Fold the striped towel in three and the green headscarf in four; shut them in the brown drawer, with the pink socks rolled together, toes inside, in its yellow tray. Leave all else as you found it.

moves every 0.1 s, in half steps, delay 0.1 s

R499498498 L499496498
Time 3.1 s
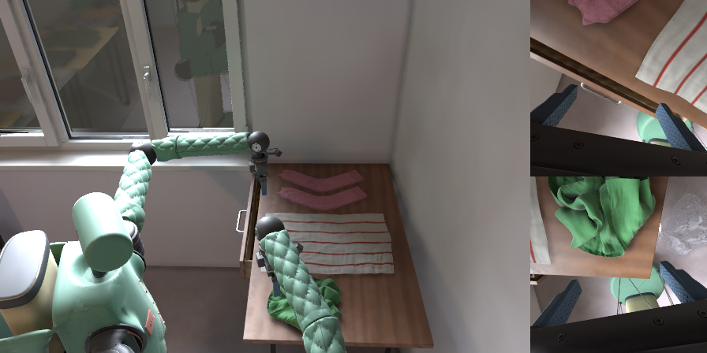C536 R492795507500600500522500402110e526755387 L480806648499600500522500402110e356768662

L499496498
hold
R498498497
Re501502504 Le508492501
Re502500503 Le508488501
Re504498505 L498496497e508488501
Le507490499
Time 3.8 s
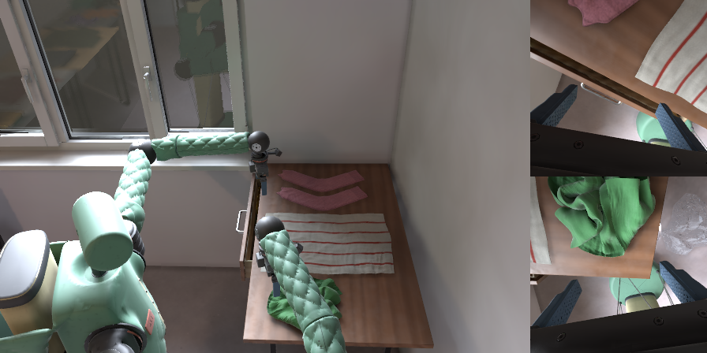C536 R492795507500600500522500402110e526755387 L480805648500600500522500402110e355766662

Re502498506 Le508484501
Re501498504 Le508482501
Re502496503 L499496498e508480501
Re502496503 L499496498e508480501
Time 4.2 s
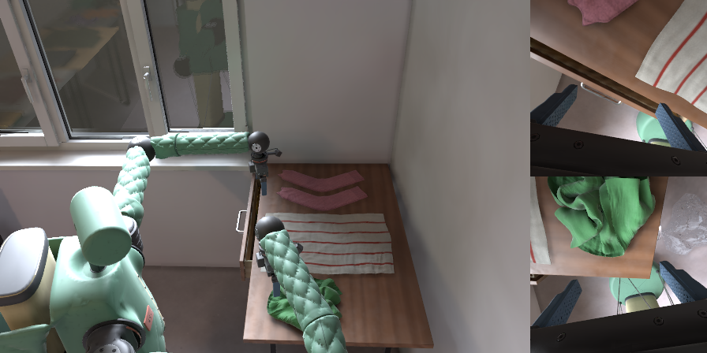C536 R492795507500600500522500402110e527753387 L480806648499600500522500402110e355762662

Re502492503 Le508476501
Re502494503 Le508476501
Re502494506 Le508476501
Re504494505 Le510474503
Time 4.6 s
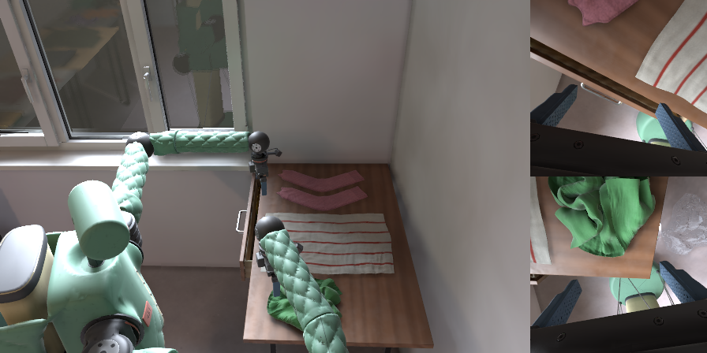C536 R492795507500600500522500402110e527750387 L480806648499600500522500402110e354758662

Re502490503 Le511470501
Re501488504 Le511468501
R499500498e501492504 Le511470501
Re501492504 Le511472501
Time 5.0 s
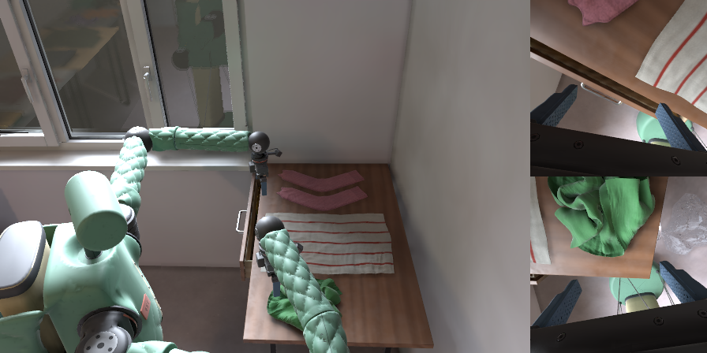C536 R492795507500600500522500402110e527747386 L480806648499600500522500402110e354751662

Re501490504 Le511472501
Re501492504 Le513474500
R498498497e501494504 Le514474502
Re501492504 Le514474502
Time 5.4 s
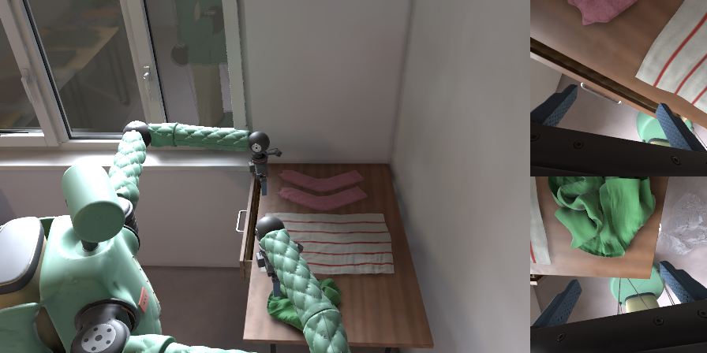C536 R492795507500600500522500402110e527744386 L480806648499600500522500402110e354745662

Re501490504 Le514474502
Re501492504 Le514474499
Re499492506 Le514476502
Re499492506 Le516476500
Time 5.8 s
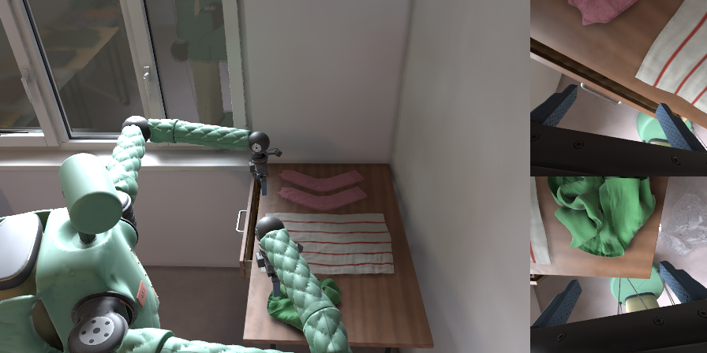C536 R492795507500600500522500402110e527742386 L480806648499600500522500402110e354739662

Re499490506 Le517472502
Re499488506 Le517468502
Re499488506 Le517470502
Re499490506 Le517474502
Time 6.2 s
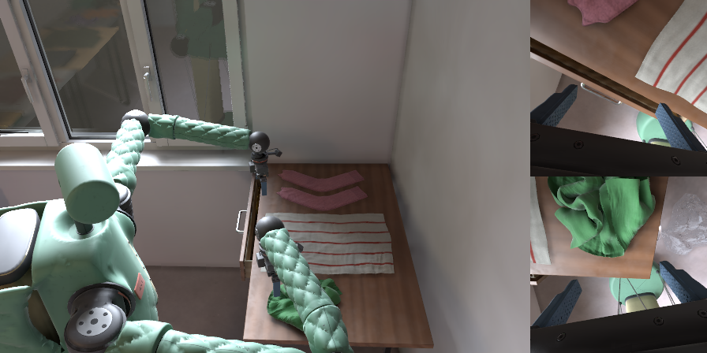C536 R492795507500600500522500402110e527738386 L480806648499600500522500402110e355730662

Re499490506 Le518476501
Re498490504 Le518476501
Re498488504 Le520470502
Re497486505 Le521468501
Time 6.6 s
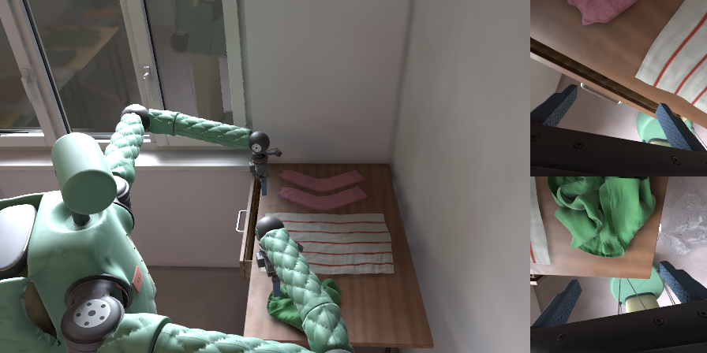C536 R492795507500600500522500402110e526735386 L480806648499600500522500402110e356726662

Re498486507 Le521468501
Re498486507 Le524468501
Re497486505 Le524470501
Re497484505 Le524470501
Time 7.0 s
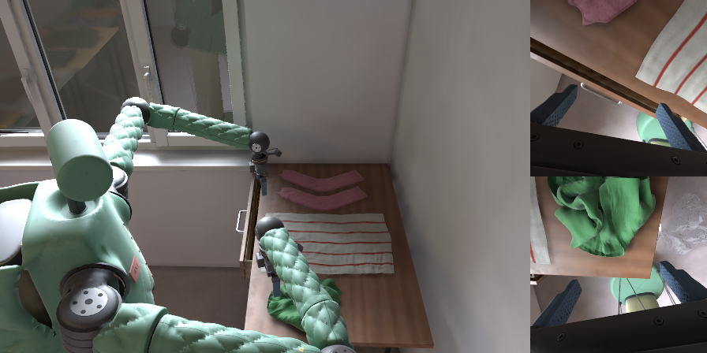C536 R492795507500600500522500402110e526730386 L480806648499600500522500402110e358716662

Re497484505 Le524468501
Re497484505 Le526466500
Re497482505 Le526468500
Re496482508 Le526470500
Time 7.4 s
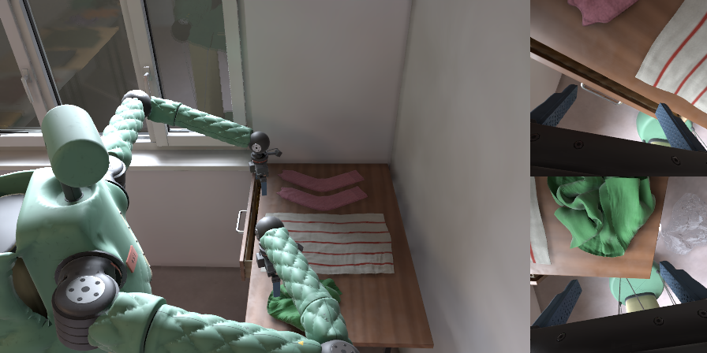C536 R492795507500600500522500402110e525727386 L480806648499600500522500402110e360710662

Re496484508 Le528470500
Re495484507 Le528472500
Re495482507 Le527472499
Re496482508 Le527472499
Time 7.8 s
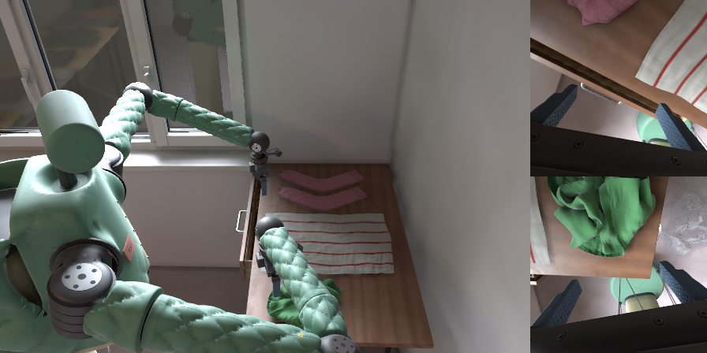C536 R492795507500600500522500402110e524723386 L480806648499600500522500402110e363703662

R498496497e496486508 Le527476499
Re496488508 Le526482500
Re496488508 Le524484498
Re496490508 Le524484498
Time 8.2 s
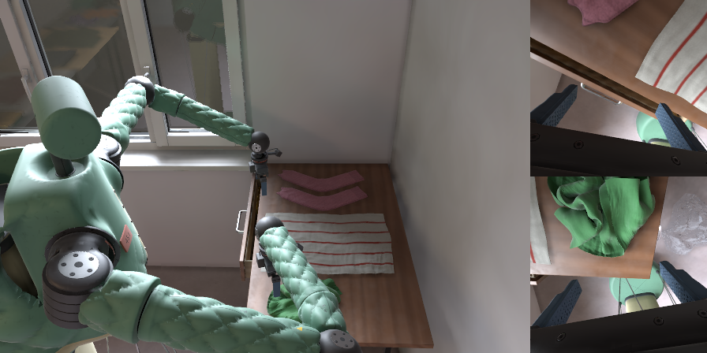C536 R492795507500600500522500402110e523718386 L480806648499600500522500402110e366695662

Re496490508 Le524486498
hold
Re499492508 L499494498e522490498
Re499492508 Le523488500
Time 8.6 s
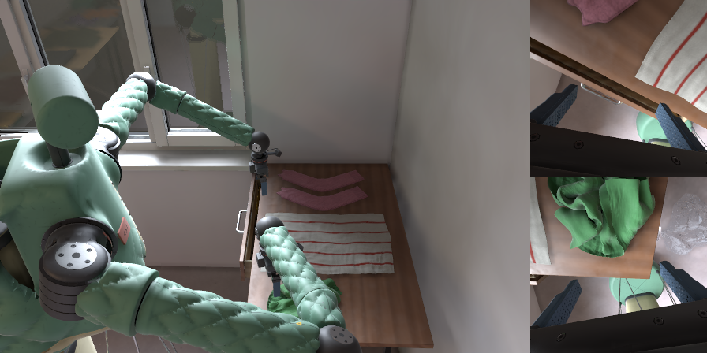C536 R492795507500600500522500402110e522716387 L480806648499600500522500402110e368692662

R499494498e499492508 Le522490498
Re498498507 Le519498498
L498494497
R499496498e499498508 Le517498499
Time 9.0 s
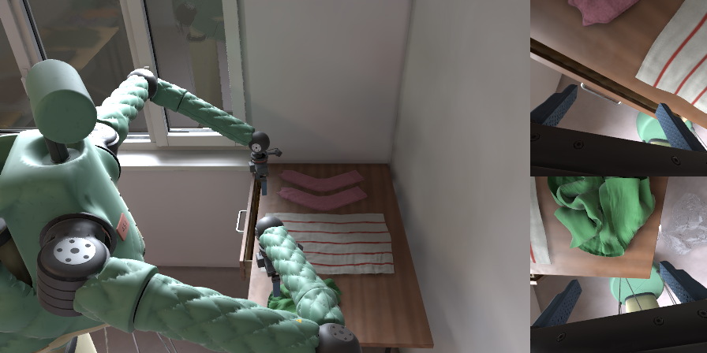C536 R492795507500600500522500402110e522715387 L480806649499600500522500402110e369690662

Re499498508
hold
hold
hold
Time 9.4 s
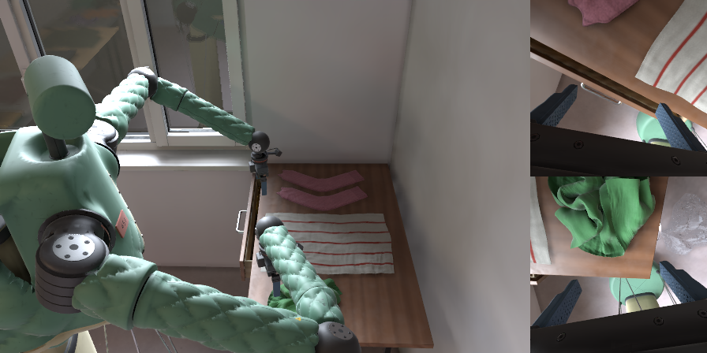C536 R492795507500600500522500402110e521714387 L480806648499600500522500402110e370688662

hold
R528498480500490500495 L498496497500500500495
R558502461500478500489 L498496497500500500489
R577504449500470500500
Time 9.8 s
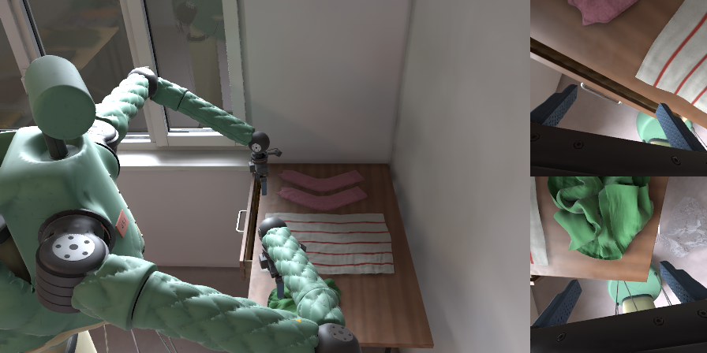C536 R498795503500600499530500405100e521712382 L480806648499600500522500402106e370688662

R584506445502468499493e498470456 L500494497502500499487
R586506444502468499500e498468458
R586504444500468500494 L497496500500500500494
R583504447500468500500
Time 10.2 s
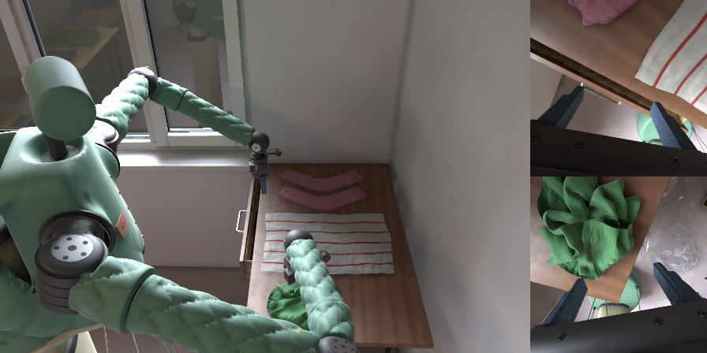C536 R515797493500600500550500413087e520706373 L480805648500600500522500402087e369688662

R589504444500466500494 L496496498500500500494
R587506446500466500500 L498496497
R584506445500468500494e497482480 L500496497500500500494
R584506445500468497500e498482484
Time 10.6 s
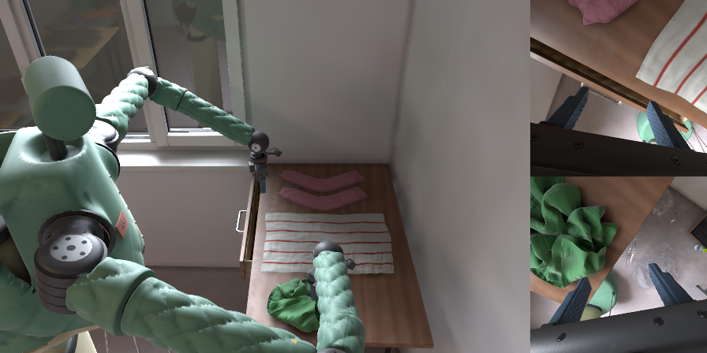C536 R537799480499600500572501431075e518700362 L480806648500600500522500402075e369688662

R587504446500466497494 L499496498500500500494
R586504444500466500500
R584504445500468500493 L496496498500500500494
R587504446500468500500
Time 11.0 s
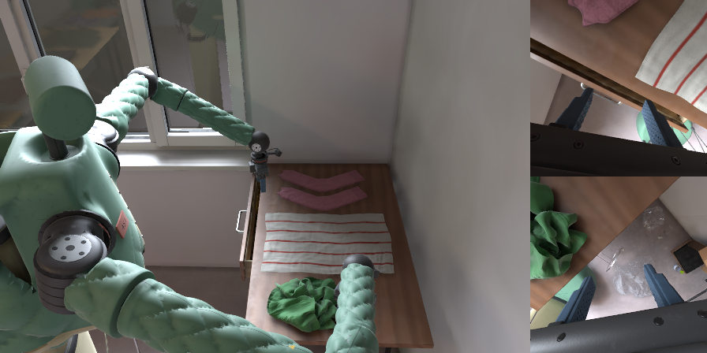C536 R556801468500600500587500451062e517698357 L480806648499600500522500402063e369688662

R584506445500468500494e503500507 L499496498500500500493
R586506444500466497500e505498509
R584504445500466497496e506504513 L499496498502500499496
R575504453500470500500e505506516
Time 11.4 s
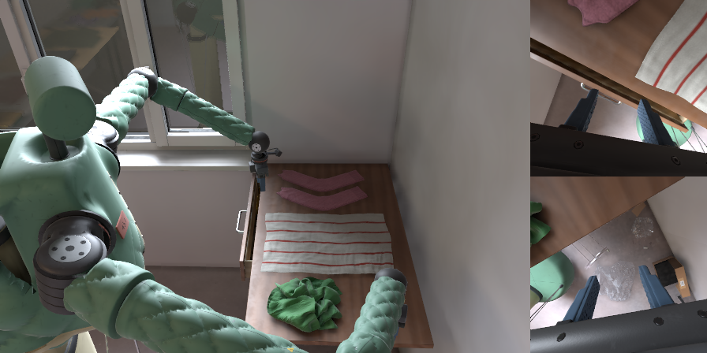C536 R573802458500600500596500472052e516697356 L480806649499600500522500402052e369688662

R561502461500478500500 L498496497500500500500
R534500475500488497500
R508498491500496497500
hold
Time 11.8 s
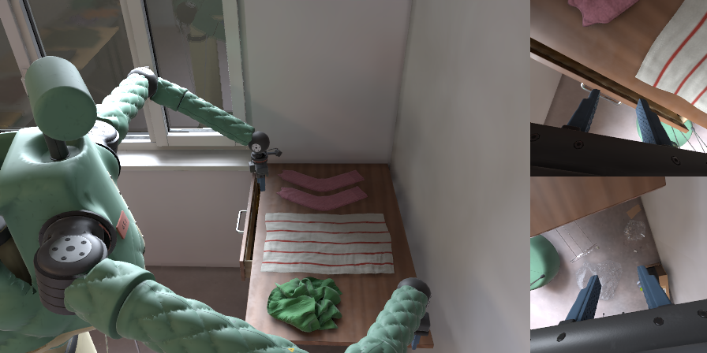C536 R584803452500600500599500485052e516697356 L480806648500600500522500402052e369688662

hold
R499496498500500500500
hold
L499494496
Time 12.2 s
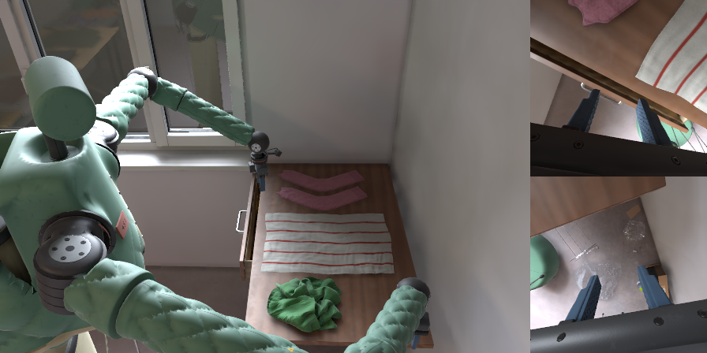C536 R584803452500600500599500485052e516697356 L480806648500600500522500402052e369688662

L498492494
hold
hold
hold
hold
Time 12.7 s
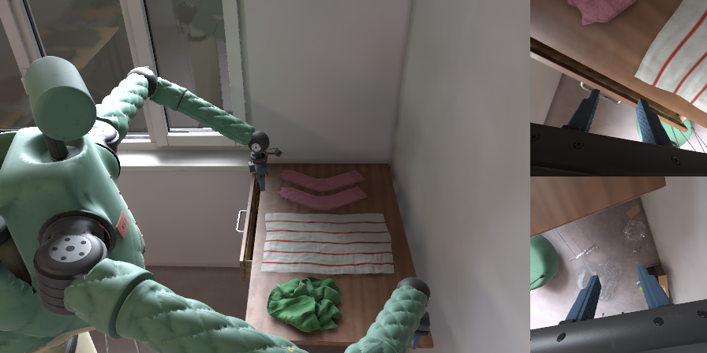C536 R584803452500600500599500485052e516697356 L480805648500600500522500402052e369688662

L500496497
L505496493
L511496488501502502500
L516498482503504500500
L523498477503504500500
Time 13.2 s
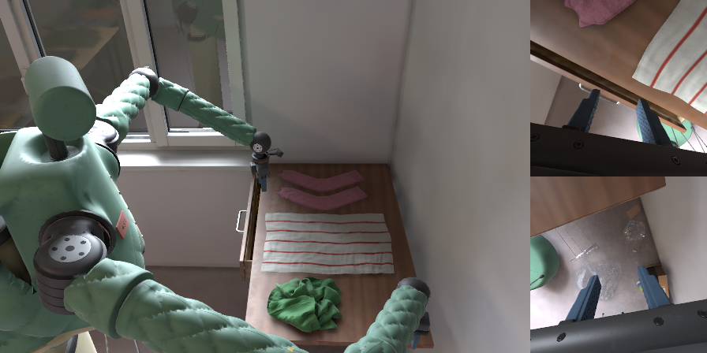C536 R584803452500600500599500485052e516697356 L482805647499600500521501402052e370689662

L527498473504504502500
L533500468504506502500e551528493
L538500462503506500500e554534490
L541502455504506499500e555534489
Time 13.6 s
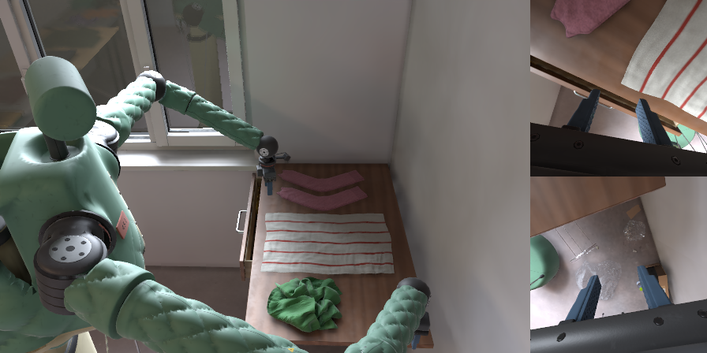C536 R584803452500600500599500485052e516697356 L488806641498600503517503402052e377692661

L545500451506506501500e566536486
L547502447506506501500e564538484
L553502438504508499500e569542481
L554502434504508499500e574544477
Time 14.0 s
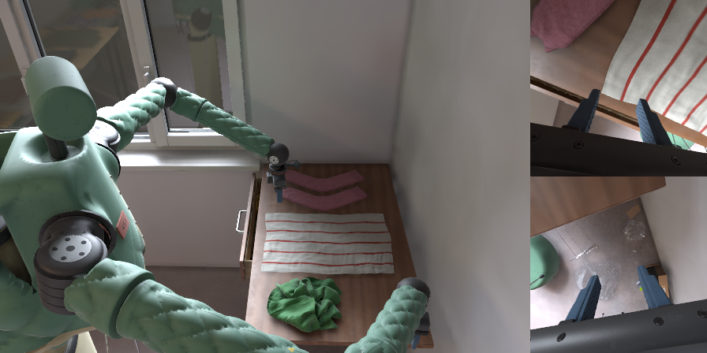C536 R584803452500600500599500485052e516697356 L499807630498600506512507401052e387698659

L557502427504506499500e576550473
L557502421506506498500e575554469
L553502416506506498500e574558464
L555502412503504498500e574562459
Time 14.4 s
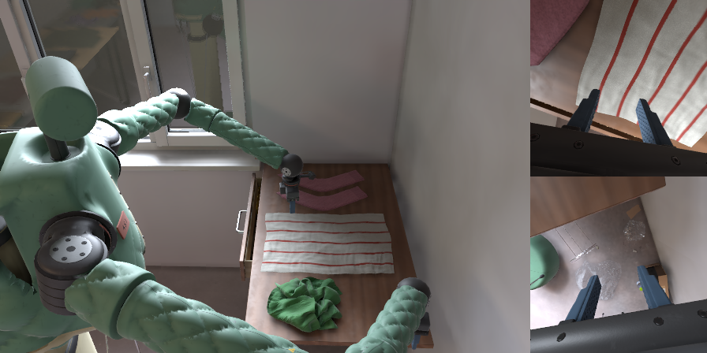C536 R584803452500600500599500485052e516697356 L514808612500599511507511401052e403710653

L555504405503504498500e575566453
L552502402505504496500e573566450
L551500398503502495500e569570445
L548498393502502496500e567574439
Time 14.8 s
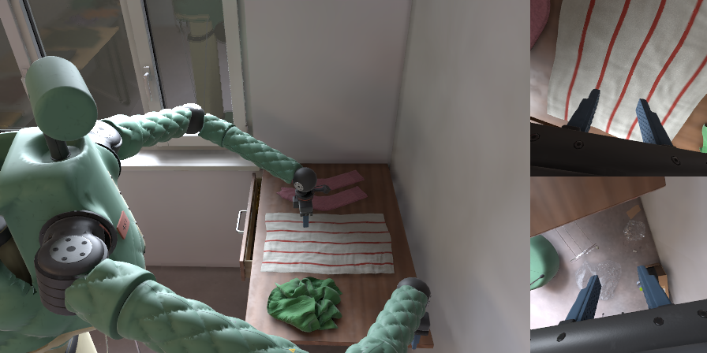C536 R584803452500600500599500485052e516697356 L524810593502599513505513401052e414719646

L543496397502500496500e561572436
L539496395501498494500e558572431
L538496390501498494500e555576425
L533496394499496496500e553576422
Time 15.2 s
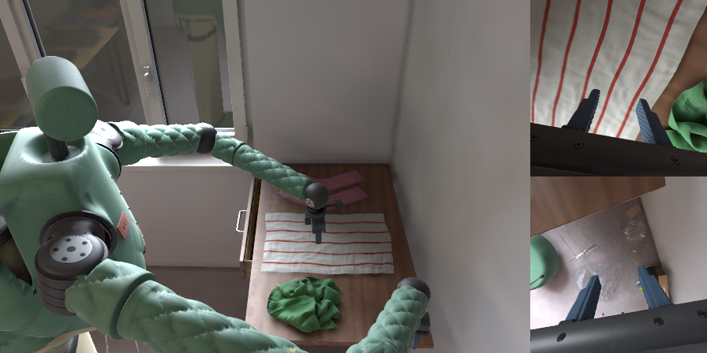C536 R584803452500600500599500485052e516697356 L534809570505599513506513401052e425734634

L529494398498494494500e546570423
L524490399498494494500e541570416
L519490403498492497500e537570414
L516492405496490498500e534568411
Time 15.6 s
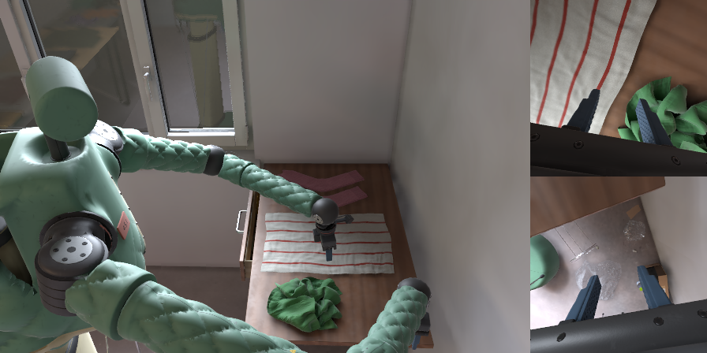C536 R584803452500600500599500485052e516697356 L541808548508599512510511401052e433749618

L513490410495490497500e527564412
L509488416496490498500e523560413
L504490422496488498500e520556413
L504490428494488499500e517552415
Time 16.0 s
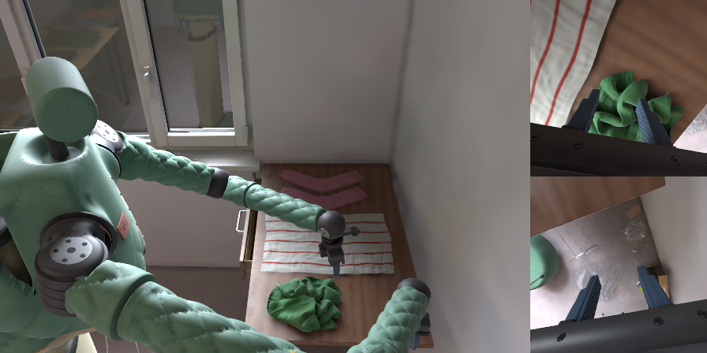C536 R584803451500600500599500485052e516697356 L544806527508599509520507402052e439766597

L500490433496488501500e512546416
L497490438496486501500e511542417
L496490444496486501500e507538423
L494492451496488501500e507534428
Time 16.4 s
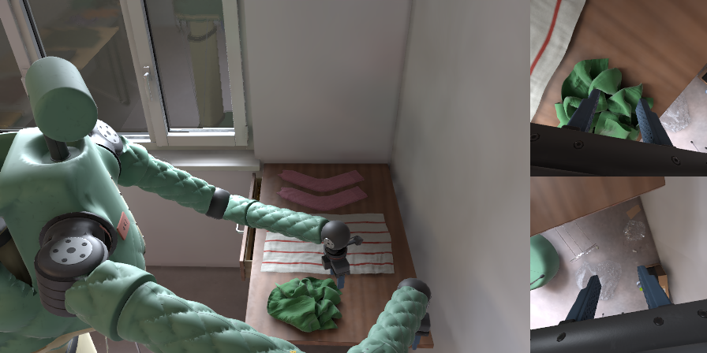C536 R584803451500600500599500485052e516697356 L544805514506600506528504404052e439774584

L493492457496488501500e505530432
L493494462495490504500e503524436
L491494463495490504500e505520439
L491494469497490502500e503518446
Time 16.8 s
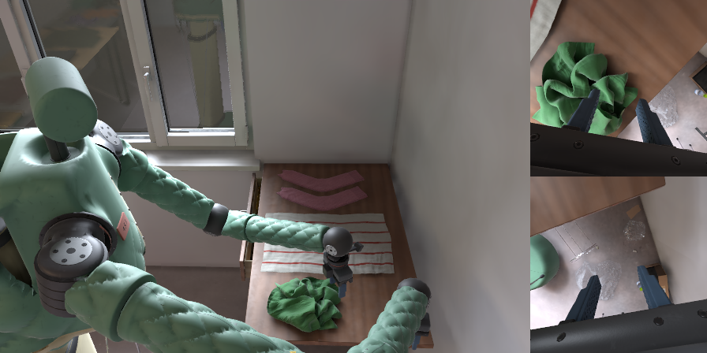C536 R584803452500600500599500485052e516697356 L543804503503600503537501407052e438783567

L492494473497492502500e504516451
L493494478497492502500e505510458
L493496482497494502500e504506463
L493496488498496501500e505504471
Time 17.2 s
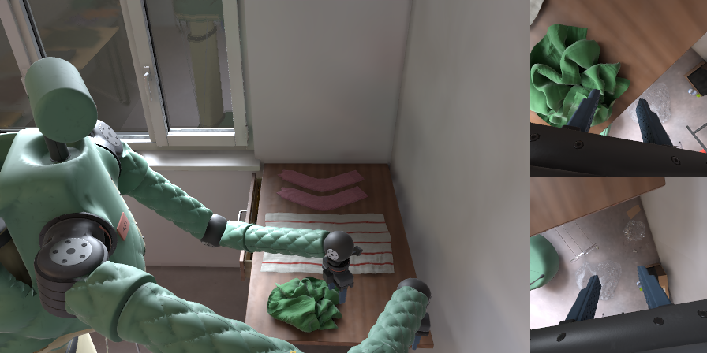C536 R584803451500600500599500485052e516697356 L542803498501600500543500410052e437786559

L494496489498496501500e507504477
L495496494e508500481
L496498498500498500500
hold
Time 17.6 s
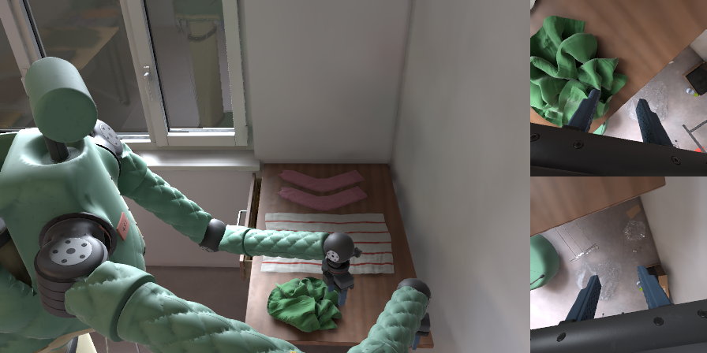C536 R584803452500600500599500485052e516697356 L542803496500600500545500411052e437788556

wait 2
L498496501
hold
L498496504
L497496505
hold
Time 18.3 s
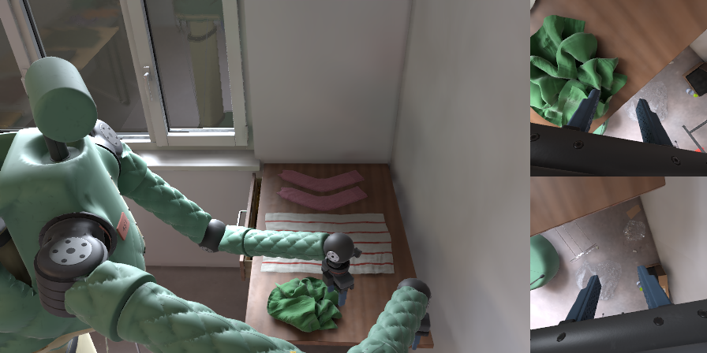C536 R584803452500600500599500485052e516697356 L542803497500600500545500411052e436787556

hold
hold
B501501501
B503504503
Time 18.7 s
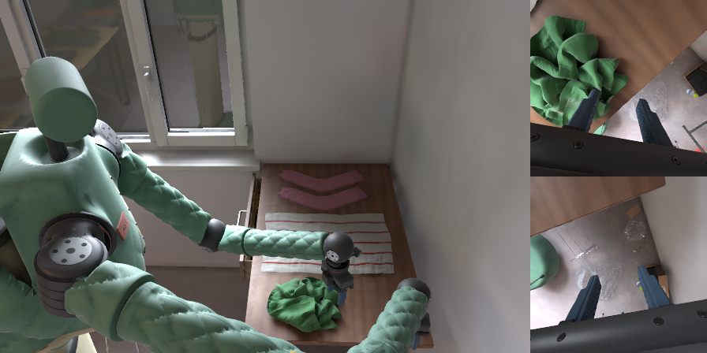C536 R584803452500600500599500485052e517697357 L541803497500600500545500411052e436788556

B506508506
B508512509
B511517513
B513520515
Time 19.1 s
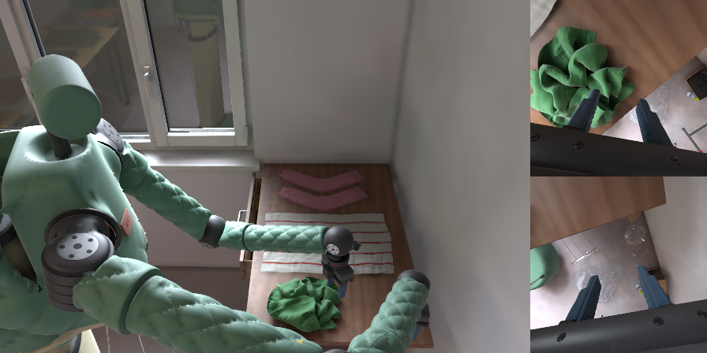C536 R586803461500600500599500487052e520697363 L543803505500600500547500412052e436787561

B516524518
B518527521
B520531523
B521532524
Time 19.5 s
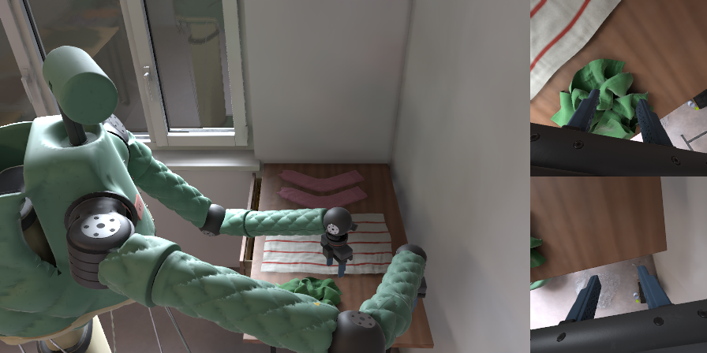C536 R590803487500600500600500493052e530697383 L544803528500600500552500415052e435787577

B523536528
B525539530
B526540530
B527541531
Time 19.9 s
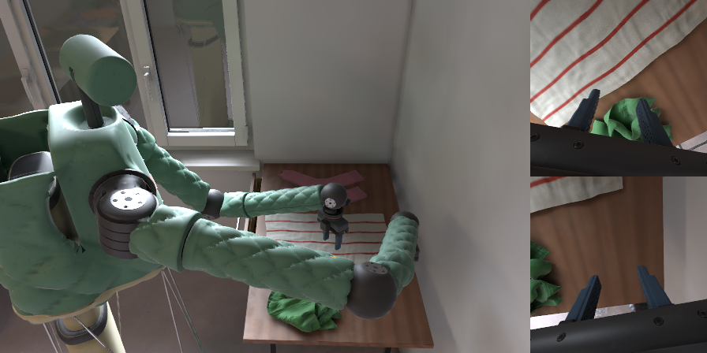C536 R594803529500600500600500503052e544697424 L544803566500600500560500420052e430788606

B527543533
B528544534
B528544533
B529545534
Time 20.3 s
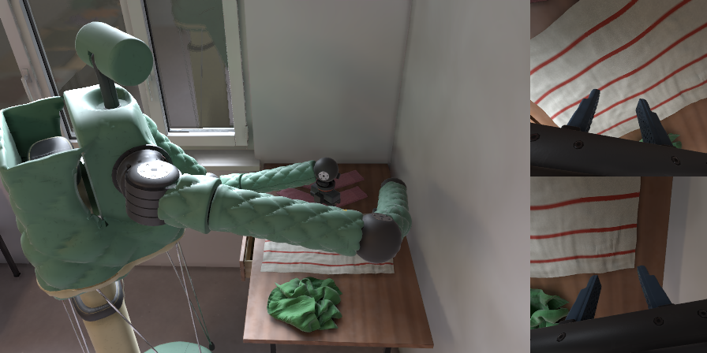C536 R594803568500600500599500511052e552697452 L541803600500600500567500426052e425788626

B528543533
B529544534
B528543533
B526541531
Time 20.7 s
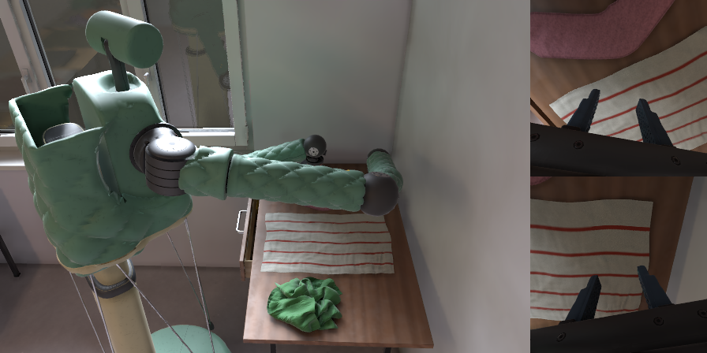C536 R590803612500600500598500521052e560697494 L534803639500600500574500433052e415788653

B525539530
B524537528
B522535526
B521532524
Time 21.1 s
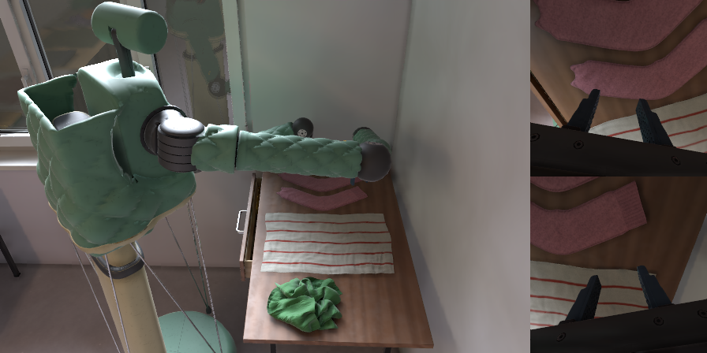C536 R581803655500600500595500531052e563697539 L522803676500600500580500440052e402788682

B519528522
B517526520
B514522517
B512518514
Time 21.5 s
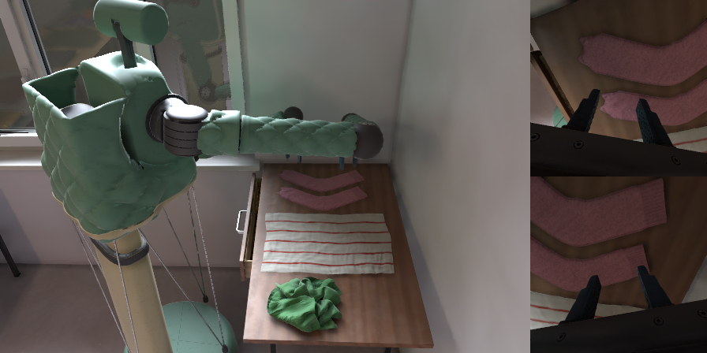C536 R574803678500600500593500536052e563697559 L515803696500600500583500445052e395788694

B510514511
B507511508
B504507505
hold
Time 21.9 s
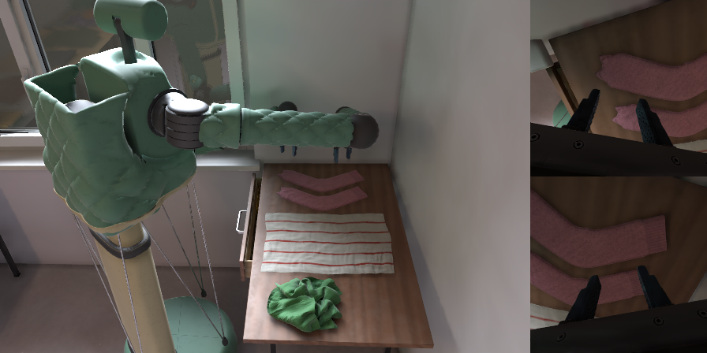C536 R570803691500600500592500539052e563697573 L510803707500600500585500448052e390788702

hold
hold
R512520508 L497522502
R529548520 L497548505
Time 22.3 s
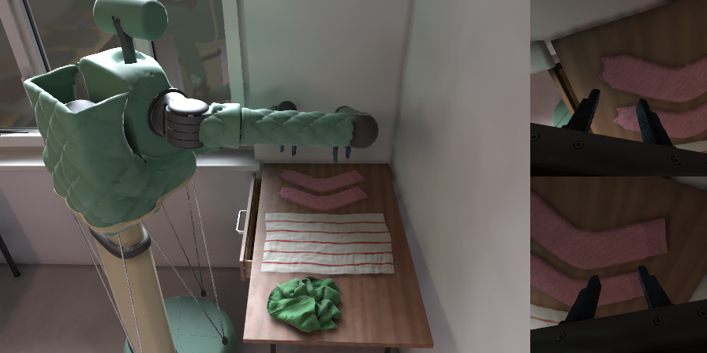C536 R571805692500600500592500539052e562698576 L510805708500600500585500448052e389788703

R542568528 L495570507
R549574530e474554570 L497574505
R550578527 L494578502500502500500
R546572525 L496572501
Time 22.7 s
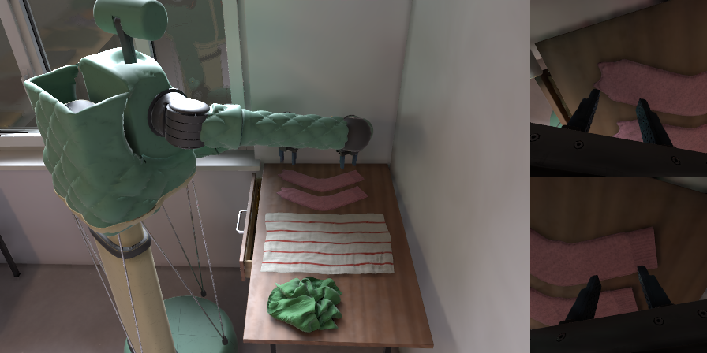C536 R580819698499600500592501539052e559705584 L510819709500600500585500448052e386790701

R534560517 L497560500
R522548511 L497550500
R509540505500500497500 L497542500
R501534502 L497536500
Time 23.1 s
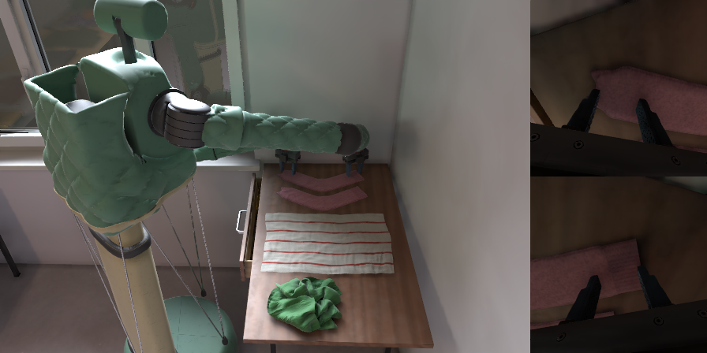C536 R587833701499600500592501539052e554715594 L509833709500600500585500447052e384792698

R498522501 L497522500
R497508500502500499490 L498508501500500500490
R492510496500500500490e487514523 L502508499500500500490
R488510494498500501490 L506508495500500500490
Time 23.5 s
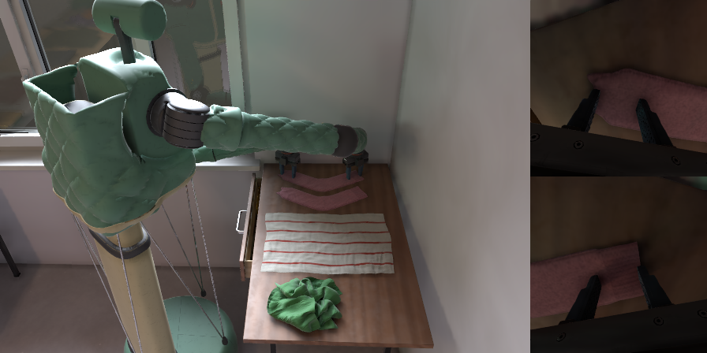C536 R587836701500600501592499539046e552719596 L510836709500600500585500447051e384792697

R485510494500500500490 L509508493500500500490
R481510492500498500490 L509508493500500500490
R481510489498500501490 L509508493501500502490
R483510491498500501490 L511508491501500502490
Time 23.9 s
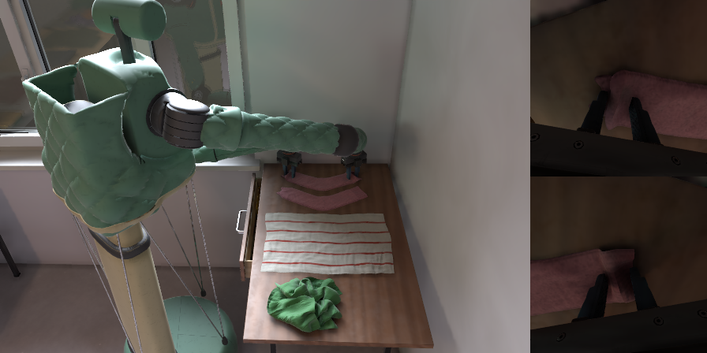C536 R585836701501600501592499540030e553718595 L512836707501600500585499447025e386792696

R481510492498500501490 L508508491500500500490
R481510492498500501490 L507508492500500500490
R484510492498500501490 L503508495500500500492
R489510493500500500494 L502508496500500500494
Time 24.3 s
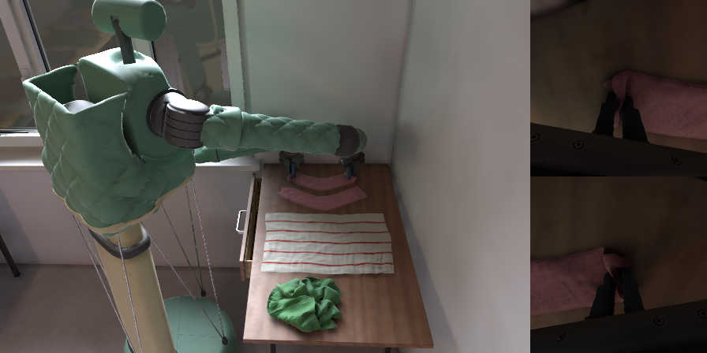C536 R583836700500600500592499539010e553717593 L514836706501600500585500447005e388792696

R492510493500500500495
hold
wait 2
R494478492 L498478494e509492508
R493446488 L497446490
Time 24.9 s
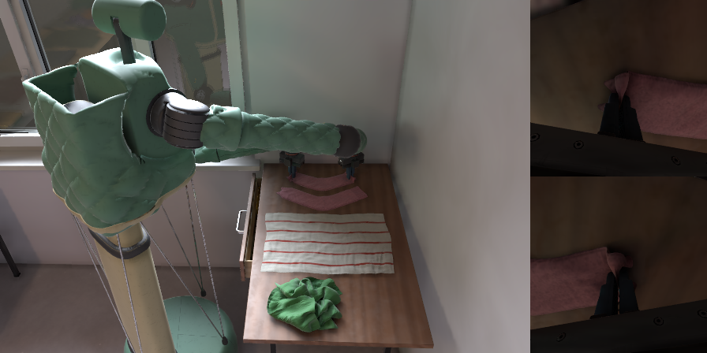C536 R582836699501600501592499539004e554716591 L514836706500600500585500447003e389791696

R496412488e518458481 L496412488
R494396479e521450475 L494396479
R493408457e520458458 L493412457
R492436432498498501500e518470442 L491440431
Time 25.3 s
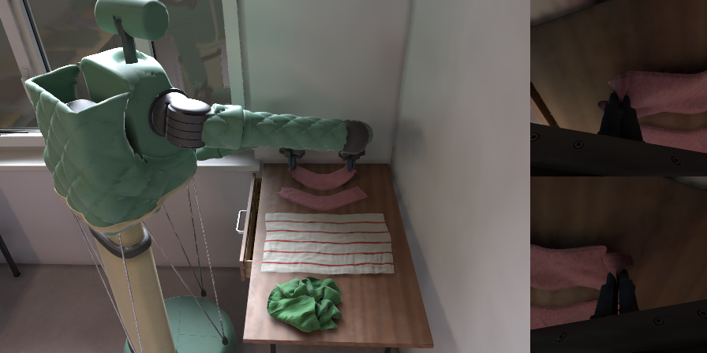C536 R582821697501600501592499539004e559707584 L515820703501600500585500447003e390790697

R495464414 L492468409
R495484404 L494486397
R494496400 L493494395498498501500
R493496398e504492422 L492496394
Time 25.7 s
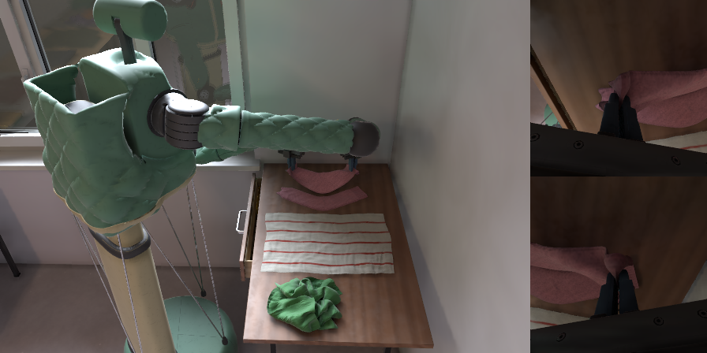C536 R581812679500600500592500540004e563700566 L513812685501600501585500447003e392793690

R492500397e502490422 L490500395
R491506402500498500500 L489508399
R492520409 L489520406
R494534428 L493534427e504508463
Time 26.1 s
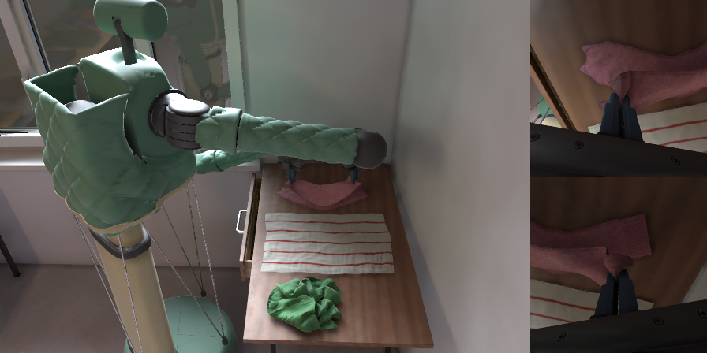C536 R580813654500600501591499541004e563697542 L512813659500600500585500448003e392798675

R496544485 L497544487e499500496
R500546541 L502548542
R500544567 L502546567
R502542560 L500542561
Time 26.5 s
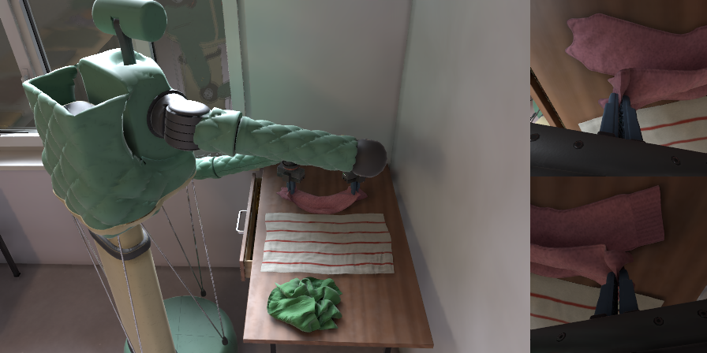C536 R580822652500600501591500541004e563701545 L512821657500600500585500448003e390798675

R502536550 L500538548
R498534542e492536570 L499536544
R499532531e492528560 L498534532
R501528520502500499508e492528547 L498528520502500499509
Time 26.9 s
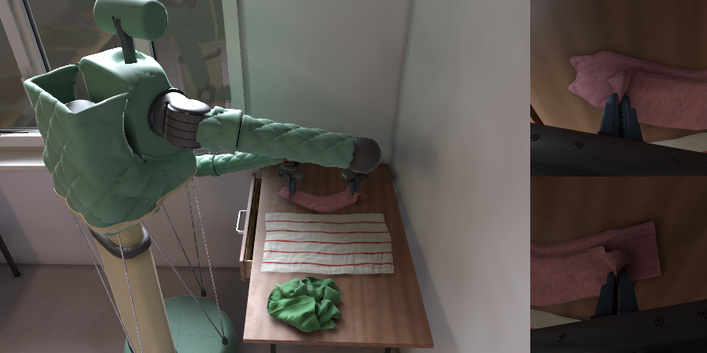C536 R581831664500600500591500541004e562708558 L513831669500600500585500448003e388798680

R503516510e493522533 L494516512
R508504507499500498521e493518523 L489504509500500500521
R509498505 L485500507
R509500505500500500512 L485500507500500500513
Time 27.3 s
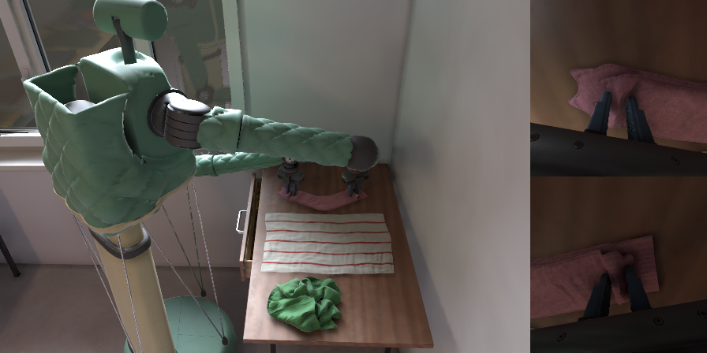C536 R582835667500600500591500541025e561710563 L511835672500600500585500448024e386798681

R512498506 L483500508
R509498505500500500513 L485500507500500500513
R512498506 L485500507
R511498504 L485500507
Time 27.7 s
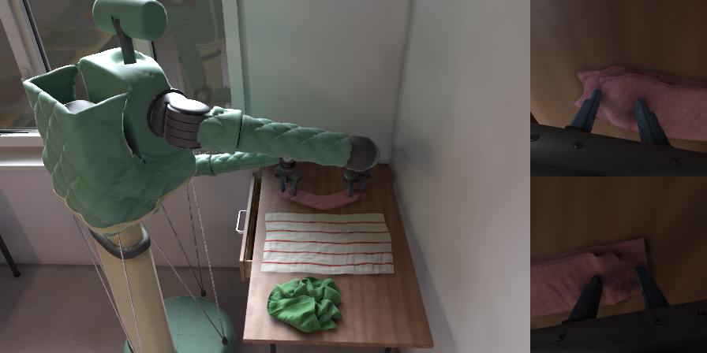C536 R585835668500600500591500541050e561711564 L509835674500600500585500448050e384798682

R507498502
L494498502
hold
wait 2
R500468500 L497470500
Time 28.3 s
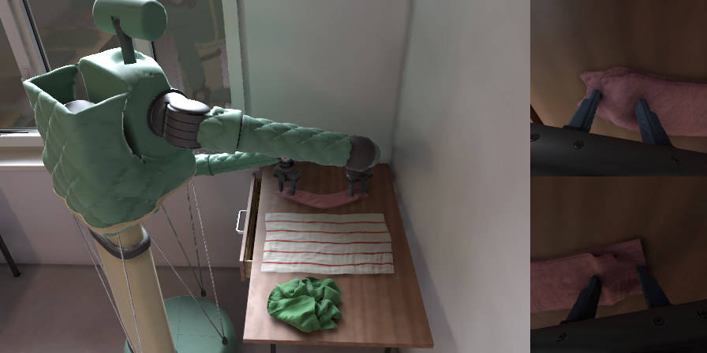C536 R586835669499600500591501541050e560711565 L507835674500600500585500448050e382799683

R496436501 L494440502502498499497
R478416502502506499500e510462487 L479430509503490490500e490498513
R453416502500514500500e510462490 L455440518503480482496
R423440506499524498500e505480496 L431462529508470471500
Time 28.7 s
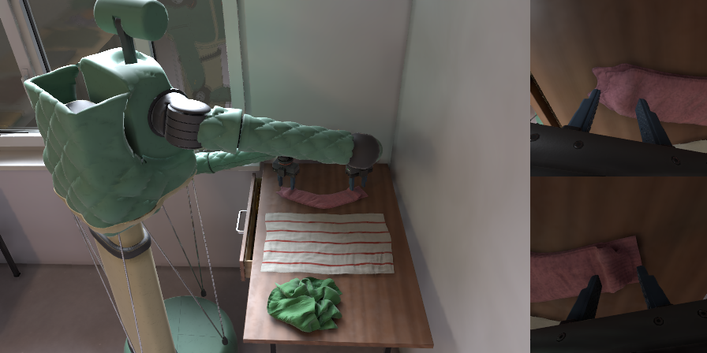C536 R585825669500600500592500539050e562705561 L506826675503600501587498450047e381799684

R402474509499532498500e499500506 L416482536508462463497
R391490511500536500500e497510512 L407492544508456458500
R392494509501536502500e497514515 L408496545509456457500
R395496507500536503500e497516518 L410498544510456458500
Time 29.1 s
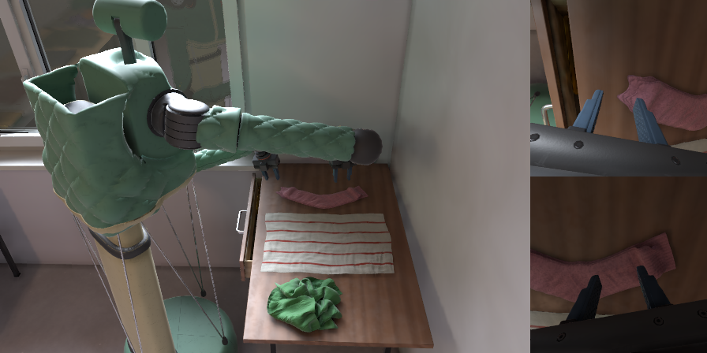C536 R565817671501600500598499517050e563702559 L489820683527596510594476475043e353804681

R395496507498536501500 L410502544509456460497
R392496509500534500500 L408508545507462461500
R392496509500534500500 L410516544504468463500
R392494509500536500500e492522532 L407524544500472464500e369474451
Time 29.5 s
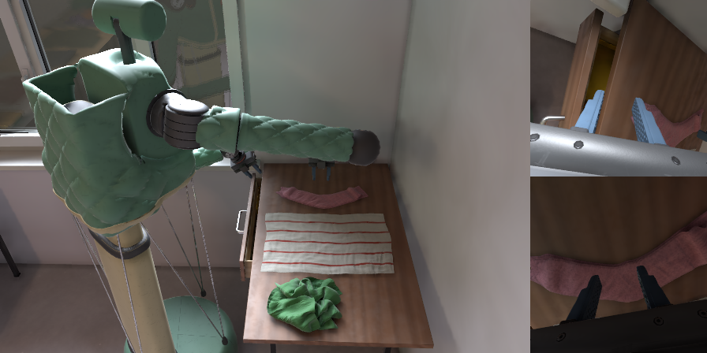C536 R543817673501600500600499491050e562704561 L470821692549583528586449501040e321806669

R395494510500536500500e492522535 L410530541498478466500e379468454
R393496511498534501500e490528536 L411536543499478467500e392468445
R397496508500534503500e489530537 L414536543499478467500
R411494507500530500500 L414534540499478467500
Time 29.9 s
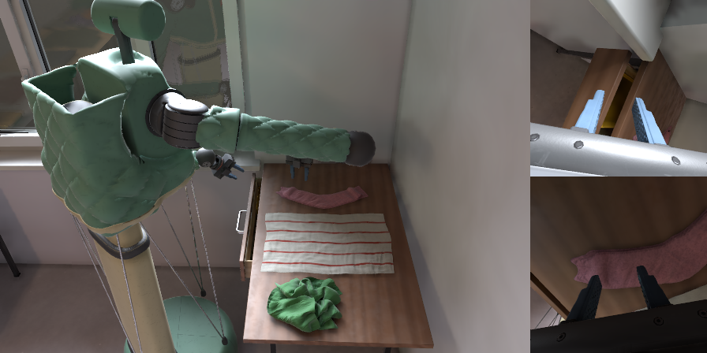C536 R519816675501600500593499464050e561709568 L450827702562568538568429517040e292799657

R430496505500524500500 L416534539498480468500
R458498502 L427528533499482473500
R484498500501504502500 L442522526499486480500
L472510512501492489500
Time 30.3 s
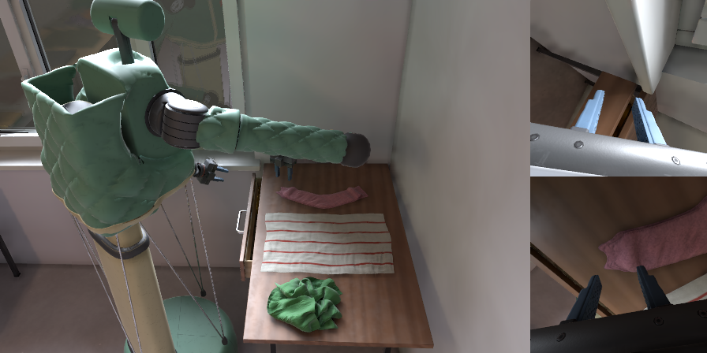C536 R504815676500600500586499449050e559714573 L432835711570554547547416527040e277792640

R502498499500500500500 L491504505
L500500500500498500500
Le503502510
hold
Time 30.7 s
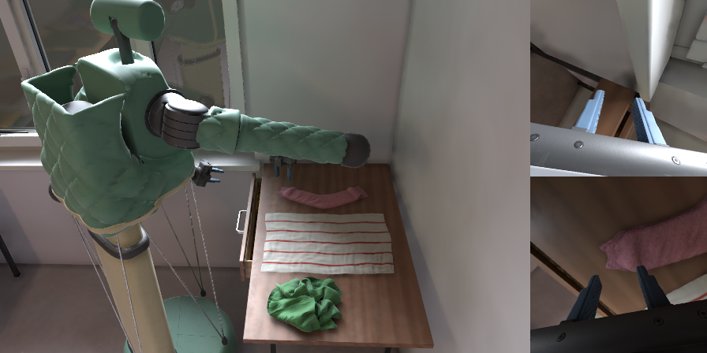C536 R504815676500600500585500448050e559714573 L428837712571550549541413528040e275791634

hold
hold
hold
R497496500
L500498500
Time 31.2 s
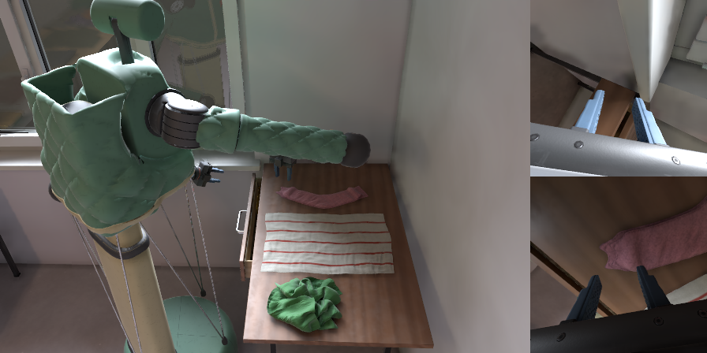C536 R504815676500600500586500448050e559714573 L428837712571550550542414528040e275791635

hold
R499496498
L499498498
hold
R498514501499500498508
R498544504498500497500
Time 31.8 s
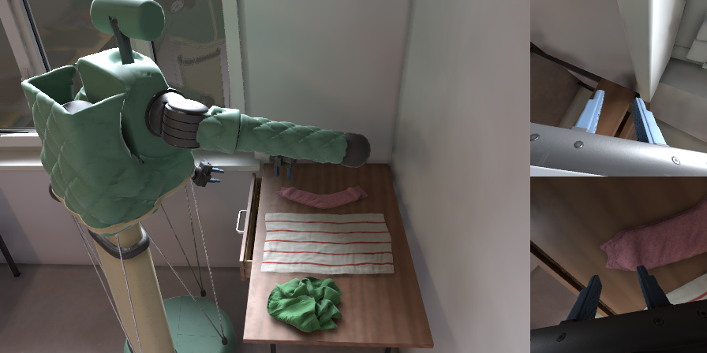C536 R504815676500600500586500448050e559714573 L429837712571550550542414528040e275791635

R499564506498500494509e485532530
R499570506498500494500e482536532
R500562503e484532525
R497554500499500498500
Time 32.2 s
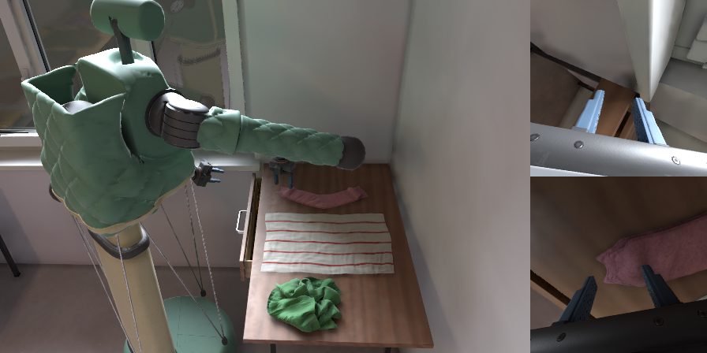C536 R504831677504600497585496448063e555722579 L429837713571550550542414528040e275791635

R499536498
R499516498
R502502496502500499484
R509502493
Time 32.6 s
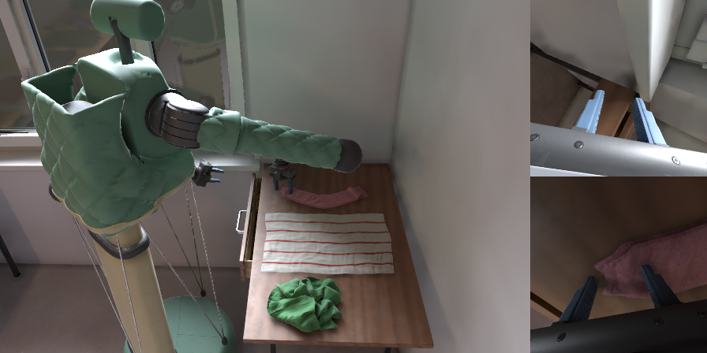C536 R504836677504600497585495448063e554724580 L429837712571550550542414528040e275791635

R514502489500500500468
R514504489
R513504487501500502490
R514504486501500502490
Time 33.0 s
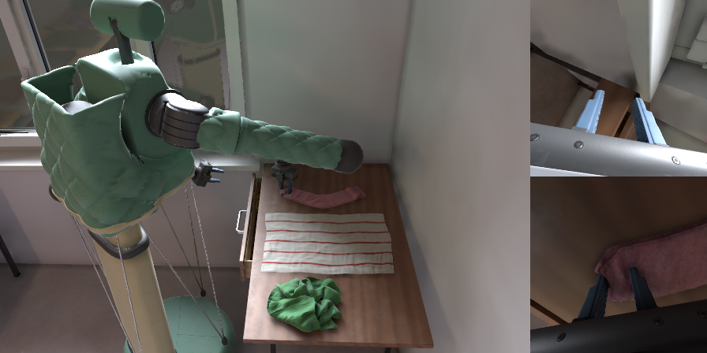C536 R507836676505600497585495448022e555724578 L429837712571550550542414528040e275791635

R513506487500500500490
R513506487500500500490
R510506490498500501494
R507506492498500501494
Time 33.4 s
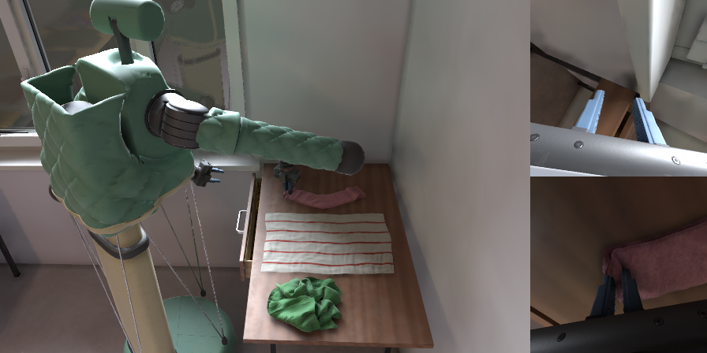C536 R510836674504600497585495448005e556723575 L429837712571550550541414528040e275791635

hold
hold
hold
R502484493515500522490e508492455
R504462492527500543500
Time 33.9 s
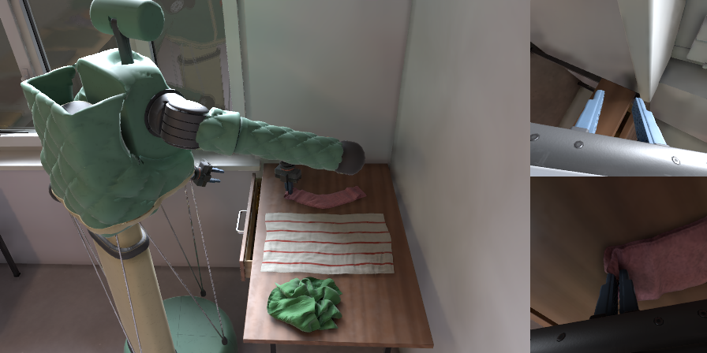C536 R510835674502600498586498448004e556723574 L429837712571550550542414528040e275791635

R507458489532498553500
R508464488533496558500
R511472491535494559500
R512480493535494557500
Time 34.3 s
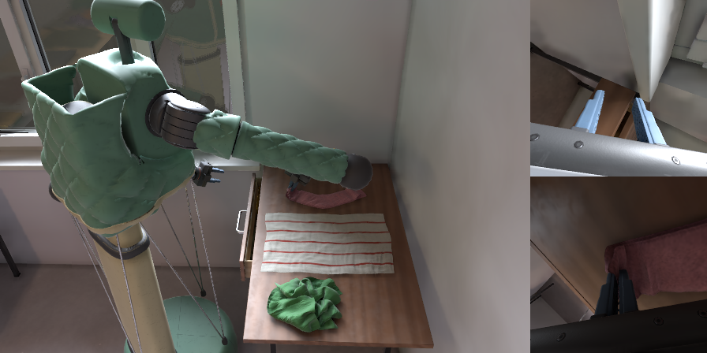C536 R512828672458588522576547456004e557723549 L429836712571550550542414528040e275791635

R520494489531494552500
R524506486524494542500
R525516483519494533500
R523522481514492527510
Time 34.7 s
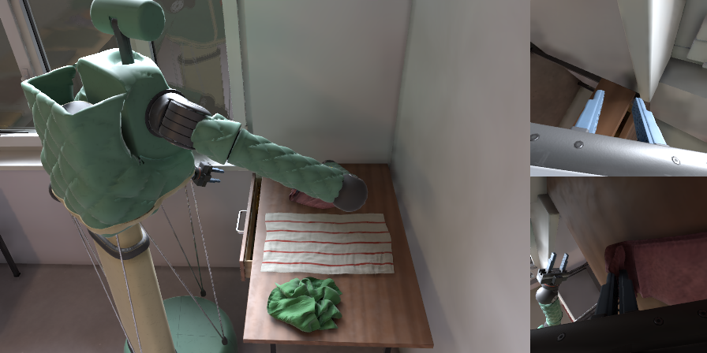C536 R517828669433567533559575470004e552732540 L429837712571550550542414528040e275791635

R516514488508494517509
R506502495505498506522
R502494499e502498506
R503490498500500500515
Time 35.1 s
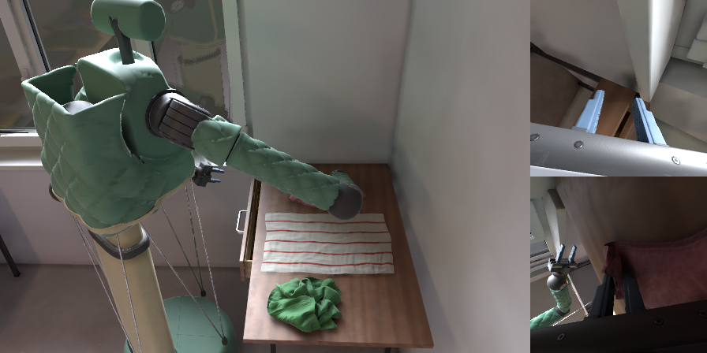C536 R520831667426557535552582476017e549739538 L429837712571550550542414528040e275791635

R514486492498500497500
R523480487497500493505
R520464489492500481500
R509450495483500465506
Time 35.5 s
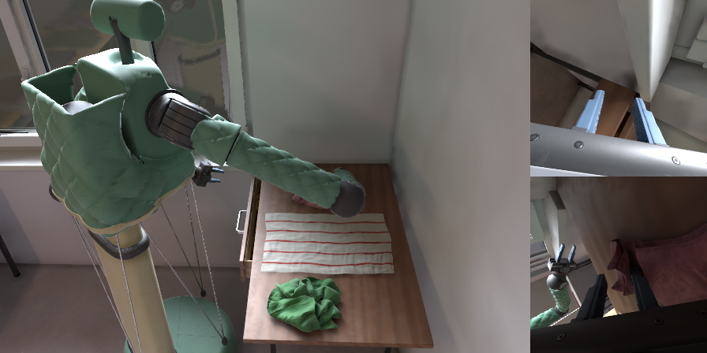C536 R524828665428561534555579474034e550736536 L429837712571550550542414528040e275791635

R485446510476500450500
R468452518472500443506e538418554
R466464522468508441500e533428576
R477480523466520445506
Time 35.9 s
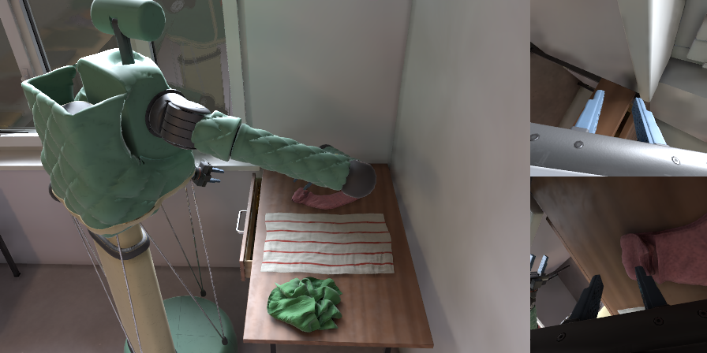C536 R521818667456588520579548462046e558719541 L429837712571550550542414528040e275791635

R483490524466526445500
R487494523468526447500
R491494517477520462500
hold
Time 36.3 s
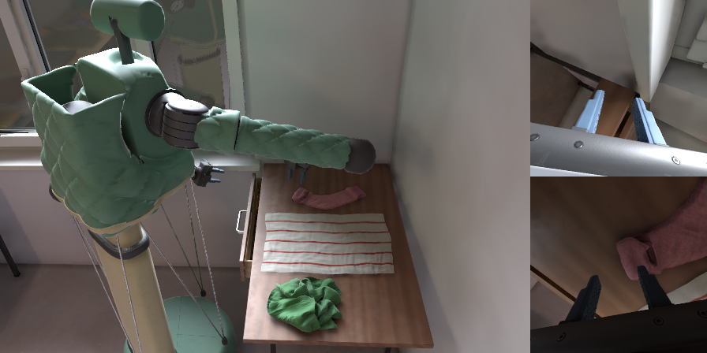C536 R518816672498600501580502440052e560711564 L429837712571550550542414528040e276791635

R499496498499502496500
hold
hold
hold
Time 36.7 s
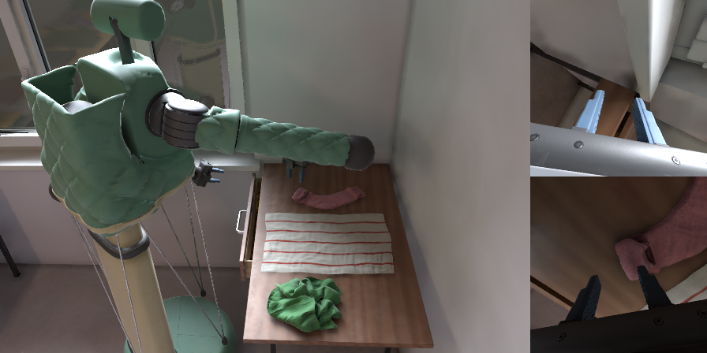C536 R518816672500600500579500439052e560711565 L429836712571550550542414528040e275791635

hold
R497498502
R497498502
hold
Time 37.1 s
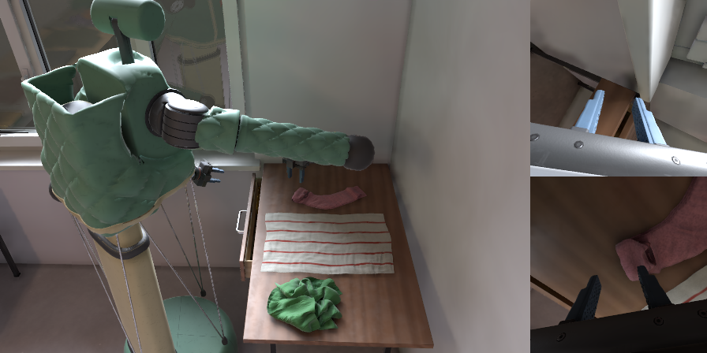C536 R517816673500600500580500439052e560711565 L429837712571550550542414528040e275791635

hold
R500526487489490486490e496502537
R503554478480480472486e492510560
R502564480483482475500e487522557
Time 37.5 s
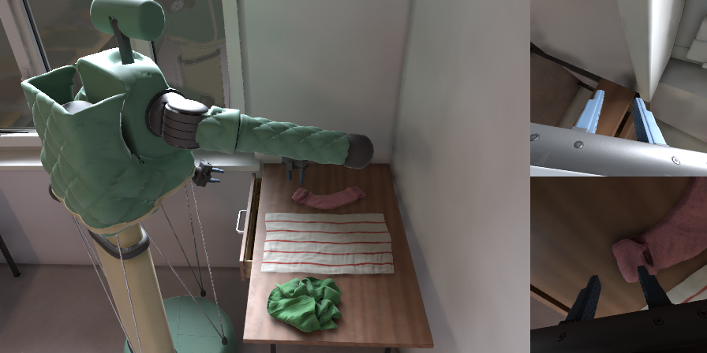C536 R518820671507600495582492444052e560711568 L429836712571550550542414528040e275791635

R502560486489488483500e487524541
R501552492495494491500
R498546497
R498526497
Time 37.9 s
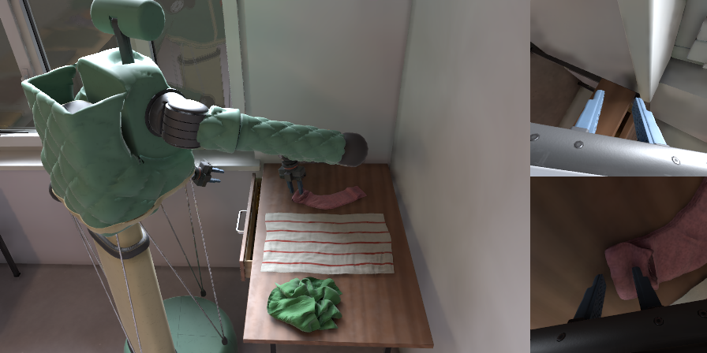C536 R518834669518598489585479451038e557718577 L429837712571550550542414528040e275791635

R499506498500500500491
R502502496
R506504495500500500481
R508502494
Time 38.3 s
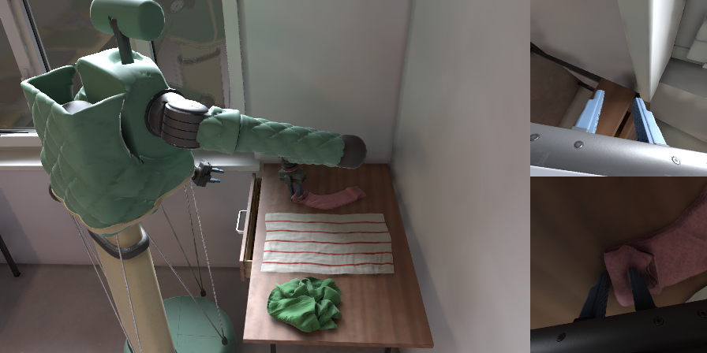C536 R519835668518598489585479451019e557718576 L429837712571550550542414528040e275791635

R508502494500500500491
R509504493
R508506491500500500495
R507506492500500500495
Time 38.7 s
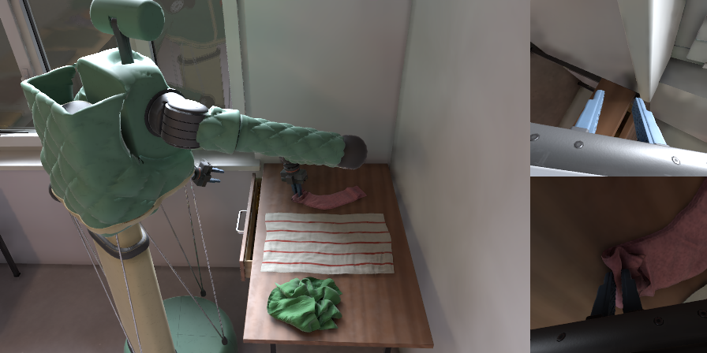C536 R521835667518598489585479451005e557718575 L429837712571550550542414528040e275791635

R503508495
hold
hold
R502508496500500500490
R503496495508500514500
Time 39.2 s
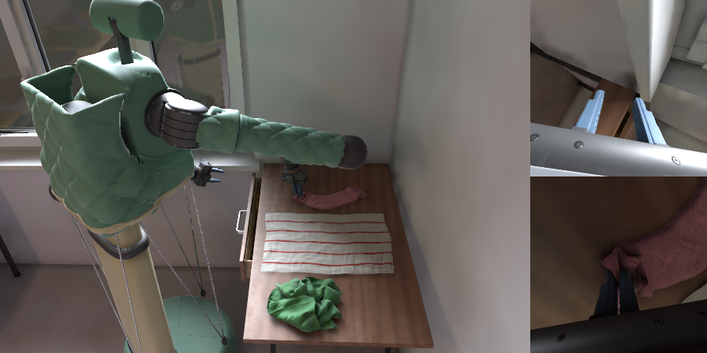C536 R521835667518598489585479451005e557718575 L429837712571550550541414528040e275791635

R505478493523500538500
R507462489531498557500e514482389
R511452488533494563500e510480387
R517456489531488562500
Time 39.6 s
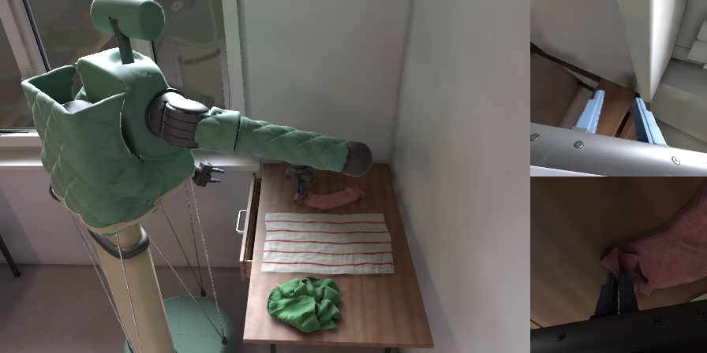C536 R523830666489599504587511451004e560714555 L429837712571550549542414528040e275791635

R520466487528480557500
R524474486525474554500
R527482486522472554500
R532490482520468553500
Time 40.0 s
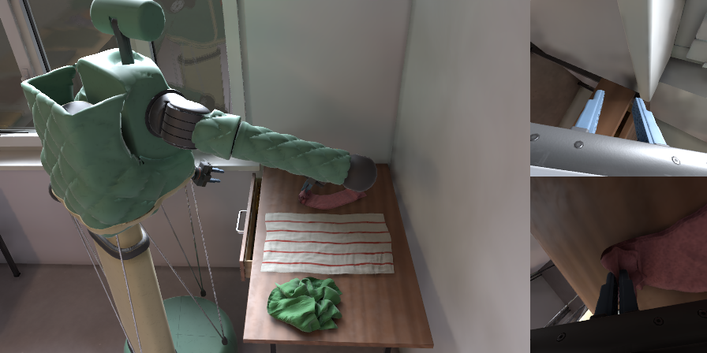C536 R528824663448584517578555471004e557720542 L429836712571550550542414528040e275791635

R536506484514464543500
R538518487507464531500
R537522488504466525500
R528520488502472519510
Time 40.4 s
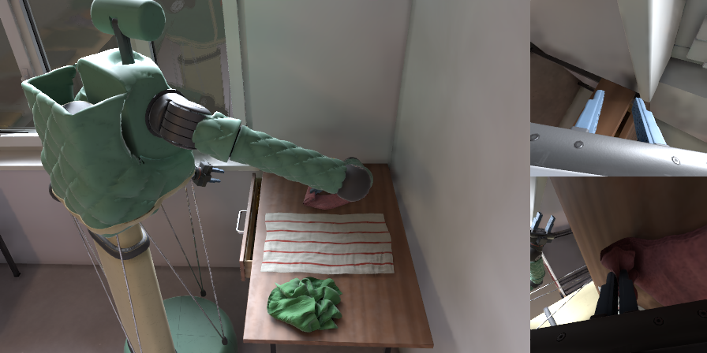C536 R536826660424564508564577492004e555728548 L429837712571550550542414528040e275791635

R514510492500484510509
R506496498500494500517
R504490499e503494513
R510488500500500497516e504492515
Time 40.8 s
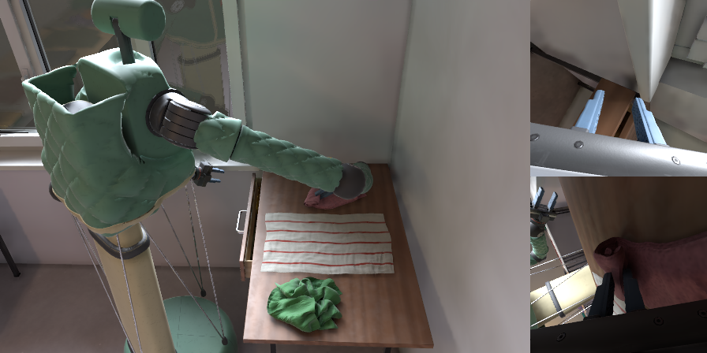C536 R540829658418557498557582501013e553732555 L429837712571550550542414528040e275791635

R521482501499500496500
R527470502500500487505
R514456502501500469500
R492448499501500453506
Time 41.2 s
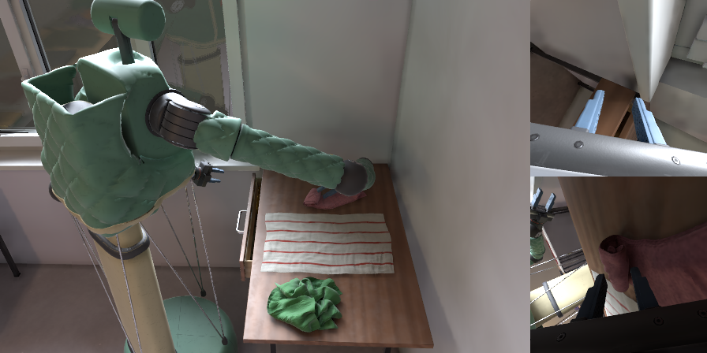C536 R545825658421561498561579502034e555728555 L429837712571550550542414528040e275791635

R472448500501500443500
R463458504498508443504e520436477
R468472511493528449500e515448490
R474486513488546456504
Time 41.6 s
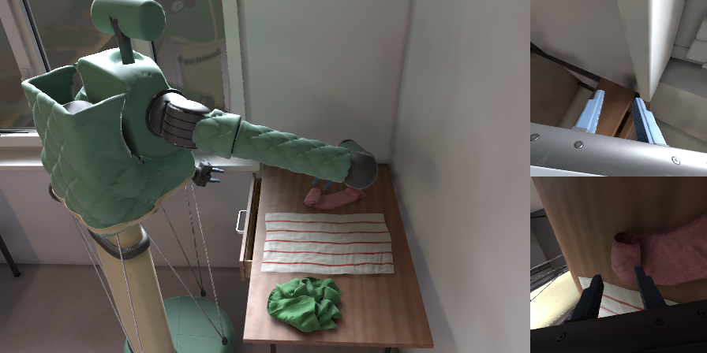C536 R540815659450587499587550500044e560713546 L429836712571550550541413528040e275791635

R478494515488554459500
R478494515486558460504
R477494513486558460500
R480494511488552463500
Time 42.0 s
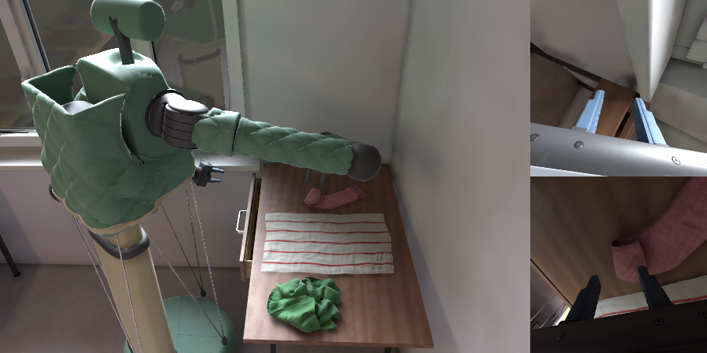C536 R536814662482598503590518461052e562707547 L429837712571550550542414528040e275791635

R488496507494534477500
R494498502
R499498498499502498500
hold
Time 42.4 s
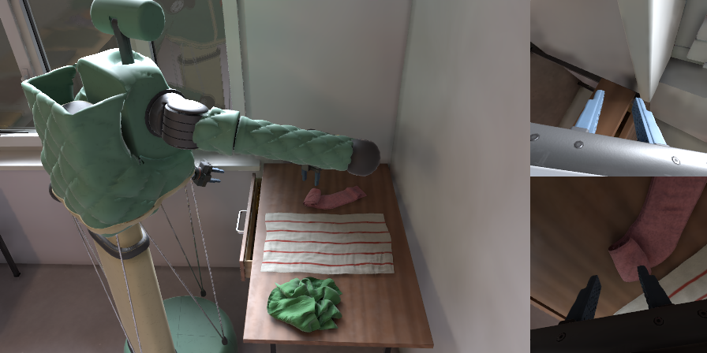C536 R533813663500600501579500439052e562707551 L429837712571550550542414528040e275791635

hold
R495520497490492487496e499506537
R492542493482486474492e497512567
R492552493481484469500e493518577
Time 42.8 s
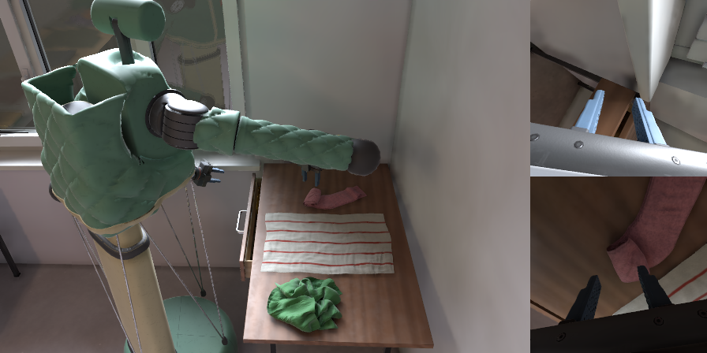C536 R533815663504600498581495441052e562707554 L429836712571550550542414528040e275791635

R493552495480486472500
R495548497489492483500
R498544497
R496542495
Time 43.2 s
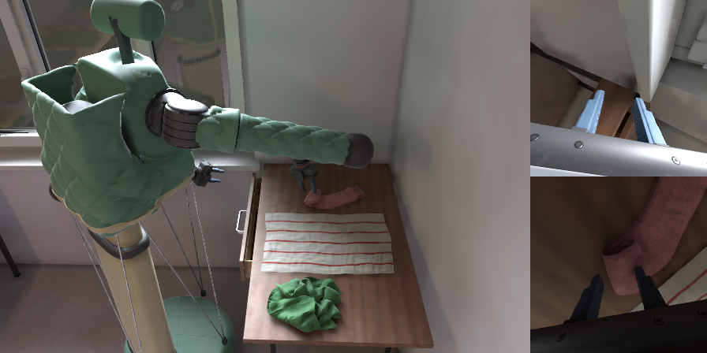C536 R532827662523596486583473451044e560712567 L429837713571550549542414528040e275791635

R499534498
R499520498
R499506498500500500489
R503504498
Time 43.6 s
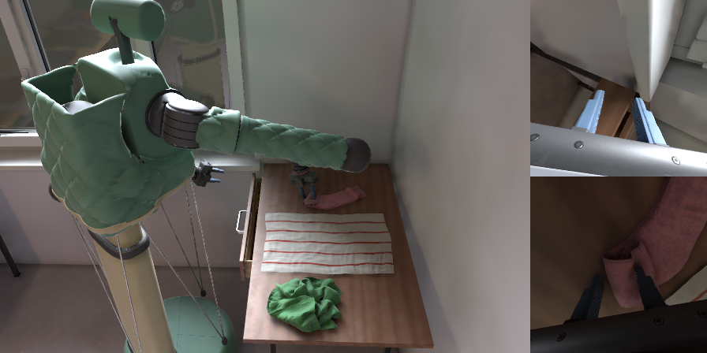C536 R532834662523596487583473451044e559716569 L429836712571550550542414528040e275791635

R508504494500500500478
R509504493500500500500
R508508491500500500490e500500503
R511508491500500500490
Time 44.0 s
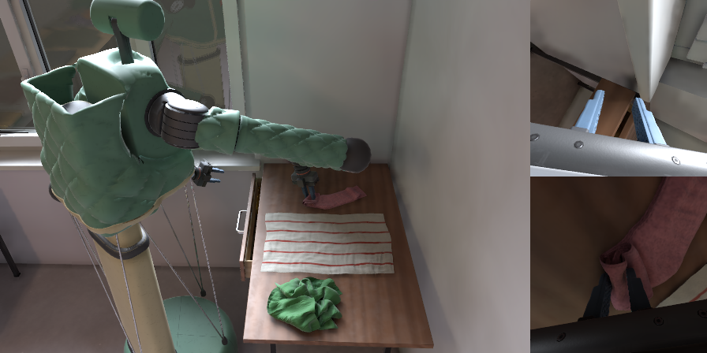C536 R534834661523596486583473451022e559716568 L429837712571550550542414528040e275791635

R508510491501500502493
R507510492501500502493
R504512492
hold
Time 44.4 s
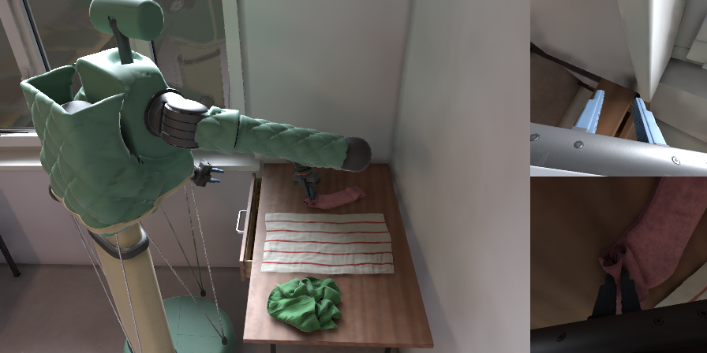C536 R535834660524596487583473451008e559715567 L428837712571550550541414528040e276791635

hold
hold
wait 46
R507498489515500529500
R510484484529498556500
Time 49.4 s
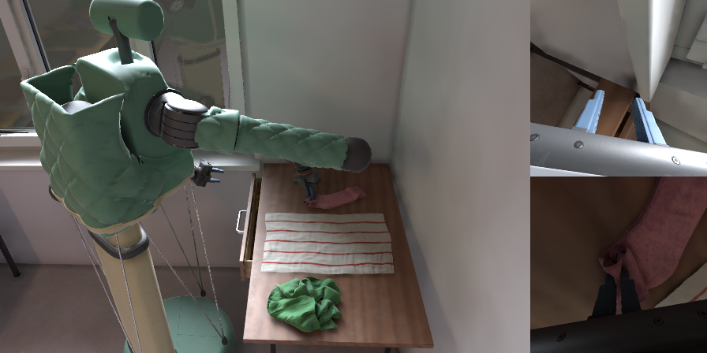C536 R535834660523596487583473451008e559715567 L429837712571550550541414528040e276791635

R515474480535496567500
R517466486535490567500
R518468488529478562500
R518474491521468552500
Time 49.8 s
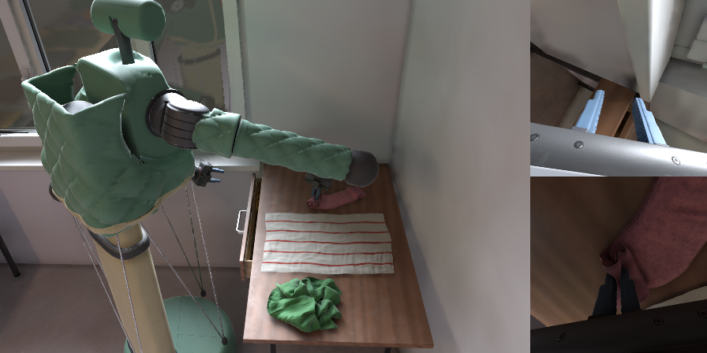C536 R538830657479597508586523454007e560713544 L429836712571550550542414528040e275791635

R519480492519462549500
R521482491520458553500
R526490494513450551500e488548566
R534502504505444542500e490544616
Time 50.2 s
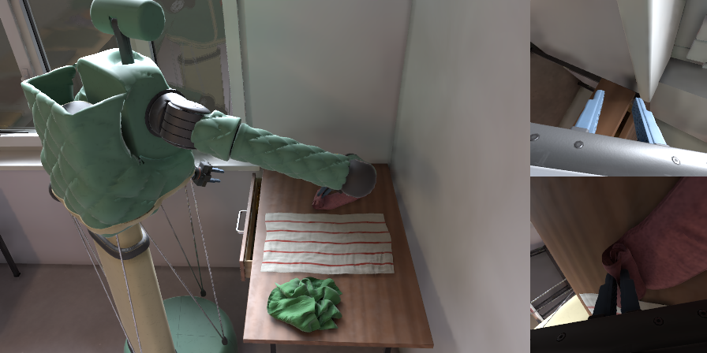C536 R544826654436576508575565487007e557722545 L429837713571550550542414528040e275791635

R537510517501440533500
R535516518499444524500
R524510514498460517506
R511500507498480507500
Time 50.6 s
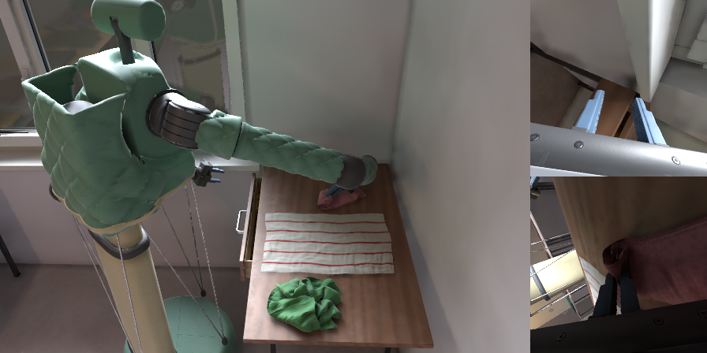C536 R552828657422560482558580514007e554729567 L429837712571550550542414528040e275791635

R503496500499494498513
R503494498
R510490503500500497504
R519484508502500496500
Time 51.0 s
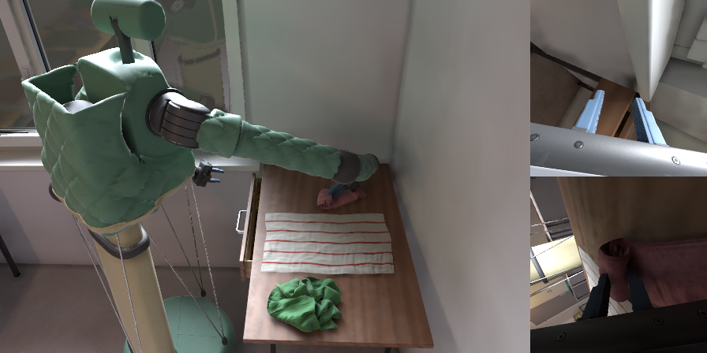C536 R554828658422558475555582518029e553730574 L429836712571550550542413528040e275791635

R522472508503498488504
R521458507506500475500e522456483
R504452502511500463506e531438452
R479452493515500452500
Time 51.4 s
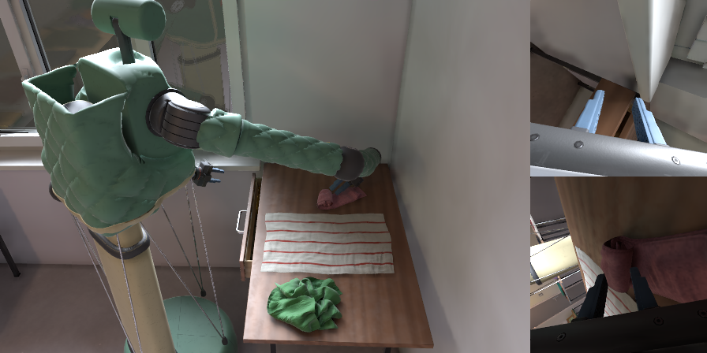C536 R559822660431568477565573521038e557720567 L429837713571550550542414528040e275791635

R463456489516504446504
R463466492512516447500
R466480496508528450505
R472490500504540451500
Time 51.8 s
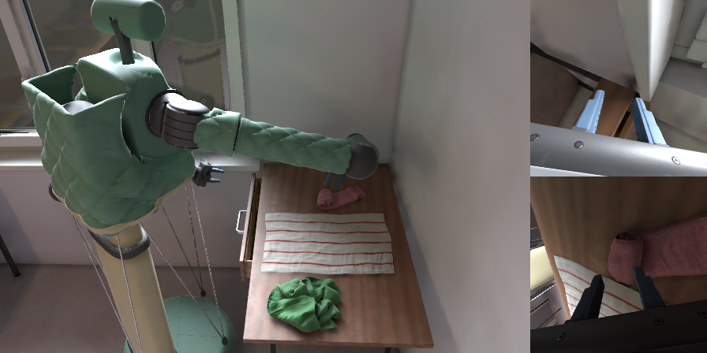C536 R553815658457589487587545523043e561710553 L429836712571550550541413528040e275791635

R473494498504546453504
R473494498504546453500e504478489
R478494497503538459500e503488500
R488496497501522479500e501498504
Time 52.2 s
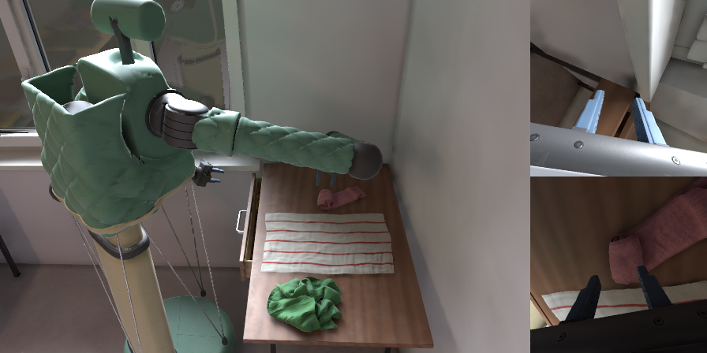C536 R547814658491600498599509493052e562704545 L429837712571550550542414528040e275791635

Re499504506
hold
hold
R496520501497500480500
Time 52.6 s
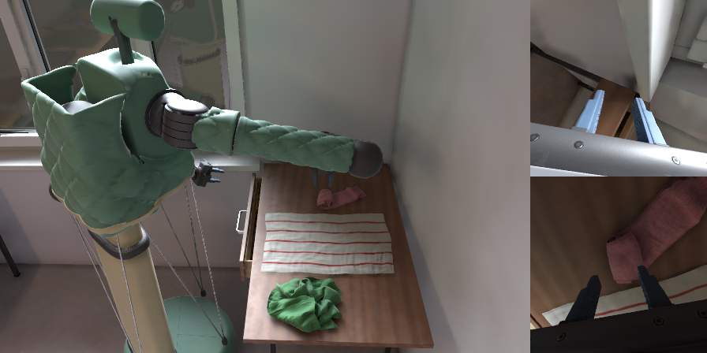C536 R546813657500600499599500484052e562704545 L429837712571550550542414528040e275791635

R494540502493502462497
R492548506493504459500
R495550504494504464500
R496548501498502478500
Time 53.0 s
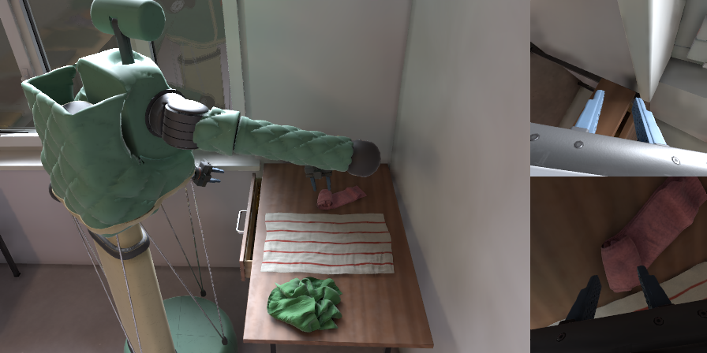C536 R546821658521598496596479482052e562708552 L429837712571550550542414528040e275791635

R497544500499500493500e492526529
R498540497e495518522
R497536500
R497520500
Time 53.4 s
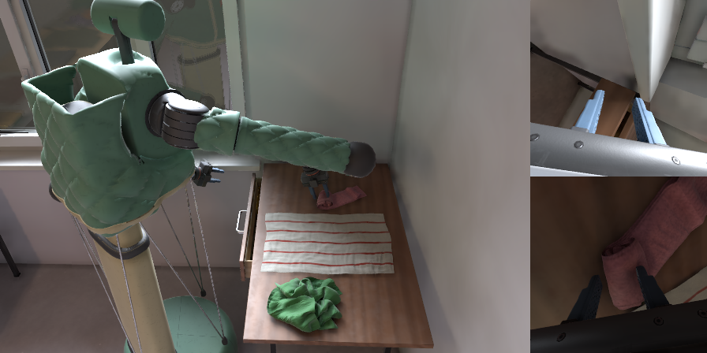C536 R546832658530595494594470482049e560714558 L429837712571550550542414528040e275791635

R498504501500500500488
R504504499
R509506498500500500476
R513506497
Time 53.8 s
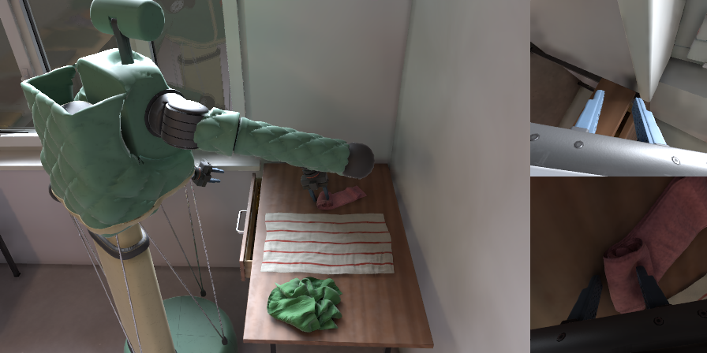C536 R546834658530595494594470482040e560715559 L429837712571550550542414528040e275791635

R509506495500500500490
R512508496500500500490
R509512495501500502492
R507512497501500502492
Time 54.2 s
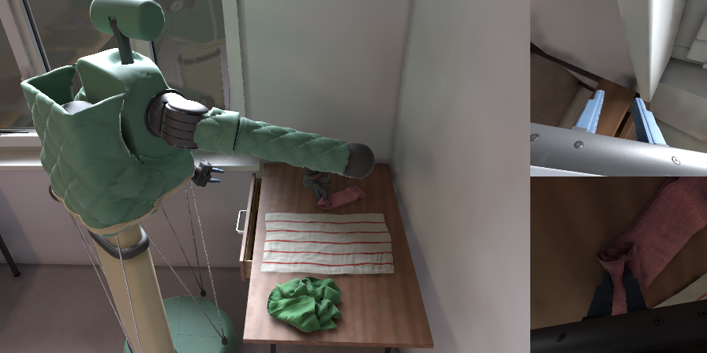C536 R549834658531595494593469482011e560715558 L429837712571550550542414528040e275791635

R502512496500500503494
R502512496498500501495
R502512496500500500495
R501512494501500502495
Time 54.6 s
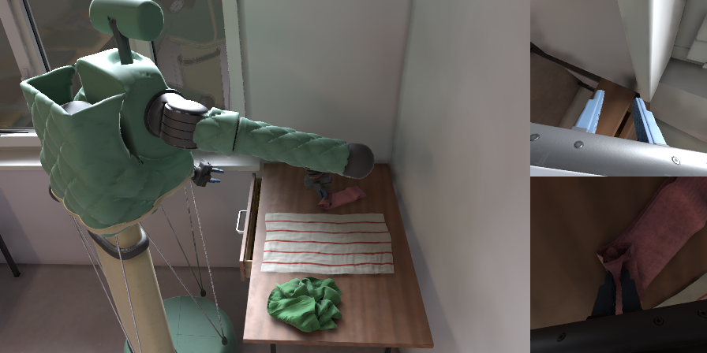C536 R549834658531595494593469482009e560715558 L429837712571550550542414528040e276791635

R501512494501500502495
hold
hold
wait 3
R505496493503500533500
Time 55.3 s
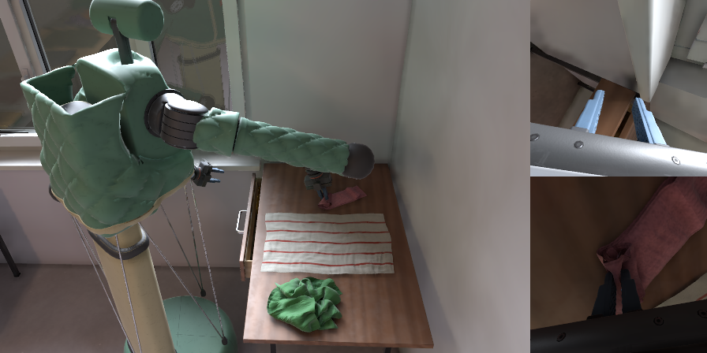C536 R549834658531595494593469482009e560715558 L429837712571550550542414528040e276791635

R508478494510500564500
R512466493513498574500e499496434
R512458496515494573500
R517462499509482569500
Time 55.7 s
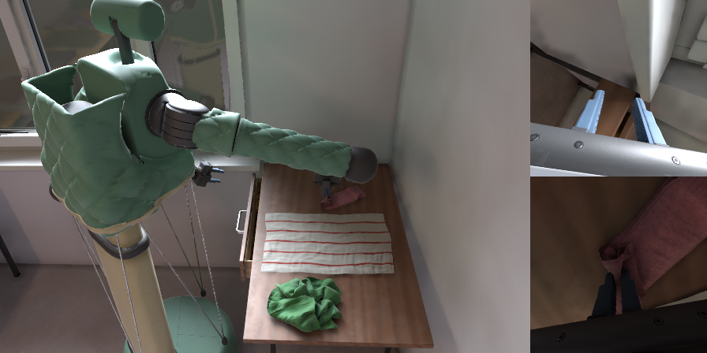C536 R552829657488599500598512483008e560713545 L429837712571550550542414528040e275791635

R524466501506470565500
R527474504503462562500
R531480506502460557500
R531494516498460545500
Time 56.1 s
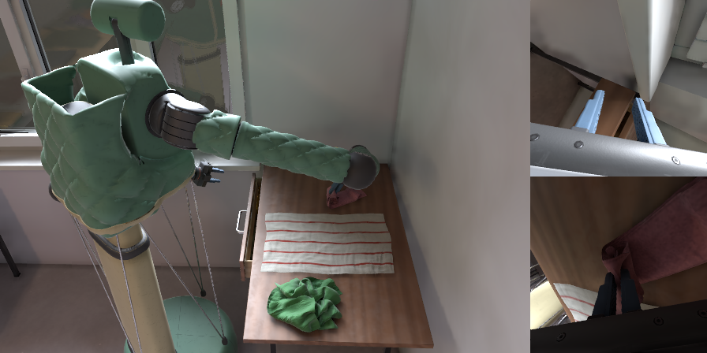C536 R557824657448586497586552501008e559718550 L429836712571550550542414528040e275791635

R537506530495460532500
R532512533493462521500
R528512532495464517510
R518504519497478510505
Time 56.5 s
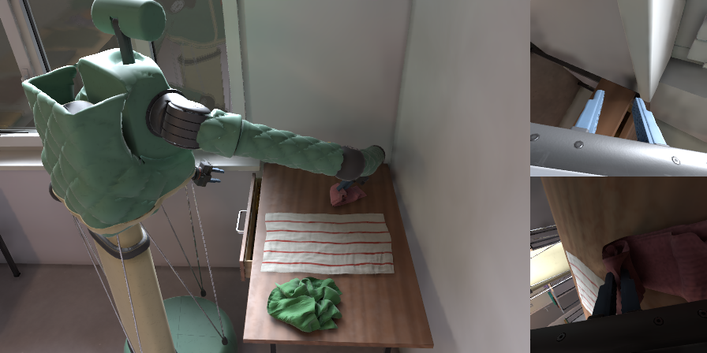C536 R566826663430567475563574523008e552728581 L429837712571550550542414528040e275791635

R506498508498490504517
R503494498
R503490500500500497513
R507482502501500494500e502490519
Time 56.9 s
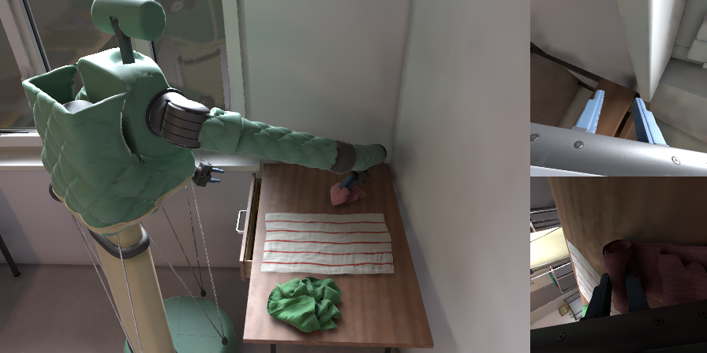C536 R568826665430564469558577527029e551728586 L429836712571550550542414528040e275791635

R512474506502500493504
R511460507506500482500
R503450500513500469507
R491448495519500457500
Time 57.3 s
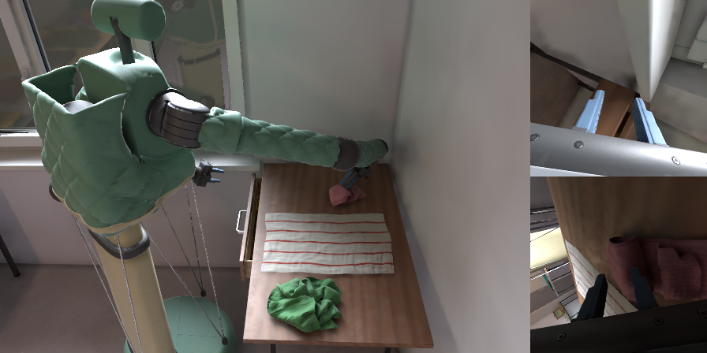C536 R570820666437572471566570529040e556720578 L429837713571550550542414528040e275791635

R476456489523500448500e534436404
R463468486522504444507e524440409
R455478485524510440500
R450488486523514443505
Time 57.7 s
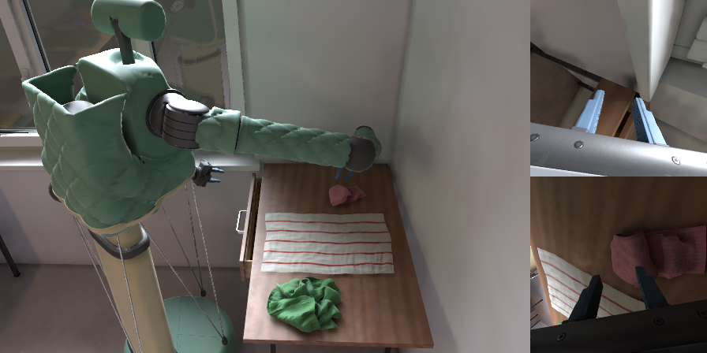C536 R565812664470594486587533536047e562707555 L429836712571550550542413528040e275791635

R456494487520512451500
R468494492512508467500
R485496497506504485500
hold
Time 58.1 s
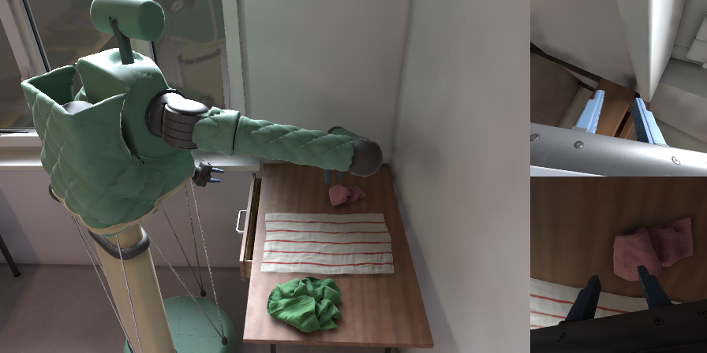C536 R557811661499600499595501532052e562704547 L429836712571550550542414528040e275791635

hold
hold
hold
hold
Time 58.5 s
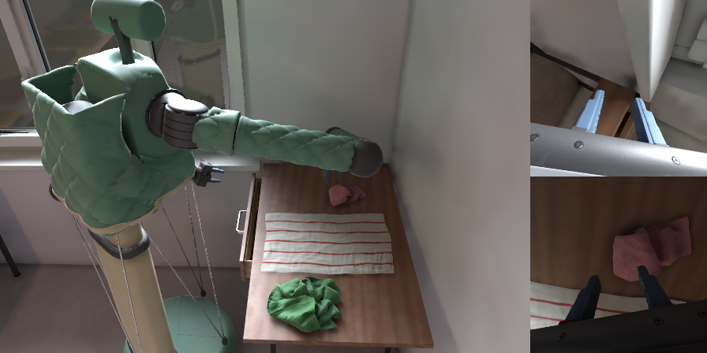C536 R557811661500600500595500531052e562704546 L429837712571550550542414528040e275791635

R496494498
hold
hold
hold
R500522503505508481500
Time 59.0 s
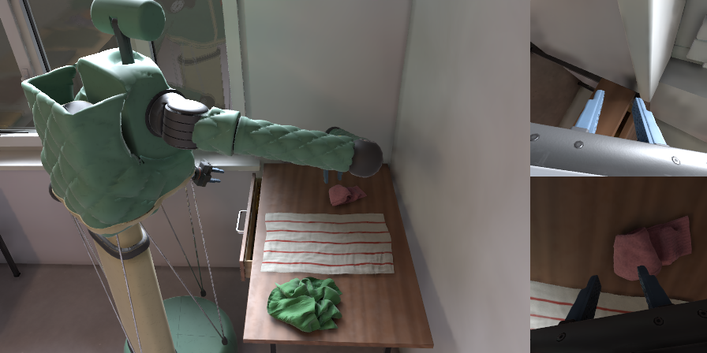C536 R557810661500600500595500531052e562704546 L429837712571550550542414528040e275791635

R504546505510516461497
R503556507511516456500e494532528
R502556506510514458500e492538532
R501552504507508474500e491538527
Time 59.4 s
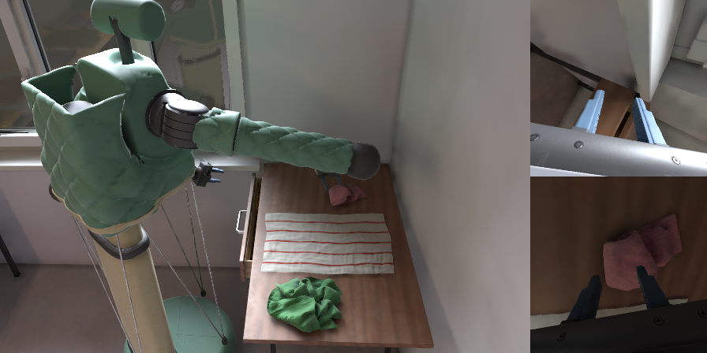C536 R558822662530595506593470519049e561710550 L429837712571550550542414528040e275791635

R498550501e492532522
R499546498
R496540498
R497522500
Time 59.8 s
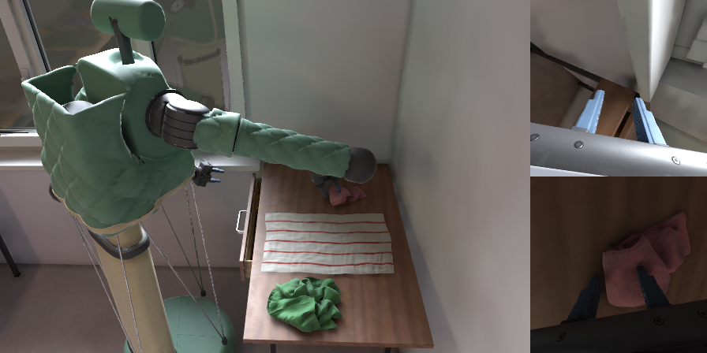C536 R559832662533594506592466518049e560715552 L429837712571550550542414528040e275791635

R498504501500500500488
R503502500
R508504501500500500480
R511504501
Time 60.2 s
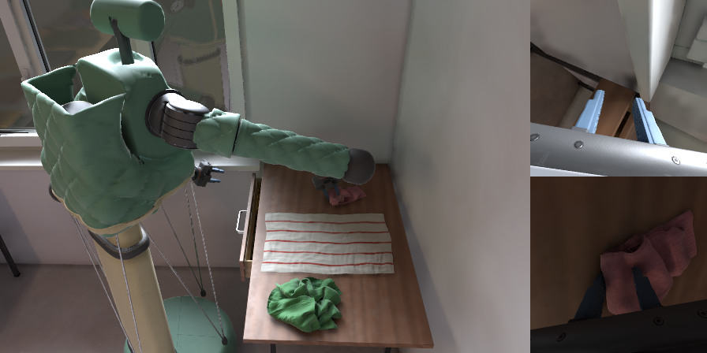C536 R559834663533594506592466518027e559716553 L429837712571550550542414528040e275791635

R510506503500500500490
R511506501500500500490
R510510500500500500492
R507510499500502500492
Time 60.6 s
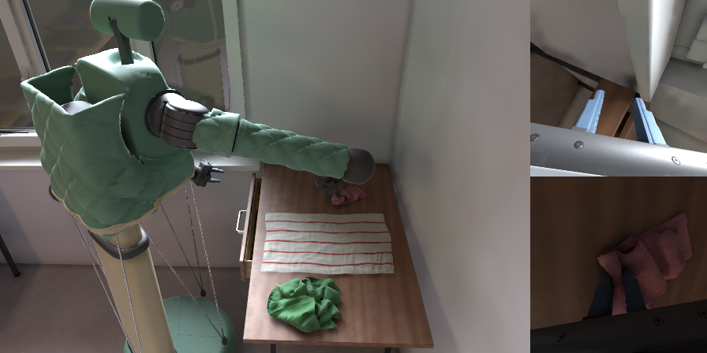C536 R562834663534594507592465518008e559716553 L429837712571550550542414528040e275791635

hold
R502510499498500501500
hold
hold
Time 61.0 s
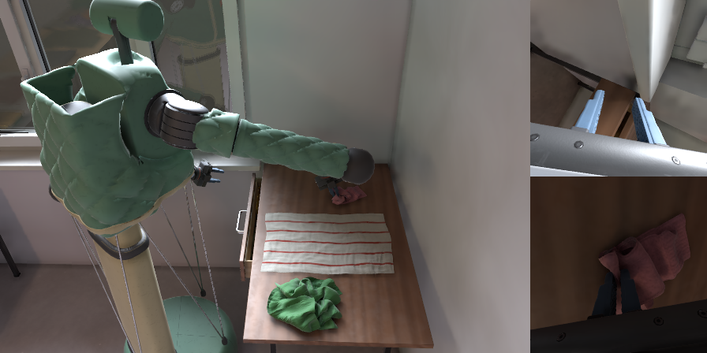C536 R562834664534594507592465518008e559717554 L429837712571550550542414528040e276791635

hold
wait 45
R478502485497500515500
R457496475494500528500e503488485
R457488475493500536500e504484489
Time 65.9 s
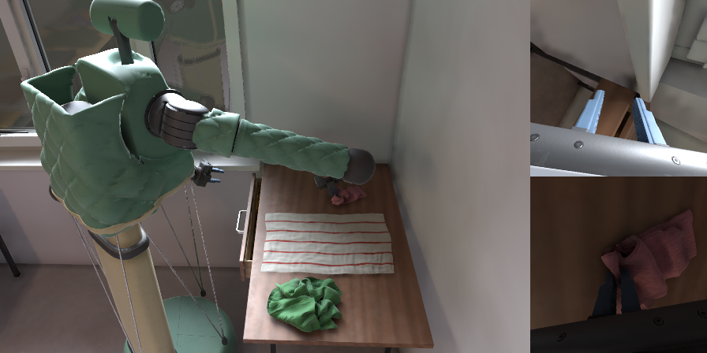C536 R559834662528596505594472518008e559716553 L429837712571550550542414528040e276791635

R465478482492500545500
R481472489490500554500
R499468498487498561500
R515468503486494565500
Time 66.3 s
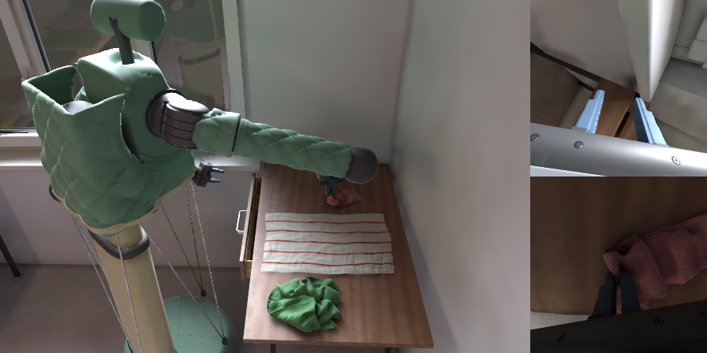C536 R554829659493600498598507519007e560713550 L429836712571550550542414528040e275791635

R528472506484488564500
R537474508486484560500
R540478512487484554500
R541490516490484539500
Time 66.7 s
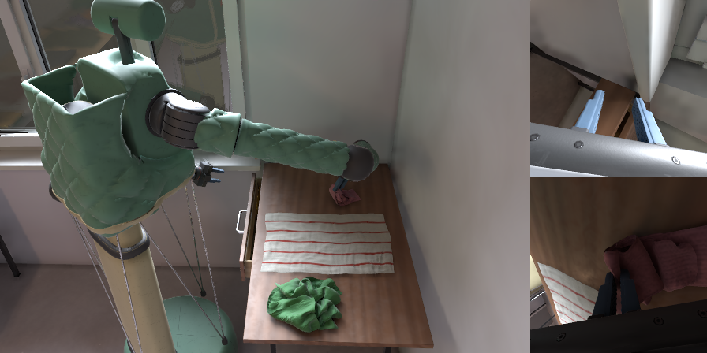C536 R563824661446583483579556525007e558719564 L429837712571550550542414528040e275791635

R542500520492484525500
R540504522492486516500
R533504519493488513506e470522603
R519500511496492508500
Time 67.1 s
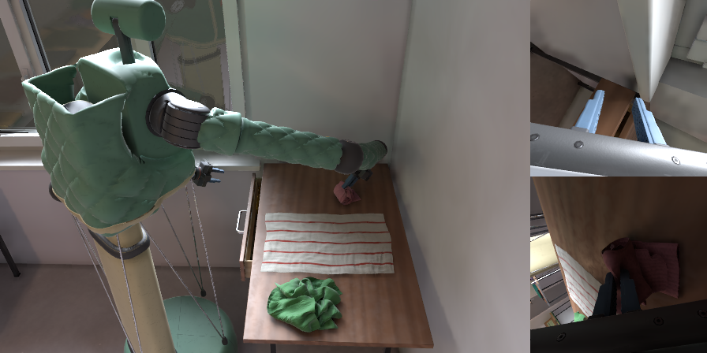C536 R572825665435571473565570529007e553724583 L429837712571550550542414528040e275791635

R507496505498496501519
R502494499
R503488500500500497503
R510476503502500496500
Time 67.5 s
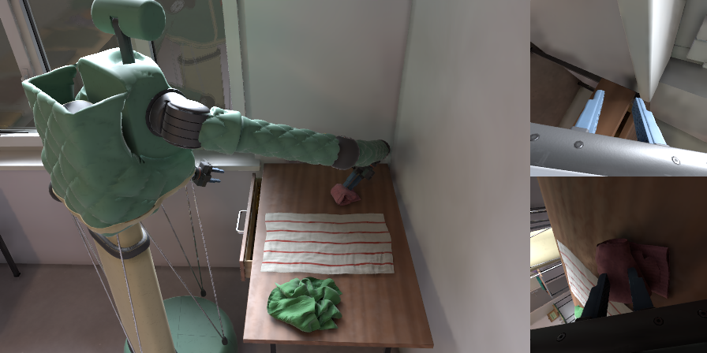C536 R574824666435570471564571529029e552725586 L429836712571550550542414528040e275791635

R512464506503500490506
R505452503510500474500
R493446498517500461529
R484448492522502447500e535430400
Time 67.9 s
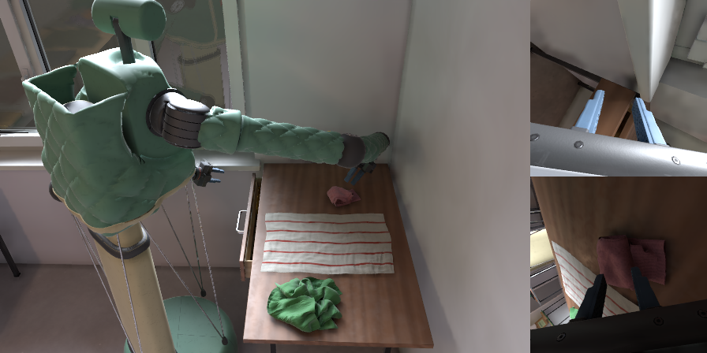C536 R576817667446580475573560533046e556719580 L429837713571550549542414528040e275791635

R475460494525506439540e527436402
R473474498526512436540e516450418
R474488506526516436524e508466437
R481494508519512457500e503484469
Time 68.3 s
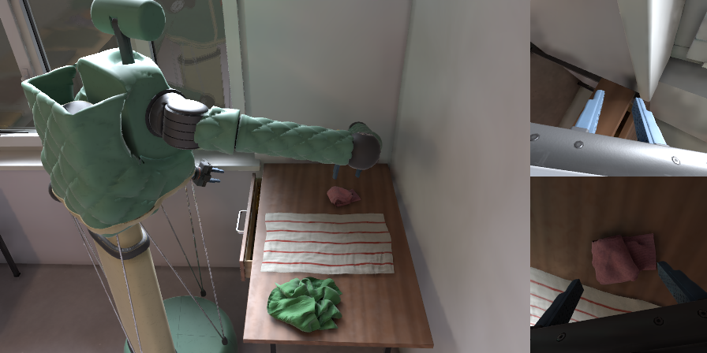C536 R571809666487599494593514535110e562704557 L429836712571550550541413528040e275791635

R491496505
hold
R497498500500500500500
hold
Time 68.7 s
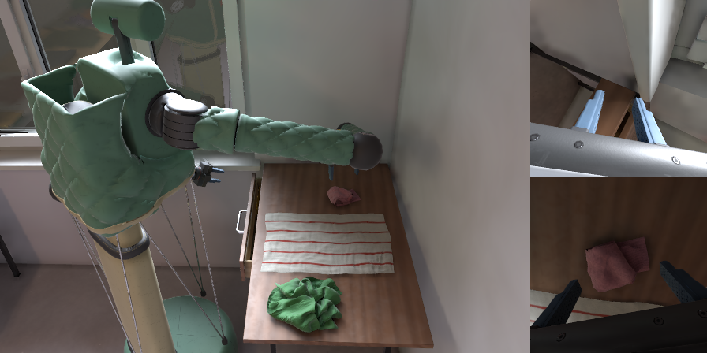C536 R570810667500600500595500531110e563702552 L429837712571550550542414528040e275791635

R496496498500500500482
R485506497501504492500
R471522495505508481460
R457538491508512471463
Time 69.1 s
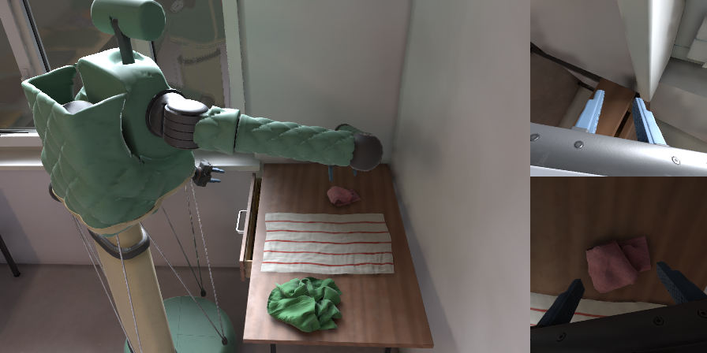C536 R567812666507600502596493528080e563703551 L429837712571550550542414528040e275791635

R448546490508516463470
R448548490508516465500
R461544493506512472500
R478544495505508483500
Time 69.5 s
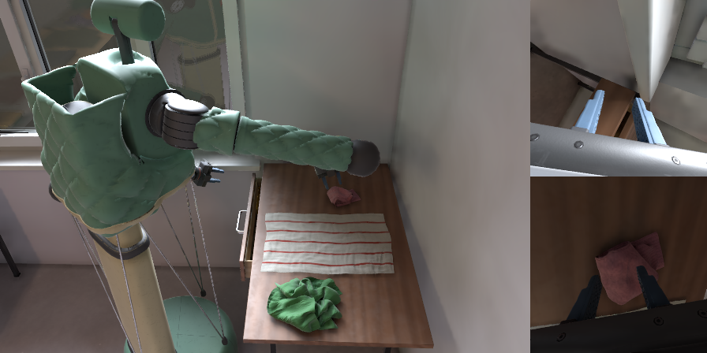C536 R558821664529596505594471518050e562708552 L429837712571550550542414528040e275791635

R490544497e493526521
R496542498
R498536501
R497526500
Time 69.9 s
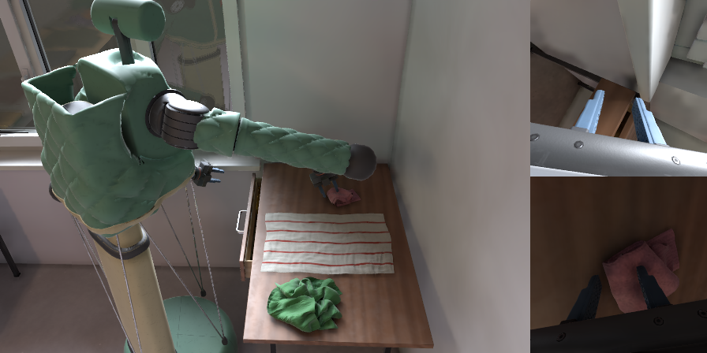C536 R556831664534594506593466515050e560714555 L429837712571550550542414528040e275791635

R496508498499500498488
R502502499
R506504501500500500475
R510504503
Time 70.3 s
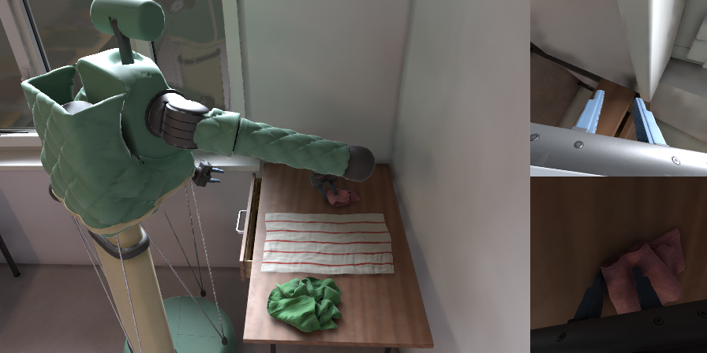C536 R557834664534594506593465515025e559716556 L429837712571550550542414528040e275791635

R511504501498500501490
R511506501498500501490
R511510501500500500492
R508510501500500500492
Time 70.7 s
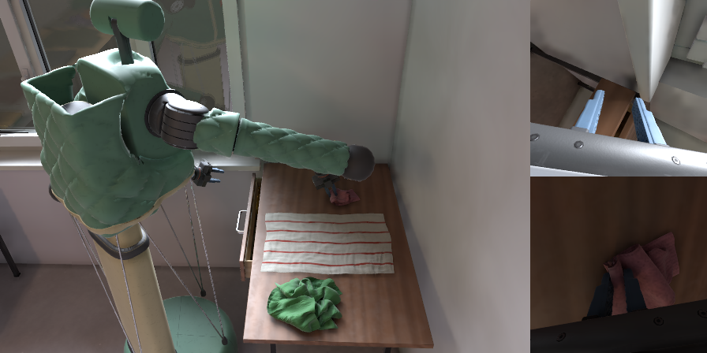C536 R559834665534594505593465515011e560716557 L429837712571550550542414528040e275791635

R503510498500500503494
R502510496500498503495
R502510496500498500495
R502510496500500500495
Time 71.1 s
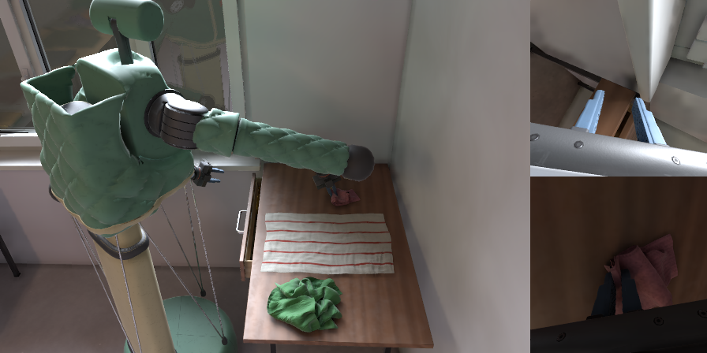C536 R560834665534594506592465516009e560716556 L429837712571550550542414528040e275791635

R500510497498500501495
hold
hold
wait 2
R469506494499500508500
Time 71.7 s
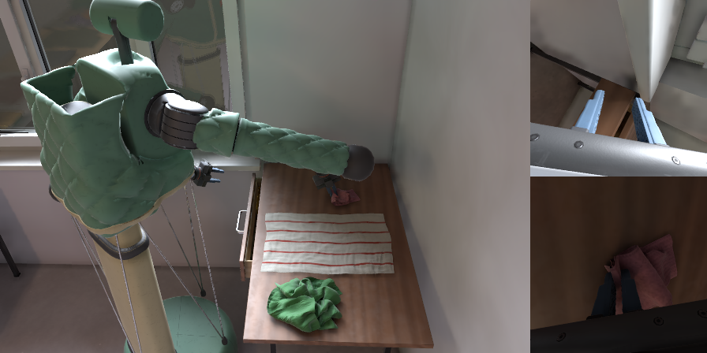C536 R560834665534594506592465516009e559716557 L429837712571550550542414528040e276791635

R437502492498500514500e498504504
R411498491497500518500e498504507
R401492492496500521500e498506507
R414488495496498524500
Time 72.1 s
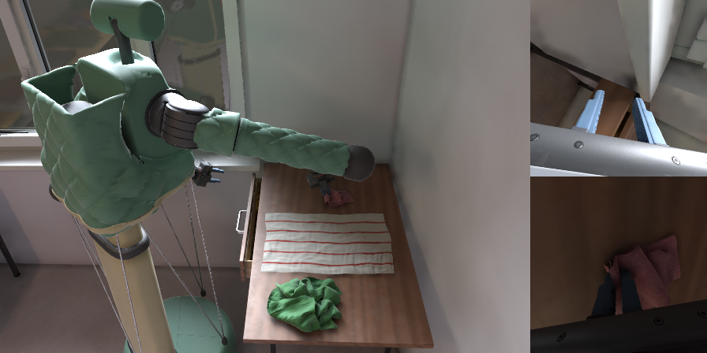C536 R550833664527596505595472516009e559716556 L429837712571550550542414528040e275791635

R439484497495496529500
R468476498491494546500e496512485
R492466499486490560500e495516484
R511466501484488567500
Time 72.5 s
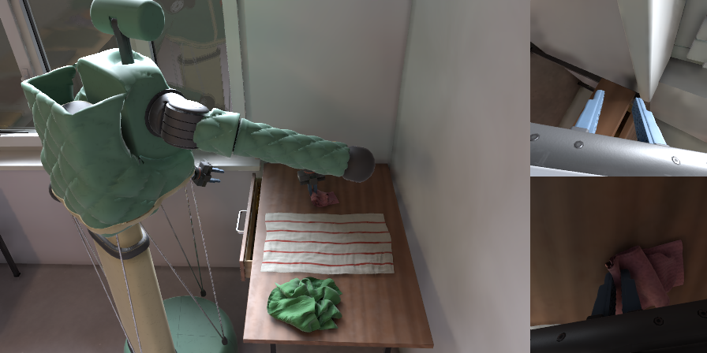C536 R536830663504600500598496519009e559716554 L429837712571550550542414528040e275791635

R523468507482484568500
R533474512481482569500
R537480517480482567500
R541488519481482556500
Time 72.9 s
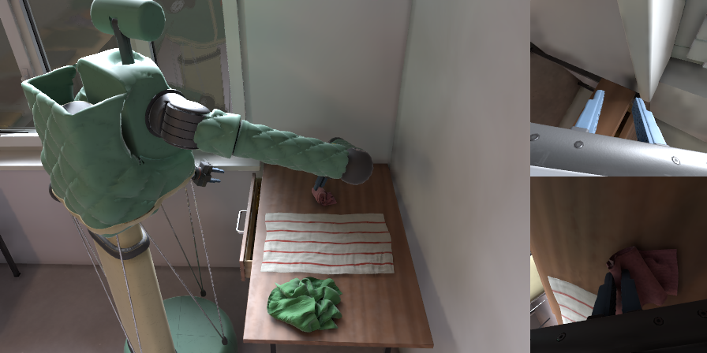C536 R542824664457589485585546526008e558720559 L429836712571550550542414528040e275791635

R541500519485482542500e473528614
R539508520490484529500e472520612
R540514524491486520500e461530615
R537518521491488515500e455534613
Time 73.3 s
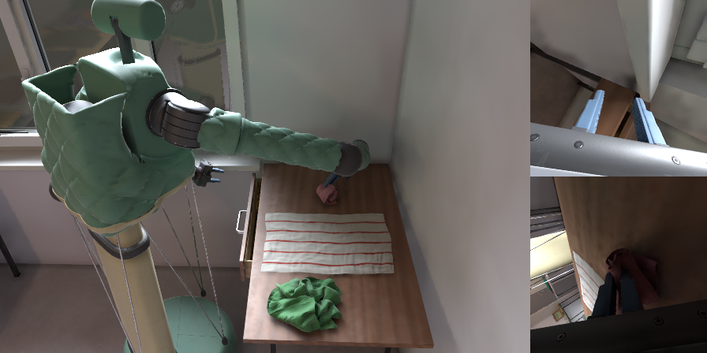C536 R551824669432566469560575529008e553726581 L429837712571550550542414528040e275791635

R532516518492488512500
R519508511495492507500
hold
hold
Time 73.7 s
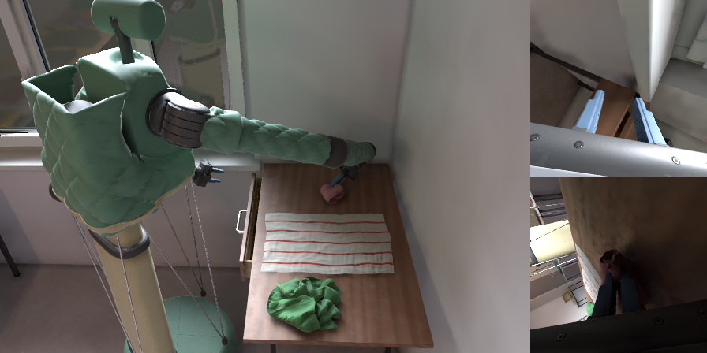C536 R558828673428557460550582528008e545732599 L429837712571550550542414528040e275791635

hold
R499498498
hold
hold
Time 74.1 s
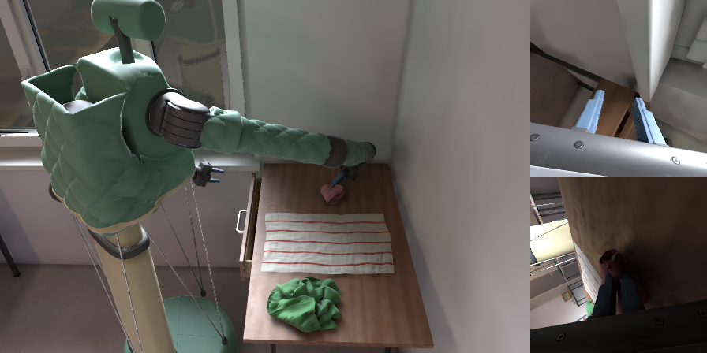C536 R558828673429558460550582529008e545731599 L429836712571550550542414528040e275791635

hold
hold
hold
hold
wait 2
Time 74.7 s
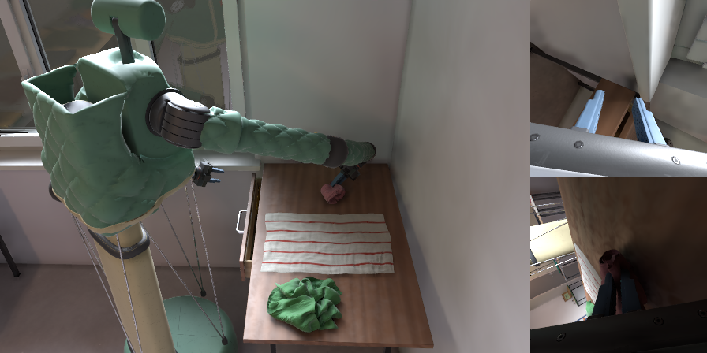C536 R559828673429558460550581528008e545732599 L429837712571550550542414528040e275791635

R505506503
R512512506500500500510
R509508505500500500504
R504500502500500500507
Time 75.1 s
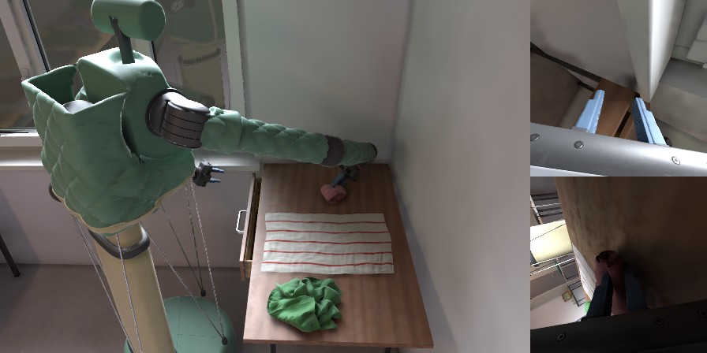C536 R561830674429558460550582528018e543733602 L429837712571550550542414528040e275791635

R501494502
R507490502500498500511
R519480508502498499500
R526472513503500495509
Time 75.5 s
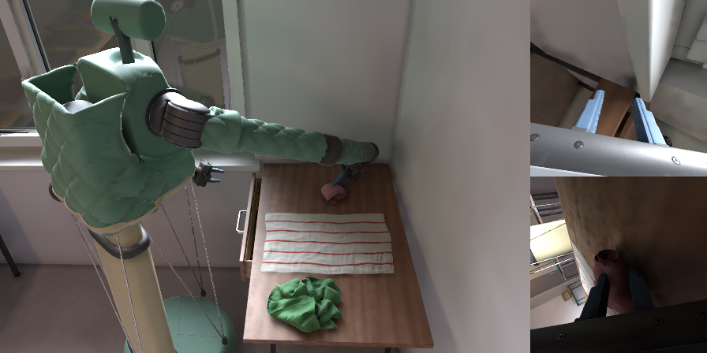C536 R563828676429558460550581529027e542733606 L429837712571550550542414528040e275791635

R523460513509500483500
R513450507515500470500
R503448498520500464515e559434414
R491450492524500460500e556432407
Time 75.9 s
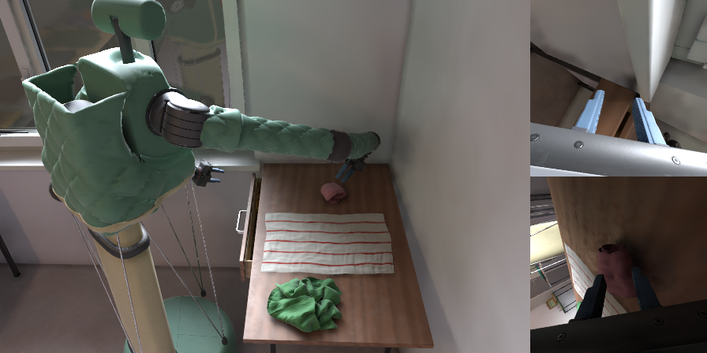C536 R567820678442574466564567537051e552721593 L429837712571550550542414528040e275791635

R484454490525500457500
R478460485527502453535
R466472476530502448500
R461478470530500448537
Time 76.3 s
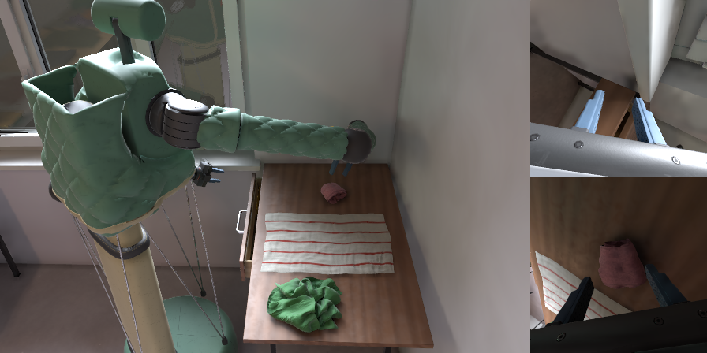C536 R563812675468593481581538545083e559711575 L429837712571550550542414528040e275791635

R461482470528500452500e514462418
R467486478521500463500
R481492489512500480500
R493496498
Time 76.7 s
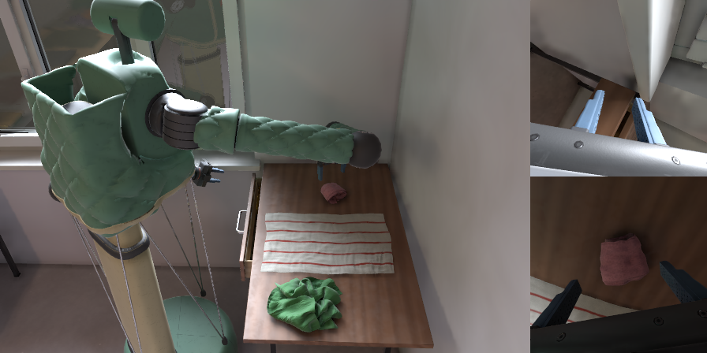C536 R556809669500600499587501549110e563702556 L429836712571550550542413528040e275791635

R498500501500500500500
hold
hold
R500522497500504500500
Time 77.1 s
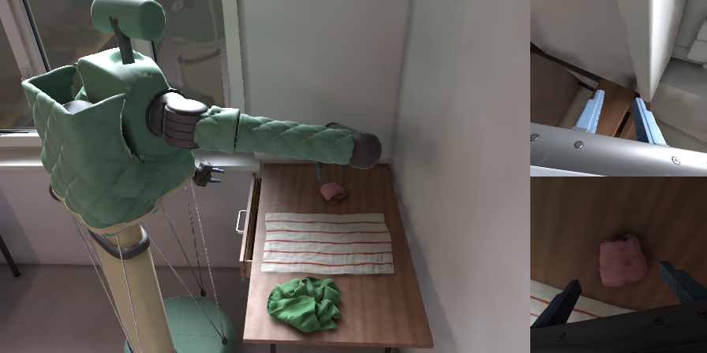C536 R556810669500600500587500549110e563702555 L429837712571550550542414528040e275791635

R504548499500508500500
R506562501500506500500
R504564502500504500500e491534527
R503562500e491530527
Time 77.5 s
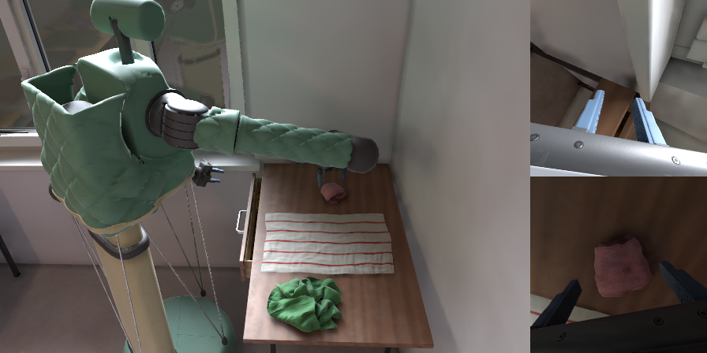C536 R557821669500600500589500546110e562707557 L429837712571550550542414528040e275791635

R499556498e492530525
R496550498
R497544500502500499472
R497524500
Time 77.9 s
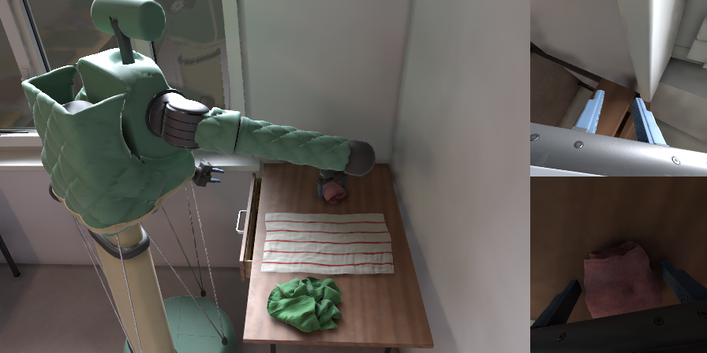C536 R558835669500600500589500545110e560715561 L429837712571550550542414528040e275791635

R494506499500500500460
R494496499500500500460
R494496499500500500490
R494496499499500498490
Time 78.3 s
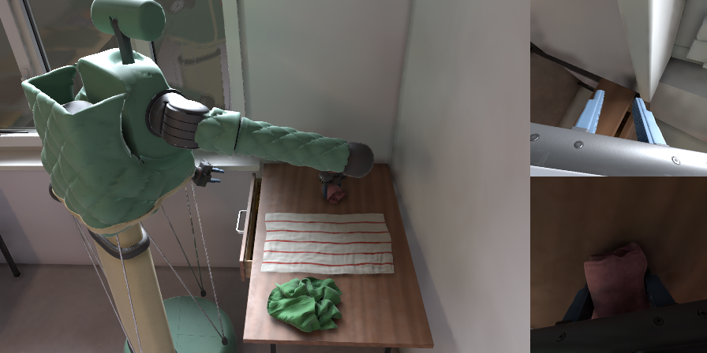C536 R557836669500600500589500545057e559715561 L429837712571550550542414528040e275791635

R494496499499500498490
R496496498500500500490
R496498498500500500490
R496498498500500500490
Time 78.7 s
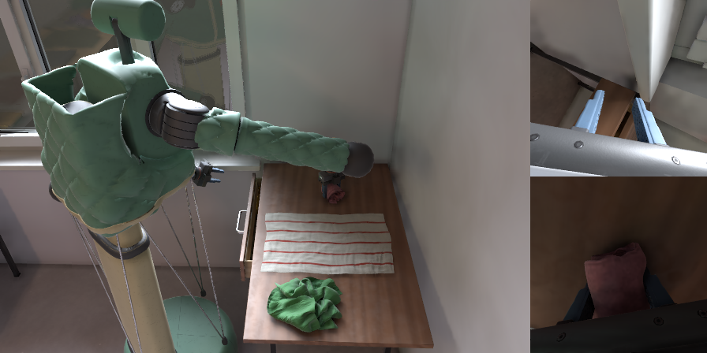C536 R557836669500600500589500545055e559715561 L429837712571550550542414528040e275791635

R493496498500500500490
R493496498500500500490
R496496498500500500490
R497498500500500500490
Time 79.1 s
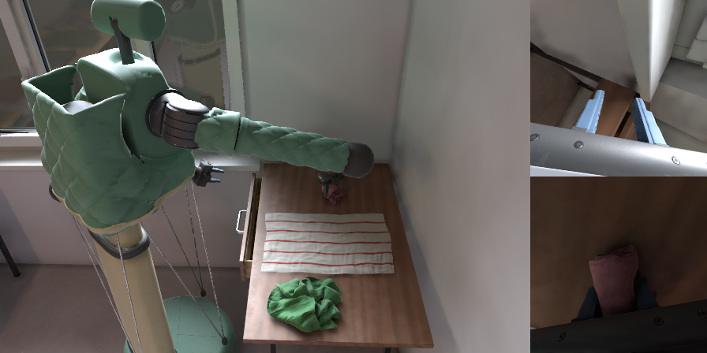C536 R556836669500600500589500545033e559715561 L429837712571550550542414528040e275791635

R497498500500500500490
R497496500500500500490
R499496498500500500490
R499498498500500500490
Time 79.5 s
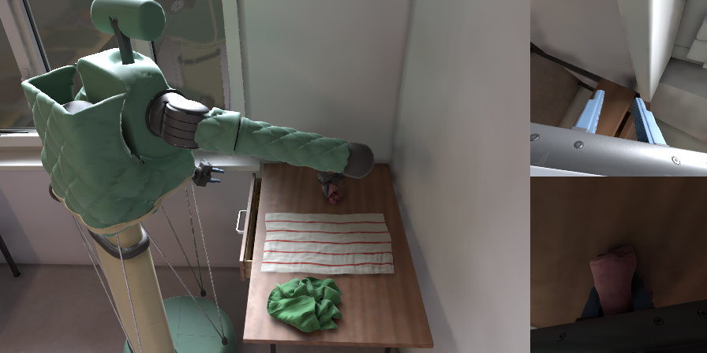C536 R556836669500600500589500545026e559715561 L429837712571550550542414528040e275791635

R497498500502500499490
R497496500502500499490
R497496500499500498490
R498498501499500498492
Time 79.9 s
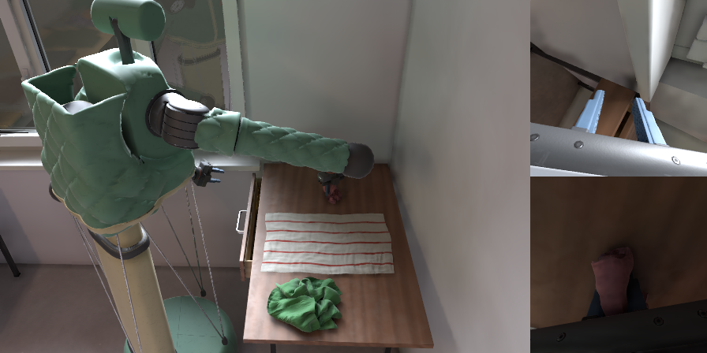C536 R556836668500600500589500545016e559715560 L429837712571550550542414528040e275791635

R498498501500500500492
R497496500500500500492
R500482500
R502458503
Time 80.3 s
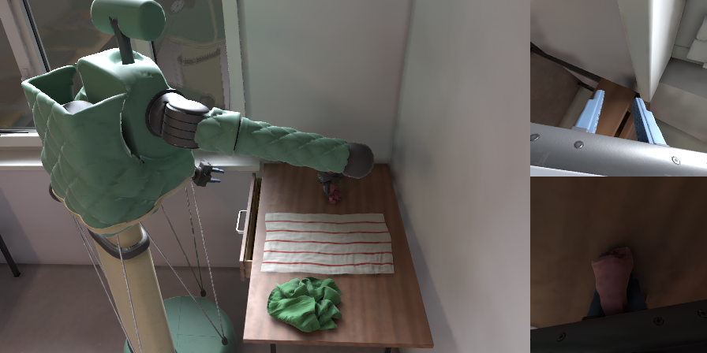C536 R556836668500600500589500545016e559715561 L429837712571550550542414528040e275791635

R499434508500502500500e508470501
R492418516500504500500e511460507
R475426530499510498500e507474518
R454444545499520498500e500494536
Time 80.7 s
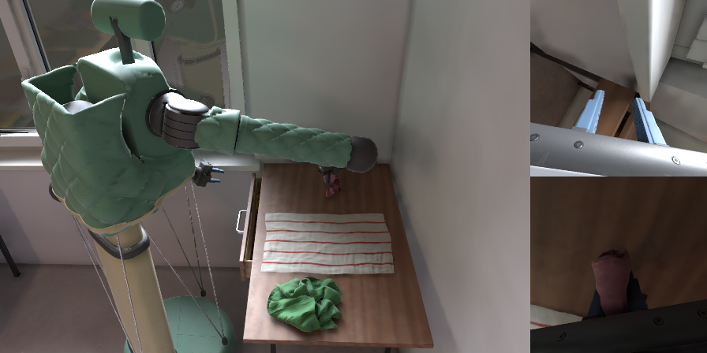C536 R556822671500600500590500543016e561709559 L429837712571550550542414528040e275791635

R438460554500528500500e496504549
R432466559500530500500e494506556
R431472561500528500500e492510560
R431472558500526500500e490510562
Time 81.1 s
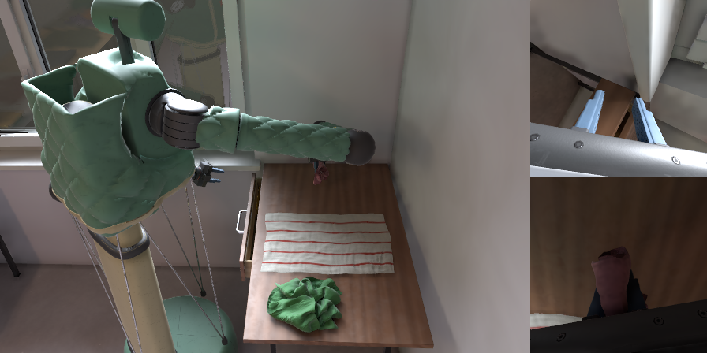C536 R542814683500600499597500524016e561708568 L429837712571550550542414528040e275791635

R441476547502524499500e490508554
R453480537502520499500
R472488522500514500500
R487494510
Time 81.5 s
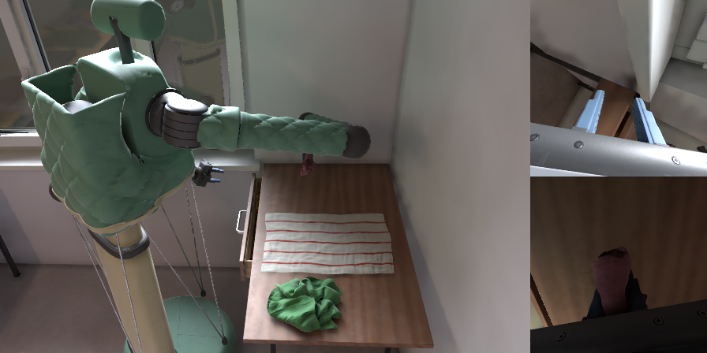C536 R530809693500600499600500508016e559709579 L429837712571550550542414528040e275791635

hold
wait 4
R499498498
R500498497
hold
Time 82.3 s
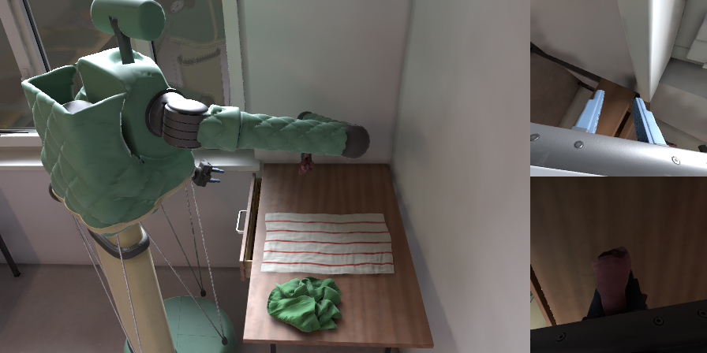C536 R530810694500600499600501508016e559710579 L429837712571550550542414528040e275791635

hold
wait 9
B499501499
B498502497
B497502495
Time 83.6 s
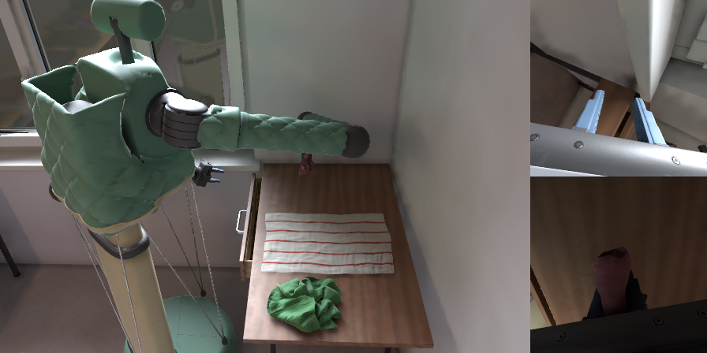C536 R531810693499600499600501508016e559710579 L429837712571550549542414528040e275791635

B495502493
B494503492
B493504491
B492504490
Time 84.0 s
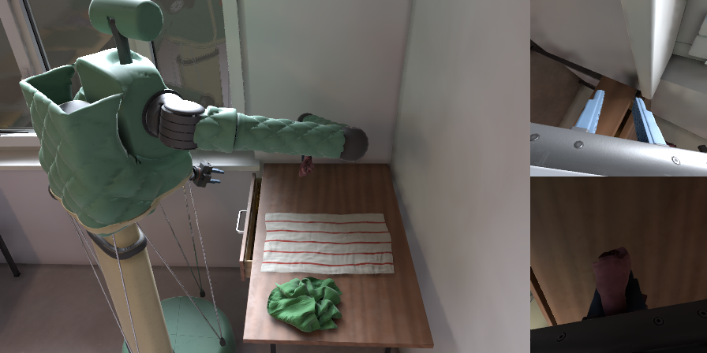C536 R530810690500600499600501506016e556709575 L429837711572550548542414527040e274791636

B492504488
B492505488
B491505488
B491505488
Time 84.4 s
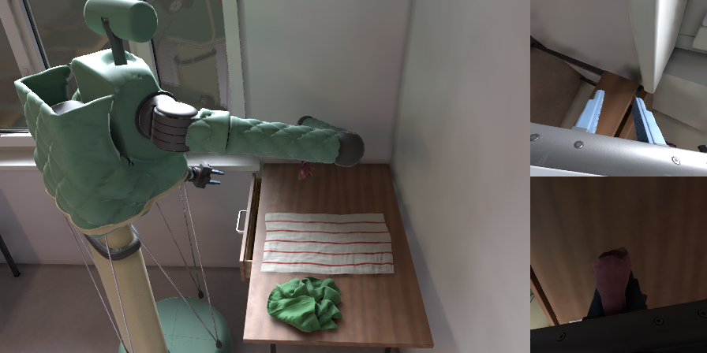C536 R530810683500600500600501502016e552709568 L429837708573550546543414526040e272791639

B491505487
B491505487
B491504488
B492504489
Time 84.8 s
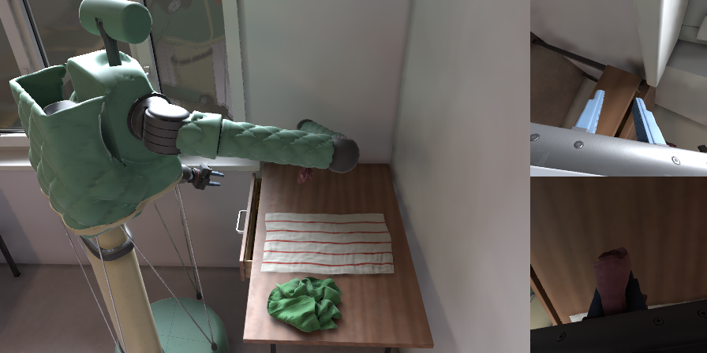C536 R529810676500600500600500499016e547709560 L430837704575550543544414524040e270791642

B493504490
B494503491
B494503492
B495503494
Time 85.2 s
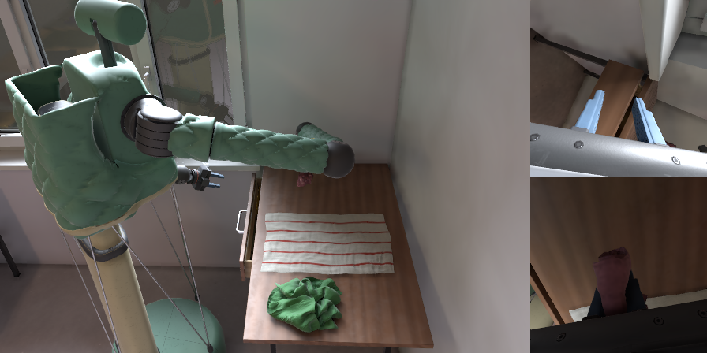C536 R529810670500600500600500496016e543710553 L430837702576550540545414523040e268791644

B497502496
hold
B499500499
B499500498
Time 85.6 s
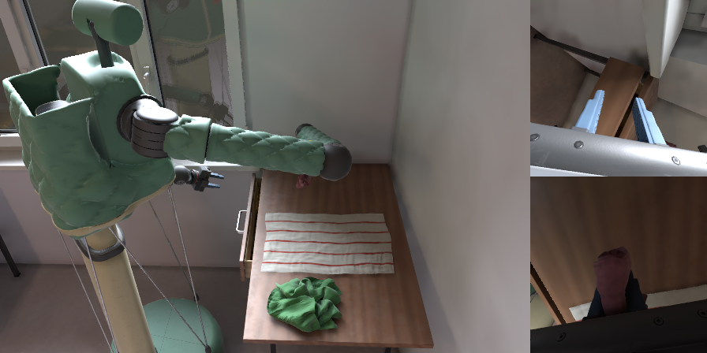C536 R528809668500600500600500494016e540710551 L430837700577550539545414522040e267791645

B498501497
B497502496
B495503494
B494503492
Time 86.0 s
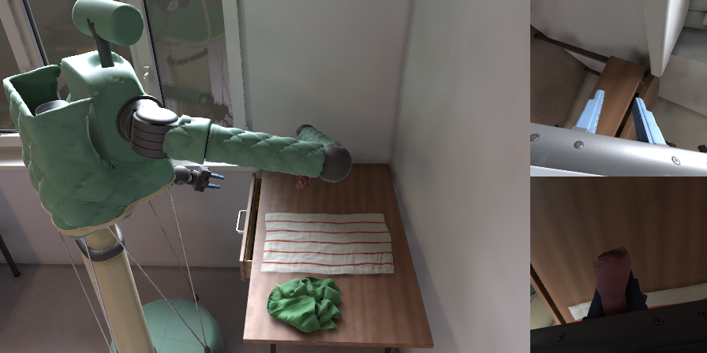C536 R528810666499600500600501493016e539709549 L430837700577550539545414522040e267791645

B493503490
B493504489
B492505489
B491505488
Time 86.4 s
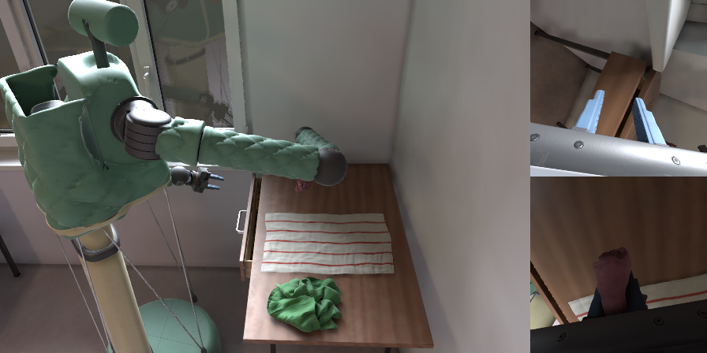C536 R527810661500600500600500491016e535709543 L430837697578550537546414521040e265791647

B491505488
B491505488
B491504488
B492504488
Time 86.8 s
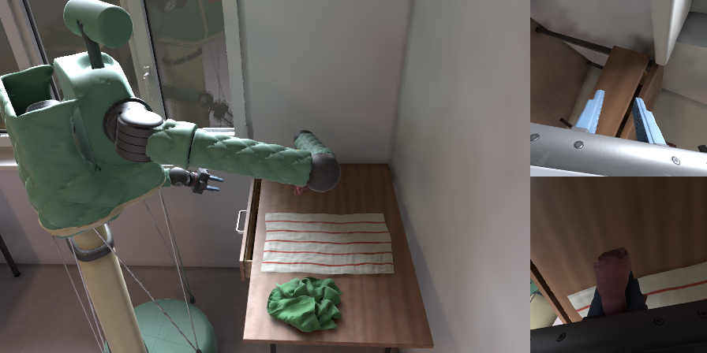C536 R525810654499600500599500487016e529709536 L430837694580550534547414519040e263791650

B492504489
B493504490
B494504491
B495503492
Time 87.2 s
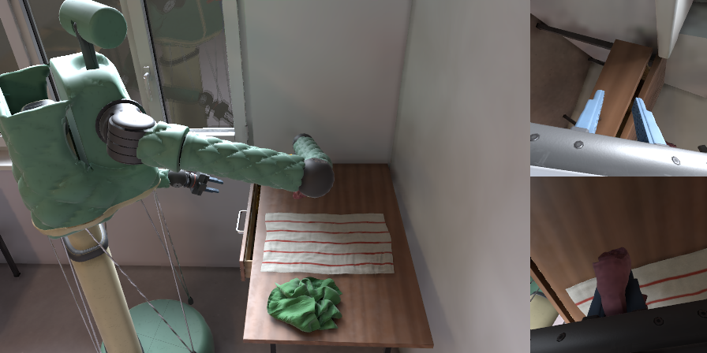C536 R524810648499600500599500484016e524710530 L429837691581550531547414517040e262791653

B496502494
B497501496
hold
B499501499
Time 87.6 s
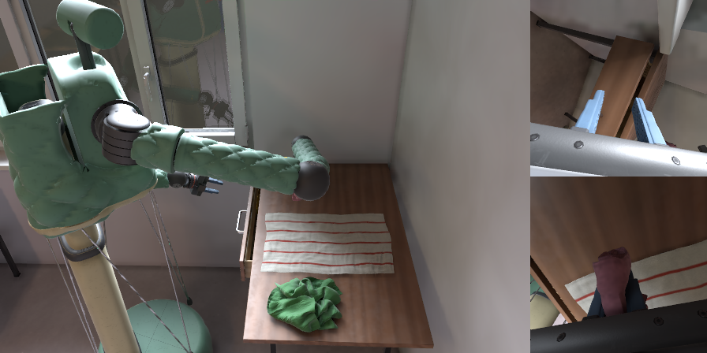C536 R523810644500600500598500482015e521710527 L429837689581550529547414517040e261791654

B499501499
B498501497
B496502495
B495503493
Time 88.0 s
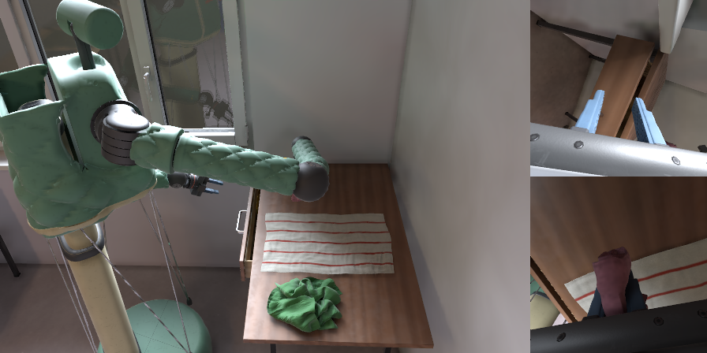C536 R523810643499600500598501481015e519709525 L430837689581550529548414516040e261791655

B494503492
B493503490
B492504489
B492505488
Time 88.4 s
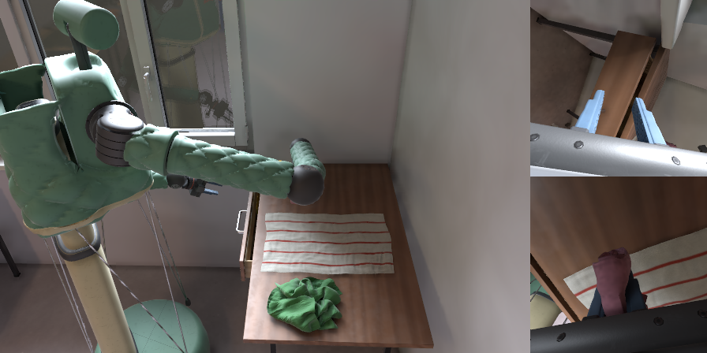C536 R521809638500600500598500478015e514709520 L429837686582550527548414515040e259791657

B491505488
B491505488
B491505488
B491505487
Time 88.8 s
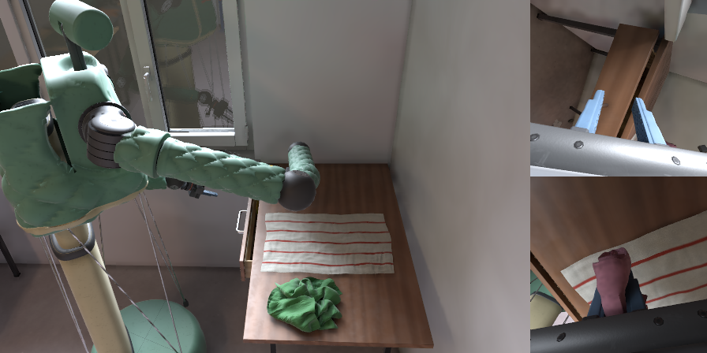C536 R518810632499600500597500475015e507709514 L428837683583550524549414513040e258791661

B491504488
B492504489
B493504490
B493504490
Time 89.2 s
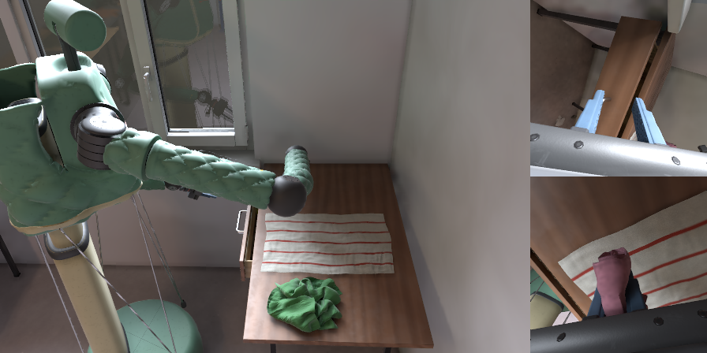C536 R516810625499600500596500471015e500710508 L428837680584550521549414511040e257791664

B494503492
B495503494
B497502495
B498501496
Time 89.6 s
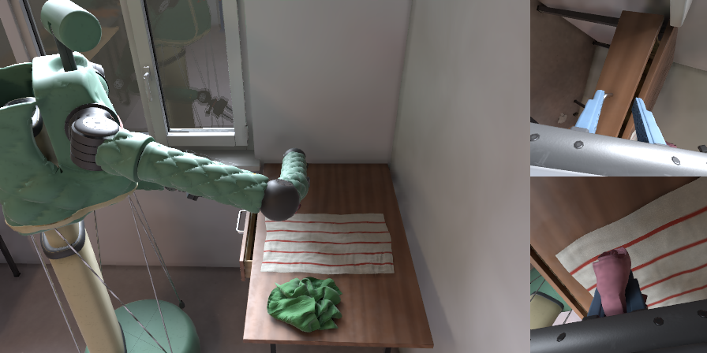C536 R514810622499600500595500469015e497710505 L427837678584550519549414510040e256791665

hold
B499500499
B498501498
B497502496
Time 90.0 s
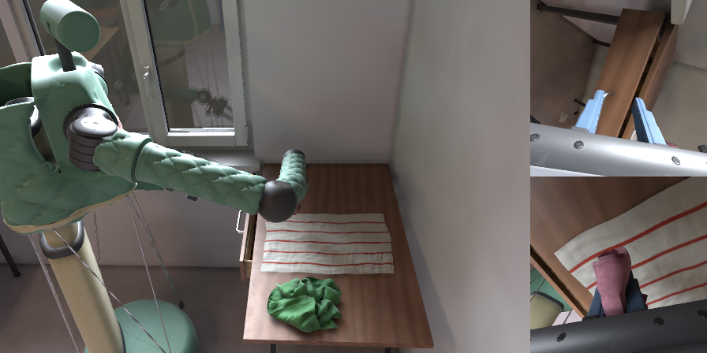C536 R514810620499600500595500469015e496710504 L428837677585550518549414510040e256791666

B496502494
B495503493
B493504491
B492504490
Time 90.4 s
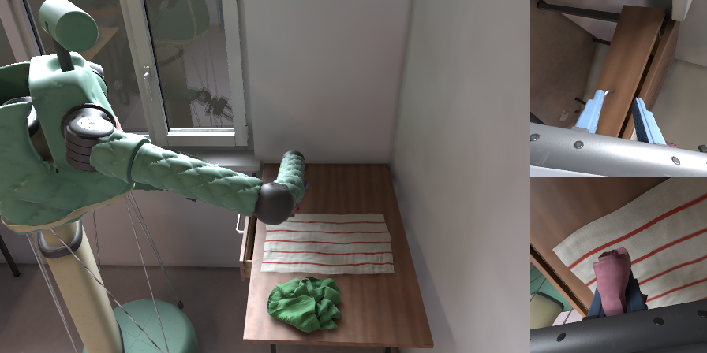C536 R512810617499600500594500467015e491709500 L427837676585550516549414509040e255791668

B492504489
B492504488
B491505487
B491505487
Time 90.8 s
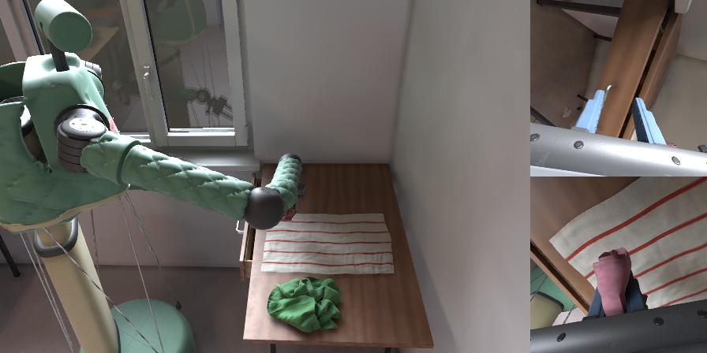C536 R510810612499600500593500464015e486709496 L426837673585550514550414507040e254791670

B491505488
B491505489
B492504489
B493504489
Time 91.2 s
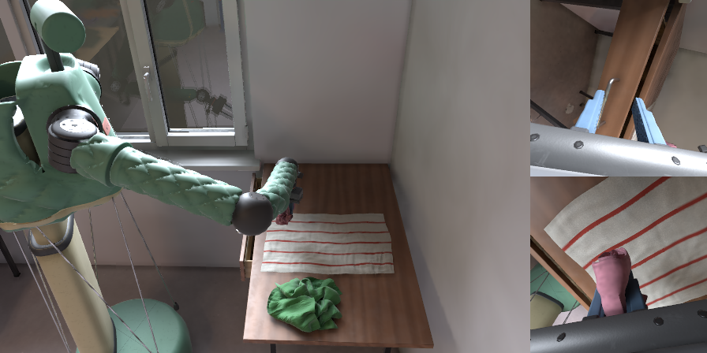C536 R506810605499600500592500460015e476709490 L425837670586550510550414505040e253791674

B494503491
B494503493
B496502495
B497502496
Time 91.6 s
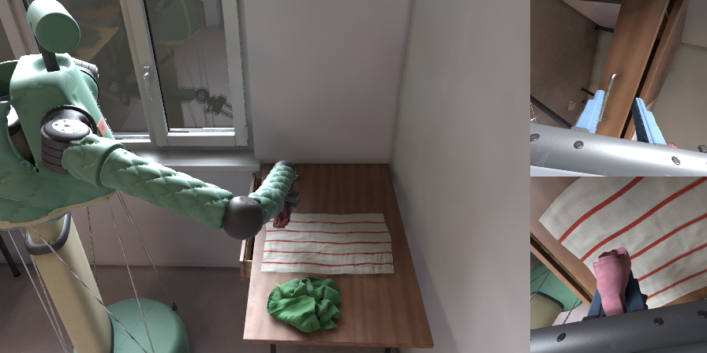C536 R504810601499600500591500458015e472710488 L424837668586550508550414504040e253791676

hold
B499500499
B499500498
B498501496
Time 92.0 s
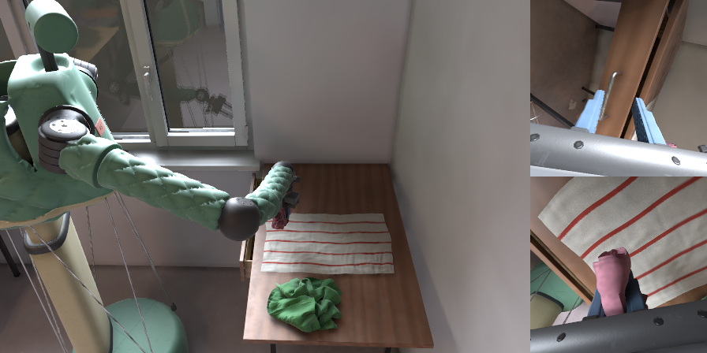C536 R503810600499600500590500457015e470710487 L424837667586550508550414504040e252791676

R497496500 B496502494
B495503493
B494504492
B493504490
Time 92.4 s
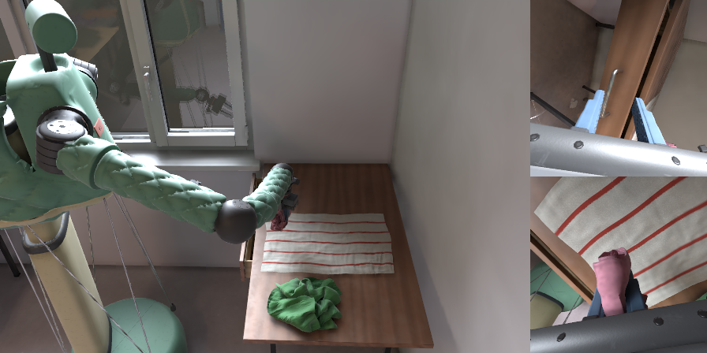C536 R501810597499600500590500456015e467709484 L424837665586550506550414503040e252791678

B492504488
B491505488
B491505488
B491505488
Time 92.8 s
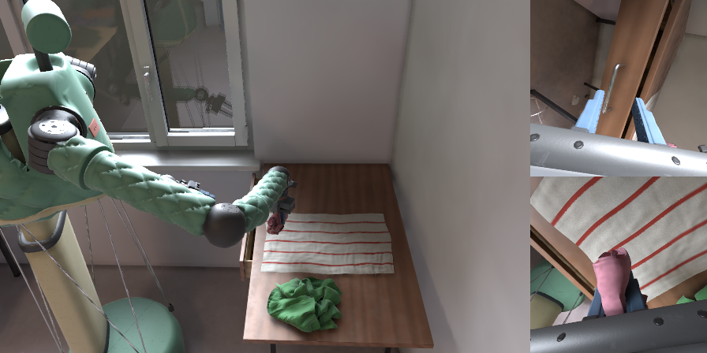C536 R498810592499600500588500453015e460709481 L423837663586550503550414501040e252791681

B491504488
B491504488
B492504489
B493504490
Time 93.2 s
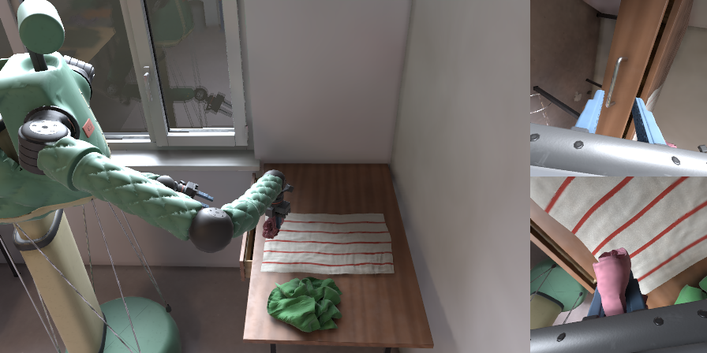C536 R494810586499600500586500450015e452710476 L421837660586550500550414499040e251791684

B493504490
B495503492
B496502494
B497502496
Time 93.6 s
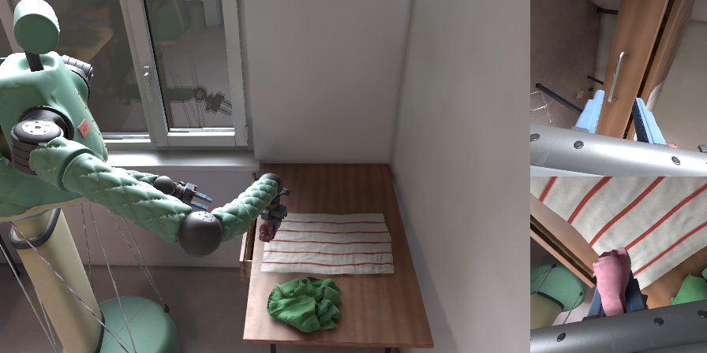C536 R490810582499600500585500447015e445710473 L420837657586550497550414498040e251791687

hold
B499500499
B497501496
B495503493
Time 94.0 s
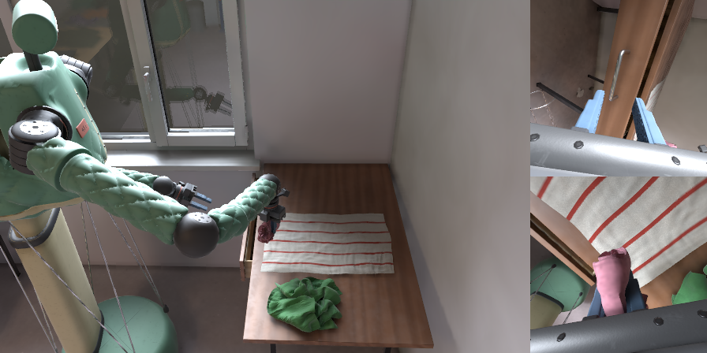C536 R490810581499600500585500447015e444710472 L420837657586550497550414498040e251791687

B494504491
B493503491
B495502494
hold
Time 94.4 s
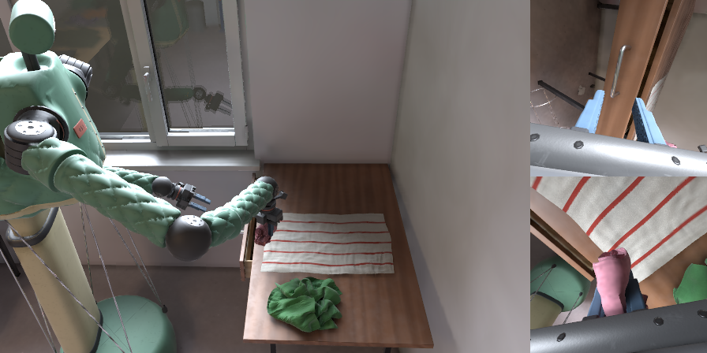C536 R486809577500600500583500444015e437709469 L418836655586550495550413496040e250791690

hold
hold
hold
hold
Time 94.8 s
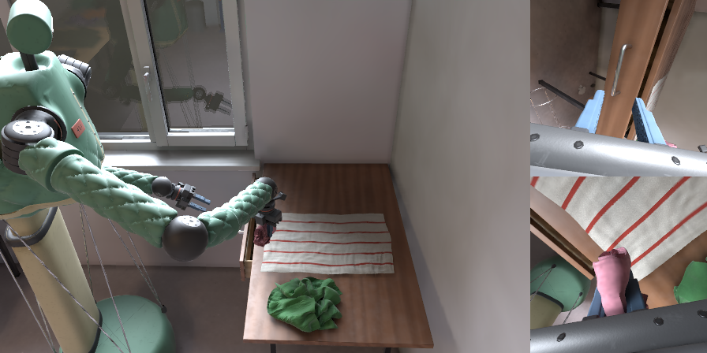C536 R486810576499600500583500444015e437710470 L419837655586550494550414496040e251791690

hold
hold
hold
hold
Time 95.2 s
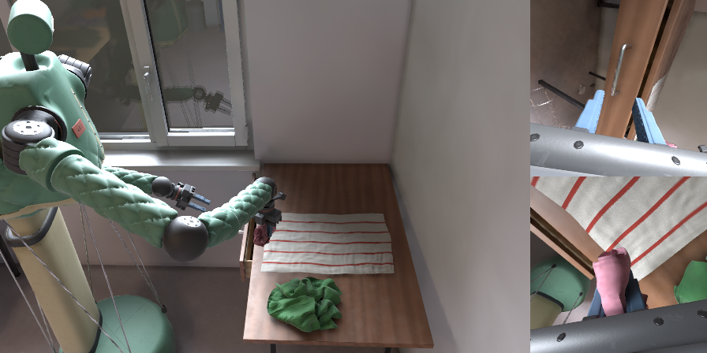C536 R486809576500600500583500444015e437709469 L418836655586550494550414496040e250791690

hold
hold
hold
hold
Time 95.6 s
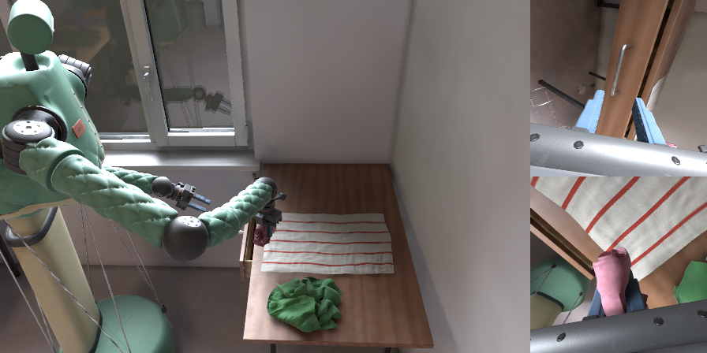C536 R486810576499600500583500444015e437710469 L418837655586550494550414496040e250791690

R497496500
hold
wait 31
L524514498
L555532495500500500497
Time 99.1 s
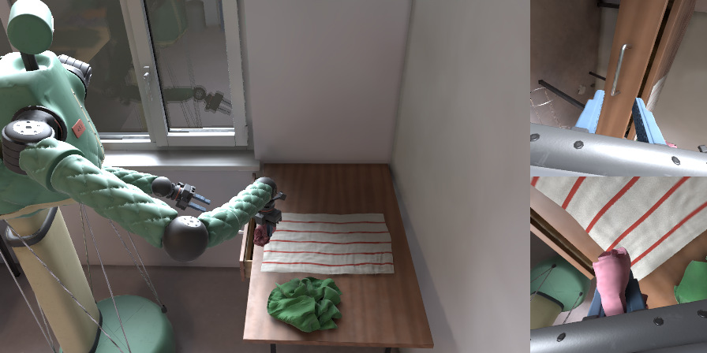C536 R486809576499600500583500444015e437709469 L421838655586550495550413496040e252792690

L576544493e585540488
L583550492e595540488
L579548493e590534487
L572542494e582528488
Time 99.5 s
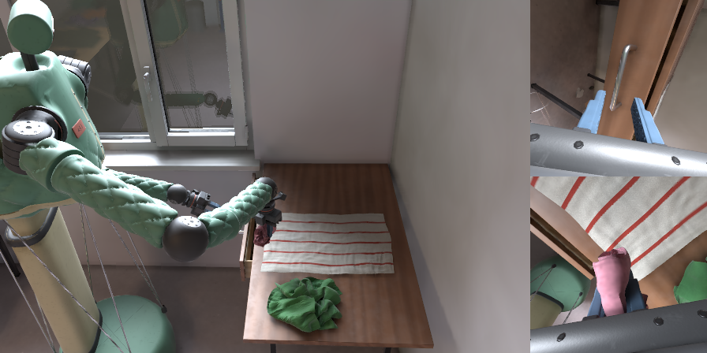C536 R486810576499600500583500444015e437710469 L436848653586550495550413496037e266798687

L560534495e574522490
L554530498e567518490
L546526497e561516493
L539522497498498501487e553512493
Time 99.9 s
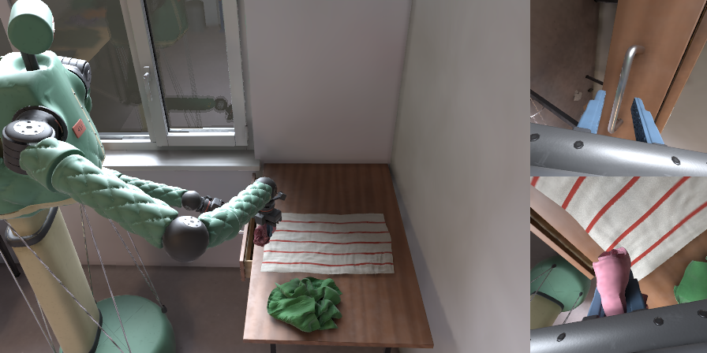C536 R486810576499600500583500444015e437709469 L450856652586550495550413496037e280803684

L524512498
L508502501500500500475
L500500500
L498500501500500500487
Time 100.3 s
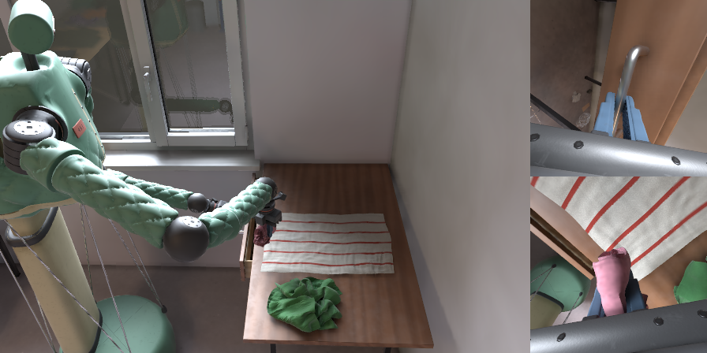C536 R486810576499600500583500444015e437709469 L455858652586550495550414497012e287805682

L500500500
L500502500
hold
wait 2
L496502501
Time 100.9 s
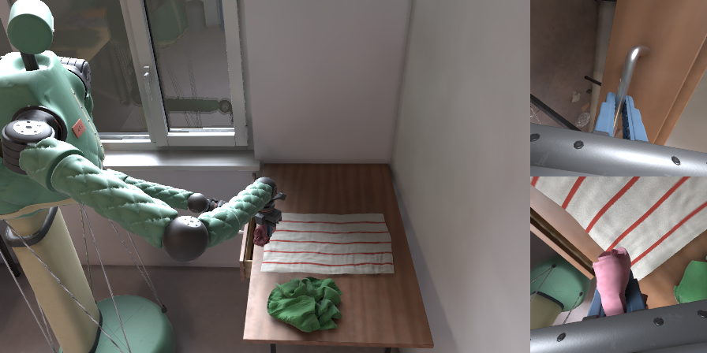C536 R486810576499600500583500444015e437709469 L455858652586550495550414497011e287805682

L468502502
L437502504
L408502507
L398502507
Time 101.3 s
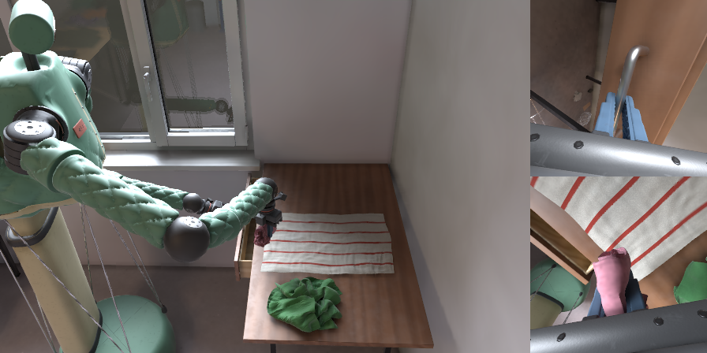C536 R486810576499600500583501444015e437709469 L447858652586550495550413497011e281804682

L395502507
L398502507
L399502509
L398502507
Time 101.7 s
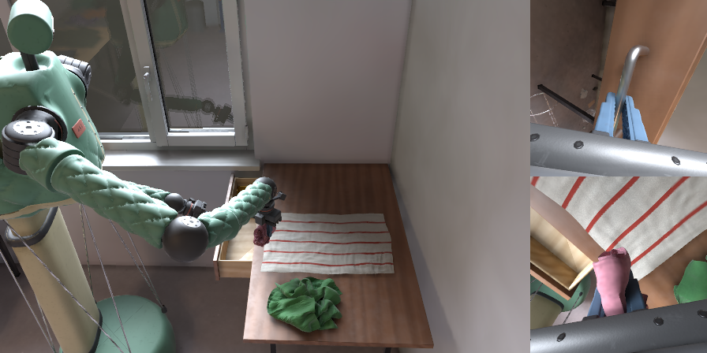C536 R486809576499600500583500444015e437709469 L423858654587550495550413497011e256797679

L399502509
L397502508
L397502508
L402502509
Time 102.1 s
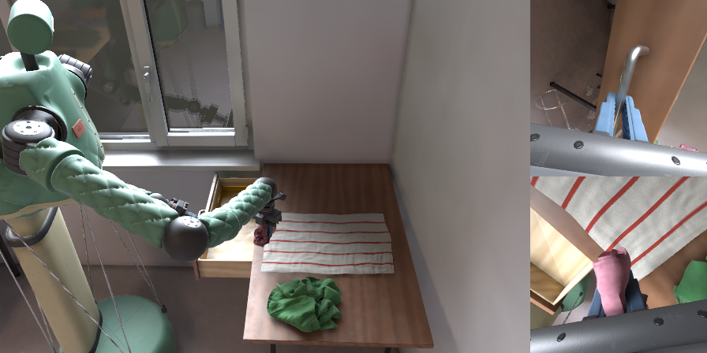C536 R486810576499600500583500444015e437709469 L405858655587550495550413497011e242790676

L419502508
L434502507
L448502506
L457502507
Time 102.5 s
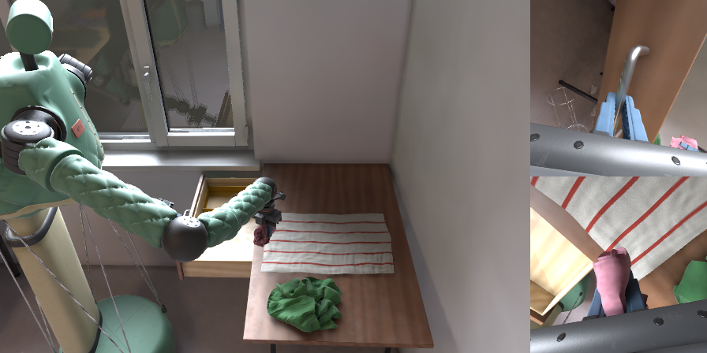C536 R486810576499600500583500444015e437709469 L390858655587550495549413497011e228782673

L461502506
L463502504
L474502506
hold
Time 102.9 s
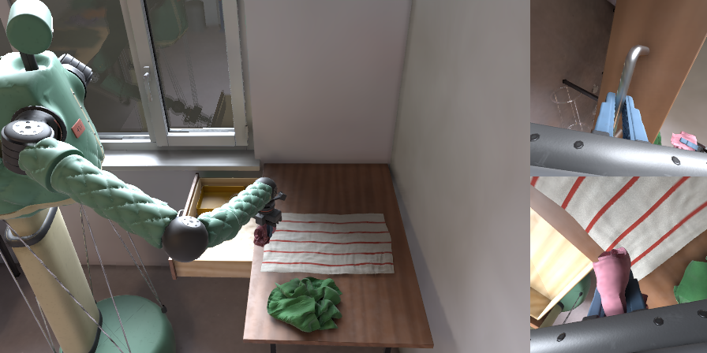C536 R486810576499600500583500444015e437709469 L383858656587550494550413497011e222777672

hold
hold
hold
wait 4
R481498533500496500500 L493502503501500502510
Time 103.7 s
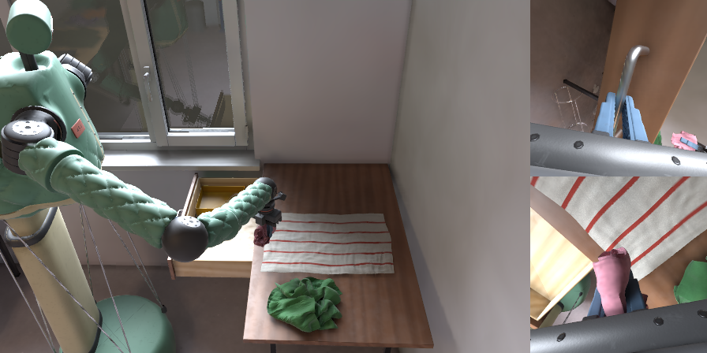C536 R486810576499600500583500444015e437710470 L383858656586550494550413497011e222777672

R461498567500490500500 L493500503501500502524
R447498591499486498500 L490498503
R440500601499484498500e528514570 L490492503500500500505
R438502606500484500500e528514580 L478486502
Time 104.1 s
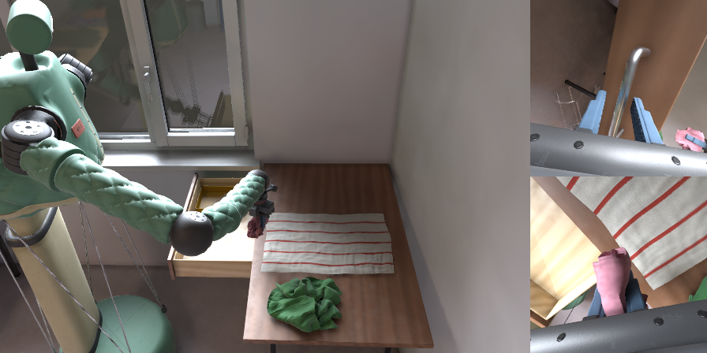C536 R478810591500600500588500452015e440712477 L381858656586551495550414497040e221776672

R438500608500482500500e526516584 L467476503501500502500
R437500604500482500500e522518585 L460458504502500503500
R434502606502480499500e520520589 L460438504501500507506
R438500606502482499500e517518592 L479420506500500513500
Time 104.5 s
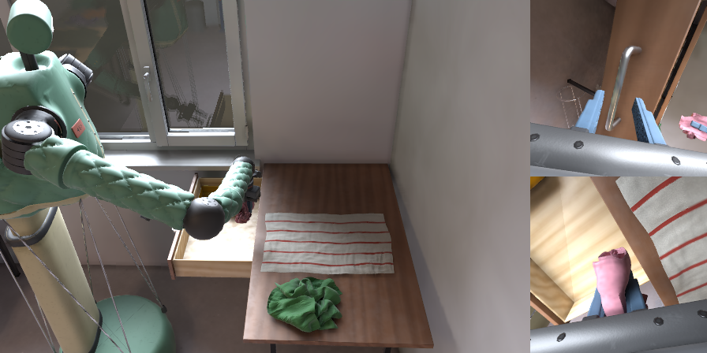C536 R462811617500600500594500467015e447716499 L373849657584553495553415496046e213768675

R438500606500482500500 L502410506501500514503
R438500606500480500500 L512408506501500517500e512488570
R440502601502480499500 L512412506501500517503e521494571
R442500600502480499500 L510426503501500514500e522500557
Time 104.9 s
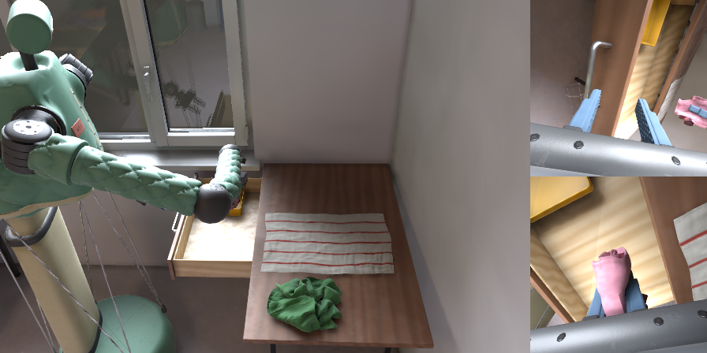C536 R449812641500600500598500481015e449720520 L375830659577564495563423496052e214764689

R441498599500480500500 L506442501502500512500e520504541
R448498582500484500500 L503466500e515504522
R457498562502486499500 Le509504511
R476498534
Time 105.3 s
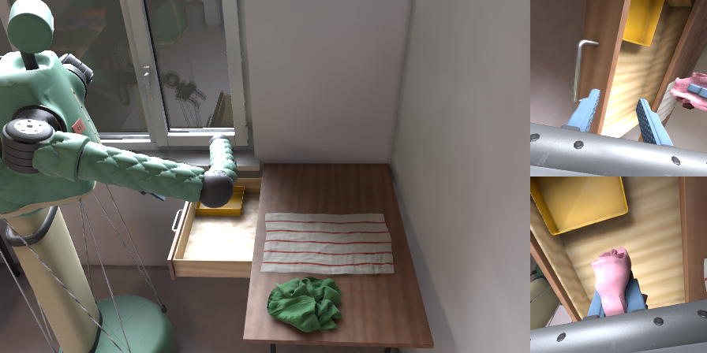C536 R439812658500600499600500491015e448722536 L376822660573568496568426496052e215763694

hold
hold
R498498497500498500500
hold
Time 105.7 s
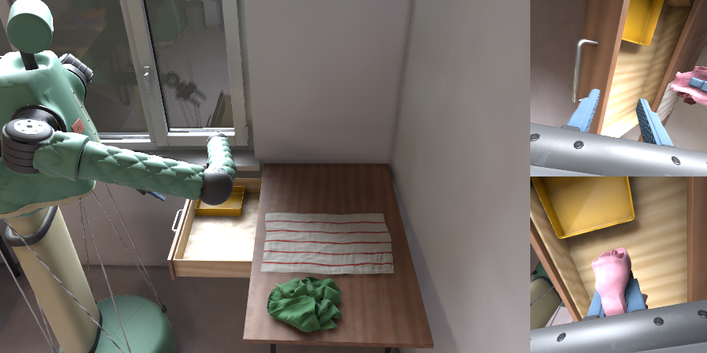C536 R437812661500600500600500493015e448722540 L376822659574568496567426496052e215763694

R499496498
R499496498500498500500
hold
hold
hold
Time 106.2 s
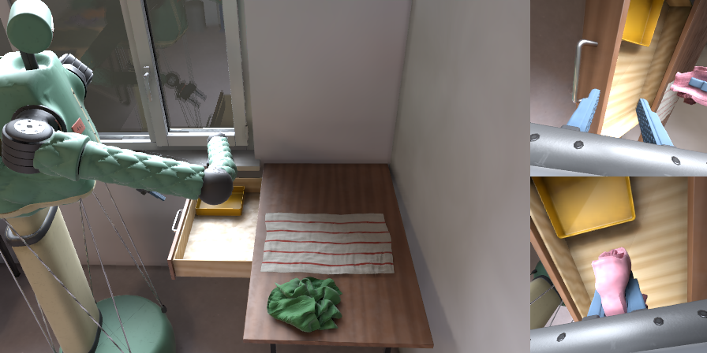C536 R437812661500600500600500494015e448722540 L376823660574567496567426496052e215763694

hold
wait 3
R496510524
R494526551
R493538572500496500500
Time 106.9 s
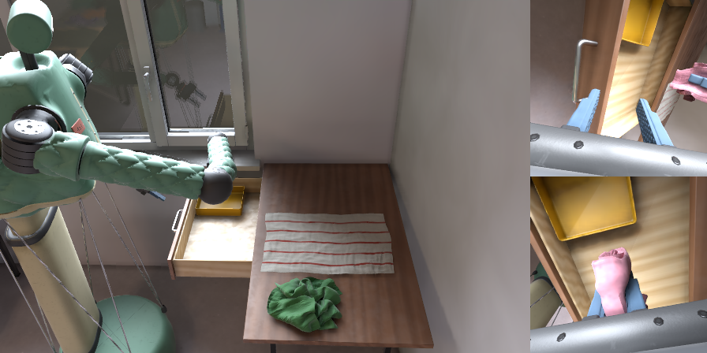C536 R437814665499600500600501494015e447723542 L376822659574567496567426496052e215763694

R495540581e475526587
R492544583e470526593
R492544583e464530593
R492546580e457534593
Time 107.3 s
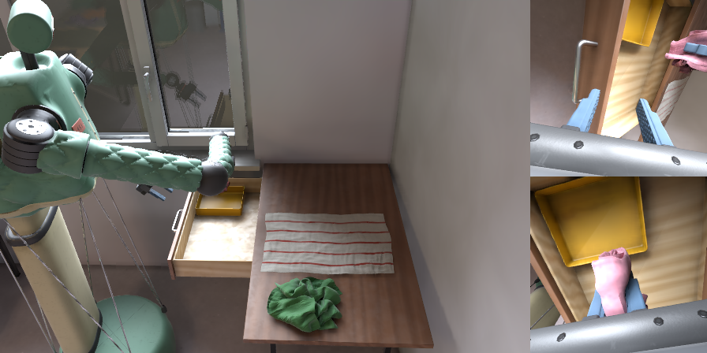C536 R436826685499600499600501495015e440731566 L376823660574567496567426496052e215764694

R495550573e452534587
R495560558e452536577
R495570535e455538556
R495574517
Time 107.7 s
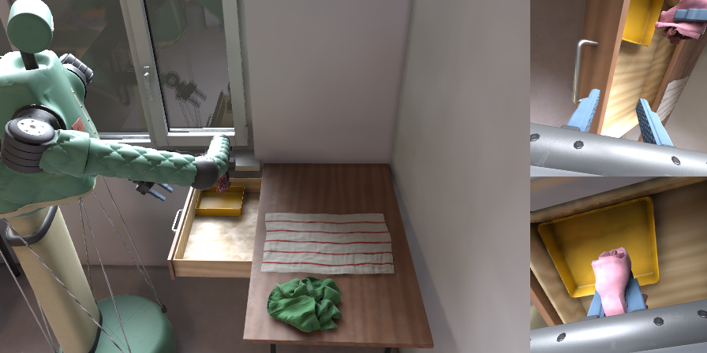C536 R435837697499600499600501495015e432736578 L376823660574567496567426496052e215764693

R495576504502498499500
R493572498
R490568497
R479556499e467528526
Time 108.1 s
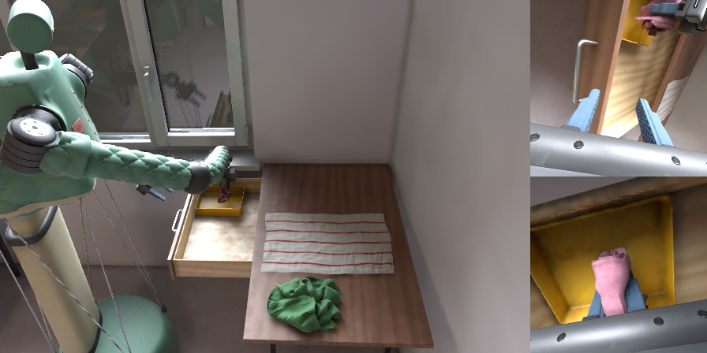C536 R434854699499600500600501495015e424745584 L376822659574567496567426496052e215764693

R472542500
R472534500
R470530498
R482514499
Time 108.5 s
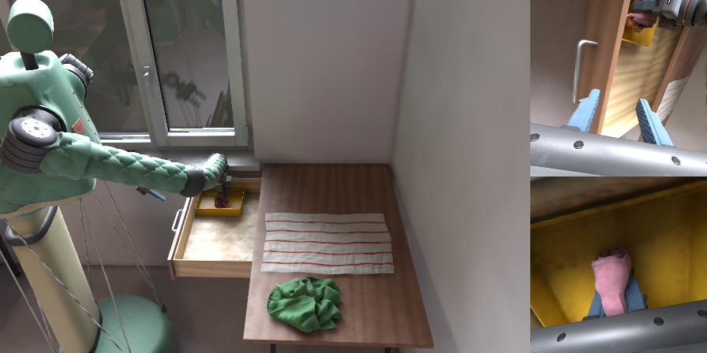C536 R427865699499600500600501495015e418752587 L376823660574567496567426496052e215764694

hold
hold
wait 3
R496496495
hold
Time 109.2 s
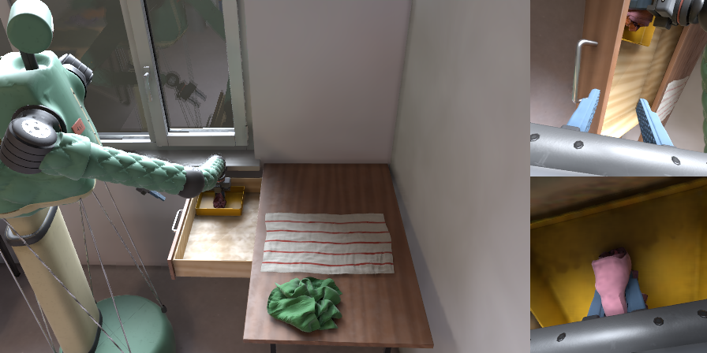C536 R427866699499600500600501495015e417752587 L376823660574567496567426496052e216764694

hold
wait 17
R500496497500500500515
hold
R499496498
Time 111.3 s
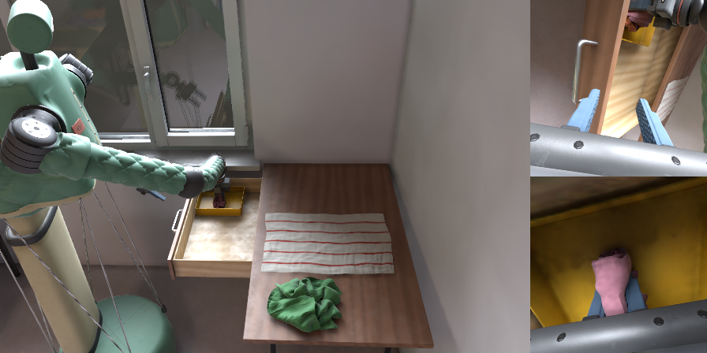C536 R427866699499600500600501495015e417752587 L376823660574567496567426496052e216764694

hold
R499496498500498500530
R499494498
R499492498502500499539
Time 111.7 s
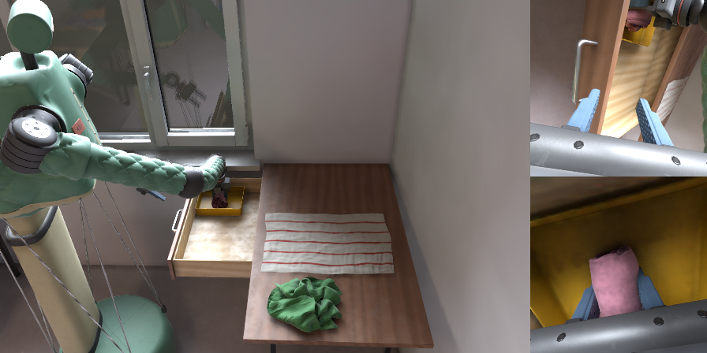C536 R427866699499600500600501496060e417752587 L376823660574567496567426496052e216764694

R499486498
R498478497500500500518
R499466498
R500448497e519476498
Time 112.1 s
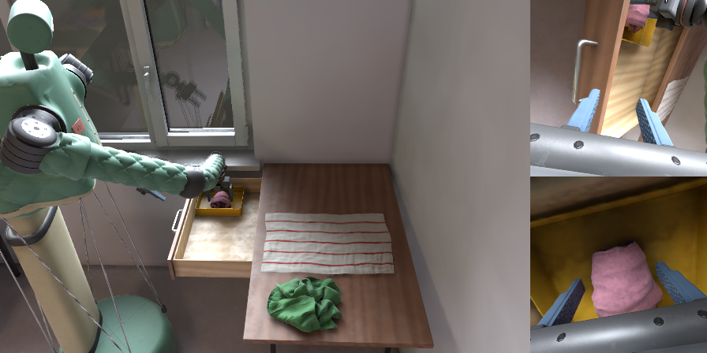C536 R426863699499600500600501496100e420751585 L376823659574567496567426496052e216764694

R499426498e531462491
R499410498e534458488
R499400498e536456487
R499406498e531458491
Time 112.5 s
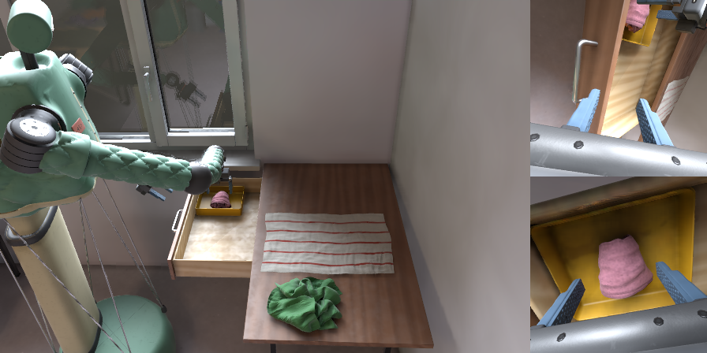C536 R426849699500600500600500496100e426744582 L376823660574567496567426496052e216764693

R498426497
R497444500
R499470498
hold
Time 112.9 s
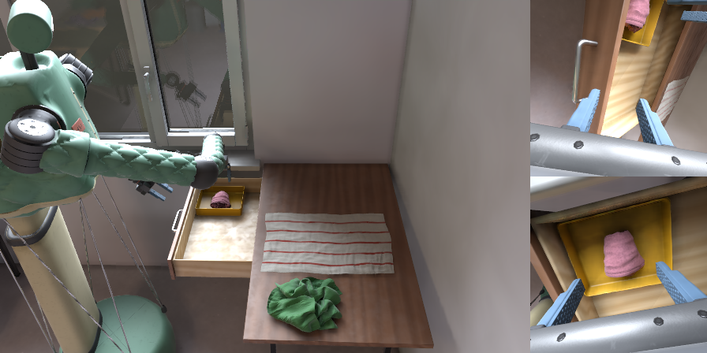C536 R426832699500600500600500496100e432736579 L376823659574567496567426496052e216764694

hold
hold
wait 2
L498498497
hold
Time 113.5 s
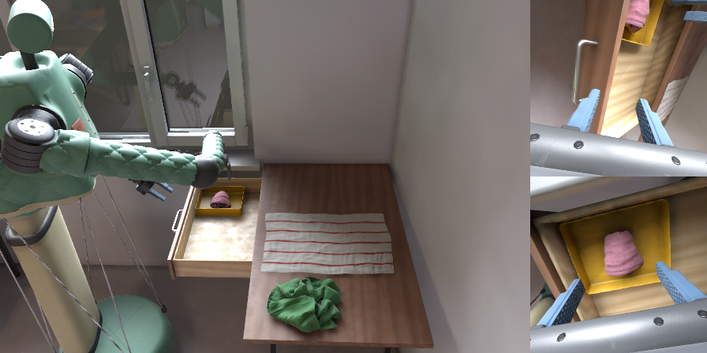C536 R427832699499600500600501496100e432736579 L376823659574567496567426496052e215764693

hold
R506468488
R514442473500500500496
R532440444e537464447 L499496496
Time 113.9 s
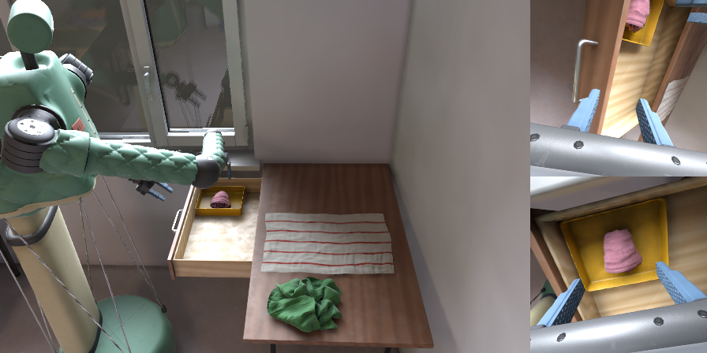C536 R428826696500600500600500496096e435733575 L376823659574567496567426496052e215764693

R545452418500500500493e541466426 L503496495
R557466398e538474410 L526488487501500507500
R560482393500500500495e532482403 L551482477501500514500
R560490393e526484405 L572476468501500517500
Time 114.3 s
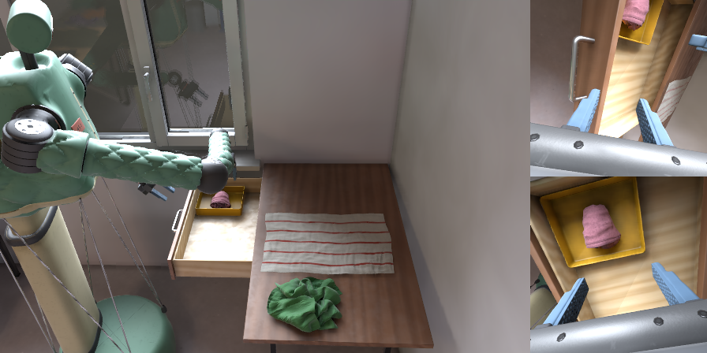C536 R440819676500600500600500496084e444727555 L381821657570571496571430495052e223771694

R562488392500500500494e521482404 L585472465501498520500
R562486392e516480405 L591474466502498522500
R561486390500500500494e514480405 L595480468502500522500
R556488394e509482411 L598488473502500519500
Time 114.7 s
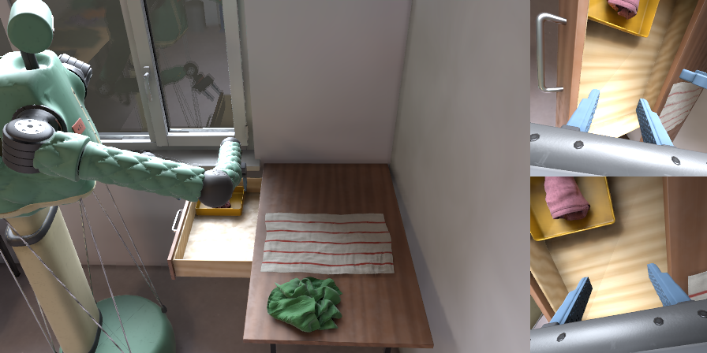C536 R454817653500600501600500496072e448722533 L402816650558581497581442496052e251791691

R557488395498500501494e504482415 L604492476501500517500
R559488394e501480415 L608498478501500517500
R559488394500500500495e498480417 L610502481501500517500
R562486392e494480415 L616502482500500516500
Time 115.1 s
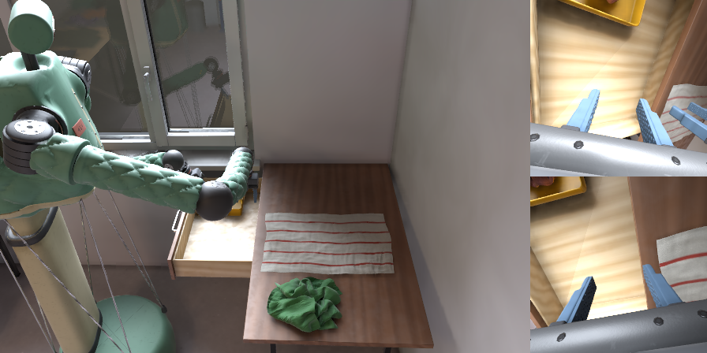C536 R466815633499600500600501496061e449718518 L422816646549587498587451495052e276802687

R559486391500500500494e489482416 L616502482500500516500
R561490390e489484425 L614504483501500517500
R562492394500500500497e486484432 L610502481501500514500
R567496395e484488436 L614502483501500514500
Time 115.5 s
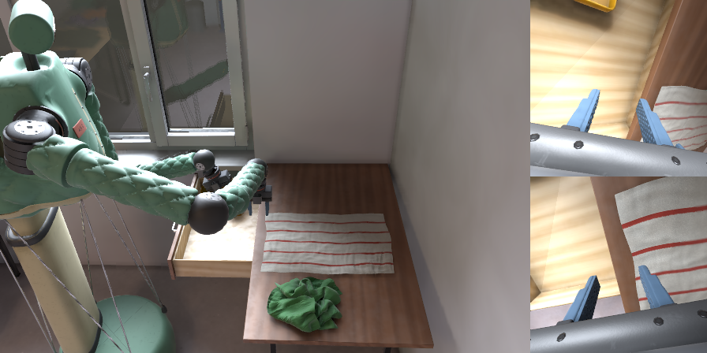C536 R480813609499600500600501496052e447713498 L448818642537593498593463495052e310807680

R568500399e486490447 L613504484501500517500
R571506403 L613504484501500517500
R576512403499500498500 L613502484501500514500
R577518408 L613502484501500514500e636460468
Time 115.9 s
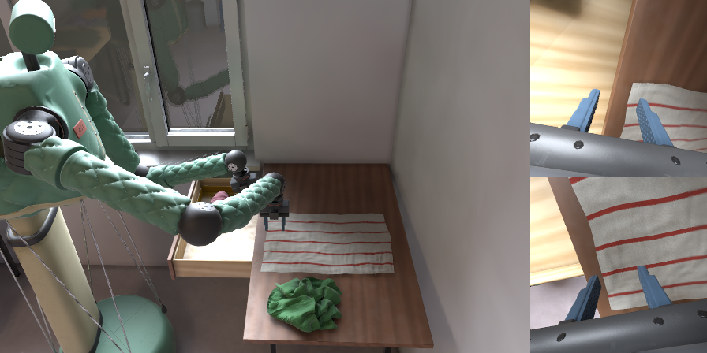C536 R496815587499600500600501496052e444710484 L474819639525597499597475495052e341805672

R577518410 L611502485501500514500e637452470
R575518412 L611502485501500514500e636444465
R571518415 L610502487500500516500e632436464
R561512429 L612500487500500516500e635424461
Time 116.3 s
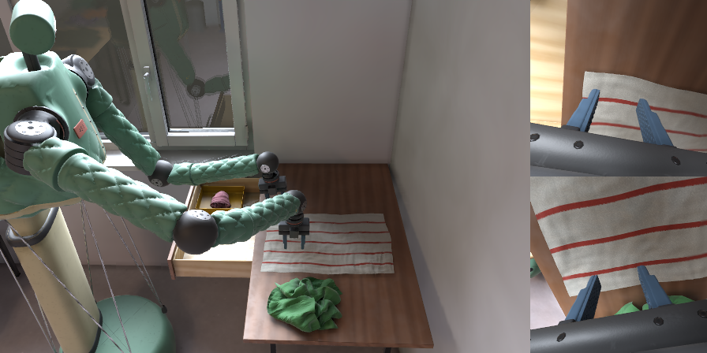C536 R515820565499600500600501496052e440711477 L502821635511599500599489495052e375792664

R546508445 L611500485501500514500e634412460
R524502473 L592500488502500512500
L572498491499500508500
L540498496
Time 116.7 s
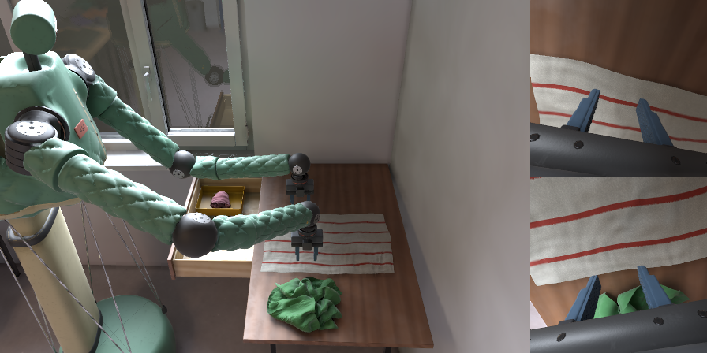C536 R522822557499600500600501496052e440711476 L522822632501600500600499495052e395779658

L513496500500500500500
hold
L497496502
hold
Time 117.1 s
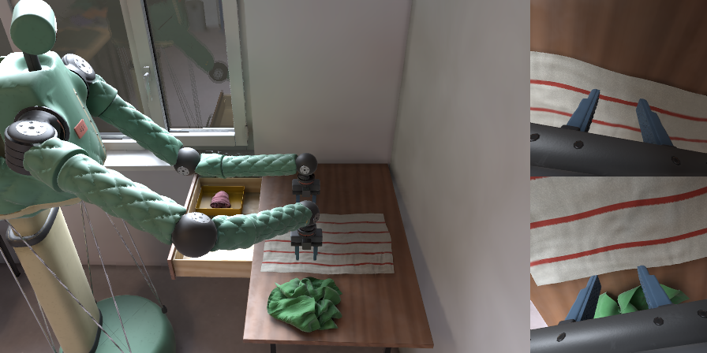C536 R522822557500600500600500496052e440711476 L526822631500600500600500495052e401774656

hold
R500498503
R498498504 L498498504
hold
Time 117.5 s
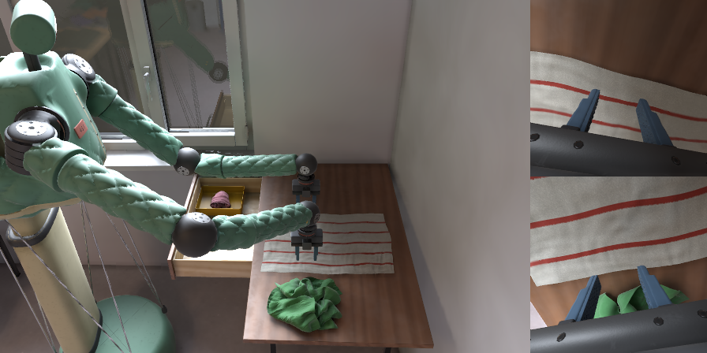C536 R522822557500600500600500496052e440711477 L526822631500600500600500495052e401774656

hold
L497496502
hold
R497506502 L495508504
R495530507 L494530505
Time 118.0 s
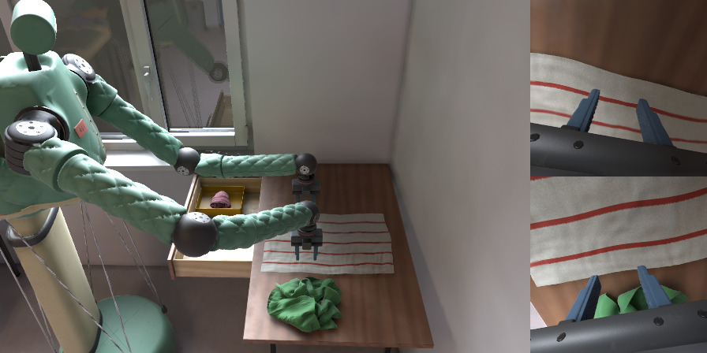C536 R522822557500600500600500496052e440711477 L526822632500600500600500495052e401774656

R493546508 L492544506
R495544507 L492544506
R495538504e503532536 L494540505
R496532501e505526535 L496534501
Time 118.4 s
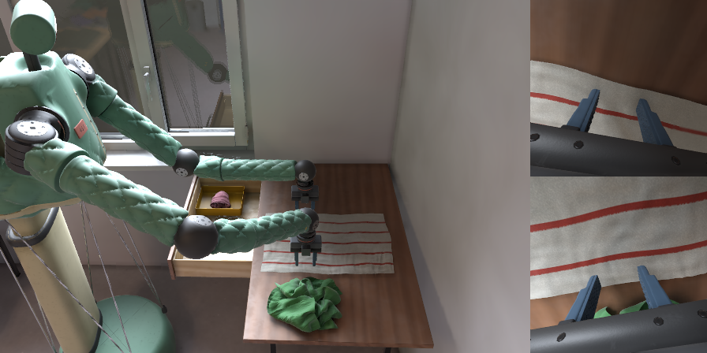C536 R521833559499600500600501496052e440718481 L525833633500600500600500495052e399776655

R496526501 L497526500
R496514501 L496514501
R497506500500502500490 L497506502500500500490
R497506500500502500490 L498506501500500500490
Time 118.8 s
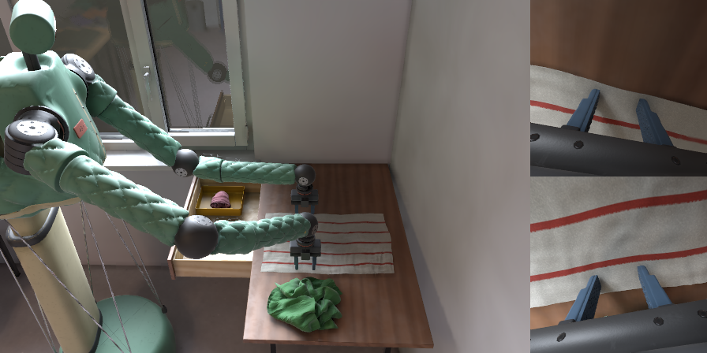C536 R521836559500600500600500496052e440719482 L525836633500600500600500495052e399776655

R496506498500500500490 L499506498499500498490
R498506497500500500490 L499506498499500498490
R498506497498500501490 L498506497500500500490
R498506497498500501490 L498506497500500500490
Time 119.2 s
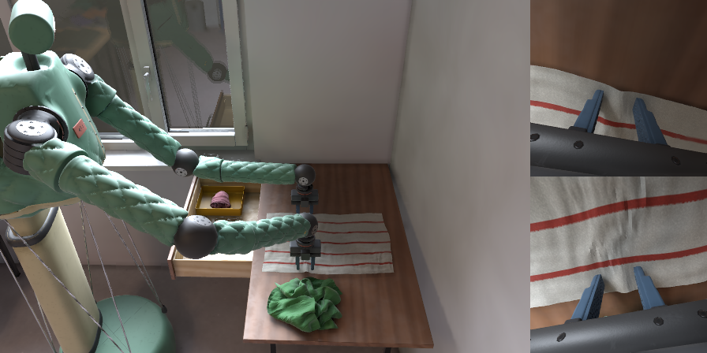C536 R521836558500600500600500495033e440719482 L525836632500600500600500495032e400775655

R498506497500500500490 L498506497499500498490
R496506495500500500490 L498506497499500498490
R495506497500500500490 L496506495500500500490
R495506497500500500490 L496506498500500500490
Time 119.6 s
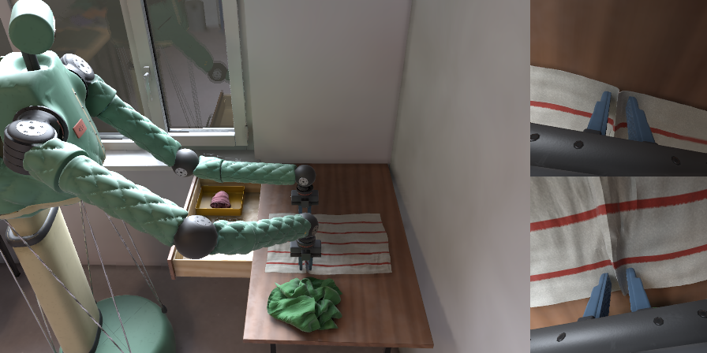C536 R521836558500600500600500495014e439719482 L525836632500600501600500495022e400775654

R495506497500500500493 L496506498499500498490
R495506497498500501493 L496506498499500498493
L496506498500500500493
hold
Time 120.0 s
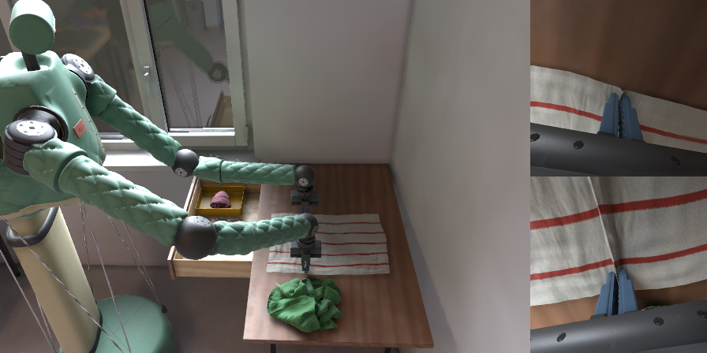C536 R522836557500600500600500495004e439719482 L525836631500600501600500495003e400775654

hold
R491476505499500496500 L491476505499500496500
R487444510500500490500 L487444510498500491500
R485410517500500487495e505456478 L486412514497500487495e489510524
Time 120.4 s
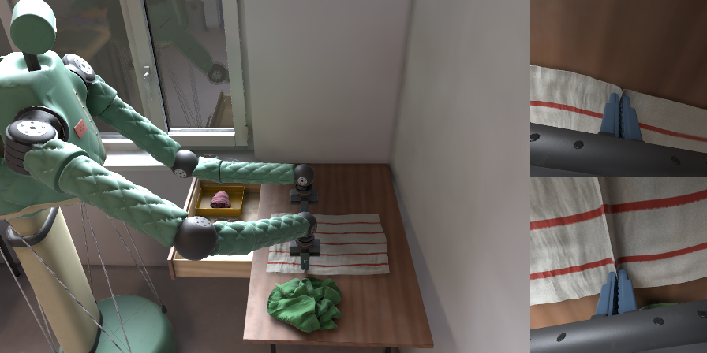C536 R521833558502600500600498495003e439718480 L524833632502600500600498495003e398777655

R481396521500500487500e507450479 L484396518499500486500e490506529
R477388523499500486500e504454479 L478392520499500486500
R473396524499500486500e502456480 L476396522499500486500
R472400525499500483500 L472400522499500483500
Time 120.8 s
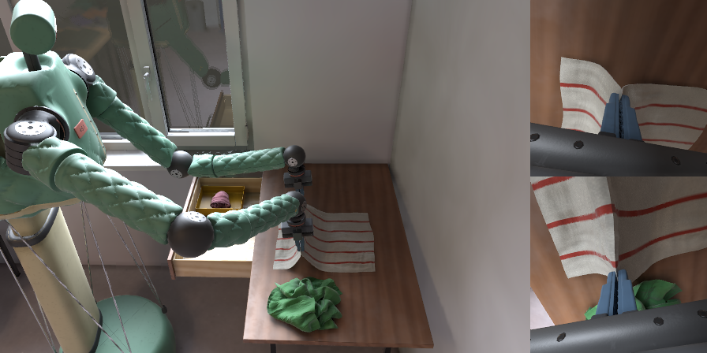C536 R516809563514599500599486495002e439703469 L520809636514599499599486495002e391782663

R468402528499500483500 L469400525499500483500
R463406527498500484500 L464404529499500483500
R460404530499500483500e501466492 L460404530498500481500
R456406528499500483500e501462492 L457406529499500483500
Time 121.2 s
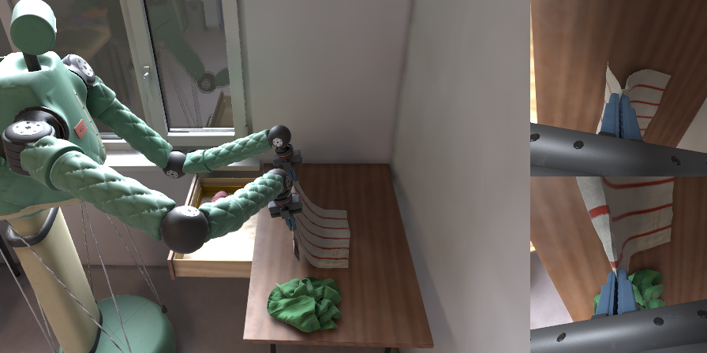C536 R510791568526597499597474495002e438696464 L514790641526596499596474495002e386786667

R452406530498500481500e503466498 L452408530499500483500
R447412532498500481500e502470496 L447414532498500481500
R439422533498500481500 L438422534498500481500e469512535
R428434535499500483500 L429434533499500483500
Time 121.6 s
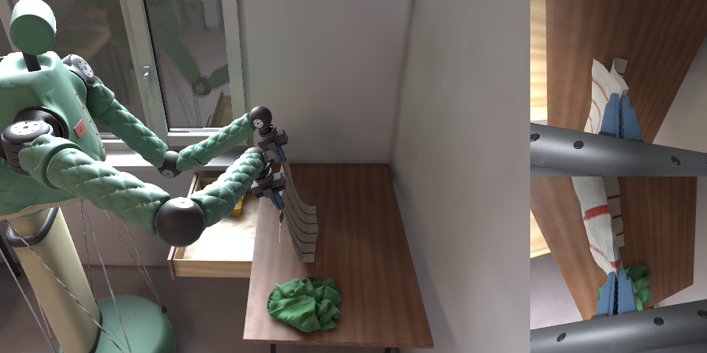C536 R497769575541591498591459496002e437685460 L501769648541591498591459495002e377790675

R419444536499500483500 L421446535500500484500
R412458537498500484500 L412458537500500484500
R409468537499500486500e513504523 L409468537499500486500
R406474536499500486500e517504530 L406474536499500486500
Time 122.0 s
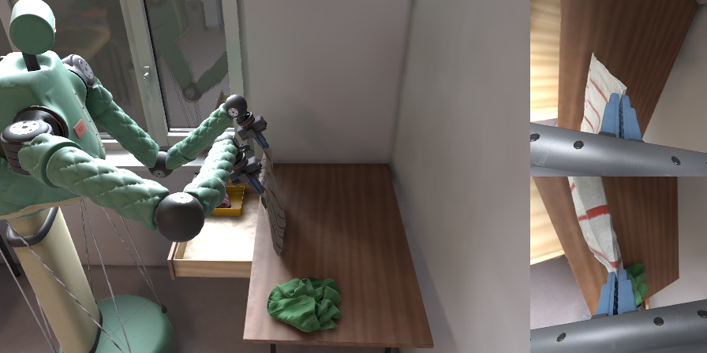C536 R481760582550586497586450496002e437684461 L485760655551586498586449495002e367794680

R403476536499500486500e520504538 L403476536499500486500
R402476537499500486500e523506545 L405478538499500486500
R406478536499502486500 L408480535499500486500
R423482531498500488500 L421482530500500487500e428512525
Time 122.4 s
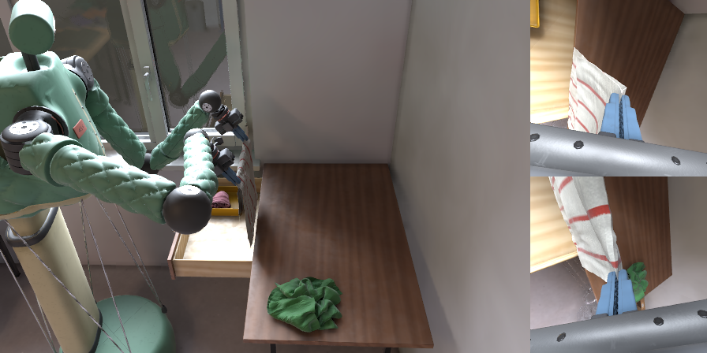C536 R458754590561579497579439496002e442685471 L462755663561579497579439496002e343801688

R439486523498500491500 L439486523500500490500e445506521
R466490512 L467490513
R490496503500500497500 L490496503
hold
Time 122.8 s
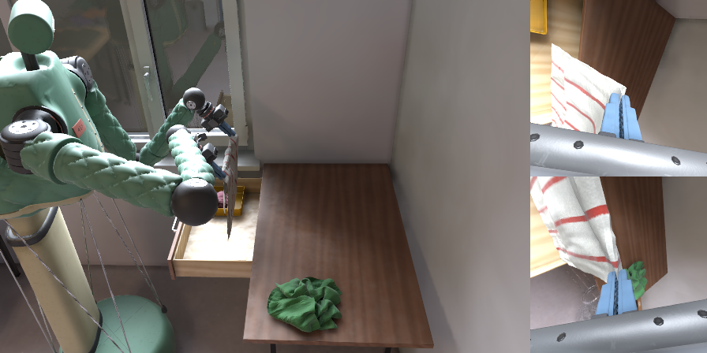C536 R450753594564577496577436496002e445686476 L454753667564576496576435496002e335802690

hold
hold
hold
R494496499 L494496499
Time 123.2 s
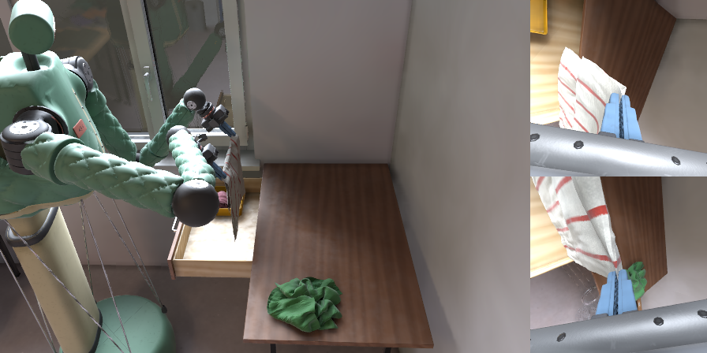C536 R450753593564577497577436496002e445686476 L454753666564577497577436496002e335802691

R494496499 L494496499
R496496498
hold
hold
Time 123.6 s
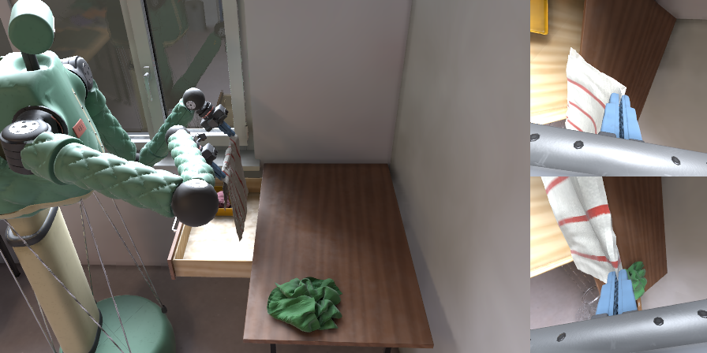C536 R449753593564577497577436496002e445686476 L453753666564577497577436496002e335802690

hold
hold
hold
hold
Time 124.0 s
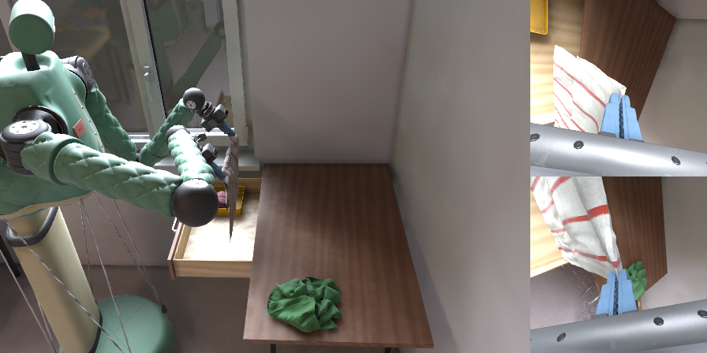C536 R449753593564577497577436496002e445686476 L453753666564577497577436496002e335802690

hold
hold
R476522502 L476522499
R453548502500500500500 L453548502500500500500
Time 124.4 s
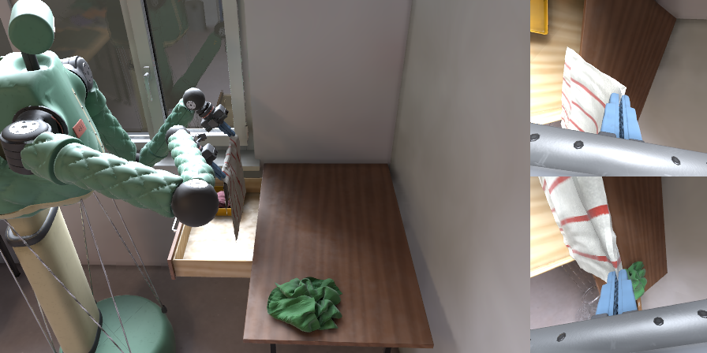C536 R449753593564577497577436496002e445686476 L453753666564577497577436496002e335802690

R436566503500500500500e503554523 L437564504500500500500
R427574505500500503500e502560529 L428574503500500503500
R423582506e501570530 L426584503
R434584504501500504500e494570525 L434584501500500503500
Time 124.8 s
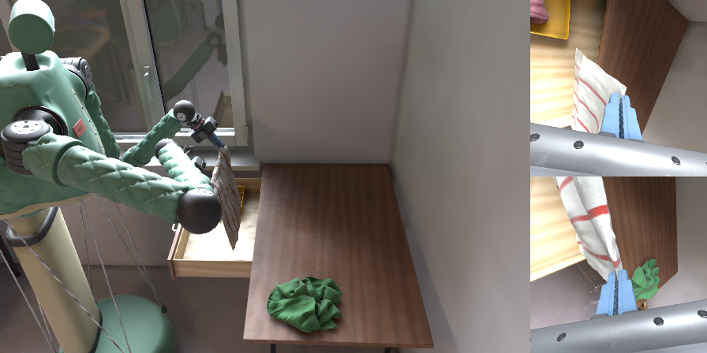C536 R433771594563578497578437496002e445701483 L437771667563578496578437496002e305805689

R473586501499500506500e491554507 L474586500501500504500
R513588497501500507500e485540491 L516590498501500507500
R555578495501500507500e487518477 L555578495501500507500
R578570492501500507500e488506476 L576568493501500507500
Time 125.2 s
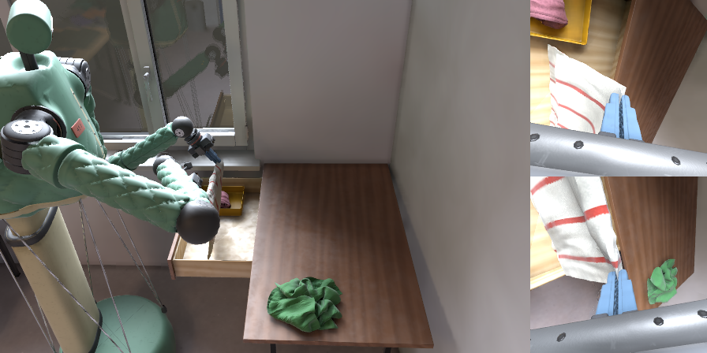C536 R432788594559580496580440496002e444709484 L437788667560580496580440496002e295805688

R582564494502500506500e491502479 L580564495501500504500
R573570495502500506500e493508488 L575570494501500504500
R569574496502500506500 L570574495499500506500
R567578495501500507500 L567576495501500507500
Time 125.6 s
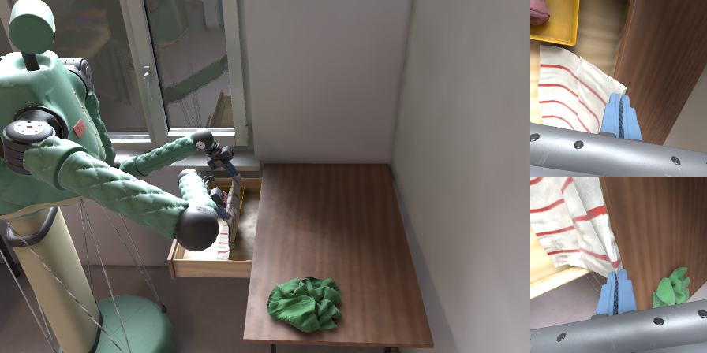C536 R450804593555583497583445496002e442711481 L454804666556583497583444496002e306806685

R566580496501500507500 L565578494501500507500e562500488
R562578497501498504500 L562580497501500504500e557500491
R539582497e496534521 L540582499e530502489
R507586499500500497500e492548525 L507584499500500497500e494504489
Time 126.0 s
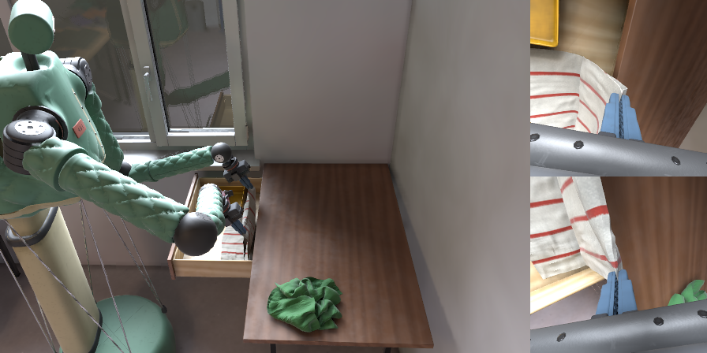C536 R464822592551586497586449496002e440717482 L469823665551586497586448495002e318807682

R464576503500500490500e484562525 L463576502498500488500
R428562503499500483500e479568525 L428562503499500483500
R413558506499500480500e477572529 L414558505499500480500
R417560505499500480500e475572530 L417560505499500480500
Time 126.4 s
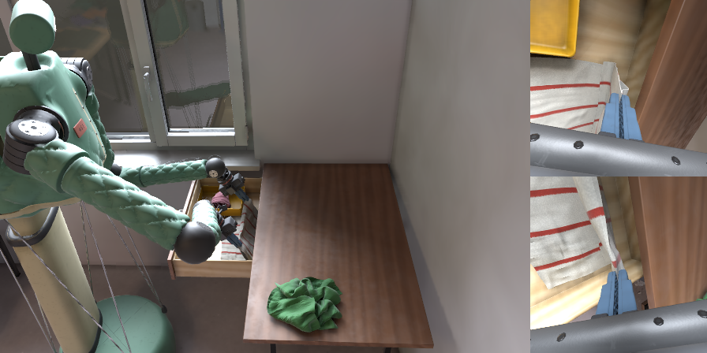C536 R455839593558581497581442496002e437729486 L460839666559581497581441495002e305807681

R428566503499500483500e472572532 L427566505499500483500
R438568503499500486500e472568532 L440568505499500486500
R450564502498500491500e474556528 L451564503500500490500
R458554502500500497510e479544522 L460556501499500496510
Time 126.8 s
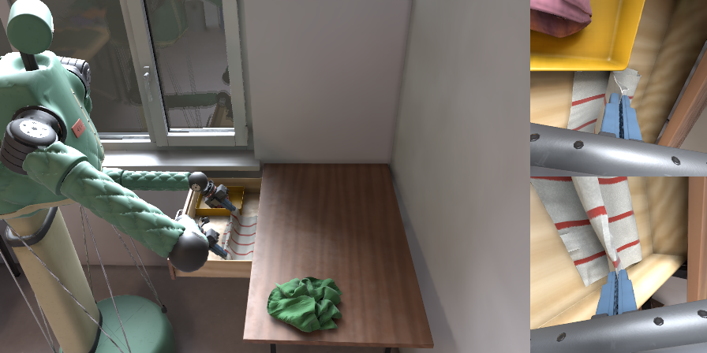C536 R440854593567574496574433496002e431744492 L445854666568573496573432496002e284805680

R467542501500500500505e484532515 L468542502500500500505
R476528502500500500516e489522512 L476528502500500500516
R484512500 L484510500
R489498499500500500523 L489496499500500500524
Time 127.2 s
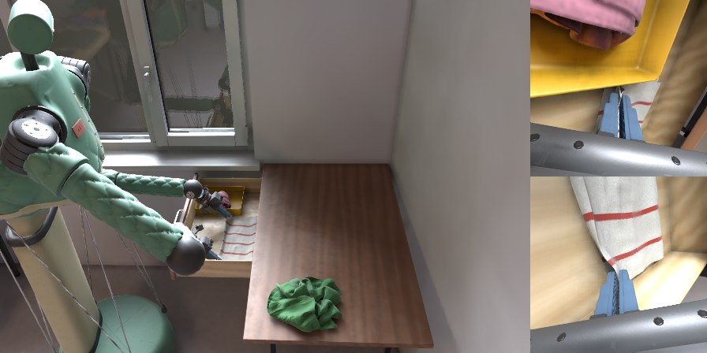C536 R434862594568573496573432496015e427752496 L438863667568573496573432496004e277804679

R484484500 L484484500
R476472502 L476474502
R458456502 L457458504
R446440502500500500506e505490493 L446438502500500500505
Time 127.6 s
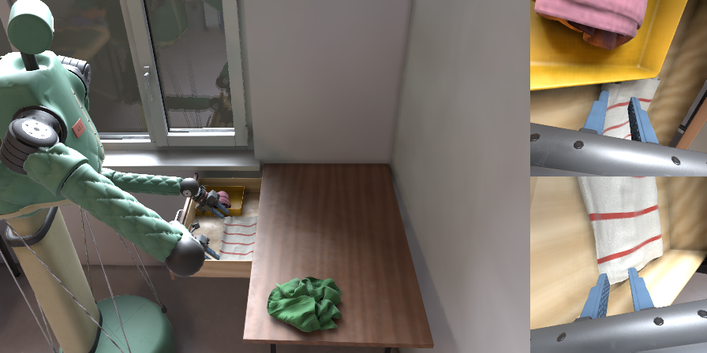C536 R428857594568574496573432496027e427752495 L433857667568573496573432496028e270802680

R458418502501500504500e516470485 L459418500501500507500
R483402501502500512506e523452474 L482402499502500512507
R502396499501500517500e527440466 L502394499501500514500
R510396497501500517507e528436468 L512394498501500517506
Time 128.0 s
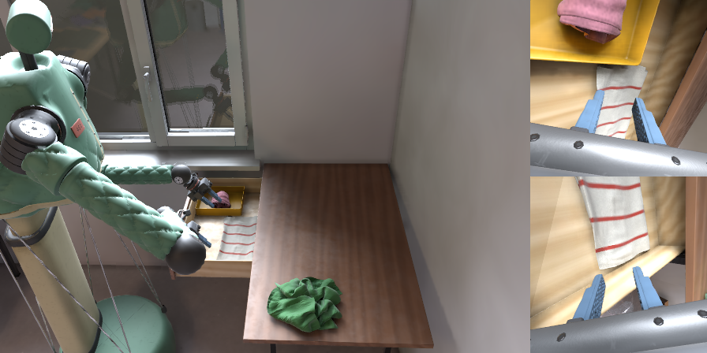C536 R423840595563577497577437496039e429746492 L427841667564577496577436496040e266800682

R513392497501500517500e526432469 L514392499502500519500
R512396498500500516503e522436470 L512396498501500517504
R509412498500500513500e517446476 L509410498501500514500
R504434499500500510500e512460483 L506432498500500510500
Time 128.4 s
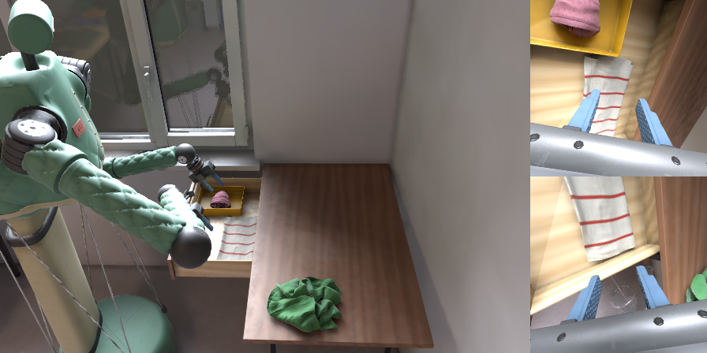C536 R426818594553585497585447496049e435732485 L430818667553584497584446495050e278802686

R503460500e507478492 L504460499499500506500
Re503492498
hold
hold
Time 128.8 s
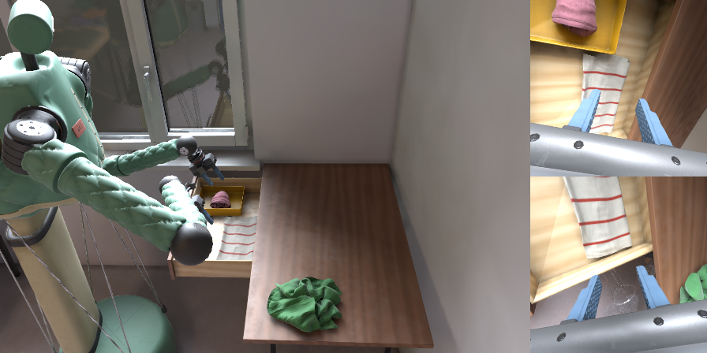C536 R427811594550586497586450496049e437727482 L431812667550586497586450495050e285803688

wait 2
R499500498
L502498499
hold
R500498500
hold
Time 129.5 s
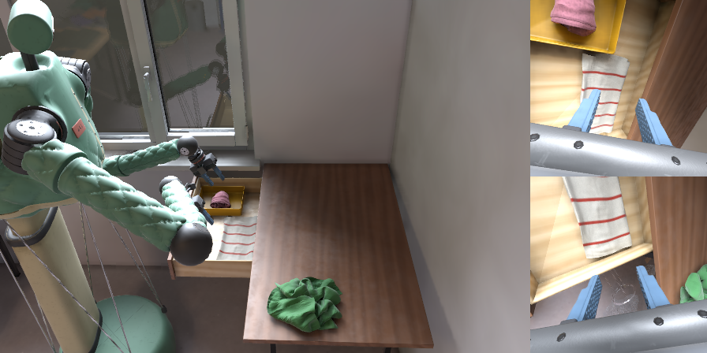C536 R427812594550586497586450496049e437727482 L431812667550586497586450495050e285803688

hold
B500498498
B502490494
B505479488
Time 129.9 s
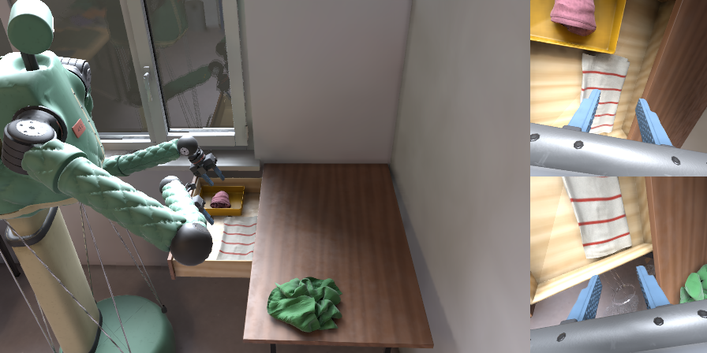C536 R427812594550586497586450496049e436727482 L432812667550586497586450495050e286803688

R500500490501500502500 B508468482
R501500489 B510458476
B511451472
B511447469
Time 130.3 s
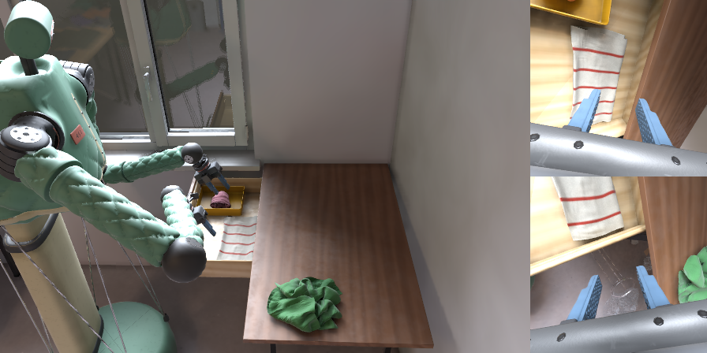C536 R432812574549587494586450491049e434726460 L440812647550586494586450491050e296804675

B512444467
B512443466
B512447468
B511451471
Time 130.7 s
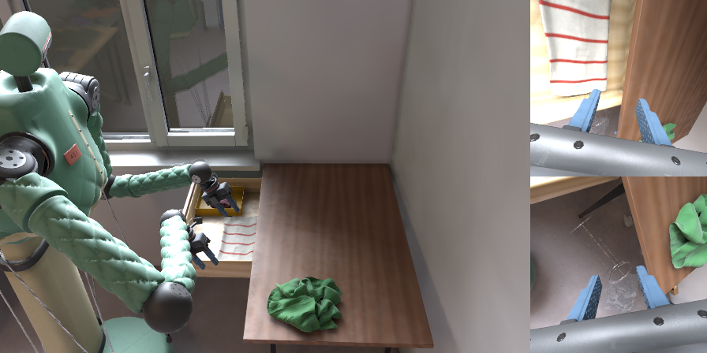C536 R436812537549587490585450483049e429727425 L452812609549586489585450482050e311803651

B510457475
B508465480
B505476486
B503486491
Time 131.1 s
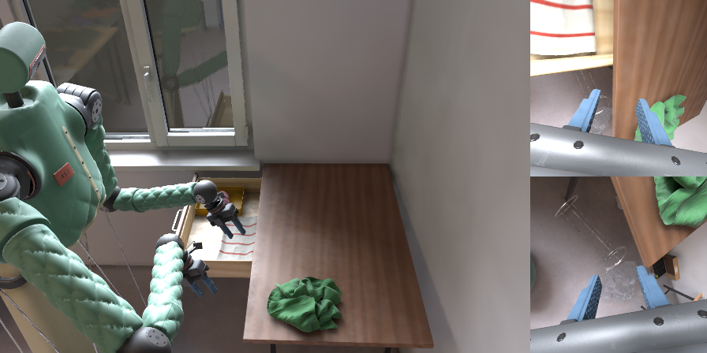C536 R438812505548587486583450476049e421727394 L459812575548586486583450475050e322803630

hold
hold
hold
hold
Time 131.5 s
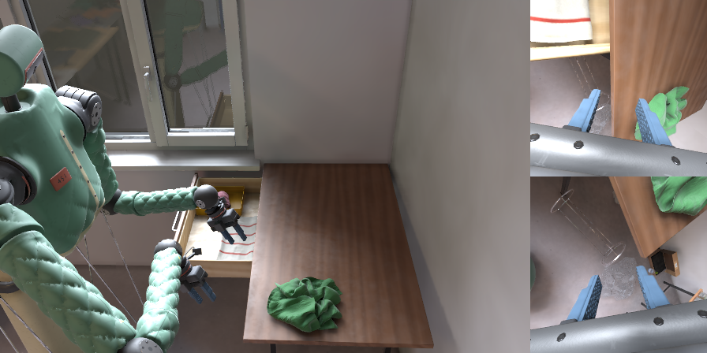C536 R438812503548587485583450475049e420727392 L460812573548586485583450475050e323803629

L498496494
hold
hold
hold
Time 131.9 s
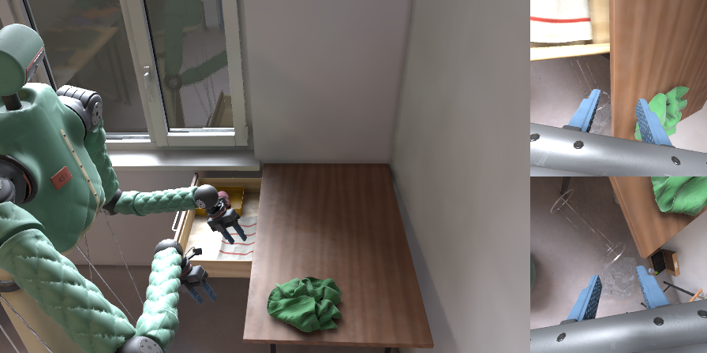C536 R438812503548587485583450475049e420727392 L460812572548586485583450474050e323803628

hold
R531494493498490504500 L522494493504508502500
R564490484496480508497 L550492483511518504496
R593488479496472514500e518428481 L575490476518526506500
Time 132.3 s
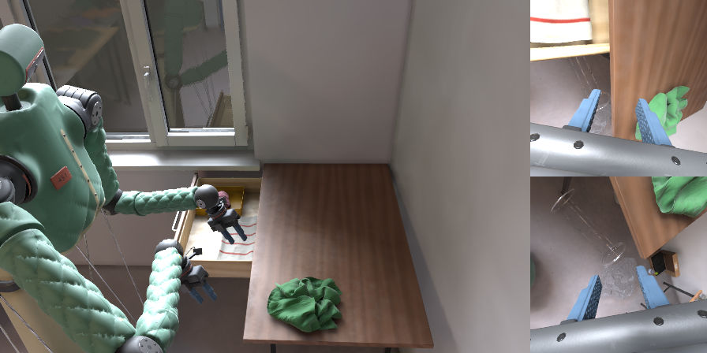C536 R442811502547588487585452480049e421722390 L463811571547587485582451470050e332804629

R607488476495466517500e522418485 L584490471519530508495
R612484474494464518500e522418490 L589486470520532509500
R612482474492464516495e522430498 L589484470520532509500
R610480474494464515500e523434507 L587482471519532508500
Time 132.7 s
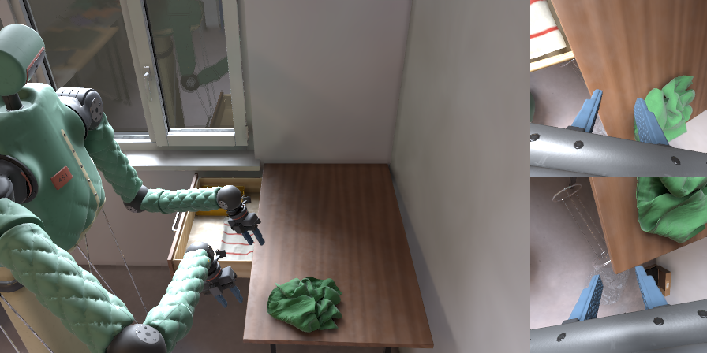C536 R463810498539592493592461501046e424709388 L480810566539591488576461449045e354802631

R610480474495462517500 L587482471519532508496
R610484474494462518500 L590486469519532508500
R611488473492462516496 L595490465519536508500
R604496476494460515500 L595498462517540509500
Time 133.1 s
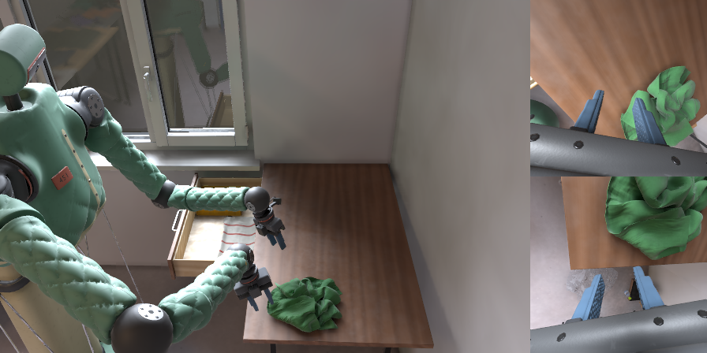C536 R488807492528596497592474529041e429695390 L500808560530595494563475426041e383796629

R597502477495460517500 L594504461516546510500
R586506480496460514500e529500546 L592508458513552513500
R576510483497460512500e527514550 L586512457508556514500
R572516484497458512500e528528554 L586516454508560514500
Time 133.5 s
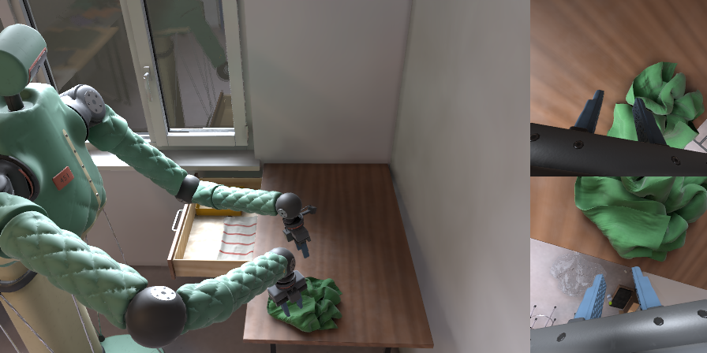C536 R510808487516599500582486556037e435691397 L521809551520598497535490407041e408785622

R564520484496460511500 L585520455508558514500
R562522484496462511500 L582522455508556514500
R560516485496462511500 L582516455507554512500
R548518487497468510500 L568516464506546511500
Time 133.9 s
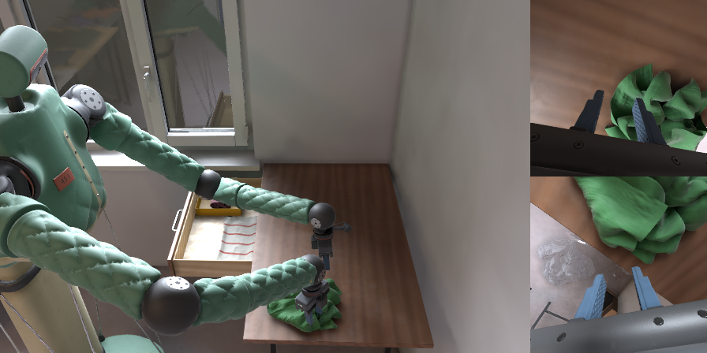C536 R526812484506600501562495578037e440696407 L541814541507600497492498400041e430771611

R538512490498476507500 L550512473505536509500
R518504493498486504500e515526547 L524504486502520503500
L505498493500506500500
hold
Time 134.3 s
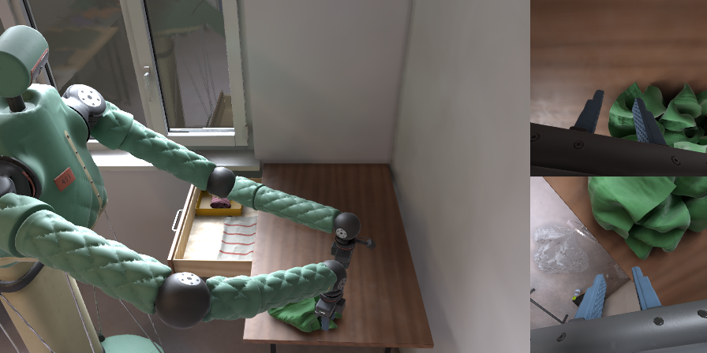C536 R535816481499600501547500588037e442701415 L553818535500600500466500406041e442760599

hold
R498498501 L498498501500500500500
hold
R500498500
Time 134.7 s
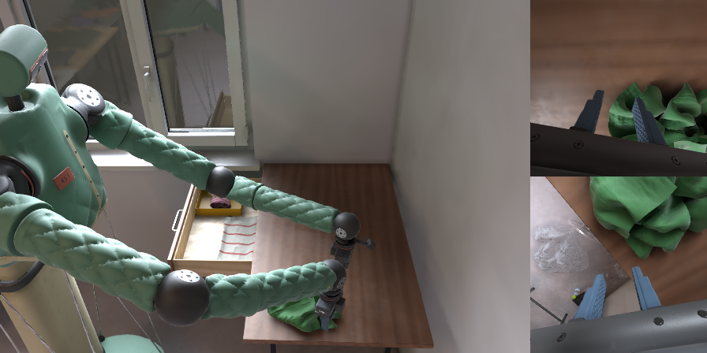C536 R535816482500600500547500588037e443700415 L553818535500600500466500406041e442760599

R500498500 L497496500
hold
hold
hold
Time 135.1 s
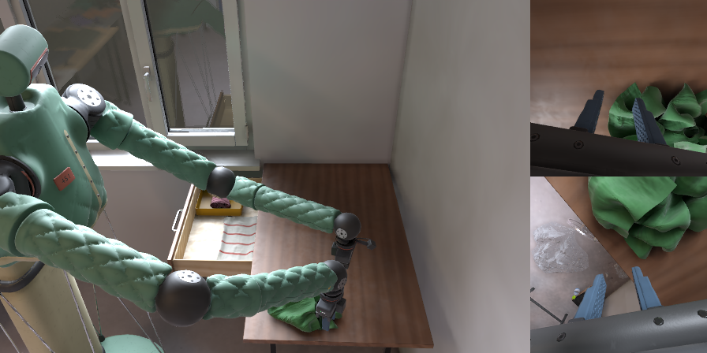C536 R535816482500600500547500588037e443701416 L553818535500600500466500406041e442760599

L485522504
L473548508
L475558507
L484552502
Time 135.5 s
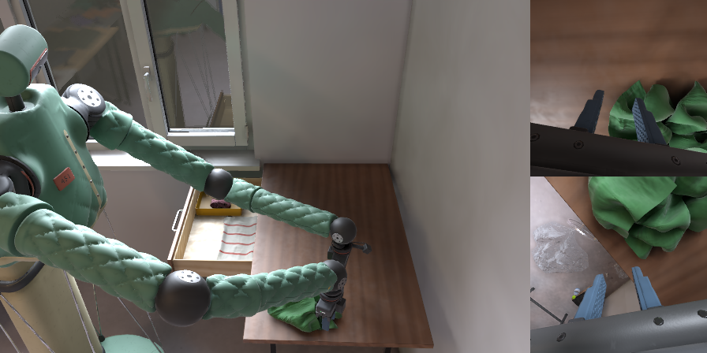C536 R535816482500600500547500588037e443701416 L550825537499600500466500406041e440763600

L486548496
L491536489
L490520478
L488508469e511488463
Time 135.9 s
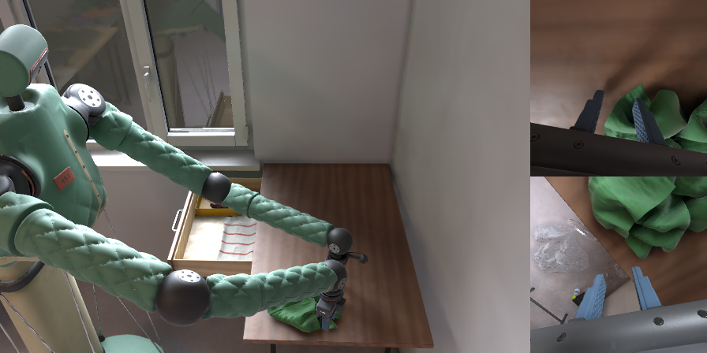C536 R535816482500600500547500588037e443701416 L548835535499600500466500406041e437766598

L490504475
L492504486
L493504495500500500497
L496504498500500500490
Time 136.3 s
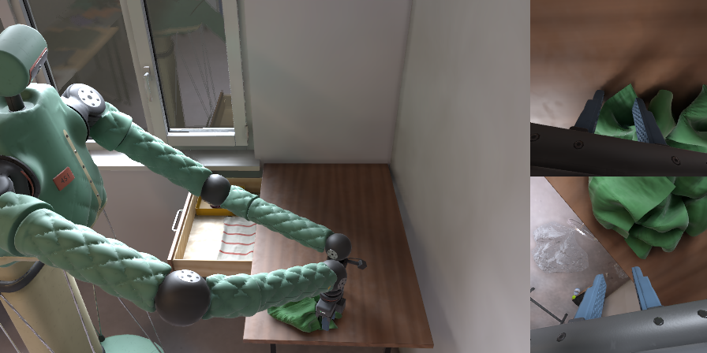C536 R535816482500600500547500588037e443701416 L546836530500600500466500406041e437766595

hold
L500504503502500499490
L501504502502500499490
L501504502500500500490
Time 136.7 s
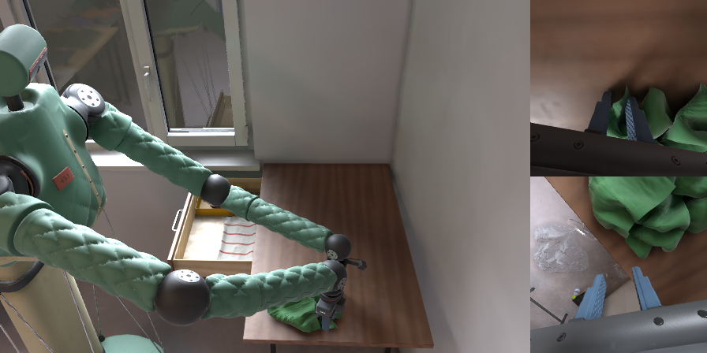C536 R535816481500600500547500588037e443701416 L546836530500600500466500406021e437766595

L501504502500500500490
L501504504502500499494
L502504503502500499494
hold
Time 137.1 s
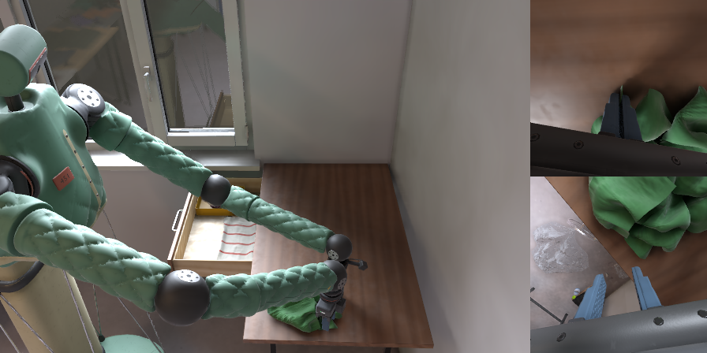C536 R535816481500600500547500588037e443701416 L547836529500600500466500406002e438766594

L500504503
L500504503
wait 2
R501498507 L512488508500478500500
R505500516499500498500 L527470517500458500500
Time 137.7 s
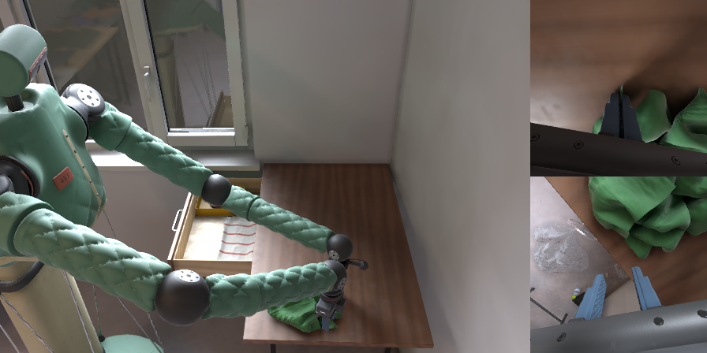C536 R535816482500600500547500588037e443701416 L547836530499600500467500405002e438765594

R506502521 L529458523499450498500
R505504522 L521458532499450496500
R502506524 L514462543499450493500
R498508527 L510466548498450491500
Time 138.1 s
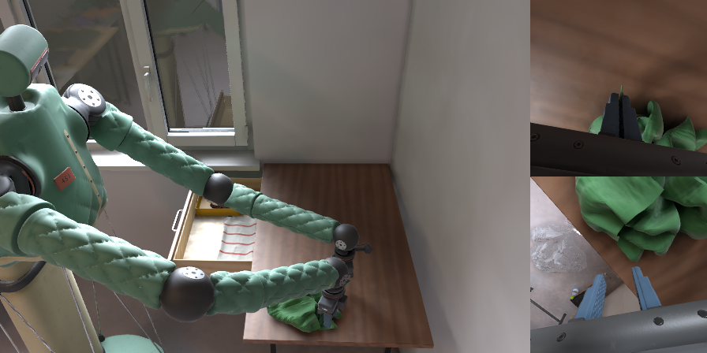C536 R537818486500600500547500588037e444702420 L554829536501600499504499400002e439764594

R500508526 L508470552497452493500
R501508520 L508474542498460494500
R500504510 L503486523500478497500
R500500503 L501494507
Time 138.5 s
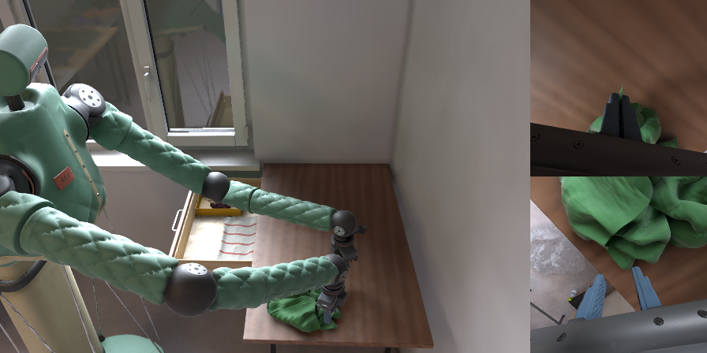C536 R537820491500600500547500588037e445705425 L556823546507600499537497407002e436767600

L498496501500498500500
R496496498
hold
hold
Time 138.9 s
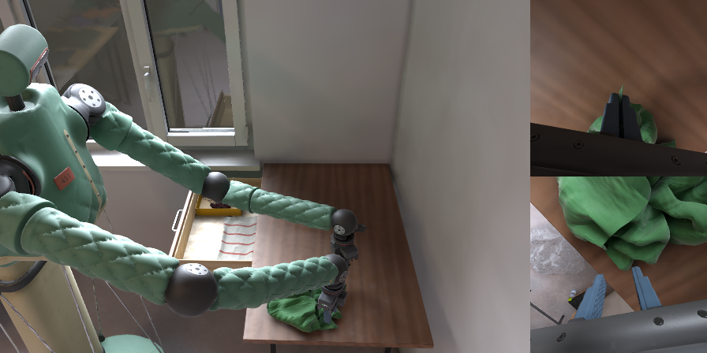C536 R537820491500600500547500588037e445705425 L556823546506600499538497407002e436767600

hold
L499496498
R496494498 L498496497
hold
R498494497
hold
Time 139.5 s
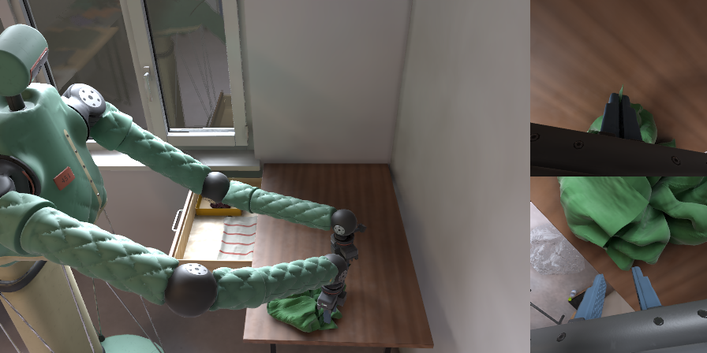C536 R537820491500600500547500588037e445705424 L556823546506600499538497407002e436767600

hold
R492522506500502500500e502530534
R490546513500504500500e501546546
R490556513e497556548
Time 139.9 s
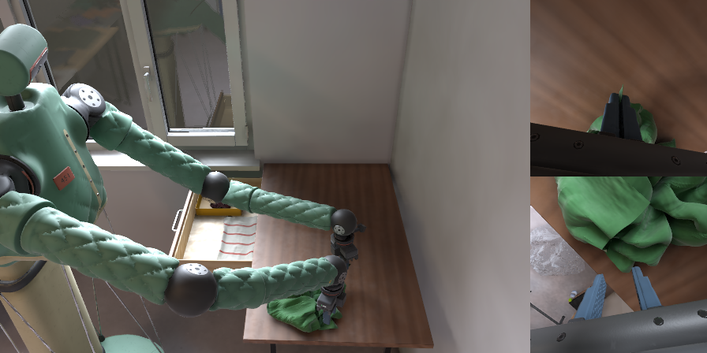C536 R536823492500600500548500588037e445706425 L556823546507600499538497407002e436767600

R495552507e496556547
R499540508e500550551
R503532513e501546556
R504518512e503538552
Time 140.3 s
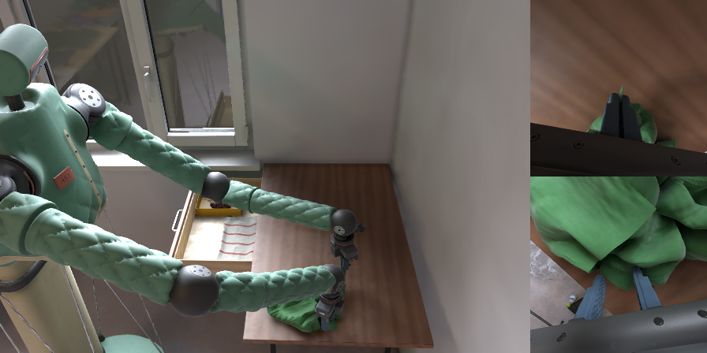C536 R537835494500600500549500587037e445715433 L556823546506600499538497407002e436767600

R502512509
hold
R496506498500500500490 L499496498
hold
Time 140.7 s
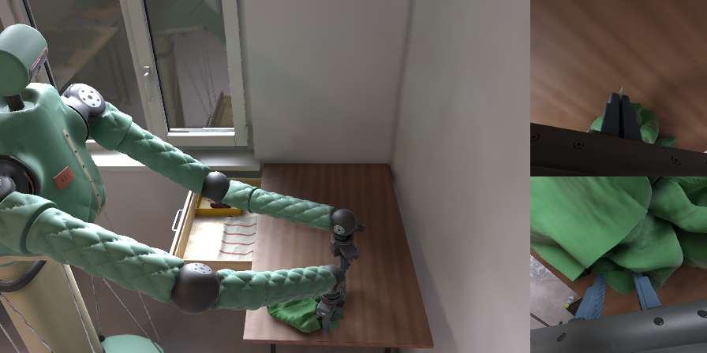C536 R537836496500600500549500587037e445716435 L556823546507600499538497407002e436767600

R498506497500500500490
R499506496498500501490
R498506494498500501490
R498506494498500501490
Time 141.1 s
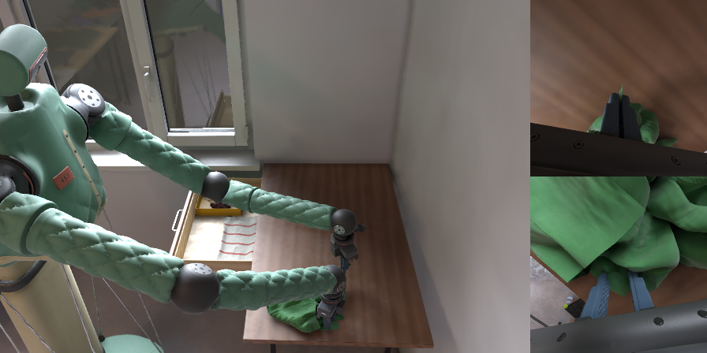C536 R538836496501600501548499588021e445716435 L556823546506600499538497407002e436767600

R498506494498500501491
R498506494498502501491
R498506494498502501493
R498506494
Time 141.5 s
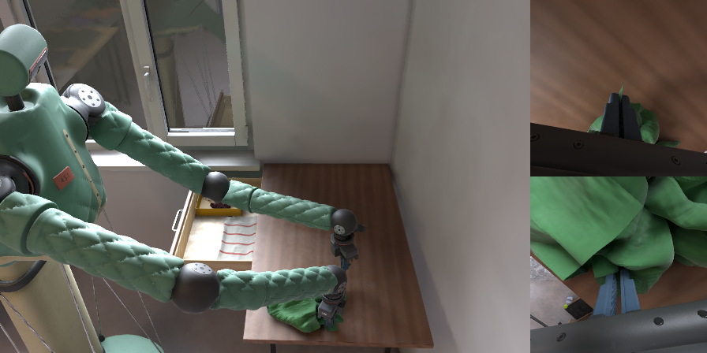C536 R539836496500600501549499587003e445716435 L556823546506600499538497407002e436767600

R498506494497500500495
hold
hold
R500476497499506496500 L495474507500492497500
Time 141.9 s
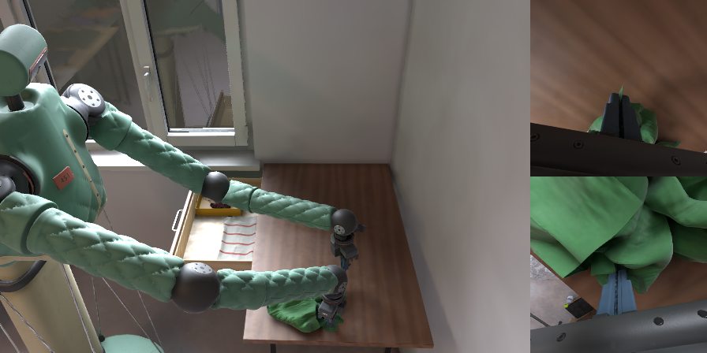C536 R539836495501600500549500587001e445716436 L556823546507600499538497407002e436767600

R504442499500512490500 L491450517498482494500e501496514
R508410501500514487500e508448478 L488430527497474493500e499496524
R507394505500516484500e507440477 L485420532497470493500
R502388509501518482500e503438472 L478416543497474490500
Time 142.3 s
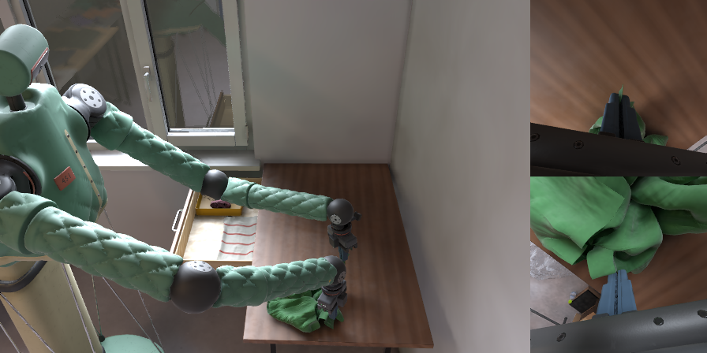C536 R541823496508600500556496583001e446708430 L555812550511599499551494414002e434768605

R492392512502518480500e503442472 L474416551494478487500
R482402517502514483500e498444476 L468422556495486484500
R477408519503512485500e498452478 L465424559496490483500
R474410518503512482500e497450480 L462424564496492483500
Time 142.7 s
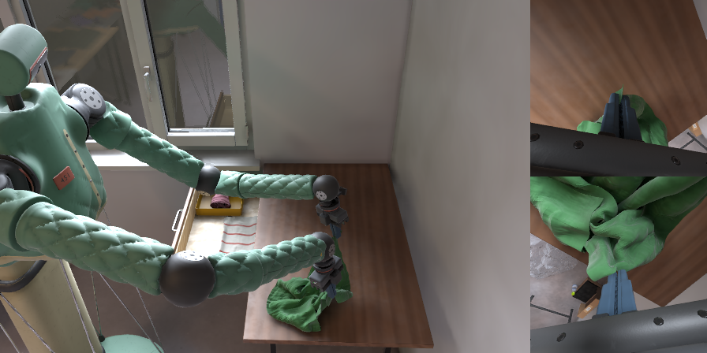C536 R538798500524597499565485575001e445687418 L548793564524597498562483423002e425772621

R471416518503512482500 L459426564498492484500e470510552
R471412518503510482500 L460424562498492484500e472508551
R467416519503510482500 L459428561496492483500
R467412516503512482500 L457424558496492483500
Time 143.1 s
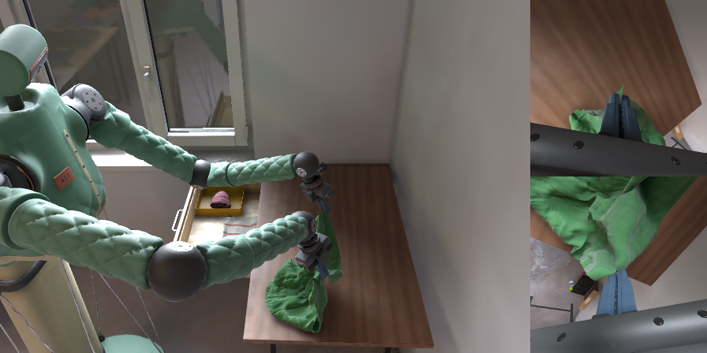C536 R533782503536593499568475569001e444677412 L540779576535594497563474427002e418774632

R460418517505512483500e494462489 L451428554496492483500
R452416513503512482500 L444426552496492483500
R445420511502510483500 L439428546496494483500
R437424507500506484500 L433430538498496484500
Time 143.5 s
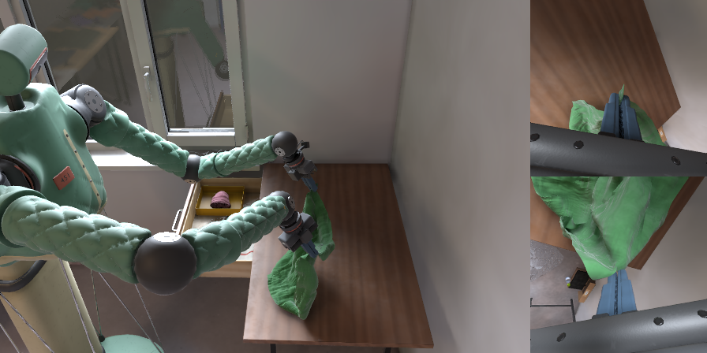C536 R522762507549587498569462562001e440664405 L527761589549587497563462432002e406776646

R430426505500502484500 L425430531499498486500
R421430504500500487500e485468481 L420432525500500487500
R419434501500500487500e485466484 L417438518500500487500
R413438500500500487500 L413440516500500487500
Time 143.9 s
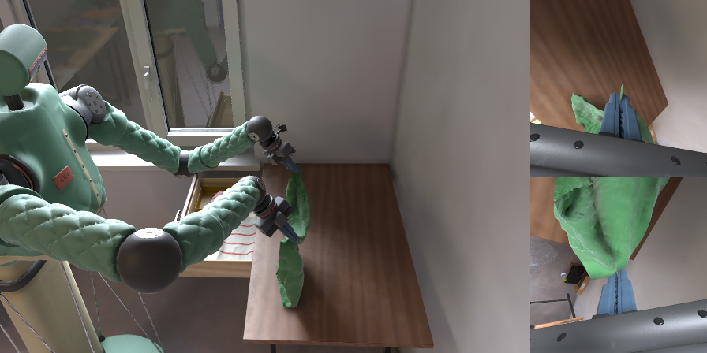C536 R506746508559581497565455561001e435655399 L510747595559581496559455433002e395777656

R412444499500500487500 L412442511500500487500e461500531
R412442496499500486500 L412440509500500487500e462498530
R413444497498500488500 L415444509500500487500e466498525
R426452497500502490500 L427452507500500490500e471500518
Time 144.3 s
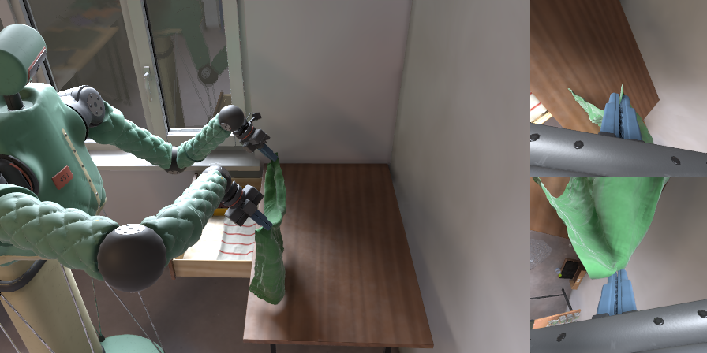C536 R489736508566575497560449561001e432650395 L494736598566575496554449433002e387777661

R445464498499502493500 L444464504499500493500e482500512
R468480498499500496500 L470480501
L490492500
hold
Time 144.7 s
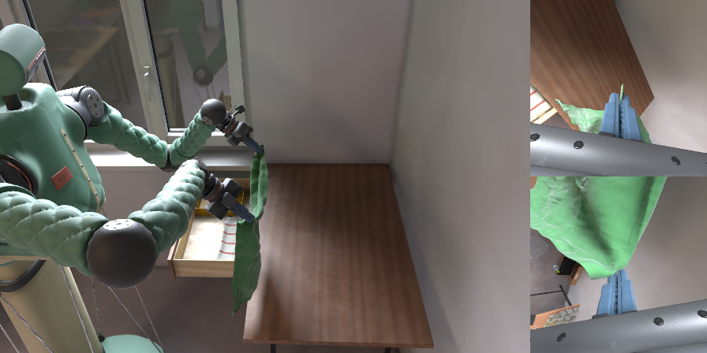C536 R479730508569572496558447561001e429646393 L484730599569572496552447433002e382777665

hold
hold
hold
R494496499 L493496498
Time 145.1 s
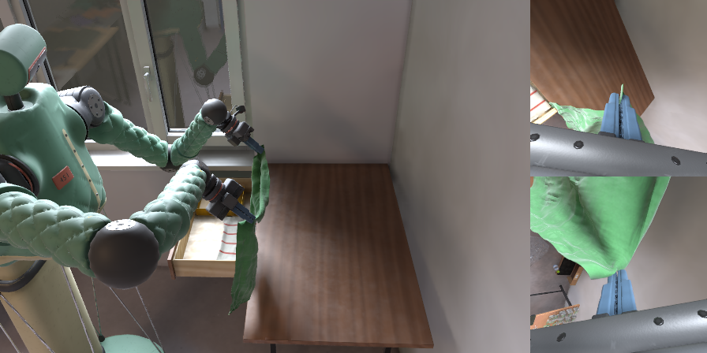C536 R480730508569572496559447561001e429646393 L484730599569572496552447433002e382776665

R494496499
hold
L498496497
hold
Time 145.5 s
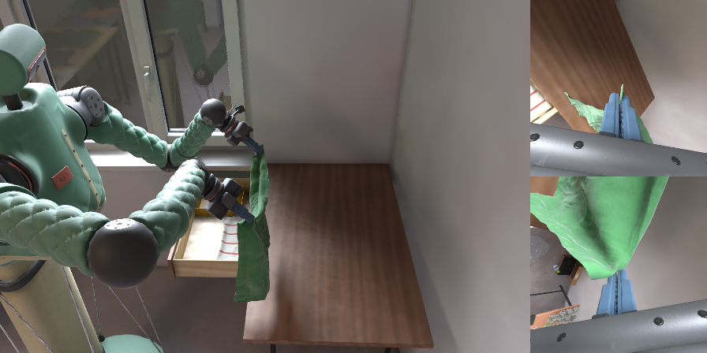C536 R479730508569572496559447561001e429646393 L484730599569572496552447433002e382776665

hold
hold
hold
hold
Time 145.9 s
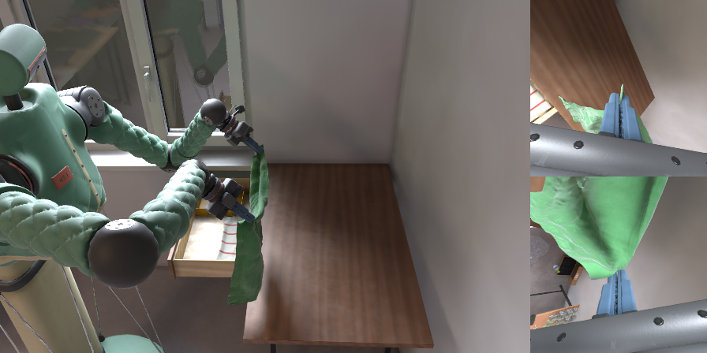C536 R479730508569572496559447561001e429646393 L484730599569572496552447433002e382776665

hold
hold
hold
hold
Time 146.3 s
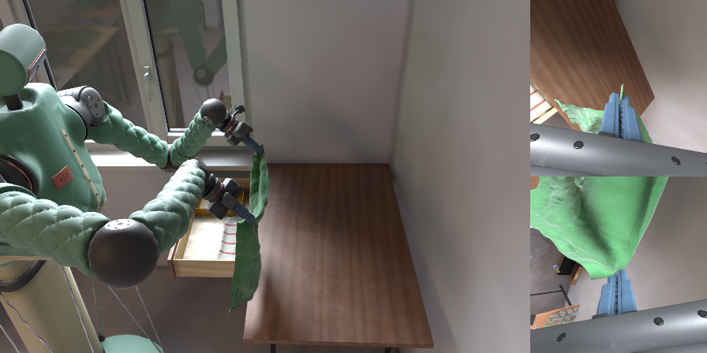C536 R479730508569572496559447561001e429646393 L484730599569572496552447433002e382776665

hold
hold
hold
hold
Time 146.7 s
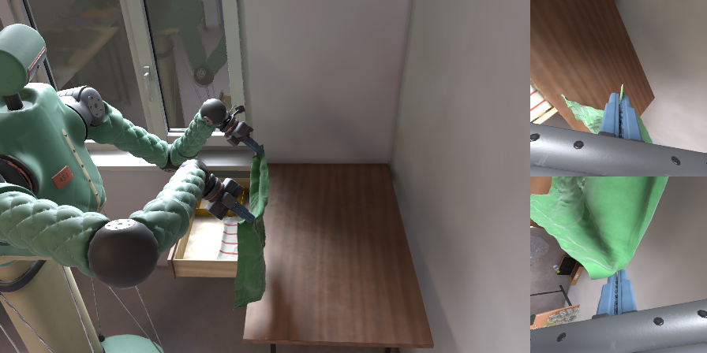C536 R479730508569572496559447561001e429646393 L484730599569572496552447433002e382776665

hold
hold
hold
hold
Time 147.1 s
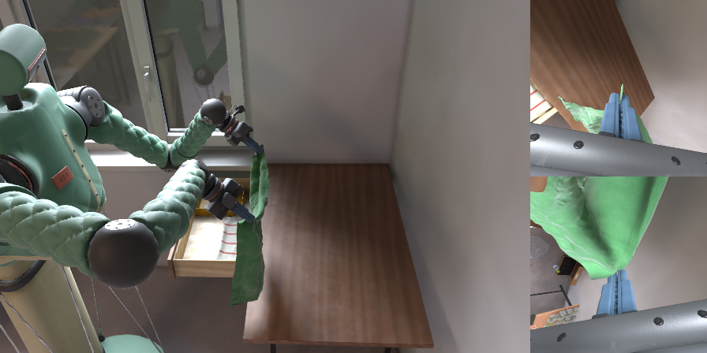C536 R479730508569572496559447561001e429646393 L484730599569572496552447433002e382776665

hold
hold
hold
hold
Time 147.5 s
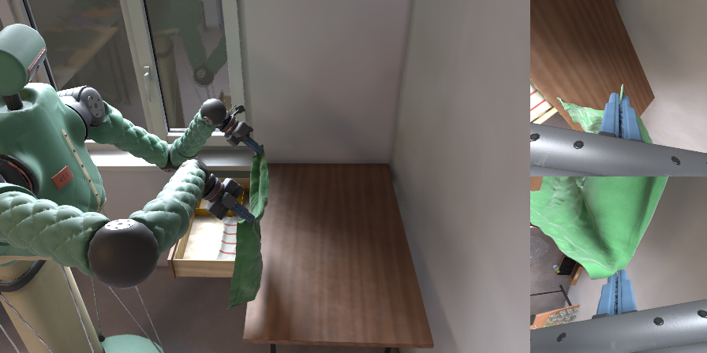C536 R479730508569572496559447561001e429646393 L484730599569572496552447433002e382776665

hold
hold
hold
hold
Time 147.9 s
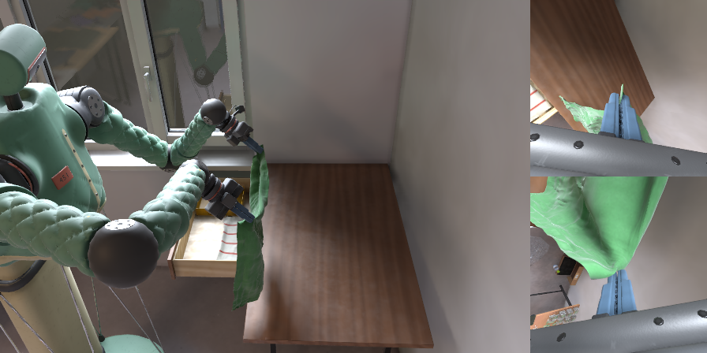C536 R479730508569572496559447561001e429646393 L484730599569572496552447433002e382776665

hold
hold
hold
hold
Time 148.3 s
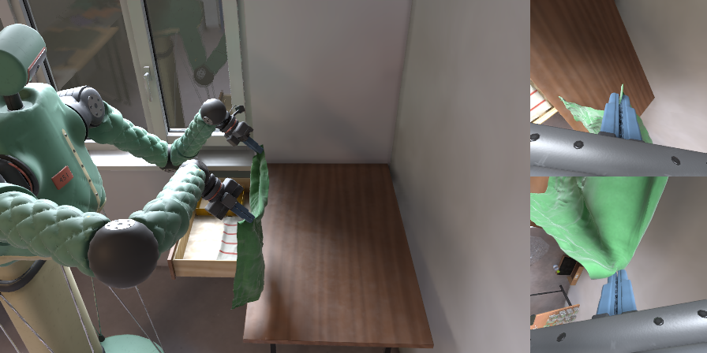C536 R479730508569572496559447561001e429646393 L484730599569572496552447433002e382776665

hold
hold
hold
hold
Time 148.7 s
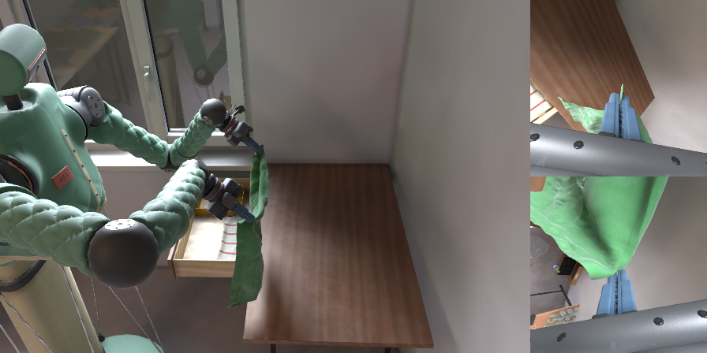C536 R479730508569572496559447561001e429646393 L484730599569572496552447433002e382776665

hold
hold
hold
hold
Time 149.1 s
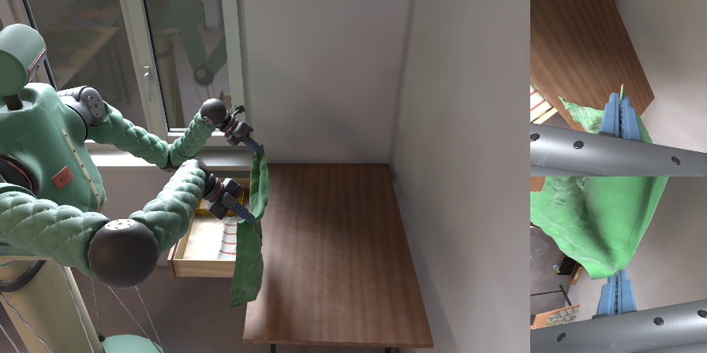C536 R479730508569572496559447561001e429646393 L484730599569572496552447433002e382776665

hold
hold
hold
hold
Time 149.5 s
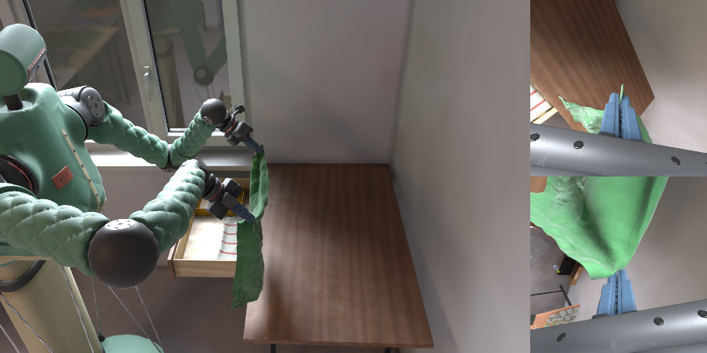C536 R479730508569572496559447561001e429646393 L484730599569572496552447433002e382776665

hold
R492524496 L493524501
R489550493 L493552503
R494564492 L495564504
R505566493e515546509 L505564503
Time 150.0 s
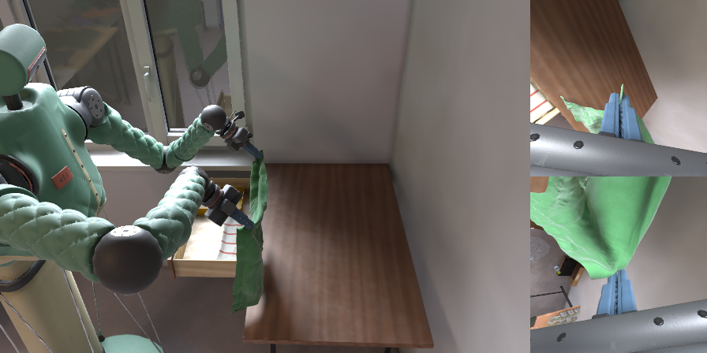C536 R478737508569572496559447561001e430650393 L483737599569572496552447433002e376779665

R529570495501500502500e515544509 L530566499
R555570492e514548512 L554568498500500503500
R571570492501500504500e516548513 L569570494501500504500
R578570492501500504500e517544518 L577570494501500504500
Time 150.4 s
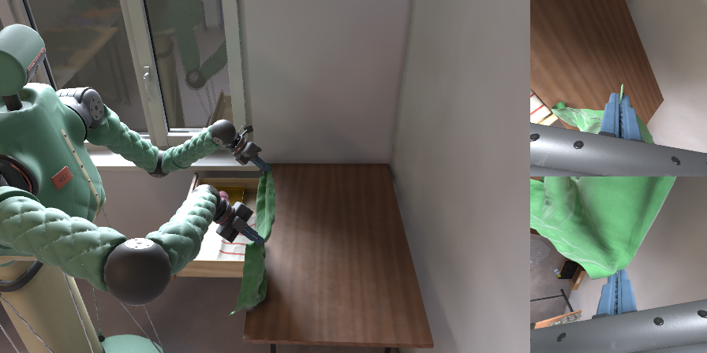C536 R487753507568573496559448561001e433659395 L492753600568573496553448433002e370782664

R576566493501500504500 L576564493501500504500
R573566495501500504500 L573564493501500504500
R575562494501500504500 L575562494500500503500e542502466
R575562494501500504500 L575562494500500503500e545500467
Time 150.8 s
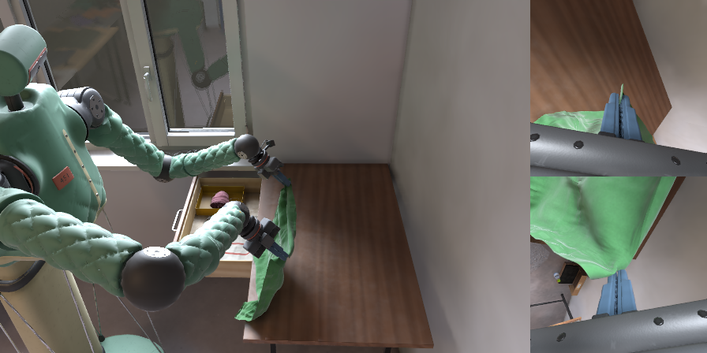C536 R507770506565576496562451561001e438670400 L512771599564576496555450433002e378784656

R579562493 L580560495500500503500e551500462
R581562492501500502500 L582560494500500503500e556500458
R582558494501500504500 L582558494500500503500e559498458
R579558493 L579554493500500503500
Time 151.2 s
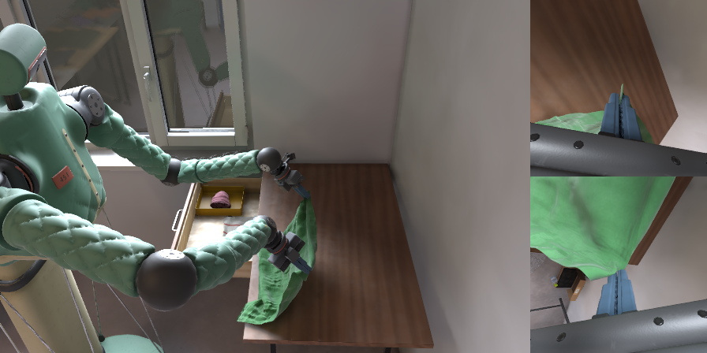C536 R523783505563578496563452561001e441677406 L528784598562578496556452433002e385785651

R579556496501500502500 L579554493501500502500
R579558493501500502500e523550561 L581556492501500502500
R580556495501500502500 L582556494500500503500
R582556494500500503500 L582556494500500503500
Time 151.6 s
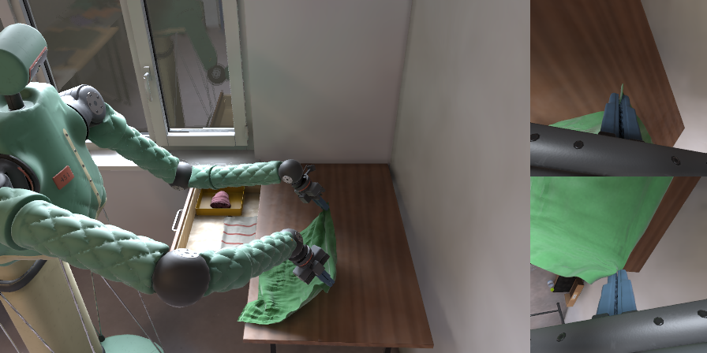C536 R541797504561579496564454561001e445685415 L546797597560580496557453433002e395784643

R579560493501500504500 L580556495500500503500
R580556495 L582554494500500503500
R580556495501500502500 L582554494501500504500
R580556495500500503500e511578604 L582554494
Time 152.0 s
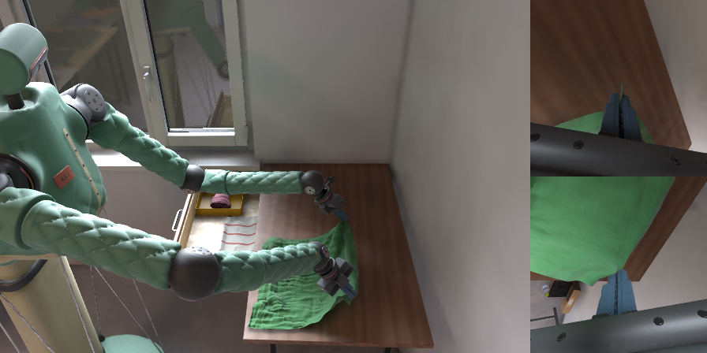C536 R562813503558582497566456561001e448700432 L567813596557582496559456432002e412779629

R573554495500500503500e506582610 L575550494501498502500
R563546498501500502500e498588609 L563546493501498502500
R536526497e494568582 L537524496
L509500498500500500500
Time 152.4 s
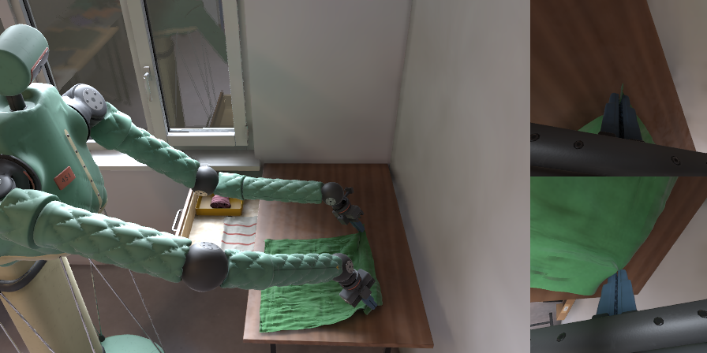C536 R575824502555583497567457561001e449710447 L580824595556583497560457433002e423775621

hold
hold
hold
hold
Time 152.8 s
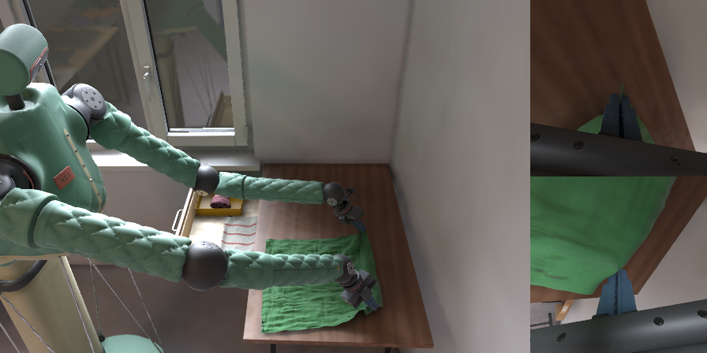C536 R575823502556583497567457561001e449711448 L580823595556583497560457433002e424774620

L503498500
L504498499
L502496499
L499494498
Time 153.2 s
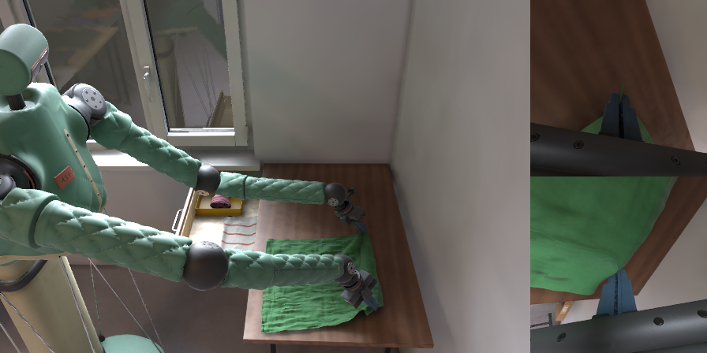C536 R576824502556583497567457561001e449712449 L581824595556583497560457433002e425773620

hold
hold
hold
hold
R497516500 L499516498
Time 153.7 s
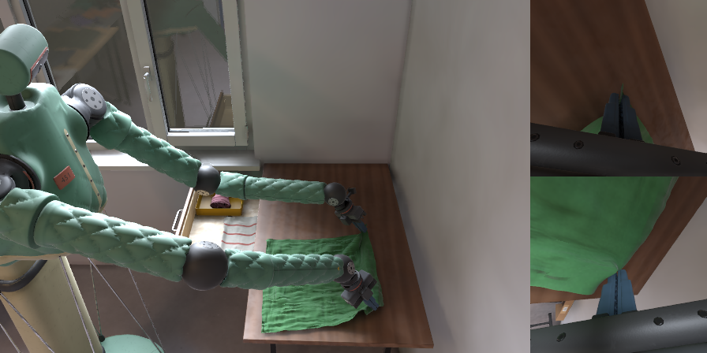C536 R576823502556583497567457561001e449712448 L581824595556583497560457433002e425773620

R497536500 L498534497
R492544499 L495542497
R491534495500500500510 L493536498500500500507
R489520496500500500508 L494522499
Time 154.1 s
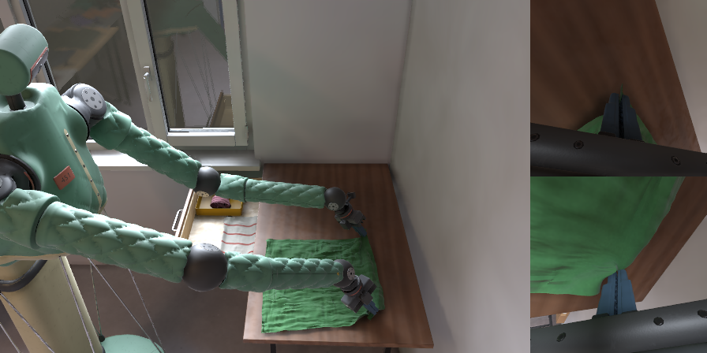C536 R576830502556583497567457561001e448718453 L581830595556583497560457433002e425774618

R493500495500500500518 L497504502500500500517
R495492494 L499494506
R495492494500500500520 L499492508500500500511
R495490494 L501488507
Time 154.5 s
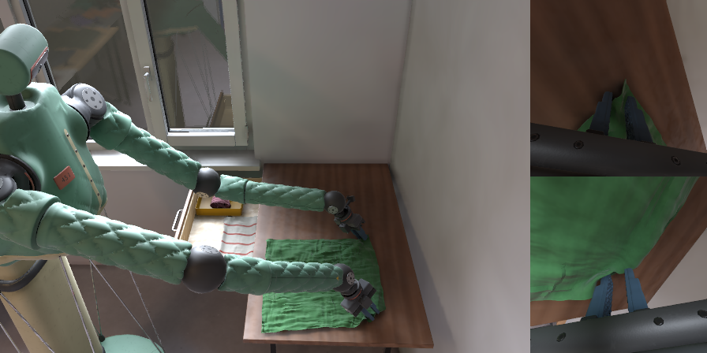C536 R576833501556583497567457561028e447720453 L581833595556583497560457433029e425774617

R494490492500500500504 L499488506500500500504
R491478492 L494476502e514486502
R485466494 L487464503
R473448496500502500500e506472482 L472452507
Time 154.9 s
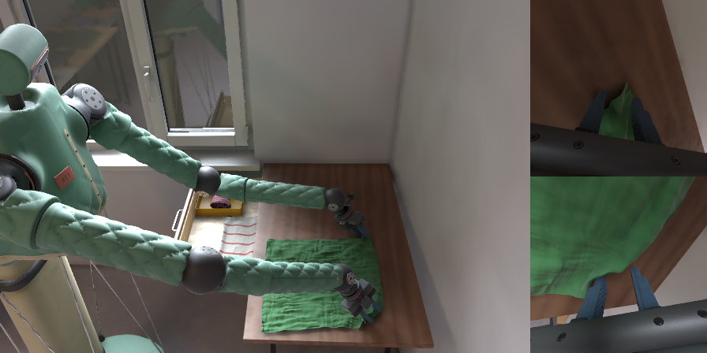C536 R575831500555583497567458561034e448716448 L581830597555583497560457433034e424774621

R456442497502506503500e508462471 L458444505498496504500
R443450497506518513500e501470476 L444452507496482514500
R433466500510530525504e498488488 L437466504493470526504
R427476502514536530500e498500491 L430478505492464532500
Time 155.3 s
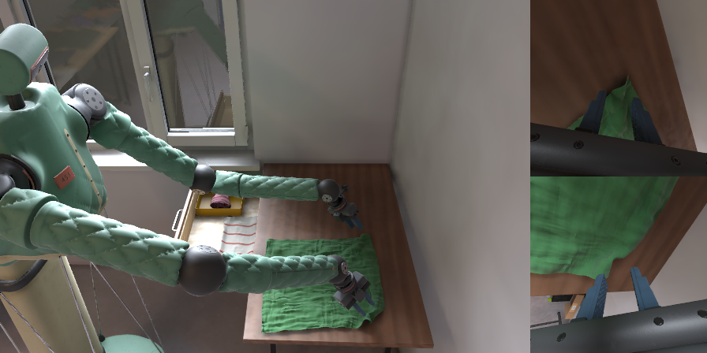C536 R567821499552585495572459556034e449706440 L573821598552585499566459437034e419776625

R423480503515536532504e497504490 L427482505491464533500
R417482502513536533500e496506488 L421480504489462532500
R418480504512536531500e494508489 L420478502491462530504
R417478502513538533500e494512487 L417480502491462533500
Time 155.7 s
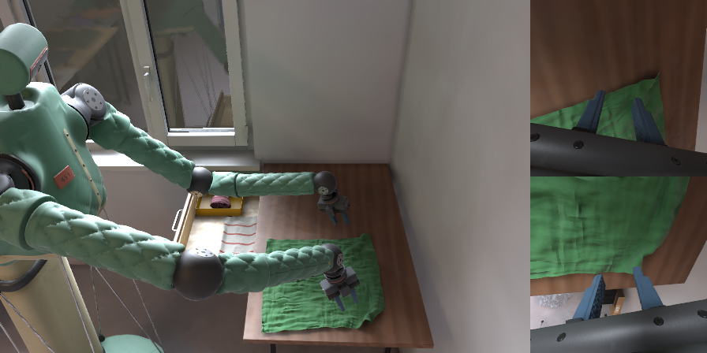C536 R552817499530595493591473530040e448702432 L557817600531595503588473460038e416778624

R418476504514536530504e494512487 L420478502491464533500
R426478503512534528500e492516486 L427480502491468530500
R437480504511530527500e495518494 L436480500493470526500
R461490503505518516500 L460490498495482517500
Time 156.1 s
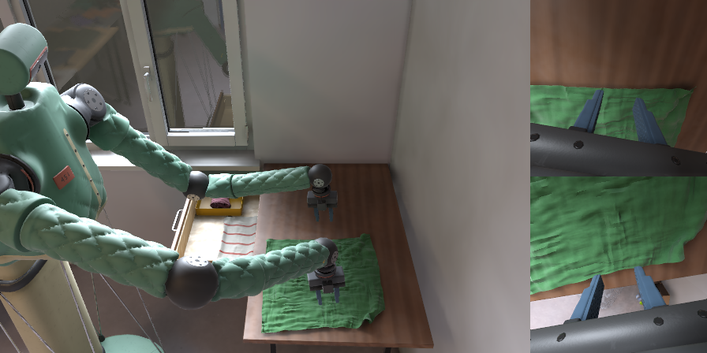C536 R535813500508600497600493503044e446700425 L541813601508600501599492487042e413781622

R486494501502506506500
R497496500
L499498498501500502500
hold
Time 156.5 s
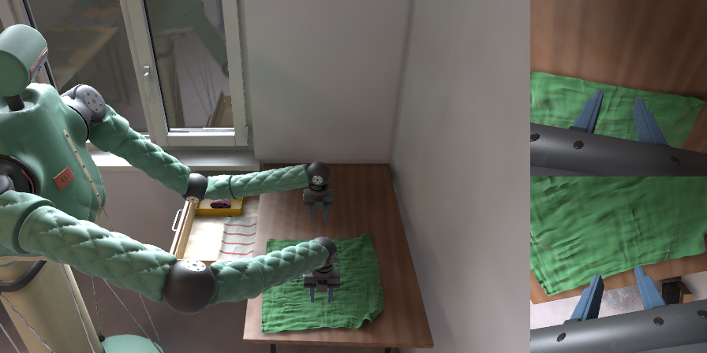C536 R530812501500600500600500495044e445701423 L536812601501600500600499495042e413783621

L496496498
L493496498
R500496497 L493494498
hold
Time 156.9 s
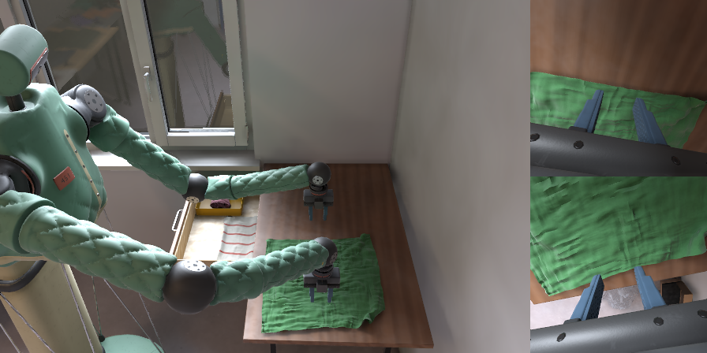C536 R530812501500600500600500495044e445701423 L536812601500600500600500494042e413783621

hold
R498502497 L498502497
R501522492500498500500 L497522487500498500500
R504546486 L498546476
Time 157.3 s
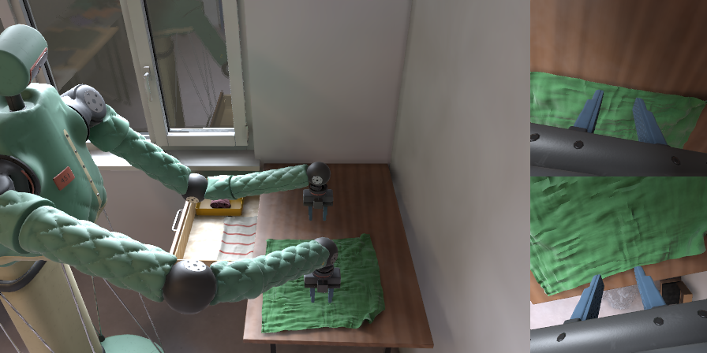C536 R531813500500600500600500495044e445702423 L535813600500600500600500495042e412783620

R508566481500496500500 L501566469500496500500
R511572478e498560545 L502572468
R508562484502498499500e501554546 L500564474500498500500
R504546492 L499548486
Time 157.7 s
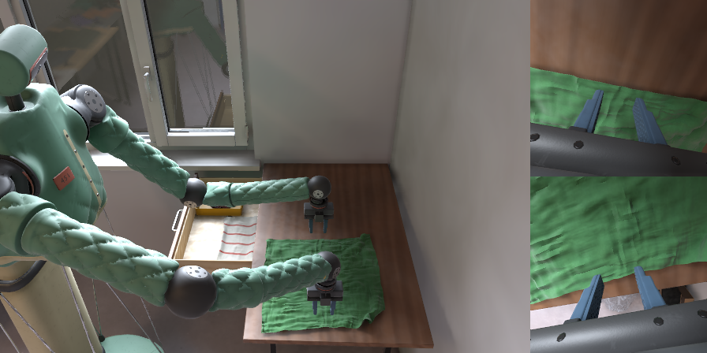C536 R533826497499600500600501497044e444710427 L536826595500600500600500497042e411785615

R498538497 L497536493
R498532497 L495532497
R498520497 L496520498
R497506500499500498489 L499506498500498500491
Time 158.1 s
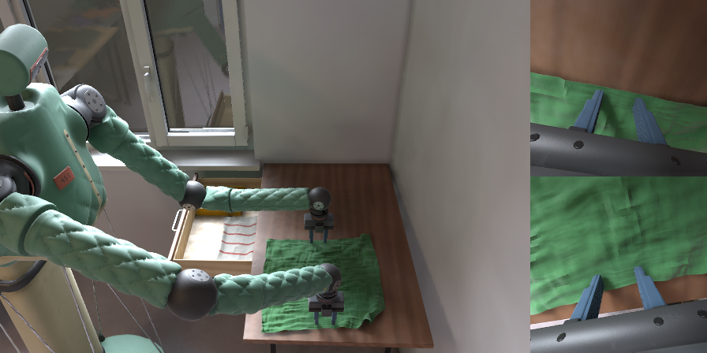C536 R534836496500600500600500497044e444717431 L536836593500600500600500497042e410786613

R498504497 L498506497500498500500
R499504496500500500490 L498504497500500500490
R499504496500500500490 L498504497500500500490
R498504494500500500490 L499504496500500500490
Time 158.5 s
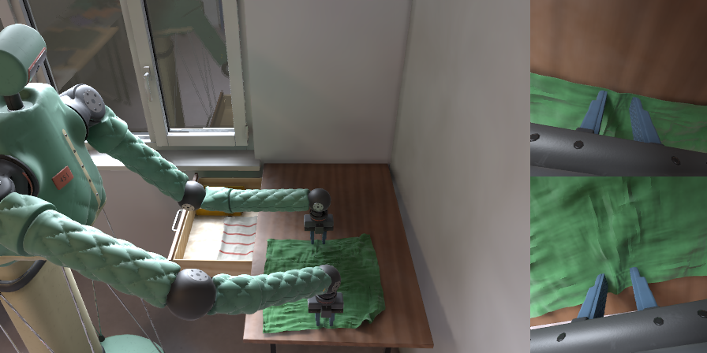C536 R534836496500600500600500498024e443718432 L536836592500600500600500498031e411786612

R498504494500500500490 L499504496500500500490
R498504494500500500490 L498504494500500500490
R496504495500500500493 L496504495500500500490
R496504495500500500494 L496504495500500500494
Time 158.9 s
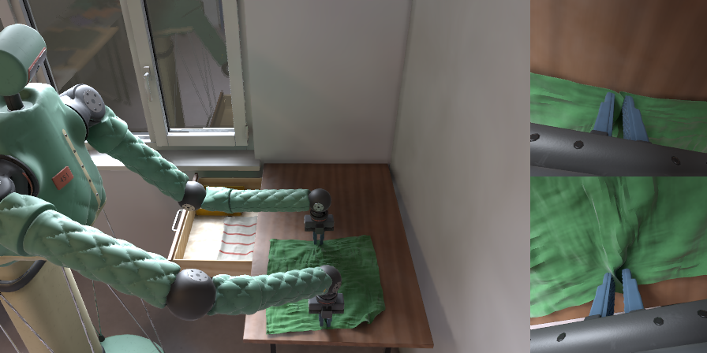C536 R534836495500600500600500498012e443718431 L536836592500600500600500498013e411786612

R498504494500500500495 L496504495500500500494
hold
R498504494
hold
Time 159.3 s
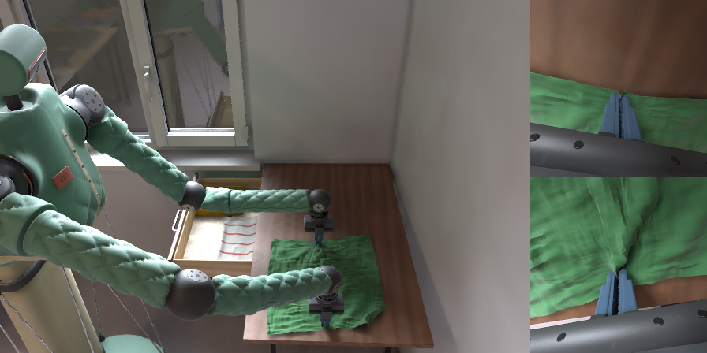C536 R534836495500600500600500498002e443718431 L536836591500600500600500498002e411786612

hold
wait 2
R493472498499502496500 L499474498499502496500
R490438500500502490500e504460473 L497438500500502490500e500496513
R488404504499502486500e506438462 L497404502499502486500e499494521
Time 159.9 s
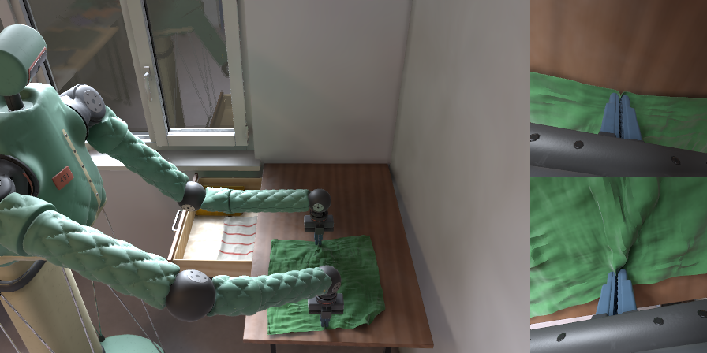C536 R533835495501600500600499497002e443716429 L536835591501600500600499497002e410787612

R482388507499502486500e503434462 L493390503500504484500
R478386507500502484500e500436462 L487388506499502483500
R476388509501504482500e497436464 L483388508499502480500
R472396510500502477500e494440464 L478396507498502478500
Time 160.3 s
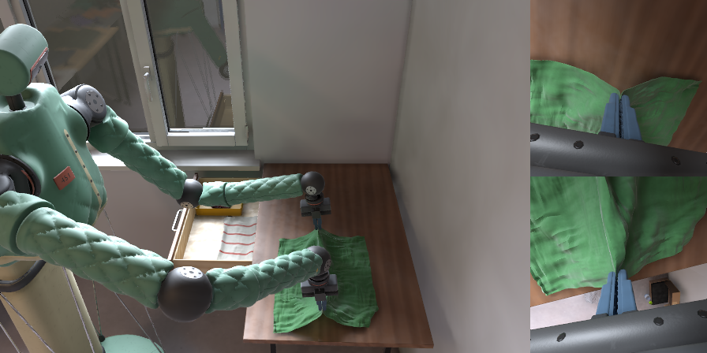C536 R530810496515599499599485495002e443695414 L535810593515599499599485495002e405787619

R470392511499500473500e493436465 L472394510497500474500
R463398509497500474500e489444468 L466396512499500473500
R460394511499500473500e487444467 L460394511499500473500e475508520
R448408511500500474500e485456468 L449406510499500473500e468518518
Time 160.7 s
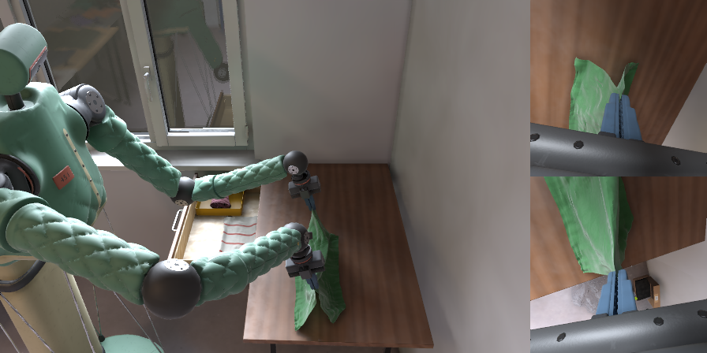C536 R524790499532595498595468495002e440682406 L529790595531595498595469495002e399789624

R435420508498500476500 L435420508498500476500e457520519
R417444508499500483500 L417446508499500483500e442518521
R398476507499500493500 L400478506499500493500e431522519
R394496505500500497500 L395496507500500497500e424524517
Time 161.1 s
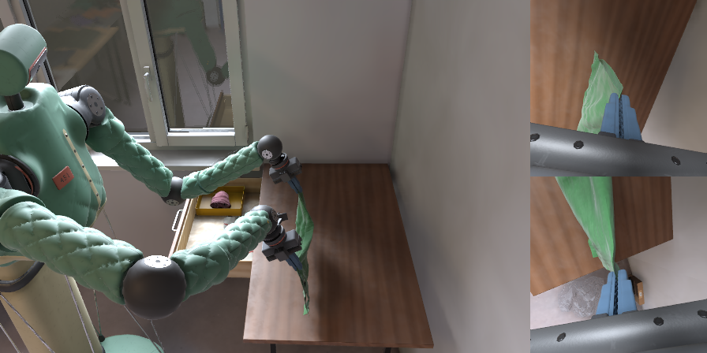C536 R507772501548588498587452495002e435672396 L512773597548588497587452495002e383795631

R397504506500500497500 L396506504e420522515
R413508503 L411508504499500498500e429518511
R433506502499500498500 L433506502e447512507
R462502500 L462504500
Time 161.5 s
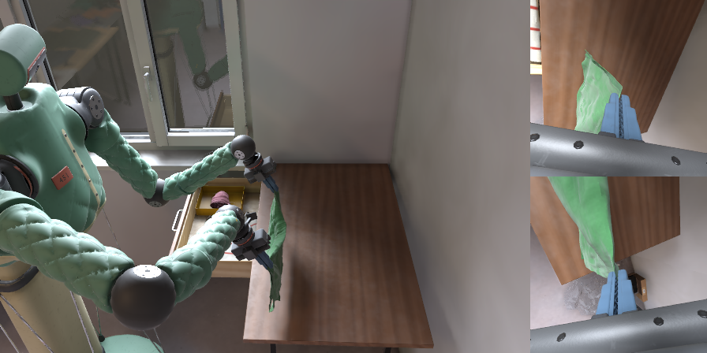C536 R489773502550587498587450495002e433673392 L494773598550587497586450495002e369798634

R486500498
L499500498
hold
hold
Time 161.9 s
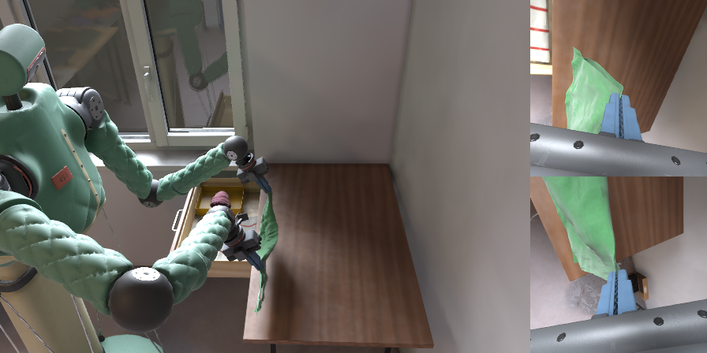C536 R484774502550587497586450495002e432674392 L489774598550587497587450496002e365799634

hold
hold
R497496500
hold
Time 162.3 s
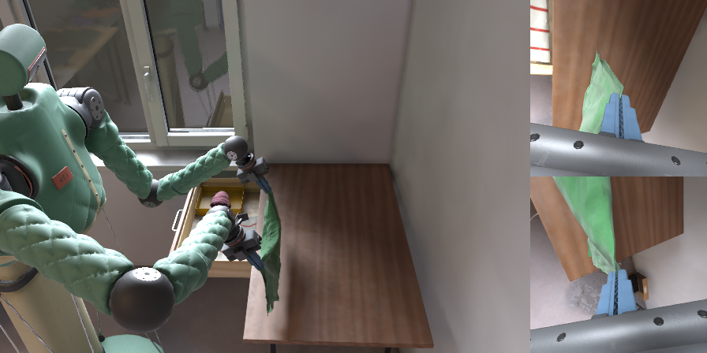C536 R484774502550587497586450495002e432674392 L489774599550587497587450496002e365799634

hold
hold
hold
L496496498502500499500
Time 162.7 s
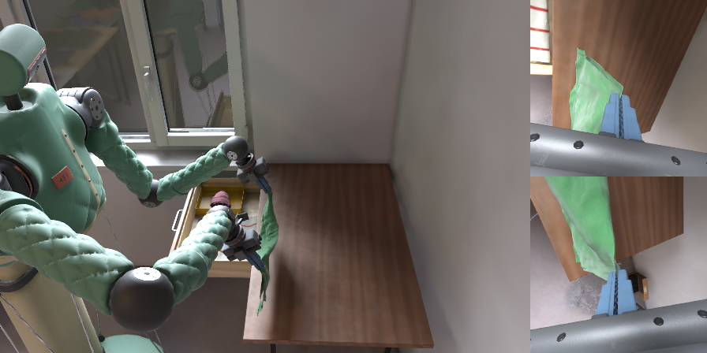C536 R484774503550587497586450495002e432674392 L489774598550587497587450495002e365799634

hold
hold
hold
hold
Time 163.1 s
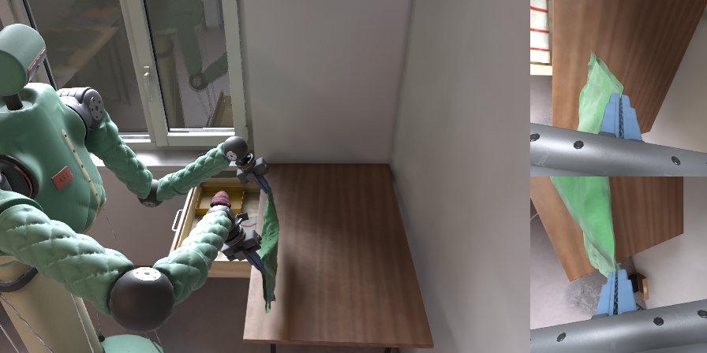C536 R484774503550587497586450495002e432674392 L489774598550587497586450495002e365799634

hold
hold
hold
hold
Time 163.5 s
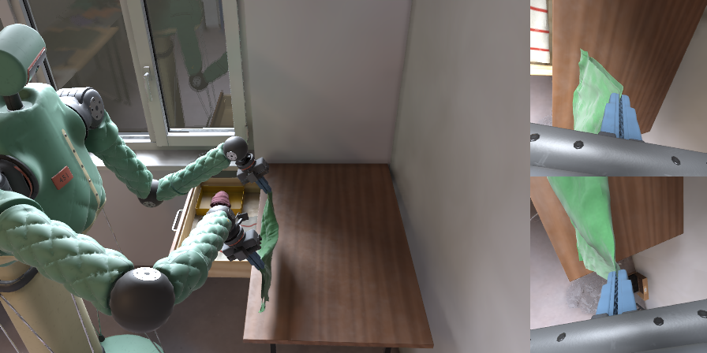C536 R484774503550587497586450495002e432674392 L489774598550587497586450495002e365799634

hold
hold
R497524500500500503500 L499524498500500503500
R499550498499500506500 L502550499499500506500
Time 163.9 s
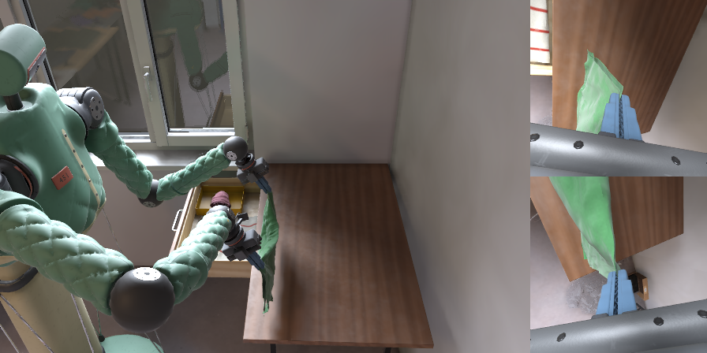C536 R484774503550587497586450495002e432674392 L489774598550587497586450495002e365799634

R513562497502500509500 L513560497500500510500
R533562497501500514500 L530562496501500514500e532496489
R552568494502500522500 L553566496502500522500e561490487
R567568495502500524500 L569568496502500524500e583486479
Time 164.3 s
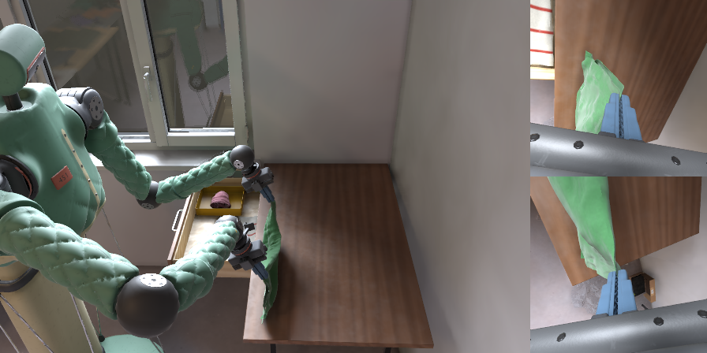C536 R487786503543590497590457495002e434681395 L493787598543590497590457495002e365800633

R572568494503500526500 L572566494503500526500e590482472
R572566494503500526500 L572566494503500526500e593478469
R565558494502500524500 L563556496502500524500e589476470
R560556495502500524500 L559554494502500524500e587474469
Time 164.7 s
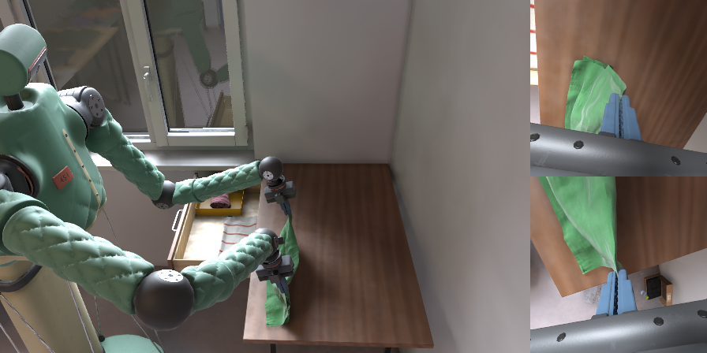C536 R506804501522598499597478495002e440690406 L511805597522598499597478495002e386795627

R557550495502500522500 L556552493500500523500e585470468
R556554496500500523500 L557552495500500523500
R557556495502500524500 L559552497503500523500
R557554495503500523500 L557552495503500523500
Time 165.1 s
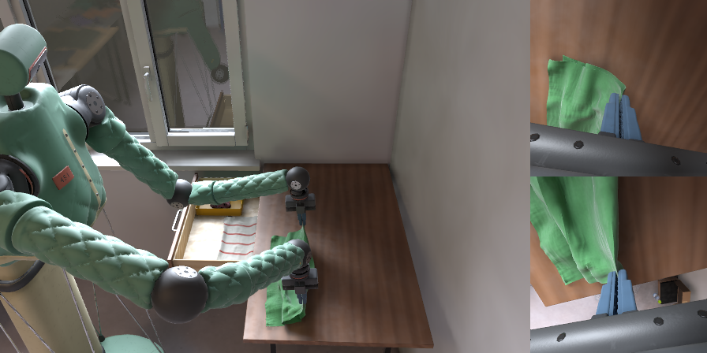C536 R517815501506600499600494495002e443698416 L522816597505600499600494495002e399790622

R556554493502500522500 L557552495502500524500
R555552495500500523500 L555550495500500523500
R547544495501500520500 L547542495502500519500
R539536497500500516500 L539534497502500516500
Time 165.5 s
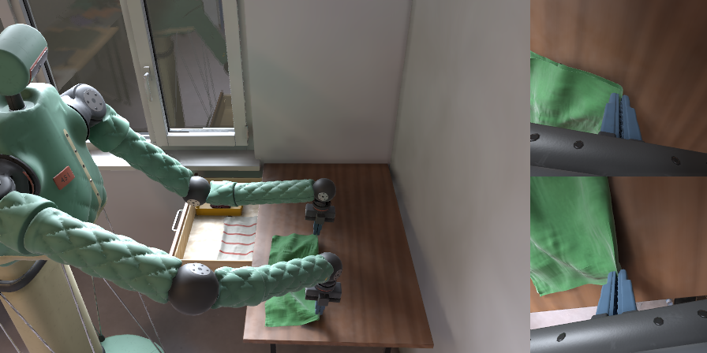C536 R532829500485599501599515495002e446717439 L537830596485599500599515495002e421778612

R517520496499500508500 L520516497
R500502497 L503500498
hold
hold
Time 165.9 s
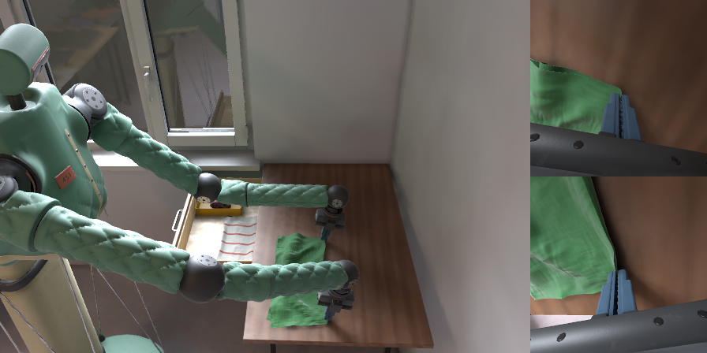C536 R536834500479598501598521495002e446720446 L541833596479598501598521495002e425775610

hold
hold
L501500502
L503500500
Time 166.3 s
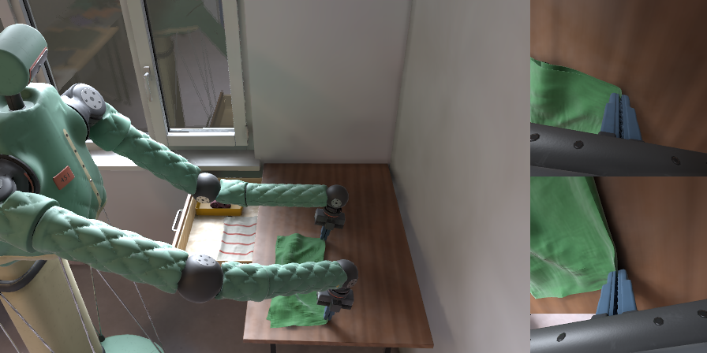C536 R536833500480598501598521495002e446721447 L541833596480598501598520495002e426775610

hold
L499494498
hold
hold
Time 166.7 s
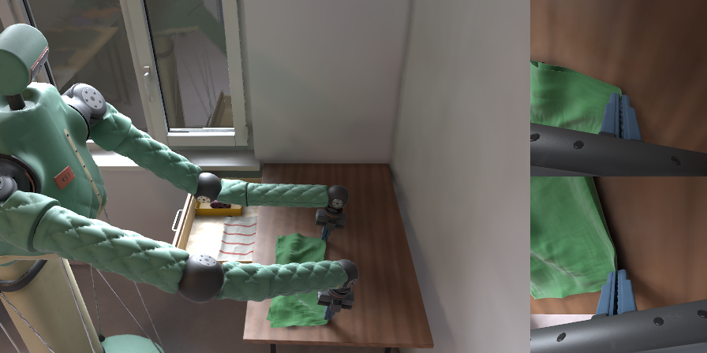C536 R536833500480598501598520495002e446721447 L542834596480598501598520495002e426774610

hold
R499492498500500500513 L499494498500500500513
R500490497500500500528 L499488498501500502527
R500484497 L499482498
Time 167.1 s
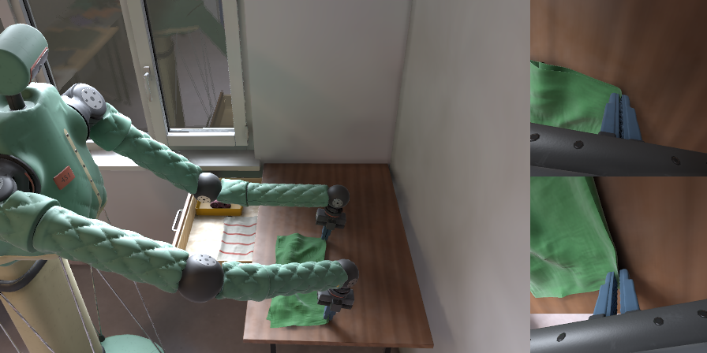C536 R536833500479598501598521495017e446721447 L542833596479598501598521495011e426774610

R502478499 L500476497
R507462499500500497500e508492529 L505462496498500497500
R510448503501498494504e511480520 L506446495498502494504
R509438518501480489500e511474514 L485440484498518491500
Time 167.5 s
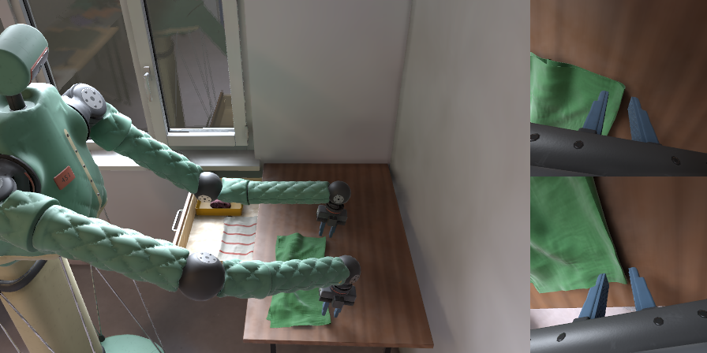C536 R539826500481598501598519495034e447715444 L544826596481598501598519494033e427774610

R501440540503460488505e511478520 L459442468497538487505
R494450556504448486500e510484525 L432452457494554487500
R490460567505438483505e509488531 L417460451493564485505e442534543
R492470570505436483500e509496537 L412474445493566485500e442530543
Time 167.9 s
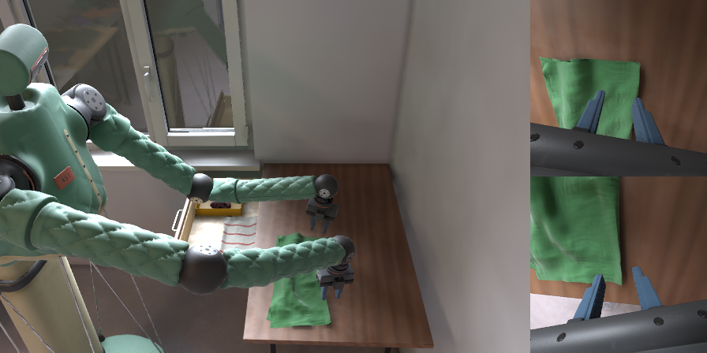C536 R539816510491600499596509526044e449708442 L533816589491600502593510464043e418780616

R492480573506434485500e507504543 L410482436493568488500e446526538
R492492570504434489500 L414494431494568492500e458518528
R492502567502434496500 L418504430498566497500e472508522
R492514567500434500500 L420514426500566500500
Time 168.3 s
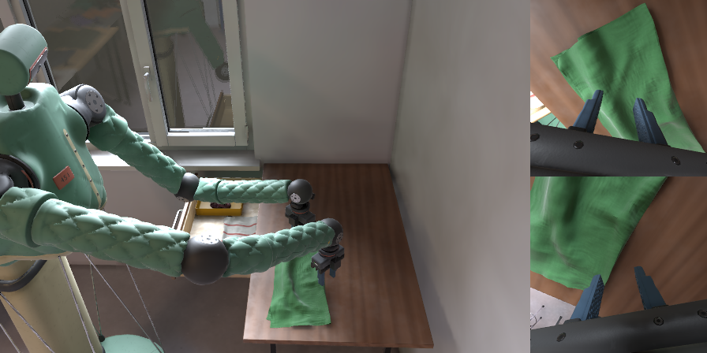C536 R537814528500600500567500574044e451705450 L513814573500600500559500419043e402787628

R492520567500434500500 L422522424500566503500
R493522565502436499500 L423526423500566503500
R493522562502440499500 L424526425500562500500
R494518553500448500500e492534586 L433522436500554500500
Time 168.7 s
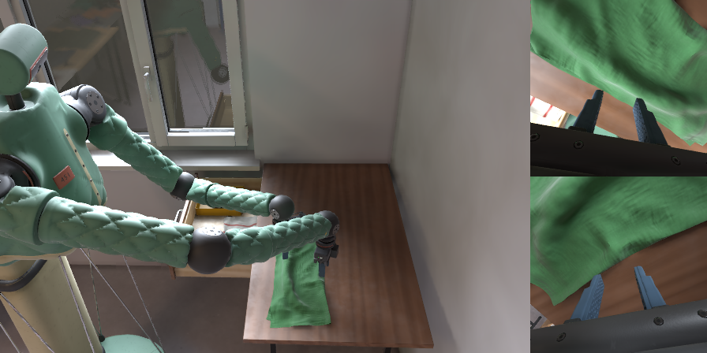C536 R537819541500600500529500596044e450710460 L499819559500600501519501402043e398788631

R494514541500460500500e490526574 L450514453498540501500
R496504521500478497500 L473506473498522501500
L491500489
R499496496500500500500
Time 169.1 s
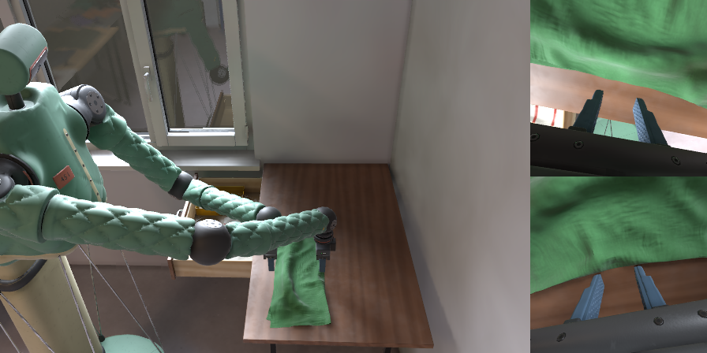C536 R536822548500600500505500600044e450713469 L490822551500600500495500400043e396788632

R499496498 L498498497500500500500
hold
hold
hold
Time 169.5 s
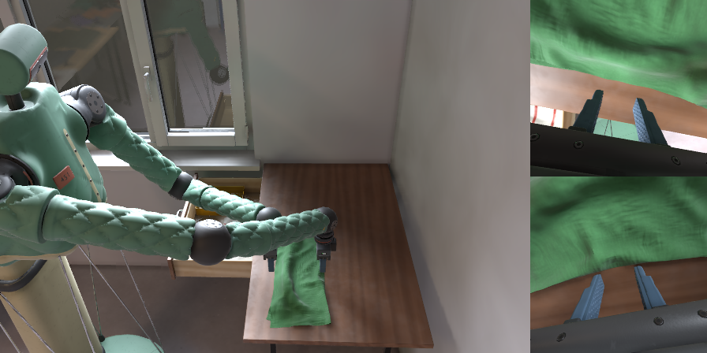C536 R536822548500600500505500600044e450713470 L490822550500600500495500400043e396788632

L497494500
L496494498
hold
L498496497
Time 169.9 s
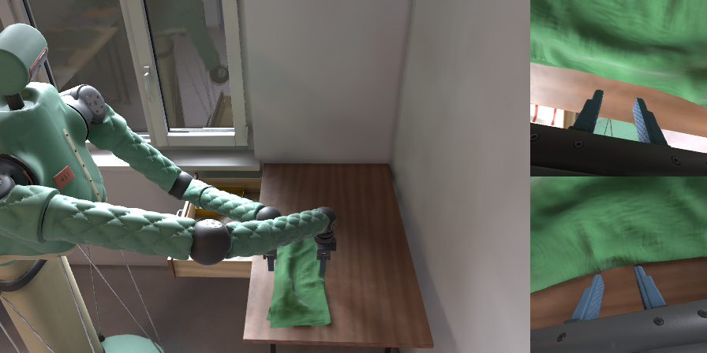C536 R536822548500600500506500600044e450713470 L490822550500600500495500400043e396788632

hold
hold
R486518498
R476540499
R476548499
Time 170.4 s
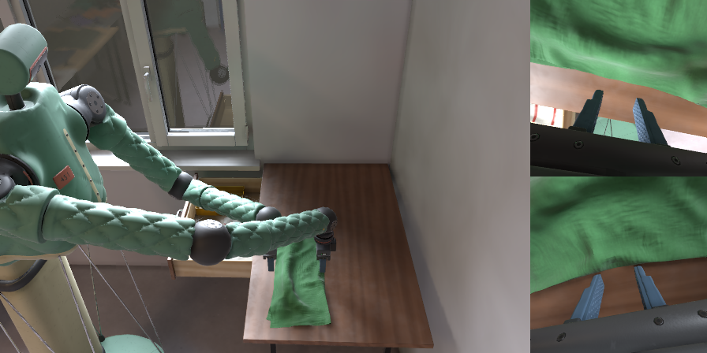C536 R535823548500600500506500600044e449714470 L490821550500600500495500400043e396788632

R484542500
R490536500
R493532501
R498518497
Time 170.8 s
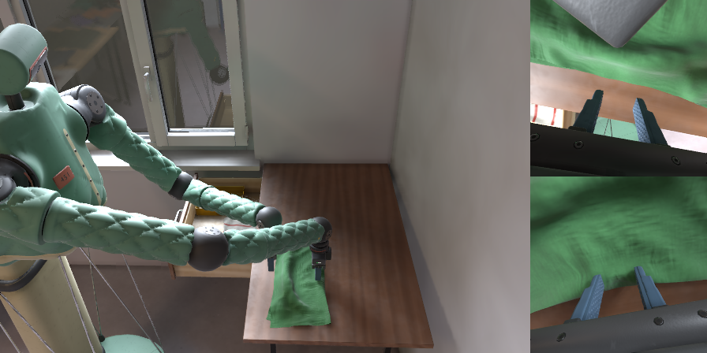C536 R532834548500600500506500600044e447721472 L490822550500600500495500400043e396788632

R498506497502500499490
hold
R499504496500500500490
R499504498500500500490
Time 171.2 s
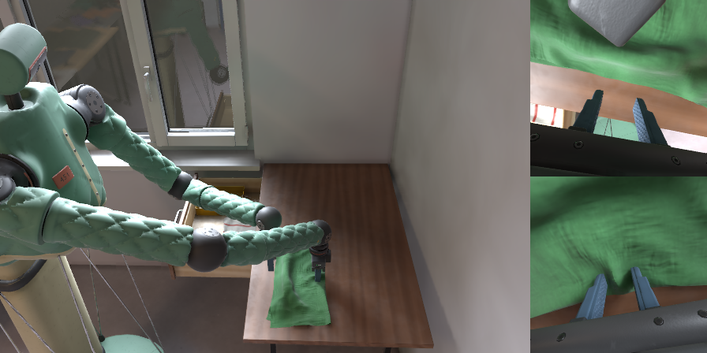C536 R532836548500600500505500600034e446723473 L490821550500600500495500400043e396788632

R499504498500500500490
R499504498500500500490
R500504497500500500490
R499504496500500500493
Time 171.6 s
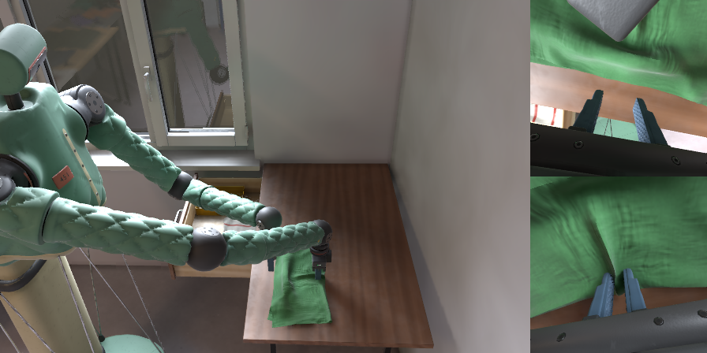C536 R533836548500600500505500600015e446723474 L490822550500600500495500400043e396788632

R499504496500500500493
R499504498500500500495
R499504498
hold
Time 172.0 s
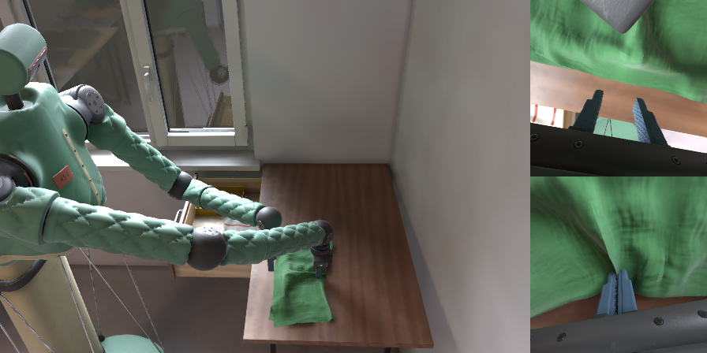C536 R533836548500600500505500600002e446724475 L490822550500600500495500400043e396788632

R498504497
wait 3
R515498496 L509508498
R532492495 L519518498
R537486496 L522522498
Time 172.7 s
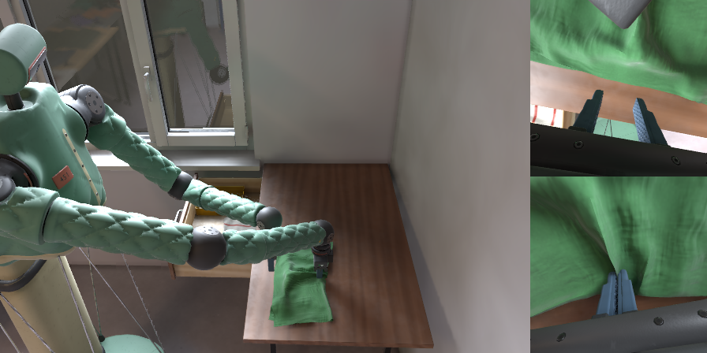C536 R535836548499600500505500600002e446724477 L491822550500600500495500400043e397788632

R533482497 L517518499
R515486496 L509508498
hold
L496496498
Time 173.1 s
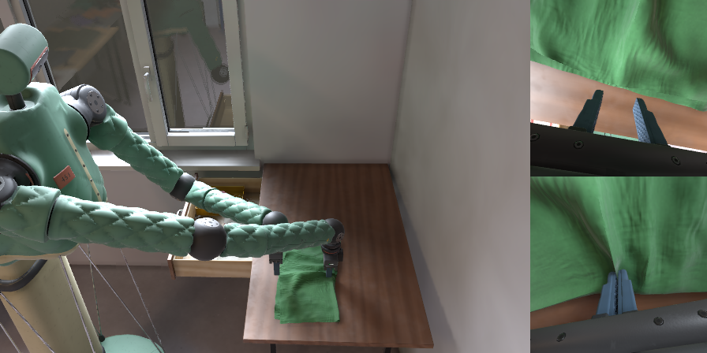C536 R542835548499600500505500600002e444725485 L495827550500600500495500400043e398788630

R495492497
hold
hold
L498500501
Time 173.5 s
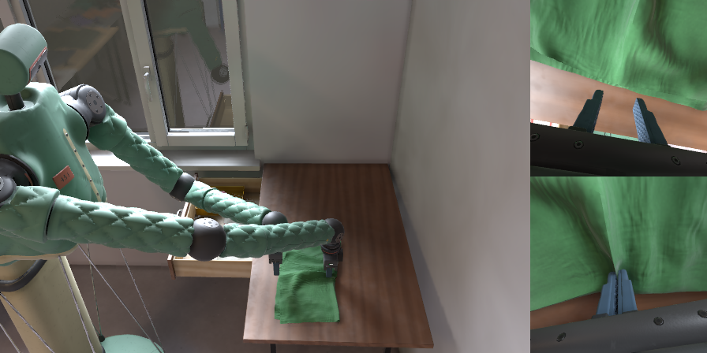C536 R542834548499600500505500600002e444725485 L495827550500600500495500400043e398788630

R496494498
R496494498
L499496498
hold
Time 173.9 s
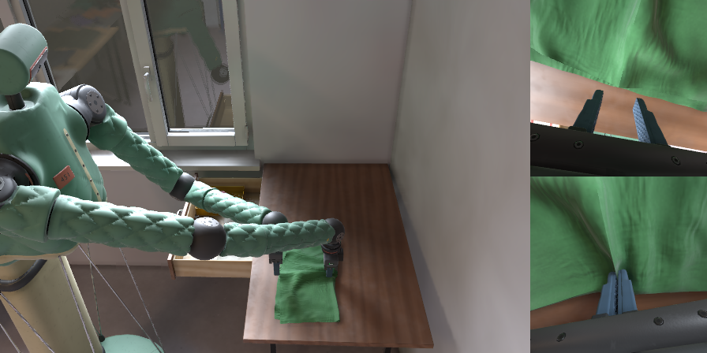C536 R543834548499600500505500600002e444725486 L495827550500600500495500400043e398788630

hold
L501518504
L505536509
L503542507
L500536503
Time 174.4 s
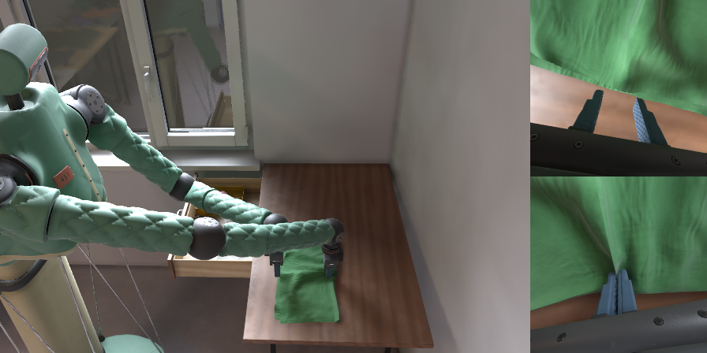C536 R543834548499600500505500600002e444725486 L496831551500600500495500400043e397788630

L499522498
L498508497499500498490
hold
L499506498500500500490
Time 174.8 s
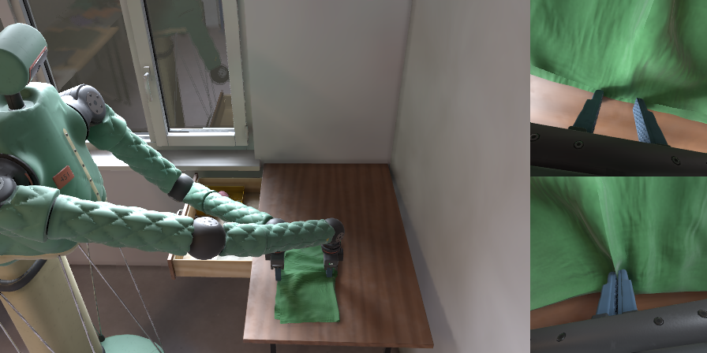C536 R543834548500600500505500600002e444725486 L496836552500600500495500400043e396789630

L500506497
L500506497501500502490
L500506497501500502490
L500506497498500501490
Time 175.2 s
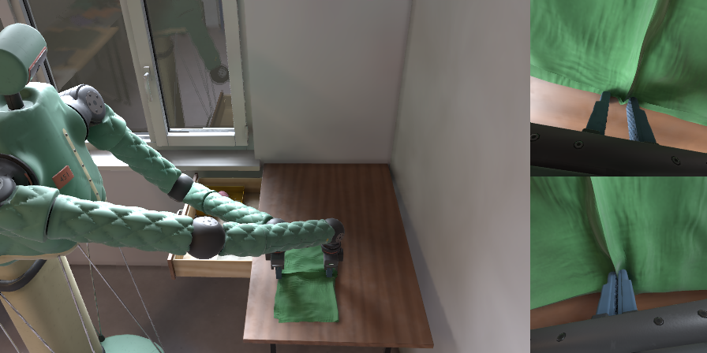C536 R543834548499600500505500600002e444726487 L496836552501600500495500400024e397789629

L500506500498500501490
L500506500500500500493
L502506499500500500493
hold
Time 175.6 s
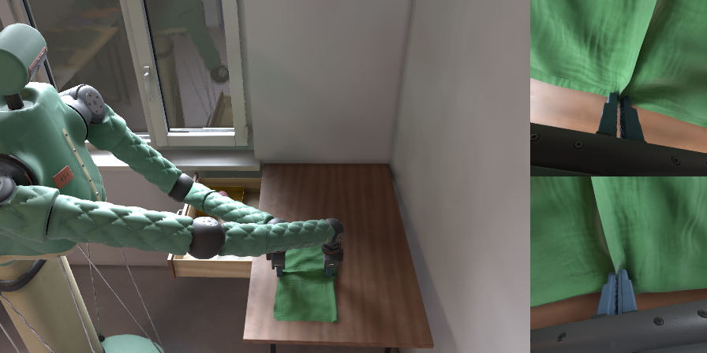C536 R543834548499600500505500600002e444725487 L497836552501600500495500400004e397789629

hold
hold
hold
R494480499 L499488498
R494462499e505484509 L499468498
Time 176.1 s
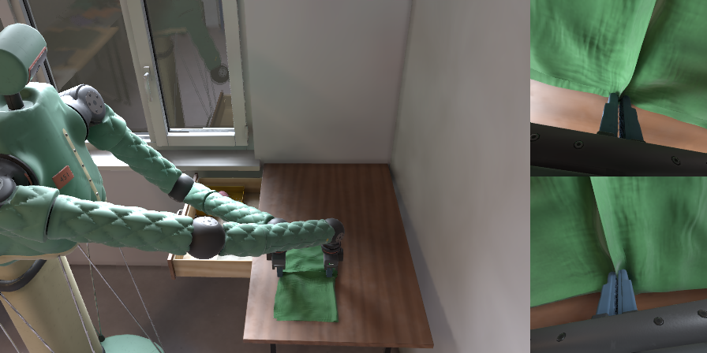C536 R542834548499600500505500600002e444725487 L497836552500600500495500400003e397789629

R496450498e508476504 L499448496500500500495
R497446500e505480506 L498438494
R494454502e501490514 L496444495
R494464499e498496520 L498458497
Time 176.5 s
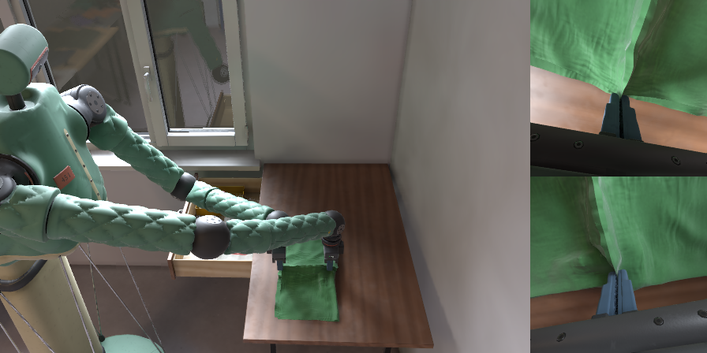C536 R543825548500600500505500600002e448718480 L498826551500600499495499400001e399788630

R494480499 L499478498
hold
hold
hold
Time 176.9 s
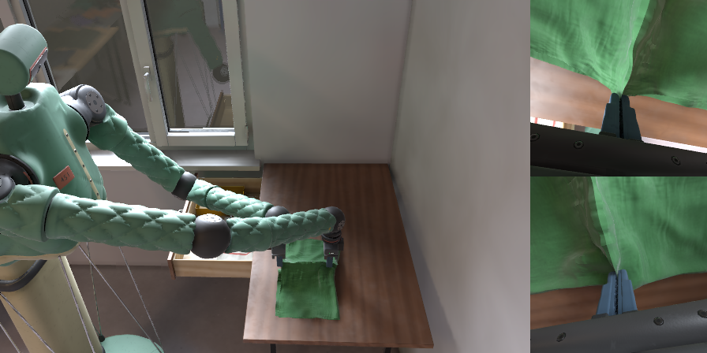C536 R542822549499600500505500600002e449716478 L497822551500600499495499400001e400787630

R496494498
hold
L496496498
R496494495 L498494497
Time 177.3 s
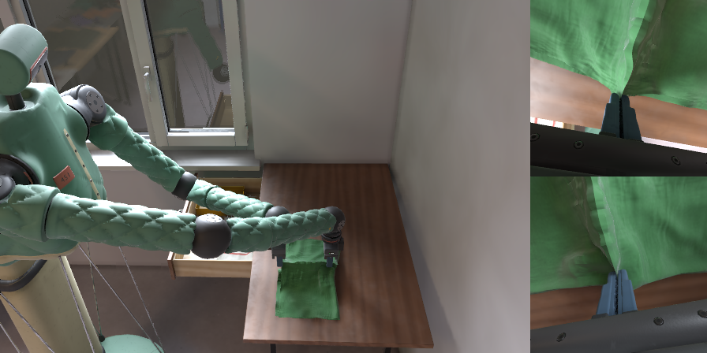C536 R542822549500600500505500600002e449715478 L497822551500600499495499400001e400787630

L498496497
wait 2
R496494498
hold
R496498498 L502506499
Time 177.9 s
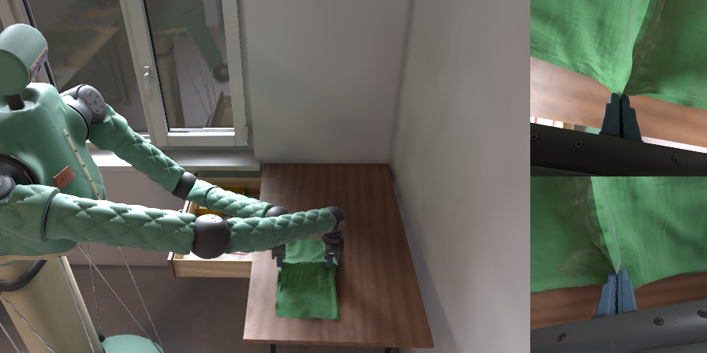C536 R542822548499600500505500600002e449715477 L497822551500600499495499400001e400787630

R498504497 L512524498
R499508498 L516534498
R499508498 L516536498
R499504498 L510526497502500499510
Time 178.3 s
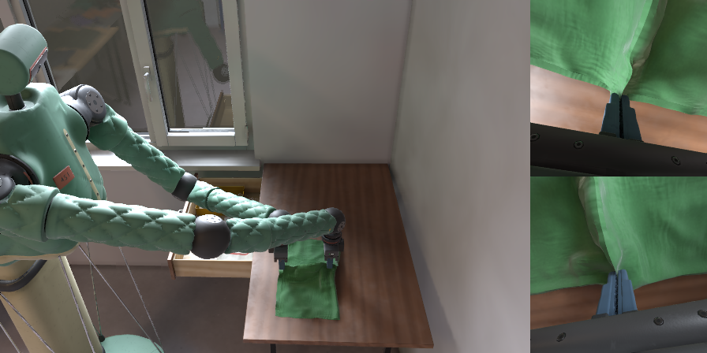C536 R543823548499600500505500600002e448717479 L500827551500600500495500400001e401787628

L503510498502500499508
R496496498 L497500500500500500518
R495496497 L494496499
L492494499500502500517
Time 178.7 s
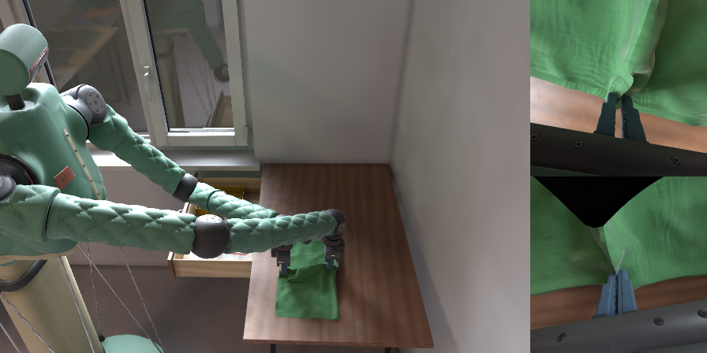C536 R543825548500600500505500600002e448718480 L501831550500600500495500400018e401788627

L490490500502506499500
L481484502502510499525
L473478504500516500500
L475480504500514500500
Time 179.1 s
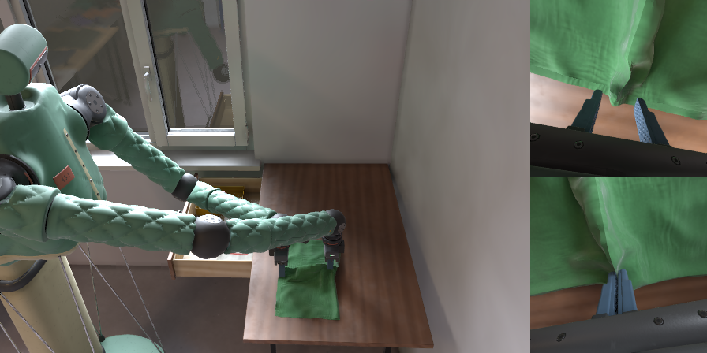C536 R543825548499600500505500600002e448718480 L499829551500600500491500400056e400787629

L488488502500506500500
hold
hold
hold
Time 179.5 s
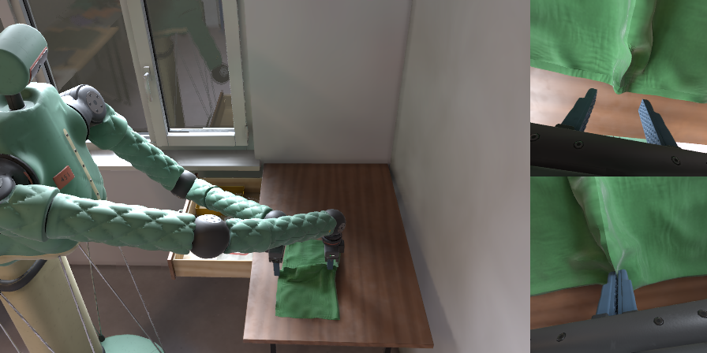C536 R543825548500600500505500600002e448718480 L496827552500600500484500401060e400787632

hold
hold
L498496501
hold
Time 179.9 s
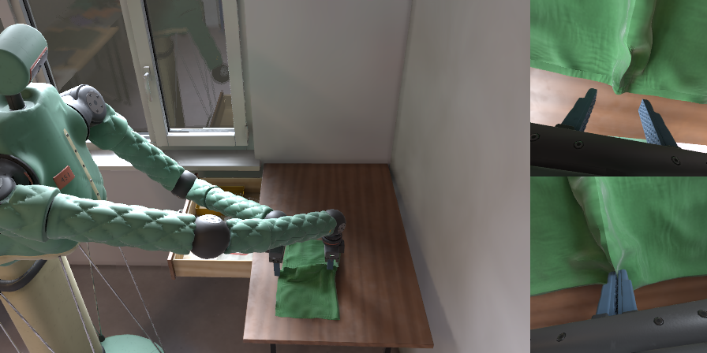C536 R543825548500600500505500600002e448718480 L496827552500600500484500401060e400787632

L499496498
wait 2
L500516497500510500486
L502536496500518500500
L500542497500514500500
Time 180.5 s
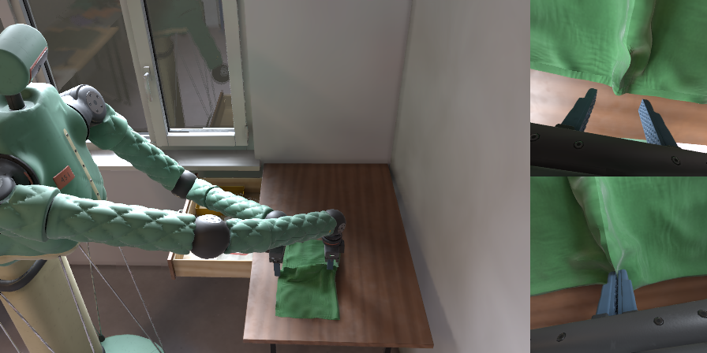C536 R543825548500600500505500600002e448718480 L497828551500600500481500402060e400787632

L499536498
L498524497
L498508497499500498489
L497504500
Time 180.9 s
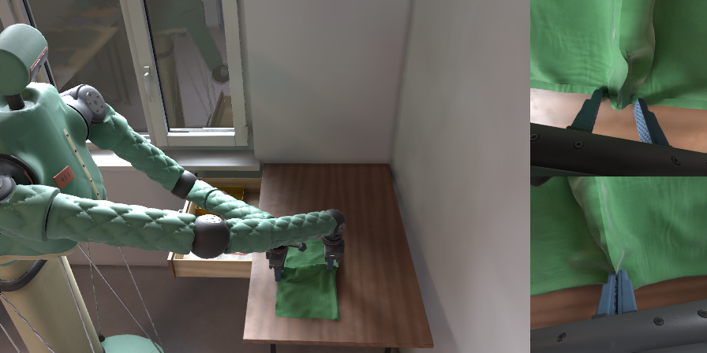C536 R543825548500600500505500600002e448718480 L497836551500600500475500403036e399787632

L497504502500498500490
L497504502501498502490
L498504501501500502490
L497504502500500500490
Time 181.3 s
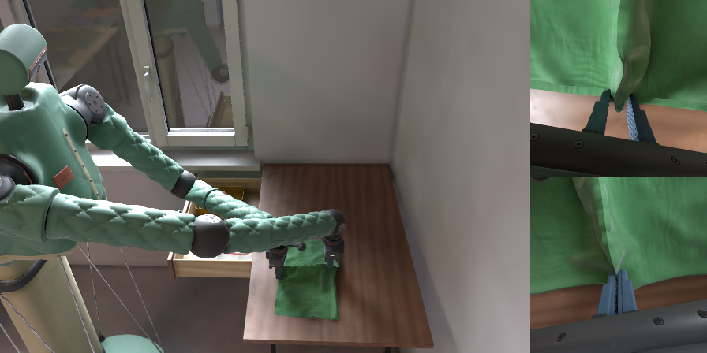C536 R543825548500600500505500600002e448718480 L497836551500600500476500403016e399787632

L497504502500500500492
L498504504500500500493
L497504502501500502495
L497504502
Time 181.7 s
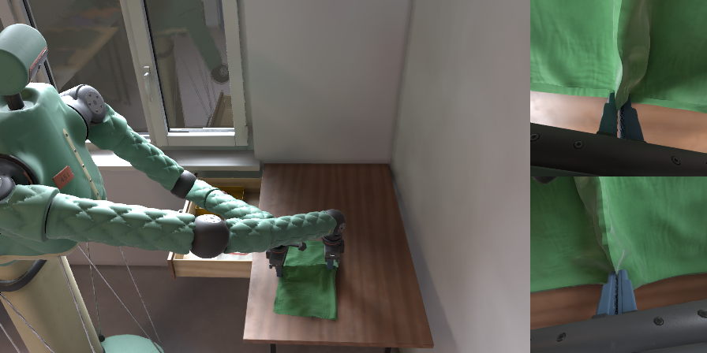C536 R543825548500600500505500600002e448718480 L497836552501600500475500403005e399787632

L497504502
hold
hold
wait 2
R496488498 L496482501500492500500e510494497
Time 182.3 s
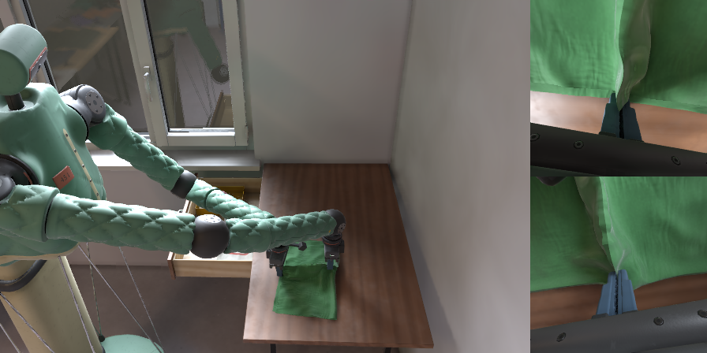C536 R543825548500600500505500600002e448718480 L497836552500600500475500403002e399787632

R494480499 L494460499500486500500
R494474499 L495438494500482500500
R494474499 L494430492500480500500
R494476499 L494436492500482500500
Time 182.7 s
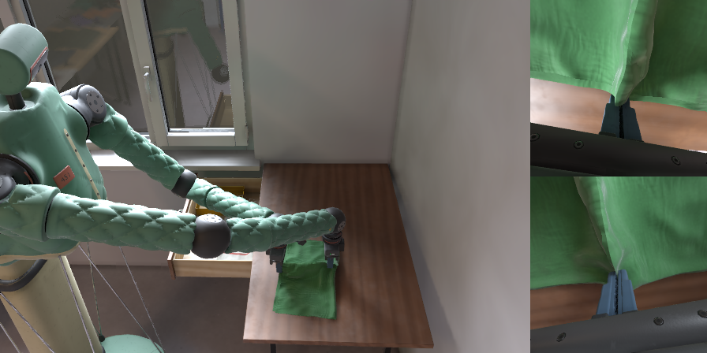C536 R543822549500600500505500600002e449716478 L497829552500600500484500401002e400786633

R496482498 L493452495500486500500
R496490498 L496474498500492500500
hold
R496496498
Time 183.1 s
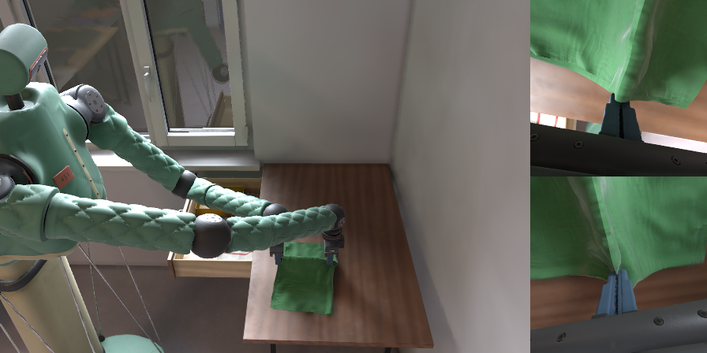C536 R543819549500600500505500600002e449714477 L496819551500600500494500400002e400786631

L498496497
hold
hold
hold
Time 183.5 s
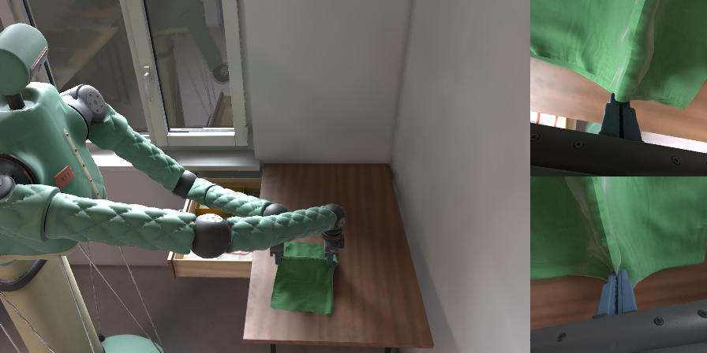C536 R543819549499600500505500600002e449714476 L496819551500600500494500400002e400786631

R496496495
hold
R496496498
L498496497
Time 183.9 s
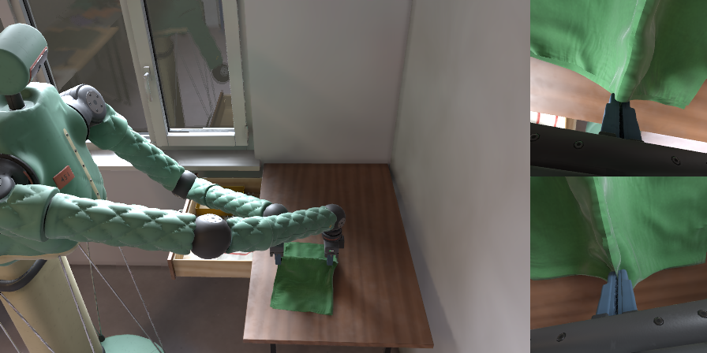C536 R543819548500600500505500600002e449714476 L496819551500600500494500400002e400786631

hold
R498478497502502499500 L497480500503500500500
R496448495503504498500 L497450502504502499500
R495418494504506499500e511462478 L499420506504506499500e537474508
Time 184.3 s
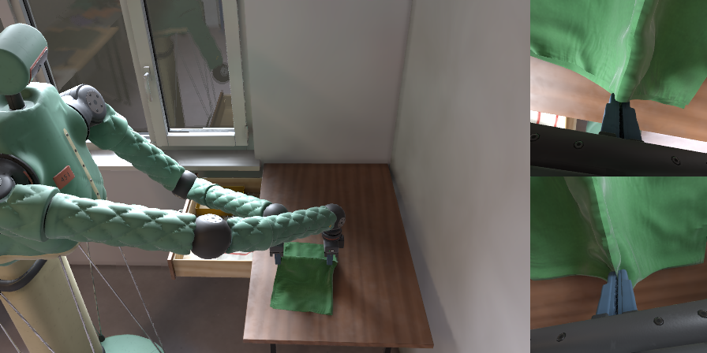C536 R543818548500600500506500600002e450713475 L496818551500600500494500400002e401786631

R492398493506508501500e513450472 L497400512506508501500e560446537
R489400499507512499500e511456468 L497400525507514499500e573416569
R483414504509522498500e507466467 L498414542509522498500e569402586
R473432511510534497500e503474469 L499434557510532497500e556390599
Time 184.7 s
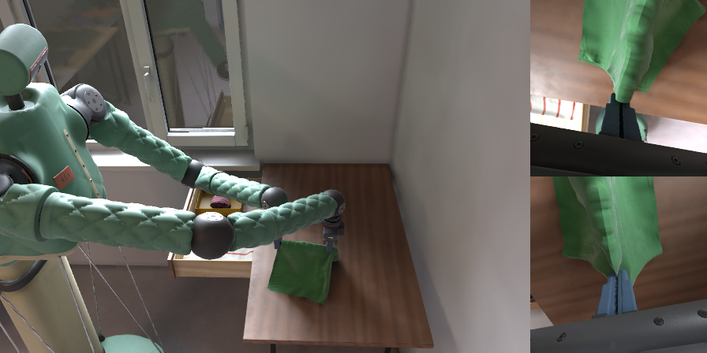C536 R542799548501600504513495599002e453701463 L496799554502600505487505401002e411775641

R468444515511542494500e502478470 L498446571511542494500e539392600
R464450519512546493500e500480472 L498450581511548494500e514412591
R459454520513548494500e498484476 L495454583512548496500e494432576
R458456521513548494500e499484480 L496456585512548496500
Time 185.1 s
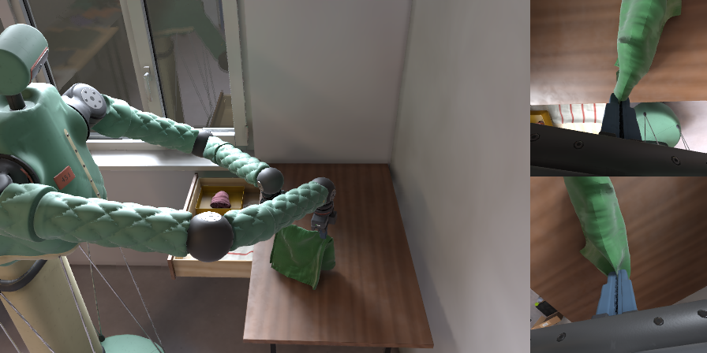C536 R535787551508599511540487590002e453692452 L496787569508599511459513410002e418754663

R456464522511546494500e500486490 L492464583511546494500
R451470529511546494500e500488497 L489470583512546493500
R443470535511546494500e502486506 L485472584511544491500
R434480542508540494500e504488517 L478480582507540492500
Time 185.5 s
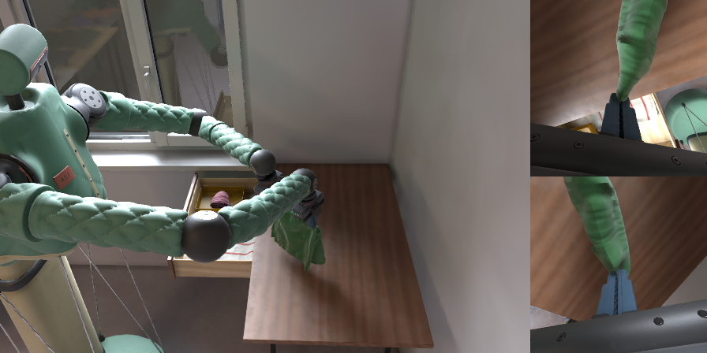C536 R526779557518597515569477569002e453685445 L495779588517597516431523432002e411739681

R420488551505538491500 L470486588504538492500e430450576
R412496557504536492500 L463494586504534492500
R411498558502534493500 L458500579504532492500
R411504556502530493500 L458504572504530492500
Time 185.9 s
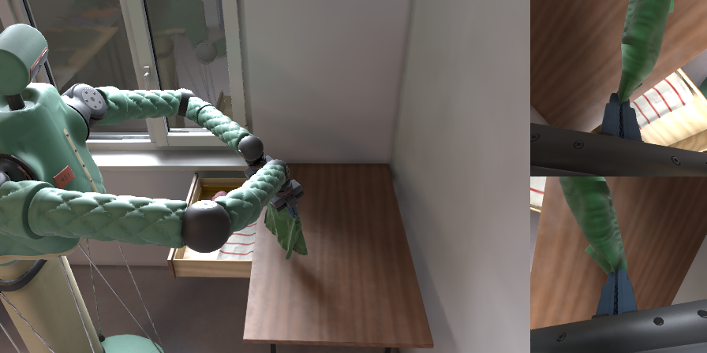C536 R510777568528595513584469545002e454680448 L489777607528595513416530455002e395725699

R411506556504530492500 L458504572504530492500
R412506557504532492500e505514570 L459504574502532493500
R411504558502532493500 L459504574501532492500
R409504560502532493500 L456504573501530492500
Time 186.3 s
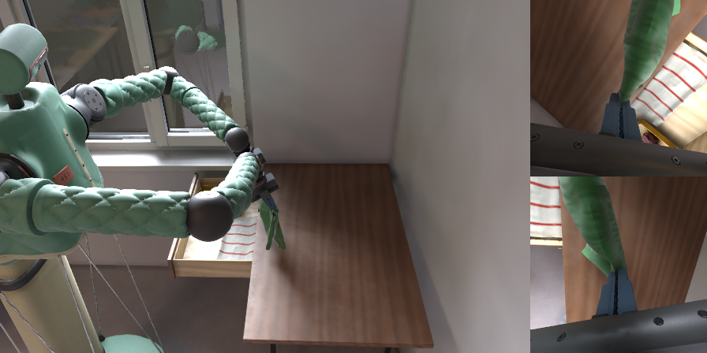C536 R489779582537593507590462521002e455682463 L479779625536593507409537479002e374699715

R409504560502532493500 L456502573504530492500
R417504551502528493500 L463502566502528493500
R430502543502524493500e493524572 L467502555501524494500
R451502529501518494500e494518556 L476500537502518496500
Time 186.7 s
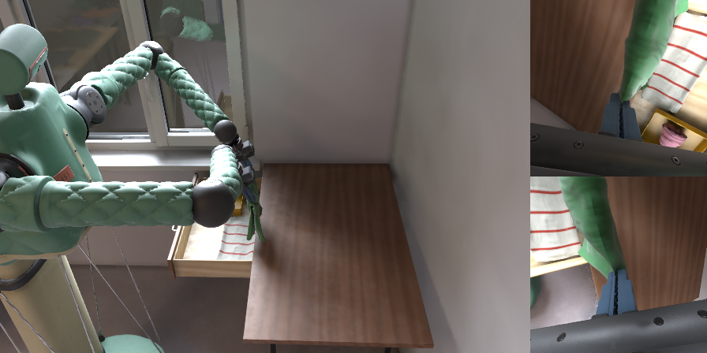C536 R470780595542591499591458500002e454687478 L471780641542591499409542499002e363675720

R478500510500508497500e497508531 L490498516
Re498506514 L496500501
hold
hold
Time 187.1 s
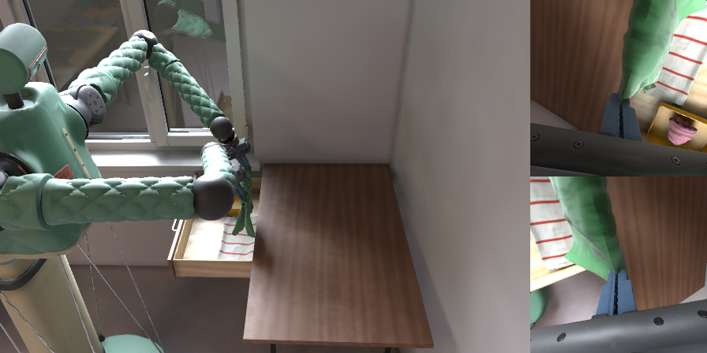C536 R466780598544590497590456495002e454687481 L469781644543590498410543505002e361672720

hold
hold
R496496501 L496496501
hold
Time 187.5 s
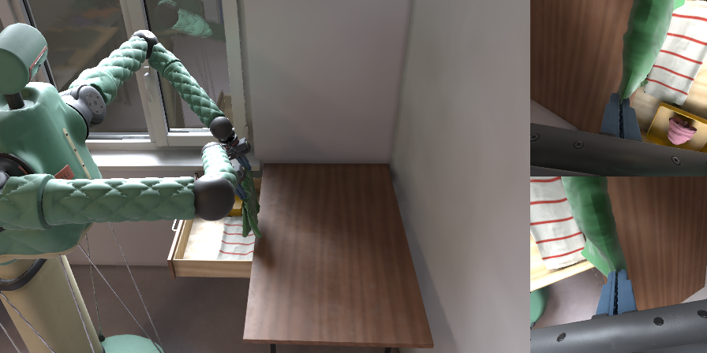C536 R466780598544590497590456495002e454687481 L468781645543590498410543505002e361672720

hold
hold
hold
hold
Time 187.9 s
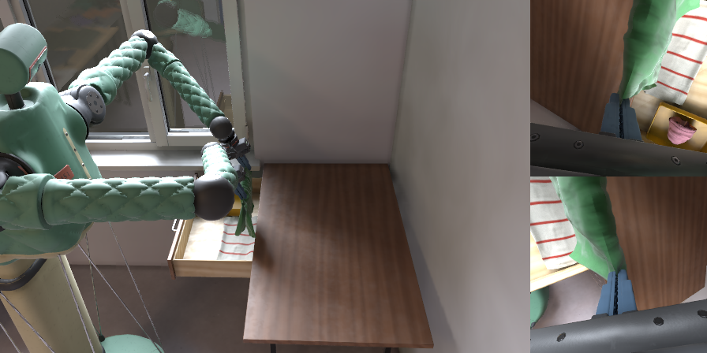C536 R466780598544590497590456495002e454687481 L468781645543590498410543505002e361672720

hold
hold
hold
hold
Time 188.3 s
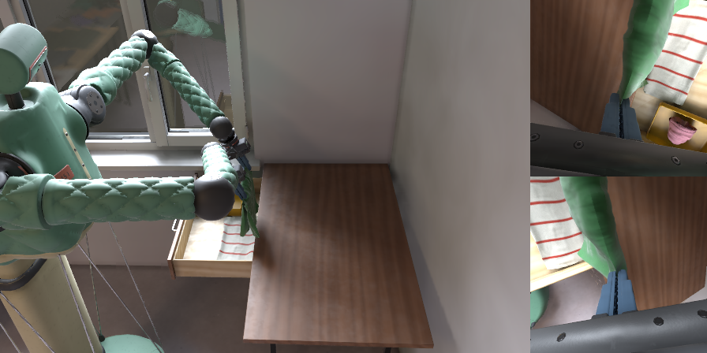C536 R466780598544590497590456495002e454687481 L468781645543590498410543505002e361672720

hold
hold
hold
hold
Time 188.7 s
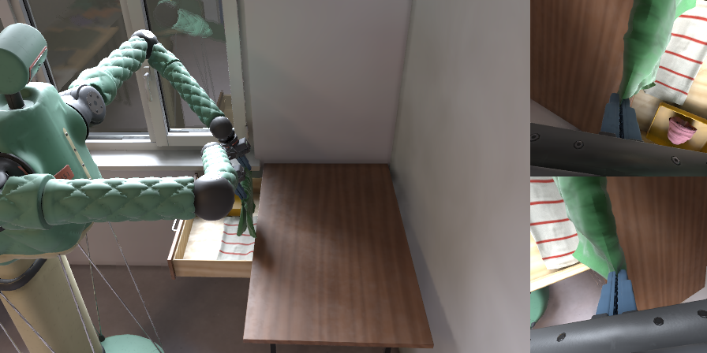C536 R466780598544590497590456495002e454687481 L468781645543590498410543505002e361672720

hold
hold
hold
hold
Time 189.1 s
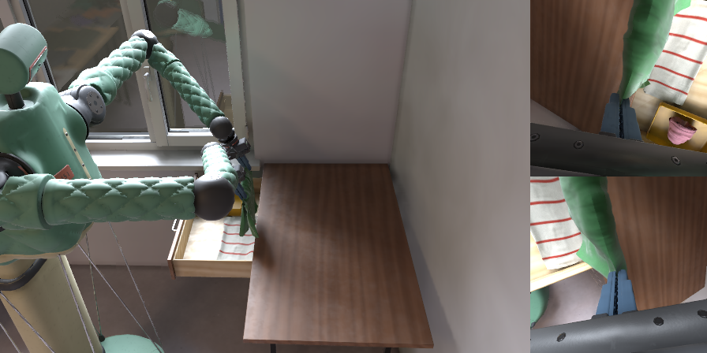C536 R466780598544590497590456495002e454687481 L468781645543590498410543505002e361672720

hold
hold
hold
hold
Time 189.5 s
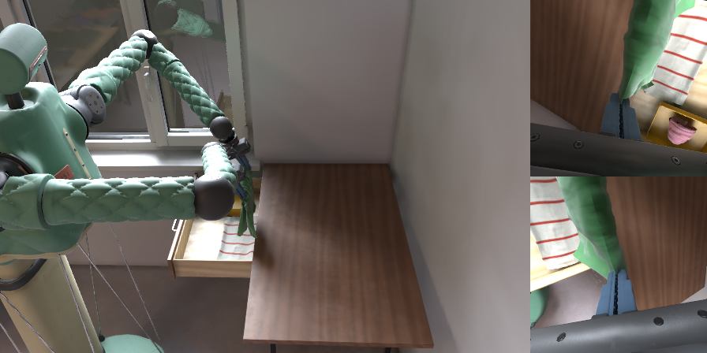C536 R466780598544590497590456495002e454687481 L468781645543590498410543505002e361672720

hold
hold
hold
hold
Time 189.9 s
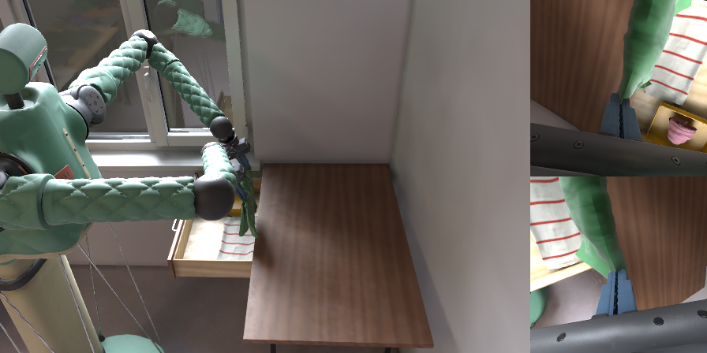C536 R466780598544590497590456495002e454687481 L468781645543590498410543505002e361672720

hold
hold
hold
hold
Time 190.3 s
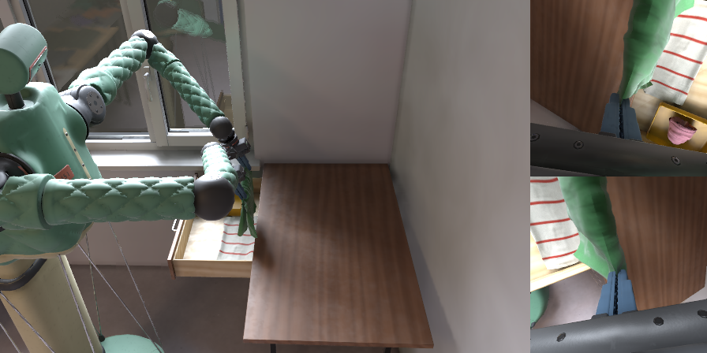C536 R466780598544590497590456495002e454687481 L468781645543590498410543505002e361672720

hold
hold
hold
R471506502 L473506501
R449518507500500503500 L450518504
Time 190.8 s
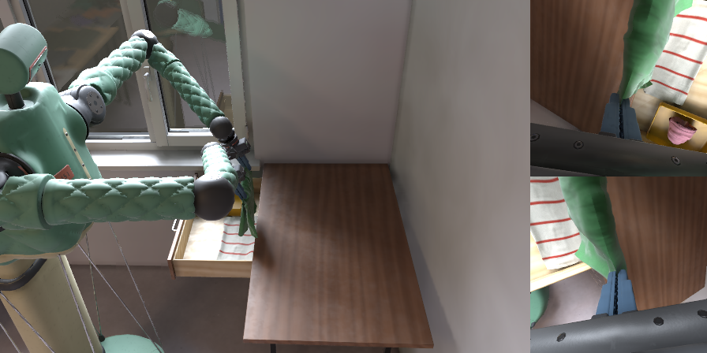C536 R466781598544590497590456495002e454687481 L468781645543590498410543505002e361672720

R454538506 L455536505501502502500
R478556502501500504500 L478556502501502504500
R504568499e491548515 L504568499
R526568497501500504500e492542512 L523568497500500503500
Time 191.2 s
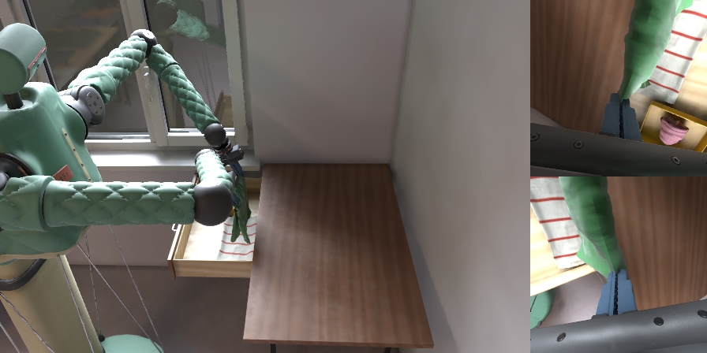C536 R459793599541591497591459495002e453696484 L462793646542591497409542506002e362675720

R533562497 L533564497501498504500
R535558495501502504500 L535558495501500504500
R520558497502500506500 L520556497502500506500
R498558497502500506500 L497558500502500506500
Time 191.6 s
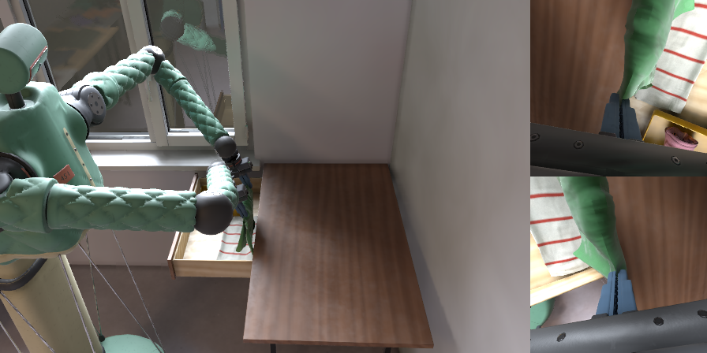C536 R466806599538593497592462495002e451702485 L469806645538592497408539505002e366688719

R465554497501500507500e487544518 L464556500501500507500
R440550502501500507500e485544520 L437550502500500510500
R427552505500500510500e483548521 L428550503500500510500
R430552502500500510500e482550519 L430552502500500510500
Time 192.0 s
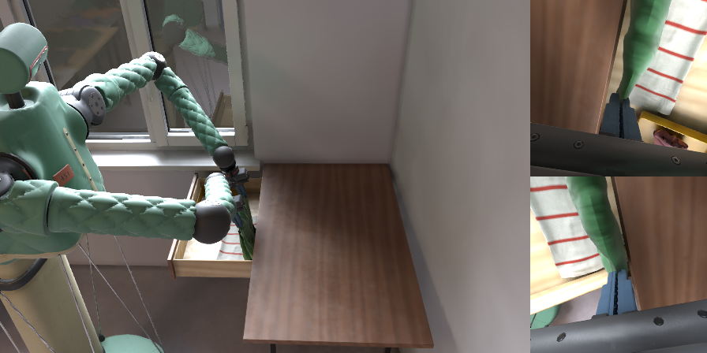C536 R457819599532595498594468495002e449711486 L460819646532595498406532505002e367694718

R436552503502500512500e478564510 L434552501502500512500
R436554503502500512500e468590498 L436554503502500512500
R434556501502500512500e464588500 L436556503502500512500
R434556501502500512500 L434554501502500512500
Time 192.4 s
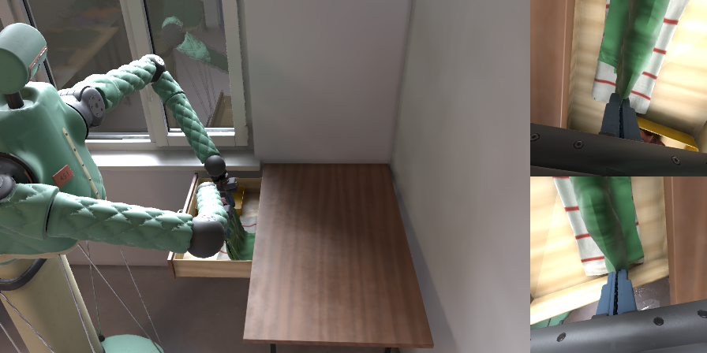C536 R441833600523597499597477495002e443729485 L444833647524597499403524505002e365698718

R437554502500500510500 L434554501502500512500
R434556501502500512500 L434556501502500512500
R436554503502500512500 L438552503502500512500
R437556502502500512500e454580503 L436554503500500513500
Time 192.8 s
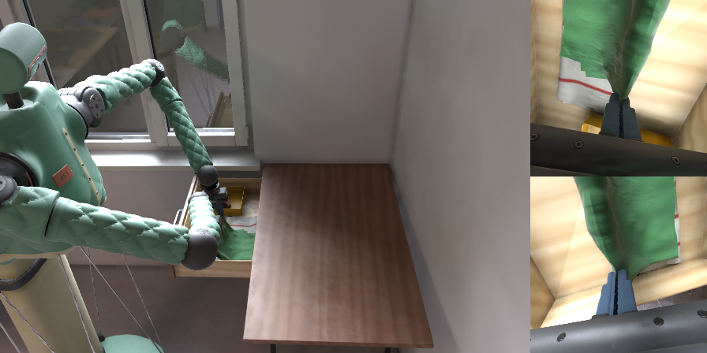C536 R428845601515599499599485495002e437740487 L431845647515599499401515505002e364703717

R437554502500500510500e450582502 L434556501500500513500
R436554500500500510510e458564508 L437554502500500510510
R443546502500500510505e468542515 L443546502502500509505
R448540503500502510516e471534515 L447540501500500510516
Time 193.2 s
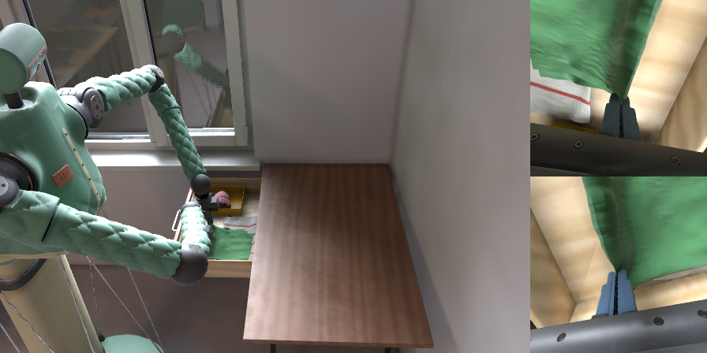C536 R416856601508600499600492495006e430752486 L419856648508600499400508505006e363708716

R466524502501500507500 L464524500501500507500
R482508499500500503526 L480506501501500502516
R490492497500500500500 L489490499
R493476498502500499500 L494476499
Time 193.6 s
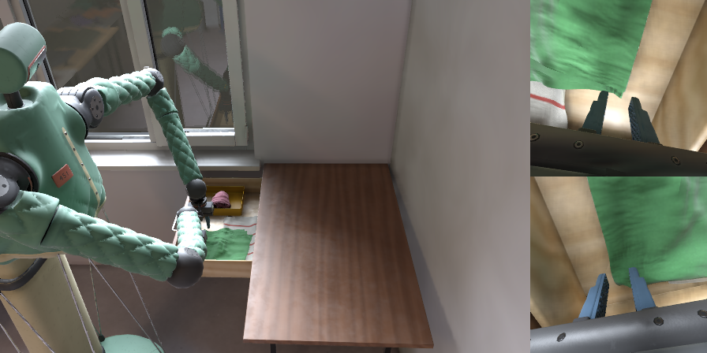C536 R409861602504600499600496495030e426757487 L412861648504600500400504505030e362711715

R496456498501500494500 L496456498499500496500
R494434499500500490500 L494434499500500490500
R493414501499500483500e528458513 L492414499499500483500
R492398499498500476500e532448521 L490398500498500476500
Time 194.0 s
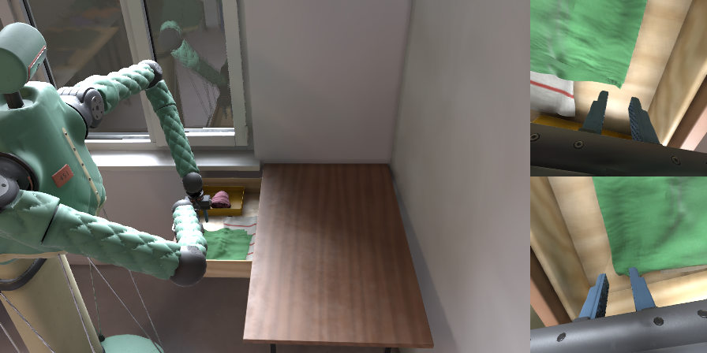C536 R409850602509600499599491495030e429753486 L412850648510600499401510505030e361703718

R489392499498500471500e526454526 L489394499499500470500
R489398499498500468500e505486516 L489398499498500468500
R490412500498500471500e500496516 L490412497498500471500
R492436499498500478500 L492434499499500480500
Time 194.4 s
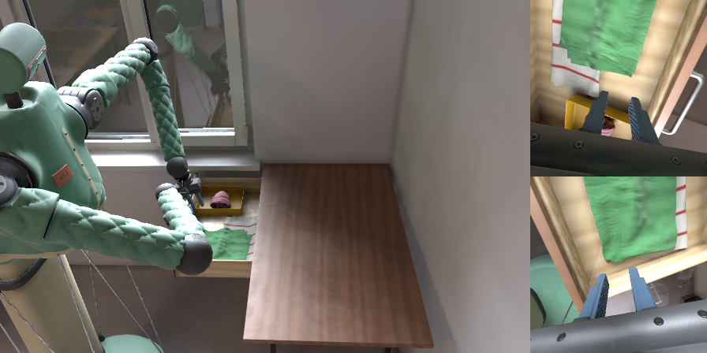C536 R407828602531595499595469495030e434745488 L410828649531595498405531505030e360680721

R496464498498500488500 L494464499500500490500
R499488498
hold
hold
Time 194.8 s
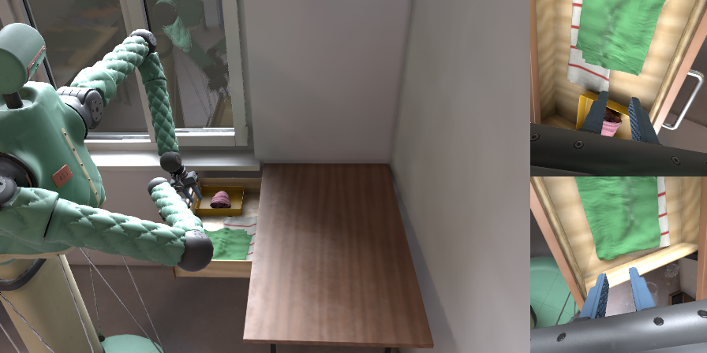C536 R406822602537593498593463495030e435743490 L409822649538593498407538505030e360671721

hold
hold
L521508494501502504497
L545522489500502510493
L564532487501502514500
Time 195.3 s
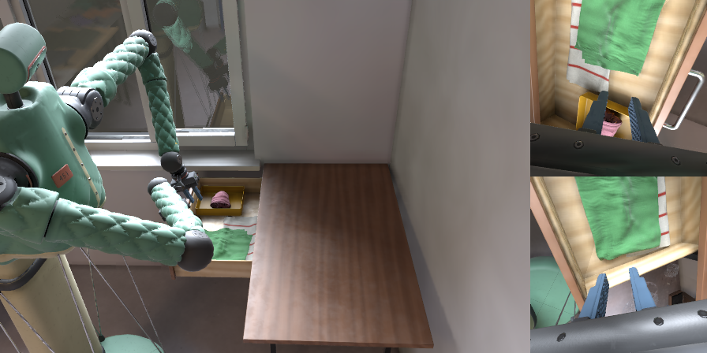C536 R406822602537593498593462495030e435743490 L413824648535594498407535506023e361676721

L574538484502504519496
L580540482502504519500
L579538483502504519495
L574542484502504519500
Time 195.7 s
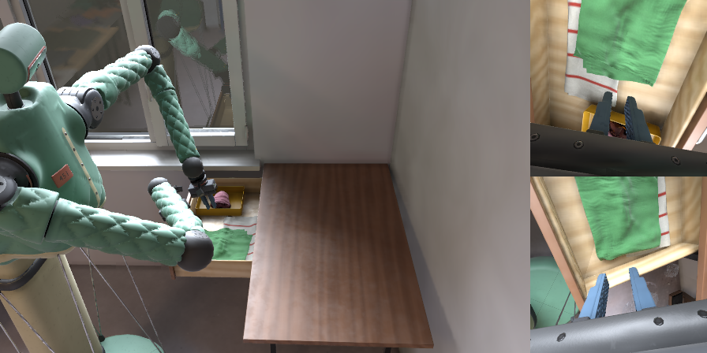C536 R406822602537593498593463495030e435743491 L427832645524597498403524508019e362690720

L569548484502504519500e532602472
L556554486502504516500e535592470
L545556489503502513500
L537562491503502510500
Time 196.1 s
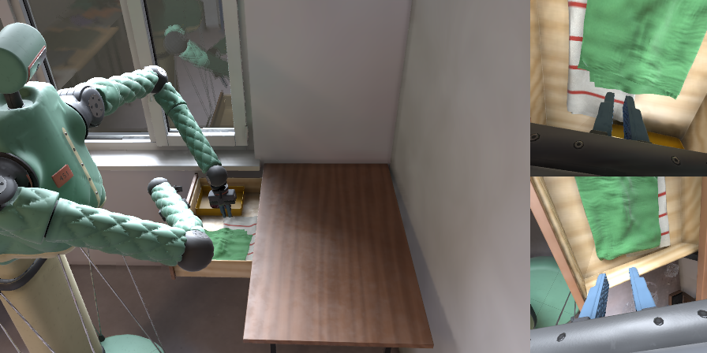C536 R406822602537593498593463495030e435743491 L442843642510600499401510511014e367710714

L531562493502504509500
L522556495501504507500
L516544495501502504500
L507522497
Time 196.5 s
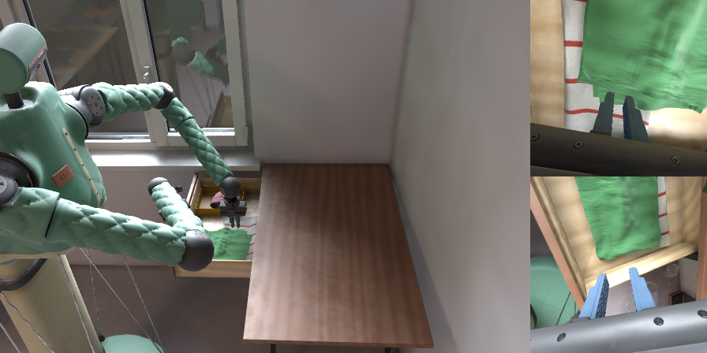C536 R406822602537593498593463495030e435743491 L450857641502600499401502514014e373726708

L500504500501500502500
L497496500
hold
hold
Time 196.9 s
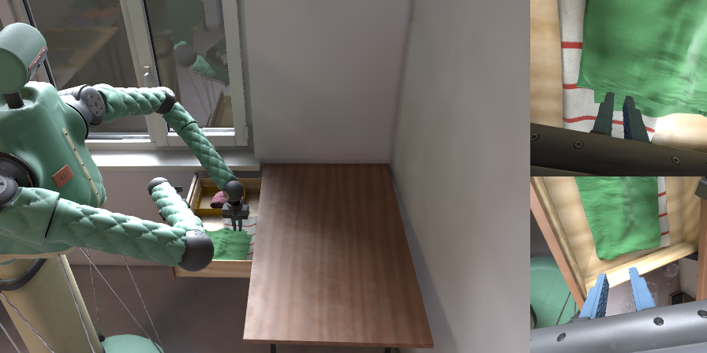C536 R406822602537593498593463495030e435743491 L451860641500600500401500514014e374729706

hold
hold
L500496500
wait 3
L499500498
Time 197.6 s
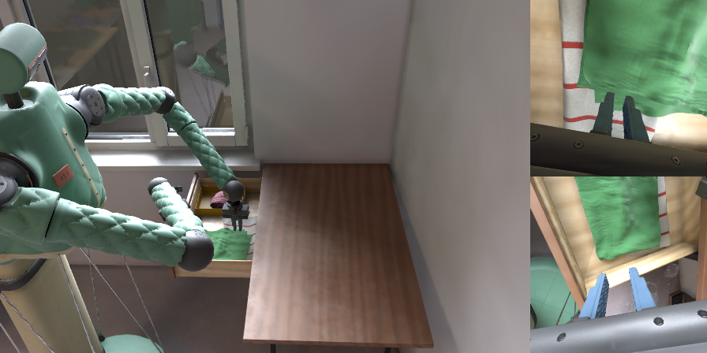C536 R406822602537593498593463495030e435743491 L451860641500600500401500514014e374729706

L501504494500502500500
L501506494500504500500
L500506497
L499504498
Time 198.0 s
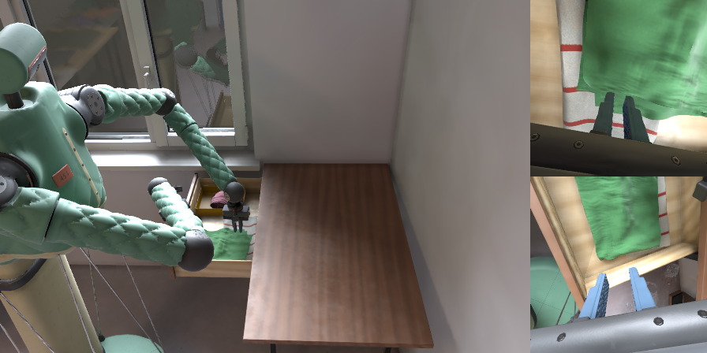C536 R406822602537593498593463495030e435743491 L451862640500600500401500516014e374730705

L499504498
L497506500
L497506500
L499506498
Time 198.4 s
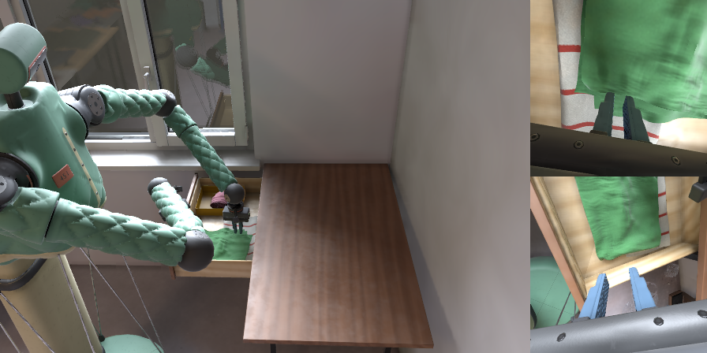C536 R406822602537593498593463495030e435743491 L451863640500600500401500516014e374731705

L499506498
L499506498
L499506498
L499504498
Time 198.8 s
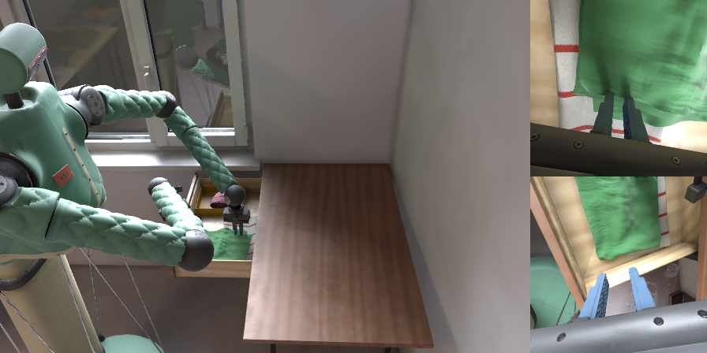C536 R406822602537593498593463495030e435743491 L452866640500600500401500516014e374733704

L499504498
L497506500
L497506500
L499506498
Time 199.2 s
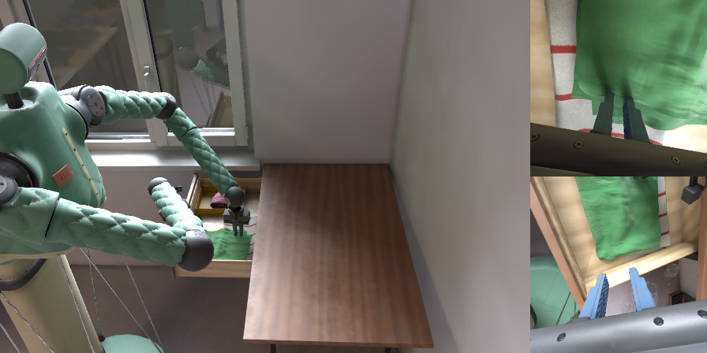C536 R406822602537593498593463495030e435743491 L452867640500600500401500516014e374734703

L499496498
hold
hold
hold
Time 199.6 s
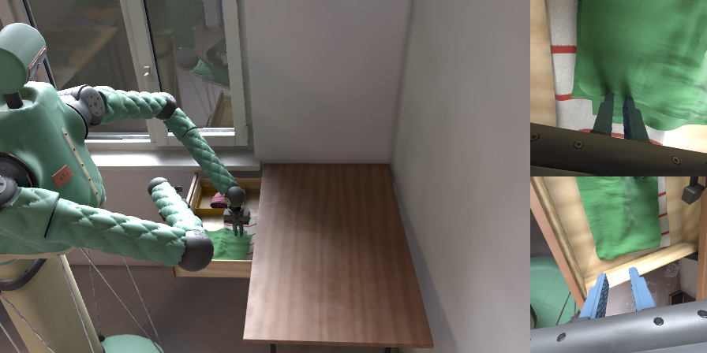C536 R406822602537593498593463495030e435743491 L452867640500600500401500516014e374734703

hold
hold
L494498502500498500500
L489498506500496500500
L486498508502494499500
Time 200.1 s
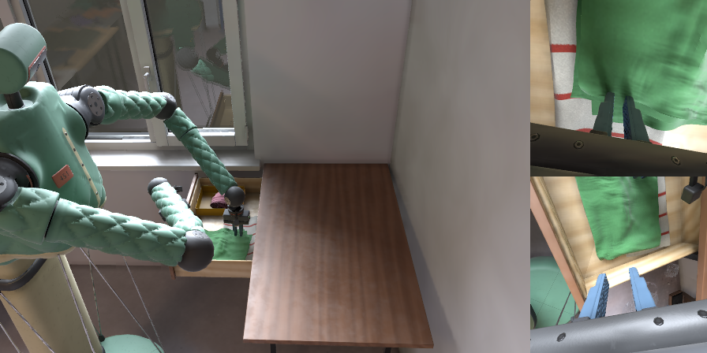C536 R406822602537593498593463495030e435743491 L451867641500600500401500515014e374734703

L485498510502494499500
L485498510500494500500
L488498507500494500500
L493498503
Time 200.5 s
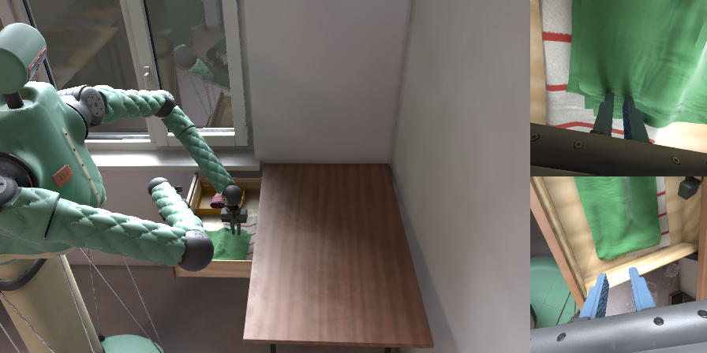C536 R406822602537593498593463495030e435743491 L448867643500600500401501510014e373732705

hold
hold
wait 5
L497470500
L490446500500500500495
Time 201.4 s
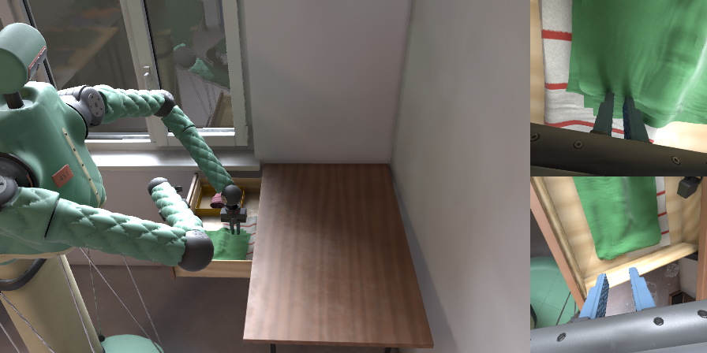C536 R406822602537593498593463495030e435743491 L448867643501600500400501509014e372732705

L468448502500500500496
L442464501500500500493
L424478501
L417490505500500500490
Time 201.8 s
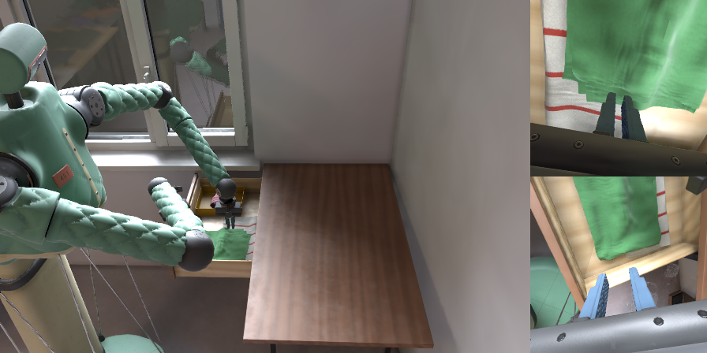C536 R406822602537593498593463495030e435743491 L439857644501600500400501509004e368720711

L421502504
L433510502
L453522502
L472530500
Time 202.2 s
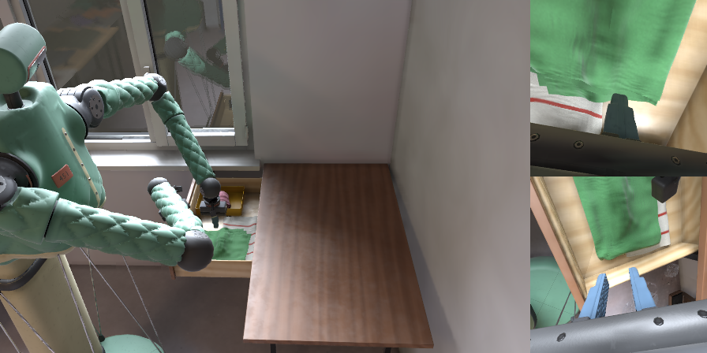C536 R406822602537593498593463495030e435743491 L424859645501600500400501509000e364716713

L486522498
hold
hold
hold
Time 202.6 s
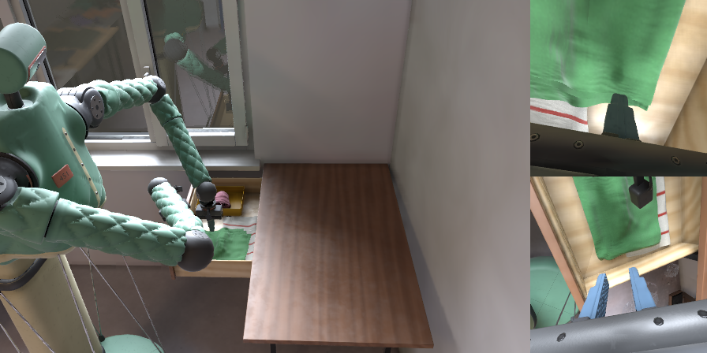C536 R406822602537593498593463495030e435743491 L421863645501600500400501509000e364718713

L500498500
L501502502
L501506502
L500508500
L499508498
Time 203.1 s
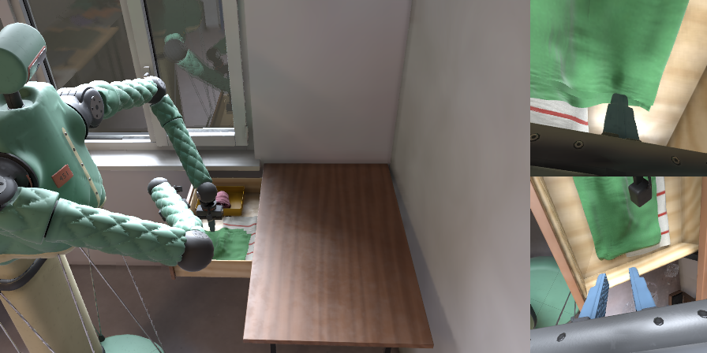C536 R406822602537593498593463495030e435743491 L422864646501600500400501509000e364719713

L498506497
L498506497
L497506500
L498508501
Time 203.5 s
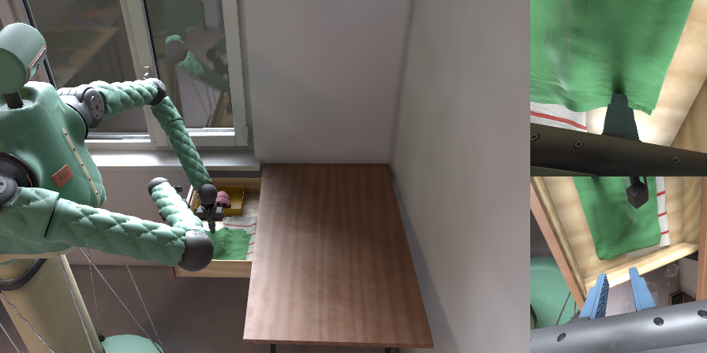C536 R406822602537593498593463495030e435743491 L422867645501600500400501509000e364721712

L500508500
L499508498
L497496500
hold
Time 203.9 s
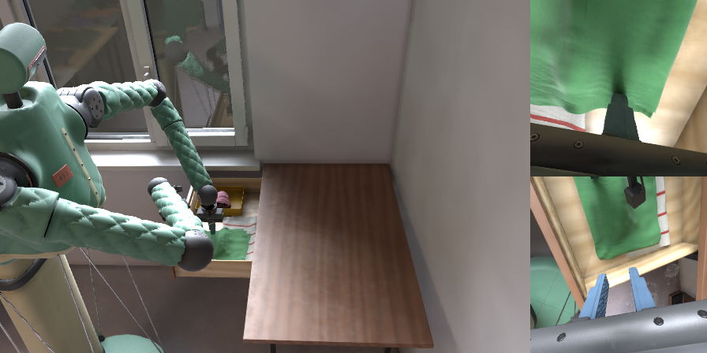C536 R406822602537593498593463495030e435743491 L422868646500600500400500509000e364722711

hold
L499498498
hold
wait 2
L494498499500496500500
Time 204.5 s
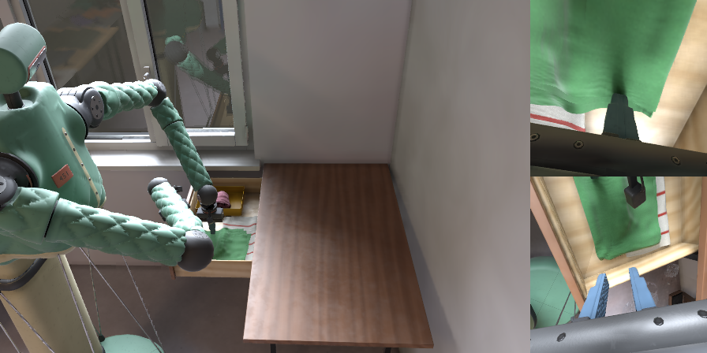C536 R406822602537593498593463495030e435743491 L422868646501600500400501509000e364722711

L488498502500494500500
L481498502500492500500
L480498503500492500500
L480498503503490500500
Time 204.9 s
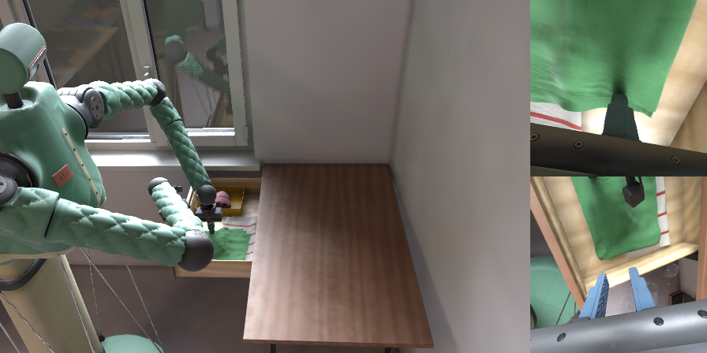C536 R406822602537593498593463495030e435743491 L420868646500600500400500504000e363721712

L480498503503490500500
L481498502500492500500
L486498501500494500500
hold
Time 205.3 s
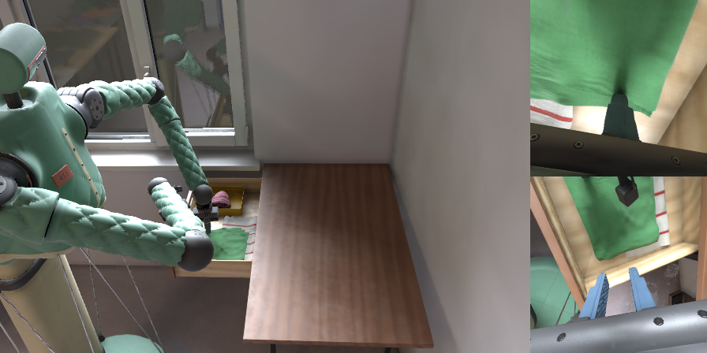C536 R406822602537593498593463495030e435743491 L416868647500600500400500498000e361720713

hold
L497498500
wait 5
R499496493500500500504 L499492498
R509492470 L499464498500502497500
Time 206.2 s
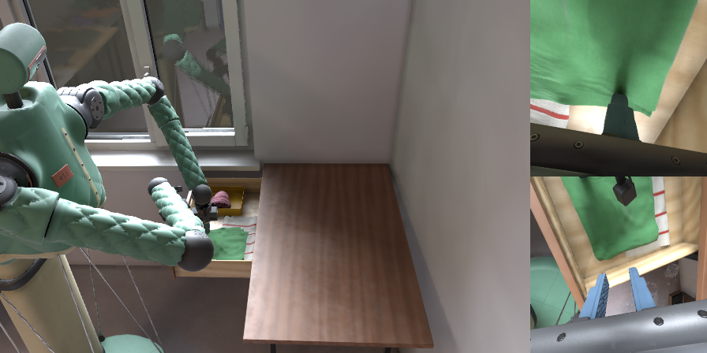C536 R406822602537593498593463495030e435743491 L416868647500600501400500497000e361720713

R519486444500500497508 L499432498499504493500
R525482426 L497406500501506492500
R526484420500500497504e522474428 L494392499500508490500
R528484419e519472431 L485392510498508488500
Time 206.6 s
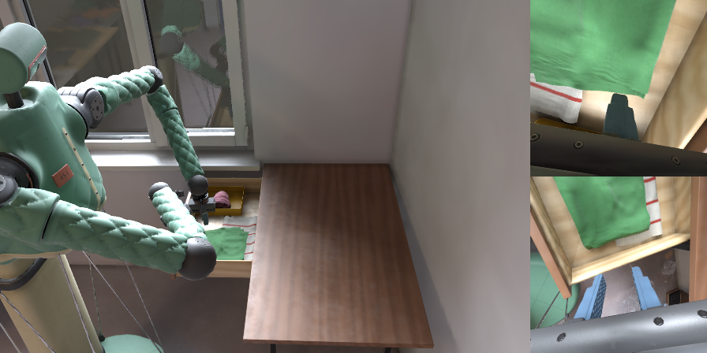C536 R411819589538592498592462495041e438740480 L416852647505600501400505501000e361709716

R530482419499500498504e517472428 L470402527500508487500
R529484421e514472428 L448432547499504486500
R528484419499500498503e511470424 L429456565499502483500
R528482419e508470424 L418474571499500483500
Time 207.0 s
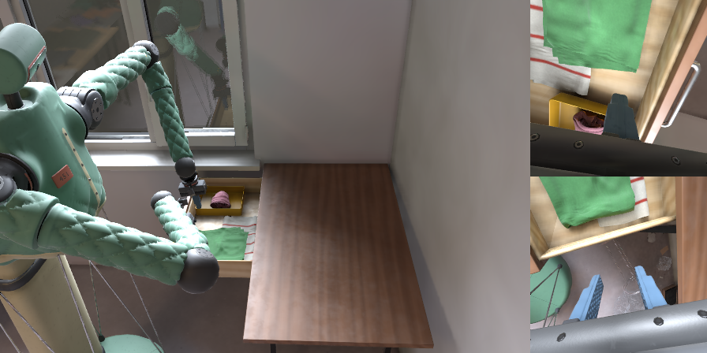C536 R418816572539592498592461495049e442734463 L408834655516599500401516505000e361683720

R528482419500500497504e506468424 L417480569500500484500
R527484422e503468426 L420482569499500486500
R527484422499500498504e501466428 L420482569499500486500
R525484426499500498500e498468430 L426490567500500484500
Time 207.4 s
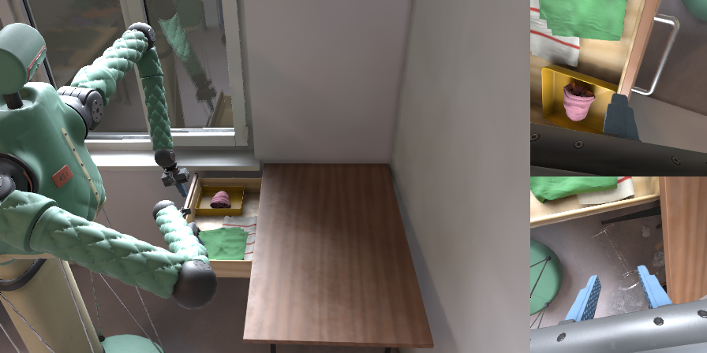C536 R424813555541591498591459495056e443727445 L390830670528596499404528505000e360664720

R527484428500502497503e496466431 L427498566499500483500
R523486433 L448532547500500487500
R522486434499500498500 L472576525
R515490455 L496594508
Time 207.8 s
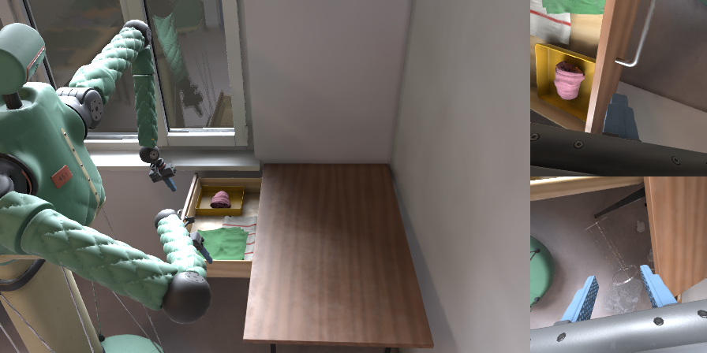C536 R430809538542591498591458495060e441718425 L377838682537593499407537505000e357667721

R508494481 L510586503500500500500
L523558497
L535524495
R496498498 L545504495
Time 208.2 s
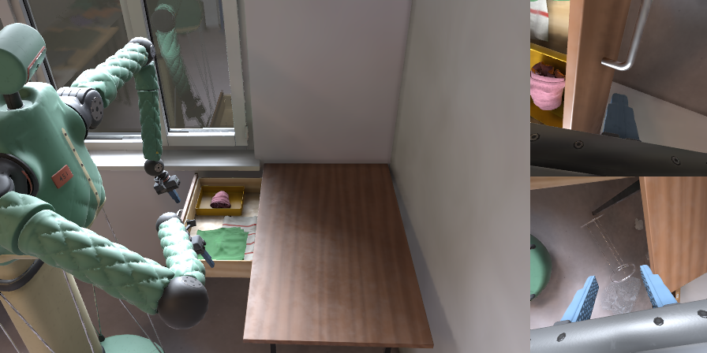C536 R432809536542591497591458496060e441717423 L382851683537593498407537504000e357680721

L549496494
L555496495500500497500
L560496495499500496500
L577498494499500493500
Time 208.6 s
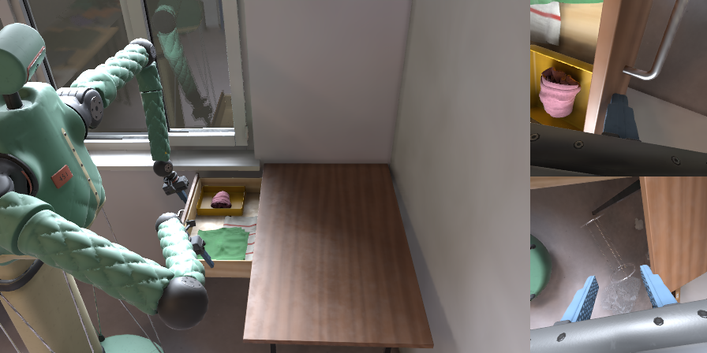C536 R431809536542591498591458495060e441717423 L392851682538593499407538504000e358681721

L589498496500500490500
L600496494500500487500
L606496495500500487500
L612496493499500486500
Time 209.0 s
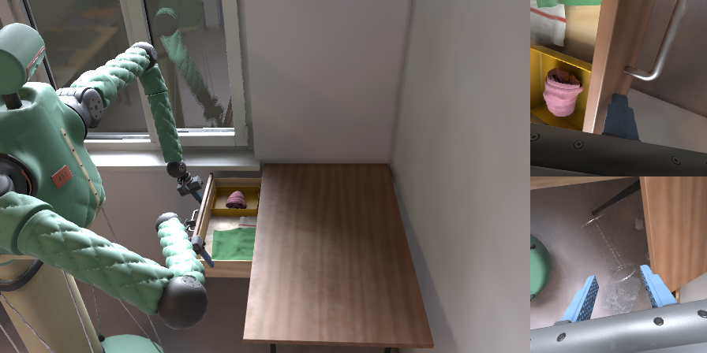C536 R432809536542591497591458495060e441717423 L411852681543590498410543505000e359684721

L613496494500500484500
L610494494502500486500
L610494494500498487500
L613494494499498486500
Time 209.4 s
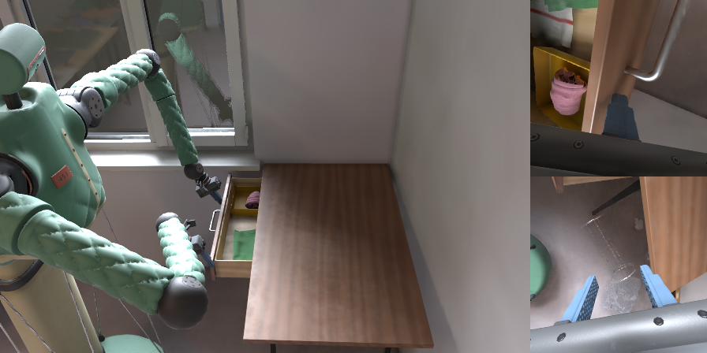C536 R432809536542591497591458495060e441717423 L434852680551586498414551505000e361692720

L610494494500500484500
L610494494500500484500e533548484
L610492494499500486500e535548483
L606492495500500487500
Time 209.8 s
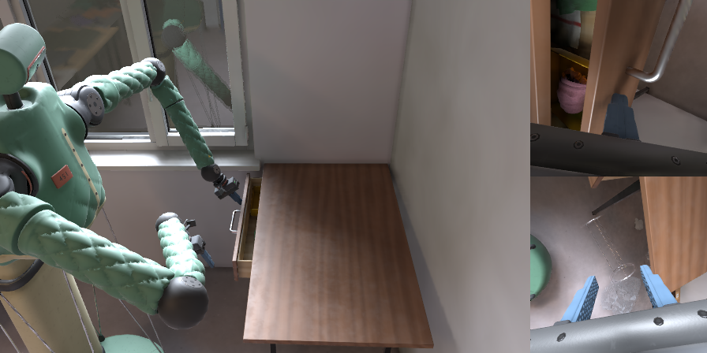C536 R432809536542591497591458495060e441717423 L460852678559580497420560504000e367703716

L590492494500498487500
L556492496
L523492500
hold
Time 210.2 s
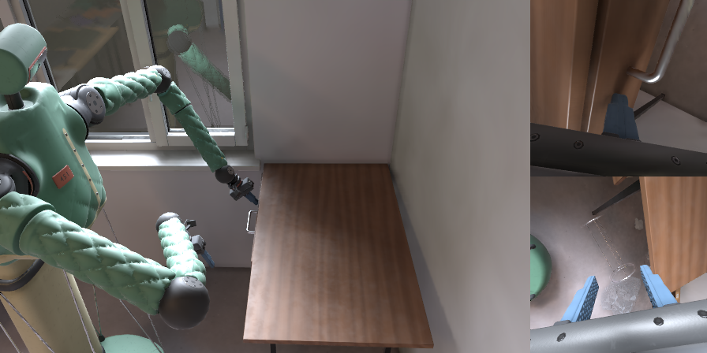C536 R432809536542591497591458495060e441717423 L473852677563577497423563504000e370708714

hold
hold
hold
hold
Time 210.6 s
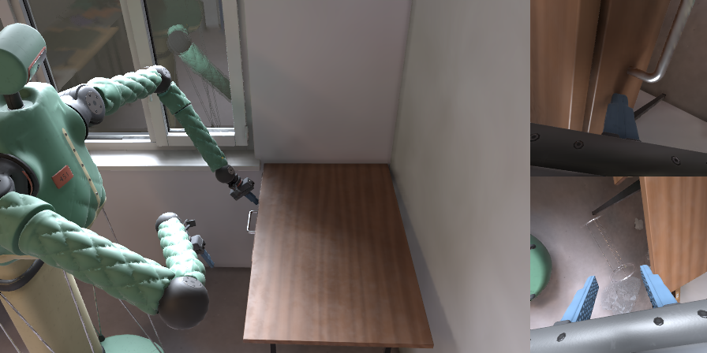C536 R431809536542591497591458495060e441717423 L473852678563577497423563504000e370708714

R502500499
hold
hold
hold
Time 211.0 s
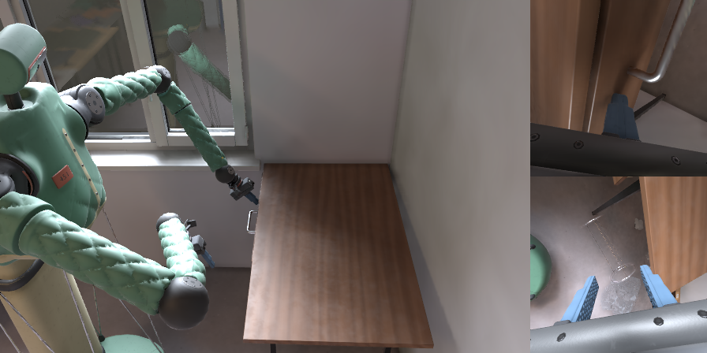C536 R432809536542591497591458495060e441717423 L473852678563577497423563504000e370708714

hold
L500494500
L504494499
L507494499
L510494500
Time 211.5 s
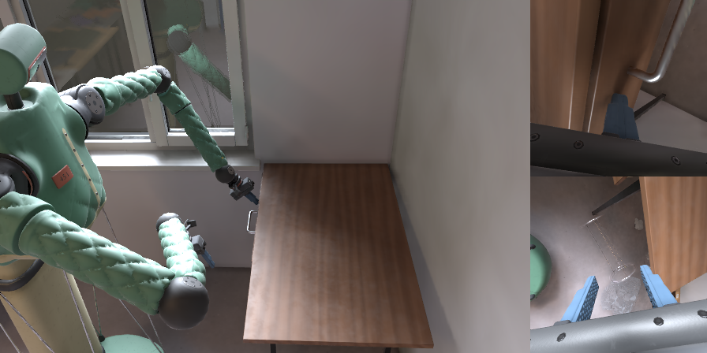C536 R432809536542591497591458495060e441717423 L474852678563577497423563504000e371708714

L510494500
L512494498
L512494498
L510494500
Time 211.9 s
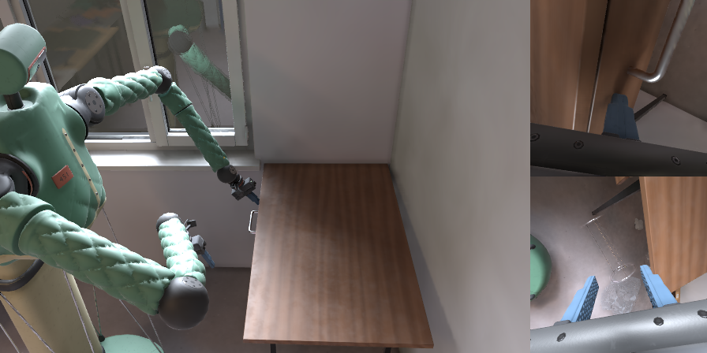C536 R432809536542591497591458495060e441717423 L476852677563577497423563504000e371709714

L510494500
L514494499
L517494499
L499496498500500500500
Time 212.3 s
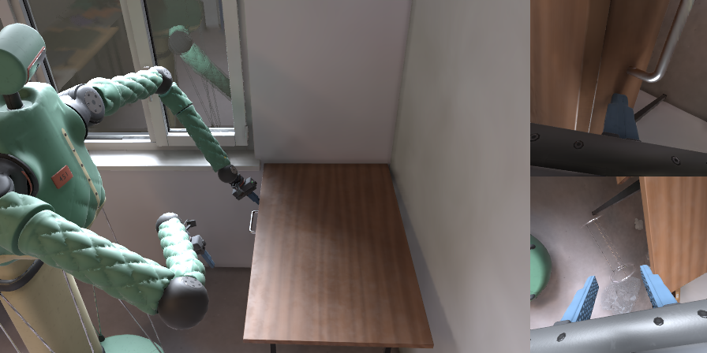C536 R432809536542591497591458496060e441717423 L476852677563578497422563504000e372709714

L499496498500500497500
L499496498
hold
hold
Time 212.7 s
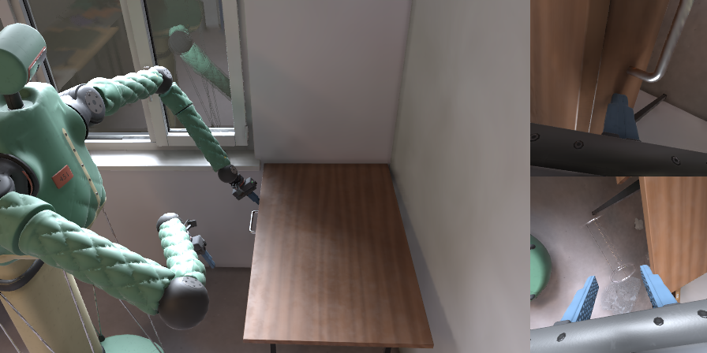C536 R432809536542591497591458495060e441717423 L476852677563578497422563504000e372708714

hold
L489494499500498497500
L474492500500498497520
L452484500
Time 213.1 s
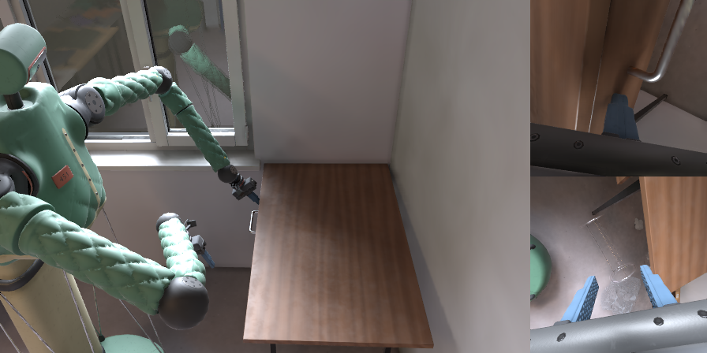C536 R432809536542591497591458495060e441717423 L475851677564577497423564504000e370708714

L441466503500500500539
L433444502
L433424502500500500528
L444412504
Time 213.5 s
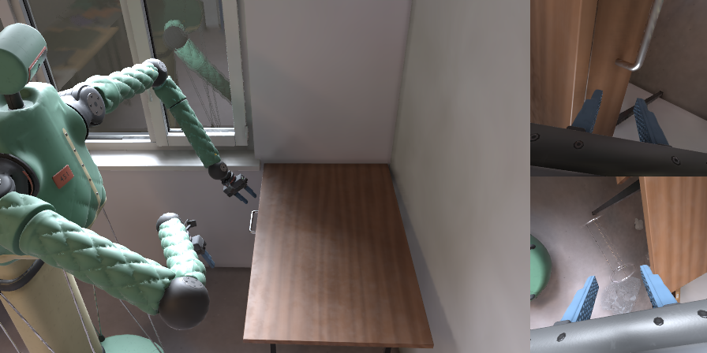C536 R432809536542591497591458495060e441717423 L462843678564577498423564504056e364694719

L460416501
L477448500
L492482499
hold
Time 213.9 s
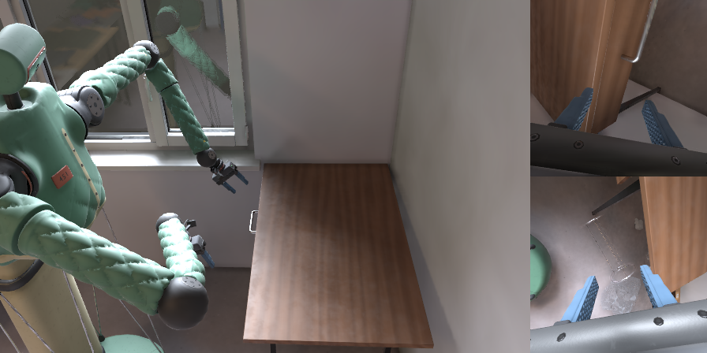C536 R432809536542591497591458495060e441717423 L455829678564577498423564504069e361682720

hold
hold
hold
L496494498
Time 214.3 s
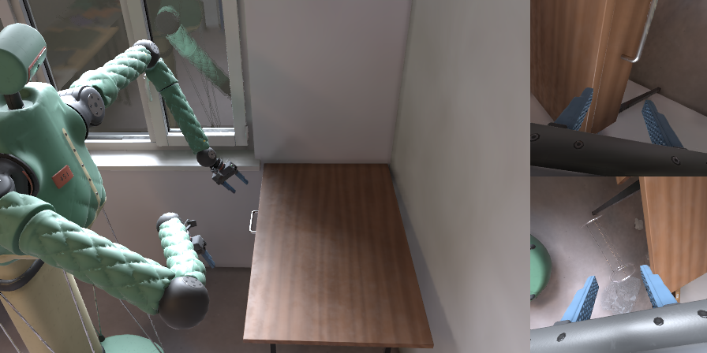C536 R432809536542591497591458495060e441717423 L455829679564577497423564504069e361682720

L494494499
hold
hold
hold
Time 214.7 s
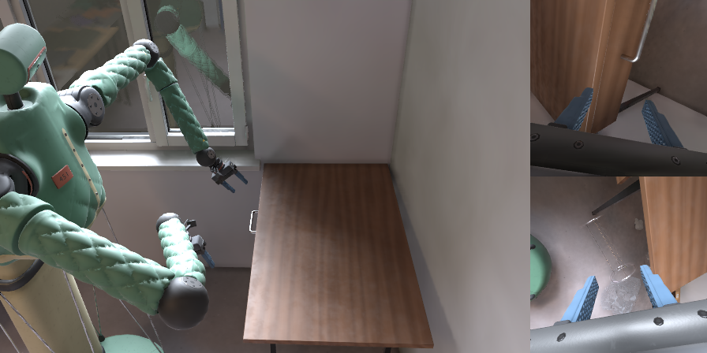C536 R432809536542591497591458495060e441717423 L455829679564577497423564504069e361682720

hold
hold
hold
hold
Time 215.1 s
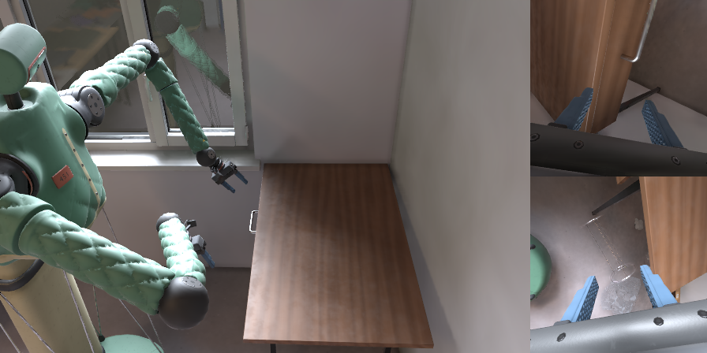C536 R432809536542591497591458495060e441717423 L455829679564577497423564504069e361682720

hold
hold
hold
hold
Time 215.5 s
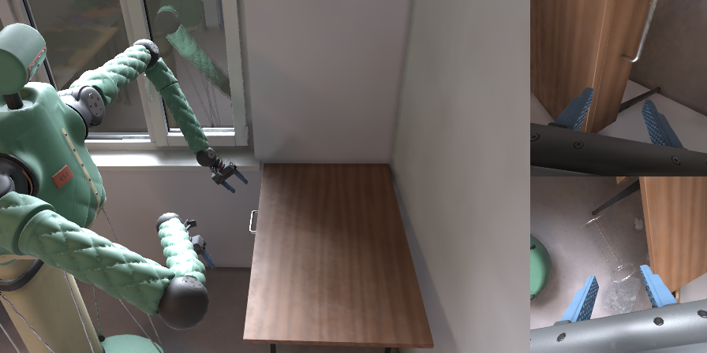C536 R432809536542591497591458495060e441717423 L455829679564577497423564504069e361682720

done
